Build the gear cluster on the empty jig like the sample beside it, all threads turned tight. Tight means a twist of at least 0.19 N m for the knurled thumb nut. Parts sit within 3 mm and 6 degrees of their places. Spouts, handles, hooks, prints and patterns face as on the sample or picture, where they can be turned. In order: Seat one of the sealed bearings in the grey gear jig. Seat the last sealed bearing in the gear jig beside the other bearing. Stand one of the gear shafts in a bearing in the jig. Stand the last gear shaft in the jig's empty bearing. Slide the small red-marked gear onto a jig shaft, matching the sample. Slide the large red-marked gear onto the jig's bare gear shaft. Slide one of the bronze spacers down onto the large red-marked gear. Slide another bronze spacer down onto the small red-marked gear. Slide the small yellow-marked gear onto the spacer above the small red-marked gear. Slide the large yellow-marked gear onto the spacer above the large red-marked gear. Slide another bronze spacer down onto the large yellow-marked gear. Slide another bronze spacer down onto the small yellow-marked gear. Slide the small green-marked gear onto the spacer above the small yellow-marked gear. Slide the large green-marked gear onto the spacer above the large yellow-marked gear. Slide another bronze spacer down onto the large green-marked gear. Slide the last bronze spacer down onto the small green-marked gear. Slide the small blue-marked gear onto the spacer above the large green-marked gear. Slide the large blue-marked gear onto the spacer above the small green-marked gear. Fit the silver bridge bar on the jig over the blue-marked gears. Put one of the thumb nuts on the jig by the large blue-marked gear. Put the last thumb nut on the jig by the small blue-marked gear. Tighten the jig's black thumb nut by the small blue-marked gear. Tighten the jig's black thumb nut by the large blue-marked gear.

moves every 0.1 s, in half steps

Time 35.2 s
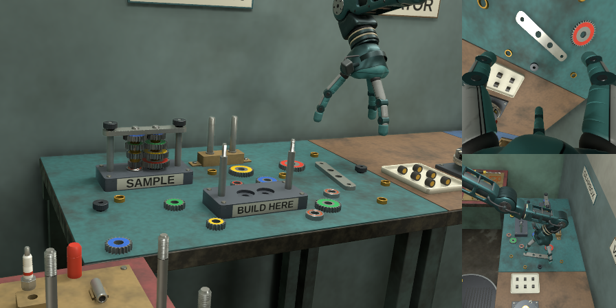C517 R573566543500600500457500590147t500416653i573542653m427542653e590483503

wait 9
R501500504502502500500
R508498521508512499500t500506500i495497500m505497500
R517496539516524497500t500512500i490494500m510494500
R527496548522534496500i490494500m510494500
R534498551526540495500t500509500i491495500m509495500
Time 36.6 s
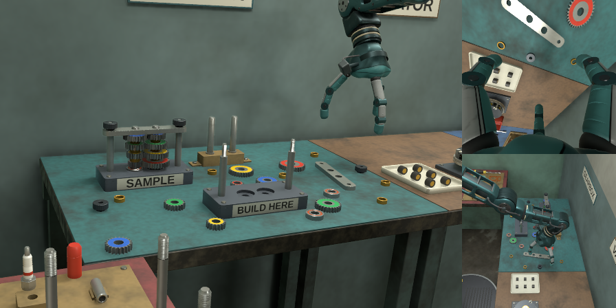C517 R576565550503599510471492595131t500426653i564537653m436537653e592484504

R544500549528546495500t500506500i491495500m509495500
R549500546528550497500t500505500i491495500m509495500
R558502540526556497500t500505500i491495500m509495500
R563502535526560497500t500507500i491495500m509495500
R568502526526564497500t500508500i490495500m509495500
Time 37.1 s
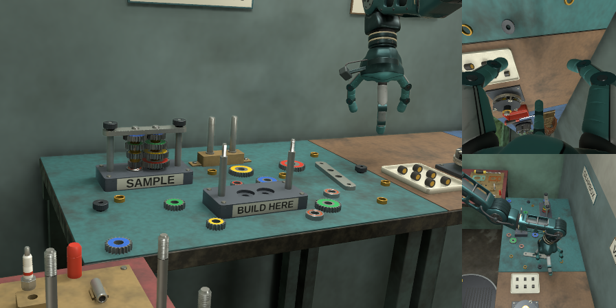C517 R590565562516594529517469594106t500435653i551530653m449530653e601492500

R572502515524568500500t500508500i490494500m510494500
R576502502523572502500t500508500i490494500m510494500
R576502492521574502500t500508500i490494496m510494496
R576502480519576505500t500508500i490494491m510494491
R572502470518576507500t500508500i490494487m510494487
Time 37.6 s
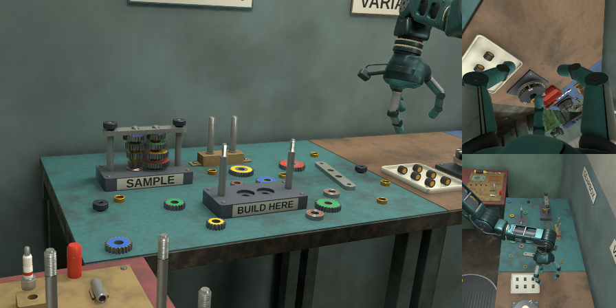C517 R610565562535589530569454557073t500448653i536521649m464521649e611503490

R566504459514576512500t500511495i490494487m510494487
R558504453513576514500t500512491i492495492m508495492
R549504446511576516500t500512488i497498496m503498496
R540502442509574517500t500512488i498499499m502499499
R531500439508572519500t500510495i496498498m504498498
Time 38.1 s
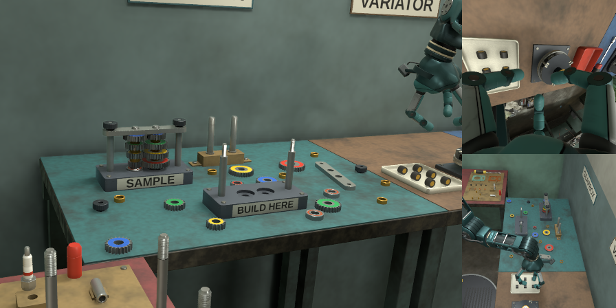C517 R625566549538591513592462494046t500466641i526515637m474515637e619513475

R525498438506570521500t500508500i487493493m513493493
R517496438506566523500t500496503i499500500m501500500
R509494441507562525500t500498497
R502490447505556526500t500499496
R497488452504552524500t500503496
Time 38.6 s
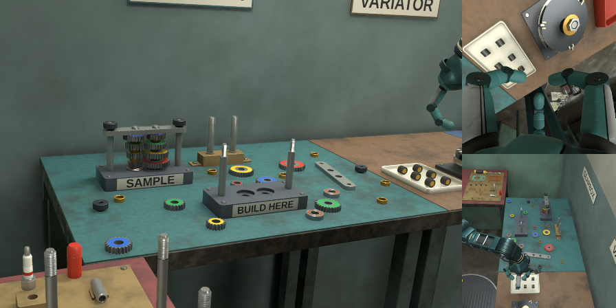C517 R628565533521598501579484441039t500469638i523513636m477513636e621518458

R492486457504546522500t500503498i494497497m506497497
R491486461504542522500t500509496i486492491m515492491
R490484467504536522500t500501500i501501500m499501500
R491486475501528518500
R495490485500516510500
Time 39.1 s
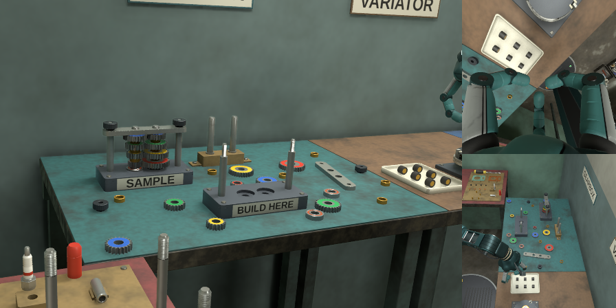C517 R625561524501600500555499416031t500474636i520511634m480511634e621520447

hold
Ri502501501
R498500502500500500500
hold
R500500500
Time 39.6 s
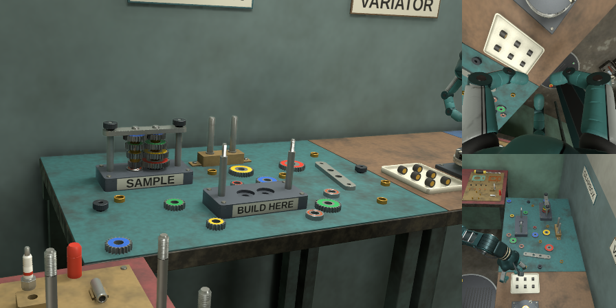C517 R625561523500600500552500415039t500472636i524514636m476514636e621520446

B500500505
B500500514
B500500525
B500500534
R498500500 B500500543
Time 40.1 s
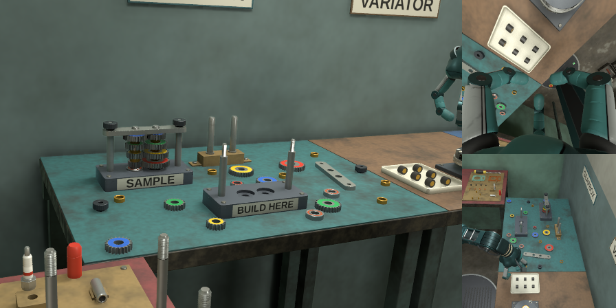C517 R619561523500600500557500418039t500472636i524514636m476514636e619520446

B500500552
R498500500 B500500560
B500500567
B500500572
B500500577
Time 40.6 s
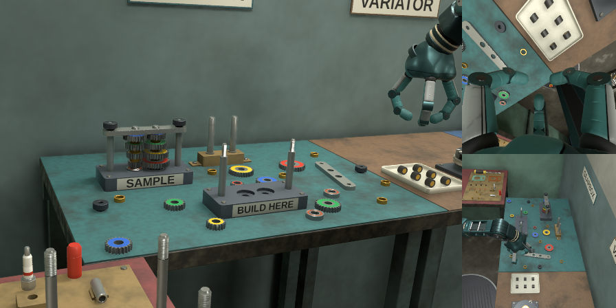C517 R596561518500600500574500433039t500472636i524514636m476514636e614520443

B500500580
R500500498 B500500583
B500500584
B500500584
B500500583
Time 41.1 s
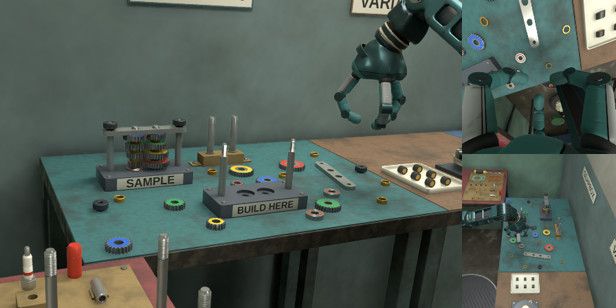C517 R568561504500600500591500458039t500472636i524514636m476514636e608520438

B500500580
B500500576
B500500571
B500500565
B500500558
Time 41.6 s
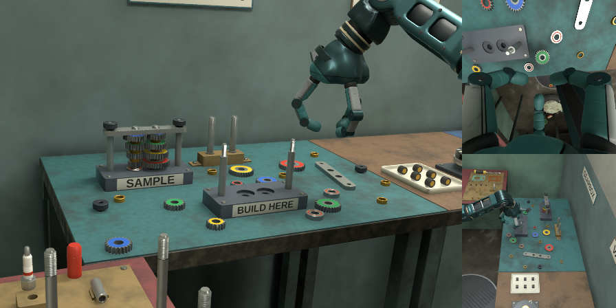C517 R548561485500600500599500484039t500472636i524514636m476514636e604520432

B500500549
R500500502 B500500541
B500500532
B500500522
B500500512
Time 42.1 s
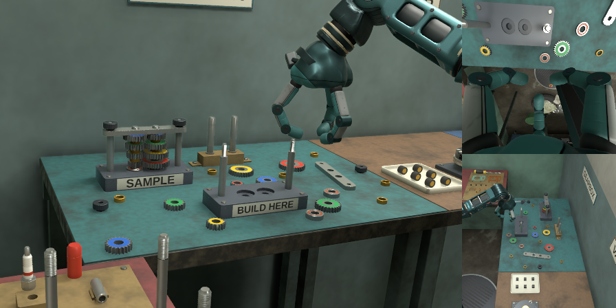C517 R539561474500600500600500498039t500472636i524514636m476514636e602520428

R500500502 B504500503
B517500500
B533500499
B545500500
B547500500
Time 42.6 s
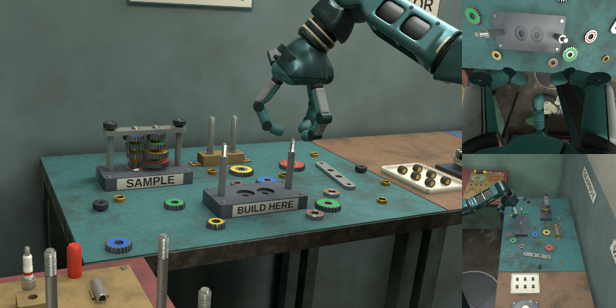C517 R529560475499600500600501498039t500472636i524514636m476514636e591520430

B540500500
R502498500 B525500500
hold
hold
hold
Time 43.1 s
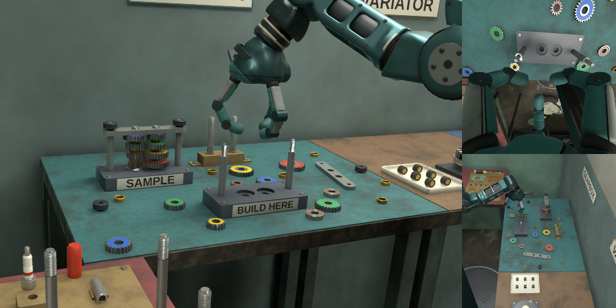C517 R516561476500600500600500498039t500472636i524514636m476514636e579520431

hold
hold
hold
hold
hold
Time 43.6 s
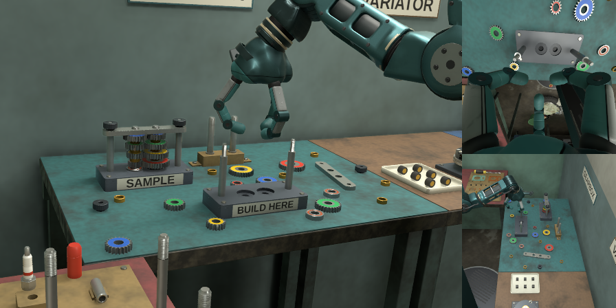C517 R516561476500600500600500498039t500472636i524514636m476514636e579520431

R506498499
hold
hold
R496500501
Re498508502
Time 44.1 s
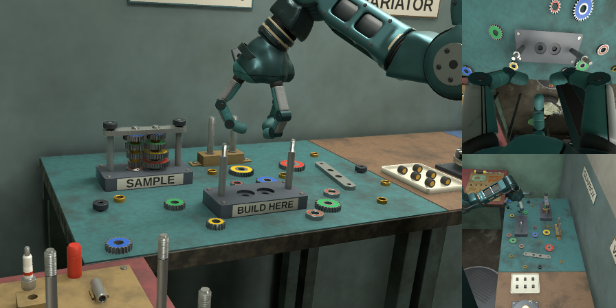C517 R516561476500600500600500498039t500472636i524514636m476514636e579520431

Re496514503
R502498500e495520505
Re493524507
Re491528508
Re490532510
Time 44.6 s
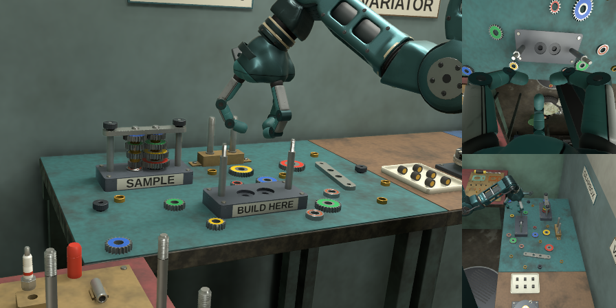C517 R517561476500600500600500498039t500472636i524514636m476514636e578526432

Re488536512
R500498500e486538513
Re484538515
Re484538515
Re483538517
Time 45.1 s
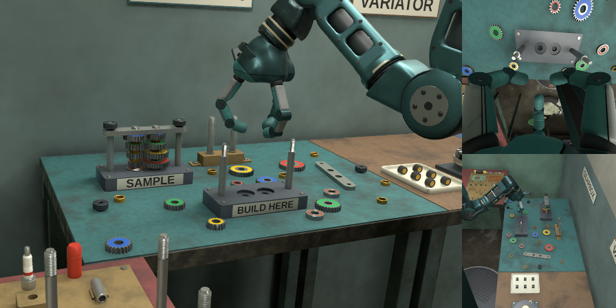C517 R516560476500600500600500498039t500472636i524514636m476514636e575536436

Re483538517
Re481538520
Re479536520
Re479536520
R500500500e479534520
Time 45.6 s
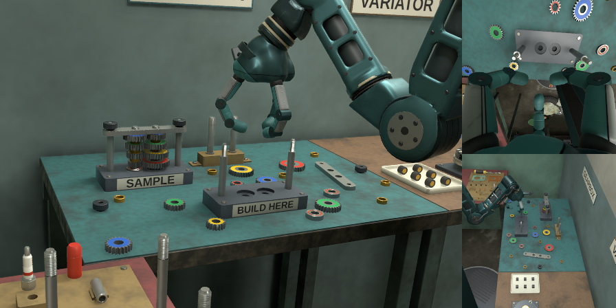C517 R516560476500600500600500498039t500472636i524514636m476514636e570545440

Re481528520
Re484522515
Re488518512
R500502500e492514510
R500502500e493510505
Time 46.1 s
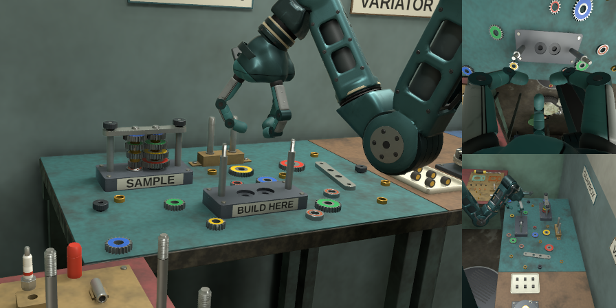C517 R516560476500600500600500498039t500472636i524514636m476514636e566551444

hold
hold
hold
R502492502500506500500t500497500i502501500m498501500
R509482506500514500500
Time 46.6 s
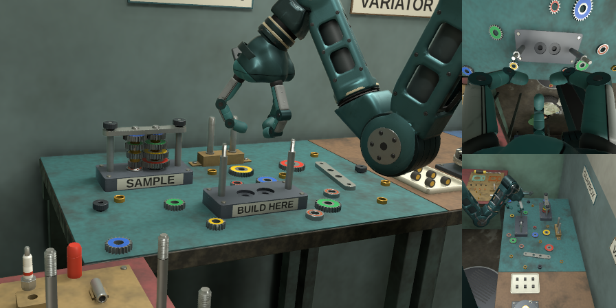C517 R517560476500600500600500497040t500472636i525514636m476514636e566551445

R528480521500524500500t500498500i502501500
R549488536500532500500
R568502550500536500500
R582518560500534500500
R587534563500526500500
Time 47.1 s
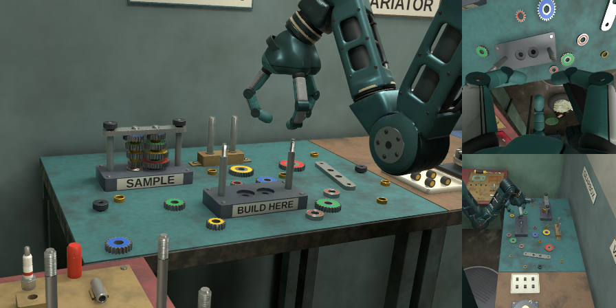C517 R530559487499600500595501470044t500469636i526515636m474515636e571552447

R585546562502516498500
R578558557502504498500
R571566554502492498500
R561574546502478500500
R552580537502468500500
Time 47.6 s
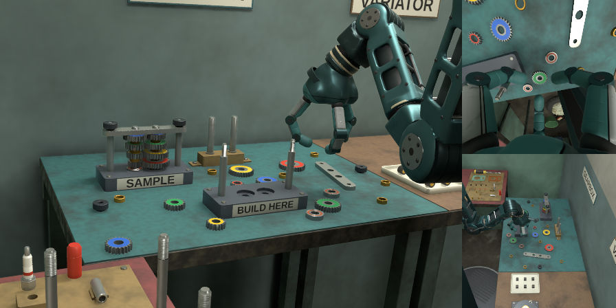C517 R550574501500600500595500470044t500469636i526515636m474515636e580554443

R535574526500462500500
R521564516500462500500
R512552510502462500500
R505542505502466500500
R502530502502474500500
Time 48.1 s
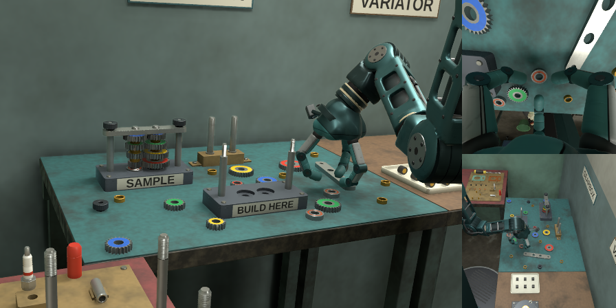C517 R556590505500600500600500503044t500469636i526515636m474515636e582554444

R500522500500482500500
R500512500
R500504500
hold
hold
R500510500t500503500i495497500m504497500
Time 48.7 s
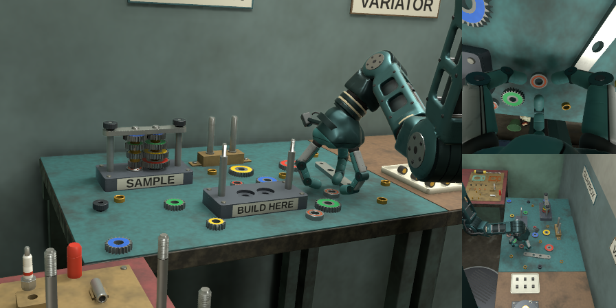C517 R556593505500600500599500511044t500469636i526515636m474515636e582554445

R500520500t500509500i490494500m509495500
R500516500t500512500i490494500m510494500
Rt500503500i498499500m502499500
Rt500502498i496498497m504498497
R500498500t500507494i488493491m512493491
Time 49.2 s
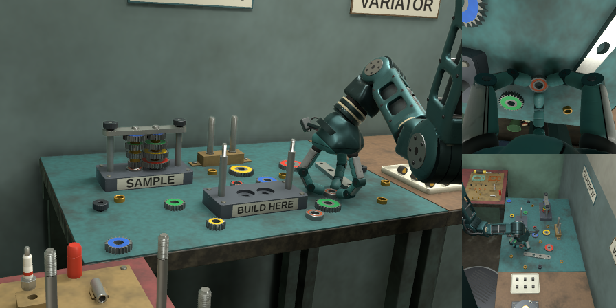C517 R556596505500600500599500511028t500477636i519511637m480511636e582554444

R494480503500502500500t500512492i483490487m517490487
R485458505500504500500t500509494i486492490m514492490
R463436509502508500500t500510494m514492490
R443422511500510500500t500509494i487493491m513493492
R430414507500510500500t500508494m512493492
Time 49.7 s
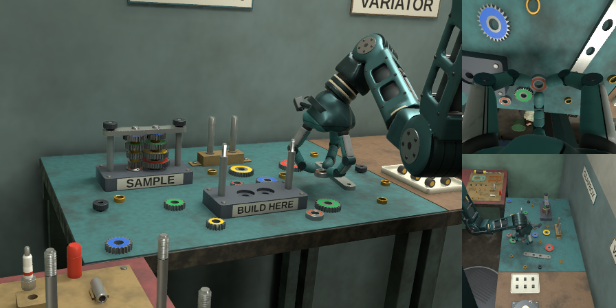C517 R549584507500600500600500506026t500478636i518510635m482511635e580553449

R426412497500510500500
R424414484500508500500
R425420469500506500500
R432444450
R440474438
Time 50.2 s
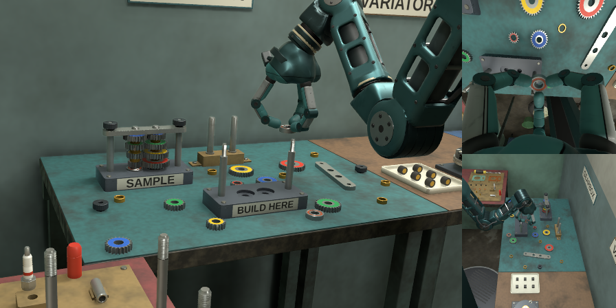C517 R530563501501600501600499500026t500478635i518510635m482511635e570549456

R455526435498504500500
R471568444498510500500
R486594460498518500500t500509494m513493491
R494598477500522502500
R498582490500518502500t500511493i485491489m515491489
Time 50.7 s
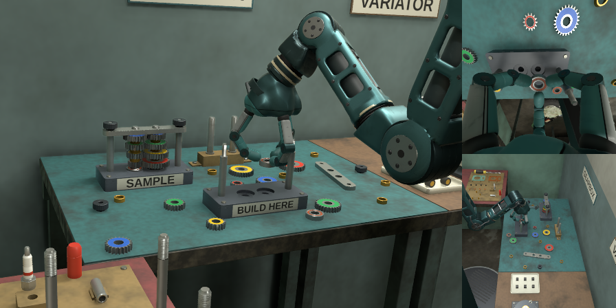C517 R523579489501600500599499488026t500478635i518510635m482511635e574554441

R500558498502512502500t500512492i483490487m517490487
R500528500t500513491i482490486
R500508500500502500500t500510494i486492490m514492490
R500500500t500508495i488493492m512493492
hold
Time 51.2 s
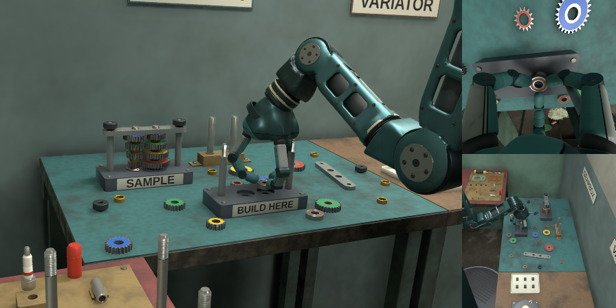C517 R522587488500600500598500483026t500478635i518510635m482511635e576555437

Rt500510494i486492490m514492490
R502504500t500511493i485491489m515491489
R502510500i484491488
R502512500m516491488
R500512500
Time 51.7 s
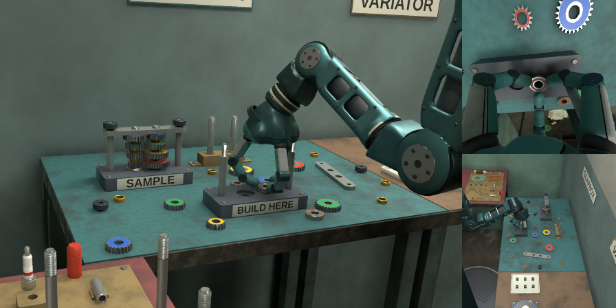C517 R523589488500600500599500483026t500478635i518511635m482511635e577555436

R500514500
R500520500t500512491i483490487m517490487
R500524500500500500500t500514490i481489485m519489485
R502528500t500516490i479488483m521488483
Rt500517490i478487482m522487482
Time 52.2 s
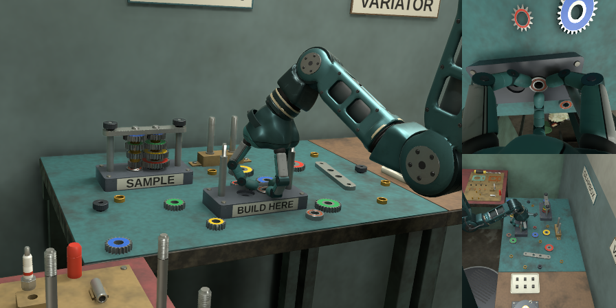C517 R522591488499600501598501483026t500478634i518511635m481511634e578555435

Ri477487482m522487482
R502512502i477487481
R502504500
R500502500
hold
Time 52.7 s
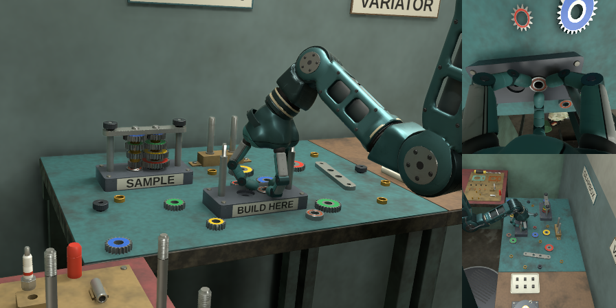C517 R523591488500600500598500483026t500478635i518511635m481511635e578555436

hold
Rt500509495i487493492m513493492
R500500502t500500499i499500500m501500500
Rt500499500i501500500m499500500
R500496502t500498500i502501500m498501500
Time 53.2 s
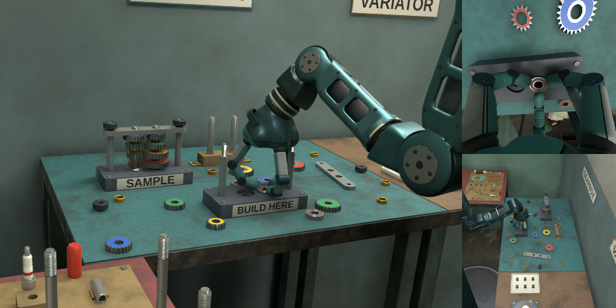C517 R523591488500600500598500483027t500478635i518511635m481511635e577555436

R500480500t500497500m498501500
R500458500t500495500i504503500m496502500
R500432498t500491502i509505502m491505502
R497410492t500489508i513508510m487507510
R493398485500496500500t500485516i513507515m484509517
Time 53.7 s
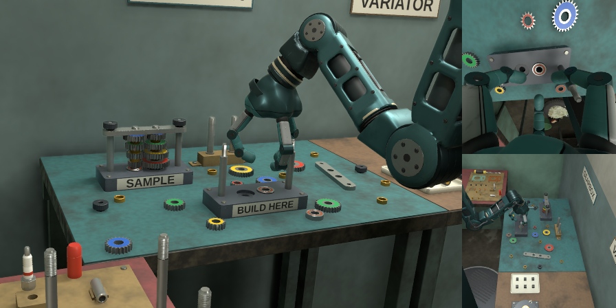C517 R522574488500600501599500483051t500466640i529517641m471517641e574554440

R491402473500492498500t500487514i510506512m487507514
R490422457500486498500t500491509i508505508
R493450442498484500500
R508500433498484500500
R524544434498488498500
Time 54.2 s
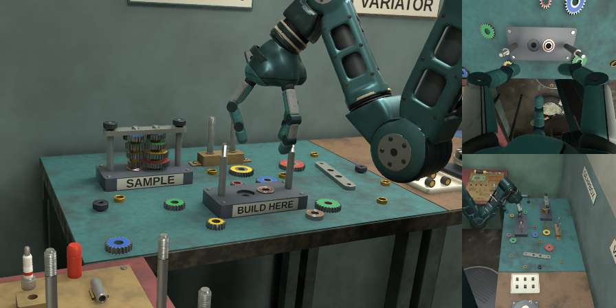C517 R522563474500600500600500495074t500455652i540523652m460523652e569553442

R541572448t500499500
R553582466500502500500
R560582481500510500500
R555576490500512500500
R538560497500510500500
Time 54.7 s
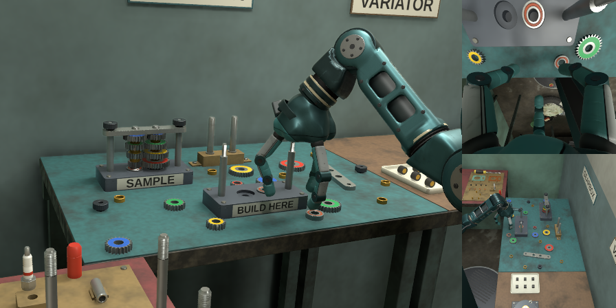C517 R535583467500600500600500490075t500454652i540523652m460523652e588556422

R520544500500506500500t500499500
R508524501
hold
hold
hold
R500512500
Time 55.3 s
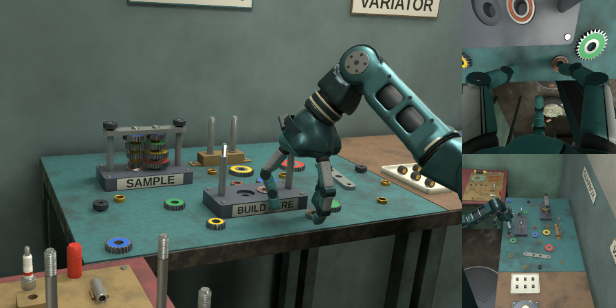C517 R537587467500600500599500489075t500454652i540523652m460523652e591555417

R500526500
R500526498
R498514498502500502500
R497506496
R495502493
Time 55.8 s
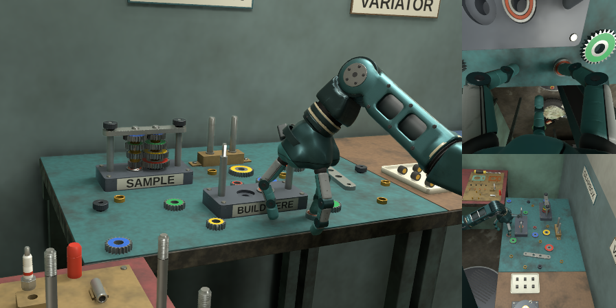C517 R537592467500600501599500489075t500454652i540523652m460523652e593555415

R488500482
R483500473
R486500478
R492498489
R498484498
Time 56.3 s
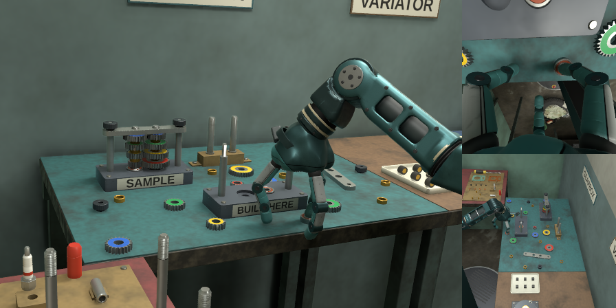C517 R534591462500600501599500489075t500454652i540523652m460523652e595555415

R498470500
R500474500
hold
hold
hold
R503496506498496500500t500505496i495497496m506496493
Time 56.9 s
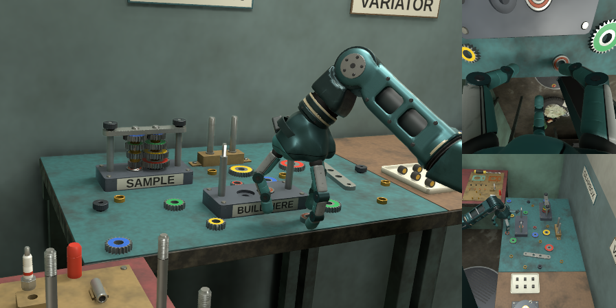C517 R534587462500600501599500489075t500454652i540523652m460523652e594555416

R506494511498492500500t500510490i490494488m511493485
R511494516500488498500t500512486i489494485m511493485
R513494518500484498500t500512490i494497496m503498498
R516494521500480500500t500511496i489493496m510494497
R519496525500478500500t500498502i498499497m502499498
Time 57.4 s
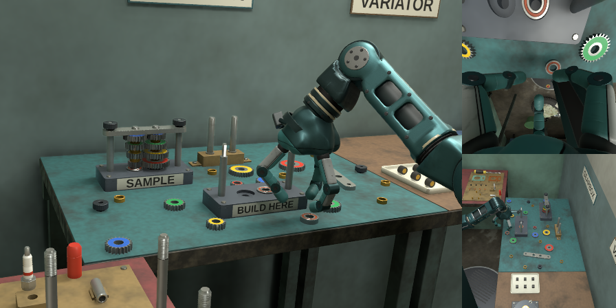C517 R537586467500600500600500501046t500470639i528516642m472516641e590555419

R519502525500478500500t500496500m501499496
R517508523500480500500t500497497m497502498
R513510518500482500500t500502497
R508510513500486500500t500503498
R505512507500490500500
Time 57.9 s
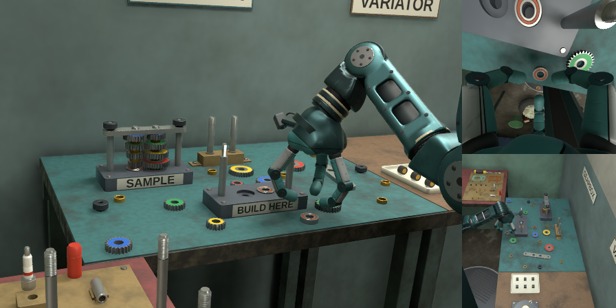C517 R541587472499600500598501518045t500469637i527515637m473515637e587556422

R503516504500492498500
R500524500
R500530500
R500522500
hold
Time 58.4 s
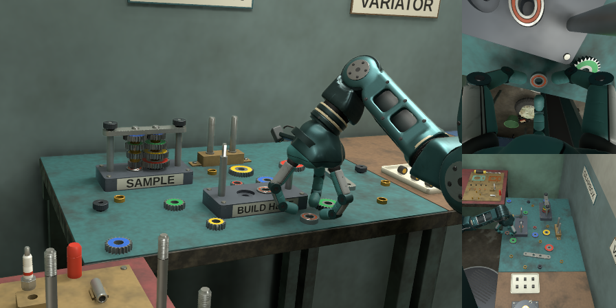C517 R541593472500600500598500521045t500470637i527515637m473515637e587556421

hold
hold
R502512498t500507500i495497500m505497500
R502520498t500513500i490494500m510494500
R500516500i489494500m511494500
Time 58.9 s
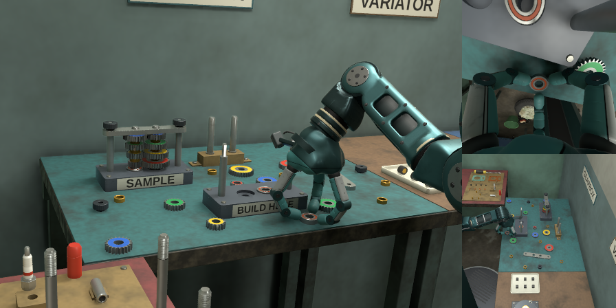C517 R541596472500600500598500521030t500478637i521512637m479512637e588556420

Rt500500498i498499498m502499498
Rt500499498i498499497m502499497
R500498500
R500484500500504502500t500503499i496498498m504497498
R498468500500508502500
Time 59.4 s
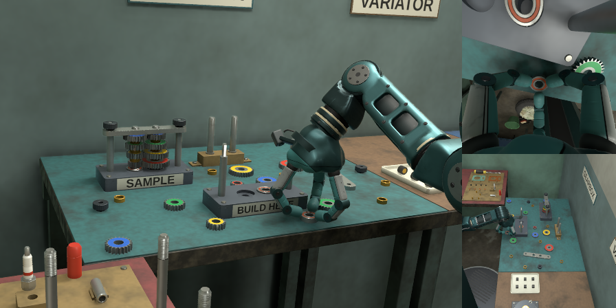C517 R541594472500600500598501520026t500478636i519511635m481511635e588556420

R492442503500518500500t500503499i496498499m504498499
R483418507500524500500t500504498i495497498m505497498
R470404514500526500500i494497497m506497497
R459404518500522498500t500505497m506496496
R446410524500516498500i493496496m507496496
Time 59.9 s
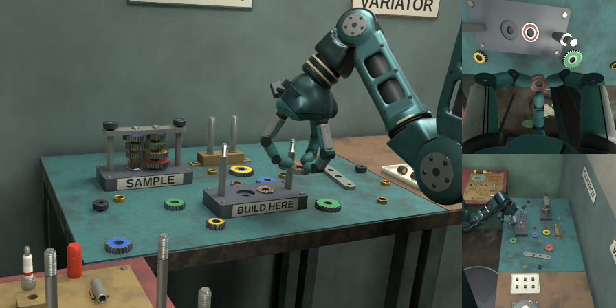C517 R534572475500600500600500500026t500479636i518511636m481511636e582556430

R434424528500512500500t500506496i492496495m508496495
R427452532500508500500i492495495m508495495
R424486530t500507496i491495494m509495494
R438532526500502500500
R453572521t500508495i490494493m511494493
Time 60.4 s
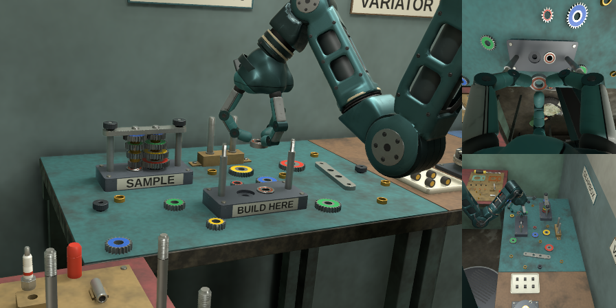C517 R516568483501600500600499495026t500479636i518511636m481511636e568552445

R474592513500500502500
R487592506500498502500t500509494i488493492m512493492
R496574503500496502500
R500554500500494502500t500510494i487492491m513492491
R500528500
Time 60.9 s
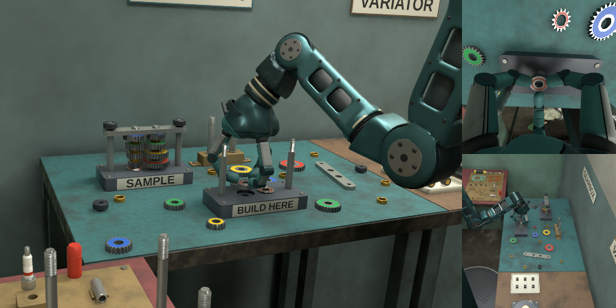C517 R513587484500600499600500498026t500479636i518511636m481511636e572554440

Rt500511493i486492490m514492490
Ri485491490m515491490
Rt500512492i484491489m516491489
Rm516491488
R500502500502500500500t500513491i483490487m517490487
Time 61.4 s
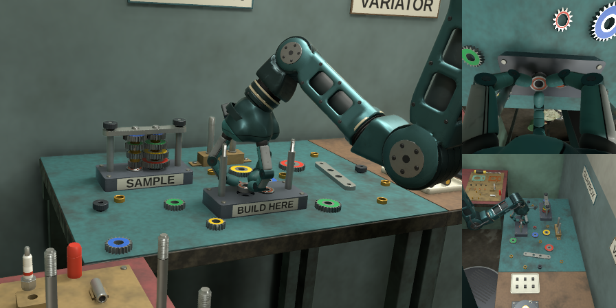C517 R513587484500600500600500498026t500479636i518511636m482511636e573554439

R500506498
R500510498t500514491i482490486m518490486
R500512500500498500500
R500514500t500515490i481489485m519489485
R502518500
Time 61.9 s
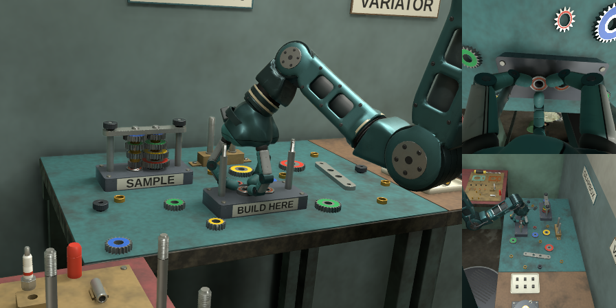C517 R513589484500600501600500499026t500479636i519511636m481511636e573554438

R502524500t500516490i480488484m520488484
R500528500
Rt500516489i479488483m521488483
hold
R502510500t500517489i477487482m522487482
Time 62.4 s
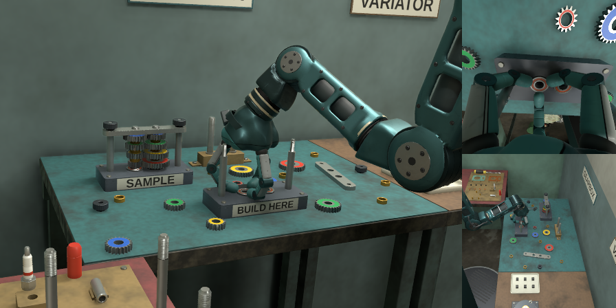C517 R513591484499600501600501499026t500479635i519511635m481511635e574554438

R502502500
R502500500t500518488i476486481m523487481
Rt500518487i476486480m524486480
hold
hold
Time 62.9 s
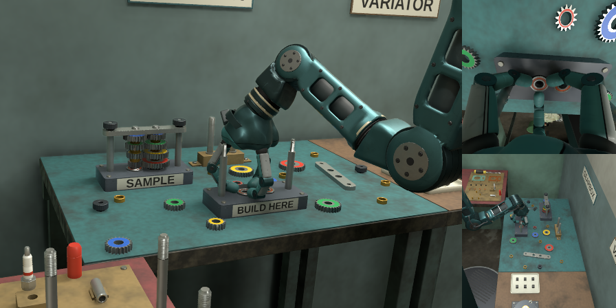C517 R513590484500600501600500499026t500479636i519511636m482510636e574554438

Rt500515490i480489485m519489485
R500500502t500505497i492496496m507496496
Rt500499500i500500501m499500500
R500496502t500498500i501501500
R500478502t500497500i502501500m498501500
R497458507t500497500i503502500m497502500
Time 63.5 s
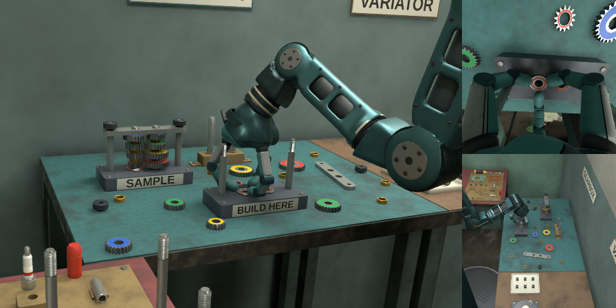C517 R513589484500600500600500499028t500477636i520511636m481511636e573554438

R488450535500502500500t500496500i503502500m496502500
R478452567500506500500
R470460593500508500500i502501500m498501500
R466466604500508500500
R467468608500506500500
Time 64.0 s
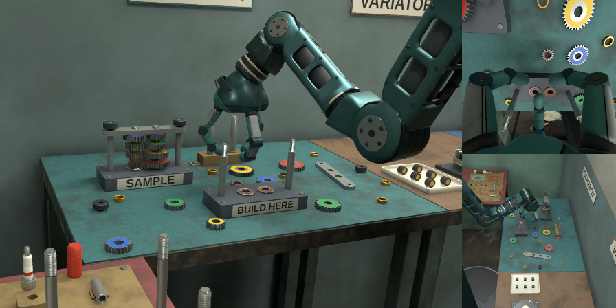C517 R508577502500600500600500494036t500473636i523513636m478513636e562548454

R467470608500504500500
R465472608500504500500
R465472608
R465476608502502502500
R467484606
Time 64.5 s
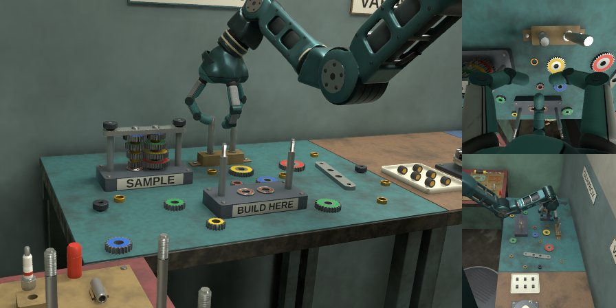C517 R499570530500600499600500491036t500473636i523513636m477513636e551531476

R474506582
R484532554
R490570524
R495590507
R500586498
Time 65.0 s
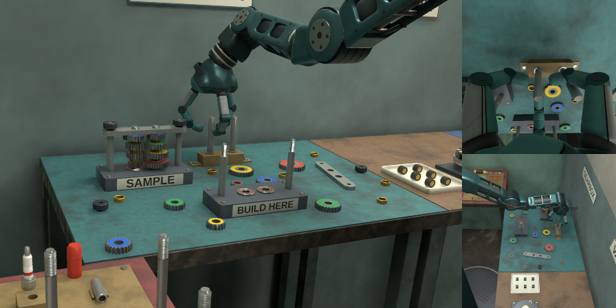C517 R495581543500600500600500490036t500473636i523513636m477513636e547518486

R500562498
R500532500
R500510500
hold
hold
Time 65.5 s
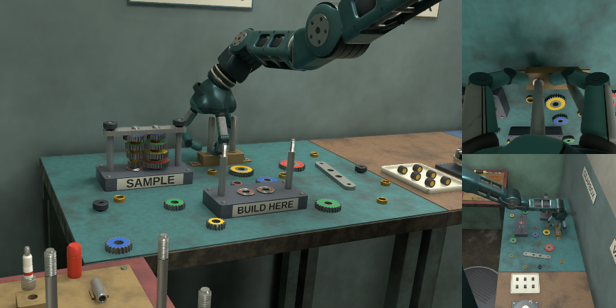C517 R495590543500600500600500491036t500473636i523513636m477513636e547517487

R498500500t500506500i496497500m504498500
R498502500
Rm504498500
Rt500503500i496497500m504498500
Rt500502500i496497500m504498500
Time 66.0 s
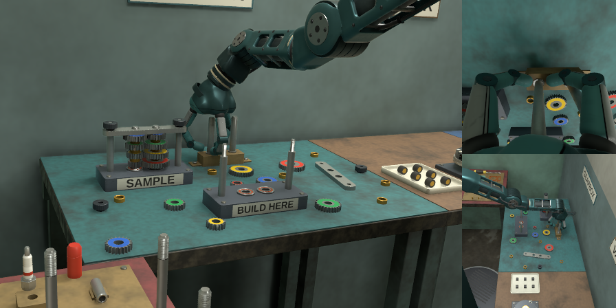C517 R494590543500600500600500491026t500479636i519511637m481511636e546516487

Rt500503500i496497500m504498500
Rt500503500i496497500m504498500
Rt500504500i496497500m504498500
Rt500504500i496497500m504498500
Rt500504500i495497500m504498500
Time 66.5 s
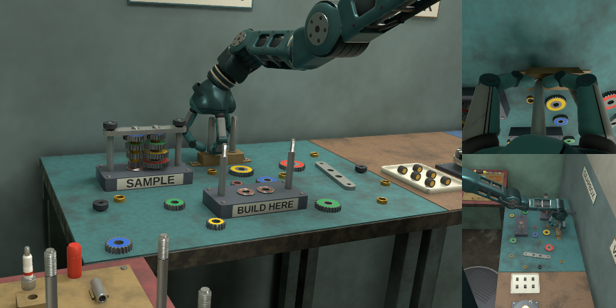C517 R494590543500600500600500491013t500484636i513507637m487508636e546516487

Rt500504500i495497500m501500500
R500496500t500500499i499499499m501499499
R500480500t500506495i490494491m510494492
R500458500t500512490i483490483m518489484
R500430498500502500500t500513490i483490484m518489484
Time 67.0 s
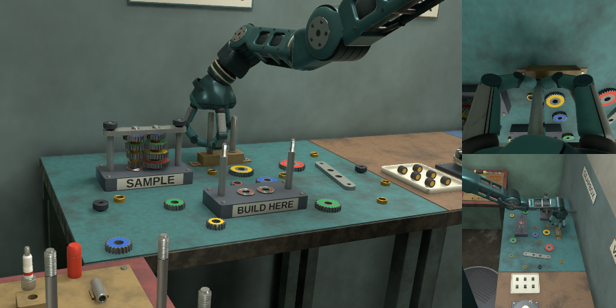C517 R495586543500600500600500491009t500487635i510506636m488507636e547518486

R501412492500504500500t500513491i482490484m519489484
R507412474t500514489i480489481m521488481
R515428450t500516487i478488478m523487478
R525458424t500517487i478487477m524486477
R532482407
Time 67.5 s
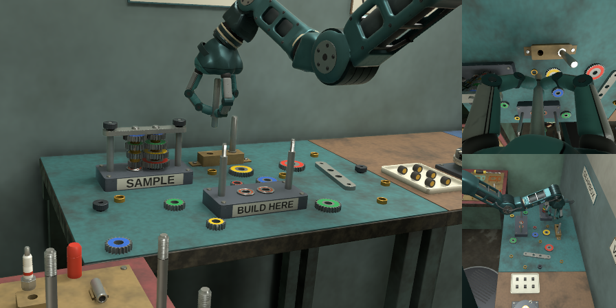C517 R497567534499600501599501489008t500487635i510506636m488507636e550528478

R534504396498498498500
R534512396498496498500
R534520396498494498500
R532524398500494500500
R532528398500494500500
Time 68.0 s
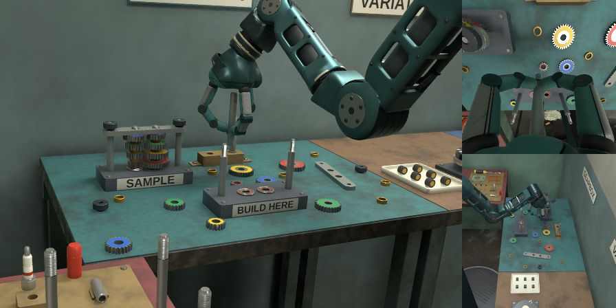C517 R506570507500600501600500492008t500487635i510506636m488507636e559545459

R532528398498492498500
R530530407498492498500
R526534420498492500500
R517536448
R509534474
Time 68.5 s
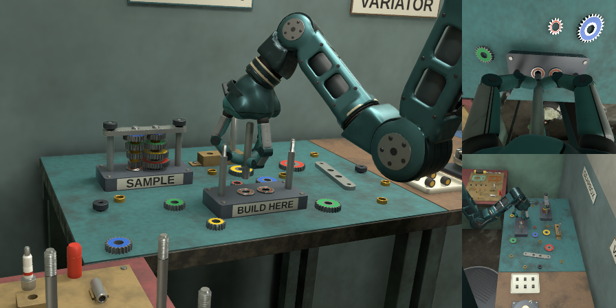C517 R513579485500600500600500498008t500487635i510506636m488507636e570553442

R502520491
R500508498
hold
hold
R500502502
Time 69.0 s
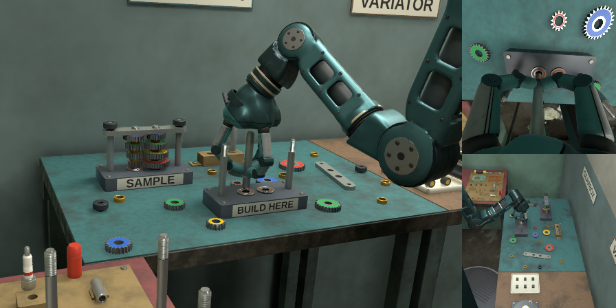C517 R513581484500600500600500498008t500487635i510506636m488507636e571554440

R501508504
R501512504
R500512502m524486476
R500514500
R502518500
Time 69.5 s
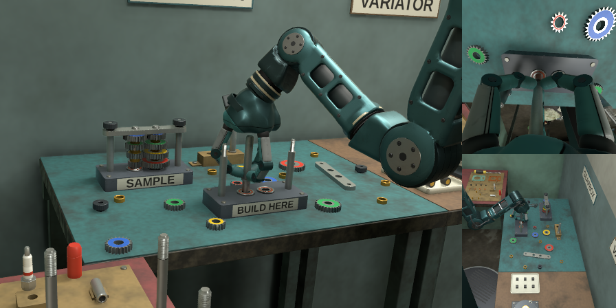C517 R513583485499600500600501498009t500487635i510506636m488507636e572554440

R502518500
hold
R500518502499500496500
hold
hold
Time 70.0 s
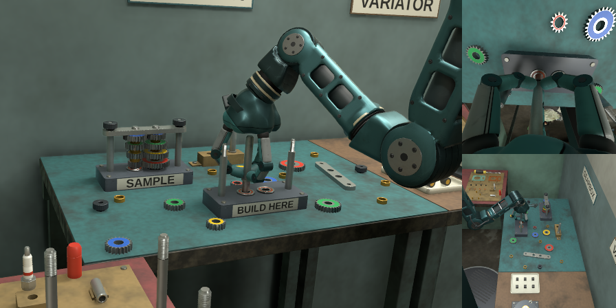C517 R513583485499600501600501498009t500487635i510506635m488507636e572554440

R502506502
R502494502
R500492502
R500494500
R502502498
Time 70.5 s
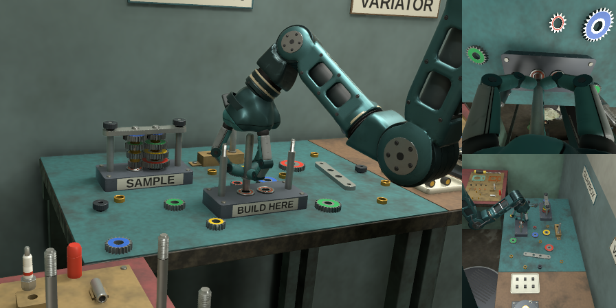C517 R514583485500600500600500498008t500487635i510506636m488507636e571554441

R502508498
R500516500
R500522500
hold
R500522500
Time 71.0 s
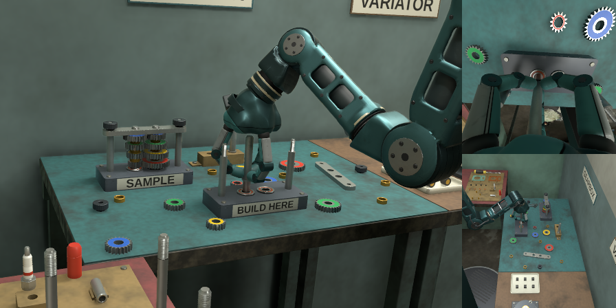C517 R514584485499600501600501498009t500487635i510506635m488507635e572554440

hold
hold
R502506500
R502492500
R500490500
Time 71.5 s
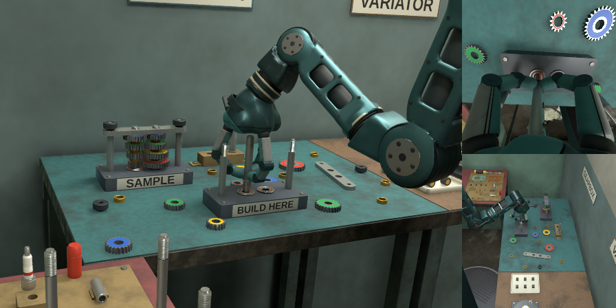C517 R514583485500600500600500498008t500487636i509505635m488507636e572554440

hold
R502500498
R500508500
R500518500
R500524500
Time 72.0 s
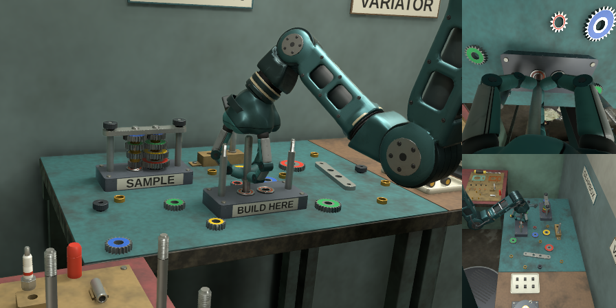C517 R513584485500600501600500498009t500487635i509505634m488507636e572554440

R502524500
hold
hold
R500524502
R500528502
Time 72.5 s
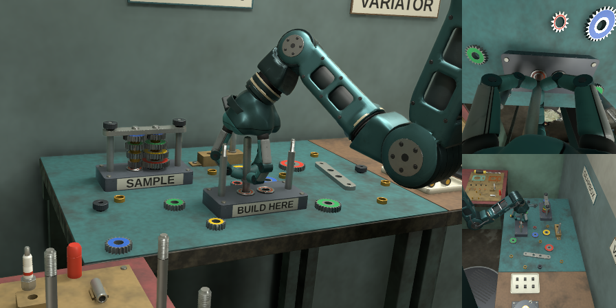C517 R513584484499600501600501498009t500487635i510506634m488507635e572554440

R500536502
R502546502
R503552504t500517487i478487481m524486478
R503558504
Rt500517489i478488483m524486480
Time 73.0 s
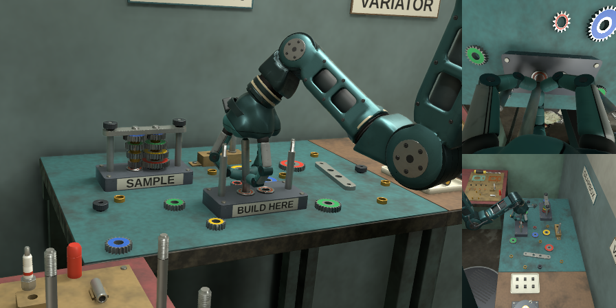C517 R513585484498600503600502498010t500486632i510506630m487508632e572554439

R493506507498500498500t500517490i479488485m524486482
hold
R492510510498500500500i479488482m524486479
hold
hold
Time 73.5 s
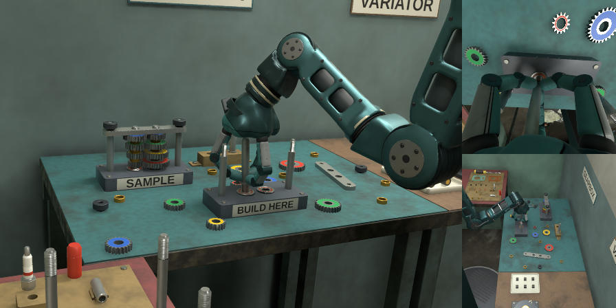C517 R513585485499600502600502498009t500487635i509505634m487507635e572554439

R494504503t500517486i479488479
hold
R497504505500500500500
R500504502500500498500
hold
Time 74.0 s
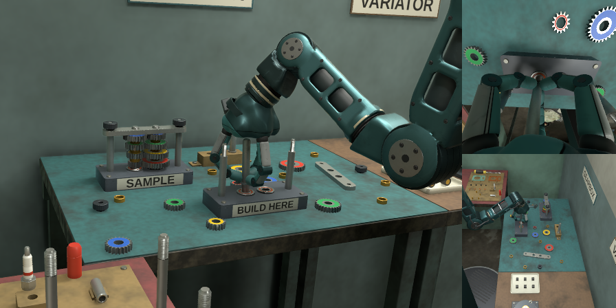C517 R513585485500600501600500498009t500487635i509505634m487507635e572554439

hold
hold
R498502500498500500500t500511492i486492488m516491487
Rt500502499i497498499m504498499
R496500501t500499500i501500500m499500500
R496498501t500498500i501501500
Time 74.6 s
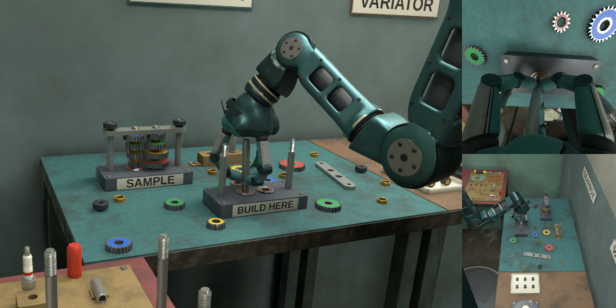C517 R513585485500600500600500498009t500486636i509505635m487507636e572554440

R498488498t500498500i502501500m498501500
R498470498t500498499i502501500m498501500
R498448500t500497500i503502500m497502500
R498434500
R498430498i504502500m499500500
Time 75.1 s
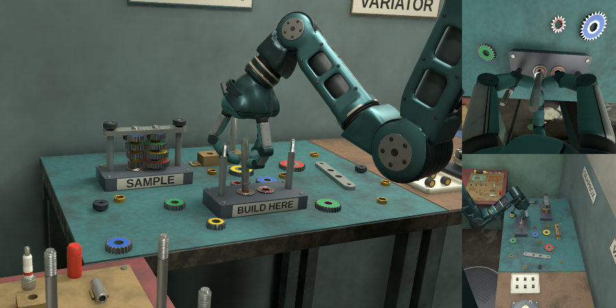C517 R512575484499600500600501498017t500482636i512507635m484509636e569553443

R498434498i503502501
R498448498i503502501
R500464500t500499501i502501502
R500482500
hold
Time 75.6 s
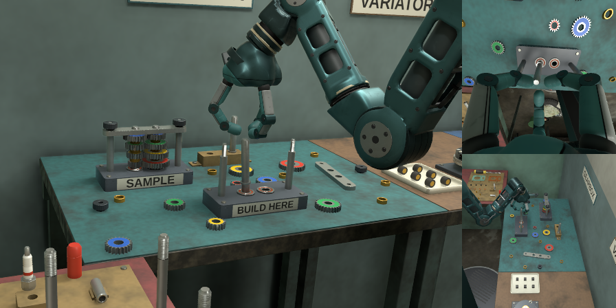C517 R512563484499600500600501498021t500481636i516509636m484509636e564550448

hold
hold
R497504496
R495510493
R495518495
R498526498
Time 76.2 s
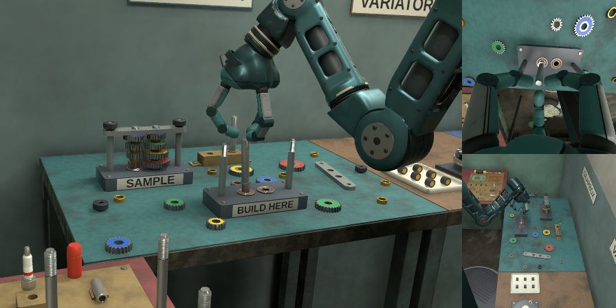C517 R511565483499600500600501498021t500481637i516509637m484509636e564551447

R502530500
R502528500
R500518500
hold
R500500500
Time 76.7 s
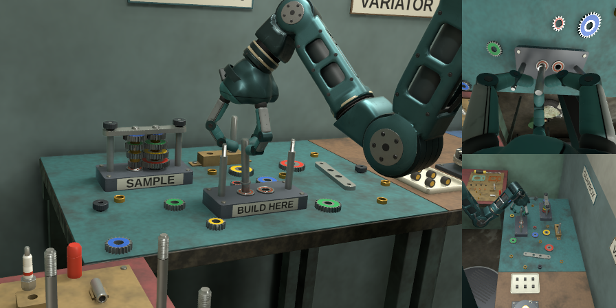C517 R511571483500600500600500498021t500481637i516509637m484509636e567552445

hold
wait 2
Rt500505500i496497500m504498501
hold
Rt500505500i495497500m504498500
Rt500504500i495497500m505497500
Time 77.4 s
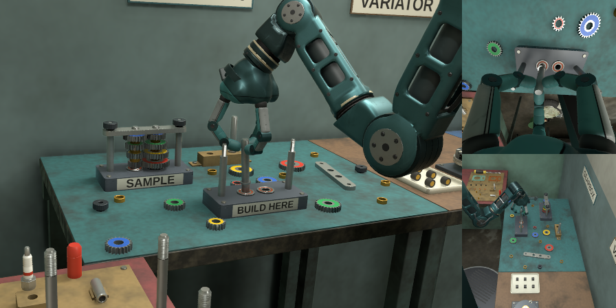C517 R511571483500600500600500498012t500486637i512507637m487507637e567552445

Rt500504500i499500500m505497500
Rt500502498i495497497m505497497
Rt500509492i486492488m513492488
Rt500513488i481489482m518490482
Rt500513490i482489483m517490484
Rt500512491
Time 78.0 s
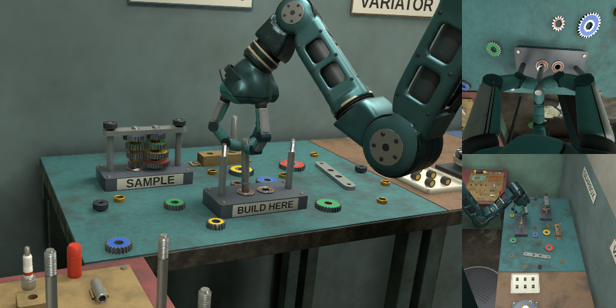C517 R511571483500600500600500498008t500488635i511507636m489506636e567552445

R500498500
R502498502
R505498503500500500500
R507498505
R507498505
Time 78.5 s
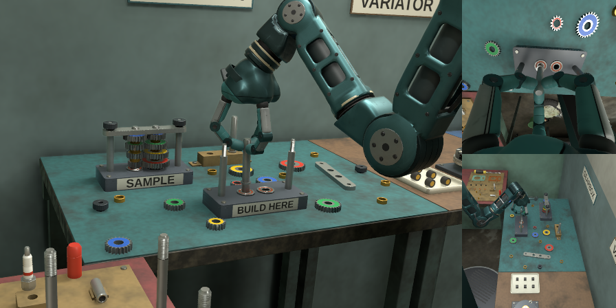C517 R512571484500600500600500498008t500488635i511507636m489506636e567552445

R507498503
R505502503
R502508502
R502512500
R502518500t500512491i480488481m520489481
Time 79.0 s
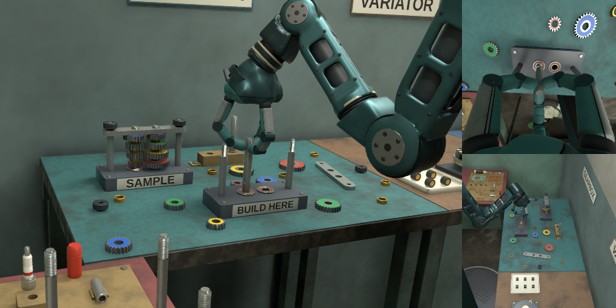C517 R513571484499600500600501498008t500488635i511507636m489506636e567552445

R500522500t500514490i478487479m522488479
R500520500t500516488i476486476m523487476
R500516500
hold
hold
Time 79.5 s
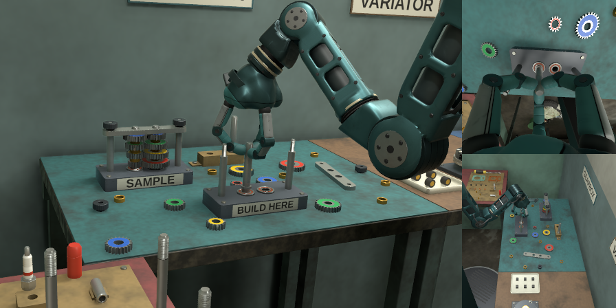C517 R513573485499600500600501498008t500488635i511507636m489506636e568552444

hold
R500516498
R500522498
R500524498
R502522500
R502518500
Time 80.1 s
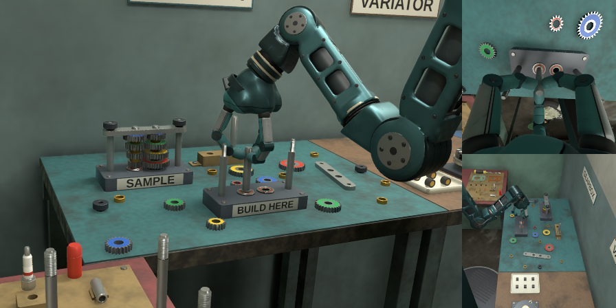C517 R513575484499600501600501498008t500488635i511506636m489507636e569553443

hold
R500508500
R500500500
R500500500
hold
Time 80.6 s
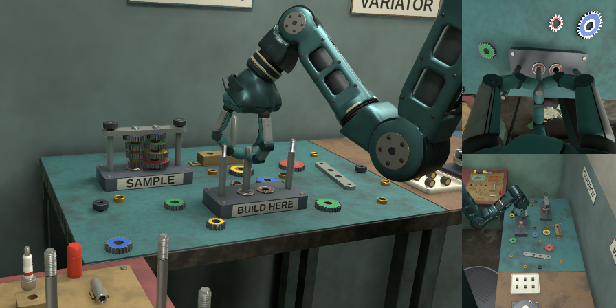C517 R513575484500600500600500498008t500488635i511506636m489506636e569553443

Rt500514490i478488478m522488478
Rt500511493i481490483m519490483
R500500500t500508495i486492488m514493488
R500498500t500503499i494497497m505497497
Rt500499500i500500501m500500501
R500498500i501501500m499501500
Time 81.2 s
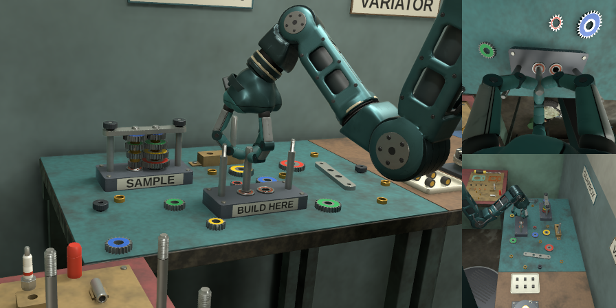C517 R513575484500600500600500498009t500488636i511507637m489507636e569553443

R500496500t500498499i502501499m498501499
R500478500t500498499i502501499m498501499
R499458504t500494499i505503499m495503499
R498450525500502500500t500492501i506503500m494503500
R495452550498504500500t500494501
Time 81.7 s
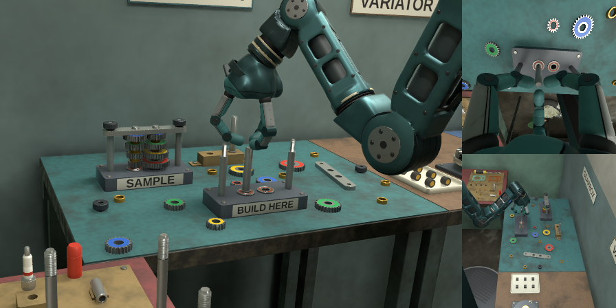C517 R513568486500600501600500498020t500481635i516509636m484509636e566551447

R492462579498508500500
R490474601500510500500t500499501
R488482612500508500500
R489484614500506500500
R488486612502506500500
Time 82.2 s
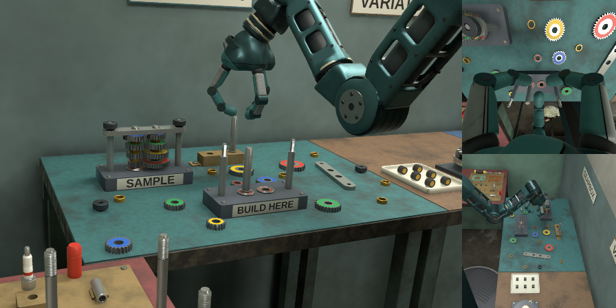C517 R510561512500600499600500491027t500478637i519511636m481511636e558541466

R488488612502506500500
R489494614
R488500612
R489514604
R490532591
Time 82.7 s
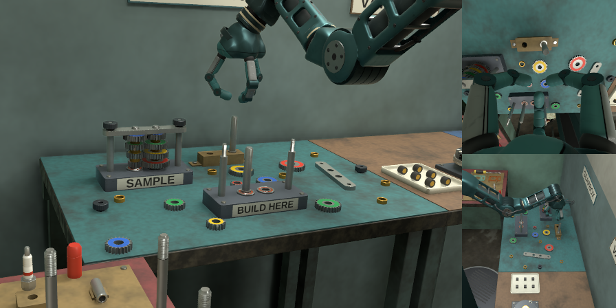C517 R508560540500600499599500488027t500478637i519511636m481511636e554525484

R495564560
R497592529502496502500
R497608507
R498602500
R500584498
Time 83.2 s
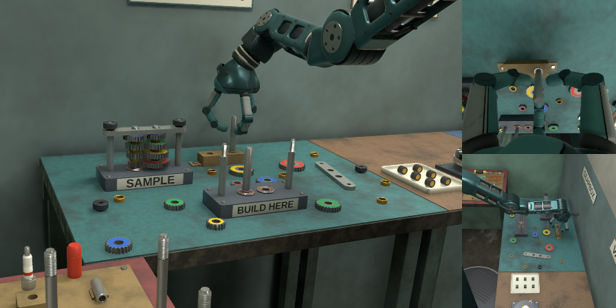C517 R507582549500600499600500490027t500478637i519511636m481511636e554519489

R500558500
R498530500
hold
hold
hold
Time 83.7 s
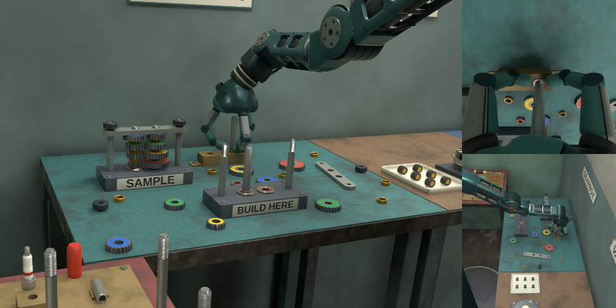C517 R507590549500600500600500490027t500478637i519511636m481511636e553517490

Rt500503500i498499500m502499501
Rt500506500i496498500m504498501
R500500500502500498500
Rt500504500i496498500m505497500
R500500498500500500500t500504500i496497500m505497500
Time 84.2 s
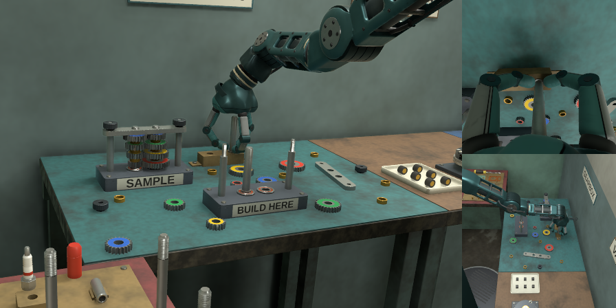C517 R507590549501600500600499490016t500484637i515509636m486508637e553518489

Rt500504500i496498500m505497500
Rt500504500i496497500m505497500
Rt500499500i496497500m501500499
Rt500506495i491495493m510494492
R500498500t500514489i482490483m519489482
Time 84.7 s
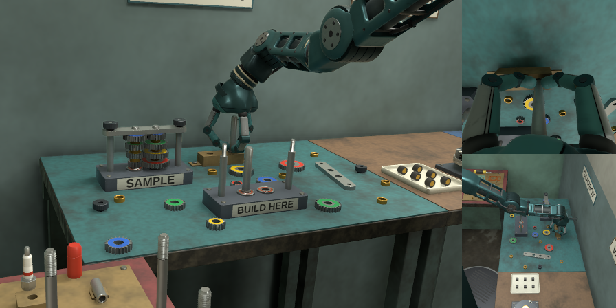C517 R507590549500600500600500490009t500487636i511506636m489506637e553518489

R500480500t500516488i481489482m520488481
R502460498t500513490i484491485m518490484
R505454481
R511458459500502500500
R518468432500506500500t500513490i483490484m519489483
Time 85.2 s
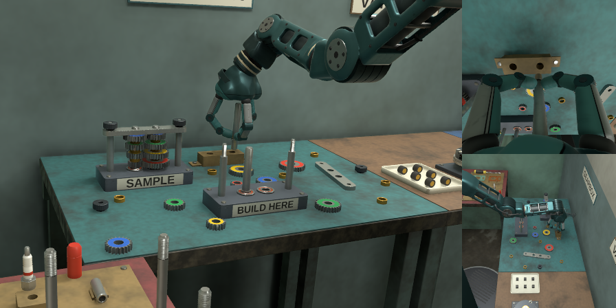C517 R508581543500600500599500489008t500487636i511506636m489506636e555526484

R522478412500508500500t500516488i479488480m522487479
R526486400500506500500t500518486i478487477m524486476
R528490397500506498500
R527492395
R527496395498504500500
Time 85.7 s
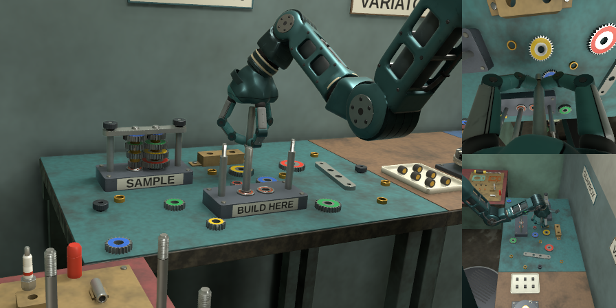C517 R515578517500600501599500484008t500487636i511506636m489506636e563544463

R527498395
R528500397
R525504402
R522510412
R517514436
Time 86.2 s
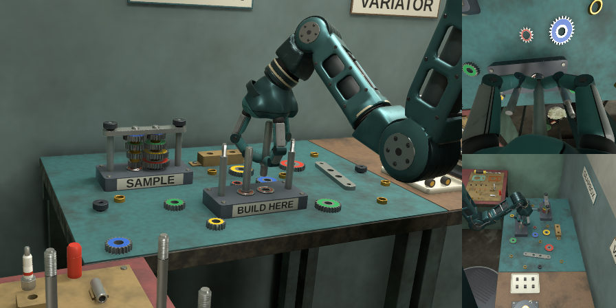C517 R522579492500600500599500483008t500487636i511506636m489506636e572553443

R509518462
R503514483
R501506496
hold
hold
R500502500
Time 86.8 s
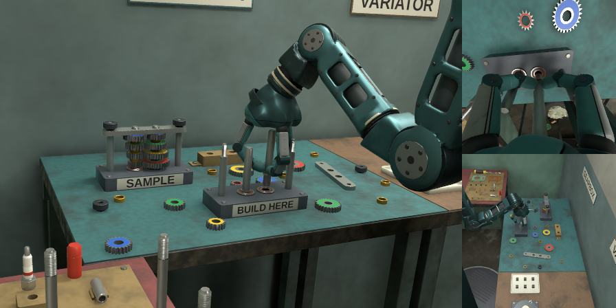C517 R523581488500600500599500483008t500487636i511506636m489506636e575554439

R498506500500502498500
R498512500
R500514500
R500516500
R500514500
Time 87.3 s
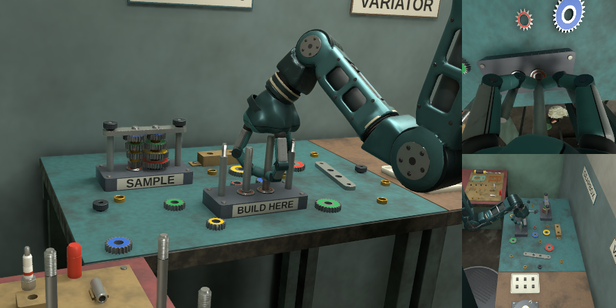C517 R523584489501600500598499482008t500487636i511506636m489506636e576555438

R500512500
R500510500500500500500
hold
R500506500
R500506500
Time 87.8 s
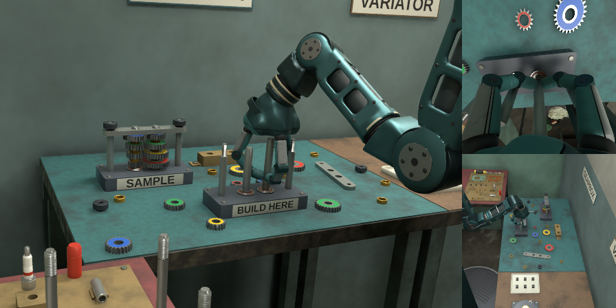C517 R523585488500600500598500482008t500487636i511506636m489506636e576555437

R500512500
R500518500
R500524500
R500528500
R500530500
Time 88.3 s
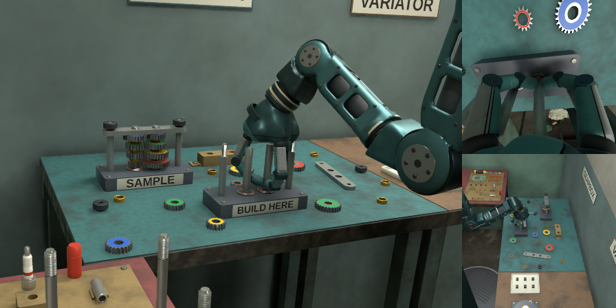C517 R523589488500600500598500482008t500487636i511506636m489506636e577555437

R500528500
hold
hold
R500510500
R500502500
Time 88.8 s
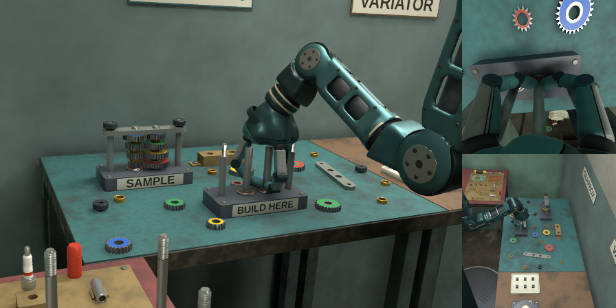C517 R522589488500600500598500482009t500487636i511506635m489506636e577555436

R500500500
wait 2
Rt500509493i487493490m514492489
R500500500t500500499i499500500m501500500
Rt500499500i501500500m499500500
R500496500t500498500i501501500m499501500
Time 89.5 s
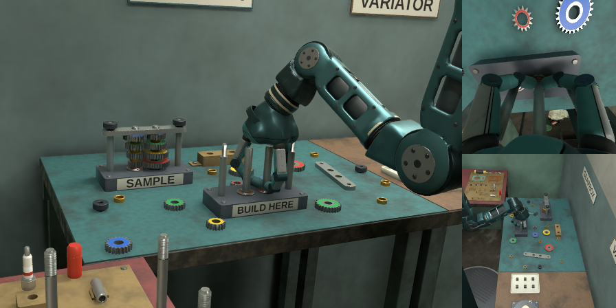C517 R522589488501600500598499482010t500486636i512507636m488507637e577555436

R500478500t500498500i502501500m498501500
R500454500t500497500i502501500m498501500
R500426500t500491500i508504500m492505500
R498410502500498500500t500490500i509505500m490506499
R495414507500488500500i508505500
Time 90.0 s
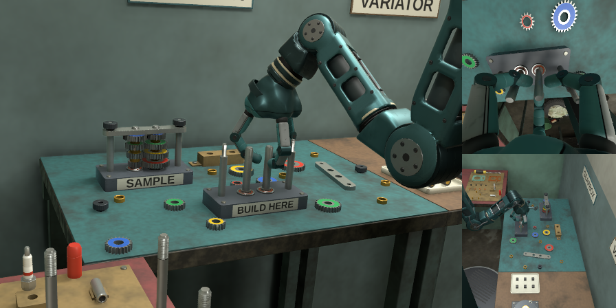C517 R522575488500600500599500483026t500478636i518510636m482511637e573554441

R491432516500478500500m496503500
R481458530498468500500
R472482544498464498500
R469504551500462498500
R468522549500462500500
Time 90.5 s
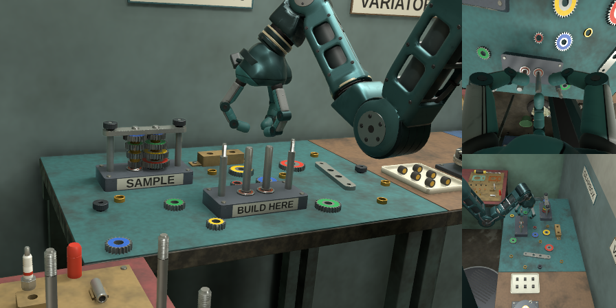C517 R517566497501600500599499510035t500474636i522513636m477513637e564548456

R473536542500462502500
R476544535500462502500
R481550528500462500500
R484552523500462500500
R489556518500462502500
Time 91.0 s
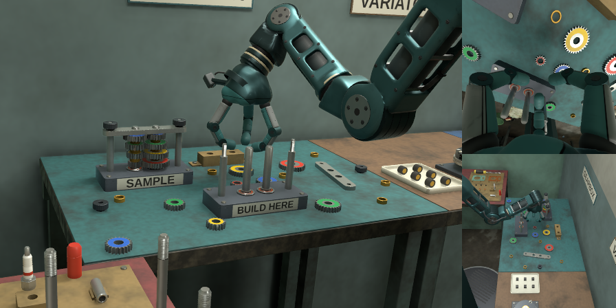C517 R511577506501600500590499544035t500474636i522513636m477513637e560544463

R492558514502462502500
R496554509502464502500
R497550505500466500500
R498542502500474500500
R500530500500484500500
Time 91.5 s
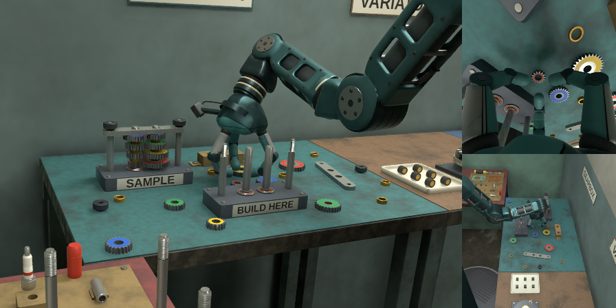C517 R510591508500600500572500569035t500474636i522513636m477513637e559541466

R500516500
hold
hold
hold
R500514498500508500500t500506500i495497500m505497500
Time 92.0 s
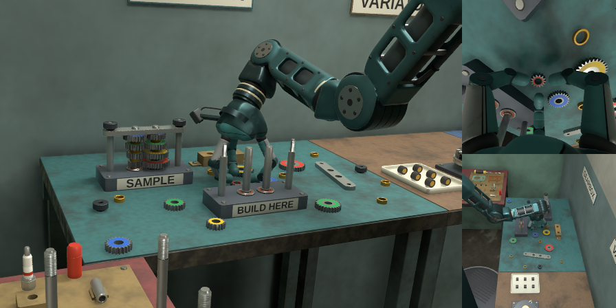C517 R510593508500600500571500571035t500474636i522513636m477513637e558541466

R500526498500514500500t500512500i490495500m510494500
R500520498t500502500i498499499m503498499
R498504500t500505497i493496495m507496495
R500500500t500507494i489494491m511494490
R500496500t500511493i486492490m514492489
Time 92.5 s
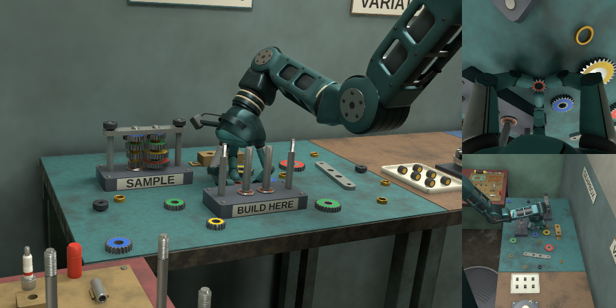C517 R510596508500600500575500566022t500481635i517510635m483510635e559542465

R500480500500502500500m513492490
R502458498
R502432491500506500500
R503416483500514500500
R505412473500524500500
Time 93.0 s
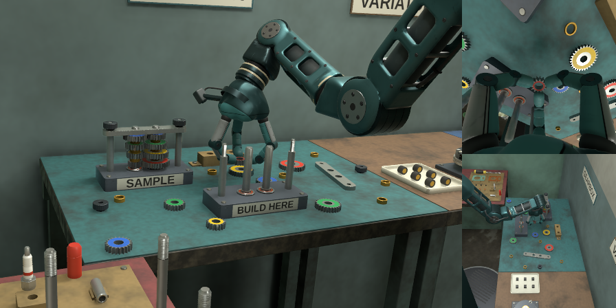C517 R510581506500600500580500560022t500481636i517510635m483510635e559542464

R507418462500532500500
R508434456500534500500
R508450454500536500500
R508462454498538500500
R508470454498538500500
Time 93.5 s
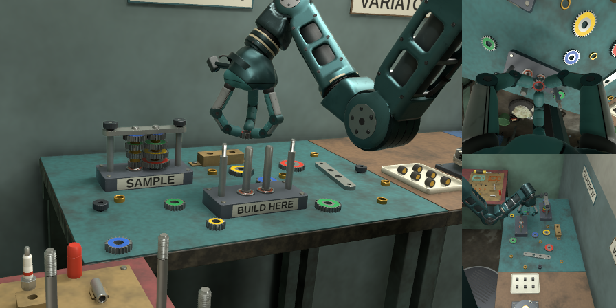C517 R512566494499600500595500532022t500481636i517510635m483510635e561546457

R508478456500536498500
R508484456500536498500t500511492i487492491m513492491
R508494456500534500500
R509500460500530500500
R507510470500522500500
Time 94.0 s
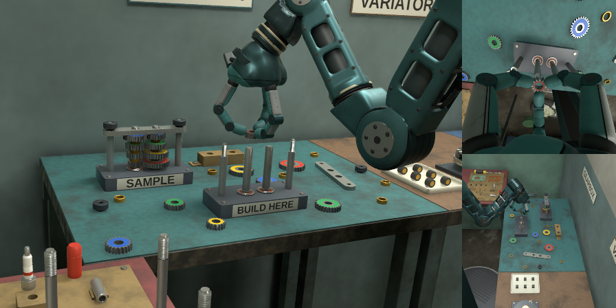C517 R515564483500600501600500503022t500481635i517510635m483510635e565550448

R503516483500514500500
R501514494
hold
R500500500
hold
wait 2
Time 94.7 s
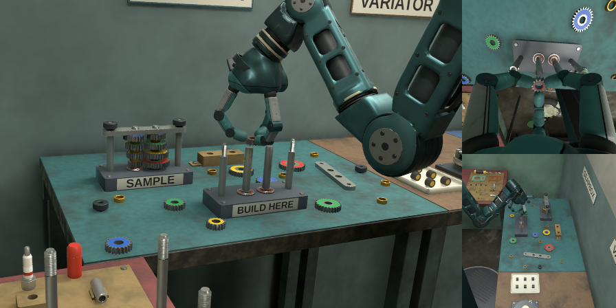C517 R515566482500600501600500499022t500481635i517510635m483510635e567552445

R494504511498516500500
R488508521498528500500i487492492m513491491
R491510516500520500500
R497510505
R500518500500502500500t500511491i487491491m513491490
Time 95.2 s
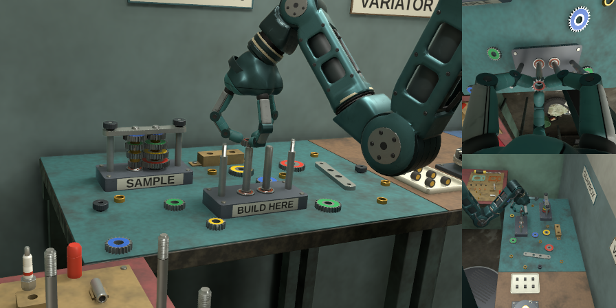C517 R513568484500600500599500486021t500481635i517510636m483510636e566552445

R500530500i487491490m513491490
R500546500i487491490m513491490
R500560500i487491490m513491490
R500566500i488491490m513491490
R500562500i488491490m513491490
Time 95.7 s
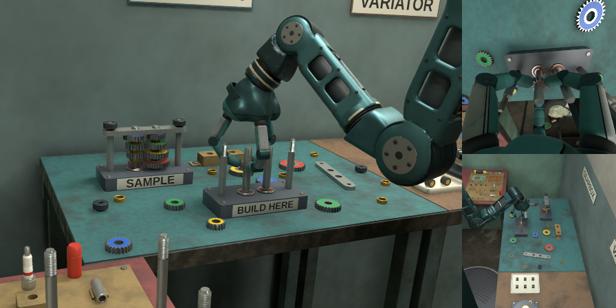C517 R513580484500600499599500485021t500481635i517510636m483510636e571554440

R500548500i487491490m513491490
R500534500i487491490m513491490
R500516500i487491490m513491490
Rt500511492i488491490m513491490
Ri488491490m513491490
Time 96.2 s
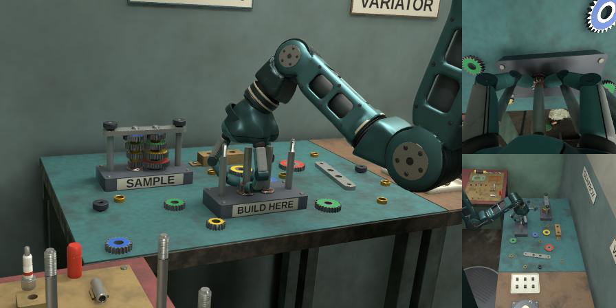C517 R513588484500600500599500485021t500481635i517510636m483510636e573554438

Ri488491490m513491490
Rt500508494i490493493m510493493
Rt500503498i496497498m504497498
Rt500499500i501500500m499500500
R498498500t500498500i501501500
R498496500t500497500i502501500m498501500
R500478500t500497500i503502500m497502500
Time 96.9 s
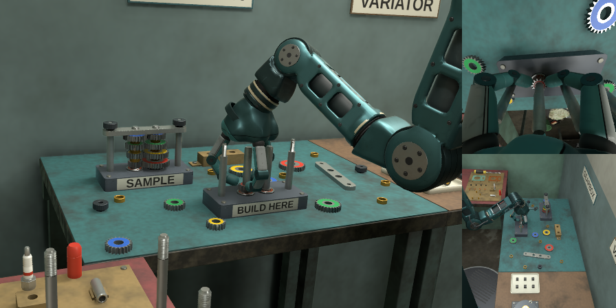C517 R513587484500600500599500485025t500479635i518510636m482510636e573554438

R500456500t500494500i505503500m495503500
R500430500t500490501i510506501m490506501
R500414502t500488505i510506504m490506504
R507418515
R514434534500498498500
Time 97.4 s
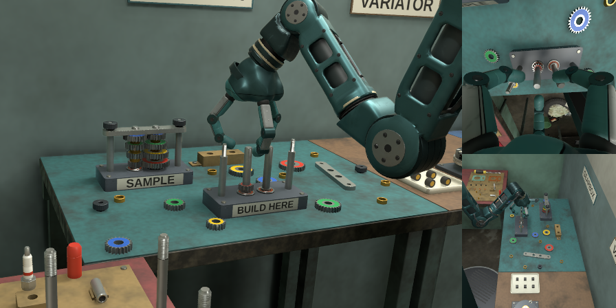C517 R514568486500600500599500485051t500466639i529517639m471517639e567552444

R528464562500500498500i502501501m498501501
R538492586500504500500
R544512598500506500500
R544522598500504500500
R542530594
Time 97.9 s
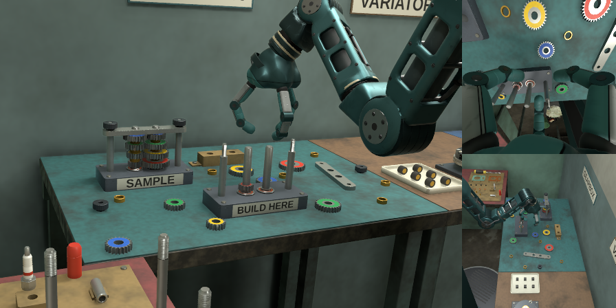C517 R524569509500600499599500483053t500465640i530517640m470517640e567548457

R542536594
R541540592
R539542592502498500500
R539546590502496500500
R538550586502494500500
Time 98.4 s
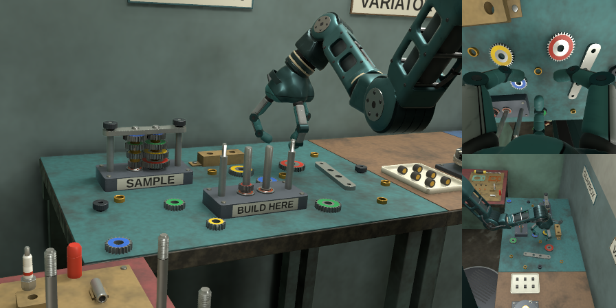C517 R535580533500600499599500485053t500465640i530517640m470517640e571543469

R535554577502494500500
R530554566502494500500
R520548541500494500500
R510538521500494500500
R503522508
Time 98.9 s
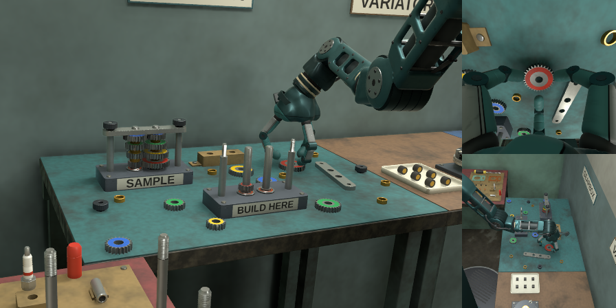C517 R540592545500600499600499490053t500465640i530517640m470517640e572536480

R500508500
hold
hold
R500512500502504500500
R500522498502508502500
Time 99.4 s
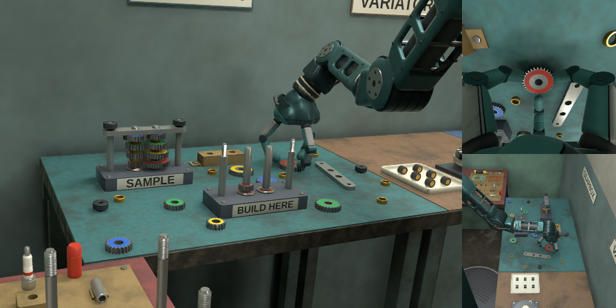C517 R540594545500600500599500488053t500465640i530517640m470517640e573536479

R500520498
hold
Rt500501499
hold
Rt500506497i494497498m506496498
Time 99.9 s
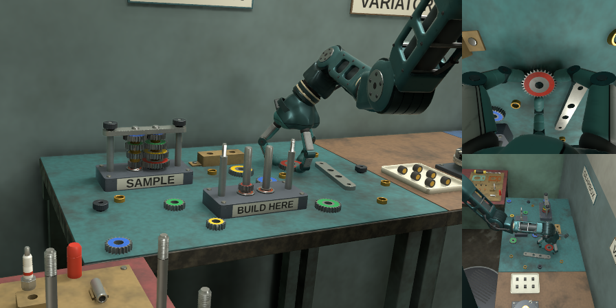C517 R540595545500600501599500487054t500465639i531518640m469518640e573537478

Rt500514493i482490491m518490491
Rt500521488i473484483m528484483
Rt500522487i471483480m530483480
Rt500521488
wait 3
R500502498
R500492498
R499480494500502498500
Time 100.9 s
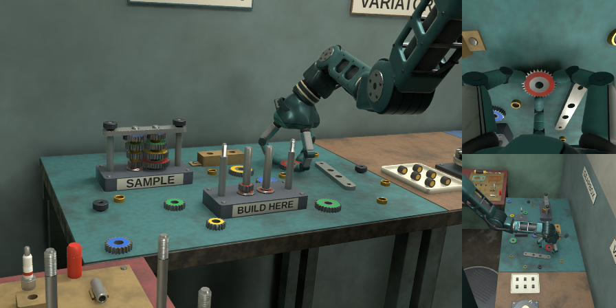C517 R540595545500600500599500487050t500467638i529517639m470517639e573537478

R495466483500504500500
R492458467500504500500
R489452449500506500500
R484444438500506500500
R482440424500506500500
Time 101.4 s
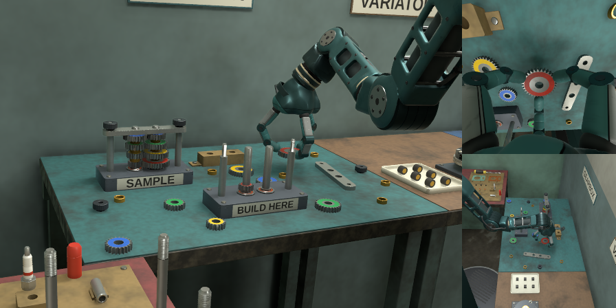C517 R538584535500600501598500482050t500468638i529517639m470517639e573543470

R478436417
R477436409498504498500
R477438407498504500500
R476442403
R476446403
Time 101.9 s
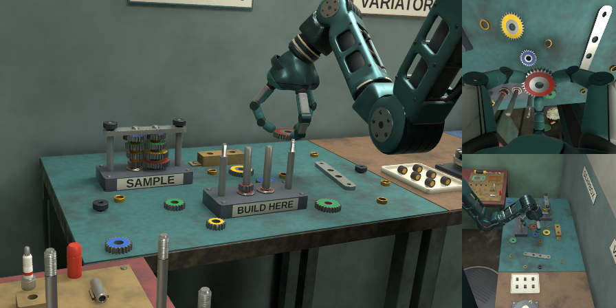C517 R532568512499600501598501479050t500468638i529517639m470517639e571548458

R476450401498498498500
R476458403498496498500t500521489i471484480m530483479
R475472411498494500500
R479488420498492500500
R485510440i470484480m530483479
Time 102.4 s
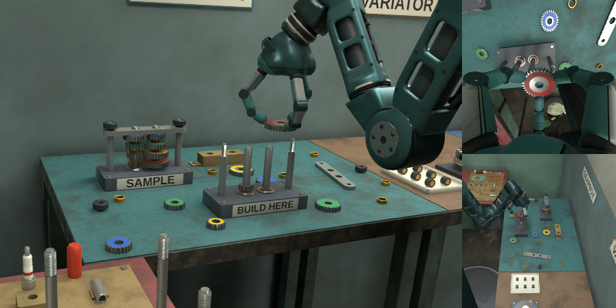C517 R526559488500600501598500483050t500468639i529517639m470517639e569551449

R490526457i470484480m530483479
R494532479i470484480m530484479
R497528492500502500500i470485479m530484478
R500516500i470485479m530484479
Ri470485479m530484479
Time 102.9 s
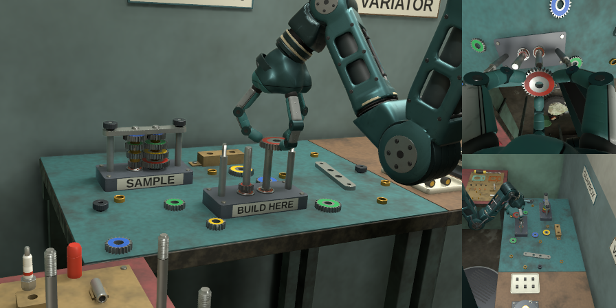C517 R525566482500600500598500482050t500468639i529517639m470517639e572553442

R500498500i470485479m530484479
Ri470485479m530484479
Ri470485479m530484479
Ri470485479m530484479
R498500509500502500500i470485479m531484479
R492500522498504500500i470485479m531484479
R487500531498506500500i470485479m531484479
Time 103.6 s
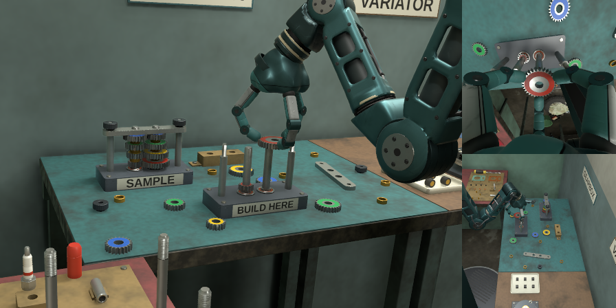C517 R524566485500600500598500481050t500468639i529517639m470517639e571553443

R487502531500508500500i470485479m531484479
R492504524i470485479m531484479
R498504511i470485479m531484479
R500508500i470485479m531484479
R500516498i470485479m531484479
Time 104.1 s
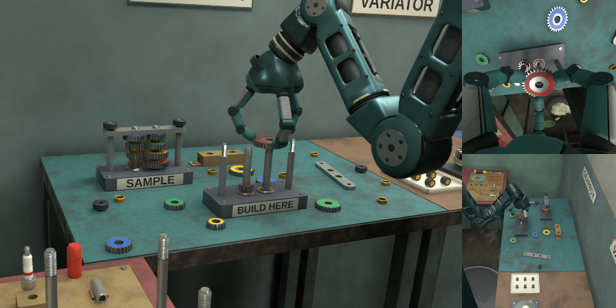C517 R522567489500600500597500478050t500468639i529517639m470517639e570552445

R500526498i470485479m531484478
R500536500i470485479m531484478
R500546500i470485479m531484478
R500554500i470485479m531484479
R500554500i470485479m531484479
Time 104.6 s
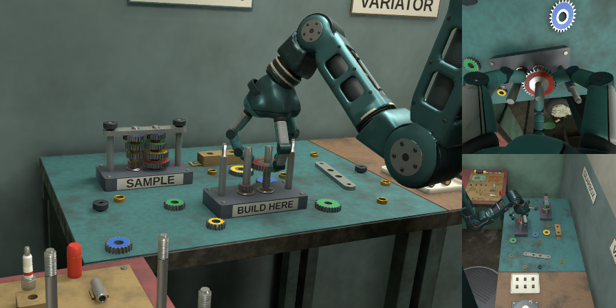C517 R522579489500600500597500478050t500468639i529517639m470517639e574554440

R500548500i470485479m531484478
R500538500i470485479m531484478
R500528500i470486479m531484478
R500516500i470486479m531484478
R500506500i470486479m531484478
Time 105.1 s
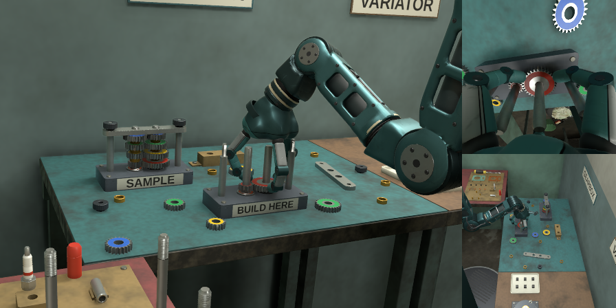C517 R522587489500600500597500478050t500468639i529517639m470517639e576555437

Ri470486479m531484478
Ri469486478m531484478
Ri469486478m531484478
Rt500511495i483492492m518491492
Rt500501500i499500500m501500500
R500498500t500499502i501500502m499500502
Rt500498503i501501503m499501503
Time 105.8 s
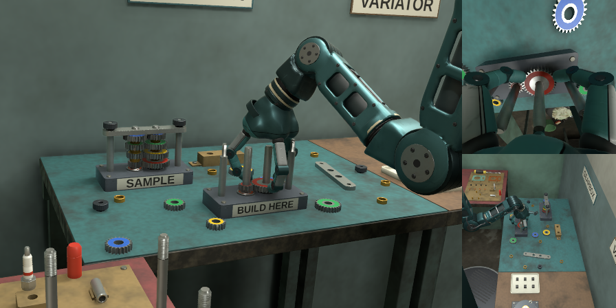C517 R522586489500600500597500478052t500467640i530517640m469518641e576555437

R500500500
Rt500499501m500500501
R500492500
R500474500
R500452500
R500434500t500499500
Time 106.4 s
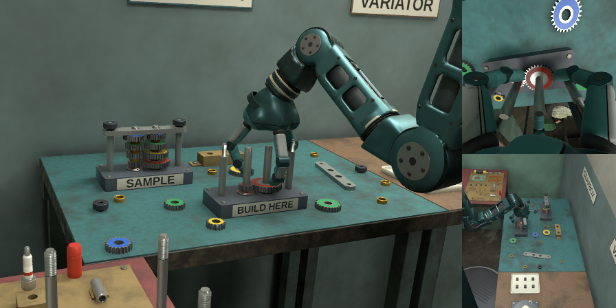C517 R522581489500600500597500478054t500466642i530517642m469518642e575554438

R500434500i501500500
R500448500
R500468500t500499501
hold
Rt500499500
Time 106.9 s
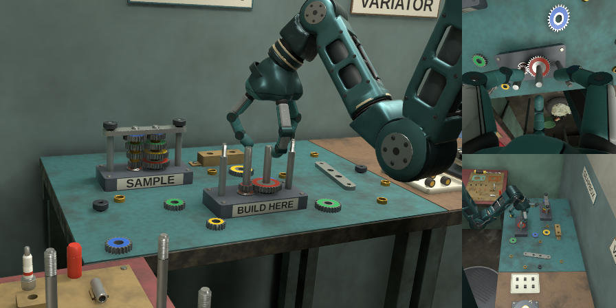C517 R522570489500600500597500478055t500464642i531518642m469518642e571553443

R500500500
hold
R501492504t500505495i496498494m505497494
R504478511t500511495i491495494m509495494
R510470533t500503499i497499499m503498499
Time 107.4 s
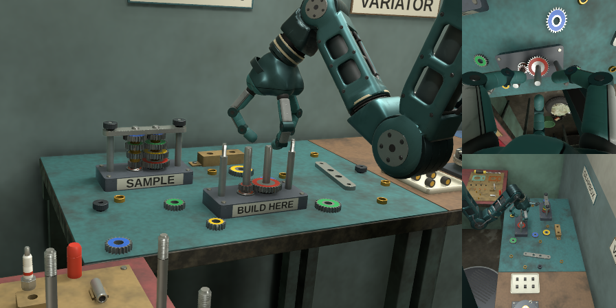C517 R523567490500600500597500478042t500471638i526515637m474515637e570552445

R518472562t500507497i490494497m510494497
R525486583t500497499i496498499m504498499
R530504594t500504498
R530522596t500500499i493496496m507496496
R527536591t500512493i484491488m516491488
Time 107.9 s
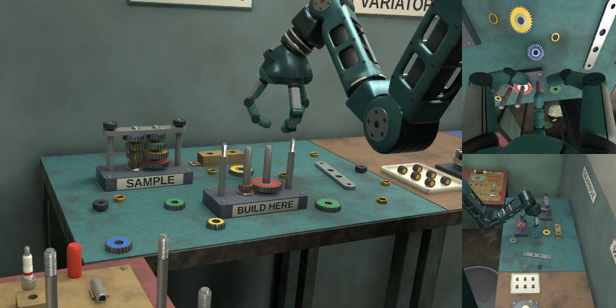C517 R529567513500600499597500478029t500473636i518510635m482511635e569548459

R525552581502496500500t500503500i501501500m499501500
R521568571502492500500
R516578556502488500500
R511582537502486500500m495503503
R506574519502486502500i502501501
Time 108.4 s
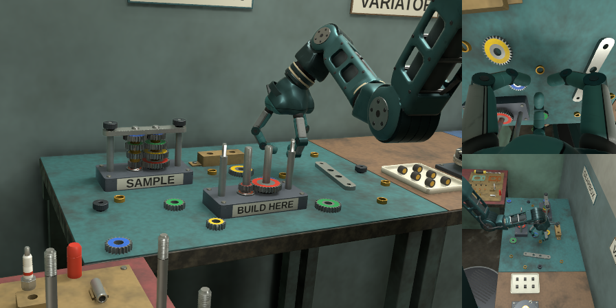C517 R534586528500600499599500487031t500476636i521512636m479512636e571545465

R503556508500490502500
R502536502500494500500
R500520500
R500510498
hold
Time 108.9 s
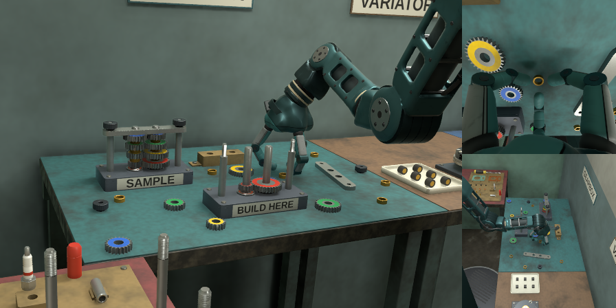C517 R534593528500600499600500490032t500476636i521512636m479512636e572545465

hold
R498500500
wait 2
R500512500t500506500i495497500m505497500
R500522500502500500500t500512500i491495500m510494500
Rt500512500i490494500m510494500
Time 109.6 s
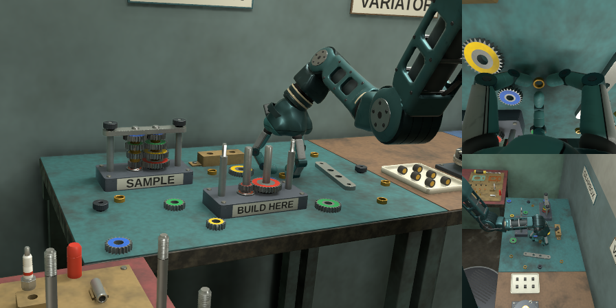C517 R534596528500600500600500490023t500481637i518510637m482510637e572546464

Rt500499499i499499499m501499499
Rt500499498i497498497m503498497
R500498500t500501497i496498496m505497495
R500482500500502500500m504497497
R497460496500506500500m503498499
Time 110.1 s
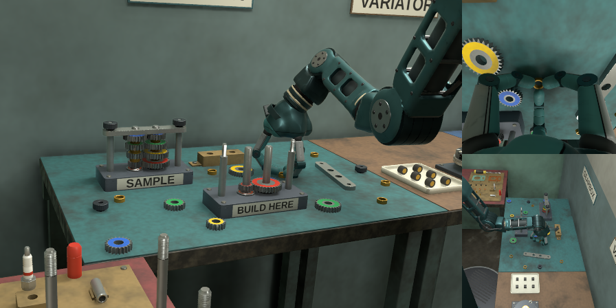C517 R534595528500600500599500490014t500484635i513508635m487508635e572546464

R495436485500508500500t500503499i496498498m503498498
R492420469500510500500m504498498
R487418450500510500500t500505498i495497497m505497497
R481422432498510500500t500505497i494496496m506497496
R479430420t500506497i493496496m507496496
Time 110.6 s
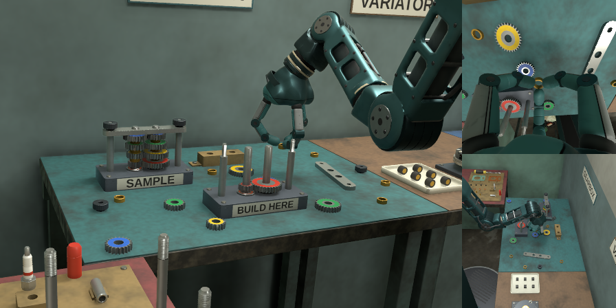C517 R531576518500600501598500482014t500484636i513508635m487507635e571548460

R478438415498504500500t500506496i492496495m507496495
R475448409t500507496m508496495
R475458407500498498500t500507495i491495494m509495494
R475474409500496498500
R476490417498494500500
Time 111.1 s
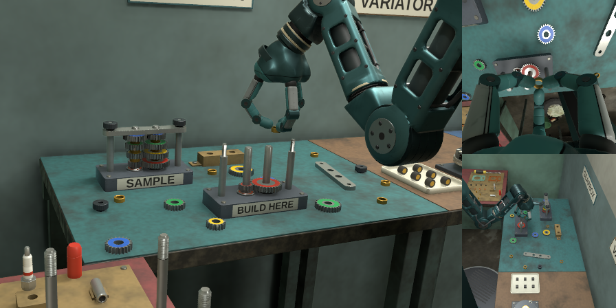C517 R525563495500600501598500481014t500484636i513508636m487507636e569551451

R483510442
R493522471498500500500t500505496i494496496m506497496
R498518490
hold
hold
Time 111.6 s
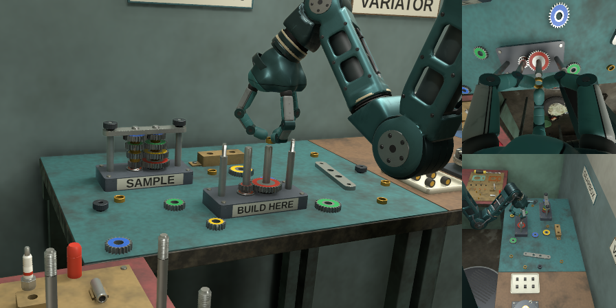C517 R523566487500600500598500482014t500484636i513508636m487507636e570552445

hold
R497504507
R494506513
R496508511
R499510504
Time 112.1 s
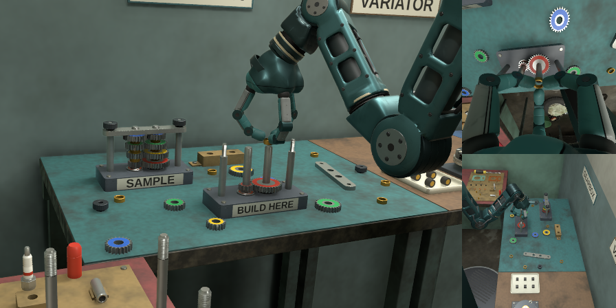C517 R522567489500600500598500482014t500484636i513508636m487507636e570552446

R500518500
R500526498
R500540498
R500552500
R502558500
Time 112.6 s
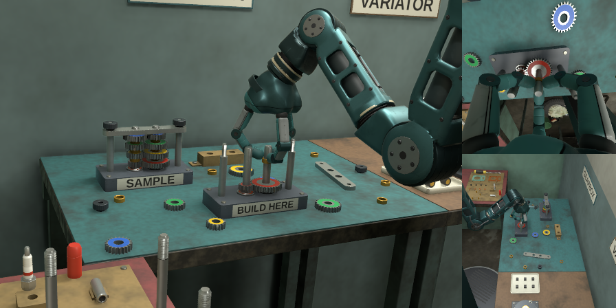C517 R522577488500600500598500482014t500484636i513508636m487507636e573554441

R502554500
R500542500
R500530500
R500514500
hold
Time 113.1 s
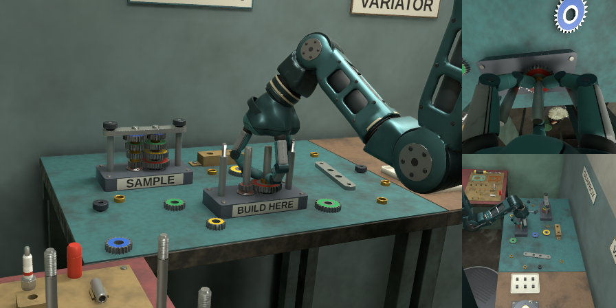C517 R522585488500600500598500482014t500484636i513508636m487507636e576555437

R500502500
hold
Rt500504498i495497497m505498497
R500500500t500501499i498499499m502499499
Rt500499500i501500500m499500500
Rt500498500i501501500m499501500
R500496500t500497500i502501500m498501500
R500476500t500495500i504503500m495503500
R500452500t500493500i507504500m493504500
R500426500m494504501
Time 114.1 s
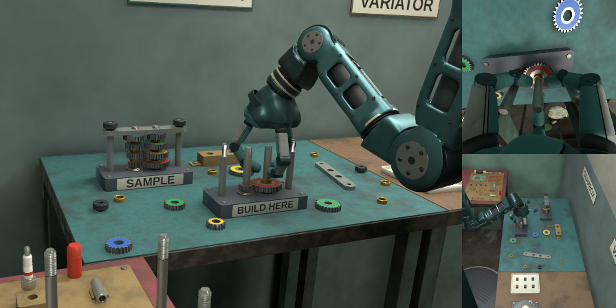C517 R522580488500600500598500482023t500479636i517510636m483510636e575554439

R496412503t500497501
R487426517i502501501
R476460535
R460502560
R447532577
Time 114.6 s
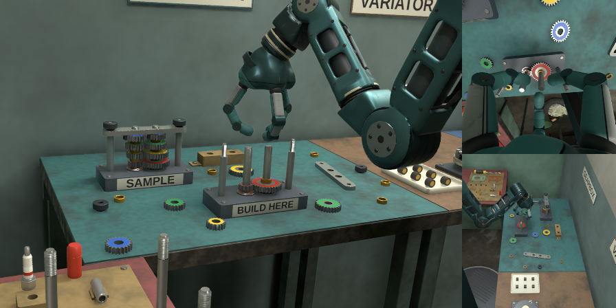C517 R518567495500600500598500482032t500476637i521512637m479512637e566550451

R442550584
R444556584502498500500
R446560583
R446562581502498502500
R449562575
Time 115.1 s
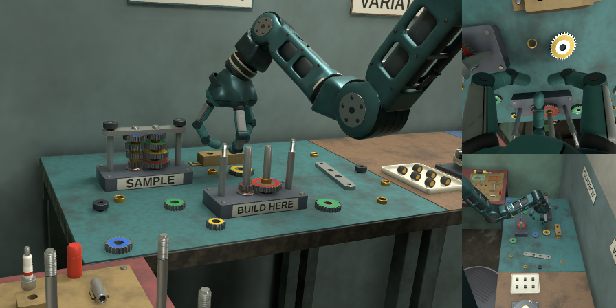C517 R503581517501600499599499484032t500476637i521512637m479512637e557542463

R457562565502498502500
R471554542
R487544519502498502500
R497526505
hold
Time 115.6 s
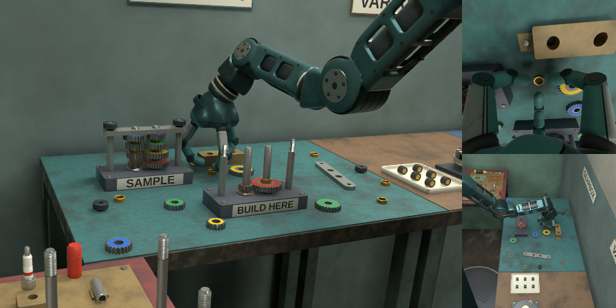C517 R497593526501600500599499485032t500476637i521512637m479512637e553536470

hold
hold
R500512500t500504500i497498500m503499500
R500522500t500509500i493496500m507496500
R500518500t500513500i489494500m511494500
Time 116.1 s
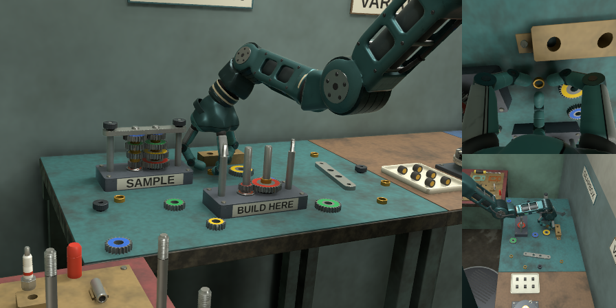C517 R497596526500600500599500485026t500479637i519511637m481511637e553536470

R498504502500500502500t500506500i494497500m505497500
Rt500501498i497498497m503498497
R500496500t500502496i494497494m507496494
R500480498t500506494i491495491m510494491
R502454498t500506496i492495494m509495494
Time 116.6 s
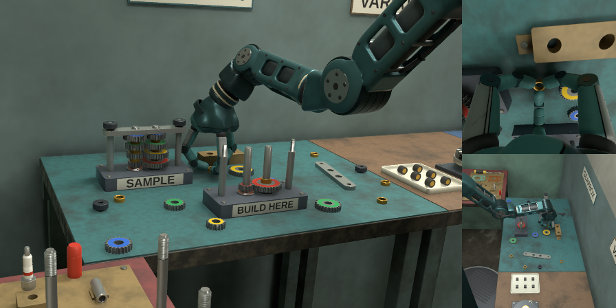C517 R496595526499600500599501485014t500485635i514508635m486508636e553536470

R504426491t500503498i494496496m507496496
R509406480
R516406456t500504498i493496496m507496495
R528420430498498498500t500505497i492495495m508495494
R536440410498494498500
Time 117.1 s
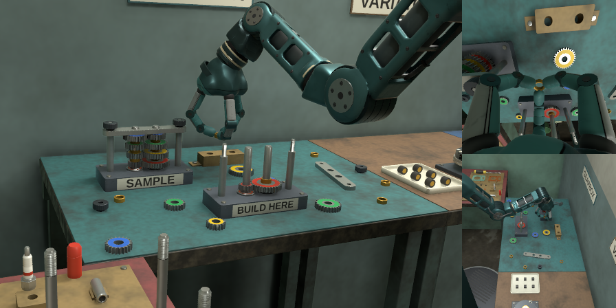C517 R500573518499600501599501486014t500485635i514508635m486508636e555540466

R539452401498492498500
R542462395498490498500
R542470395498490498500m508495494
R542478397498490498500t500504497m508495494
R538488408498488498500
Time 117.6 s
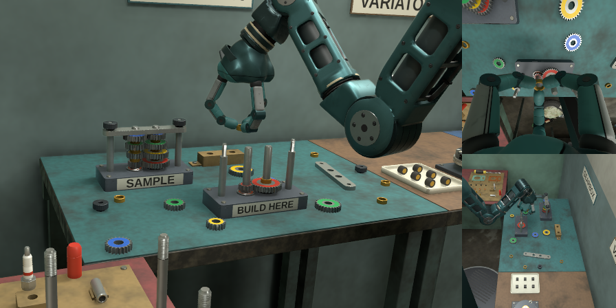C517 R511563492499600501600501494014t500485635i514508636m486508636e562548452

R525506436
R512522465498496498500
R504520487
hold
hold
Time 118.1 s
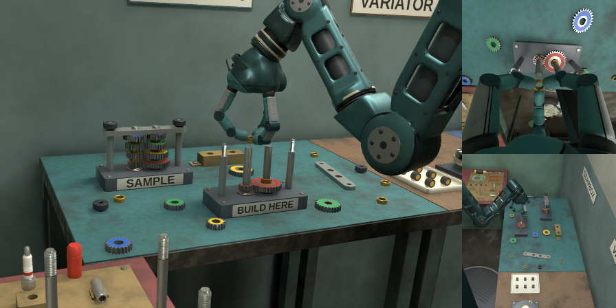C517 R514566482500600500600500498014t500485635i514508636m486508636e566551446

hold
R495502507
R491506516
R492508514
R495510505
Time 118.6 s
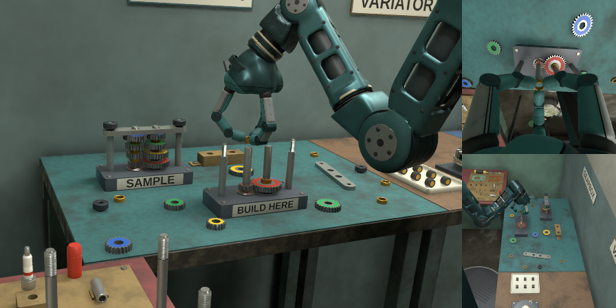C517 R513567485500600499600500498014t500485635i514508636m486508636e565551447

R498516500
R500526498
R502540498
R502554500
R502558500502500502500
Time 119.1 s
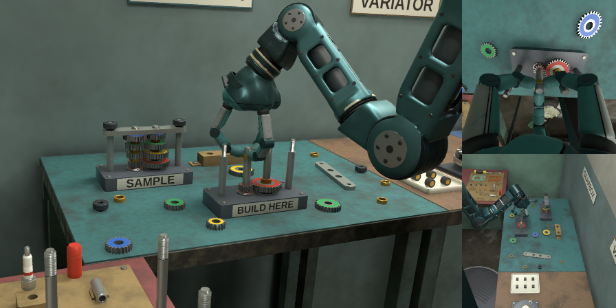C517 R513575484500600499600500498014t500485635i514508636m486508636e569552443

R502554500
R500542498t500504498i492495494m508494494
R500528500500500500500
R500514500
R500506500
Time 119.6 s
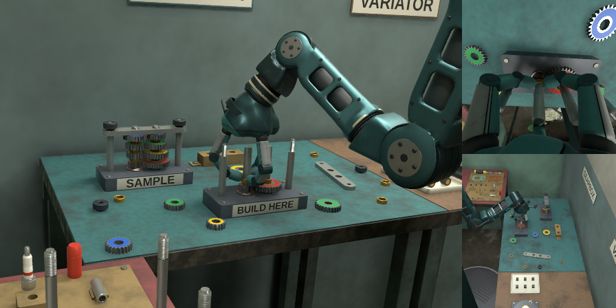C517 R513585484500600500600500498014t500485635i514508635m486508636e572554440

Ri492494494m508494494
Ri492494494m508494494
Rt500503498i494496495m506495495
R500498500t500501500i498498499m502498499
R500496500t500499500i501500500m499500500
Rt500498500i501501500m499501500
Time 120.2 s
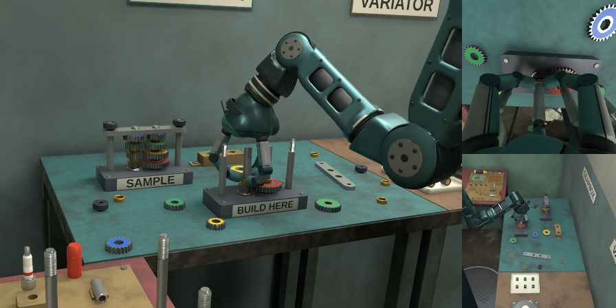C517 R513585484500600500600500498015t500484636i514508636m486508636e572554439

R500496500i502501500m498501500
R500480500t500497500i502501500m498501500
R500458500t500494500i505503500m495503500
R500432500t500489500i510506500m491505500
R498416500500498500500t500488500i510506500m490506500
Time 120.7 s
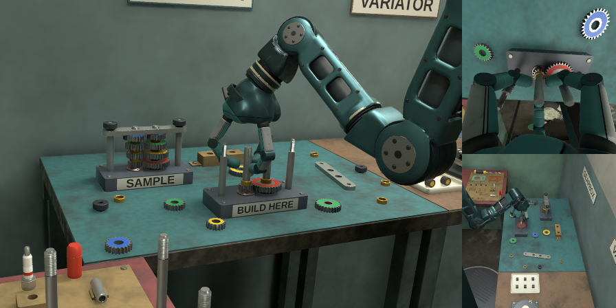C517 R513577484499600500600501498028t500477635i519511636m481511636e570553442

R486422499500490500500t500491501
R471442495500482498500t500496501
R462470491498472498500
R459494487498466500500
R462512481500464500500
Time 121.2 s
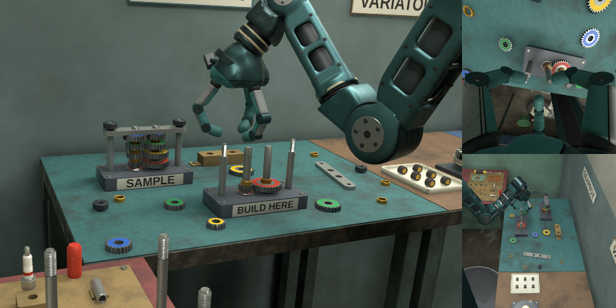C517 R506565483500600500599500517045t500469636i527515636m473515636e560549450

R465522478500464500500
R471528475500462500500
R477532474500464500500
R480536471500464500500
R486538470498464502500
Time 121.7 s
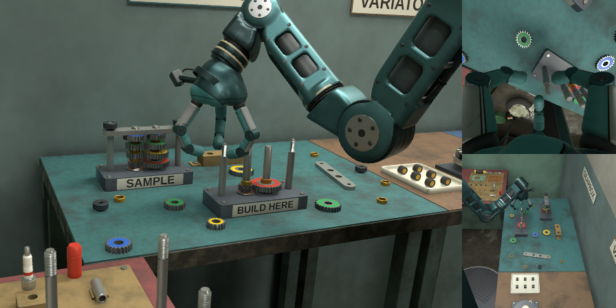C517 R499572476500600500588499548045t500469636i527515636m473516636e557548448

R492540467498464502500
R497542464500464500500
R503544461500464500500
R506546458500464500500
R513548459500466500500
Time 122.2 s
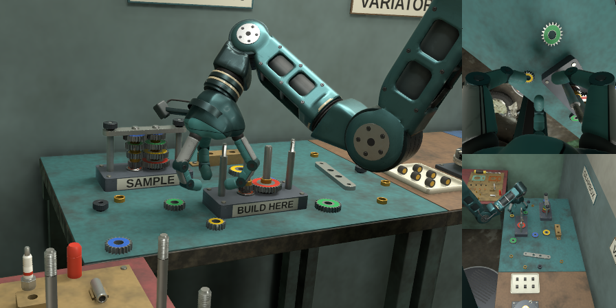C517 R498583466500600500567500574045t500469636i527515636m473516636e560550444

R515548461500470500500
R515542471500478500500
R509534484500488500500
R505520495
hold
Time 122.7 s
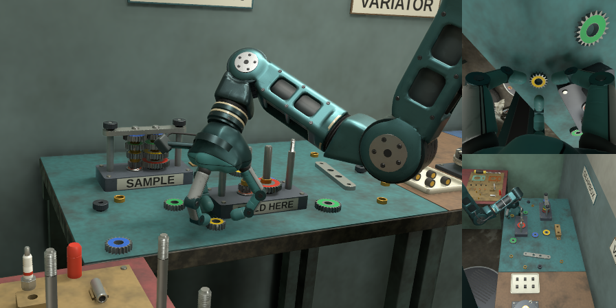C517 R501593460500600500554500584045t500469636i527515636m473516636e564552440

R500500500
hold
R500502500t500501500i498499500m502499500
R500512500500502500500t500507500i493496500m507496500
R500522500498504500500t500511500i490494500m510494500
R500516500498504500500t500512500i490494500m510494500
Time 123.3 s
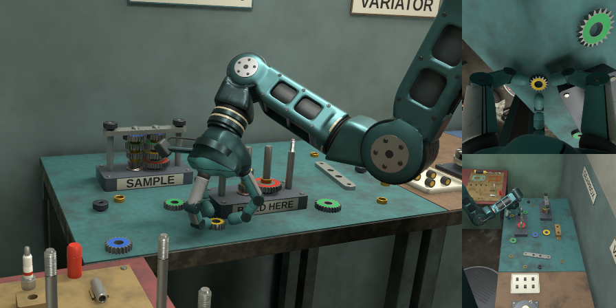C517 R501595460500600500555500583033t500475637i522512636m478513636e564552439

R500506500500502500500t500502498i497498498m503498498
R500500500t500504496i493496494m508496494
R500498500t500509492i488493489m514492488
R500482500500504500500t500509495i489493492m512493491
R500460500500510500500t500506497i492495495m509495494
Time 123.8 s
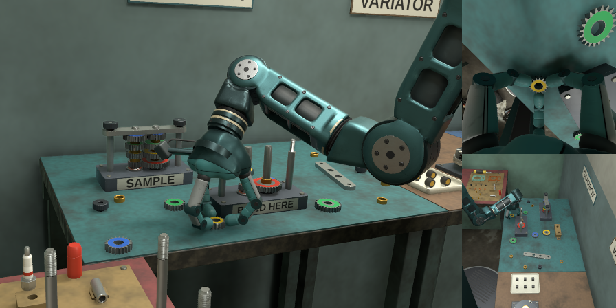C517 R501595460500600500557500582027t500478635i518511635m481511635e565552439

R500438500500520500500
R500422500500528500500t500506496
R502412502500534500500
R503410506500538500500
R508418513500538500500t500507496i490494493m511494493
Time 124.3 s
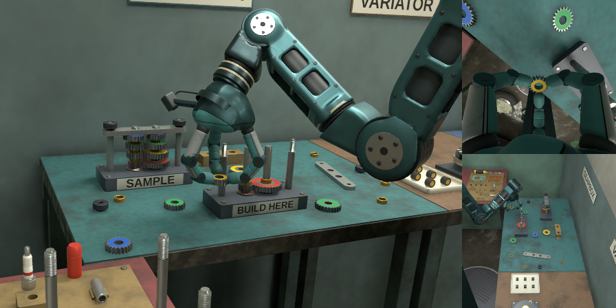C517 R501575460499600500576500565027t500478635i518511635m481511635e562551441

R512428518500536500500t500508495i488493492m512493492
R519446527500536498500t500510494i487492490m514492490
R523464536500538498500
R528482542500538500500
R528494544500536500500t500506496i491495494m510494494
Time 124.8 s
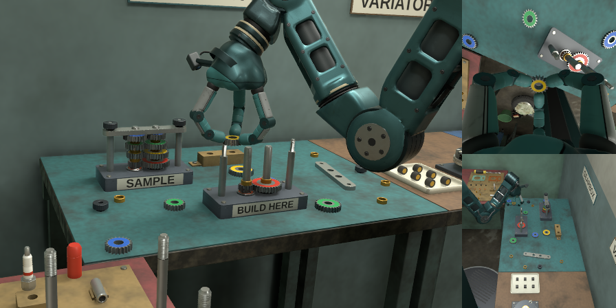C517 R506562468499600500593501536027t500478635i518511635m481511635e561550445

R528504544500536500500m509494494
R528508542500536500500
R528512540500534500500
R525512536502532498500
R517514525502524498500
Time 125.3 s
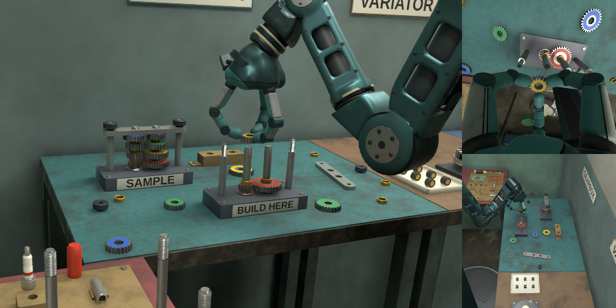C517 R514564479500600499600500505027t500478635i518511635m481511635e565551445

R509514515502514500500
R505508507500506500500
hold
R500500500
hold
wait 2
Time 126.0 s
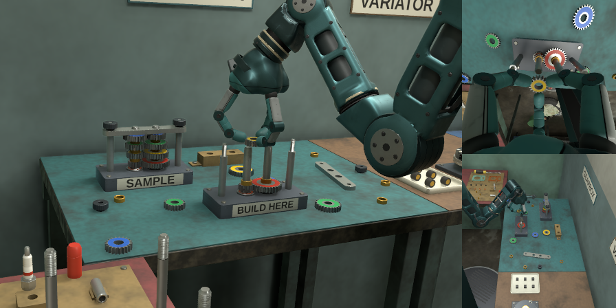C517 R515566481500600500600500499027t500478635i518511635m481511635e567552445

R493502507502502500500
R491504516502504500500
R489504518500506500500
R493506516
R496506509
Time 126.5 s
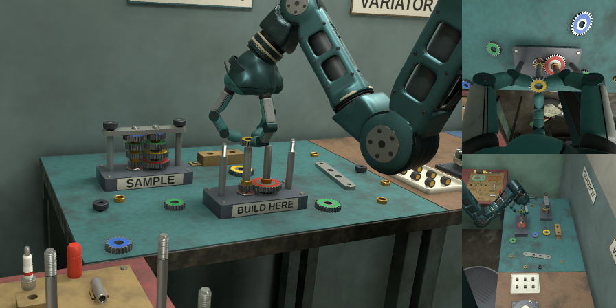C517 R513567484500600500600500495027t500478635i518511635m481511635e566551446

R499508504
R500514500
R500524498
R500536498
R502548498
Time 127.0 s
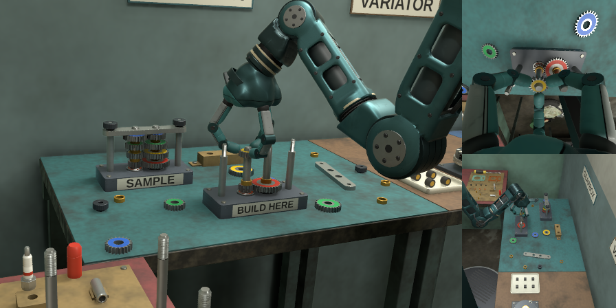C517 R513574484500600500600500495027t500478635i518511635m481511635e568552444

R502550498
R502548498
R500536500
R500526500
R500512500i492495494
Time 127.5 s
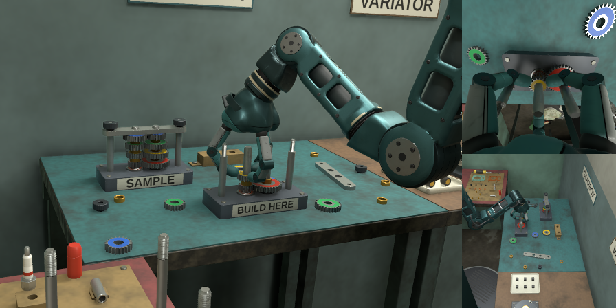C517 R513584484500600500600500495027t500478635i518511635m481511635e571554440

R500504500m509494493
Ri491494494m510493493
Ri492495494m509494494
Rt500504498i494496496m507495496
Rt500501499i498499499m502498499
R500498500t500499500i501500500m499500500
Rt500498500i501501500m499501500
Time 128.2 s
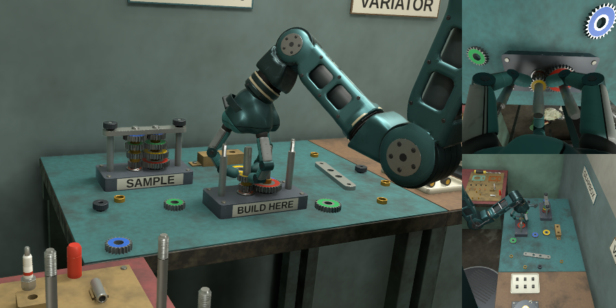C517 R513583484500600500600500495027t500477635i519511635m481511635e572554440

R500496500t500498500i502501500m498501500
R500480500t500497500i503502500m497501500
R500458500t500494500i506503500m495503500
R500432500t500490504i509505505m491505505
R499418506500502500500i508505505
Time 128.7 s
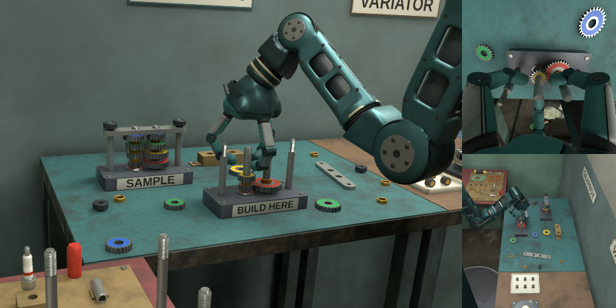C517 R513575484500600500600500496040t500471636i524514636m476514636e569553442

R499434529500506500500t500495503
R498466553500512500500
R496502578498516500500m499501500
R497526594500518500500
R498544600500518500500
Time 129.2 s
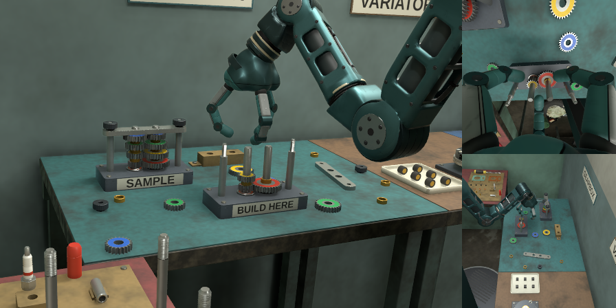C517 R513569499500600500599500485052t500466639i530517640m470517640e563548454

R497554596500516500500t500499501
R497560592502514500500
R498562590502512500500
R499564582502510500500
R499562569502508502500
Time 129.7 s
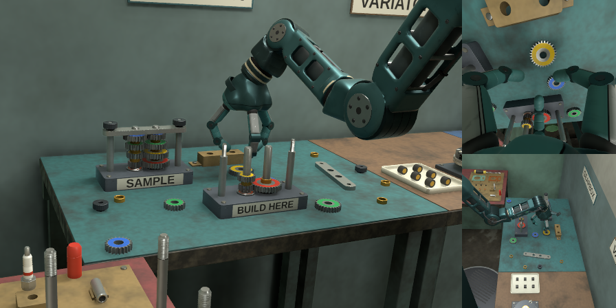C517 R512584523500600499596499473052t500465640i530517640m470517640e562543464

R499552547504506501500
R499540527
R500522510502502500500
hold
hold
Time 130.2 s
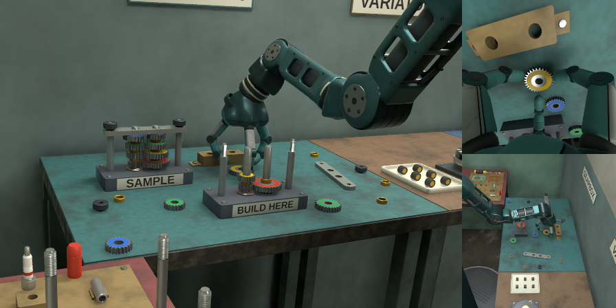C517 R512592530500600500595500470052t500465640i530517640m470517640e561541468

hold
R500516498500490502500
R500528498500484502500
R502522500500488500500
R500506500500494500500
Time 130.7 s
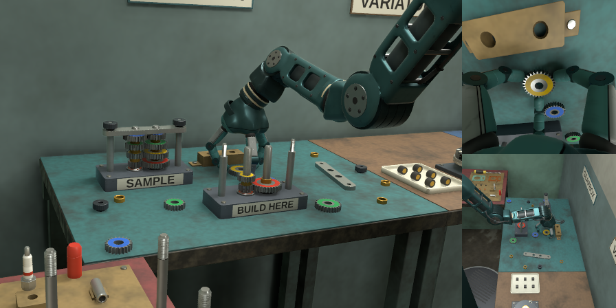C517 R512596530499600500597501477053t500465640i530517640m470517640e561541468

Ri501500500
hold
R500502500t500502498m502499497
Rt500509496m507496496
Rt500504498i495497498m505497498
Rt500512495i483490491m515491493
Rt500518491i472484483m524486486
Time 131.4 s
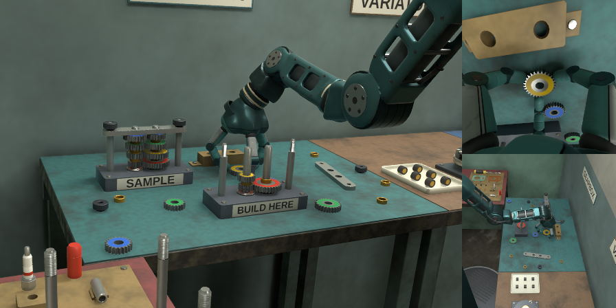C517 R512596530500600500598500478048t500468638i529517639m472516638e561541468

Rt500521488i471483480m527485482
Rt500520489i472484482m526485484
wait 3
R500502500
R500494500
R500482498
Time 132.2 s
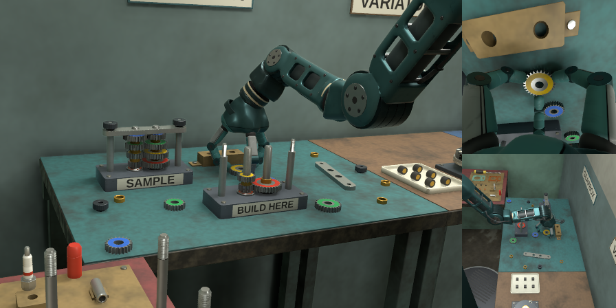C517 R512595530500600500598500478045t500469639i528516639m474515638e561541468

R501466494500502500500
R503454485
R509444470500502500500
R512438457
R515436440
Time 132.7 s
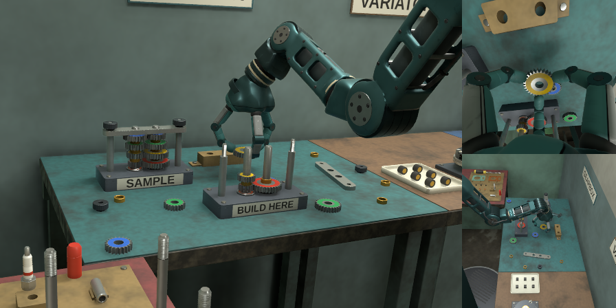C517 R514582523499600500597501476045t500469639i528516639m474515639e563543465

R517434428
R521438417i473484480m526485481
R524442412500498498500
R524450408500496498500
R524456408498496500500
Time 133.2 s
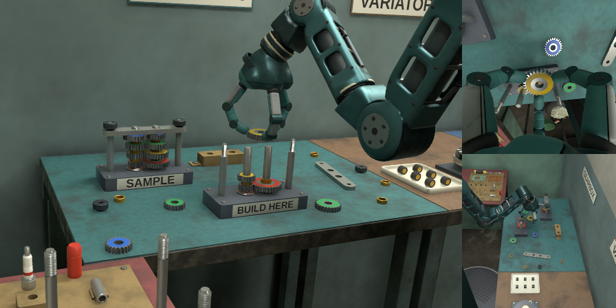C517 R520567501499600501598501478045t500469639i528516639m474515639e566549454

R523466414498494500500
R520476423498494498500
R515490436498494498500
R511500449
R508512468498496500500
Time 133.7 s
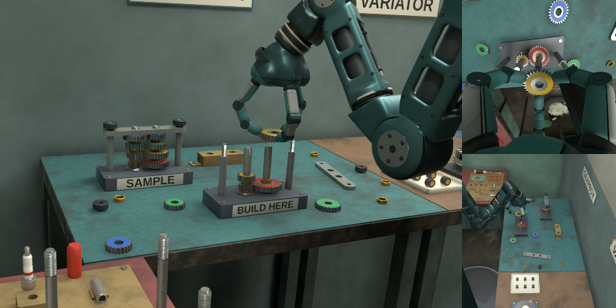C517 R524563483499600501598501482045t500469639i528516639m474515639e570553445

R505518485
R501512496
R500504500
hold
hold
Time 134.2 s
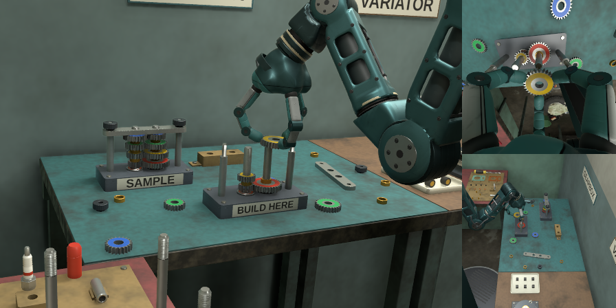C517 R524565483499600500599501483045t500469639i528516639m474515639e572553442

R494502513500504498500
R489504527500508498500
R487504529500508500500
R490504524500506500500
R495504515
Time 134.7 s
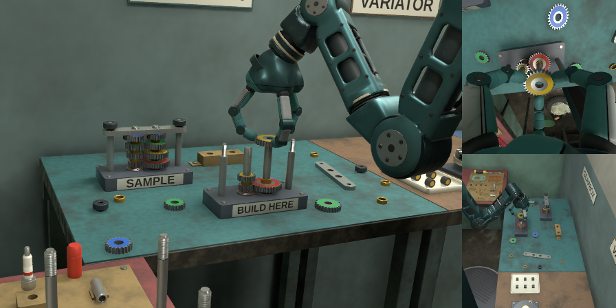C517 R522567488500600500598500478045t500469639i528516639m474515639e570552445

R499506504
R500514500
R500524498
R500536498
R502544500
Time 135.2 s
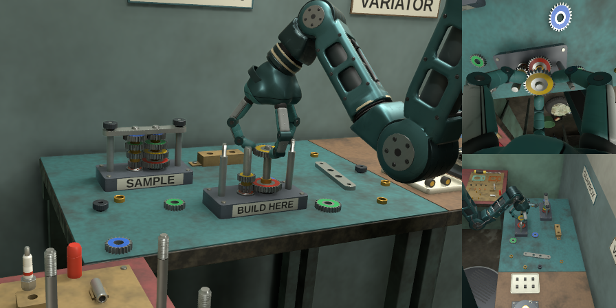C517 R522573488500600500598500478045t500469639i528516639m474515639e572553443

R502550500i473483481
R502548500
R500538498
R500524500
R500512500
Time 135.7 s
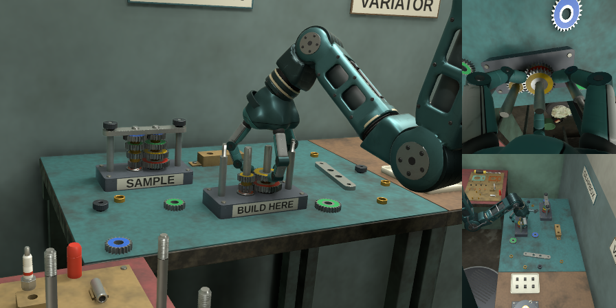C517 R522583488500600500598500478045t500469639i528516639m474515638e575554438

hold
Ri473483481
Ri473483481
Rt500516492i479486487m521489487
Rt500506498i492495497m508496497
Rt500499501i500500501m500500501
R500498500t500499501i501500502m499500502
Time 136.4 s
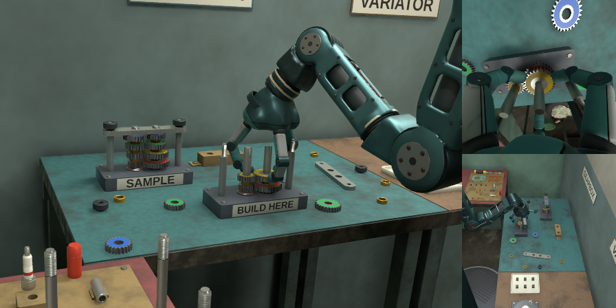C517 R522583488500600500598500478047t500468640i529516640m473516639e575555438

Rt500499501
hold
R500498500
R500488500
R500472500
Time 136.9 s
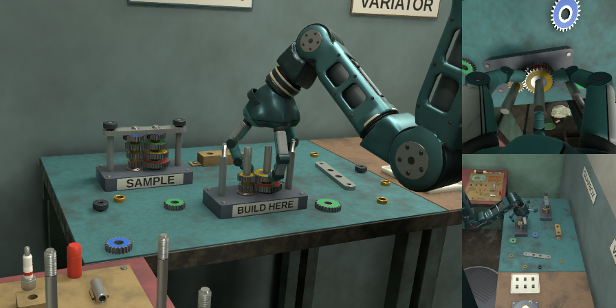C517 R522581488500600500598500478048t500467640i529517641m473516641e575554438

R500456500t500499501
R500448500t500498501i501500499m498501500
R500454500
R500468500t500498500i502501500m497502500
R500484500
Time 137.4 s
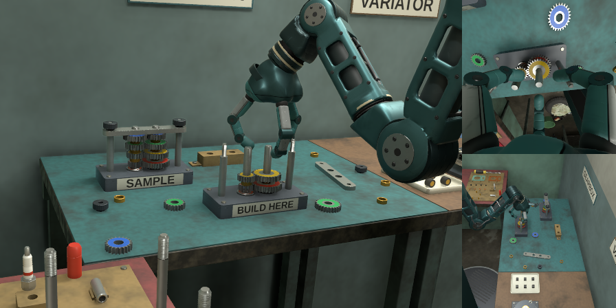C517 R522570488500600500598500478052t500465641i530517641m471517641e572553443

R500494500
hold
hold
R504480501t500502497i498499496m502499496
R513462502t500506496i493496496m507496496
R538456509500506500500t500505496i491495496m509495496
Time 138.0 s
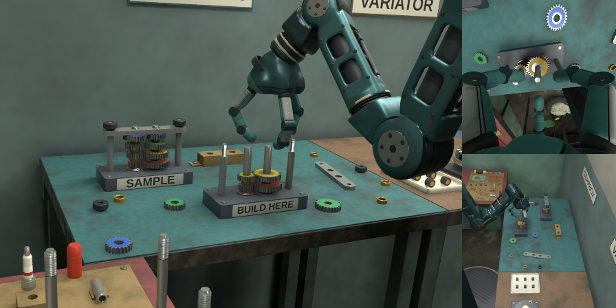C517 R523566488500600500598500478048t500467639i528516638m472516638e570552445

R570466516500514500500t500508498i497498499m503498499
R593486519500522500500t500506499i497498499m504498499
R603508520500524500500t500498501i496498498m503498498
R606528521500526498500t500504497i486492492m514492492
R601538520500528498500t500502500i499499500m501499500
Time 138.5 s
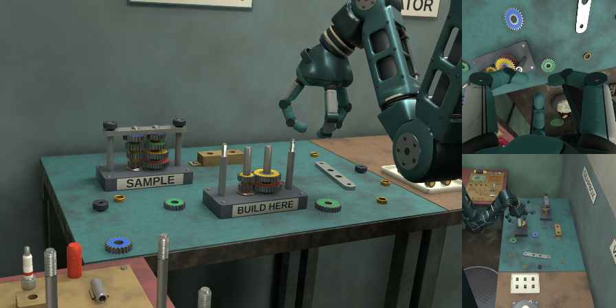C517 R546564493499600500592501461032t500472637i519511635m480511634e579554443

R597546521500528498500
R593554519500528498500
R591562520502526498500
R585566519502524498500
R574572515502520498500
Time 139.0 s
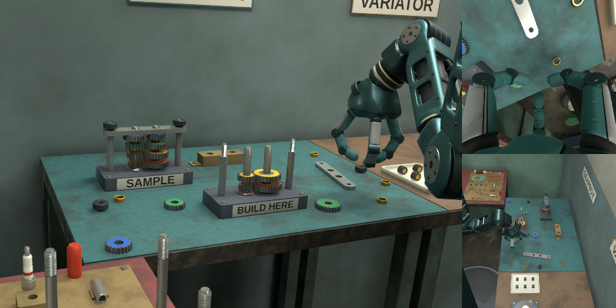C517 R571579498500600500580500440032t500476637i521512636m479512636e585556432

R559574511502516500500
R536562508
R515546503500504498500
R502526502
R500514500
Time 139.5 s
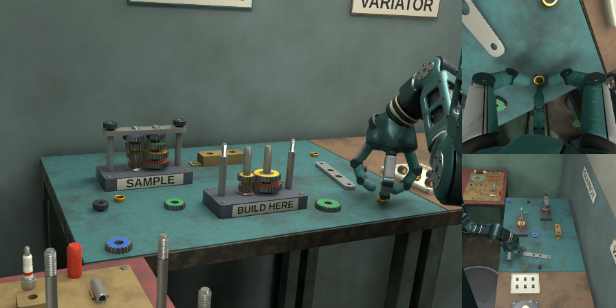C517 R579593500500600500575500433032t500476637i521512636m479512636e585556426

hold
hold
hold
R500510502t500505500i495497500m504497501
R500520502t500510500i490494500m509495501
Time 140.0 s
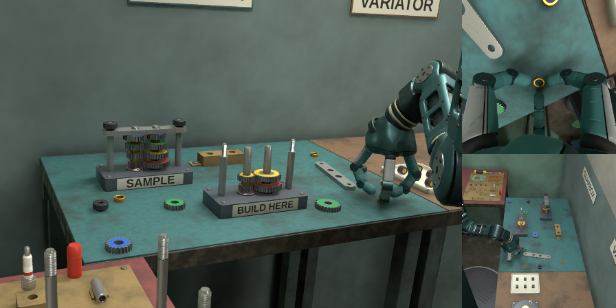C517 R579595500500600500575500433028t500478637i519511637m480511637e585556426

R500516500t500511500i490494500m510494500
R500506500502498500500
Rt500500498i498499497m503498497
R500498500t500502496i494497494m506496494
R496482499i493496494m507496494
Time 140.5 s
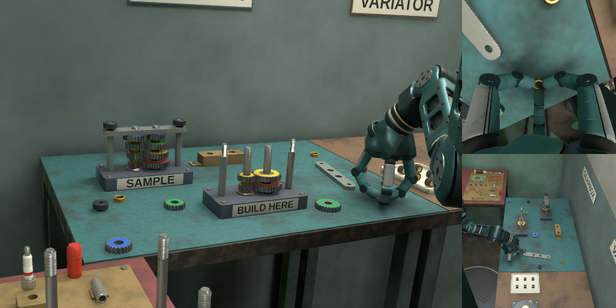C517 R579596500500600500575500434014t500484636i513508635m487507636e585556425

R487464498500498500500t500502498i496498497m504498497
R466444494500492500500t500503498i496497497
R445434486500484500500i495497497m505497497
R427432481500478500500t500504497i495497496m506497496
R419434480498474502500t500505497i494496496
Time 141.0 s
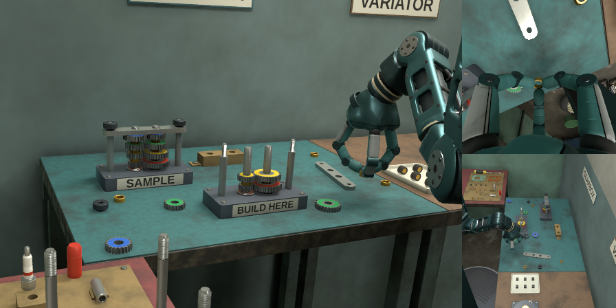C517 R567580497501600501583500444014t500484636i513507635m487507636e585556429

R413438480498474502500i493496495m507496495
R411440480498472500500t500506496m507495494
R409444478498472500500i492495494m508495494
R407448479498472502500
R404456477500472502500
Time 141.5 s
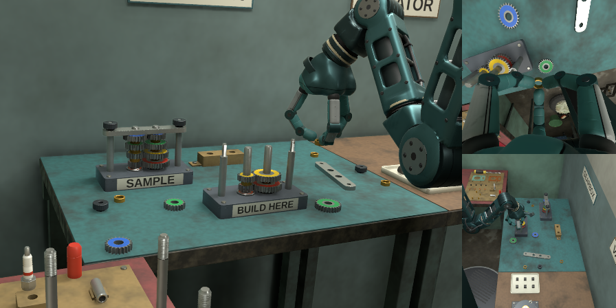C517 R543565492500600501594500466014t500484636i513507635m487507636e579554441

R402464477500474500500
R406480477498476500500
R417496479498480502500
R447516487498488502500
R477526494i493494495
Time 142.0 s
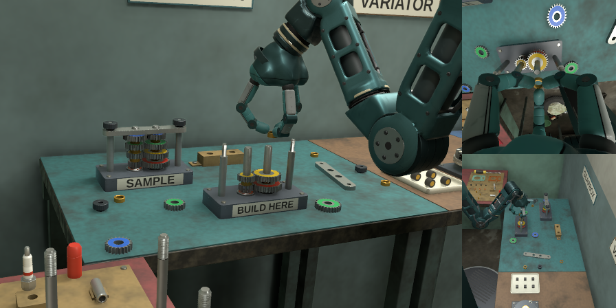C517 R523564487500600500598500483014t500484636i513507635m487507636e569552446

R496522499i493494495m507495495
R500508500i493494495m507495495
Ri493494495m507494495
Ri493494494m507494494
Ri493494494m507494494
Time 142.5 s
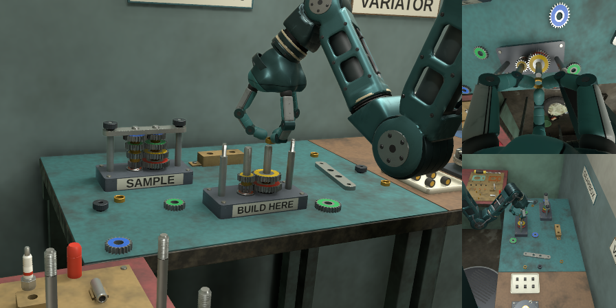C517 R523566487500600500598500482014t500484636i513507636m487507636e570552445

R497502507i493494494m507494494
R495506515i493494494m507494494
R494508513i493494494m507494494
R497510505i493494494m507494494
R500514500i493494494m507494494
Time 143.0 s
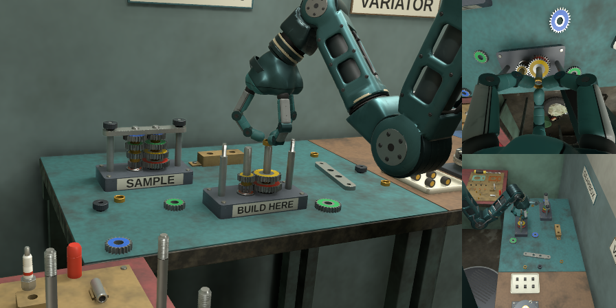C517 R522568489500600500598500482014t500484636i513507636m487507636e570552446

R502520500i493494494m507494494
R502530500i493493494m507494494
R500540500502500500500i493493494m507494495
R500544498i493493494m507494495
R502540498i493493494m507494495
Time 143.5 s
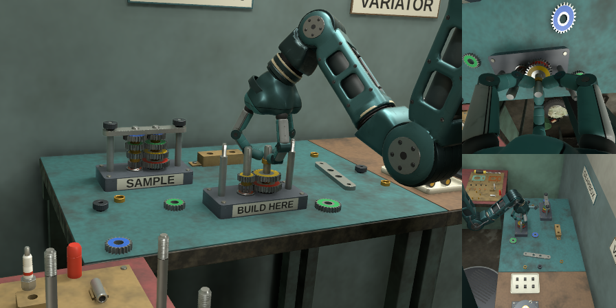C517 R522577489500600500598500482014t500484636i513507636m487507636e573554441

R502530498i493493494m507494494
R500520500i493493494m507494494
R500510500i493493494m507494494
R500504500i493493494m507494494
Ri493493494m506494495
Ri493493494m506494495
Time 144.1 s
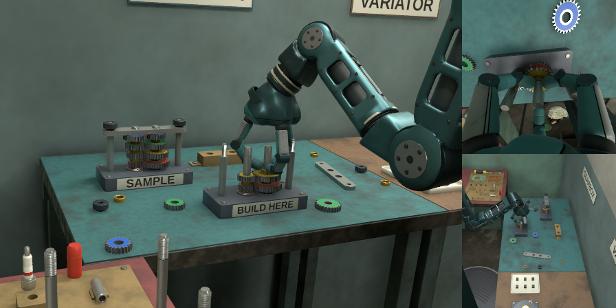C517 R522581489500600501598500483014t500484636i513507636m487507636e575554439

Rt500505497i495495496m505495497
R500500500t500502499i498498499m502498499
Rt500499500i501500500m499500500
R500498500t500498500i501501500m499501500
R500496500t500497500i502501500m498501500
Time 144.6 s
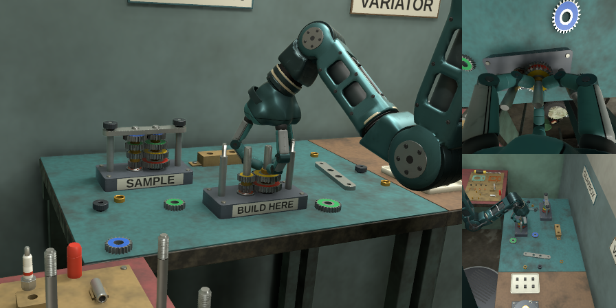C517 R522580489500600501598500483015t500482636i513508636m486508636e575554439

R500478500t500495500i505503500m495503500
R500458500t500494500i507504500m493504500
R501440506500502500500
R505432517500506500500t500497501i504503501
R519446547498516500500m498501501
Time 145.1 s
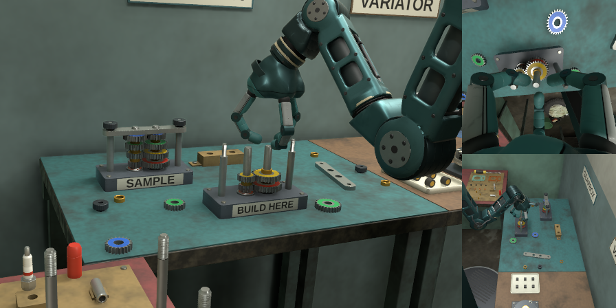C517 R523567491500600501598501479031t500476636i520512636m480512636e571553445

R533470577498524500500
R540494596500528498500
R541508602500530498500
R541516600500528500500
R541520600502526500500
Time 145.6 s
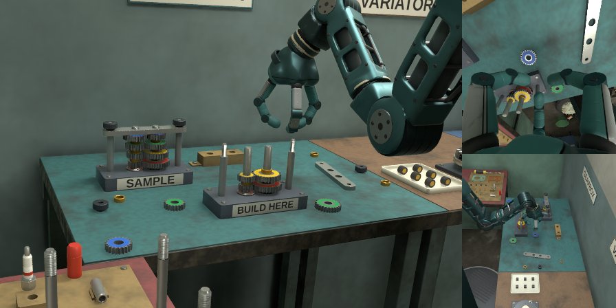C517 R534568516500600499590500456032t500475637i521512637m479512637e570548458

R541524600502524500500
R541528600502524500500
R541532598502522500500
R541534598502520500500
R540536596502518500500
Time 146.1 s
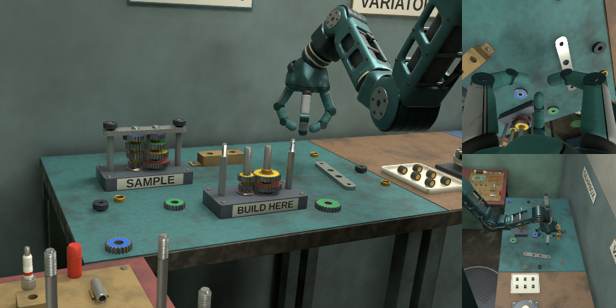C517 R545575542500600499579499439032t500475637i521512637m479512637e573542471

R538538597504518499500
R538542595504516499500
R538544593502514500500
R534546585502514502500
R528548574502512502500
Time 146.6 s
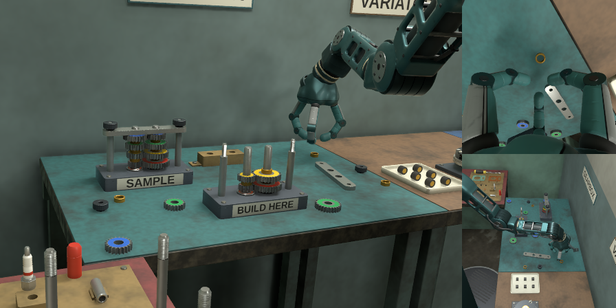C517 R554587566500600499569500428032t500475637i521512637m479512637e576530486

R517546550
R509538529504504499500
R502524510
R498508502502500500500
hold
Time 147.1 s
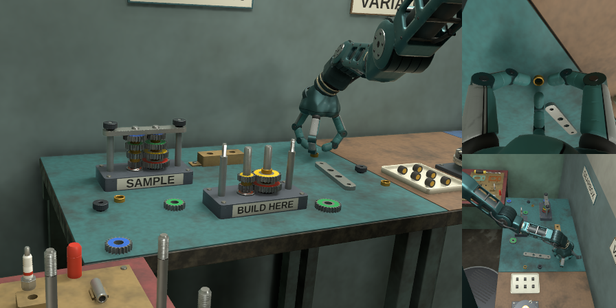C517 R556593571500600500568500426032t500475637i521512637m479512637e576521494

hold
hold
hold
R500512500t500506500i496497500m505497500
R500522502t500512500i491495500m509495500
R500516502t500513500i489494500m511494500
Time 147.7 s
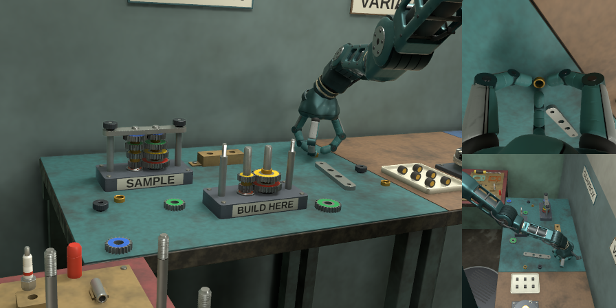C517 R556596571500600500568500426023t500481637i518510637m482510637e576520495

R500506500t500500499i498499499m502499499
Rt500500498i497498497m504498497
R499500496t500503496i494496494m507496493
R494484491t500506496i491495493m509495493
R490470477500496500500t500504497i494497496m506496496
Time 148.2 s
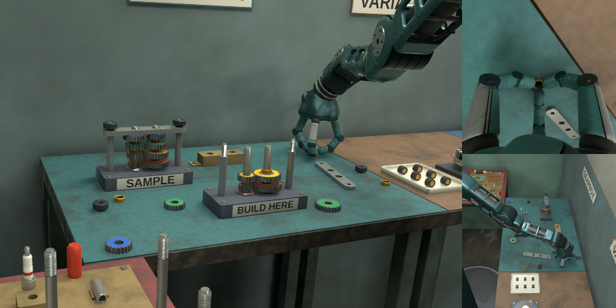C517 R556595571500600500568500426014t500484636i513508635m487508635e576522494

R479464455500492500500i495497497m505497497
R470464434500488500500
R462464417498486500500t500505497i494496496m506496496
R456462406498482500500t500505497i493496495m507496495
R453462401498480498500t500506496i492495494m508495494
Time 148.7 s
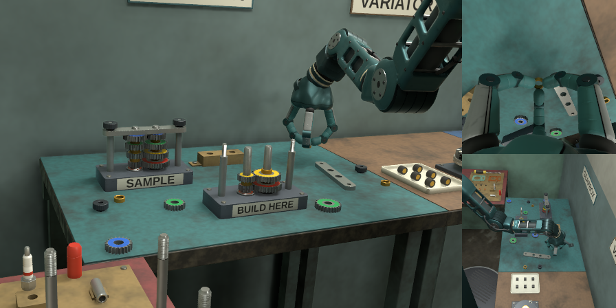C517 R548585553500600501575501434014t500484635i513508635m487508635e574538477

R451464399498480498500
R451464399498478500500
R450466397498476500500
R450466397498474500500
R450468397498472500500
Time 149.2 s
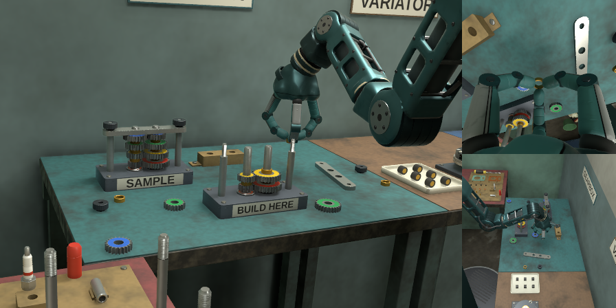C517 R535576527500600501587500451014t500484635i513508635m487508635e571547462

R450468397498472500500
R449470398498470500500
R449470398498468500500
R449472398498466500500
R451474399498466500500
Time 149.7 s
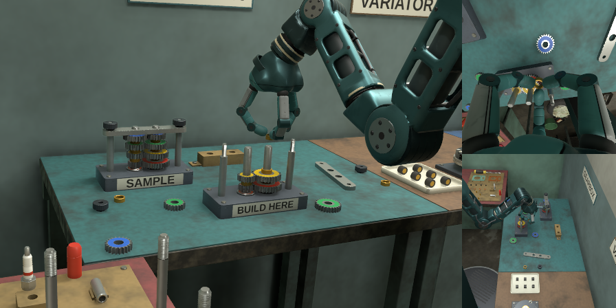C517 R523568500500600501597500477014t500484635i513508635m487508635e568550451

R454478405498466500500
R461490422498472500500
R474502448498480500500
R487506472498490500500
R494504491498496500500
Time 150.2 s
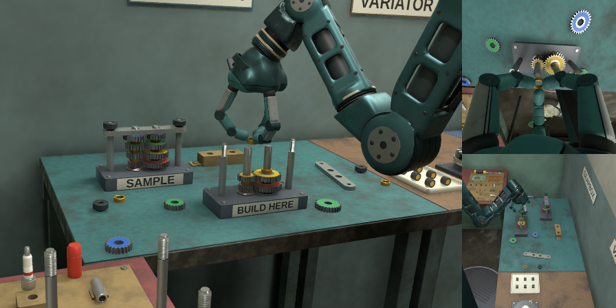C517 R514566483500600501600500498014t500484635i513508635m487508635e566551446

hold
hold
hold
R497502507
R494504511
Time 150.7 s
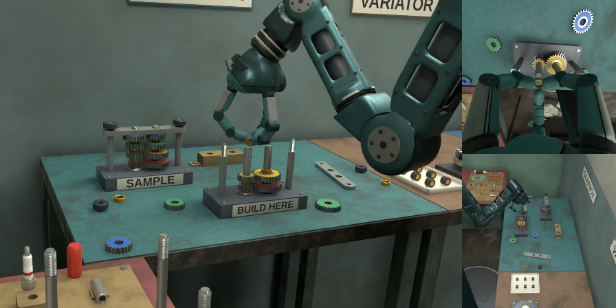C517 R514566483500600500600500498014t500484635i513508635m487508635e566551446

R496506509
R497508505
R500514500
R500522498
R502532498i493495495m507495495
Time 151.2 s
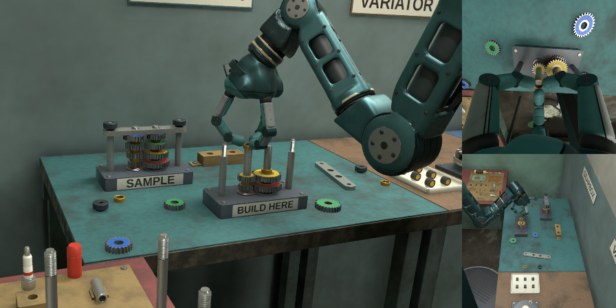C517 R513569484500600500600500498014t500484635i513508635m487508635e567552445

R500540500t500504497i496497497m504497497
R500542502i496497497
R500540500i496497497m504497497
R500530500m504497497
R500520500
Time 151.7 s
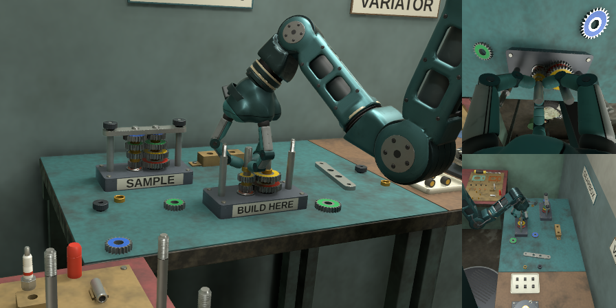C517 R513579484500600500600500498014t500484635i513508635m487508635e570553441

R500510500
R500504500
hold
hold
R500498500t500502499i498498499m502498499
Rt500500501i499500500m501500500
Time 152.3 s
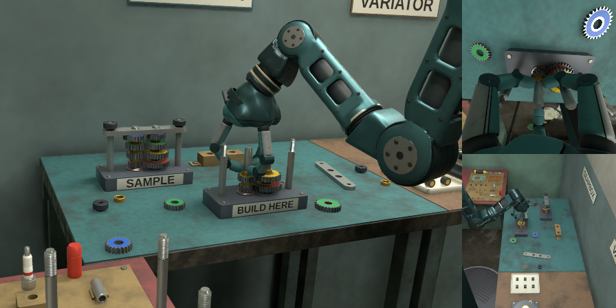C517 R513581484500600500600500498014t500484635i513508635m487508636e571553441

Rt500499500i501501500m499501500
R500494500t500498500i502501500m498501500
R500478500t500497500i503502500m497502500
R500460500t500492500i507504500m493504500
R498438500500502500500t500488501i511506501m489506501
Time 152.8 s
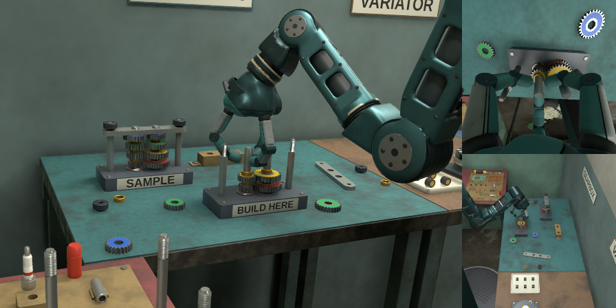C517 R513575484500600500600500498024t500479636i518510635m482510636e569553442

R489430498t500487502i512507502m488507502
R466450492500500498500
R441484489500496498500
R422522484
R416550483
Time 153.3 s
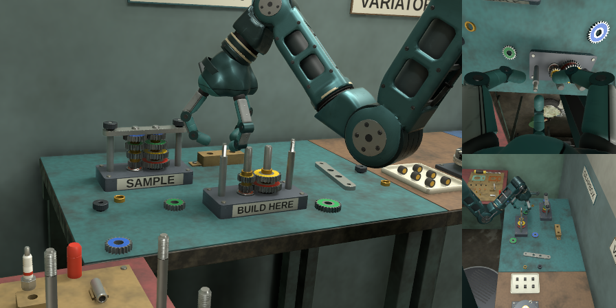C517 R500570481501600500600499499048t500467638i528516637m472516637e560549447

R419568482
R424574484
R437578487500504502500
R449576489500506502500
R468564494
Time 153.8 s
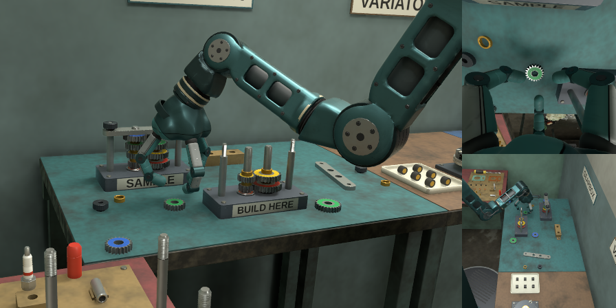C517 R483588478501600500600499497048t500467638i528516637m472516637e555548444

R485546497500504502500
R498524500
R500508500
hold
hold
R500514500500496502500t500505499i496498499m504498499
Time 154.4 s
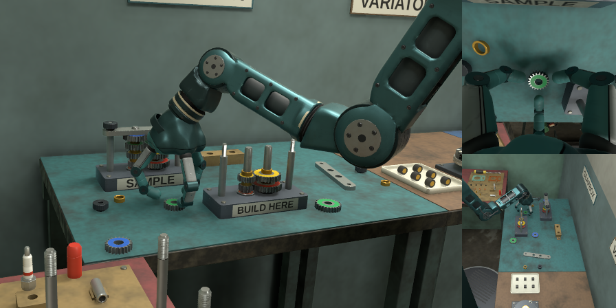C517 R482593478501600500600499495048t500467638i528516637m472516637e555548444

R500526500500494502500t500511499i491495499m509495499
Rt500511499i491495499m509495499
Rt500506499i495497499m505497499
Rt500500499i499500499m501499499
R500498500t500504496i493496496m508496495
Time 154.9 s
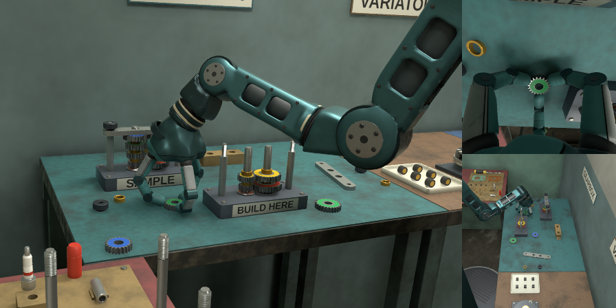C517 R482596478500600500600500498033t500476637i522513637m478513637e556549443

R500482500500498500500t500510494i487493492m514492491
R500458500t500513492i483490488m518490487
R504432499500496500500i484491489m517490488
R510412500500494500500
R519402503500492500500
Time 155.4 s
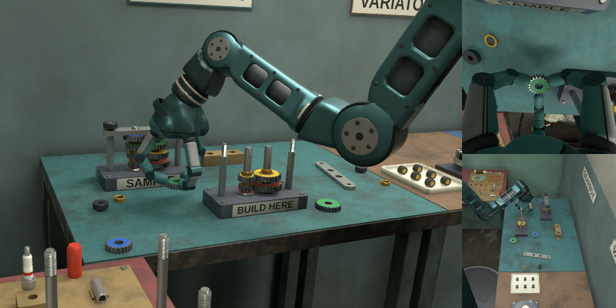C517 R483583478499600500600501501031t500476636i521512636m479512636e554548445

R529400505500494500500
R545408504500496498500
R562418505
R583442507500502498500
R597468508500506498500
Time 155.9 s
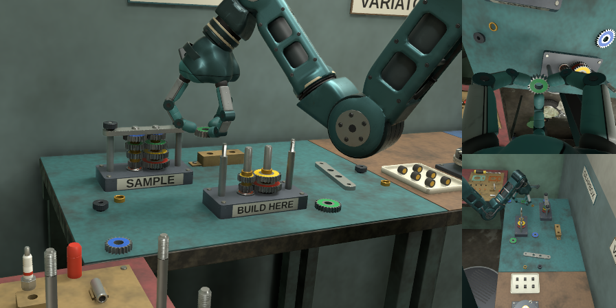C517 R497561479499600501600501504031t500476637i521512636m479512636e555547449

R597498506500508498500
R587520506498508498500
R558530504
R531530502500502498500
R511520502
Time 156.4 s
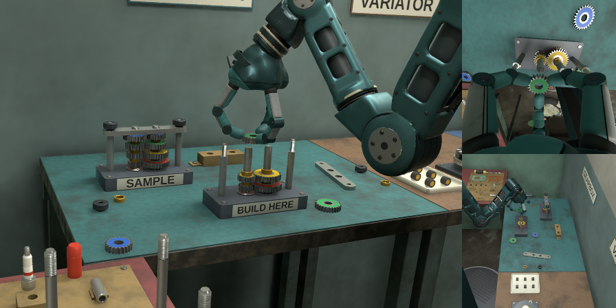C517 R515565480499600500600501499031t500476637i521512636m479512636e567552445

hold
R500500500
hold
R500500500
R494500509500496500500
R489502516500492500500
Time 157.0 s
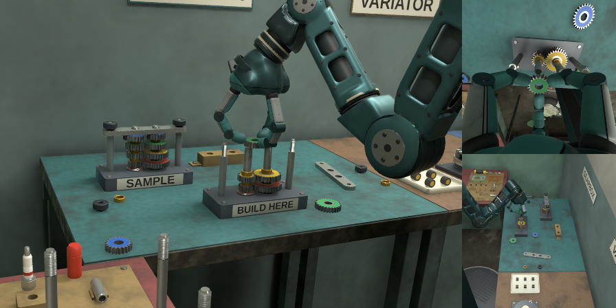C517 R515566481500600500600500500031t500476637i521512636m479512636e567552445

R489504518500492500500
R491504516500494500500
R494504509500496502500
R498508502
R502518498
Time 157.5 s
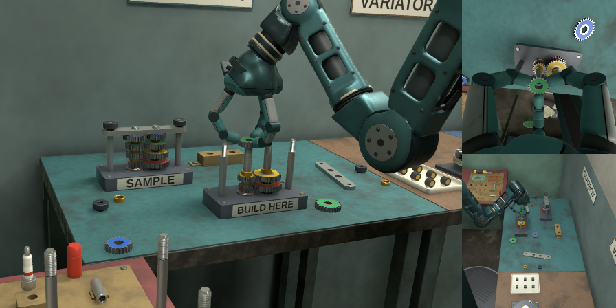C517 R513568484499600500600501505031t500476637i521512636m479512636e566551447

R502526500
R500538500
R500546500
R500540500
R502528500m517489488
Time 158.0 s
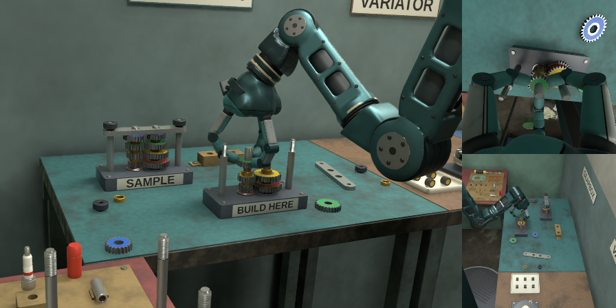C517 R513577484499600500600501504031t500476637i521512636m479512636e569553443

R500514500m517489488
Rm517489488
Rm517489488
Rm517489488
Rt500510494i488493493m513491492
Rt500503498i496497498m505497498
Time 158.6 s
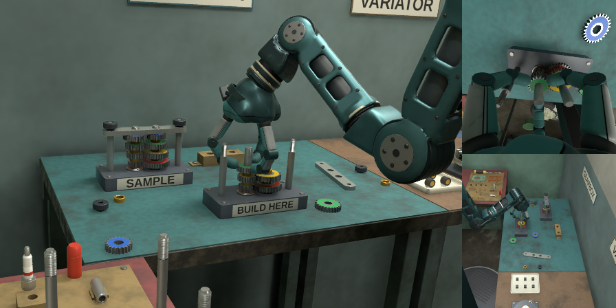C517 R513579484499600500600501505031t500476636i521512636m479512636e570553442

R500498500t500499500i501500500m499500500
Rt500498500
R500494500t500498500i502501500m498501500
R500478500t500497500i503501500m498501500
R502460502t500494500i505503500m495503500
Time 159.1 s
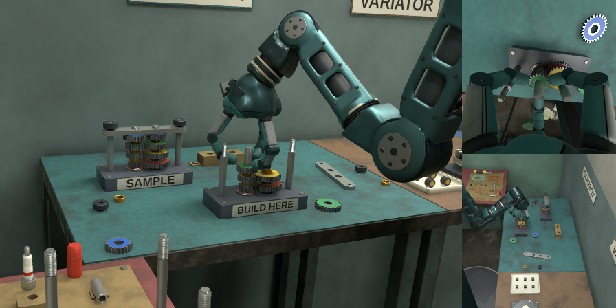C517 R513576484499600500600501504036t500473637i523513636m477513637e569553443

R508450511500506500500t500491504i508505504m492504504
R516450521500514498500
R531466533500526498500i505503504
R544484539500534500500
R554496539500538500500
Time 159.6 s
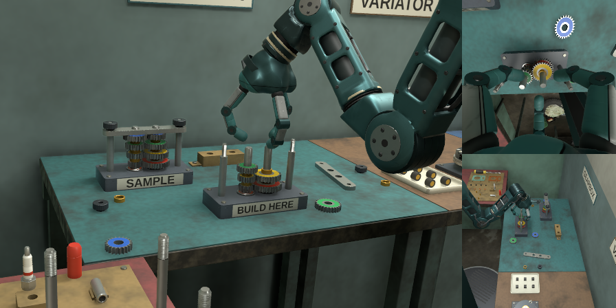C517 R521567491499600500599501484053t500465641i530517640m470518640e568551448

R557502532500538500500
R561510521500538500500
R561514513502538498500
R564520502502540498500
R566526494500540500500
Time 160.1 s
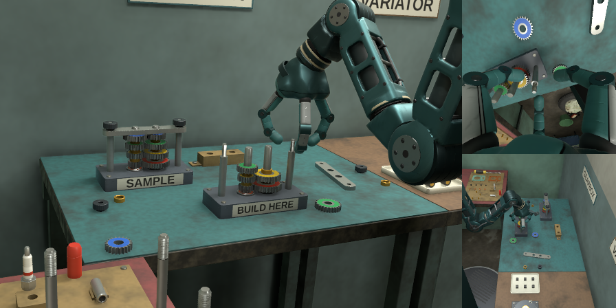C517 R537571495500600500587500451053t500465641i530518641m470518640e576554442

R570542483500538500500
R568556473500536498500
R555572469502528498500
R540580472502520500500
R523570483
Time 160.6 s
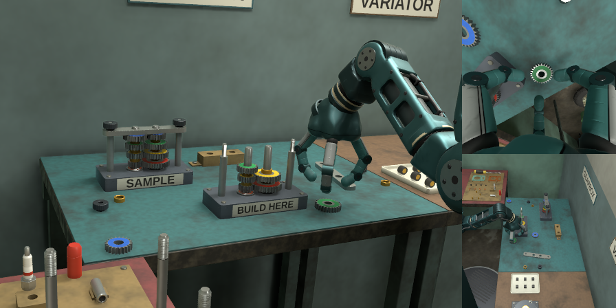C517 R551587489499600500571501430053t500465641i530518641m470518640e586556422

R509550494500504500500
R502526500
hold
hold
hold
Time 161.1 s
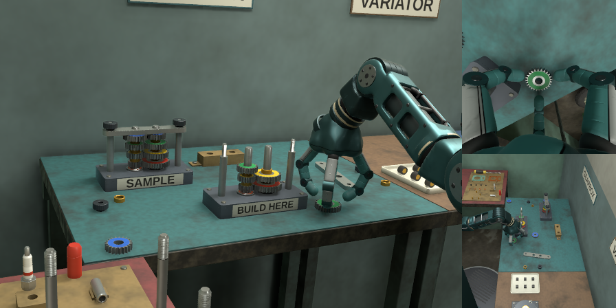C517 R552592489499600500571500430053t500465641i530518641m470518640e588556418

hold
R498514500500494498500
R498526500500490498500
R498520500
hold
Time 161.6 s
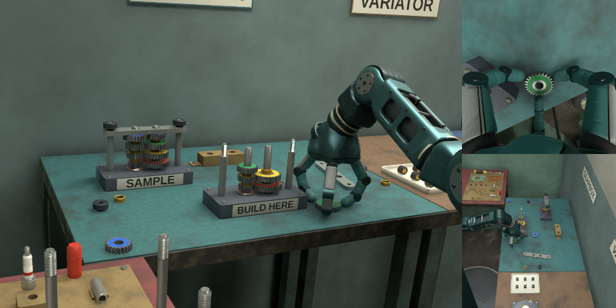C517 R551596489500600500574500433053t500465640i530518641m470518640e588556418

R500500500
hold
Rt500502498i498499496m502499496
R500502500t500510496i493496496m507496496
R500504500500498500500t500512496i490494496m510494496
Rt500501499i498499499m502499499
R502502500t500506496i489494494m511494494
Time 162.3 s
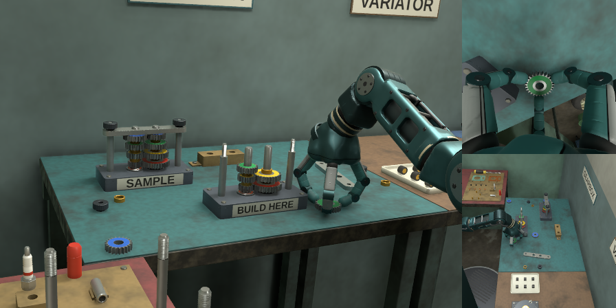C517 R551596489500600500575500433044t500470638i526515638m474515637e588555418

Rt500514491i479488486m521488486
R500498500t500519488i475486482m525486482
R500480500t500518490i476486483m524486484
R500454500500496502500
R498426500500492502500
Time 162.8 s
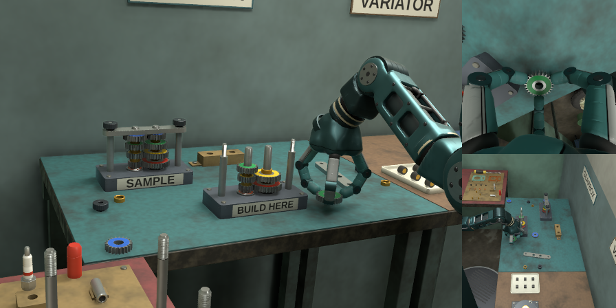C517 R552590488500600500576500435041t500471637i525515637m475514637e588556419

R496404501500488500500
R492392499500484498500
R483390497500480498500
R462404493498474500500
R443426488498468500500
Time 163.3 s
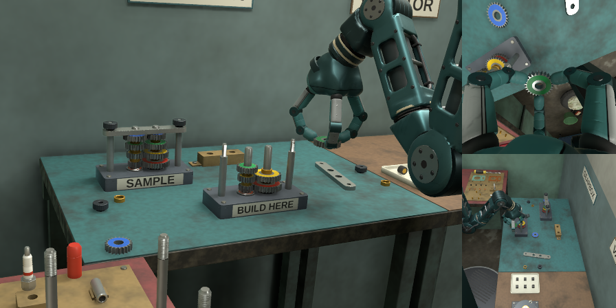C517 R546564488500600501586501449041t500471637i525515637m475514637e581555435

R426454485498462500500
R417480483498462500500
R417502483500464500500
R424516486500466500500
R450526491500476502500
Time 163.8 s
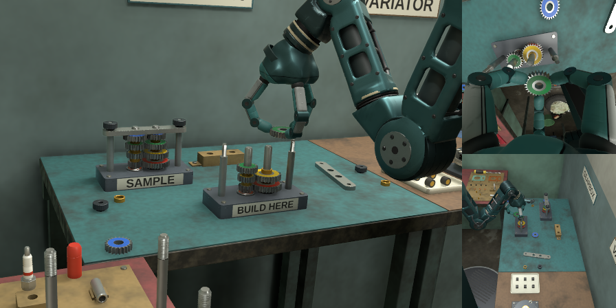C517 R526562484501600500598499480041t500471637i525515637m475514637e571553444

R475530497498488502500
R493522497
hold
hold
hold
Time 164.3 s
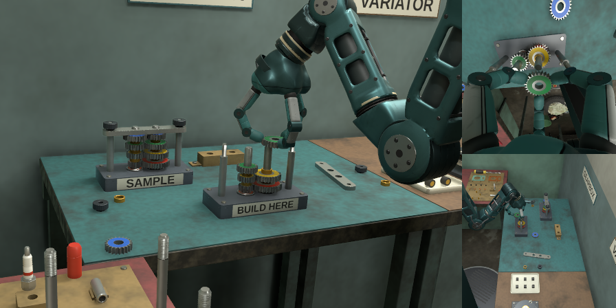C517 R524566483500600500598500482041t500471637i525515637m475514637e572553442

R494502513500492500500
R489504527502486500500
R489502528502486500500
R490502524500488500500
R494504513
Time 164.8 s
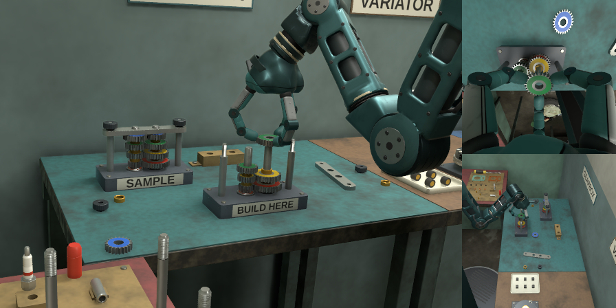C517 R522567489500600500600500493041t500471637i525515637m475514637e570552446

R499508504i476485484m524486483
R500516498i476485484
R502524498i476485483
R502532500i476485483
R500538500i476485482
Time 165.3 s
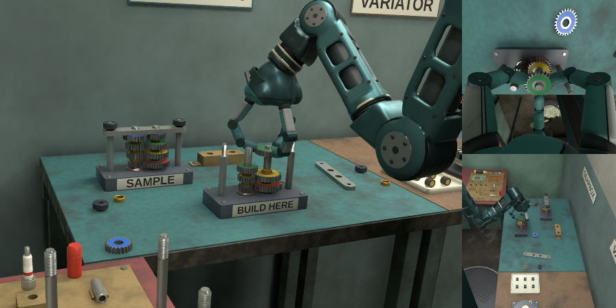C517 R522573489500600500600500493041t500471637i525515637m475514637e571553444

R500534500i476485482
R502524500i476485482
R502512500i476485482
R500504500i476485482
Ri476484482
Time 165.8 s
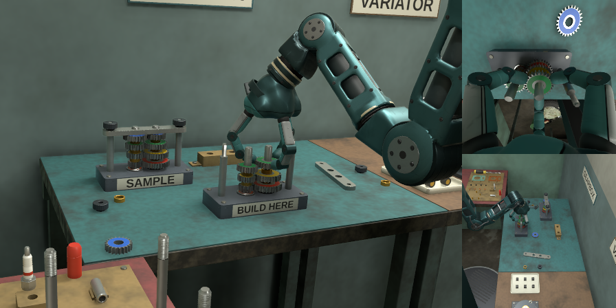C517 R522577489500600500600500493041t500471637i525515637m475514637e573554442

Ri476484482
Rt500514493i481488488m519489488
Rt500505498i493495497m507496497
R500498500t500499500i500500501m500500501
Rt500498500i501501500m499501500
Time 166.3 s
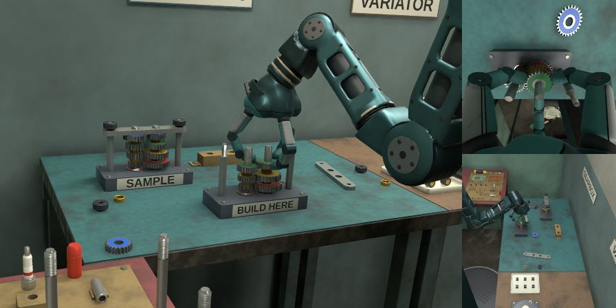C517 R522577489500600500600500493041t500471637i525515638m475514637e573554442

R500496500t500497500i502501500m498501500
R500484500t500496500i504502500m496502500
R500470500t500495503i505503503m495503503
R500466500t500497503
R500470500i502501502
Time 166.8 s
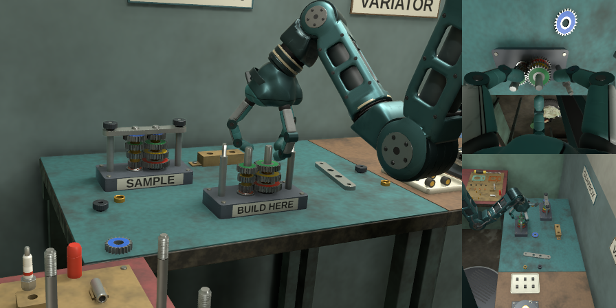C517 R522572489500600500600500493053t500465640i530517640m470517640e572553444

R500482500
hold
hold
hold
R507484503500506500500t500506496i495497496m505497496
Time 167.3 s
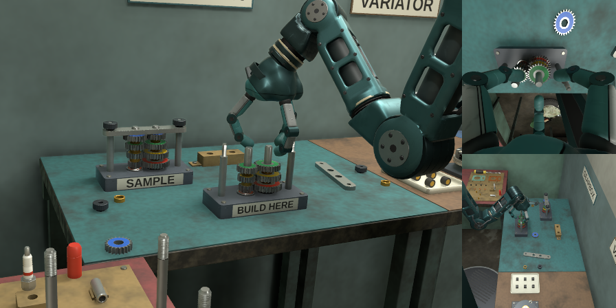C517 R522570489500600500600500492053t500465640i530518640m470517640e571552445

R518470509500512500500t500512496i490494496m510494496
R537470522500522500500m510494497
R553482531500532500500t500499499i498499497m502499497
R562496537500536500500t500504495i491495493m509495493
R566506537500538498500t500495500i498499500m502499500
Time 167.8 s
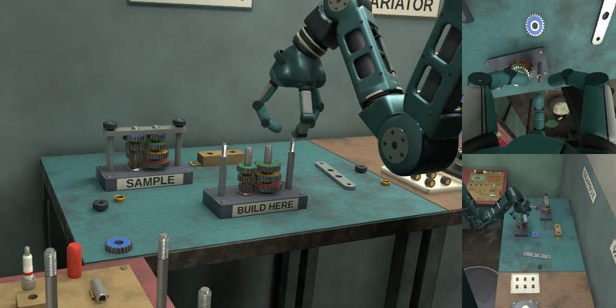C517 R534565496499600500595501468030t500475635i519511633m481511633e573552447

R566512537500538498500t500503501i498499502
R566514537500538500500t500504500i498499501m501499501
R566518539500540500500t500514494i488493492m511493492
R566522539502540498500t500501500i499500500m500500501
R564524537502538498500t500498502i503502502m497502503
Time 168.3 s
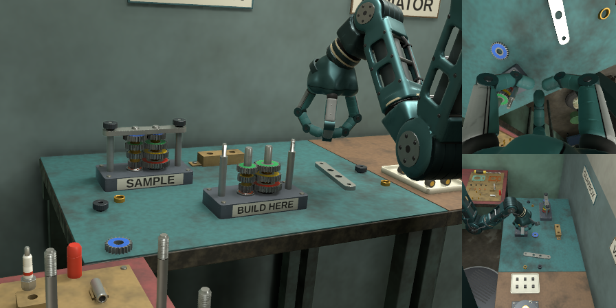C517 R552570506500600500577500437017t500481634i513508632m486508633e579553446

R564524537502538500500i507504505
R566526539500538500500
R568530538500538498500
R568532540502538498500
R568534540502538500500
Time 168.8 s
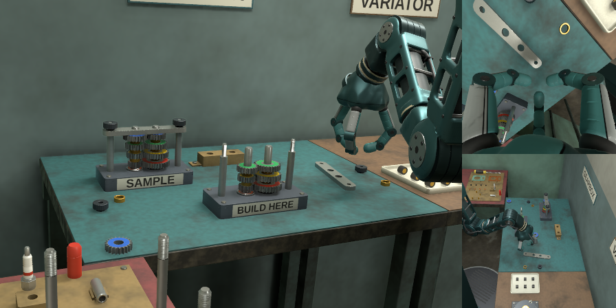C517 R569577516500600500551500414028t500477636i519511636m481511636e583554445

R568538540502538500500
R568540540500538498500
R566546539500538498500
R561548535502534500500
R543546525502524500500
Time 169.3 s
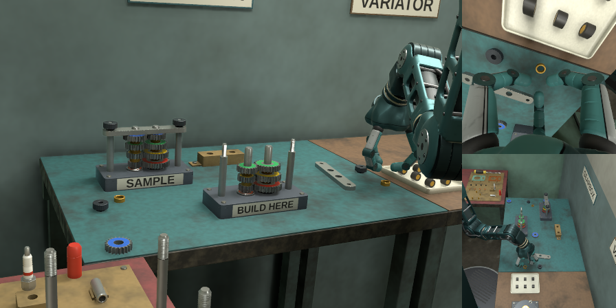C517 R586589526499600499521499402028t500477636i519511636m481511636e586553447

R521538512502514500500
R507524505
R502510500
R500502500
hold
hold
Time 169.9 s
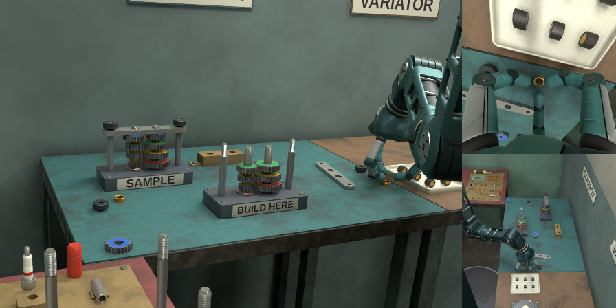C517 R588593527500600500517500401028t500477636i519511636m481511636e586554446

hold
R498512500t500506500i496497500m505497500
R500524500t500512500i491495500m510495500
Rt500501499i498499499m502499499
Rt500503498i495497497m505497497
Rt500504496i492496494m508496494
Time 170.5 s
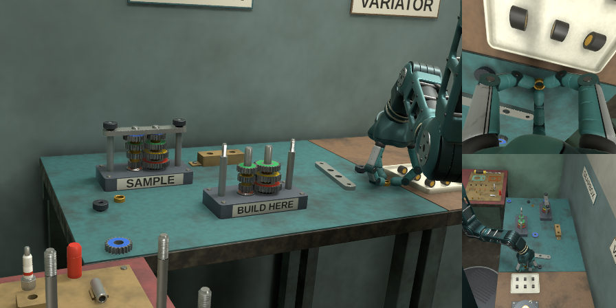C517 R588596527500600500517500401017t500483635i515508635m486508636e586554445

R498498498t500508496i490494494m510494494
R493484495500498498500t500504499i494497497m506497497
R484468491500492498500t500505497i493496495m506497496
R463454478500482500500t500504497i494497496m505497497
R445448465500472500500
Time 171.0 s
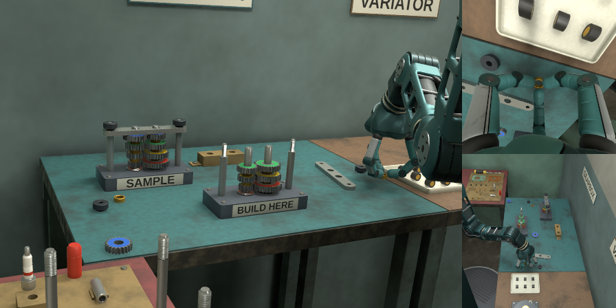C517 R584590525500600500523500403014t500484636i514508635m487507635e586554445

R433448455500466500500t500505497i494496496
R429450456498464500500i493496495m506497496
R429454456498464500500t500507496i492495494m507496495
R429458458498464502500m507496494
R431460458498464502500t500507495
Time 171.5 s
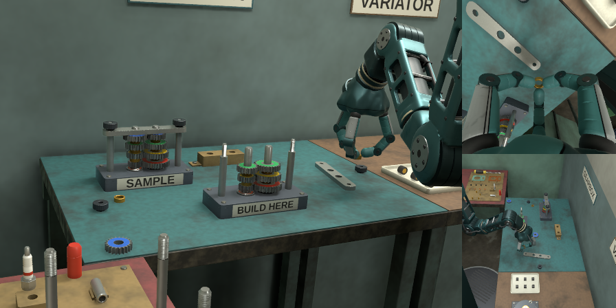C517 R566578513501600501552500415014t500484636i514508635m487507635e583554442

R431460458498462500500
R434462459500462500500
R434466459500464500500
R436468461498464500500
R436470461498464502500
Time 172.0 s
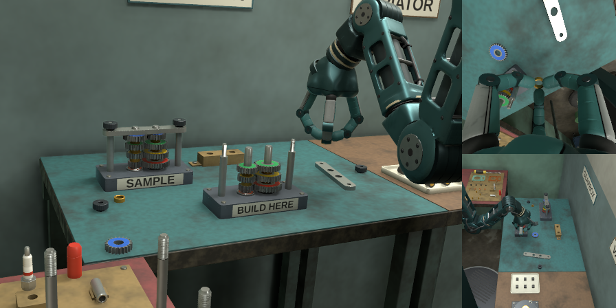C517 R549568502501600501578500437014t500484636i514508635m487507635e578554444

R436472461498464502500
R435474459498464500500
R435478459498464500500
R436484461500464500500
R436492463500466502500
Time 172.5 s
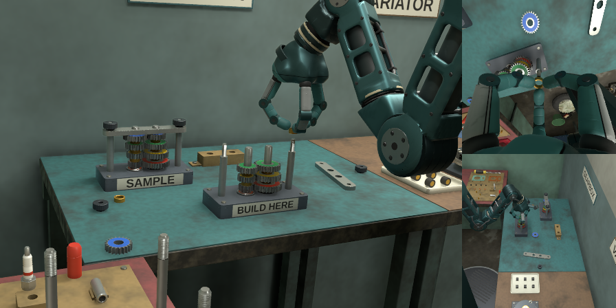C517 R532562492501600501594500466014t500484636i514508635m487507635e572552447

R445504465498468502500
R463518476498478500500
R479526488500488500500
R493520495
Ri491494494m507496496
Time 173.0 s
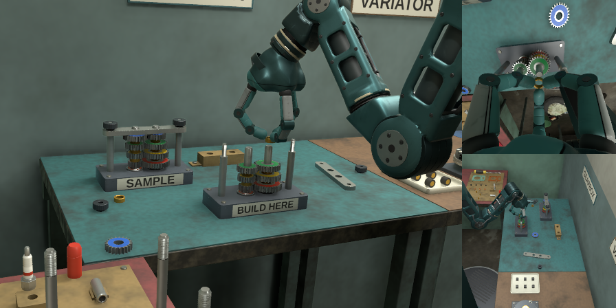C517 R523566486501600501598499482014t500484636i514508635m487507635e570552445

hold
hold
R498502511498500500500t500505496i494496495m504498497
R497506517
R497508515
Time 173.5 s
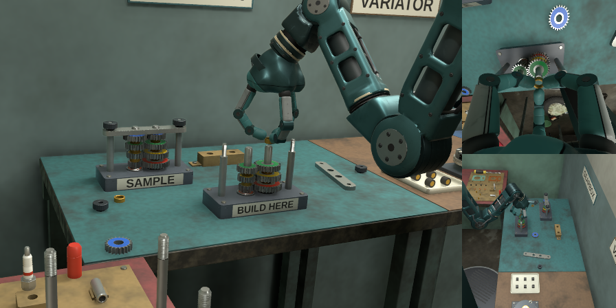C517 R523567488500600500598500482014t500484636i513508636m487507636e570552446

R499508504i495496496
R500514500
R502522498
R500530498
R500534500
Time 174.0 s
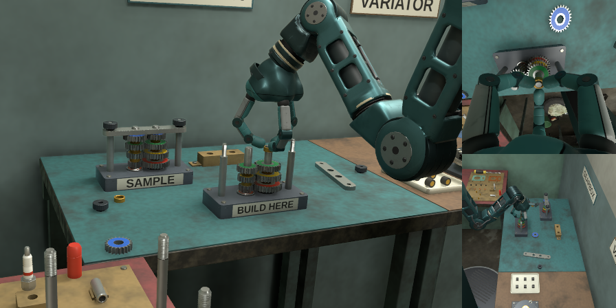C517 R522571489500600500598500482014t500484636i514508635m487507635e571553444

R500532500
R502522500
R500512500
hold
Ri495496496m504498498
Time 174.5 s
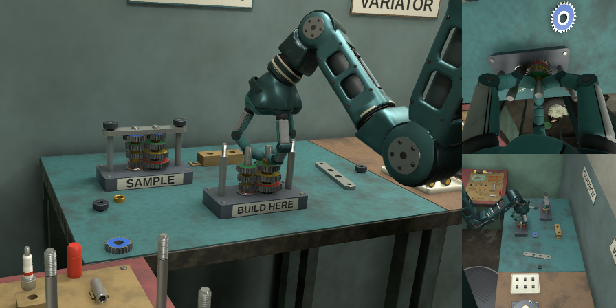C517 R522576489500600500598500482014t500484635i514508635m487507635e573554441

Ri495495496m504498498
Rt500504498i496497497m503499499
R500498500t500501499i499499499m501499499
Rt500499500i501500500m499500500
Rt500498500i501501500m499501500
R500496500t500497500i502501500m498501500
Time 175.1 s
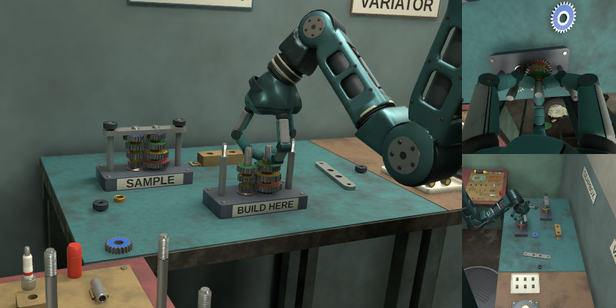C517 R522576489500600500598500482015t500483635i514508635m487508635e573554441

R500480500t500495500i505503500m495503500
R496464499t500490501i509505501m490506501
R475466495500496500500t500486503i513508503m486508503
R449478487500494500500t500485508i516509510m484509510
R421496482500492500500t500482515i514508514m485509515
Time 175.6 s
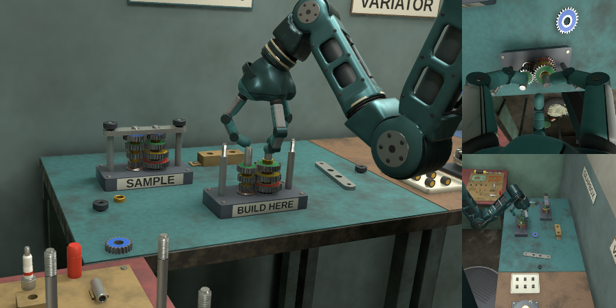C517 R517570488500600500599500484045t500468639i527515639m473515639e569552445

R404508477500490500500t500486514i510506512m489506512
R396516475500492500500i508505508m492505508
R396518475500494502500
R396520475500496502500t500499500
R396522477500496502500
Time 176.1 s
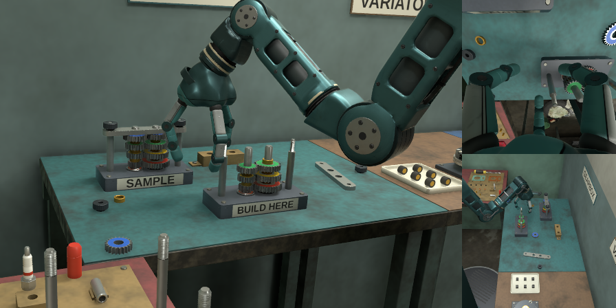C517 R491573481501600500600499491075t500455653i540523652m460523653e555548447

R396524477
R396526477
R398528474500502502500
R400530476
R406530477500502502500
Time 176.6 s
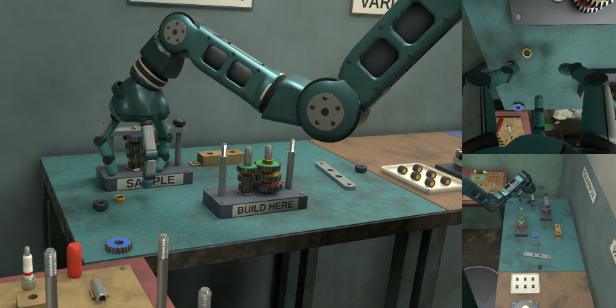C517 R464581475501600500600499491075t500454652i540523652m460523653e539540447

R415530481500504502500
R441530487
R466528494
R488518500501502504500
hold
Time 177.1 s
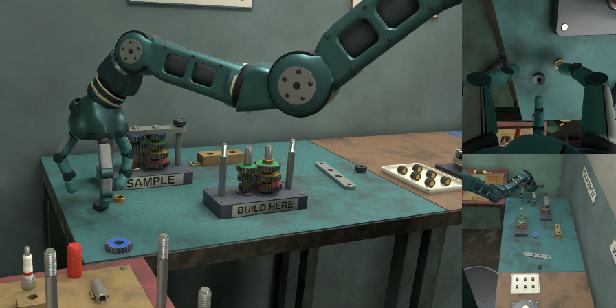C517 R450587472500600500599500489075t500454652i540523652m460523653e530532446

hold
hold
R500514498
R500526498
R500526498
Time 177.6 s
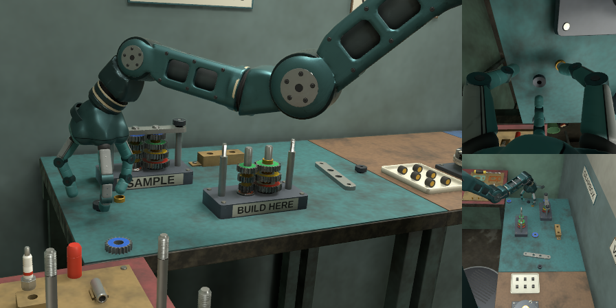C517 R451590471500600500599500489075t500454652i540523652m460523653e530533446

R500514498
R501506496
R505502493
R510502490498500498500
R510502488
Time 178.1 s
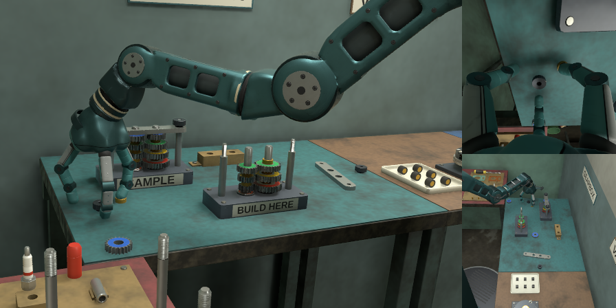C517 R451592470500600500599500489075t500454652i540523652m460523653e531534445

R508502490
R505500493
R502484498
R500470500
R500474502
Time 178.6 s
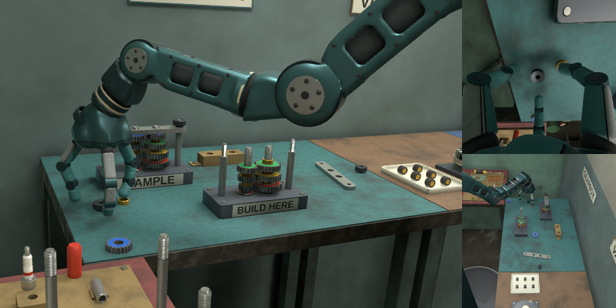C517 R453589469500600500599500489075t500454652i540523652m460523653e532535445

hold
R500498500
hold
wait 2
R503496504500496502500t500505496i495497495m505497495
R505492507502492502500t500510490i490494487m510494487
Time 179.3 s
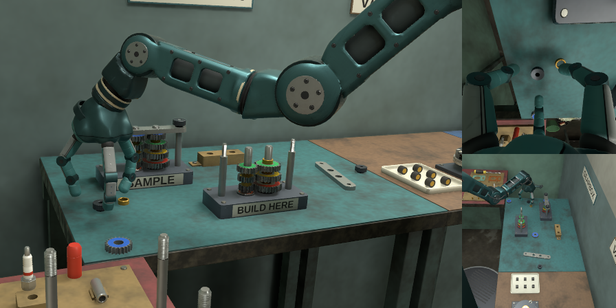C517 R453587469500600500599500490073t500455652i539523652m461523652e532535445

R511492514502486500500t500513486i489494486m511494485
R513494518500482500500t500511488i490494488m510494488
R515494524500478500500t500509493i491495494m509495494
R517498525500476500500i497498498m503498498
R519500525500474500500i496498500m504498500
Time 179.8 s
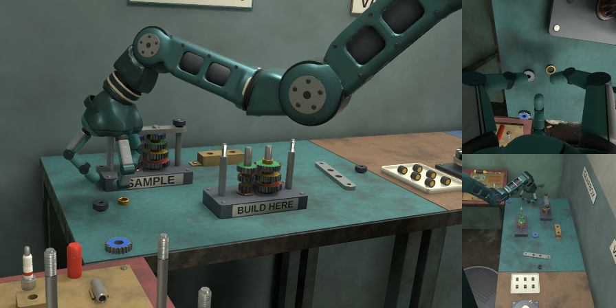C517 R456586474499600501600501507038t500472637i524514636m476514636e534535448

R518506521498476498500t500502500
R513510518500478498500t500493503i498499499m502499499
R509512515500482500500t500501499i494496497m506496497
R506512509500486500500t500503499i498499499m502499499
R503514504500492500500t500509496i495497498m505497498
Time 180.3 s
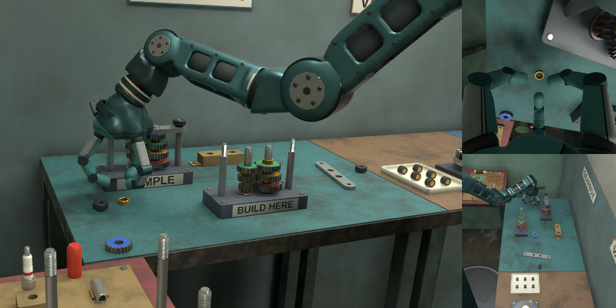C517 R460588478500600500597500525031t500472637i519511635m481511635e535535452

R500524500500496500500t500509496i493496496m507496496
R502532500t500501501i502501502m498501502
R500522500
R500508500
Ri503502501
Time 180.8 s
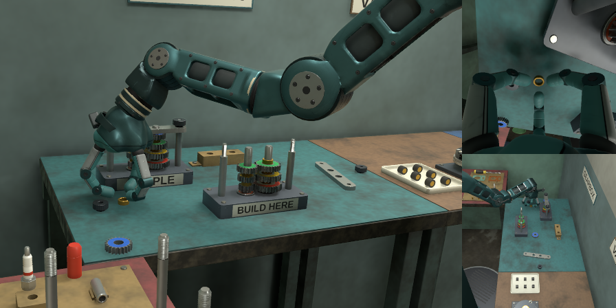C517 R460593478500600500596500527030t500476637i520512636m480512636e535535452

Rt500499500
R500502500t500503500i497498500m503498500
R500512500t500509500i492495500m508496500
R500520500t500513500i490494500m511494500
Rt500506500i495497500m505497500
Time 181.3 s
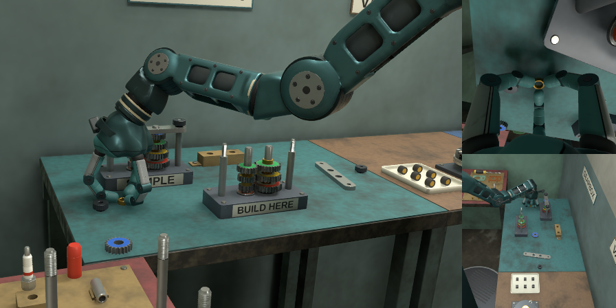C517 R460596478500600500596500527015t500485637i514508637m486508637e535535452

R500504500t500501498i496498497m504498497
Rt500500497i496498496m505497495
R500500500t500503497i495497497m506497496
R502484500t500503499i496498498m505497498
R508462501t500504499i495497498m505497498
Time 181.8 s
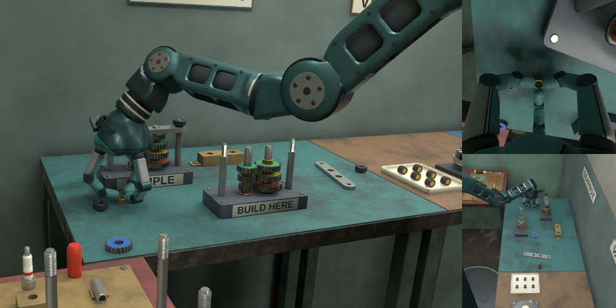C517 R460594478500600500596500527014t500484636i513508636m487508636e535535452

R525438503500504500500t500504498i495497497m506496497
R545426504500506500500t500505497i494496496m506496495
R564426504500508500500
R576428504500508498500t500506496i492495494m508495494
R585434507500510498500m508495494
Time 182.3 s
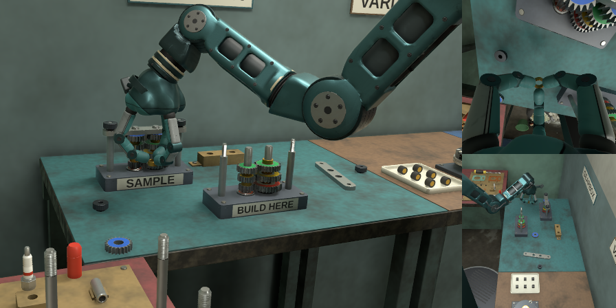C517 R475575479499600500598501521014t500485636i513508637m487507636e544541451

R589440506500512498500t500507496i491494494m509494494
R593446507498514498500i490494493m510494493
R595450509498514498500t500507495i490493492
R599458508500516498500
R599468508500516498500
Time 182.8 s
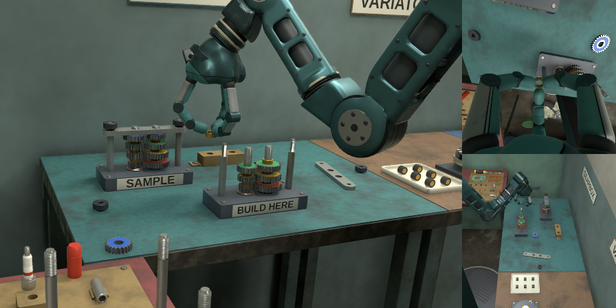C517 R499562481499600500600501508013t500485636i513508637m487507637e555547450

R595486507500516498500
R582504505500516498500
R556522504499512496500
R525530503t500506496i491494493m508494493
R506522501500502498500t500505497i493495495m507495495
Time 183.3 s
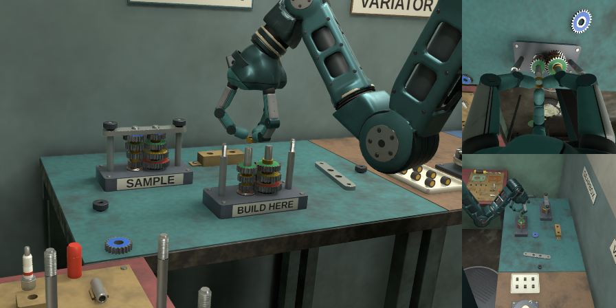C517 R514565482500600500600500498013t500485636i513508637m487507637e565551446

Ri493495495m507495495
Ri493495495m507495495
R500500500i493495495m507495495
hold
R495504505
R492506510
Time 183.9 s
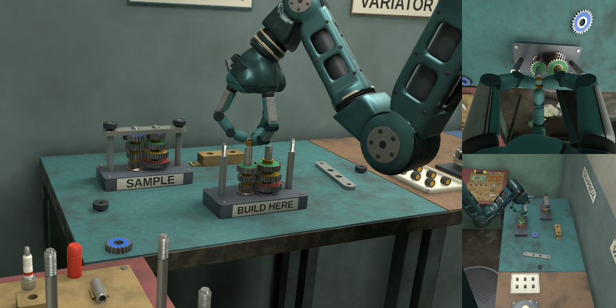C517 R514566483500600500600500498013t500485637i513508637m487507637e566551446

R494508509i493495495m507495495
R497508505i493495495m507495495
R500514500i493494495m507495495
R502522498i493494495m507495495
R502532500i493494495m507495495
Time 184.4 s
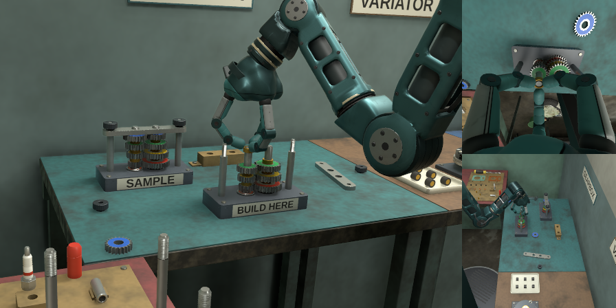C517 R513570484500600500600500498013t500485637i513508637m487507637e567552445

R500536500i493494494m507495495
R500530500i493494494m507495495
R500522500i493494494m507495495
Ri493494494m507495495
Ri493494494m507495495
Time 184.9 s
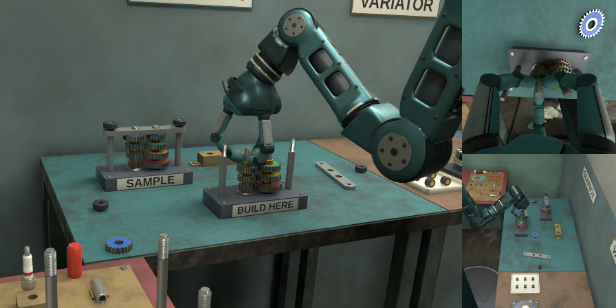C517 R513576484500600500600500498014t500485636i513508637m487507637e569553443

Ri492494494m508494494
R500502500i493494494m507494495
Rt500504497i494495495m506495495
Rt500501499i498498498m502498498
R500500500t500499500i501500500m499500500
Rt500498500i501501500m499501500
R500496500t500497500i502501500m498501500
R500480500t500495500i504503500m495503500
R500458498t500491500i509505500m491505500
R495438497500496500500t500486501i513507500m487507500
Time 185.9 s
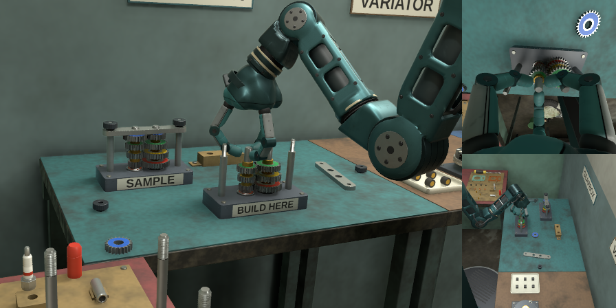C517 R513572484500600500600500498024t500479636i517510636m483510636e568552444

R490430490500490500500
R473446473500480500500
R454474451498472500500t500498500
R440502438498466500500t500500499
R435518433500464500500
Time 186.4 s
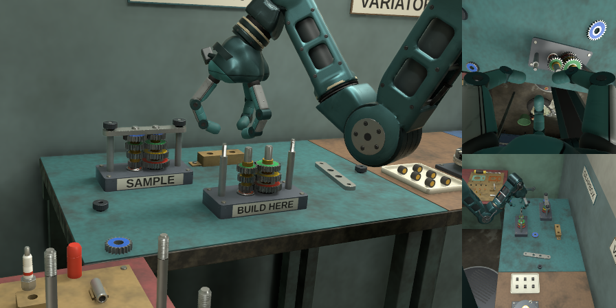C517 R505562475500600500598500517047t500468637i528516636m473516636e559549447

R432528431500464500500
R432534429500464500500
R432538427498464500500
R432540427498464502500
R430542430500466502500
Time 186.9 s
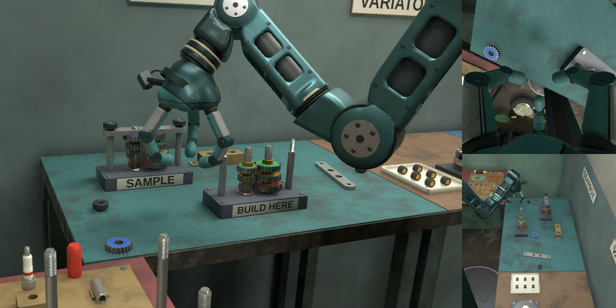C517 R487571456501600500588500548047t500468636i528516636m473516636e552548441

R432544429500466502500
R432548431498468500500
R435552433498470500500
R445558443498476502500
R457562455500480502500
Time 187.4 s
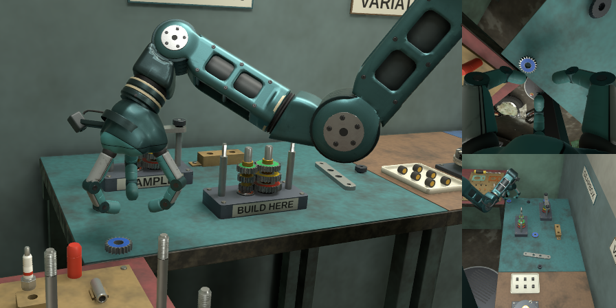C517 R470584439501600500571499571047t500468636i528516636m472516636e543544436

R475554474500486502500
R490542492
R500524500
hold
hold
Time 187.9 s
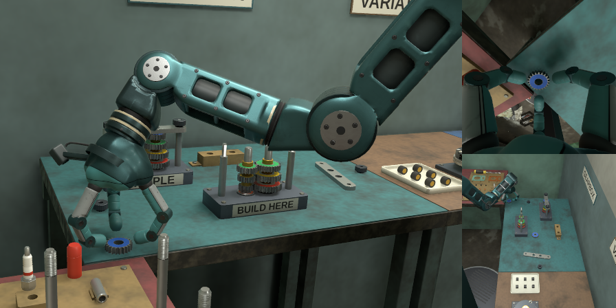C517 R466593435500600500566500575047t500468636i528516636m472516636e542544435

hold
R500514500t500505500i495497500m505497500
R500526500t500510500i490494500m509495500
R500520500t500501500i497499499m503499499
R500502500t500505497i492495495m508495495
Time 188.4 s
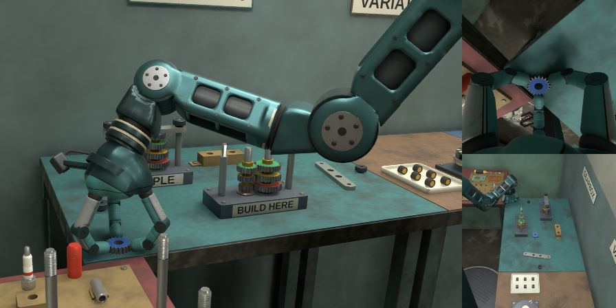C517 R466596435500600500566500575035t500474636i522513637m477513637e542544435

Rt500509495i487493491m514492491
R500496500t500513493i484491489m517490489
R503482504i485491491m515491491
R510464508500504500500
R527448525500514500500
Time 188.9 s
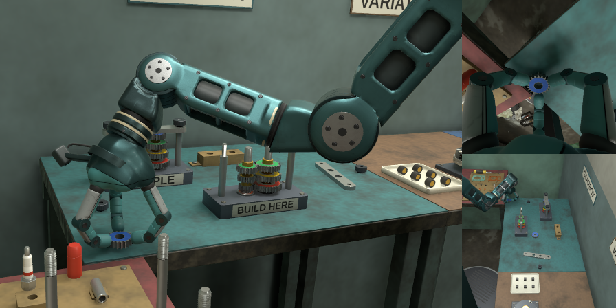C517 R467592436500600500567500574033t500474636i521512635m479512635e543544435

R548440540500522500500m516491490
R563440553500526500500
R570442558500530500500
R572446562500532498500
R572450562500534498500
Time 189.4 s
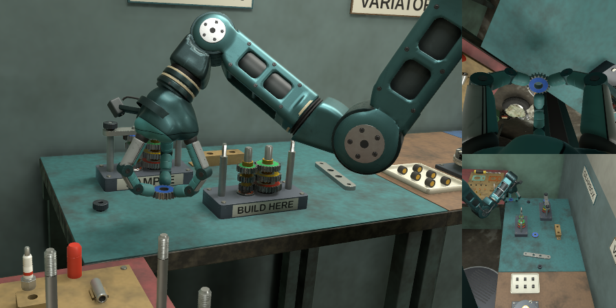C517 R483577449499600500583501556033t500474636i521512636m479512636e553549438

R572454562500534498500
R573456564500536498500
R573460564500536498500
R572464562502538498500
R570470560502538498500
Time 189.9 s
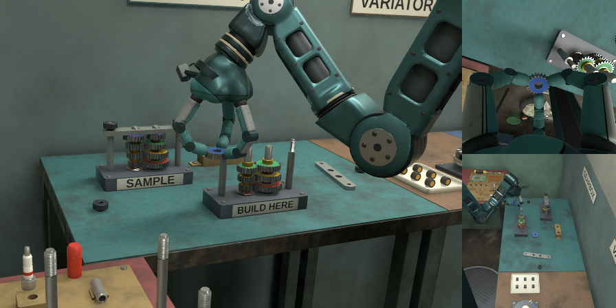C517 R502566466499600500596501527033t500474636i521512636m479512636e561551442

R568472559502538498500
R565478557500536500500
R563484555500536500500
R560496552500534498500
R553506545502530498500
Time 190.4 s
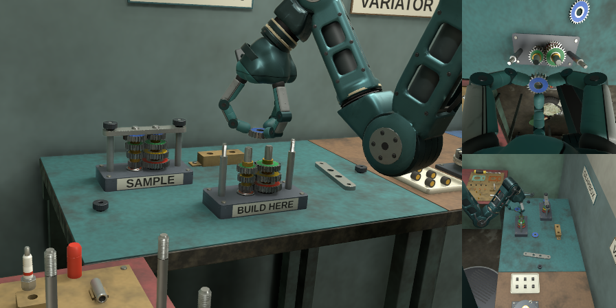C517 R519561480499600500600501494033t500474636i521512636m479512636e567552445

R534520530502522498500
R517528515502512500500
R507522505500506500500
R502506500500502500500
hold
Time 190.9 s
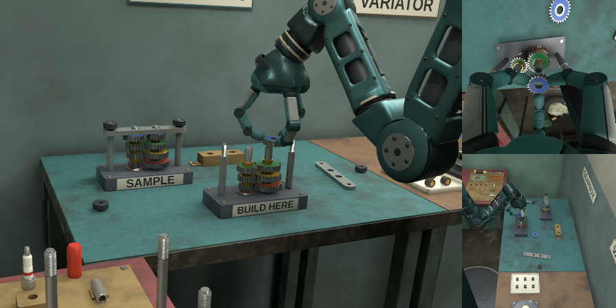C517 R524566484499600500598501482033t500474636i521512636m479512636e572553443

hold
R496502511502496500500
R491504520500494500500
R490504522500494498500
R493504520500496500500
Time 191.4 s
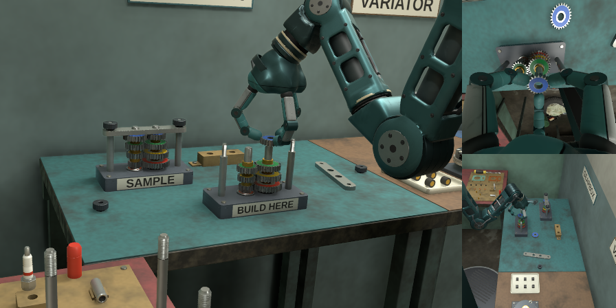C517 R523566487500600500599500486033t500474636i521512636m479512636e570552445

R496506511
R499508504
R500512500
R502516500
R502522500
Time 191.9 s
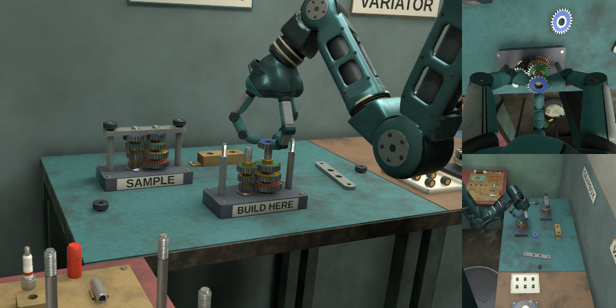C517 R522569489500600500599500486033t500474636i521512636m479512636e571553445

R500526500
R500524500
R500516498
R500508498
hold
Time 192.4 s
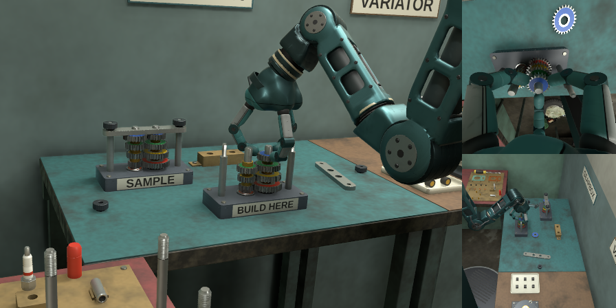C517 R522574489500600500599500486033t500474636i521512636m479512636e573553442

hold
Rt500506497i492495496m509495495
Rt500500499i499500500m501500500
R500498500t500499500i501500500m499500500
R500496500t500498500i502501500m498501500
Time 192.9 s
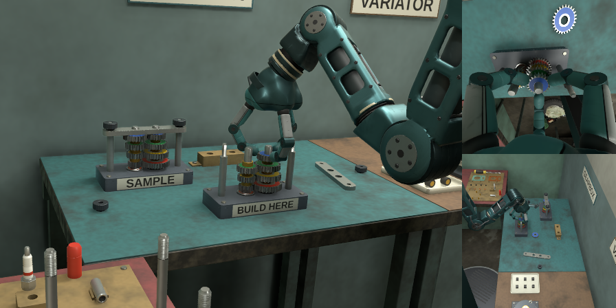C517 R522574489500600500599500486034t500474636i521512636m479512636e573553442

R500480500500498500500t500497500i503501500m497501500
R501464506500496500500t500496500i504502500m496502500
R503456528500488500500t500493504i508504504m492504504
R504460552500480500500i507504505m493504505
R507474582500476498500m495503504
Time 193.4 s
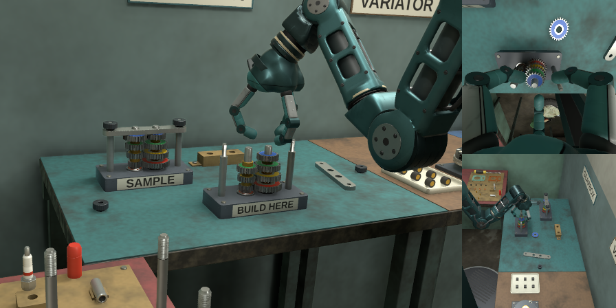C517 R523566494500600500600500495049t500467639i528516639m471516639e569551451

R508496598500474498500
R509528592500470500500
R507554572500468500500
R506574544500466500500
R502580520502464502500
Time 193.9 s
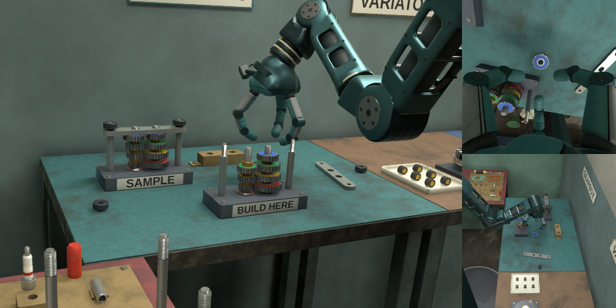C517 R525574514501600499598500522053t500465640i530518641m470517641e567545464

R499580506502464502500
R500572502502466500500
R500556502500476500500
R500540500500486500500
R500520500
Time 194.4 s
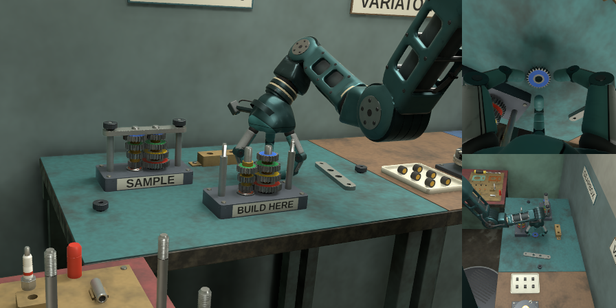C517 R525591515500600500589500545053t500465640i530518641m470517641e567545464

R500506498500498500500
hold
R500500500
R500502500
R500514500502506500500
R502524500502512500500
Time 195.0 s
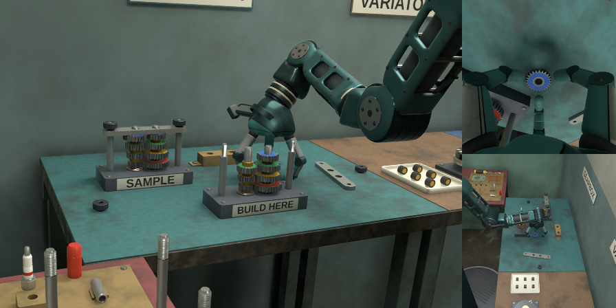C517 R525593515500600500589500545053t500465640i530518641m470517641e568545464

R502520498500510500500
hold
hold
R500502500t500502498i498499496m502499496
R500504500t500509497i493496496m507496496
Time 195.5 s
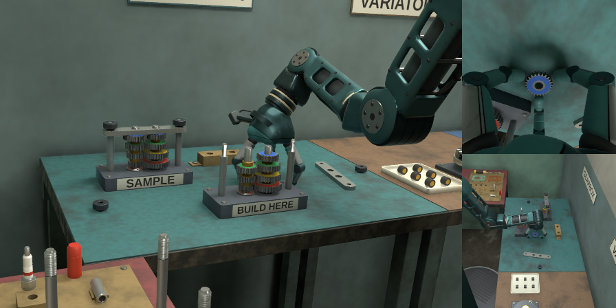C517 R525596515500600500591500541050t500467639i529517639m471517639e568546463

Rt500512497i490494497m510494497
Rt500509498i491495499m509495499
Rt500499500i497498498m503498498
R500498500500502502500t500507495i486492490m514492490
R500482500500506502500t500516489i477487481m523487481
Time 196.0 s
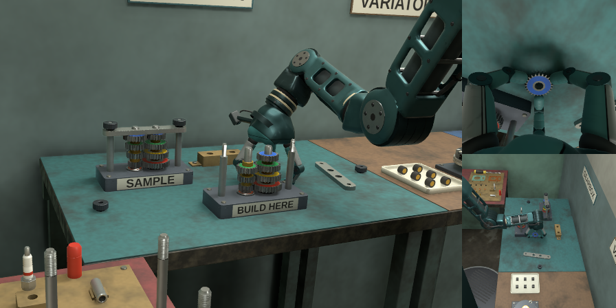C517 R525596515500600500592500540040t500471638i524514636m476514636e568546462

R500458500500510500500t500519488i476486481m524486481
R500430498500520500500t500518490i477487483m523487483
R497410494500528500500
R495400483500532500500
R492402467498530500500
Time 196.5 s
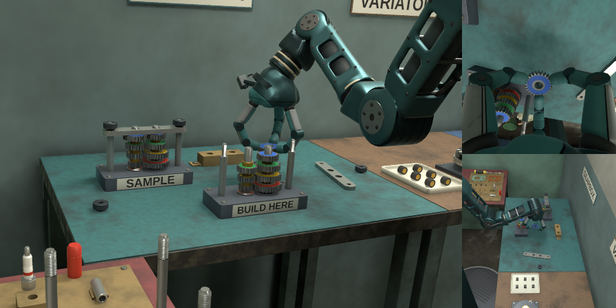C517 R524575513499600501598500519040t500471638i524514636m476514636e568546462

R485418440498526500500
R479438418500520498500
R476458401500516498500
R475472397500512500500
R476488401498510500500
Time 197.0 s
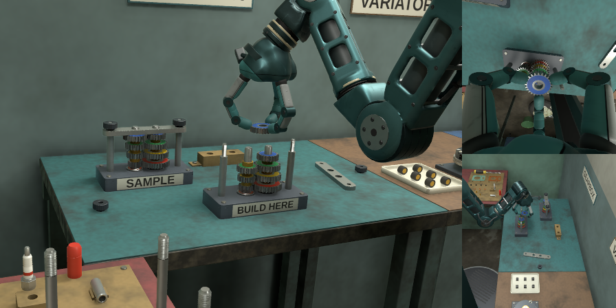C517 R519562490500600501600500504040t500471638i524514636m476514636e565549453

R478502415498508500500
R486516444498508500500
R493526473500506500500
R499520492500504500500
hold
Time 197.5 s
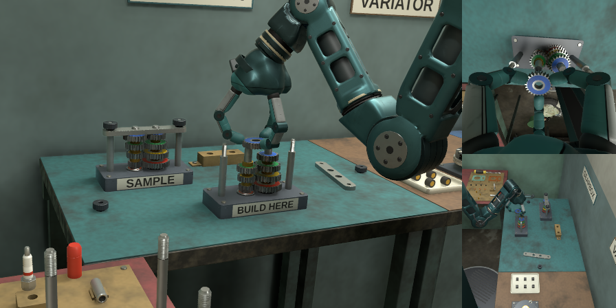C517 R516566479500600501600500498040t500471638i524514636m476514636e568552443

hold
hold
R494502509498498500500
R488502521
R486502523
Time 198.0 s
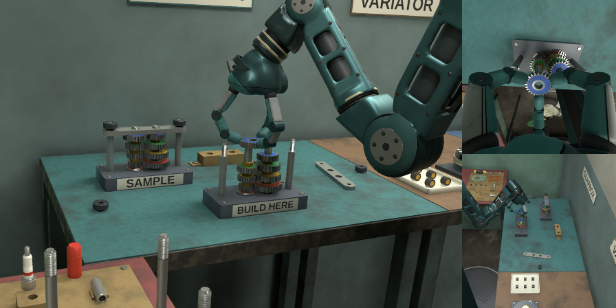C517 R514566482500600500600500499040t500471638i524514636m476514636e567552445

R489504518500498500500
R494506511
R497506505t500518488i478486483m522486483
R500516500i478486483m522486483
R502524498i478486483m522486483
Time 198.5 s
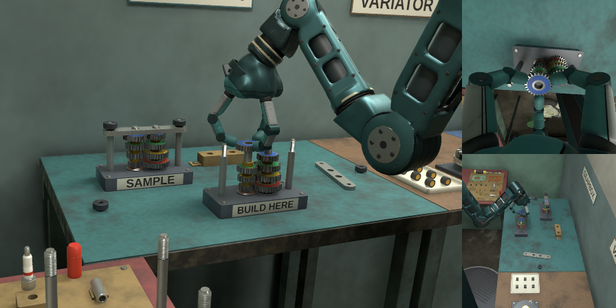C517 R513569484500600500600500500040t500471638i524514636m476514636e566551446

R502528500i478486484m522486484
R500524500i478486484m522486484
R500514500i478486484m522486484
Ri478486483m522486483
Ri478486484m522486484
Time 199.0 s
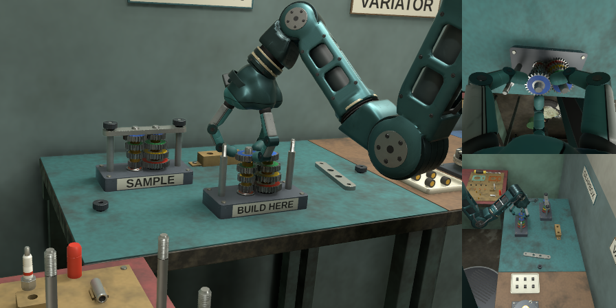C517 R513573484500600500600500500040t500471638i524514636m476514636e568552444

Ri478485484m522486484
Ri478485484m522486484
Ri478485484m522486484
Ri478485484m522485484
Ri478485484m522485484
Ri478485484m522485484
Ri478485484m522485484
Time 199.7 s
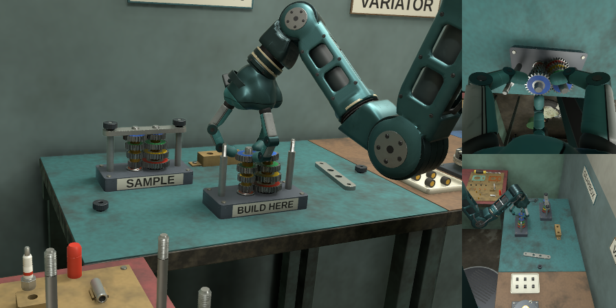C517 R513573484500600500600500500040t500471638i524514636m476514636e568552444

Ri478485484m522485484
Ri478485484m522485484
Ri478485484m522485484
Ri478485484m522485484
Ri478485484m522485484
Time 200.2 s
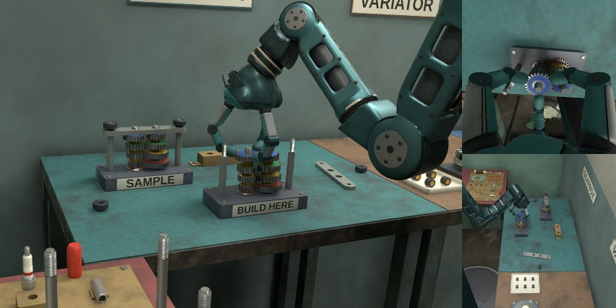C517 R513573484500600500600500500040t500471638i524514636m476514636e568552444

Ri478485484m522485484
Ri478485484m522485484
Ri478485484m522485483
Ri478485484m522485483
Ri478485484m522485483
Ri479485484m522485483
Ri479485484m522485483
Ri479485484m522485483
Ri479485484m522485483
Rt500519488i479485484m521485483
Ri479485484m521485483
Ri479485484m521485483
Ri479485484m521485483
Ri479484484m521485483
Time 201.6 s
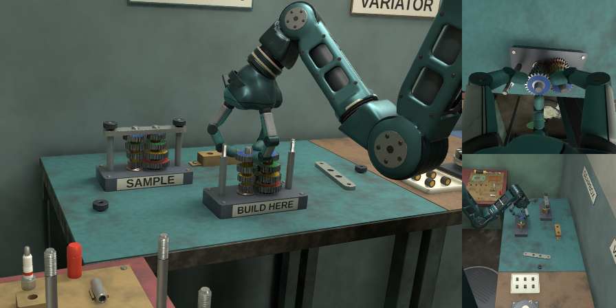C517 R513573484500600500600500500040t500471638i524514636m476514637e568552444

Ri479484484m521485483
Ri479484484m521485483
Ri479484484m521485483
Rt500519487i479484484m521485483
Ri479484484m521485483
Ri479484484m521484483
Ri479484484m521484483
Ri479484484m521484483
Ri479484484m521484483
Ri479484484m521484483
Ri479484485m521484484
Ri479484485m521484484
Ri479484485m521484484
Ri479484485m521484484
Ri479484485m521484484
Rt500515491i484488489m517488488
Rt500505497i494495497m506495497
R500500500t500499500i500500501m500500501
Rt500498500i501501500m499501500
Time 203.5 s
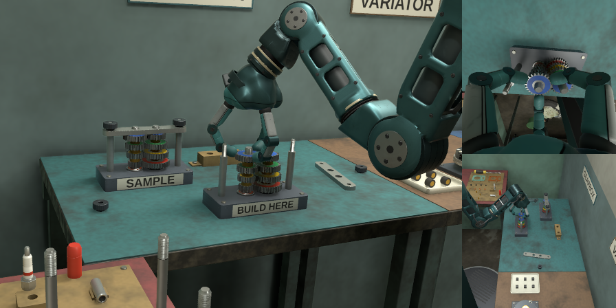C517 R513573484500600500600500500040t500471638i524514637m476514637e568552444

R500496500t500498500i502501500m498501500
R500480500t500497500i503502500m497502500
R503460506500502500500t500495501i505503502m495503501
R518448521500510500500t500496501m496502501
R536448540500520500500t500498501
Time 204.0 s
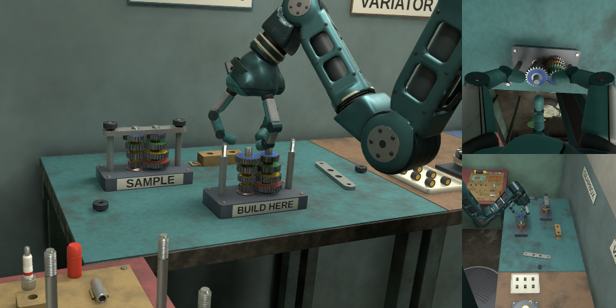C517 R515566486500600500600500497050t500466638i528516638m471517638e566551447

R556466559500528500500
R568490573500534498500
R575510578500538498500
R575522578500538500500
R573532576500536500500
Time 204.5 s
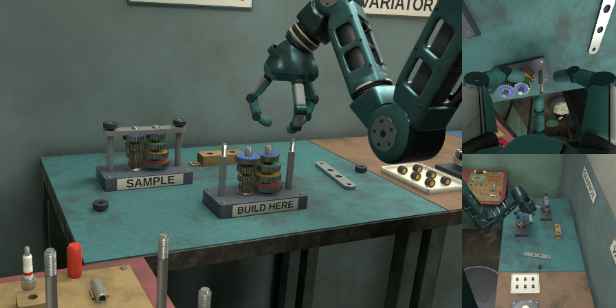C517 R532564504499600499594500467051t500466639i529517638m471517638e571550454

R571538576502534498500
R569544575502532498500
R568548573502530500500
R566556569502530500500
R563562566502528500500
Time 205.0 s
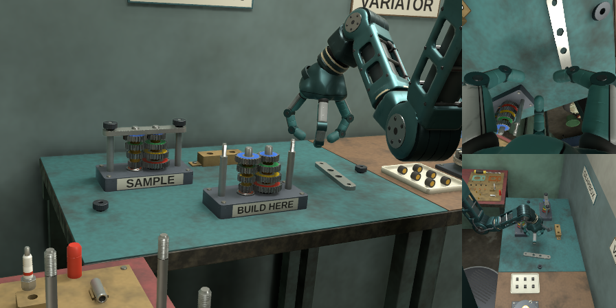C517 R550576523500600499581500441051t500466639i529517638m471517638e578550457

R553566557502522500500
R543568547502518500500
R526560530502512500500
R512544512
R502524502
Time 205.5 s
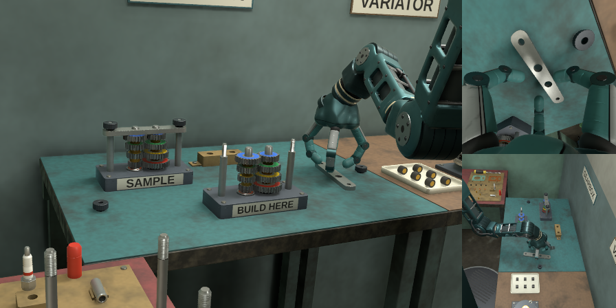C517 R560592533499600499572500430051t500466639i529517638m471517638e581550458

hold
hold
hold
R500516500500502498500t500504498i497498498m503498499
R498530500t500510498i492496498m508495499
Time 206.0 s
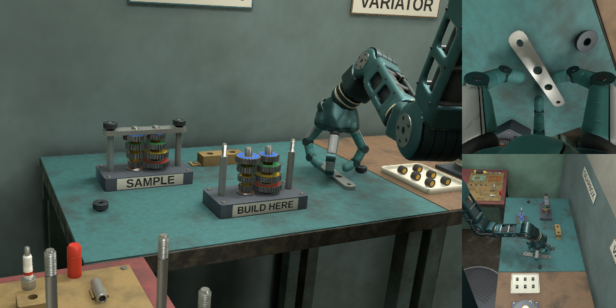C517 R560594533500600500572500430050t500467638i529517638m471517638e581550457

R498524500t500512498i489494498m511494498
R500508500i491495499m509495499
Rt500505500i501501500
Rt500506497i494497496m505497497
Rt500513492i484491489m514492489
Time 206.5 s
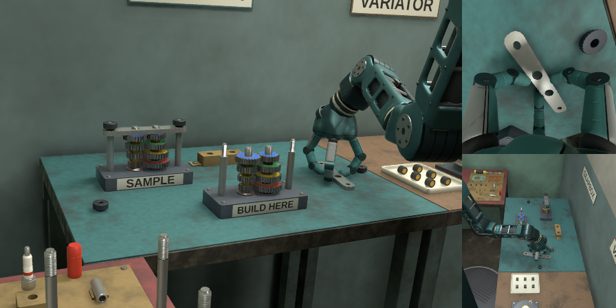C517 R560597533500600500571500430032t500478637i524514637m480511637e581550457

R500500500t500518487i474485480m521488481
R502488500500496500500t500518487i472484478m522488481
R503474495500488500500t500517488m521489482
R509472482502478500500t500516488i475486483m520489483
R515478469500468500500t500512491i476486486m518491486
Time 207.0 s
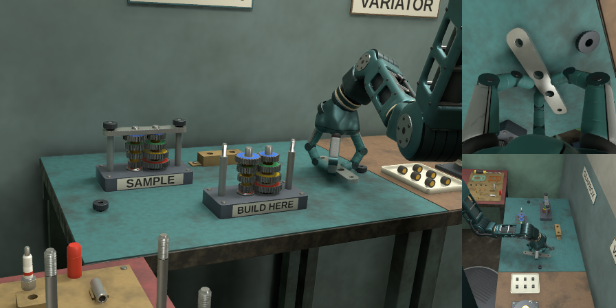C517 R561593532500600500577500436026t500483635i524514634m483510635e581550457

R519488460500464500500t500510492i478487488m516492488
R520494456500462500500t500509494i480488490m514494490
R520500454498460500500t500507494i481489490m513495490
R520504456498460500500t500506495i482490491m511496492
R519512460498462500500t500505496i483491492m510497493
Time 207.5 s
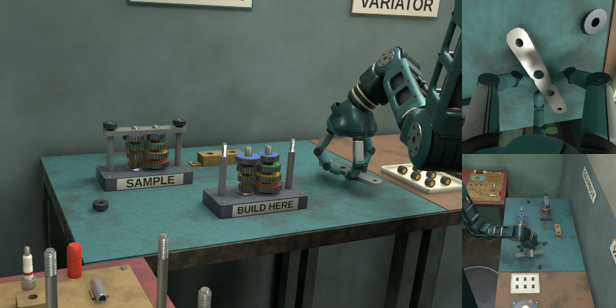C517 R566592521500600500594500466026t500483635i525514636m483510635e584552451

R518518464500466500500t500504497i484492493m509498494
R512522475500476500500i485492493m508499495
R504520489498486500500t500503497i485492493m508500495
R502514498i485492492m508500495
Rt500502498i485492493m507501496
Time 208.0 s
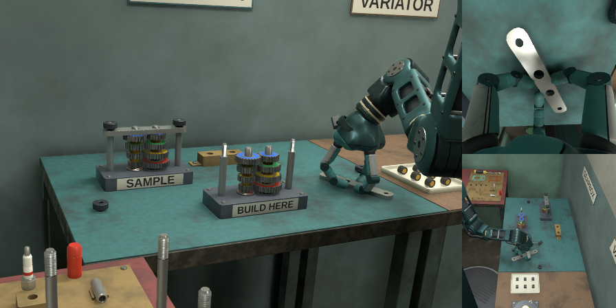C517 R568597515500600500599500485027t500483635i525515637m484510635e585553448

R500500500t500503498i485492492m508501495
Ri484492492m509501495
Ri488494494m506499496
Rt500501499i495498498m502500499
R500498500t500499500i500500501m499500500
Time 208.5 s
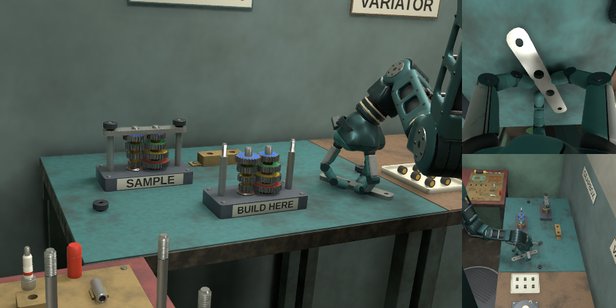C517 R568597515500600500599500485027t500483635i526515637m483510635e585553448

Rt500498500i501500500m499501500
Rt500497500i501501500m498501500
Rt500497500i501501499m497501500
R500496500t500492500i504502503m493504500
R500484500t500489501i507504508m490506501
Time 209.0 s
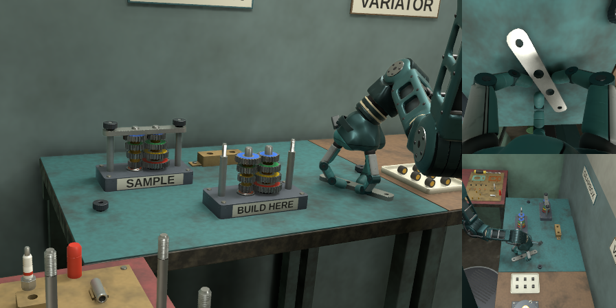C517 R568596515500600500599500485034t500478635i528516637m480511635e585553448

R500474502502504500500t500490502i505503507
R501478504502516500500i501501502
R502490502500526500500t500497501i497498497m498501501
R503498504498534500500i496498494
R503498504500536500500i496498494
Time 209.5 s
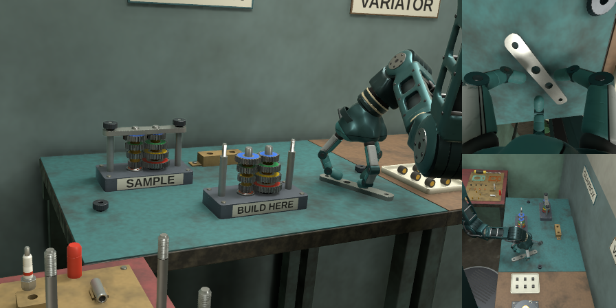C517 R569592516500600500595500469049t500468637i530517641m472516636e585553447

R503498504500536500500i498499496
R505498505500536500500
R505498505500536500500
R503500504500536500500
R503500504502538500500
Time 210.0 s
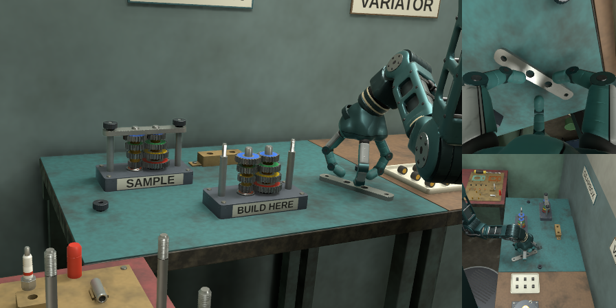C517 R570592517500600499580500439048t500468637i528516637m472516637e585554444

R505498505502538500500
R505498505500536500500
R503500506500536500500
R503500506500536500500
R503500506500536498500
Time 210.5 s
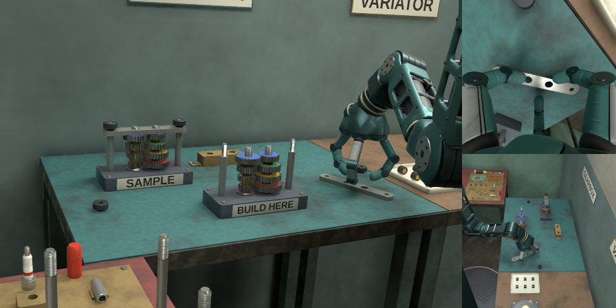C517 R571592519500600500555500416048t500468637i528516637m472516637e584555441

R503500504500534498500
R503500504502530500500
R503504504500522500500
R502508502500514500500
hold
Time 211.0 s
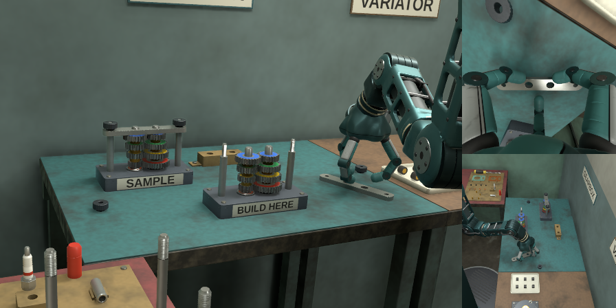C517 R572593520500600500534500406048t500468637i528516637m472516637e584555440

R500502500500502500500
R500500500
hold
R500502498t500502500i498499500m503499500
R500516498t500507500i493496500m507496500
R500528498500498500500t500511500i490494500m510494500
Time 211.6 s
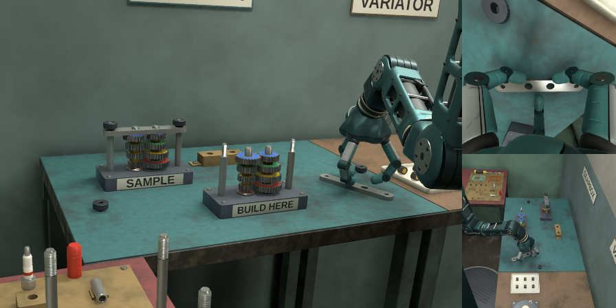C517 R572594519500600500533500406044t500470637i526515637m474515637e584555440

R500522498i494496500m505497500
R502510500i495497500m499500500
Rt500502498i495497497m507496496
Rt500509493i486492490m518490488
Rt500515488i478488481m526485479
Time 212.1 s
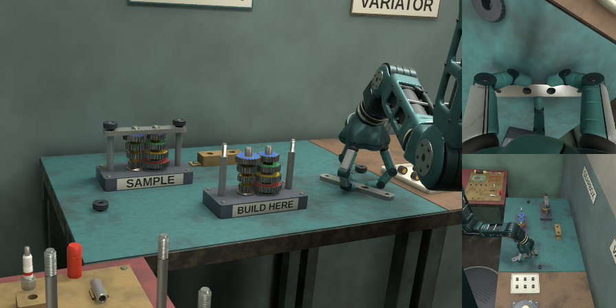C517 R572597519500600500533500406031t500478636i519511636m476514636e584555439

R498496500t500517487i477486479m527484478
R498480498500496500500t500515490i478488481
R493456497502492500500m528484479
R480434490502482500500t500514490i480488483m525485483
R461422479500472500500t500513490i481489483m524486485
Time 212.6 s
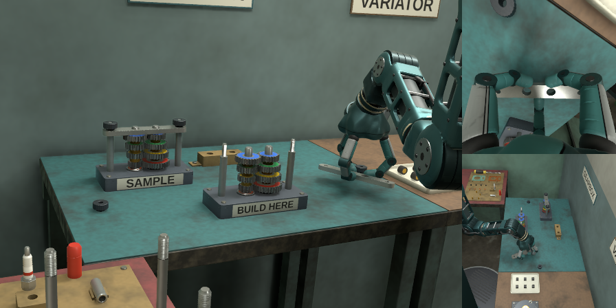C517 R570589518500600501540501408028t500480635i517510635m477513635e583555440

R446426471498466500500t500512491i482490485m522487487
R439436467498462500500t500511492i483490486m521488488
R436446463500460500500t500510492i484490487
R434452463500460500500i484491487m520488489
R434460463498462500500i485491487
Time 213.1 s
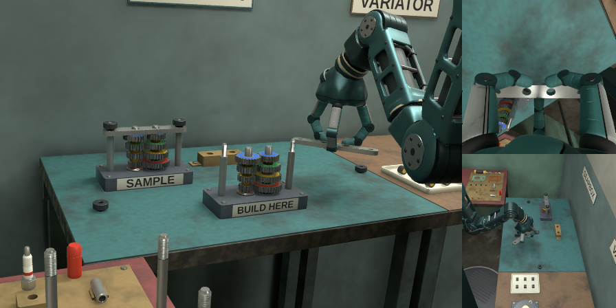C517 R554573509501600501568500427028t500480635i517510635m476514635e580554444

R434464463498462500500t500509493i485491488
R434468463498462500500m520489489
R435472465498462500500
R434476463498462500500i486491488m519489490
R434478463500460502500
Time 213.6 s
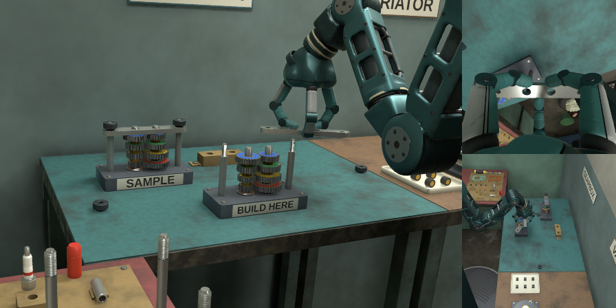C517 R537565500501600500589499454028t500480635i517510635m476514636e574552448

R434482461500462502500
R434484461498462500500
R434492463498464500500
R439502469498466502500
R457514475498476502500
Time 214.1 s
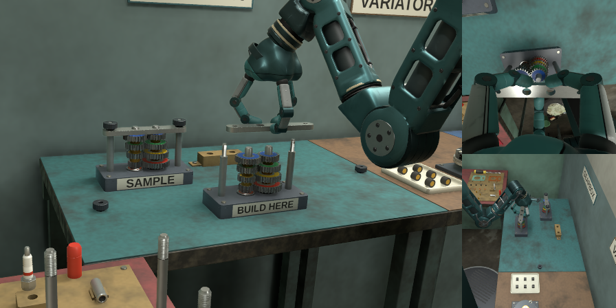C517 R520562490500600500599500486028t500480635i517510635m476514636e566550450

R477520486500486500500
R491516494500494500500
hold
hold
hold
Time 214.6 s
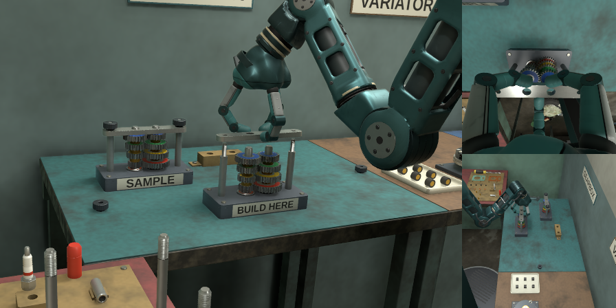C517 R517565488500600500600500493028t500480635i517510635m476514636e566551449

R502502500
R502506500
R502508500
R500508500
R500510500
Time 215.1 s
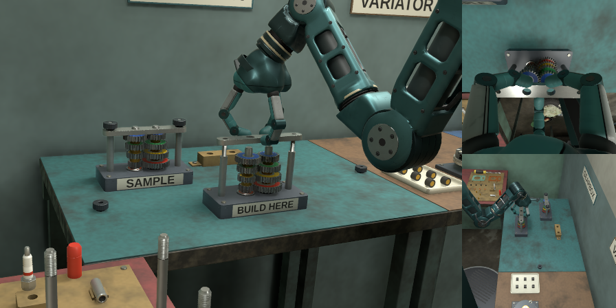C517 R517567488500600500600500493028t500480635i517510635m476514636e567551448

R500510500
R500508500
hold
hold
hold
R500506500
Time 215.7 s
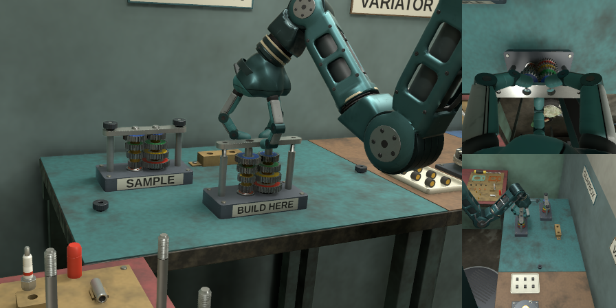C517 R517569489500600500600500493028t500480635i517510635m476514636e567551447

R500512500
R500516500
R500516500i486491489m519489491
R500514500
R500510500
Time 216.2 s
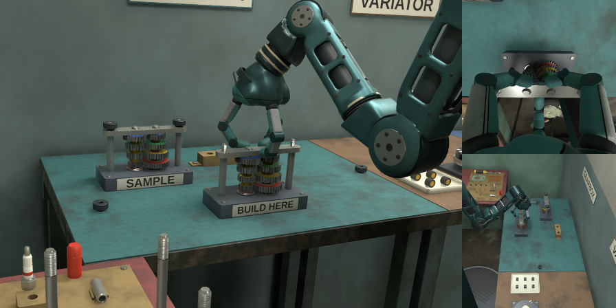C517 R517573489500600500600500493028t500480635i517510635m476514637e569552445

R500506500
Ri487491489m519489490
Ri487491489
Ri487491489
Rt500507495i489493492m515491493
R500502500t500502498i496497497m506497498
R500500500t500499500i501500500m500500501
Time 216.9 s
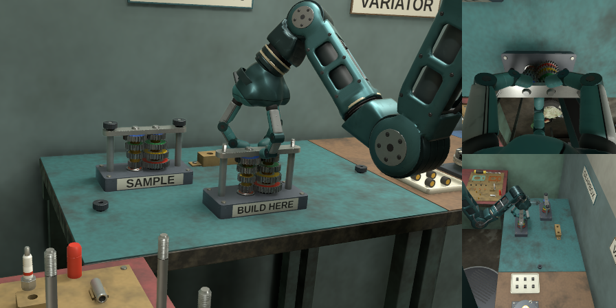C517 R517573489500600500600500493029t500480635i517510635m476514637e569552445

Rt500498500
Rt500498500i502501500m499500499
Rt500497500i503502500m499501499
R502496500t500493501i507504501m496502501
R502478500t500489501i511506501m494504504
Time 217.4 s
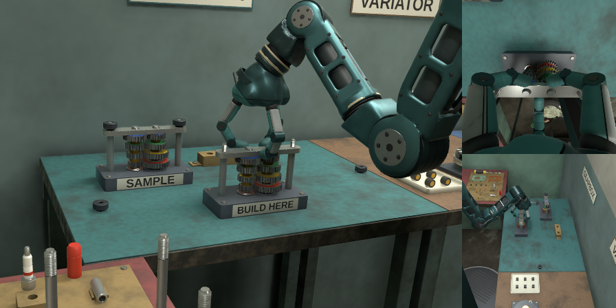C517 R517572489500600500600500493036t500476635i520512635m473516637e569552445

R498458498t500492501i508504501m496502503
R485448497t500496501m500500499
R468450492m503498496
R436474481500496500500
R410502474500494500500
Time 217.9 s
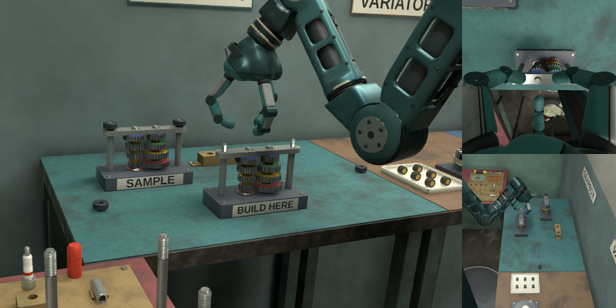C517 R510562487500600500600500494047t500468636i528516636m472516637e561549450

R397522470500494500500
R397532470
R401540470
R403544471
R403548471
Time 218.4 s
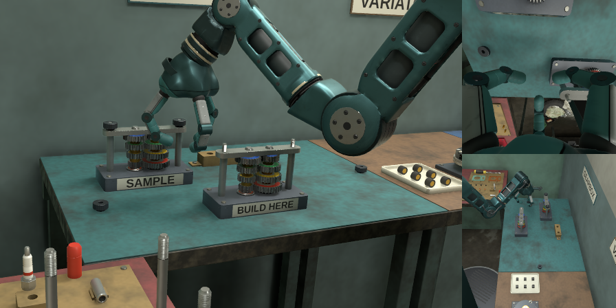C517 R484570479501600500600499496047t500468636i528516636m472516636e550545448

R403552473500502502500
R405554473500504502500
R408556474500506502500
R414556475501506504500
R425554479501506504500
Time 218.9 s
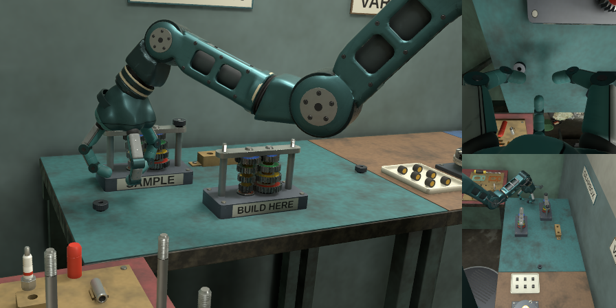C517 R460584472501600500600499493047t500468636i528516636m472516636e537538446

R446546486
R470536493500504502500
R489522498
hold
hold
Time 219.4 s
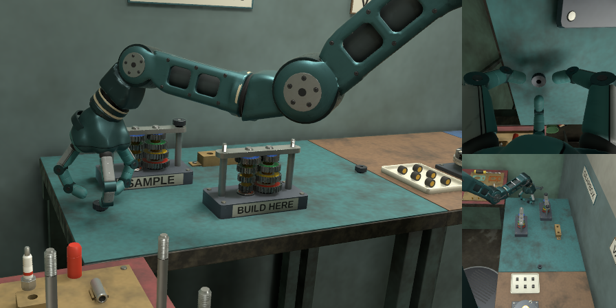C517 R452592469500600500600500490047t500468636i528516636m472516636e531534445

hold
R498514502t500502500i498499500m502499500
R498526502t500507500i493496500m507496500
R500522500t500511500i490494500m510494500
R500508500t500510500i490494500m510494500
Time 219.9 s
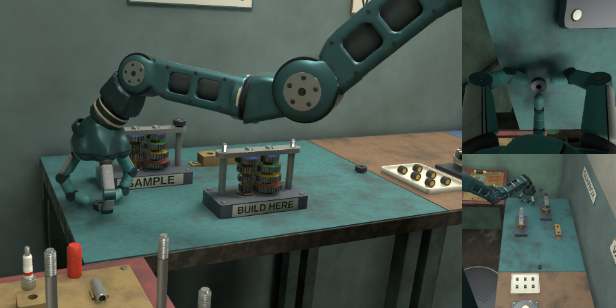C517 R452596470500600500600500490035t500474636i523513636m478513636e531534445

Rt500510500i490494500m510494500
Rt500509500i496498500m504497500
Rt500497500i499500500m501500500
Rt500501496i492495494m508495493
Rt500507491i484491487m516491486
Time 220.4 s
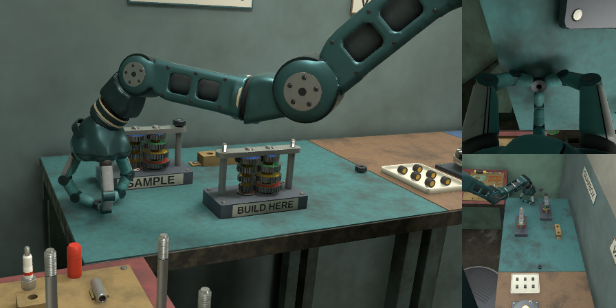C517 R452596470500600500600500490023t500479637i517510637m483510637e531534445

R500498500t500514489i480489483m520488482
R504480501500496500500t500513492i482489485m519489485
R513460502500490500500t500512492
R536444508500484500500
R561436511500478500500
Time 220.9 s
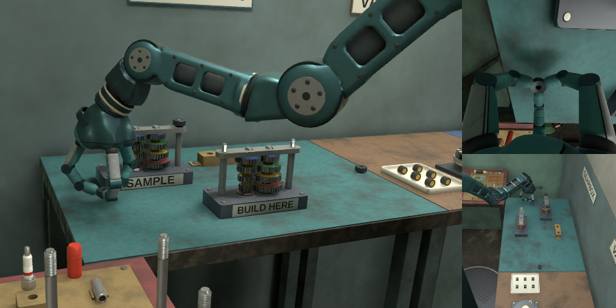C517 R455589470500600500600500497020t500480635i516509635m484509636e534536446

R580434516500474500500
R588436516500472498500
R593440517500472498500
R595444517500474498500
R597446519500474498500
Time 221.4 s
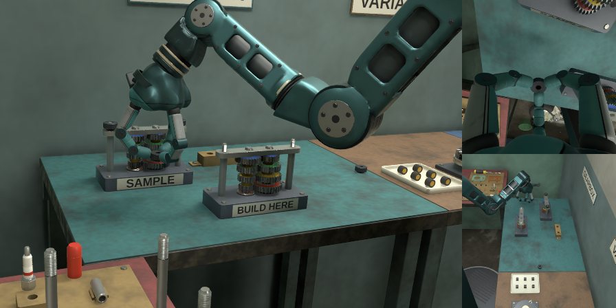C517 R477572474499600501598501520020t500480635i516509635m484509636e547544448

R599450518500476498500
R595458519498480498500
R588468516497482496500
R566484514499488496500
R540500509500492498500
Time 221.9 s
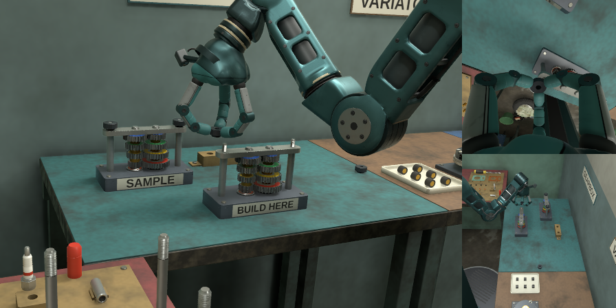C517 R500563479499600500593501537020t500480635i516509635m484509636e556547451

R517504503
R506502501
R500500500500500498500
R500500500
R500500500t500512493i482489485m519488484
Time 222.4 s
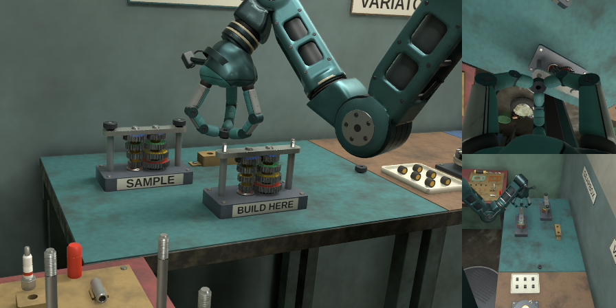C517 R502563479500600500592500539020t500480635i516509635m484509636e557547451

R500508502
R502514500
R502516500
R500514500i482488484m519488484
R500514500i482488484m519488484
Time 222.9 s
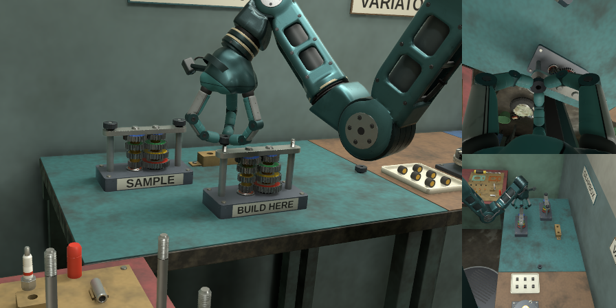C517 R503566479500600500592500539020t500480635i516509635m484509636e558548450

R500514500500504500500i482488484m519488484
R500510500500528500500i482488484m519488484
R500504500500554500500i482488485m519488484
R500504500500566500500i482488485m519487485
R498504500500570500500i482488485m518487485
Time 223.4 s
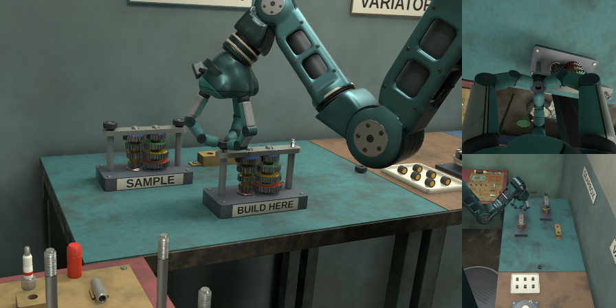C517 R503568479500600500600500509020t500480635i516509635m484509636e561550446

R498502500500570500500i482488485m518487484
R498502500500566500500i482488485m518487484
R498502502500542500500i482488485m518487484
Ri482488484m518487484
Ri482488484m518487484
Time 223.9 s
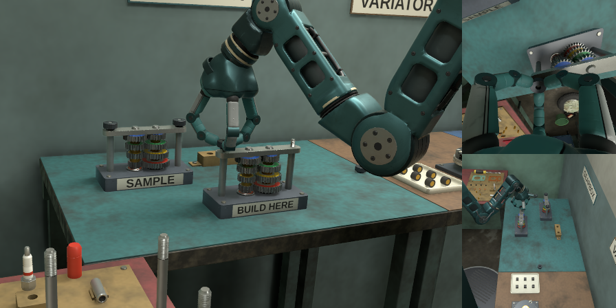C517 R503568479500600499594500466020t500480635i516509635m484509636e561551443

Ri482488484m518487484
Rt500509495i486490489m514490489
Rt500503499i495496497m505496497
R498500502t500499500i500500501m500500501
Rt500498500i501501500m499501500
R500498500t500498500i502501500m499501500
R500480500t500497499i502501499m498501499
R505462505500498500500t500496500i503502500m497502500
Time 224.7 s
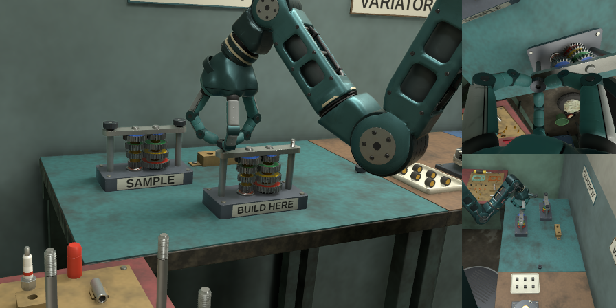C517 R503567479500600500594500466025t500478635i517510636m482510636e561551443

R525458524500492500500t500497500i504502500m496502500
R551470543500486500500t500499501
R572488562500484500500t500500501
R583506572500484500500i501501501
R585518576500486500500
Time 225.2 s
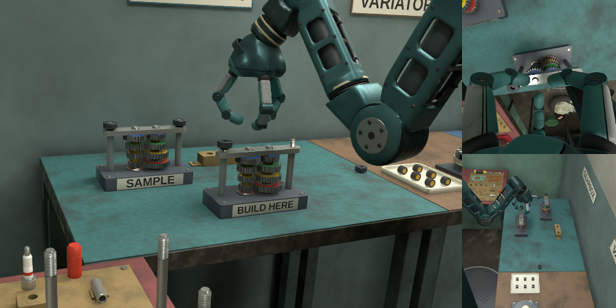C517 R516561491500600500597500477032t500475636i521512636m479512636e564549451

R585524574500486500500
R583528572500484498500
R583532572500484498500
R583532572500484500500
R583534572502484500500
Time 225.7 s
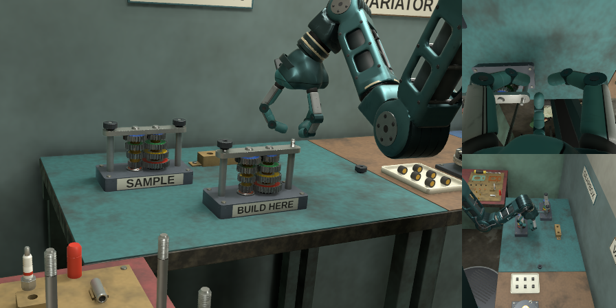C517 R538569510500600499600500490033t500475636i521512637m478512636e574549458

R583536572502482500500
R580538571502480498500
R580538571502478500500
R580538571500478500500
R580540571500476500500
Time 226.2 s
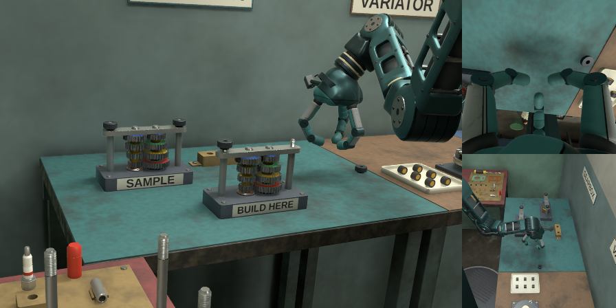C517 R560579529499600499600501509033t500475636i521512637m478512636e582544469

R578542569502476498500
R575544563502476498500
R566544559502476500500
R546540542502480500500
R527532524502488500500
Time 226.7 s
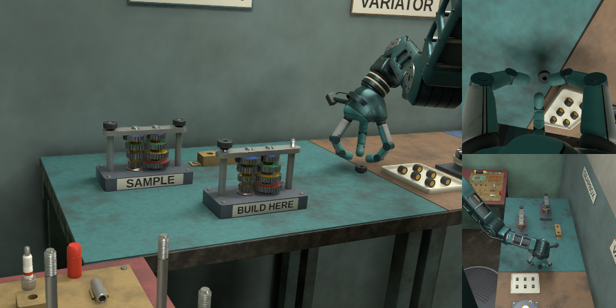C517 R577590545500600500596500529033t500475636i521512637m478512636e589533484

R512518508500494498500
hold
hold
hold
R500520500502500502500t500503500i497499500m502499500
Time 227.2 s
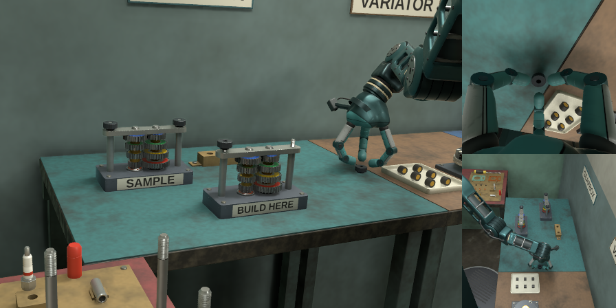C517 R579592546501600499595500532033t500475636i521512637m478512636e590531486

R498536500t500509500i493496500m507496500
Rt500503500i497498499m503498500
R498502500t500504498i494497496m506497497
R500494500t500507494i488493491m511493491
R500494498t500514491i482490486m518490485
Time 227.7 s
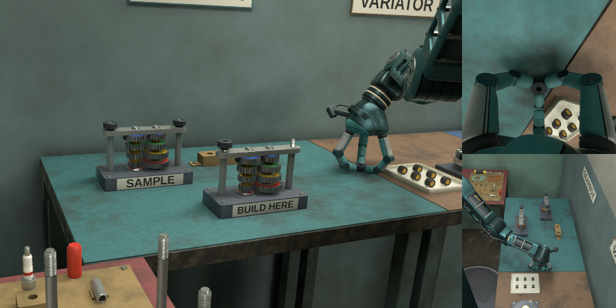C517 R579596546500600500595500532021t500481635i516509635m483510635e590531486

R495482493500504500500
R485466484500510500500
R467452463500516500500m516490488
R448446440500522500500t500512492i485491489
R438446426500524500500
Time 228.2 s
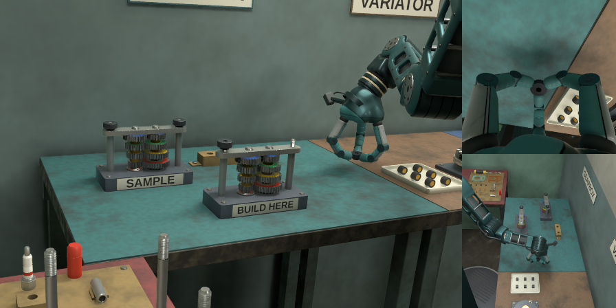C517 R572587539500600501598500521019t500482635i515509634m484509634e587539477

R432448421498526500500
R431450421498524500500
R431452421498522500500
R432454421498522500500
R432454421498520500500
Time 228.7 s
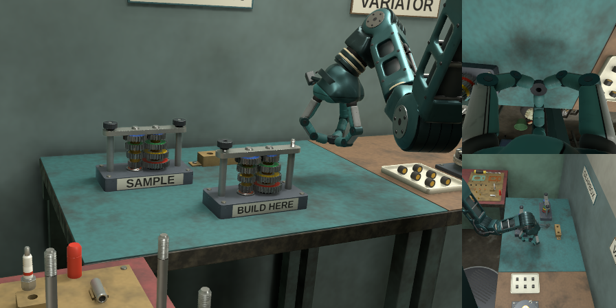C517 R555574518500600501600500500019t500482634i515509634m484509634e580548461

R430456419500518500500
R431458421500516500500
R433462423498512500500
R438470430498510502500
R454486448498508502500
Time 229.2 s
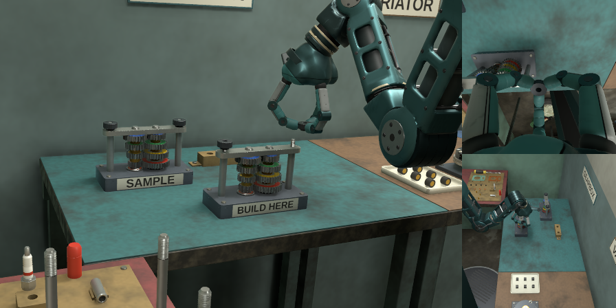C517 R537563498500600501599500487019t500482634i515509634m484509634e574551451

R472500469
R487504486498502500500
Rt500512491i485491489m516490489
R500500500
hold
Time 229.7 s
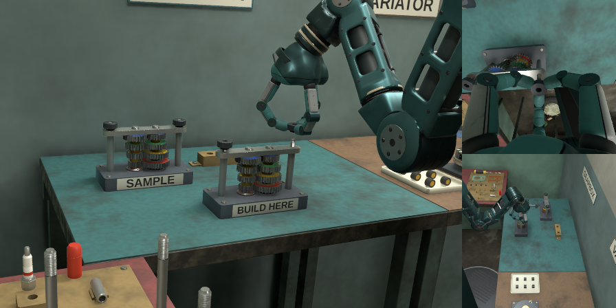C517 R533563494500600500599500485019t500482634i515509634m484509634e573552449

R500500500
R498500500
R496500501m516489488 B498500501
R492500501m516489488 B496500501
R490500502m516489488 B494500501
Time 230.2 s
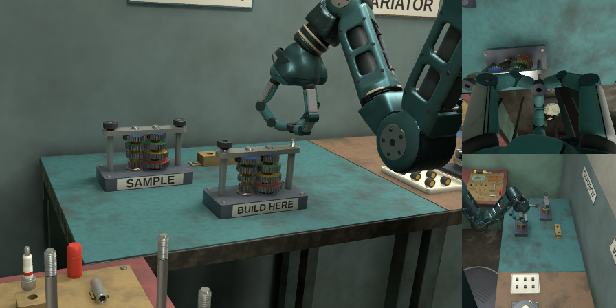C517 R533564494500600500599500485019t500482634i515509634m484509634e573552449

R488500502m516489488 B493500502
R486500503m516489488 B491500502
R482498503m516489488 B490500502
R481498506500502500500m516489488 B489500502
R477500506i485491490m516489488 B488500503
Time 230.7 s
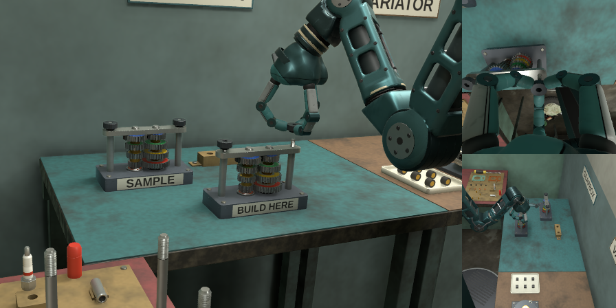C517 R533563494500600500599500485019t500482634i515509634m484509634e575551450

R474500505i485491490m516489488 B487500504
R474500505m516489488 B486500504
R474498505i485491489m516489488 B485500503
R473498507502502502500i485490489m516489488 B484500503
R473500507m516489488 B483500504
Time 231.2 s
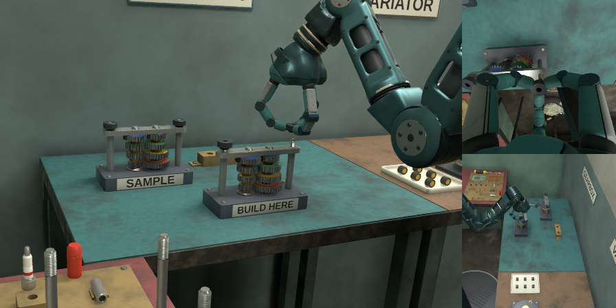C517 R533563493500600500599500485019t500482634i515509635m484509634e579550450

R471500507500502500500m516489488 B483500504
R469500508m516489488 B483500504
R469498508m516489488 B483500504
R469500508500502502500m516489488 B483500504
R471500507m516489488 B483500504
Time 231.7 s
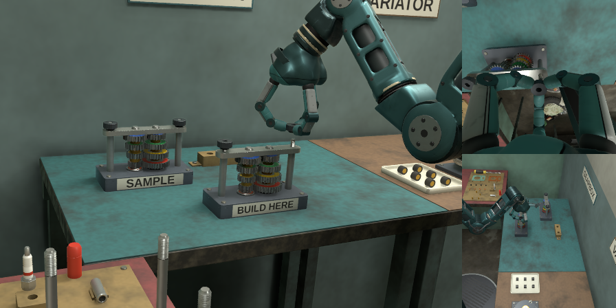C517 R532564493500600500599500485019t500482634i515509635m484509634e583547451

R473500507500502500500i485490489m516489488 B483500504
R473498507i485490489m516489488 B483500504
R473498507i485490489m516489488 B484500503
R473500507i485490489m516489488 B486500503
R475500509502502500500i485490489m516489488 B487500503
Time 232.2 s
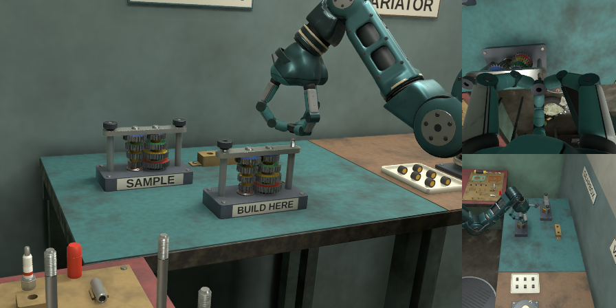C517 R533563493500600500599500486019t500482634i515509635m484509634e586545452

R477500506i485490489m515489488 B487500503
R479500506500502502500i485490489m515488488 B488500503
R483498505i485490489m515488488 B489500502
R487498505i485490489m515488488 B491500502
R487500505i485490489m515488488 B492500501
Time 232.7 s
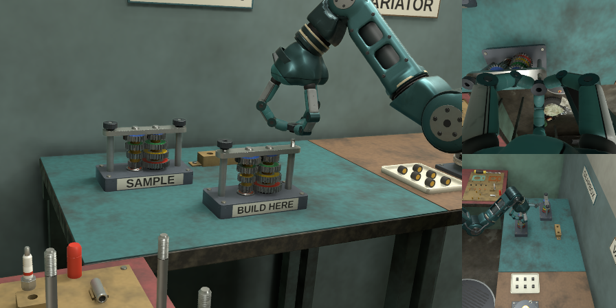C517 R533563493500600500599500485019t500482634i515509635m484509634e589543452

R489502504500502500500i485490489m515488488 B494500501
R491500504i485490489m515488488 B495500501
Ri485490489m515488488 B497500501
Ri485490489m515488488
R500500502i485490489m515488488
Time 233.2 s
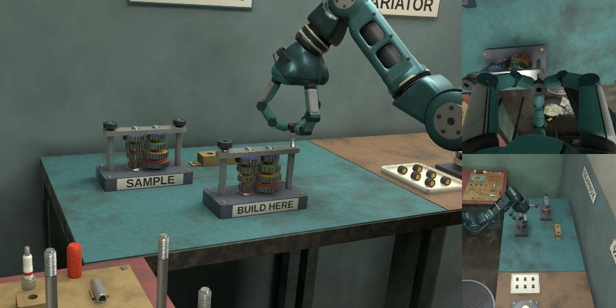C517 R533563493500600500599500485019t500482634i515509635m484509634e590543453

Ri485490489m515488488
Ri485490489m515488488
Ri485490489m515488488
Ri485490489m515488488
Ri485490489m515488488
Ri485490489m515488488
Ri485490489m515488488
Ri485490489m515488488
Ri485490489m515488488
Ri485490489m515488488
Ri485490489m515488488
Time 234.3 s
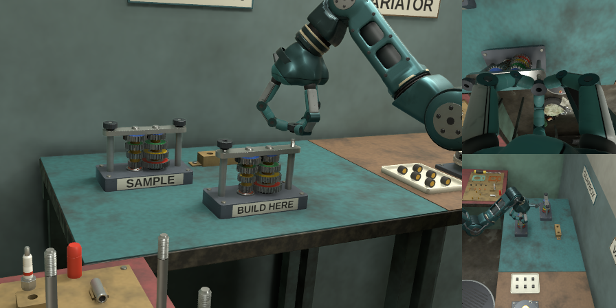C517 R533564494500600500599500485019t500482634i515509635m484509634e590543453

Ri485490489m515488488e504494497
R500502500i485490489m515488488e505490495
Ri485490489m515488488e507486493
Ri485490489m515488488e509482492
Ri485490489m515488488e510478490
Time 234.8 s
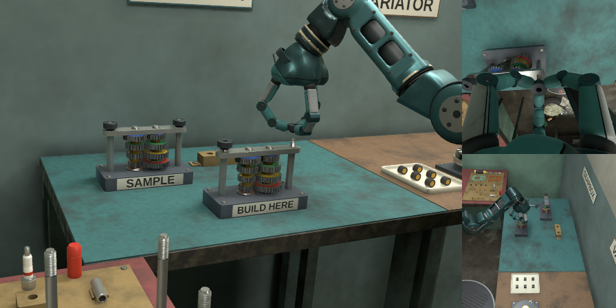C517 R533564494500600500599500485019t500482634i515509635m484509634e592540451

Ri485490489m515488488e510476490
Ri485490489m515488488e512472490
Ri485490489m515488488e512468488
Ri486490489m515488488e512466488
Ri486490489m515488488e512466490
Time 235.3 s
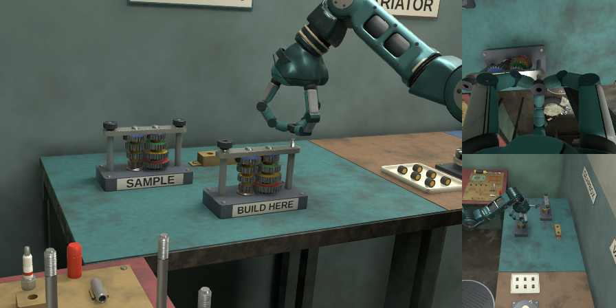C517 R533564494500600500599500485019t500482634i515509635m484509634e594532449

Ri486490489m515488488e510466490
Ri486490489m515488488e510466490
Ri486490489m515488488e508464490
Ri486490489m515488488e509462492
Ri486490489m515488488e509462492
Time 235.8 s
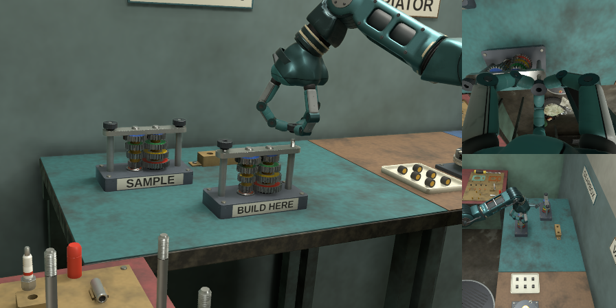C517 R533564494500600500599500485019t500482634i515509635m484509634e597523446

Ri486490489m515487488e507462493
Ri486490489m515487488e505462495
R500498500i486490489m515487488e505464495
Rt500512491i486490489m515487488e504470497
Ri486490489m515487488e502476498
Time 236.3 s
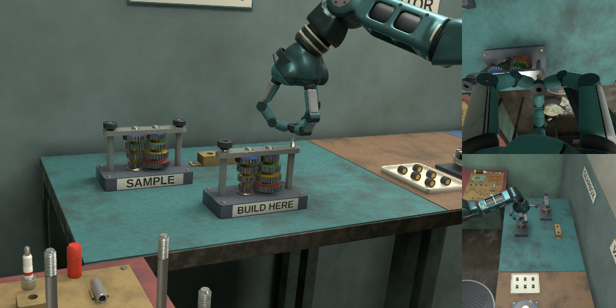C517 R533564494500600500599500485019t500482634i515509635m484509634e598513445

Ri486490489m515487488e502482498
R500498500i486490489m515487488
Ri486490489m515487488e500492500
Ri486490489m515487488
Ri486490489m515487488
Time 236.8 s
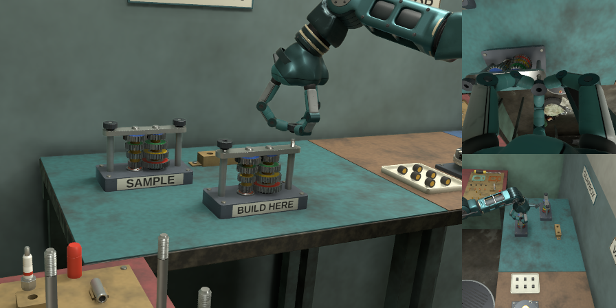C517 R533564494500600500599500485019t500482634i515509635m484509634e598510445

Ri486490489m515487487
Ri486490489m515487487
Ri486490489m515487487
R500500500i486490489m515487488
R500508500i486490489m515487487
R500518498i486490489m515487487
R500520498i486490489m515487487
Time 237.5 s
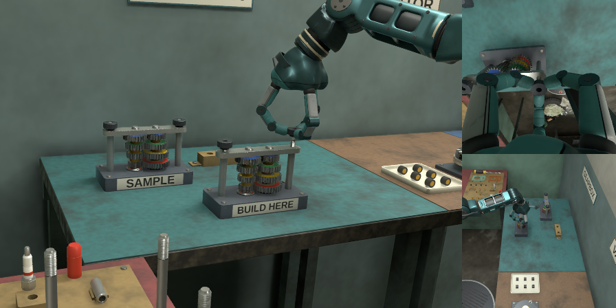C517 R533566494500600500599500485019t500482634i515509635m484509634e598510445

R500516500i486490489m515487487
R500514500i486490489m515487487
R500514500500504500500i486490489m515487487
R500510500500520500500i486490489m515487487
R500504500500540500500i486490489m515487487
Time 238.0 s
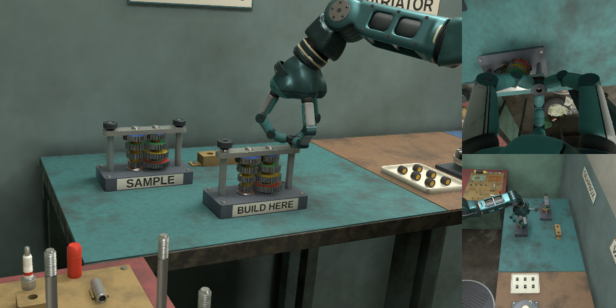C517 R533569494500600500597500475019t500482634i515509634m484509634e598510444

R500500500500550500500t500512492i486490490m515487488
R500500500500550500500i486490490m515487488
R500500500500532500500i486490490m515487488
Ri486490490m515487488
Ri486490489m515487488
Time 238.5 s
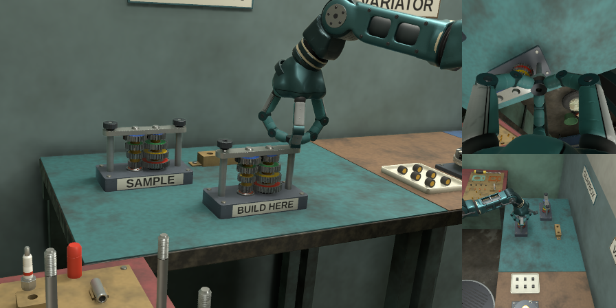C517 R533569494500600500586500449019t500482634i515509634m484509634e599511442

Ri486490490m515487488
Rt500509494i489493492m512490491
R500500500500496500500t500503498i496497498m504496498
R500498500500488500500t500499500i500500501m500500501
R500498500500470500500t500499500i501500500m499500500
R500500500500450498500t500499499i501501499m499501499
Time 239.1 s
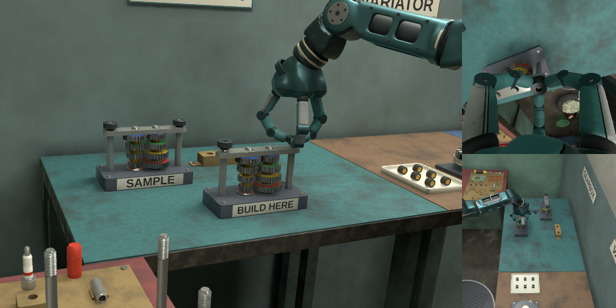C517 R533569494500600500593500463023t500480634i517510636m482510635e599511442

R500500500499420496500t500498499i501501499m498501499
R500498500499394494500i502501499
R500496500501382494500
R498496502501380494500
R498496502503380495500
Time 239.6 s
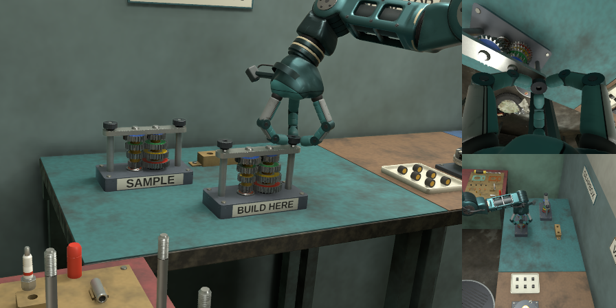C517 R533569494505600503583494555027t500478633i518511634m481511634e592505453

R498496502503380495500
R500498500505378495500t500499501i501501501m500500501
R500496500506380497500
R500498498502380500500t500499502
R498498500500380500500m499500501
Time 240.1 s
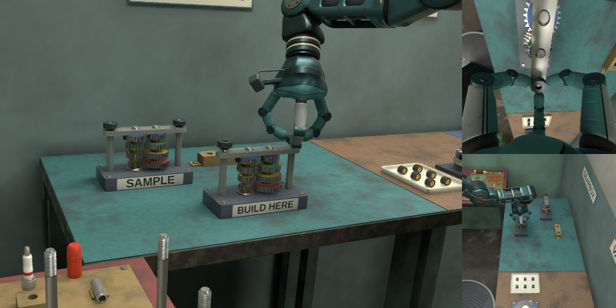C517 R533568494499600510490490599028t500477635i519511635m481511635e580494462

R498498500500380500500i501501501
R498498498500380500500t500499501m499501501
R500500498500378498500
R500500498500378498500
R500500498500380500500
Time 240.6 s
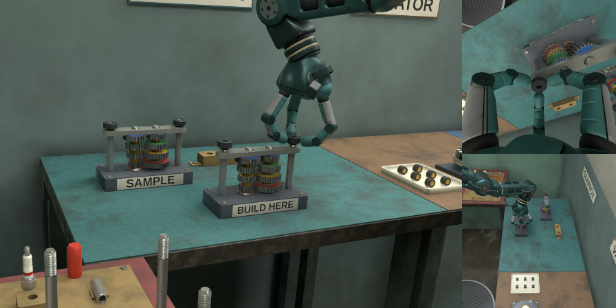C517 R533568494491600503407491536030t500476636i520512636m480512636e571487461

R500500498500380500500
R500500498502380500500
R500500498502380500500
R502500498500380500500
R502500500500378500500
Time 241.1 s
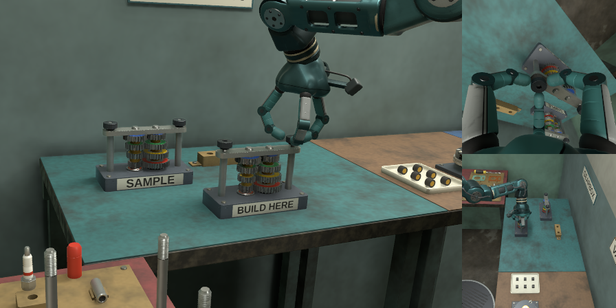C517 R533568493492599493425490435030t500476636i520512636m480512636e577497451

R502500500502380500500
R502500500502380500500
R500500498500380500500
R502500500500380500500
R502500500500382500500
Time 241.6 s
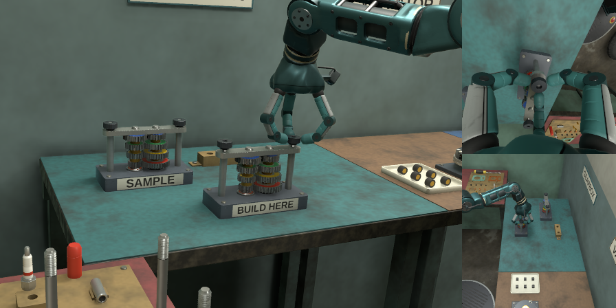C517 R533568493503599490522490403030t500476636i520512636m480512636e589507444

R502500502500388502500
R500500502502426502500
R500500502502470502500
hold
hold
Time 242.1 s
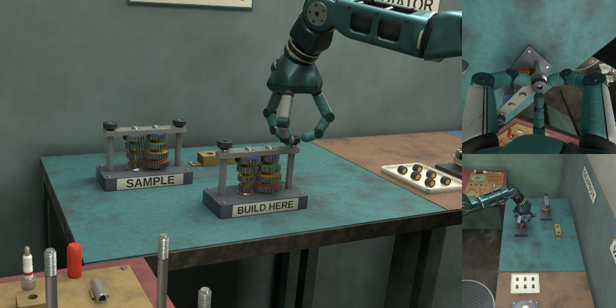C517 R533568494506600493562491422030t500476636i520512636m480512636e593509444

R502502500498504498500t500502500i499499500m502499500
R502502500498506498500t500505500i494496500m504498500
R502502500500510500500i492495500
R500502500500522500500t500504500i496498500m504498500
R500500498500558500500t500499500i499500500m501500500
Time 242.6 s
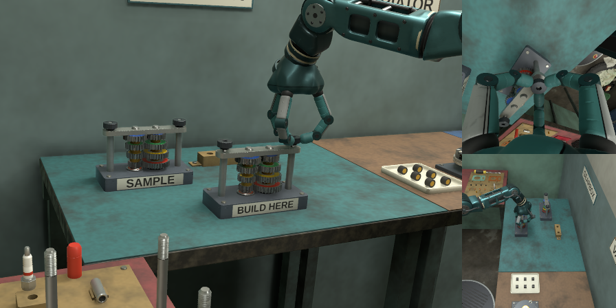C517 R534568493505599491550490414022t500480636i516509637m482510637e593508444

R500502498500596500500t500504497i493496495m508495495
R500502498500618500500t500510493i485491488m516491488
R498500500500624500500t500515489i480489483m520488483
R498498502500624500500t500514490i482490485m519489484
R498498502500622500500t500514491m519489485
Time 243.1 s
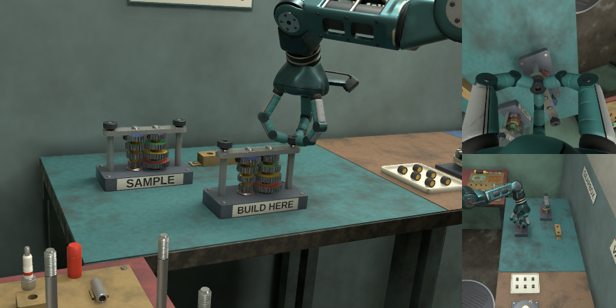C517 R533569493494599491450490414019t500481635i514508635m484509635e584504446

R498498502500622500500t500513492
R498498502500624500500
R499498504500624500500
R501498504498624500500
R501498504498624500500
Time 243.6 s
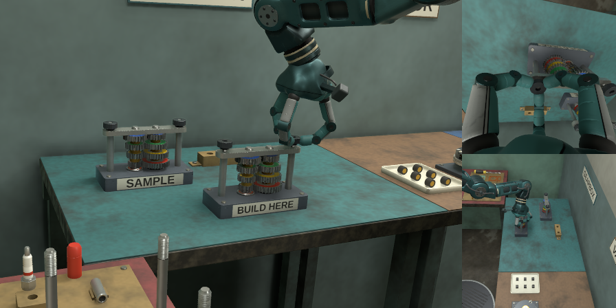C517 R533569493490599501401490506019t500481635i515508635m484509636e573492456

R503498504498624500500
R503498504498622502500
R502498502498624502500
R502498502500624502500
R504498501498624502500
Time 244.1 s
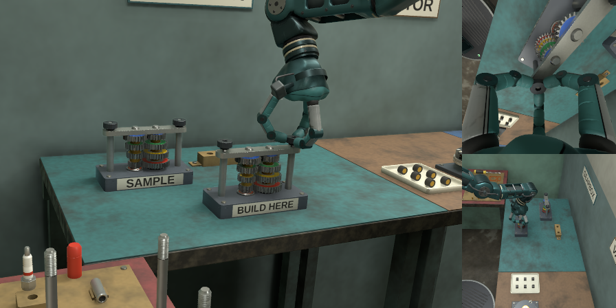C517 R533569494497599510460489591019t500481635i515508635m484509636e574488463

R504498501498624502500
R504498499498624502500
R504498499500624502500
R504498499500624502500
R504498499500624502500
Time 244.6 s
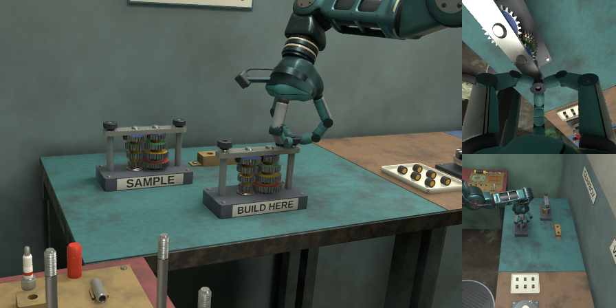C517 R533569494508599508563489577019t500481635i515508635m484509636e586499458

R502498498501624504500
R502498498501624504500
R502498498501624504500
R502498498500622502500
R500498498502614502500
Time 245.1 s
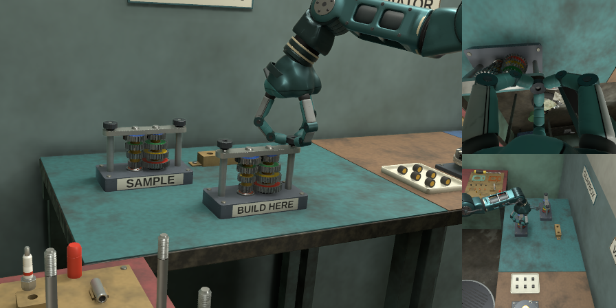C517 R534569494511599497597488478019t500481635i514508635m484509636e593507448

R498498498503576504500i483489486m518488484
R498498498503532504500
hold
hold
Rt500512493i484490487m517489486
Rt500509495i488492491m513491490
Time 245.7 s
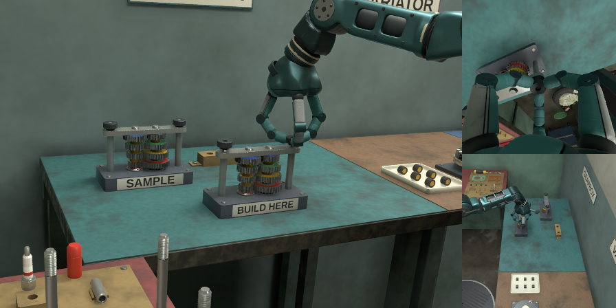C517 R534569494509599496589490456019t500481635i515508635m484509636e594509445

R498498500500498502500t500505498i493495496m507495495
R498500498500492500500t500501500i499499500m501499500
R498502498500480500500t500499500i501500500m499500500
R498502498500464500500t500499499
R500502500500440500500t500498499i501501499m499501499
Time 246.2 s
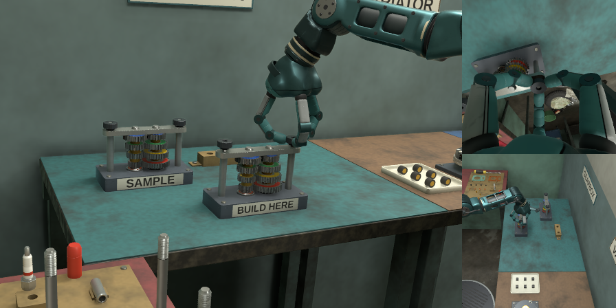C517 R534569493510600498596490474023t500479635i517510636m483510636e594508446

R500502500500410498500t500498499i501501499m498501499
R500500500500388498500t500497500i502501499m497502500
R500498502500382500500m498501500
R498498502498380502500t500499500
R498498500498380500500i502501500
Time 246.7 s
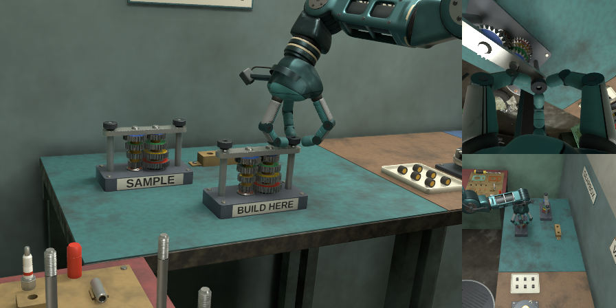C517 R534569494507599507573490567029t500476635i519511635m480511636e590503454

R498498500500382500500t500501500m499500500
R500498500500382500500t500500501i502501501
R500498502500382500500
R498498500500380500500m499500501
R498500498500380498500
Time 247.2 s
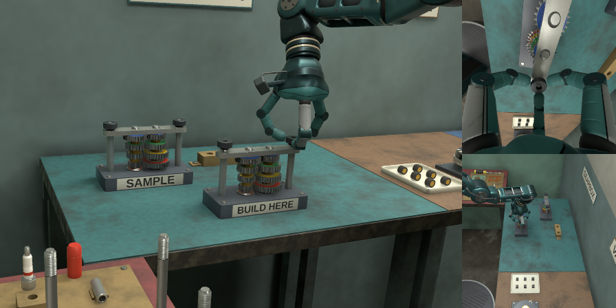C517 R533569494497599510476489596031t500476636i521512636m479512636e579492462

R500500498500382498500
R500498500500382500500
R498498498500382500500
R500500498500380500500
R500500498500380500500
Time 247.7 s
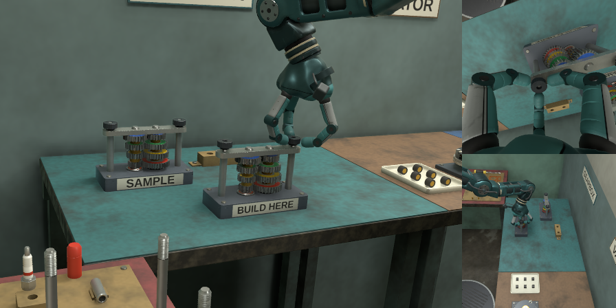C517 R533569494490599502404489525031t500476636i521512636m479512637e572488460

R500500498500382498500
R500500498502382498500
R500500500502382500500
R502500498500382500500
R502500500500382500500
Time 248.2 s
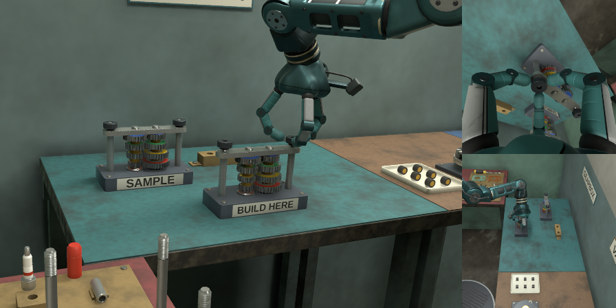C517 R533568493493599492432489428031t500476636i521512636m479512637e579499450

R502502500500382500500
R502500500500380500500
R502500498500380500500
R502500498500382502500
R502500500500382502500
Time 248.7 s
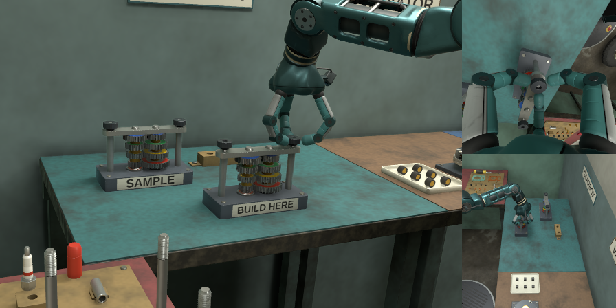C517 R533569493503599490532489406031t500476636i521512636m479512637e590507444

R500500502502404502500
R501500504502448502500
hold
hold
hold
R502500498500502498500t500505501i496498501m505497500
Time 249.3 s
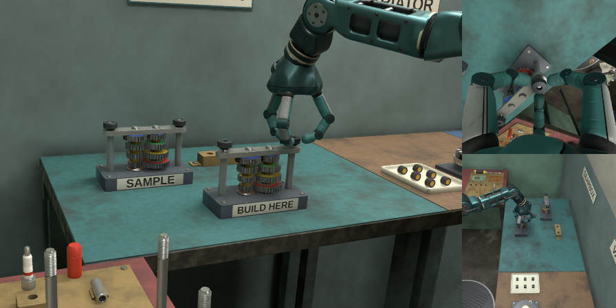C517 R533568493506600492561490421031t500476636i521512636m479512637e593509444

R502502498500506498500t500510501i492495501
R500500500500510500500t500505500i496498500
R500500500500520500500t500498499i495497499m505497499
R502502498500558500500t500504495i492495493m508495494
R502502498500598500500t500511492i485491488m515491488
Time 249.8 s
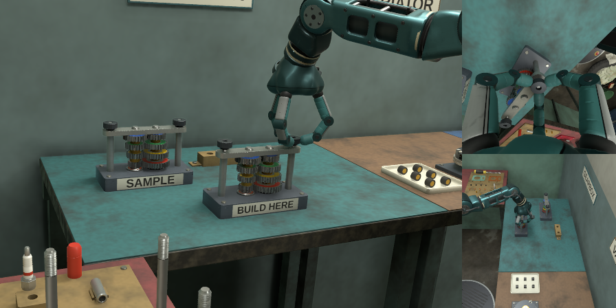C517 R534569493504599491543490410022t500479636i516509637m484510637e592508444

R500500500500618500500t500517490i480489483m520489483
R498498502500622498500t500516490
R500498502500624500500i482489485
R500498500500624500500t500514491m518489485
R500498500500622500500
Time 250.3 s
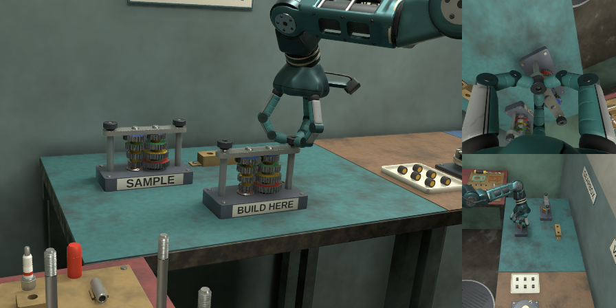C517 R533569493494599492441490420019t500481635i515509636m485509635e581501448

R500498502500622500500
R500498502500622500500
R500498500500624500500
R502498500498624500500
R502498502498622500500
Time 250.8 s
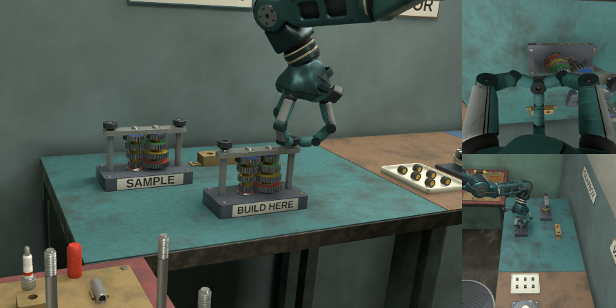C517 R533569493490599502402490517019t500481635i515509636m485509635e572490458

R502498500498622500500
R502498500500622502500
R502498500500624502500
R502498500500624502500
R502498500500622502500
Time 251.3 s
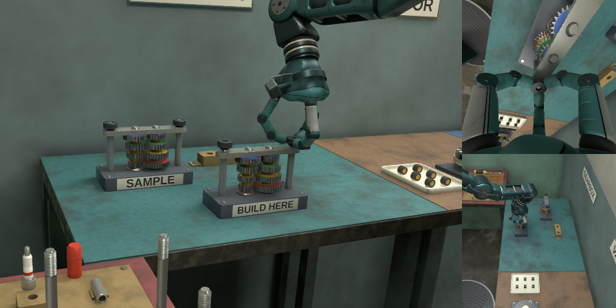C517 R533569494498599510471490595019t500481635i515509636m485509635e576490463

R502498500500622502500
R502498500500624502500
R500498500502624502500i482488485m517488485
R500498500502624502500i482488485m517488485
R500498500503624504500i482488485m517488485
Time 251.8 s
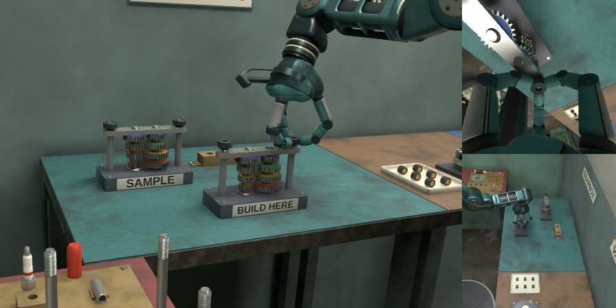C517 R534569494509599506572489569019t500481635i515509636m485509635e588501456

R500498500503624504500i482488485m517488485
R500498500504622501500i482488485m517488485
R500498500504620499500i482488485m517488485
R500498500504614501500i482488485m517488485
R498498500505576503500i482488485m517488485
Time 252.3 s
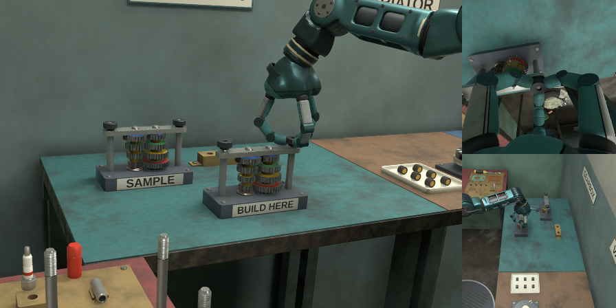C517 R534569493510599495594489469019t500481635i515509636m485509635e594508447

R498496500504530501500i482488485m517488485
Ri482488485m517488485
R498498500502500500500i482488485m517488485
Rt500511493i485490488m514490489
R500498500502496502500t500504497i494496496m506496496
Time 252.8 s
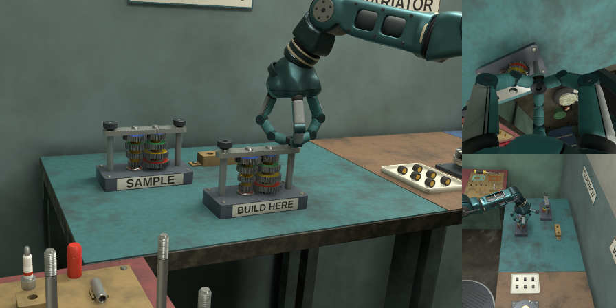C517 R534569493509599495589490456019t500481635i515509636m485509635e594509445

R500500500500488500500t500499500i499500500m500500501
R498502500500472500500t500499500i501500500m499500500
R498502500500454500500t500499500i501501500m499501500
R500502500500424500500t500498499i501501499m499501499
R500500502500398498500t500497499i502501499m497502499
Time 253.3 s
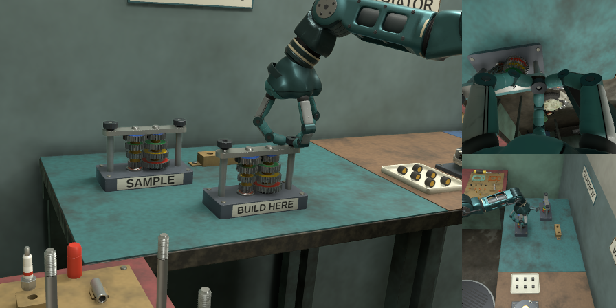C517 R534569493510600499599490489024t500479636i518510636m483510636e594508447

R500500502500384500500t500497499
R498498502500380500500t500498500m498501500
R500498500500380500500t500500501i502501500m499501501
R500496500500380500500
R500498500500382500500t500500501m499501501
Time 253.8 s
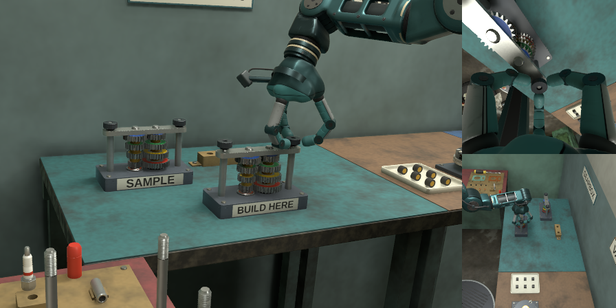C517 R534569494506599509558489581029t500476635i520512636m480511636e587500457

R498498500500382500500i501501501
R498500500498382500500
R498500500498380500500
R498498500500380500500
R500498500500382500500
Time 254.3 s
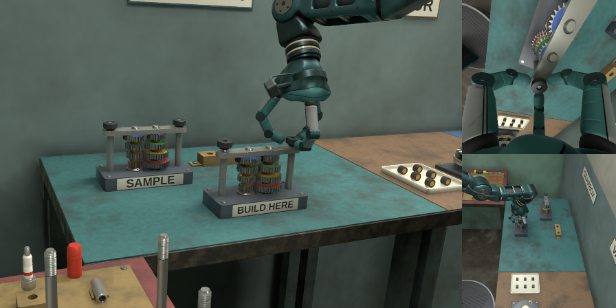C517 R533569494495599509456489589031t500476636i521512637m480512636e575489463

R500500498500382498500
R500500498500382498500
R498498498500380500500
R498500498500382500500
R500500498502382500500
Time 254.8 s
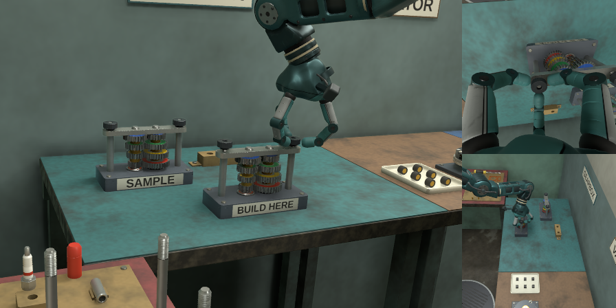C517 R533569494490599500401490504031t500476636i521512637m479512636e572490458

R502500498502382500500
R502500498500380500500
R500500498500380500500
R502500500502382500500
R502500500502382500500
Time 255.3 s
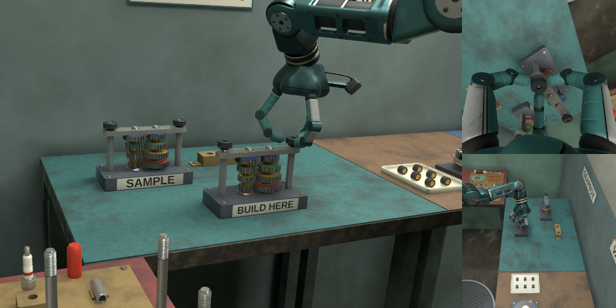C517 R533569493495599491449490415031t500476636i521512637m479512636e582502448

R502500498500382500500
R502500500500382500500
R502502500500382500500
R500500502500386502500
R500500502500424502500
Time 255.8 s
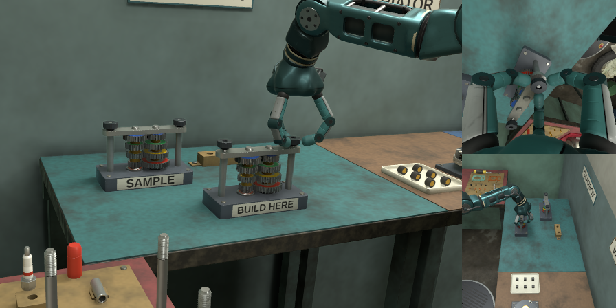C517 R533569493505599491550489414031t500476636i521512637m479512636e592508444

R502500502502470502500
R502500500500494500500
R500500500
hold
Rt500502500i498499500m502499500
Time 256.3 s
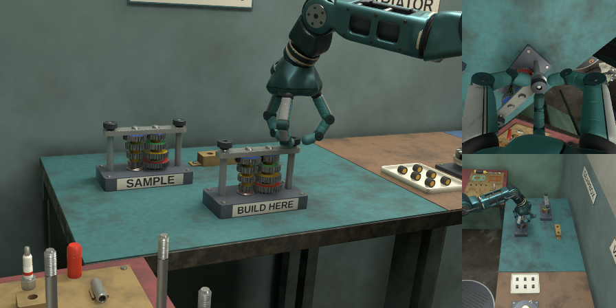C517 R533569493506599492561490422031t500476636i521512637m479512636e593508444

R500500502500502500500t500508500i493496500m504498500
R500500502500506500500t500505500i496497500
R500498500500510500500t500504500i495497500m504498500
R500498500502518500500t500500499i497498498m503498498
R502500500500552500500t500506495i489494492m511494492
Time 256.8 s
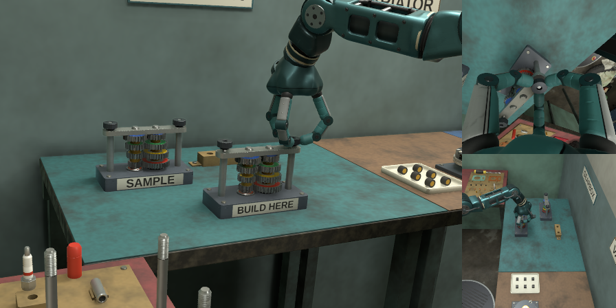C517 R533569494506600492555490417023t500481637i517510637m482510637e593508444

R502500498500590500500t500512491i482490485m518490486
R500500500500614500500t500513491m518490485
R498498500500620500500t500513491i482490485m519489485
R498498500500622500500
R498498500500624500500
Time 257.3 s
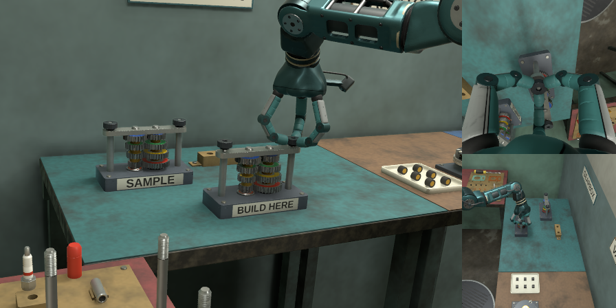C517 R533569493496599490464490407019t500482634i515509635m484509635e584504446

R498496502500624500500
R498496502500622498500
R498498502498622498500
R498496502498624500500
R498496502500624502500
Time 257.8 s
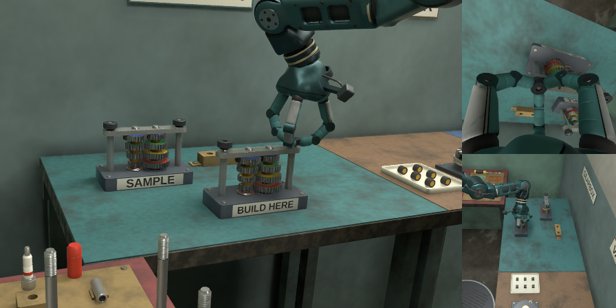C517 R533569493490600499401490490019t500482634i515509635m484509635e573492456

R500496502500624500500
R500496502498624502500
R500498502498624502500
R500498502498624502500
R500496502498624502500
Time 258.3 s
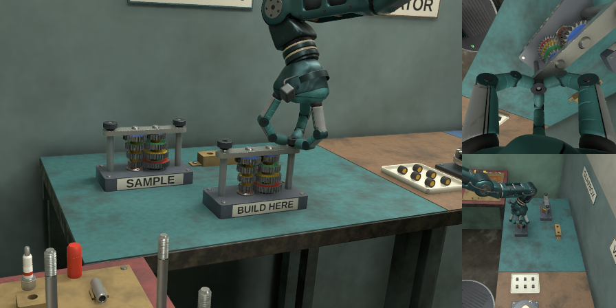C517 R533569494496599510447490584019t500482634i515509635m484509635e573487463

R500498502499624504500
R502498502499624504500
R502498502499624504500
R502498502501624504500
R502498502501624504500
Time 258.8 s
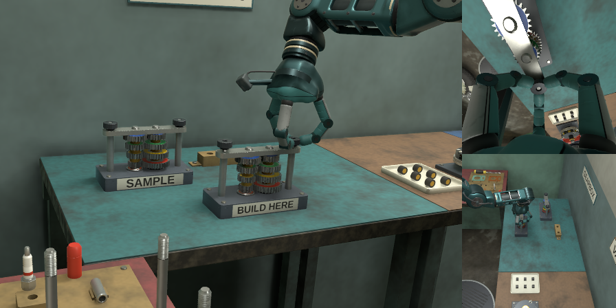C517 R533570494506599509551489585019t500482634i515509635m484509635e585499458

R502498500501624504500
R502498500500624502500t500512493m518488485
R502498500500624502500m518488485
R502498500503622504500m518488485
R500498500503618504500i483490486m518488484
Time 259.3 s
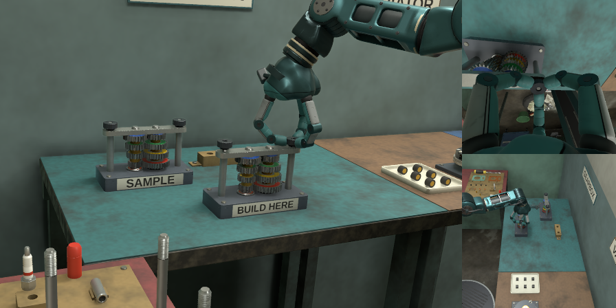C517 R534570494511599499599489493019t500482634i515508635m484509635e593507448

R500496500503584504500m518488484
R498496500502540502500m518488484
Rm518488484
Ri483489486m518488484
Ri483489486m518488484
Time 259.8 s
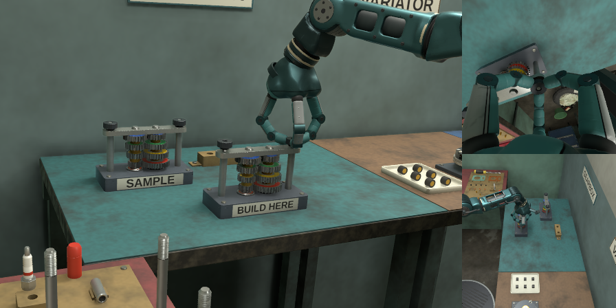C517 R534570494509599496589490456019t500482635i515508635m484509635e594509445

Ri483489486m518488484
Ri483489486m518488484
R498494500i483489486m518488484
Ri483489486m518487484
Ri483489486m518487484
Ri483489486m518487484
Ri483489486m518487484
R498494500500498500500t500508495i488492491m512491490
R498496500500494500500t500502499i497498498m503498498
R498498500500484500500t500499500i501500500m499500500
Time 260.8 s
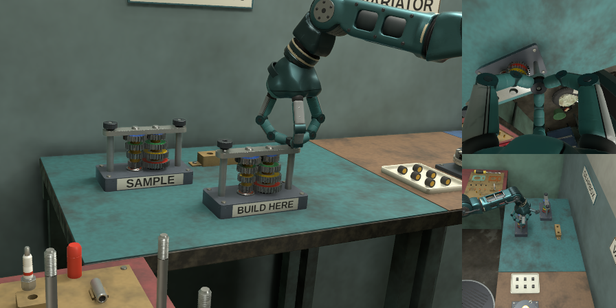C517 R534569494509600496590490458020t500482635i515509636m483510636e594509445

R498498498500468500500t500498500
R498500498500446500500t500498499i501501499m499500499
R500500500500416498500t500498499i501501499m499501499
R500500500500392498500t500497500i501501499m497501500
R500500500498382500500t500498500
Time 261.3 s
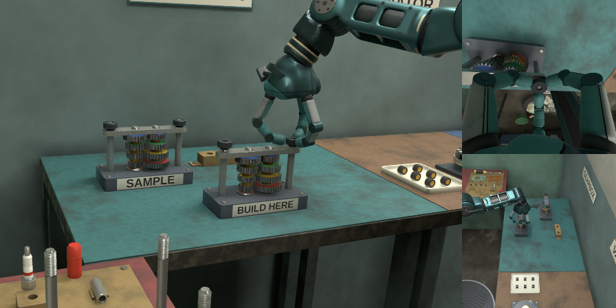C517 R533569494510599502598489515026t500478634i518510636m481511636e593506450

R500500500498380500500
R500498502500382500500i502501500
R500498502500382500500t500499501
R500498500500382500500
R500498500500380500500t500499502
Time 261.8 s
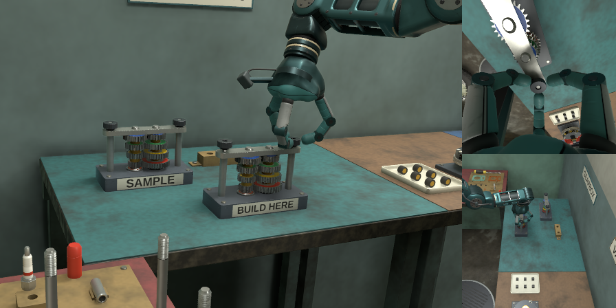C517 R533569494503599510533490594030t500477635i520511636m480512636e584497459

R498500500500380498500
R498500500500380498500i501500501
R498498498500382500500
R500498498498382500500
R500498498500382498500
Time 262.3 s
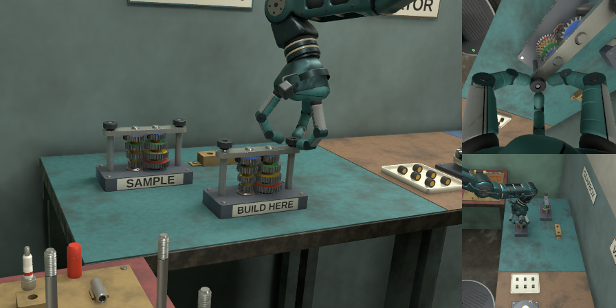C517 R533569494493599507433490574031t500476637i521512637m480512636e573487463

R500500498500380498500
R500500498500380500500
R500500498500382500500
R500500498502382500500
R500500498502382500500
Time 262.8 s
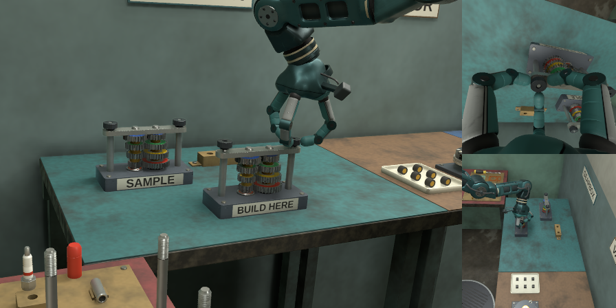C517 R533569494490599497403490476031t500476637i521512637m480512636e574493455

R502500498500382500500
R502500500500380500500
R502500500500380500500
R502500498502382500500
R502500498502382500500
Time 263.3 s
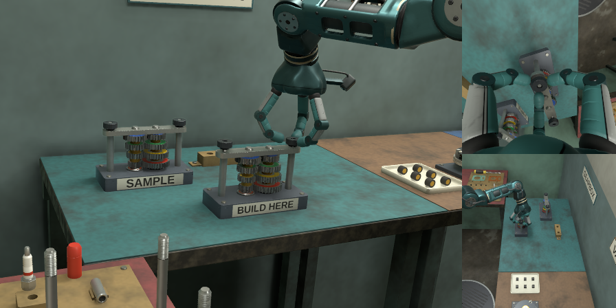C517 R533569493498599490475490404031t500476637i521512637m480512636e585504446

R502500500500382500500
R500500502500380500500
R500500502500396502500
R500500502500438502500
hold
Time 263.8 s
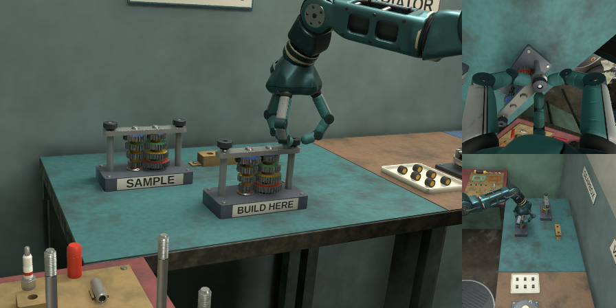C517 R533569493506600492560490421031t500476637i521512637m480512636e593508444

hold
hold
hold
hold
R502502500
R504504499
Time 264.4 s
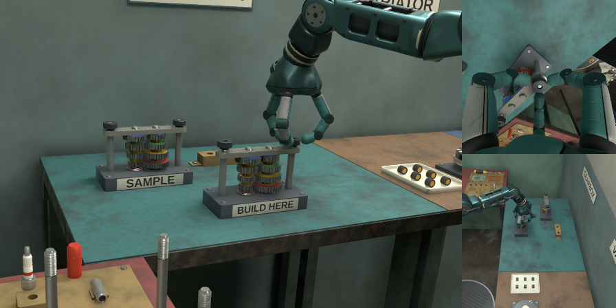C517 R533569493506600492561490421031t500476637i521512637m480512636e593508444

hold
hold
hold
R498500500502502500500t500505500i495497500m504498501
R498500500502504500500m508495501
R500498500500510500500t500505500m504498501
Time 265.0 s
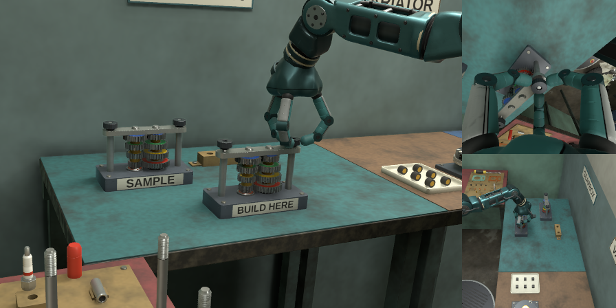C517 R533569493506600493560491421024t500480637i518510637m482510637e593509444

R500498500500522500500t500504500i499500500m500500499
R500500500500556500500t500502498i495497497m505497496
R500500500500592500500t500508494i487493491m513492490
R500500500500614500500t500511491i483490486m517490487
R500500500500622500500t500512491i482490486m518490486
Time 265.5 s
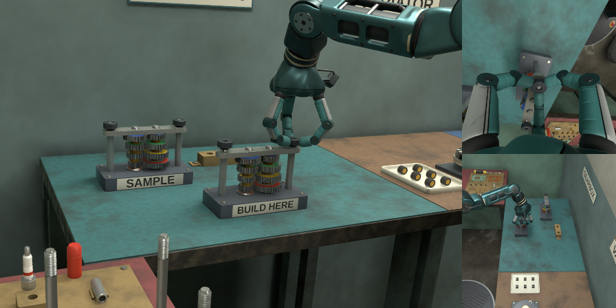C517 R533569493501600490505490401020t500482636i516509636m484509636e588506444

R500498500500624500500t500513491i481489485m519489485
R500498500500622500500i481489484m519489484
R500498500500622500500t500513491
R500496500500622498500m519489485
R500496500500622498500
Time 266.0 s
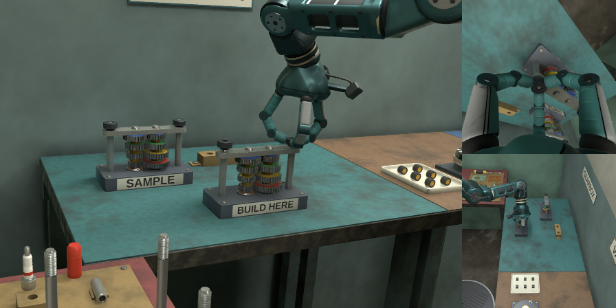C517 R533569493491600495413490451019t500482635i516509636m484509636e576497452

R500496500500622500500
R500496500500622500500
R500496500500622500500
R500496500500622500500
R500496502500622502500
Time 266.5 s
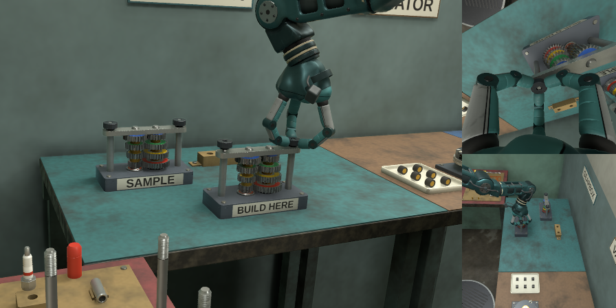C517 R533570494492600506417491555019t500482635i516509636m485509636e571486462

R500496502500624502500
R500496502500624502500
R498496502500622502500
R498496502500622502500
R500496502500624502500
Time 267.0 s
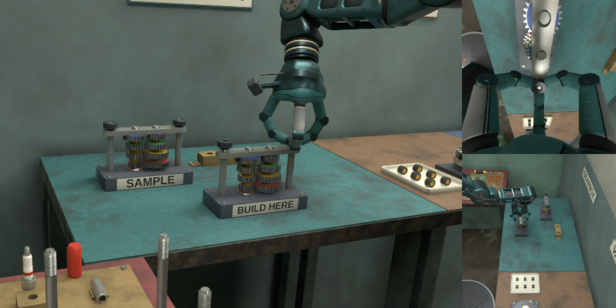C517 R533570494502600510512490599019t500482635i516509636m485509636e581494461

R500496502500624502500
R500496502500622502500
R500496502502622502500
R500496502502622500500
R500496502500622500500
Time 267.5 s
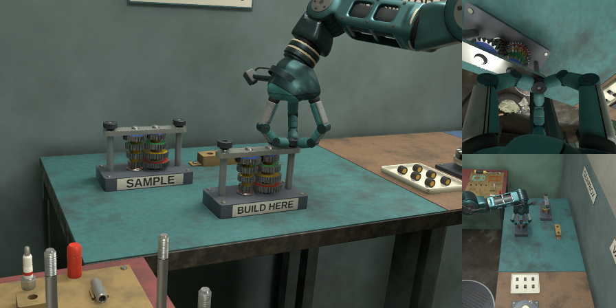C517 R534570494510599503594490533019t500482635i516509636m485509636e592505452

R500496502500620500500
R500496500502616502500
R498494502502580502500
R498494502502534502500
hold
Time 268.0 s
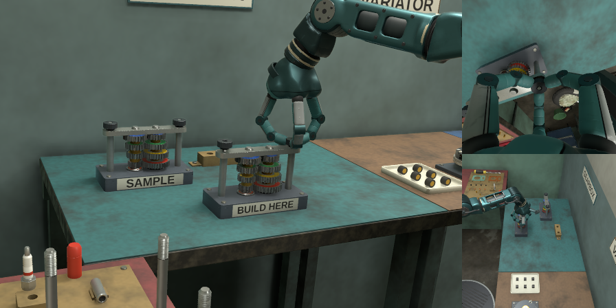C517 R533570493508600496589491456019t500482635i516509636m485509636e595509445

hold
R500498502500494498500t500511492i483490487m517490487
R500500502500486498500t500505497i492495495m508496495
R500500502500470498500t500499500i499500500m501500500
R500500500498450498500i501500500m499500500
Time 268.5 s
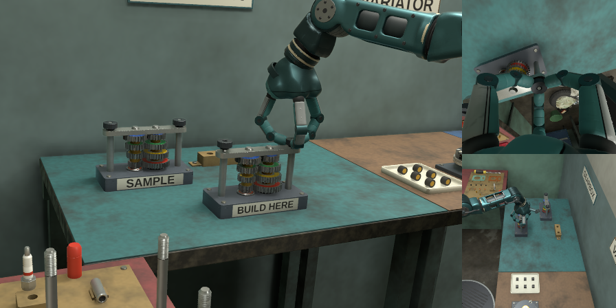C517 R533569493509600498593491465021t500481636i516509636m484509636e595509446

R500500500498420498500t500498500i501501500m499500500
R502502500498394498500t500498499i501501499m499501499
R502502500498380500500t500496499i503502499m498501499
R502500500498378500500
R500500498498378500500t500498500i502501500
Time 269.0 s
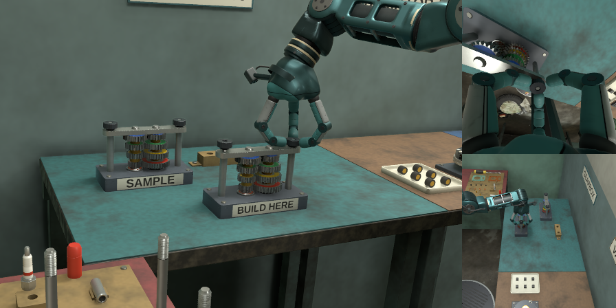C517 R534569494508599506586489550028t500477635i519511636m481511636e590504453

R499500496498380498500m499501500
R499498496498380498500t500500501i501500500
R499498496498382498500t500500501
R500498498498382500500
R500498498498382500500
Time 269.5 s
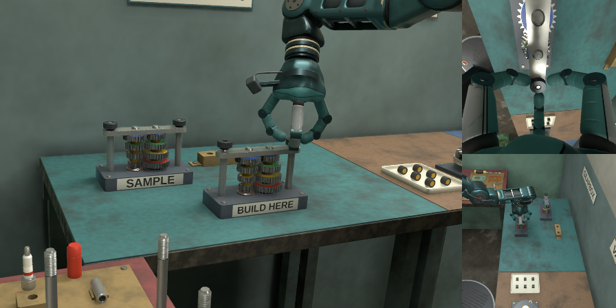C517 R533569494499599510496490599030t500476636i521512636m480512636e580493462

R500500498498382498500
R500500498500382498500
R498498498500382500500
R498498498500382500500
R500500498500382500500
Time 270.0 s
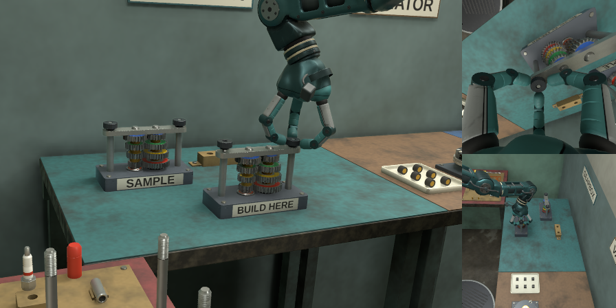C517 R533569494491599504411490545030t500476636i521512636m480512636e571486462

R502500498500382500500
R500500498502382500500
R500500498502382500500
R502500498502384500500
R502500500500382500500
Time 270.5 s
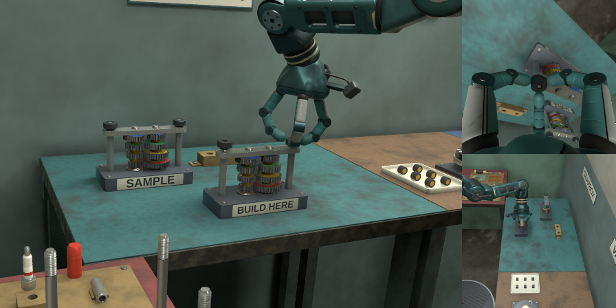C517 R533569493492599494418490444030t500476636i521512636m480512636e577497451

R502500500500382500500
R502500500502382500500
R502500498502382500500
R502500500502390500500
R500500502502430500500
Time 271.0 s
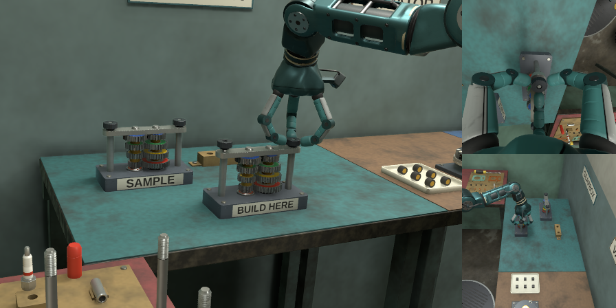C517 R533569493501600490508490401030t500476636i521512636m480512636e588506444

hold
hold
hold
hold
R502500498498502500500t500503500i498499500m502499500
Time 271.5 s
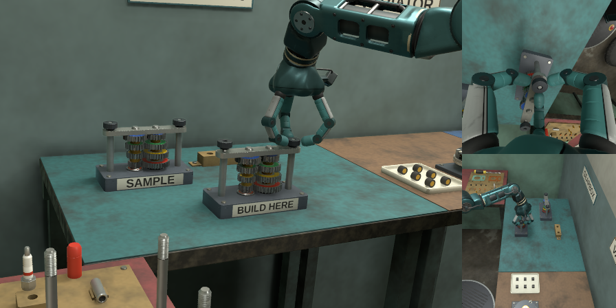C517 R533569494502600491519491402030t500476636i521512636m480512636e590507444

R502500498498504500500t500505500i496498500m504498500
R500500498500510500500
R500500500500522500500t500504500i496498500m504498500
R500500498500558500500t500498500i496498500m499500500
R500502498500596500500t500502498i495497497m505497497
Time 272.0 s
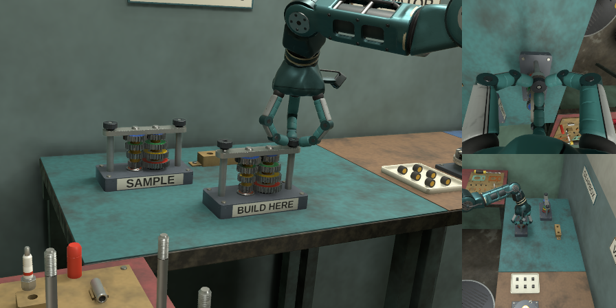C517 R533569493499600490489490401023t500479637i517510637m482510637e588506445

R500502500500618500500t500510493i486492490m515491489
R498500502500622500500t500518487i479488481m523487480
R498498502500622500500t500519487i478487480m524486479
R500498502500622500500m523486479
R500496502500622500500t500517488
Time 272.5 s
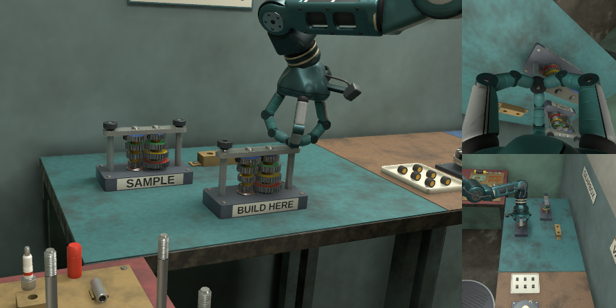C517 R533570493490599497407490465019t500482635i515509635m484509635e577497452

R500496502500622500500
R500496502498622500500
R502496502498622500500
R502496502498622500500
R502496500498622500500
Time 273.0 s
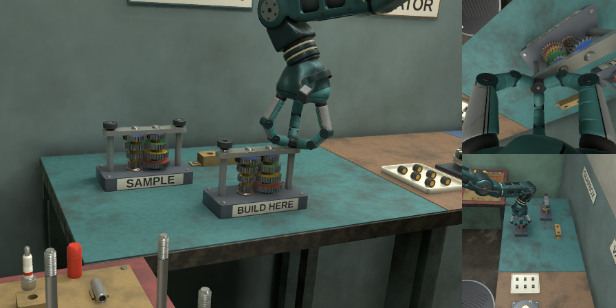C517 R533570494493599507426490566019t500482635i515509635m484509636e572487462

R502496500498624500500
R502496500498624502500
R502496500500624502500
R502496500500622502500
R502498500500624502500
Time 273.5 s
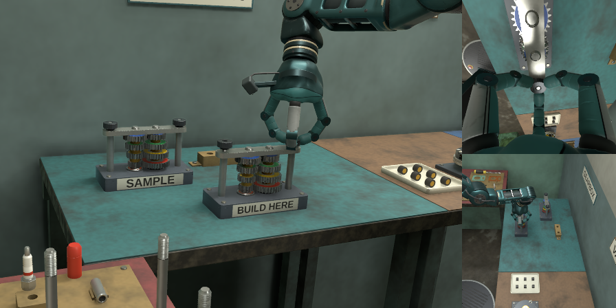C517 R533570494504599510525489596019t500482635i515509635m484509636e581495461

R502496498500624502500
R502496498501624504500
R502496498501624504500
R502496498500624502500
R502498498500624502500m523485478
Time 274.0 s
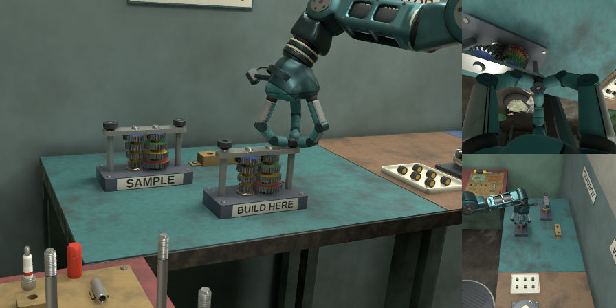C517 R534569494511599501597489522019t500482635i515509635m484509636e591505452

R502498498503624504500m523485478
R500498498505616503500t500516489m523485478
R498498498503578504500i479488480m523485477
R498498498502534502500m523485477
R498498498502510502500t500517488m523485477
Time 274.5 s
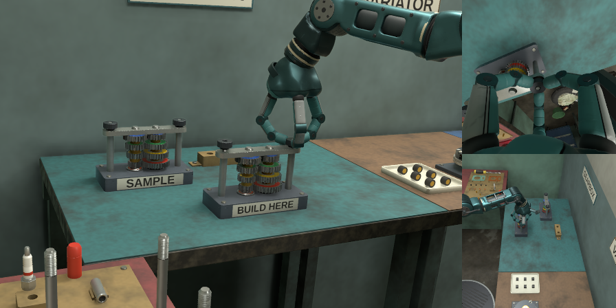C517 R534569494510599495590489458019t500481635i514508635m484509636e594508446

Rm523485477
Rt500514491i483490485m520487482
R498496498t500505497i493496495m509494494
R500494498t500499500i500500501m500500501
Rt500499500i501500500m499501500
R500492500502500502500t500499500i501501500m498501500
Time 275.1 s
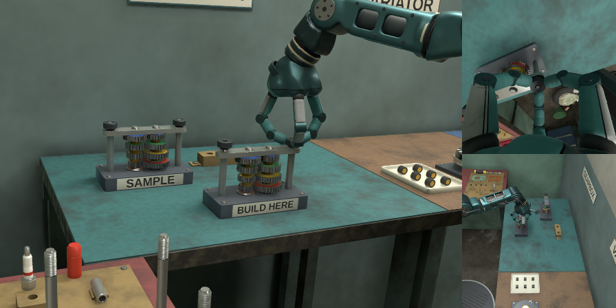C517 R534569493509599495590490457023t500479636i516509636m483510637e595509445

R500482500502490500500t500499499i501501499m498501499
R498472498502478500500t500495499i505503499m495503499
R478472490500452500500t500495500
R451478477500428500500t500497501i505503501
R422486466500428500500
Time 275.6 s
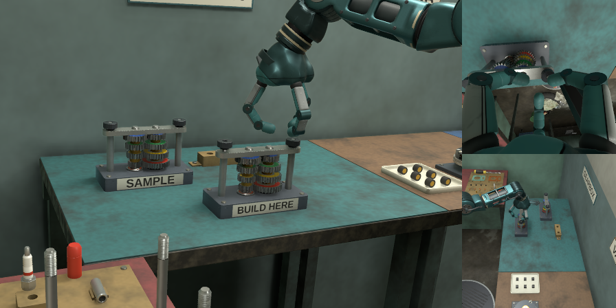C517 R527563490510599500599490495034t500474636i521512636m478513636e591507447

R405496457500444500500
R400500453500456500500
R406500454500460502500
R428500464498466502500
R453504478498472502500
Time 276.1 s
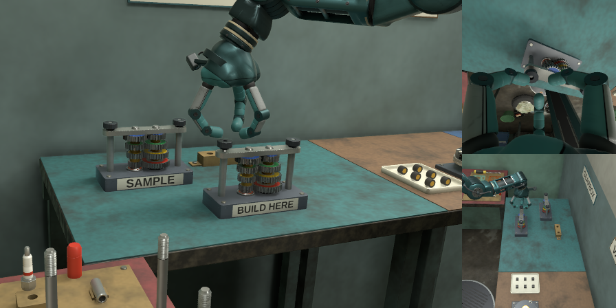C517 R505563480510599503594490532034t500474636i522513636m477513636e573495450

R476520490498478500500
R491534498500484500500
R500528500500490500500
hold
R500500500500500502500
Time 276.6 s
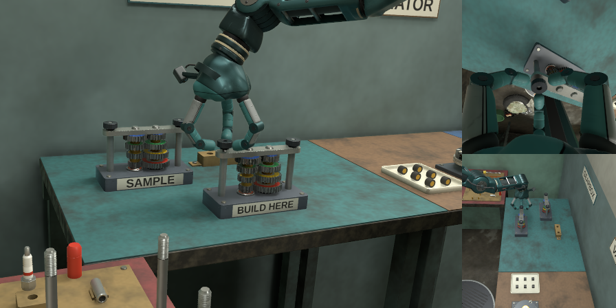C517 R503568479509599504590490542034t500474636i522513636m477513636e568489453

hold
hold
hold
R504502499 B501500500
R508500499 B504500499
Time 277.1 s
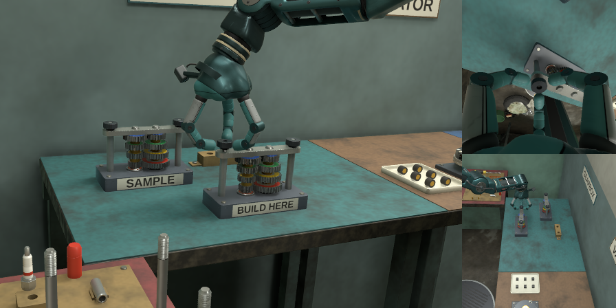C517 R503568479509600504590490541034t500474636i522513636m477513636e568490452

R514500499 B507500499
R516500499 B509500498
R520502496 B511500498
R524502496 B513500498
R528500495 B514500498
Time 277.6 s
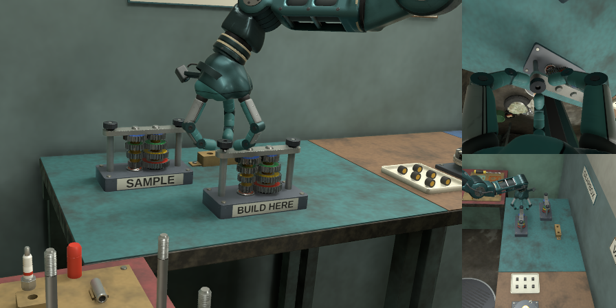C517 R503568479509600504591490541034t500474636i522513636m477513636e569496451

R529500495500498500500 B515500497
R529500495 B515500497
R529500493 B515500497
R527500493 B515500498
R523500494 B514500498
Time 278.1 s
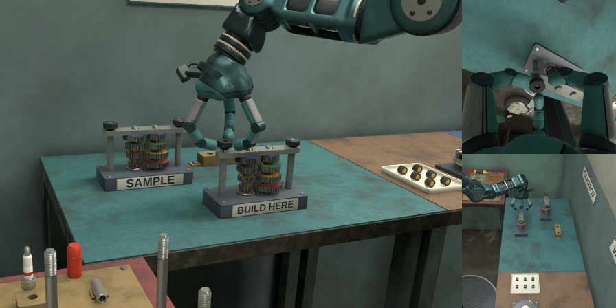C517 R503568479508600504591491541034t500474636i522513636m477513636e570502448

R519500494500498498500 B512500498
R515500495 B509500498
R513500495 B506500499
R509500496 B504500499
hold
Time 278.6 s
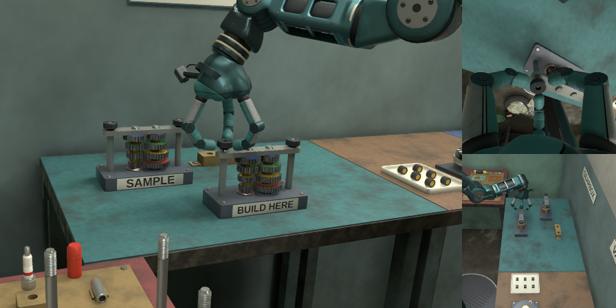C517 R503568479509599504591490541034t500474636i522513636m477513636e569505447

R502500498
R498500498
hold
hold
R500500498
hold
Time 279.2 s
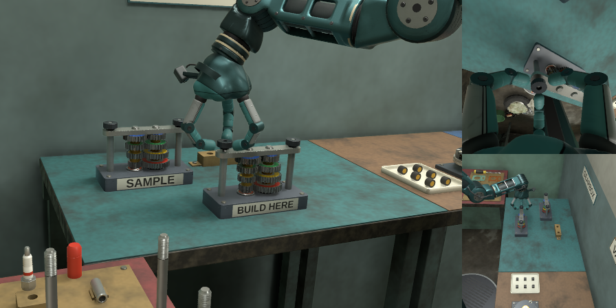C517 R503568479509599504591490541034t500474636i522513636m477513636e568505447

R500500500
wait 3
R500498500
Re500510500
R500500500e500518500
Re500518500
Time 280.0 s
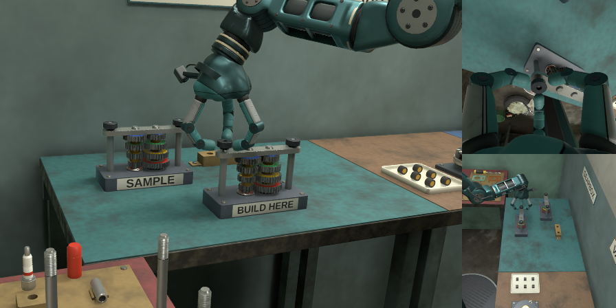C517 R503568479509599504591490541034t500474636i522513636m477513636e568506447

hold
hold
hold
hold
R500500500500494500500t500501500
R500500500500488500500t500503499i497498499m503498499
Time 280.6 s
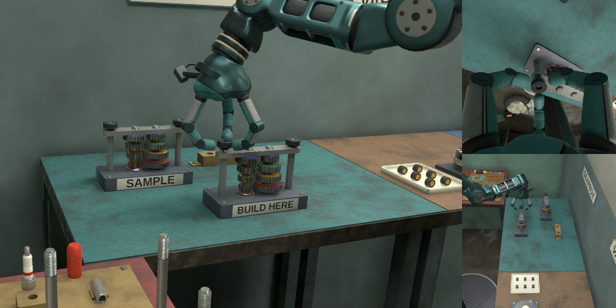C517 R503568479509599504590490542034t500475636i522513636m477513636e568507447

R500500500500472500500t500501500i499499500m502499500
R500500500500450500500t500502499i497498499m503498499
R500500500500418500500t500499501i500500501m500500501
R502502502500394500500
R500500502500380500500
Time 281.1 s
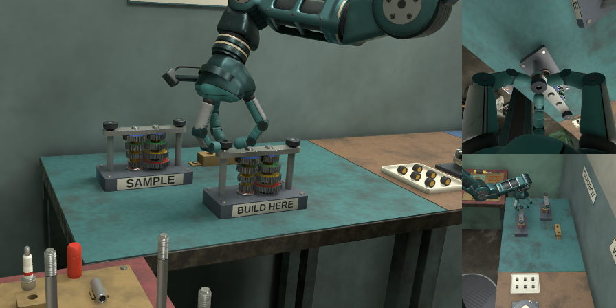C517 R503568479505599509553489584030t500476636i520512636m479512636e563503452

R498500500500376500500
R498498498500378498500
R498498498498378498500
R498498500498378498500
R500500498500378500500
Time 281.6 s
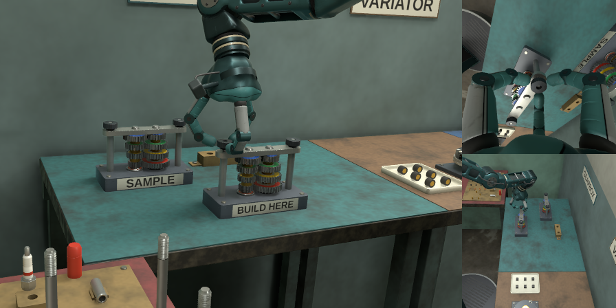C517 R502568480495600508448490585031t500476637i520512637m479512637e550490457

R500500498500376500500
R500500498500376500500
R500498498500378500500
R500500498500378500500
R500500498502378500500
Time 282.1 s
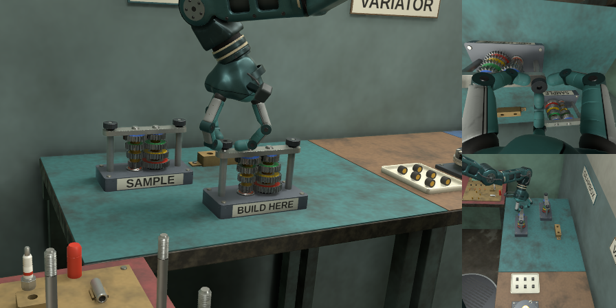C517 R502568479490599499401489491031t500476637i520512637m479512637e548491451

R500500500502376500500
R502500498502376500500
R502500500502378500500
R502500498502378500500
R502500500500378500500
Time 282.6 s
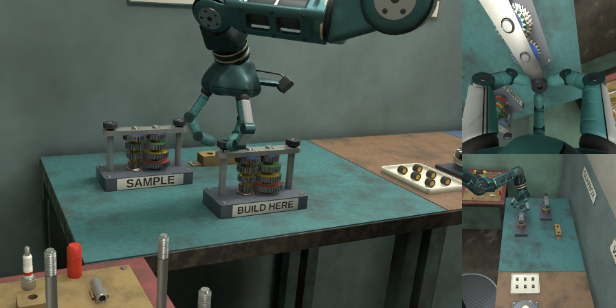C517 R502568479496600491464490407031t500476637i520512637m479512637e559503442

R502502500500376500500
R502502500502378500500
R502500500502380500500
R502500502500388500500
R500500502500426502500
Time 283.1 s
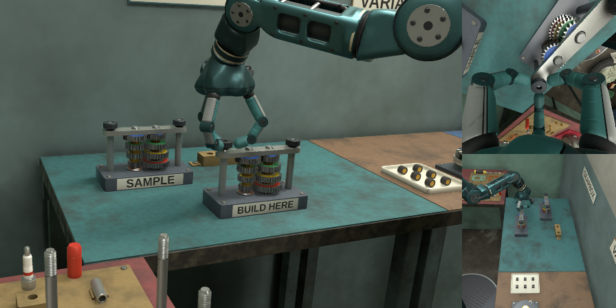C517 R503568478507599492565490425031t500476637i520512637m479512637e569510440

R500500502500470502500
R500500500500494500500
hold
Rt500503500i498499500m502499500
R502500500500502500500t500508500i495497500m504497500
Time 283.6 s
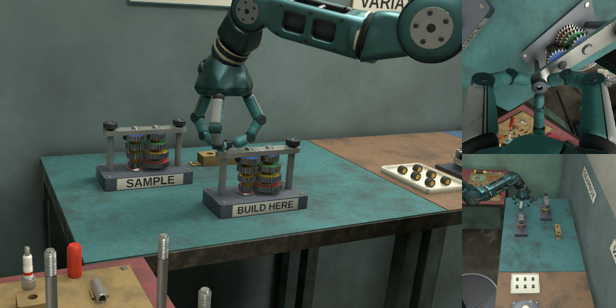C517 R503568479507600494575491434031t500476637i520512637m479512637e570510441

R502500500500506500500t500505500
R502500500500510500500t500504500i495497500m504497500
R502500500500518498500t500501498i497498498m503498498
R502500500500554498500t500507495i489494492m510494493
R500502498500594498500t500513490i483490485m517490485
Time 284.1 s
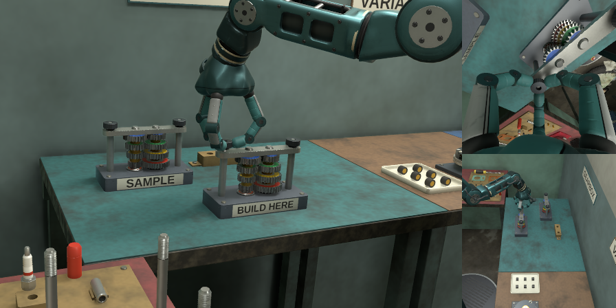C517 R503568479506599492560490421021t500480636i516509636m483510636e569510440

R500500500500618500500t500515489i481489483m520488483
R498498500500622502500i482490485m519489485
R498498500502624500500t500514491
R498496500502622500500i483490486
R498496502500622500500
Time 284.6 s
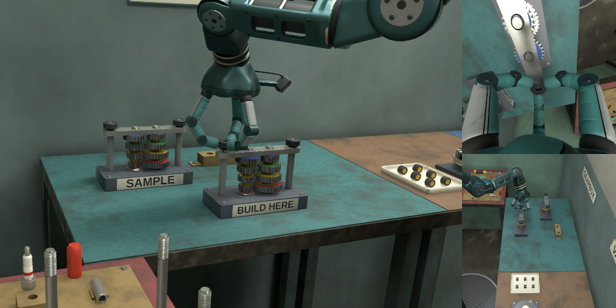C517 R503569478496600491458490410019t500482635i514508635m484509635e558503442

R498496502500622500500
R498496502500624500500
R500496502500624500500
R500496502498622502500
R500496502498622502500
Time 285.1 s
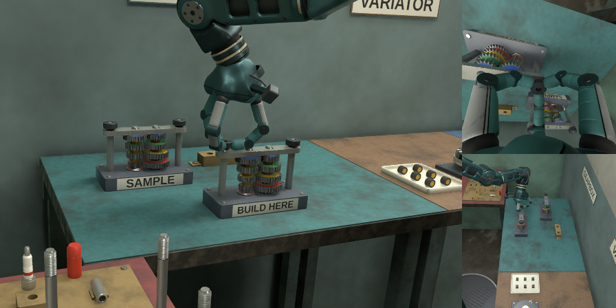C517 R502569479490600500401490497019t500482635i515508635m484509635e548491450

R500496502498624502500
R500496502498624500500
R502498502498624502500
R502498502498624502500
R502498502499624504500
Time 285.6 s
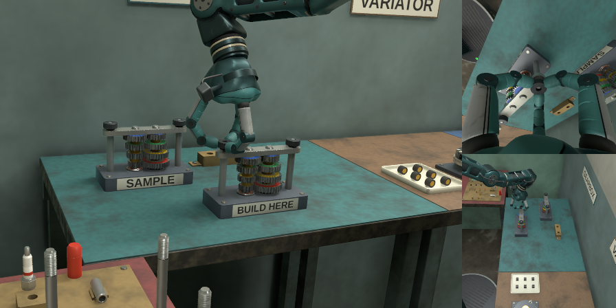C517 R502569479496599509452490587019t500482635i515508635m484509635e550490456

R502498502499624504500
R502498502500624502500i483489486m518488485
R502498502500624502500i483489486m518488485
R502498500501624504500i483489486m518488485
R502498500501624504500i483489486m518488485
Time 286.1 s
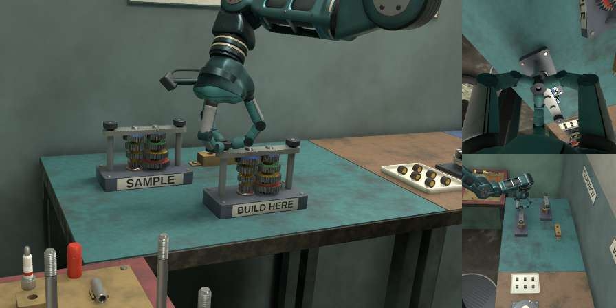C517 R503569479507599508556489582019t500482635i515508635m484509635e563502452

R502498500501624504500t500513492i483489486m518488485
R502498500503624504500i483489486m518488485
R502498500503622504500i483489486m518488485
R502498500502616502500i483489486m518488485
R500496498502580502500i483489486m518488484
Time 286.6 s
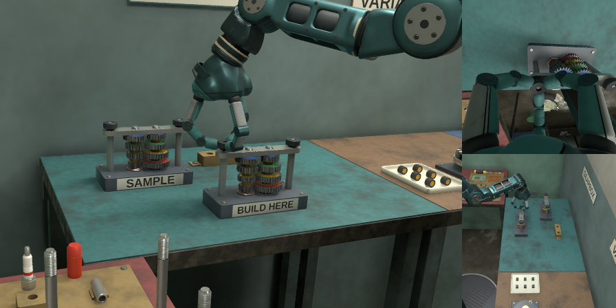C517 R503569479511599498599489488019t500482635i514508635m484509635e571510444

R500496498503536504500i483489486m518488484
Ri483489486m518488484
Ri483489486m518487484
Rt500512493i485490488m516489487
R500498500500494500500t500505497i493496495m507495495
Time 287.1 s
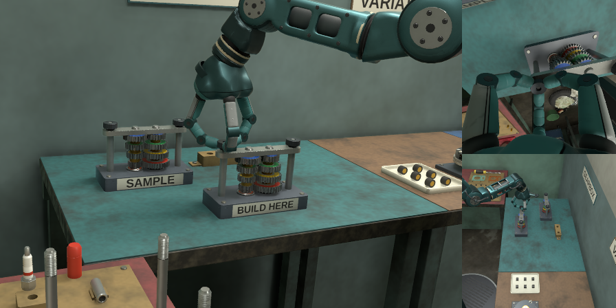C517 R503569479509600497596490473019t500482635i515508635m484509635e572510442

R500500500500488500500t500499500i499500500m501500500
R500500500500474500500t500499500i501500500m499500500
R500502498500456500500t500498500i501501500m499501500
R500502500500428500500t500498499i501501499m499501499
R500502500500400500500t500497499i502501499m497502499
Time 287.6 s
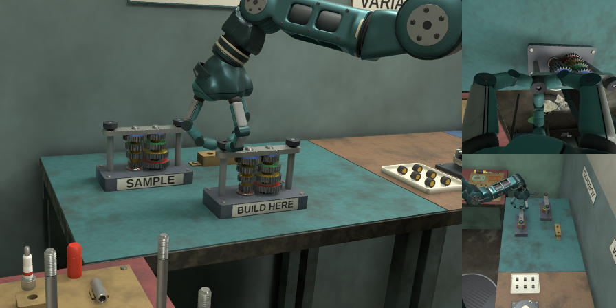C517 R503569479510599500599490506024t500478636i517510636m482510636e571509445

R500498500500384500500t500497499i502501499m498501500
R500498500500382500500t500498500i502501500
R498498502500382500500t500500501
R498498502500380500500t500501500
R498498502500380500500t500501500
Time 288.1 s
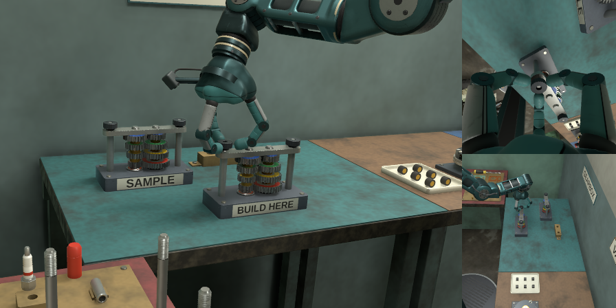C517 R503569479505599510544489589029t500476636i519511635m480511636e562502452

R498498500498382500500i501501500m499500500
R498498498498382500500t500500501i502501501
R498498498500382500500t500499501m499501501
R500498498500382500500
R500498498500380500500
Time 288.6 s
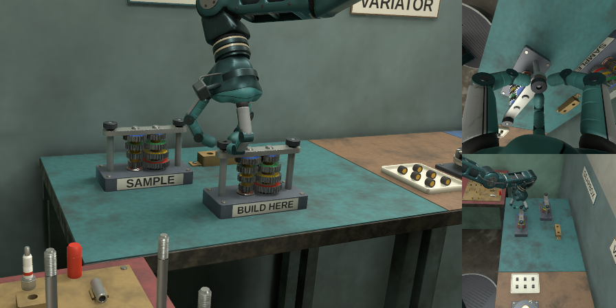C517 R502569479494599508443490581031t500476636i521512636m479512636e550490456

R500500500500380500500
R500500498500380498500
R500500498502382498500
R498498498502382500500
R500500498500382500500
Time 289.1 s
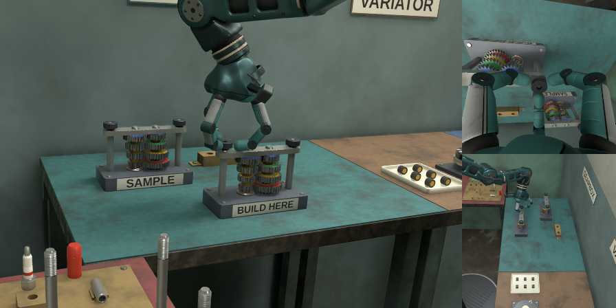C517 R502569479490599499401490488031t500476636i521512636m479512637e548491450

R502500500500380500500
R502500500500382500500
R502500500502382500500
R500500498502382500500
R502502498500382500500
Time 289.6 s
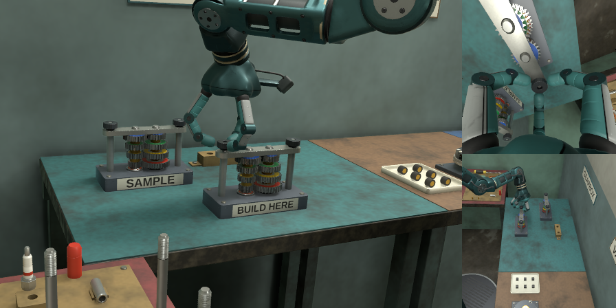C517 R502568479497600491463490407031t500476636i521512636m479512637e558503442

R502500500500382500500
R502500500500380500500
R502500500500382500500
R502500502500384502500
R500500502500420502500
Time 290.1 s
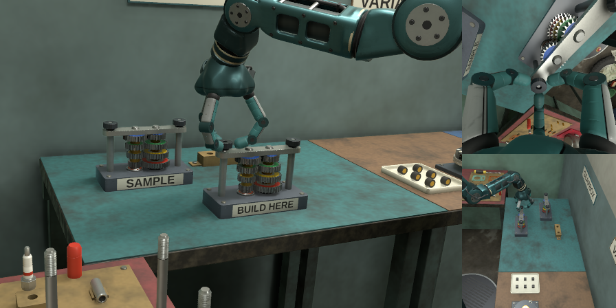C517 R503568478507599492563490423031t500476636i521512636m479512637e569510440

R500500502500466502500
hold
R502502500500500500500
Rt500502500i499499500m502499500
R500500500500502500500t500505500i494496500m504497500
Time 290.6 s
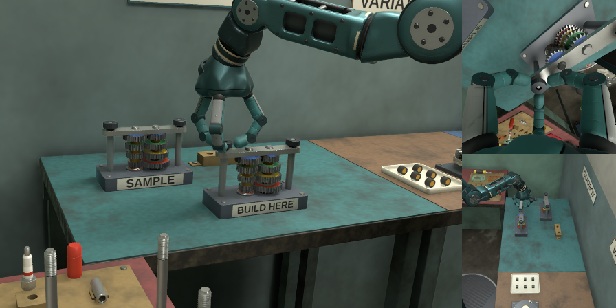C517 R503569479507600494574491434030t500477636i520512636m480512637e571510441

R500500500500504500500i491495500
R500500500500510498500t500504500i496498500m505497500
R500500500500516498500t500499500m501500499
R500502500500550500500t500503497i494496495m507496495
R500502500500592500500t500509494i486492490m514492490
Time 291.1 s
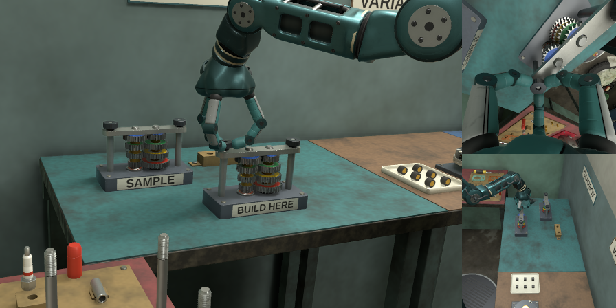C517 R503569479505599491554490417021t500480636i515509636m483510636e569510440

R500500500500616500500t500512493i485491488m516491488
R498498500502622500500t500512493i484491488m517490488
R498498502502624500500t500513492i483490486m518489486
R498498502500624500500t500513491i482490485m519489485
R498498502500622500500
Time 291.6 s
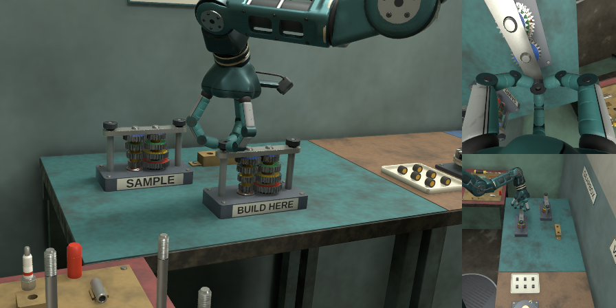C517 R503569478495600492450490414019t500481635i514508635m484509635e559503442

R498498502498622500500
R498498502498622500500
R501498504498624500500
R501498504498624500500
R501498504498624500500
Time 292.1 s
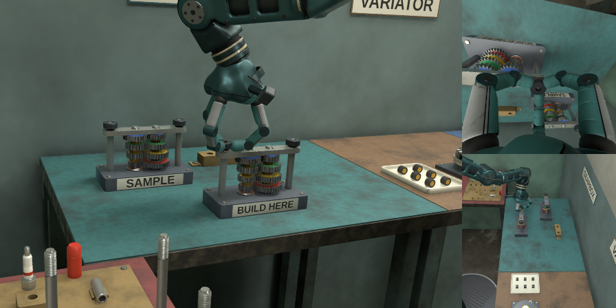C517 R502569479490599501401490505019t500481635i514508635m484509635e548491450

R503498504498624500500
R503498504498624500500
R503498504496624503500
R502498502498624502500
R504498501498624502500
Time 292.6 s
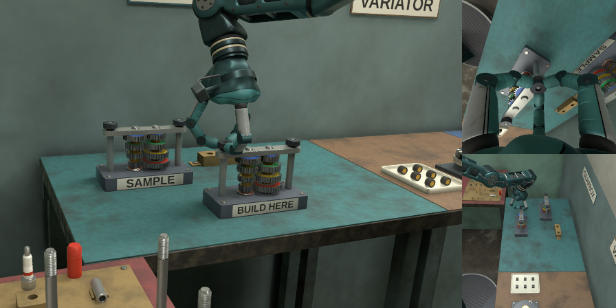C517 R502569479497599510460490591019t500481635i514508635m484509635e550490456

R504498501498624502500
R504498501499624504500
R504498499499624504500
R504498499501624504500
R502498500501626504500
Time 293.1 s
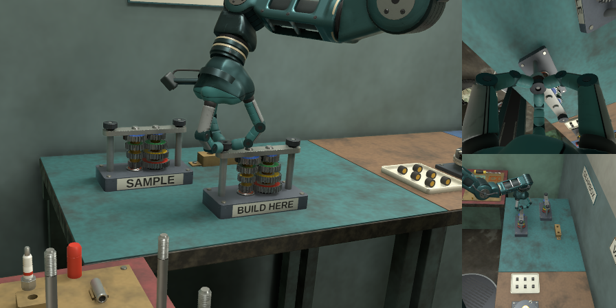C517 R503569479508599508563489577019t500481635i514508635m484509635e563502452

R502498500501626504500
R502498498501624504500
R502498498501622504500m518488486
R500498498501616504500m518488486
R500498498503584504500i483489486m518488486
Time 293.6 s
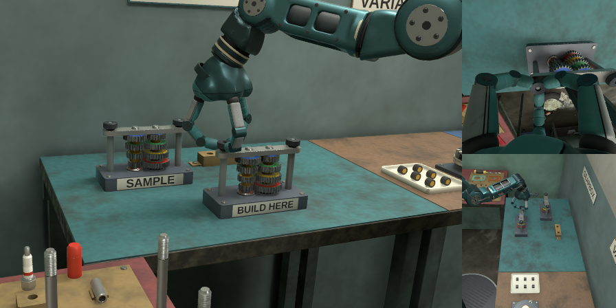C517 R503569479510599498598489482019t500481635i514508635m484509635e571510444

R498498498503538504500i483489486m518488485
Ri483489486m518488485
Rt500511494i486491489m515489488
R498498500500500500500t500508496i490493492m511492492
R498498500500496500500t500504498i495497497m505496497
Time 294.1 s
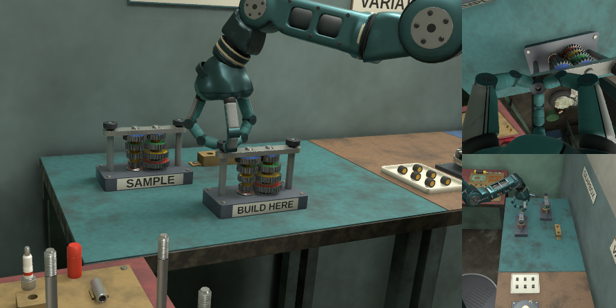C517 R503569479509600497596490473019t500481635i514508635m484509636e572510442

R498502500500492500500t500500499i499500500m501500500
R500502498500476500500t500499500i500500499m500500499
R500502498500458500500t500498500i501500500m499500500
R500502500500430498500t500498499i501501499m499501499
R500502500500402498500t500497499i502501499m497501500
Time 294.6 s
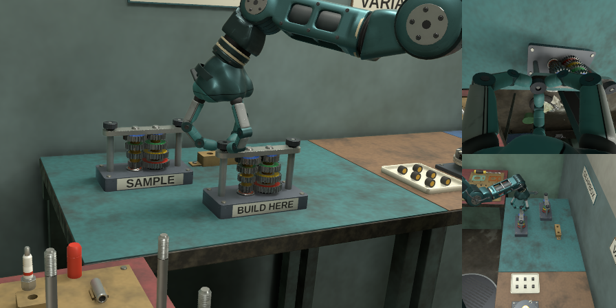C517 R503569479510599502599490513025t500478635i517510636m482510636e571510444

R498500500500386500500t500497499
R500498500500380502500t500498500
R500498502500380500500t500501500
R498498502500382500500
R498498502498382500500
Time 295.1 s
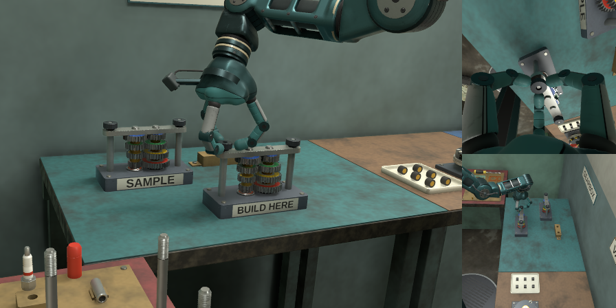C517 R503569479503599510536490593028t500477634i518511635m480511636e562502452

R498498500498382500500i501500500
R498498500500380500500t500500501i502501501
R498498498500380500500m499500500
R500498498500382500500t500499501
R500498498500382500500t500499501
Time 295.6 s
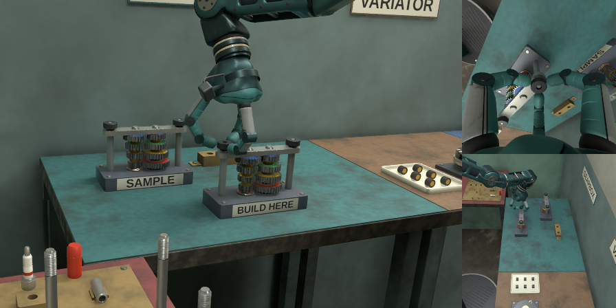C517 R503569479493599507436490576030t500477635i520512636m480512636e550490457

R500500498500382498500m499500501
R498500498500380500500
R498500500502380500500
R502500498502382500500
R500498498500382500500
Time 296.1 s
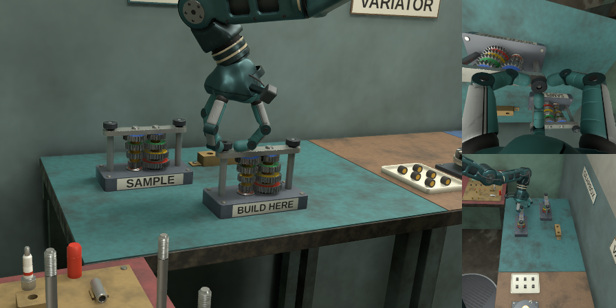C517 R502569479490599497403490480031t500476636i520512636m479512637e548491451

R502500498500380500500
R502500500502382500500
R502502500502382500500
R500500498500382500500
R502500498500380500500
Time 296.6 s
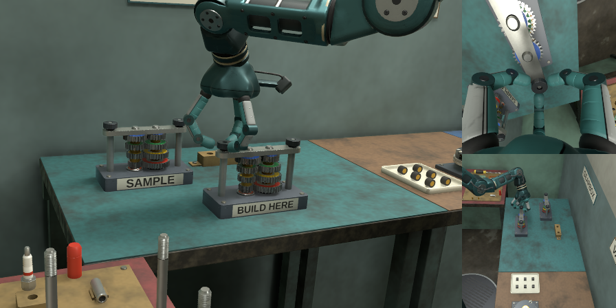C517 R502569479497599490471489405031t500476636i520512636m479512637e558503443

R502500498500380500500
R502502500502382500500
R502500502502382502500
R502500502500384502500
R500500502500416502500
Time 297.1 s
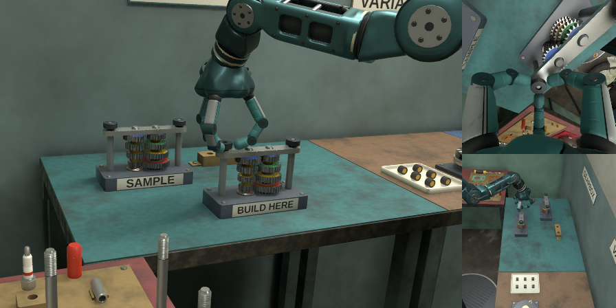C517 R503569479507600493568490427031t500476636i520512636m479512637e569510440

R500500502500460500500
hold
R500500500500500500500
Rt500501501m501499500
R500500500500502500500t500505501i496498501m505497500
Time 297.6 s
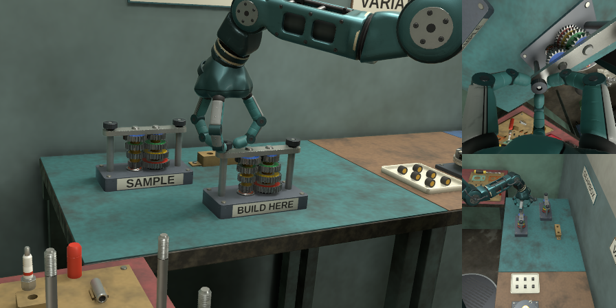C517 R503569479507600494574490434030t500477637i520512636m480512637e570510441

R502500500500504500500t500505500
R502500500500508500500t500505500i496498500m505497500
R500500500500514500500t500499500i495497500m500500499
R500500500500548500500t500500499i498499499m503499498
R502500500500588500500t500506495i490494493m511494493
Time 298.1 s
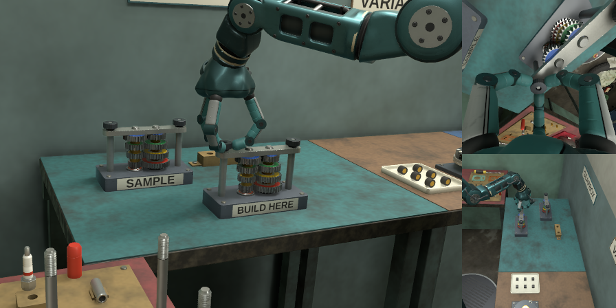C517 R503569479505600492556490417023t500479637i516509637m482510637e570510440

R500500500500614500500t500513491i485491487m517490487
R498500500500622500500t500516489i481489483m521488483
R498498500500624500500i482490485
R498496502500624500500t500514491m519488485
R498496502500624500500i483490486
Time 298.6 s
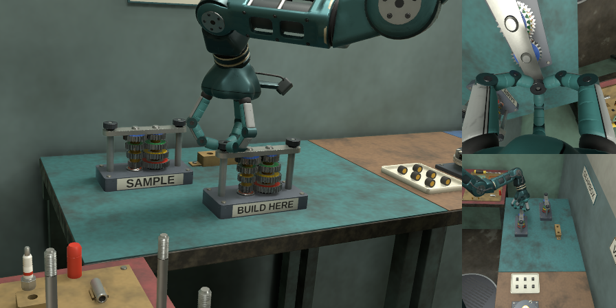C517 R503569478495600491452490413019t500481635i514508635m484509636e559503442

R498496502500622500500
R498496502498622500500
R500496502498624500500
R501498504498622500500
R501498504498622500500
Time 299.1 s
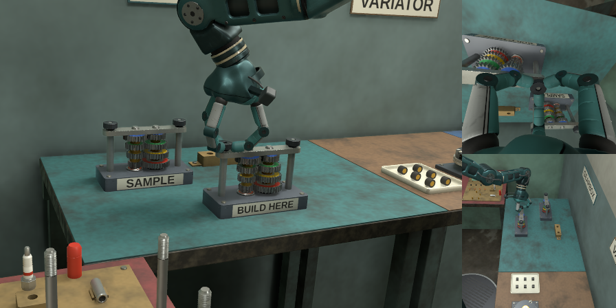C517 R502570479490600501401490503019t500481635i515508635m484509636e547491450

R502496502498624500500
R502496502498626500500
R502498502496624503500
R502498502498624502500
R502498502499624504500i483489486m518488484
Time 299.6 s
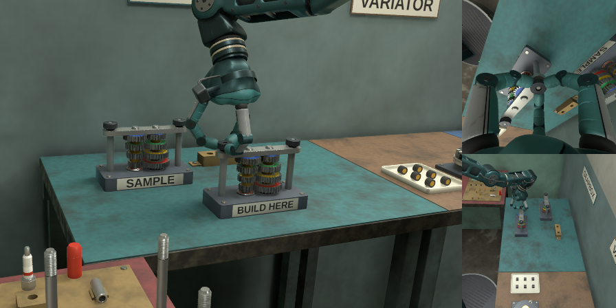C517 R502569479497599510458490590019t500481635i515508635m485509636e549489456

R502498500499624504500m518488485
R502498500499624504500m518488485
R502498500498624502500i482489486m518488485
R502498500501624504500i483489485m518488484
R502498500501624504500i483489485m518488484
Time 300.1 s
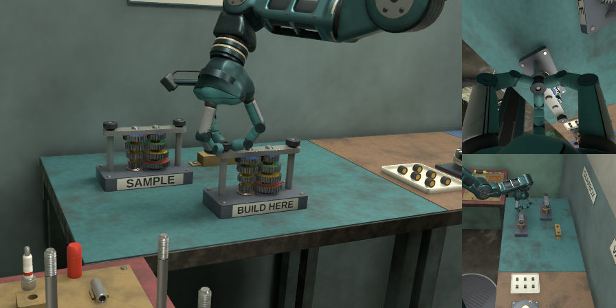C517 R503570479508599508562489578019t500481635i515508635m485509636e562502452

R502498500501626504500i483489486m518488485
R502498500501624504500i483489486m518488485
R500498500503622504500i483489486m518488485
R500498498502620502500i483489485m518487484
R500496498503590504500i483489486m518487485
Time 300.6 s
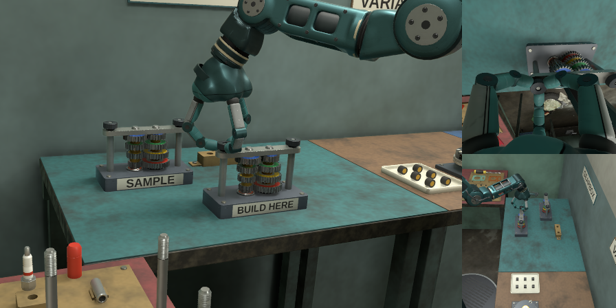C517 R503570479511599498598489483019t500481635i514508635m485509636e571510444

R498496500501542504500i483489486m518487485
Ri483489486m518487485
R498496500502502502500t500513492i485490488m516488487
R498498500502500502500t500510494i489492492m513490490
Ri489492492m513490490
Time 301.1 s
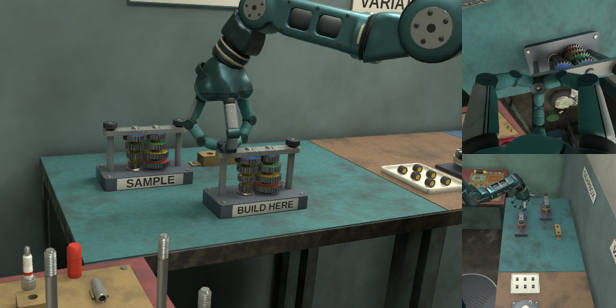C517 R503570479509600498596490473019t500481636i515508636m484509636e572510442

Ri489492491m512490490
R498498500500498500500t500505497i494496496m506495496
R498500500500492500500t500500499i499500500m501500500
R500502500500478500500t500499500i501500500m499500500
R500502500500460500500t500498500
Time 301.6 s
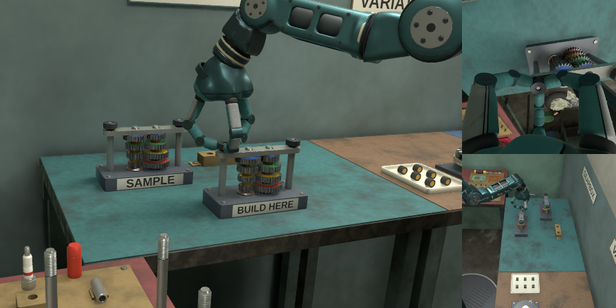C517 R503569479509600499598491484023t500479636i516509637m483510637e572510443

R500502500500432498500t500498499i501501499m499501499
R500502500500404498500t500497499i502501499m498501499
R498500500500388500500t500496499i503502499m497502499
R500498500498382500500t500498500m498501500
R500498502500380500500t500500501i502501500m498501501
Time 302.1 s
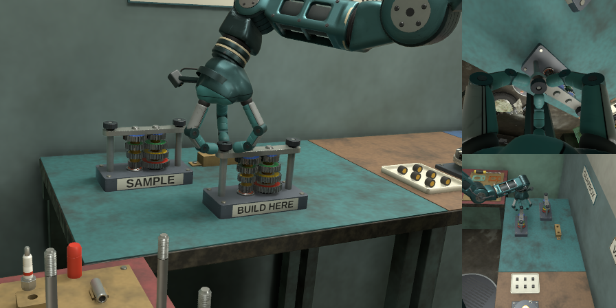C517 R503569479507599507573490567030t500475635i519511636m480511636e567506449

R498498500500380500500i502501501
R498498500500382500500
R498498500498382500500
R500500500498380500500
R500498500500380500500
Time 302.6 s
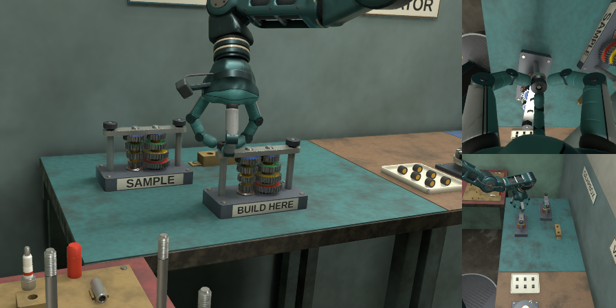C517 R503569479497600509475490596031t500476636i521512636m480512637e555495456

R498498500500382500500
R498498498500382498500
R500498498500380498500
R500500498500380500500
R500500498500382500500
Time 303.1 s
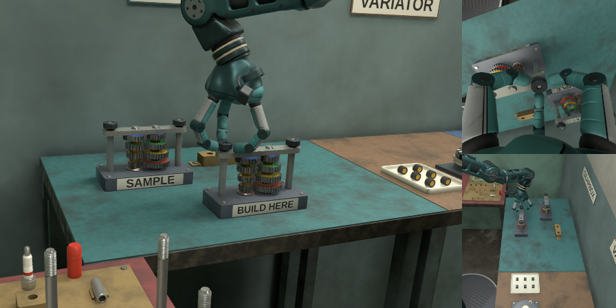C517 R502569479490600502403490524031t500476636i521512636m480512637e546486455

R500500498502382500500
R500500498502382500500
R502500498500382500500
R500500498500380500500
R502500500502380500500
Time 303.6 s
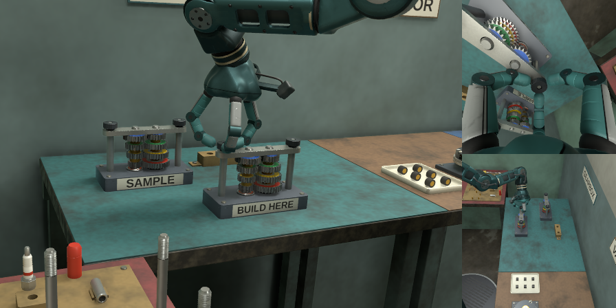C517 R502569479493599492433490427031t500476636i521512636m480512637e553498446

R502500500502382500500
R502500500500382500500
R502502498500382500500
R502502500500380500500
R502500500500380500500
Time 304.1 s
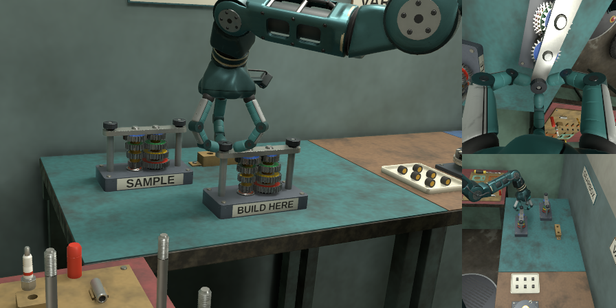C517 R503569479504599490533490406031t500476636i521512636m480512637e565508440

R500500502500382502500
R500500502500412502500
R500500502502458502500
hold
hold
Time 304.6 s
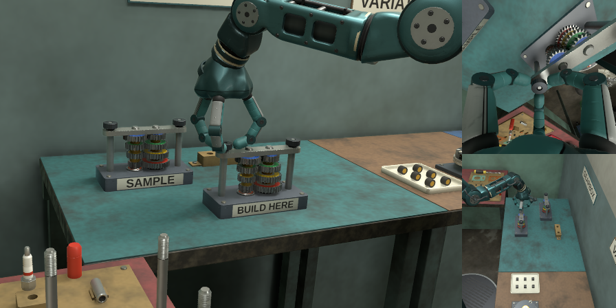C517 R503569479507600494574491434031t500476636i521512636m480512637e571510440

R502500500t500501500m501500500
R502500500498502498500t500505500i496498500m504497500
R502500500498506498500
R502498500500510500500t500504500i496497500m504497500
R500498500500522500500t500499500i496497500m501500500
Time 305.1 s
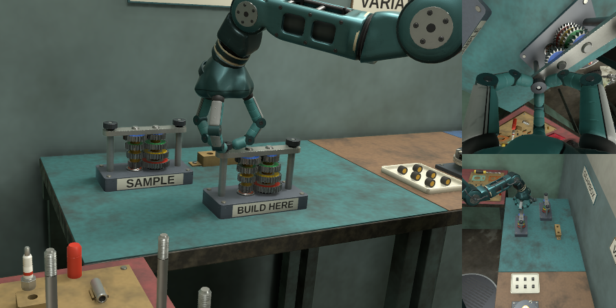C517 R503569479507600493570490430023t500480637i517510637m482510637e570510441

R502500500500558498500i496497500
R502500500500598498500t500502499i496498498m505497497
R500500500500618500500t500509495i490494492m513492491
R496500501500622502500t500515491i484491486m520488485
R496500501502622500500t500516489i483490484m521487482
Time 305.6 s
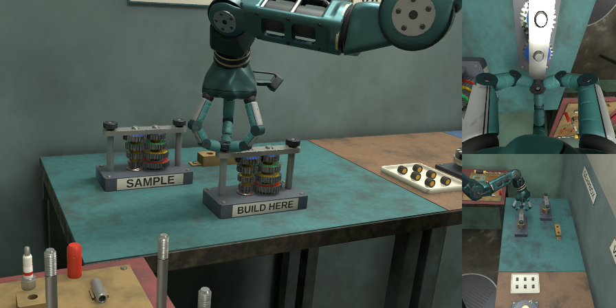C517 R503570478498599489488489401019t500481635i514508635m484509636e563507441

R498498502502624500500t500515490i483490486m520488483
R498498502500624500500
R499498504498622500500t500514491m520488484
R501496504498622500500
R501496504500624500500
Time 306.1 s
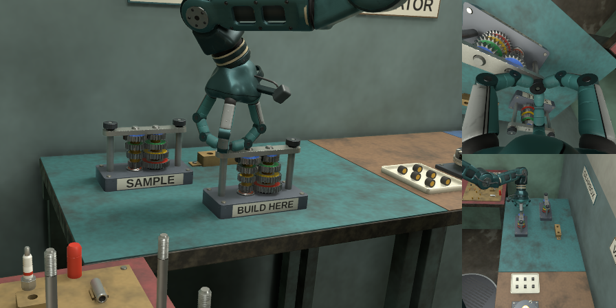C517 R502570478490599497406490466019t500481635i514508635m484509636e551496447

R501498504498624500500
R503498504498624500500
R505496503498624500500
R505496503498624500500
R505498503498624502500m519487483
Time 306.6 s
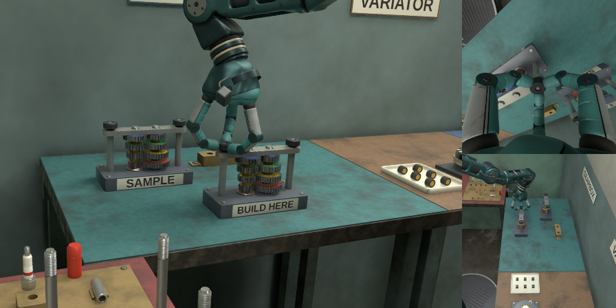C517 R502570479494599508428490569019t500481636i514508635m484509636e547488455

R504498501498624502500m519487483
R506498501498624502500m519487483
R504498501498624502500m519487483
R504498499498624502500m519487483
R506496499499624504500m519487483
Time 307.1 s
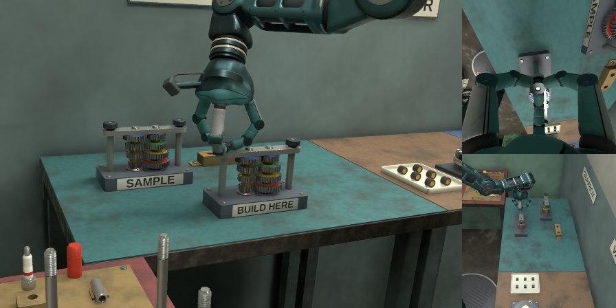C517 R502570480504599510529489595019t500481636i514508636m484509636e558498454

R506496497501624504500m519487483
R504496497500624502500m519487483
R504496497500624502500m519487483
R504496497501624504500m519487483
R501496496501620504500m519487483
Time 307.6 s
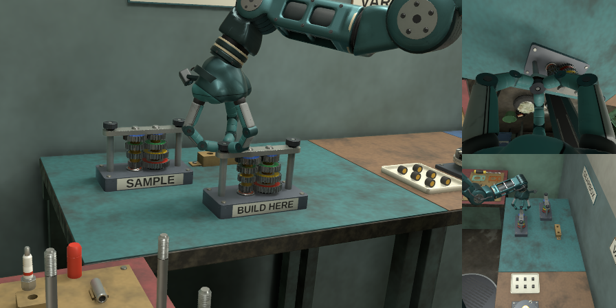C517 R503570479512599501598488516019t500481636i514508636m484509636e569508447

R501496496501614504500m519487483
R499496496501574504500m519487483
R498496498503530504500m519486483
R498496498502506502500m519486483
Rt500513491i485490487m517487485
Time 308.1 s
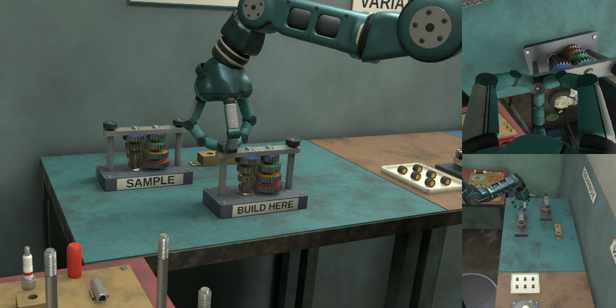C517 R503570479510599497596490473019t500481636i514508636m484509636e571510443

Rt500511493i488492490m514489488
Rt500509494i490493492m512490490
R498498498500496502500t500504498i496497497m505496497
R498500498500488500500t500499500i499500500m501500500
R500500498500472500500t500499500i501500500m499500500
R500502498500452500500t500498500i501501500m499501500
R500502498500424500500t500498499i501501499m498501499
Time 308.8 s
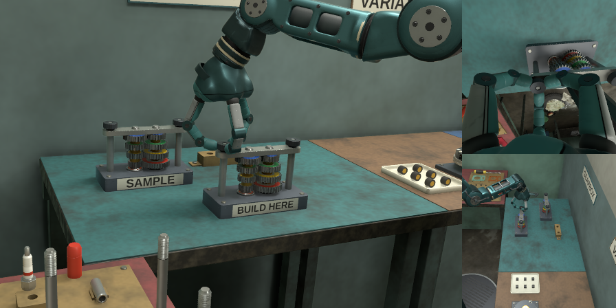C517 R503570479510600500599490492023t500478636i516509636m483510637e571510443

R500500500500398498500t500496499i503502499m497502499
R498498500498384500500
R498498500498380500500t500498500m498501500
R500498502500380500500t500501500
R498498502500380500500i502501500
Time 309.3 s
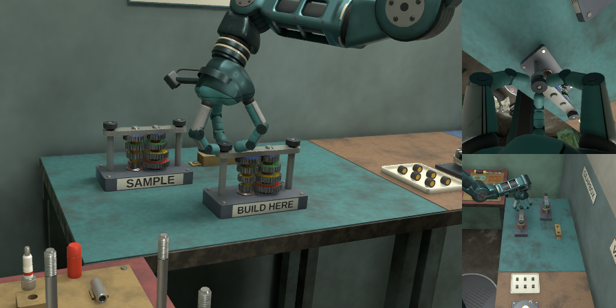C517 R503569479506599509560489579030t500475635i519511636m480512636e564504451

R498498500500380500500
R498498500500382500500t500500501i501501501
R500498500500382500500
R500498500500380498500
R500500498500380498500
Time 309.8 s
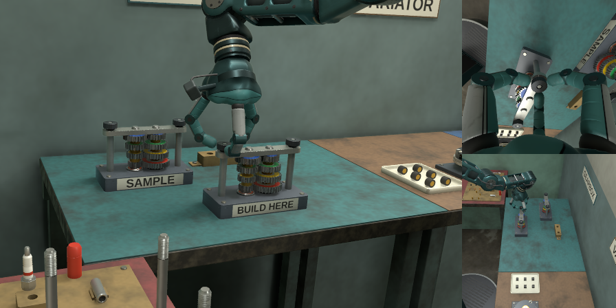C517 R503569479496599510458489590031t500476636i521512636m480512636e552492456

R498500498500380500500
R500500498500380500500
R500498498500382500500
R500498498500380498500
R500500498500380498500
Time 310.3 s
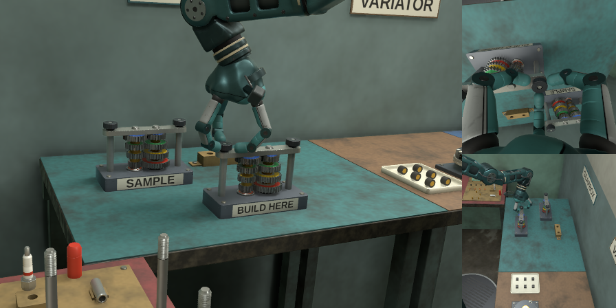C517 R502569479489599500401489506031t500476636i521512637m480512636e547490452

R500500498500380500500
R502502500502382500500
R502500500502382500500
R500500498500380500500
R502500498500380500500
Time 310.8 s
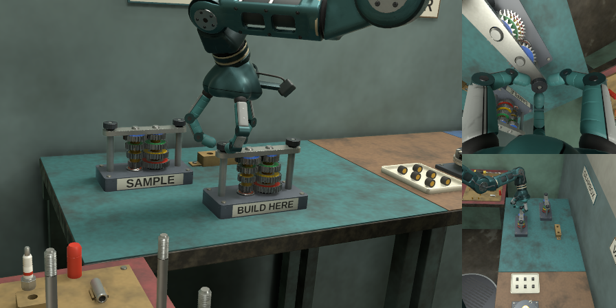C517 R502569479495599491448489415031t500476636i521512637m480512636e556501443

R502500500502386500500
R502500500502424500500
hold
R500500500
hold
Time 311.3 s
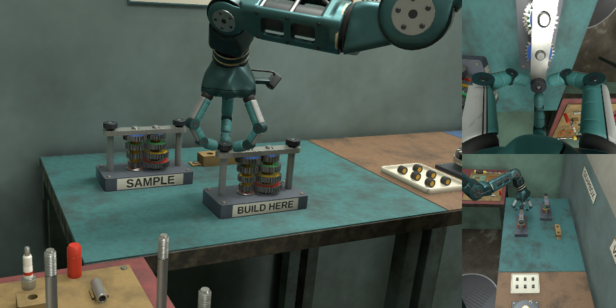C517 R503569479500600490501490400031t500476636i521512637m480512636e563506441

Rt500502500i498499500m502499500
Rt500505500i496497500m504498500
R500500500500504500500
R500500500500510500500t500504500i496497500m504498500
R500500500500518500500t500504500i498499500m499500500
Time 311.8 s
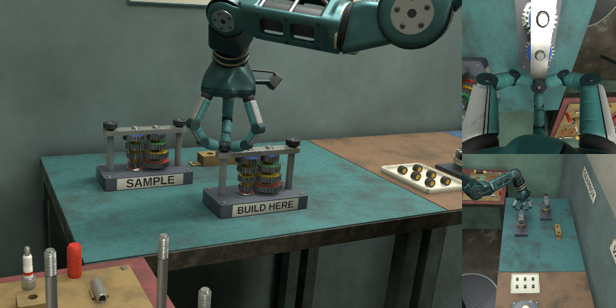C517 R503569479500600490497490401023t500480636i517510637m482510637e563506441

R500502500500552500500t500505496i491495494m509495494
R500502500498588500500t500512491i482490485m518490486
R498500500500608500500t500516488i478487480m523487480
R498498500500612500500t500517488i477487479m524486479
R498498502500614500500
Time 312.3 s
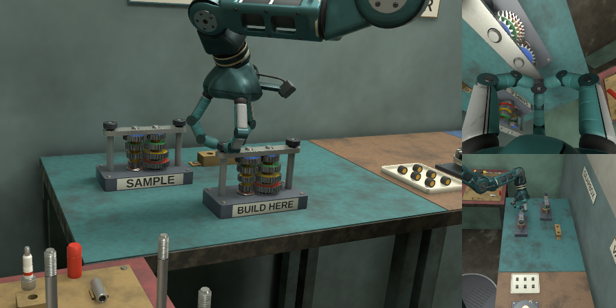C517 R503570479493599493431490429019t500482635i515509635m483510635e554499445

R498498502500614500500t500516489
R498498502500614500500
R498498502500614500500
R498498502500614500500
R501498504498614500500
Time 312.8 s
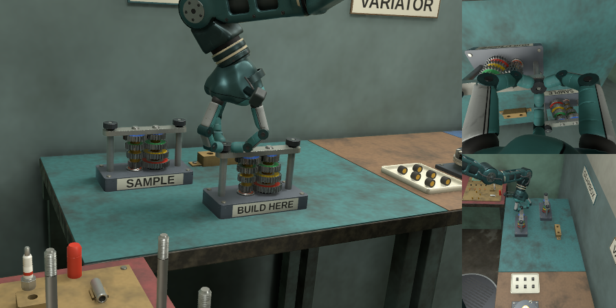C517 R502570479490599503403490522019t500482635i515509635m483510635e546488453

R501498504498614500500
R501498504498614500500
R500498502498614500500
R500498502498614502500
R502498502500614502500
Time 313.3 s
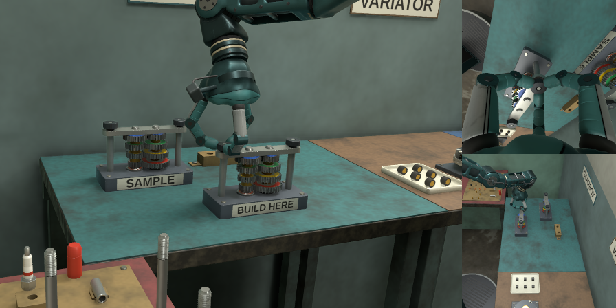C517 R502570479498599510468490594019t500482635i515509635m483510636e552492456

R502498502500614502500
R502498502500616502500
R502498502498616502500
R502498502501616504500
R504498499501616504500
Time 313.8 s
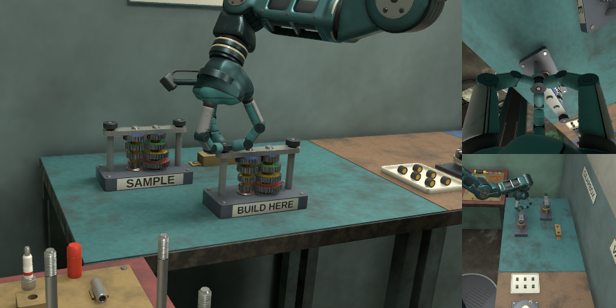C517 R502570479508599508563489577019t500482635i515508635m483510636e564503451

R504498499500616502500i478488480m525486477
R504498499500618502500
R502498498500618502500
R502498498503612504500
R499498496503576504500i479489481
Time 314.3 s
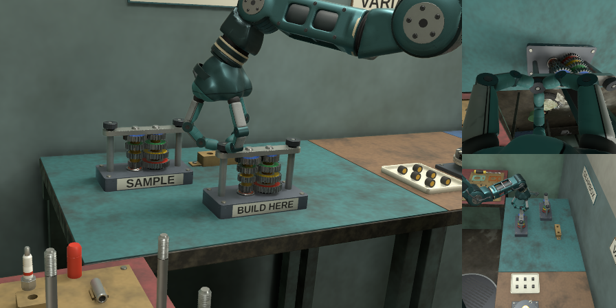C517 R503569479511599498599489488019t500481635i514508635m483510636e571510444

R498498498503534504500
hold
hold
R497496496t500510494i487493491m516491488
R497494496t500501499i498499499m502499499
Rt500499500i501500500m499500500
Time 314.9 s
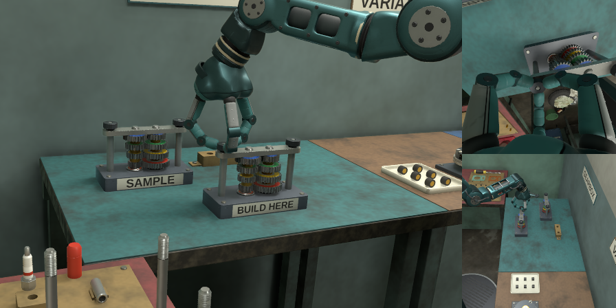C517 R503569479510599497596489474020t500481636i514508635m483510637e571510443

R498492498t500499500i501501500m499501500
R498484498t500499499i501501499m498501499
R502474498t500498499i501501499m498501500
R506462489503500504500t500492500i508505500m494504500
R512456477503500508500t500491501i510506501m493504500
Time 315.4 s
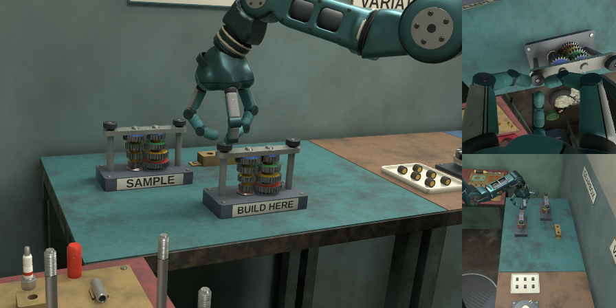C517 R503564478508600498596491473027t500477635i517510635m480512637e572511442

R523458457502500510500
R531464439502500510500
R535472426501500508500
R534480431501500506500
R522490455500498502500
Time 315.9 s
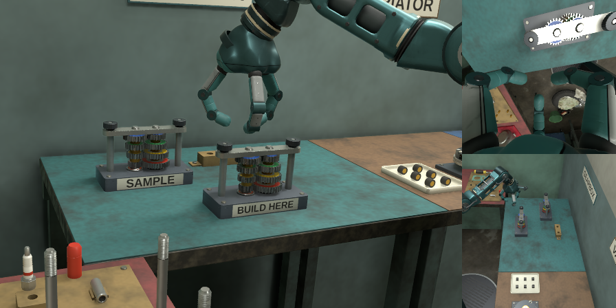C517 R511555463500600500596500473043t500470636i526515636m474515636e585517432

R509498484
hold
hold
R500500500
hold
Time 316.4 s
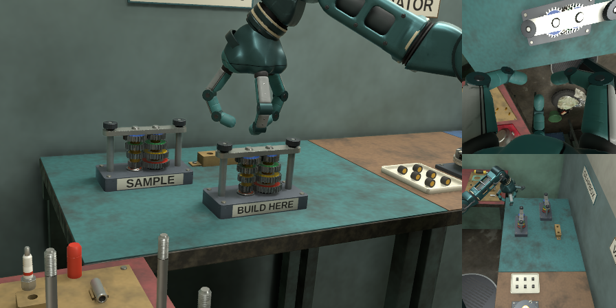C517 R512555461500600500596500474043t500470636i526515636m474515636e586517431

hold
hold
hold
hold
hold
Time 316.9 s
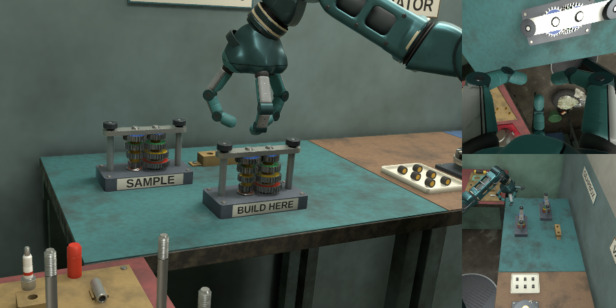C517 R512555461500600500596500474043t500470636i526515636m474515636e586517431

hold
hold
hold
hold
hold
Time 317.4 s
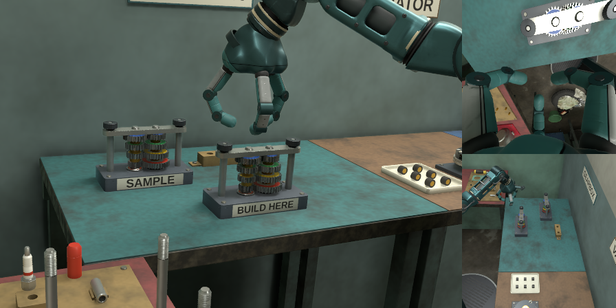C517 R512555461500600500596500474043t500470636i526515636m474515636e586517431

hold
hold
hold
hold
hold
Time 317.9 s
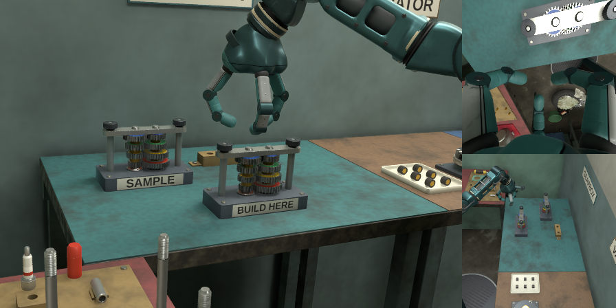C517 R512555461500600500596500474043t500470636i526515636m474515636e586517431

done
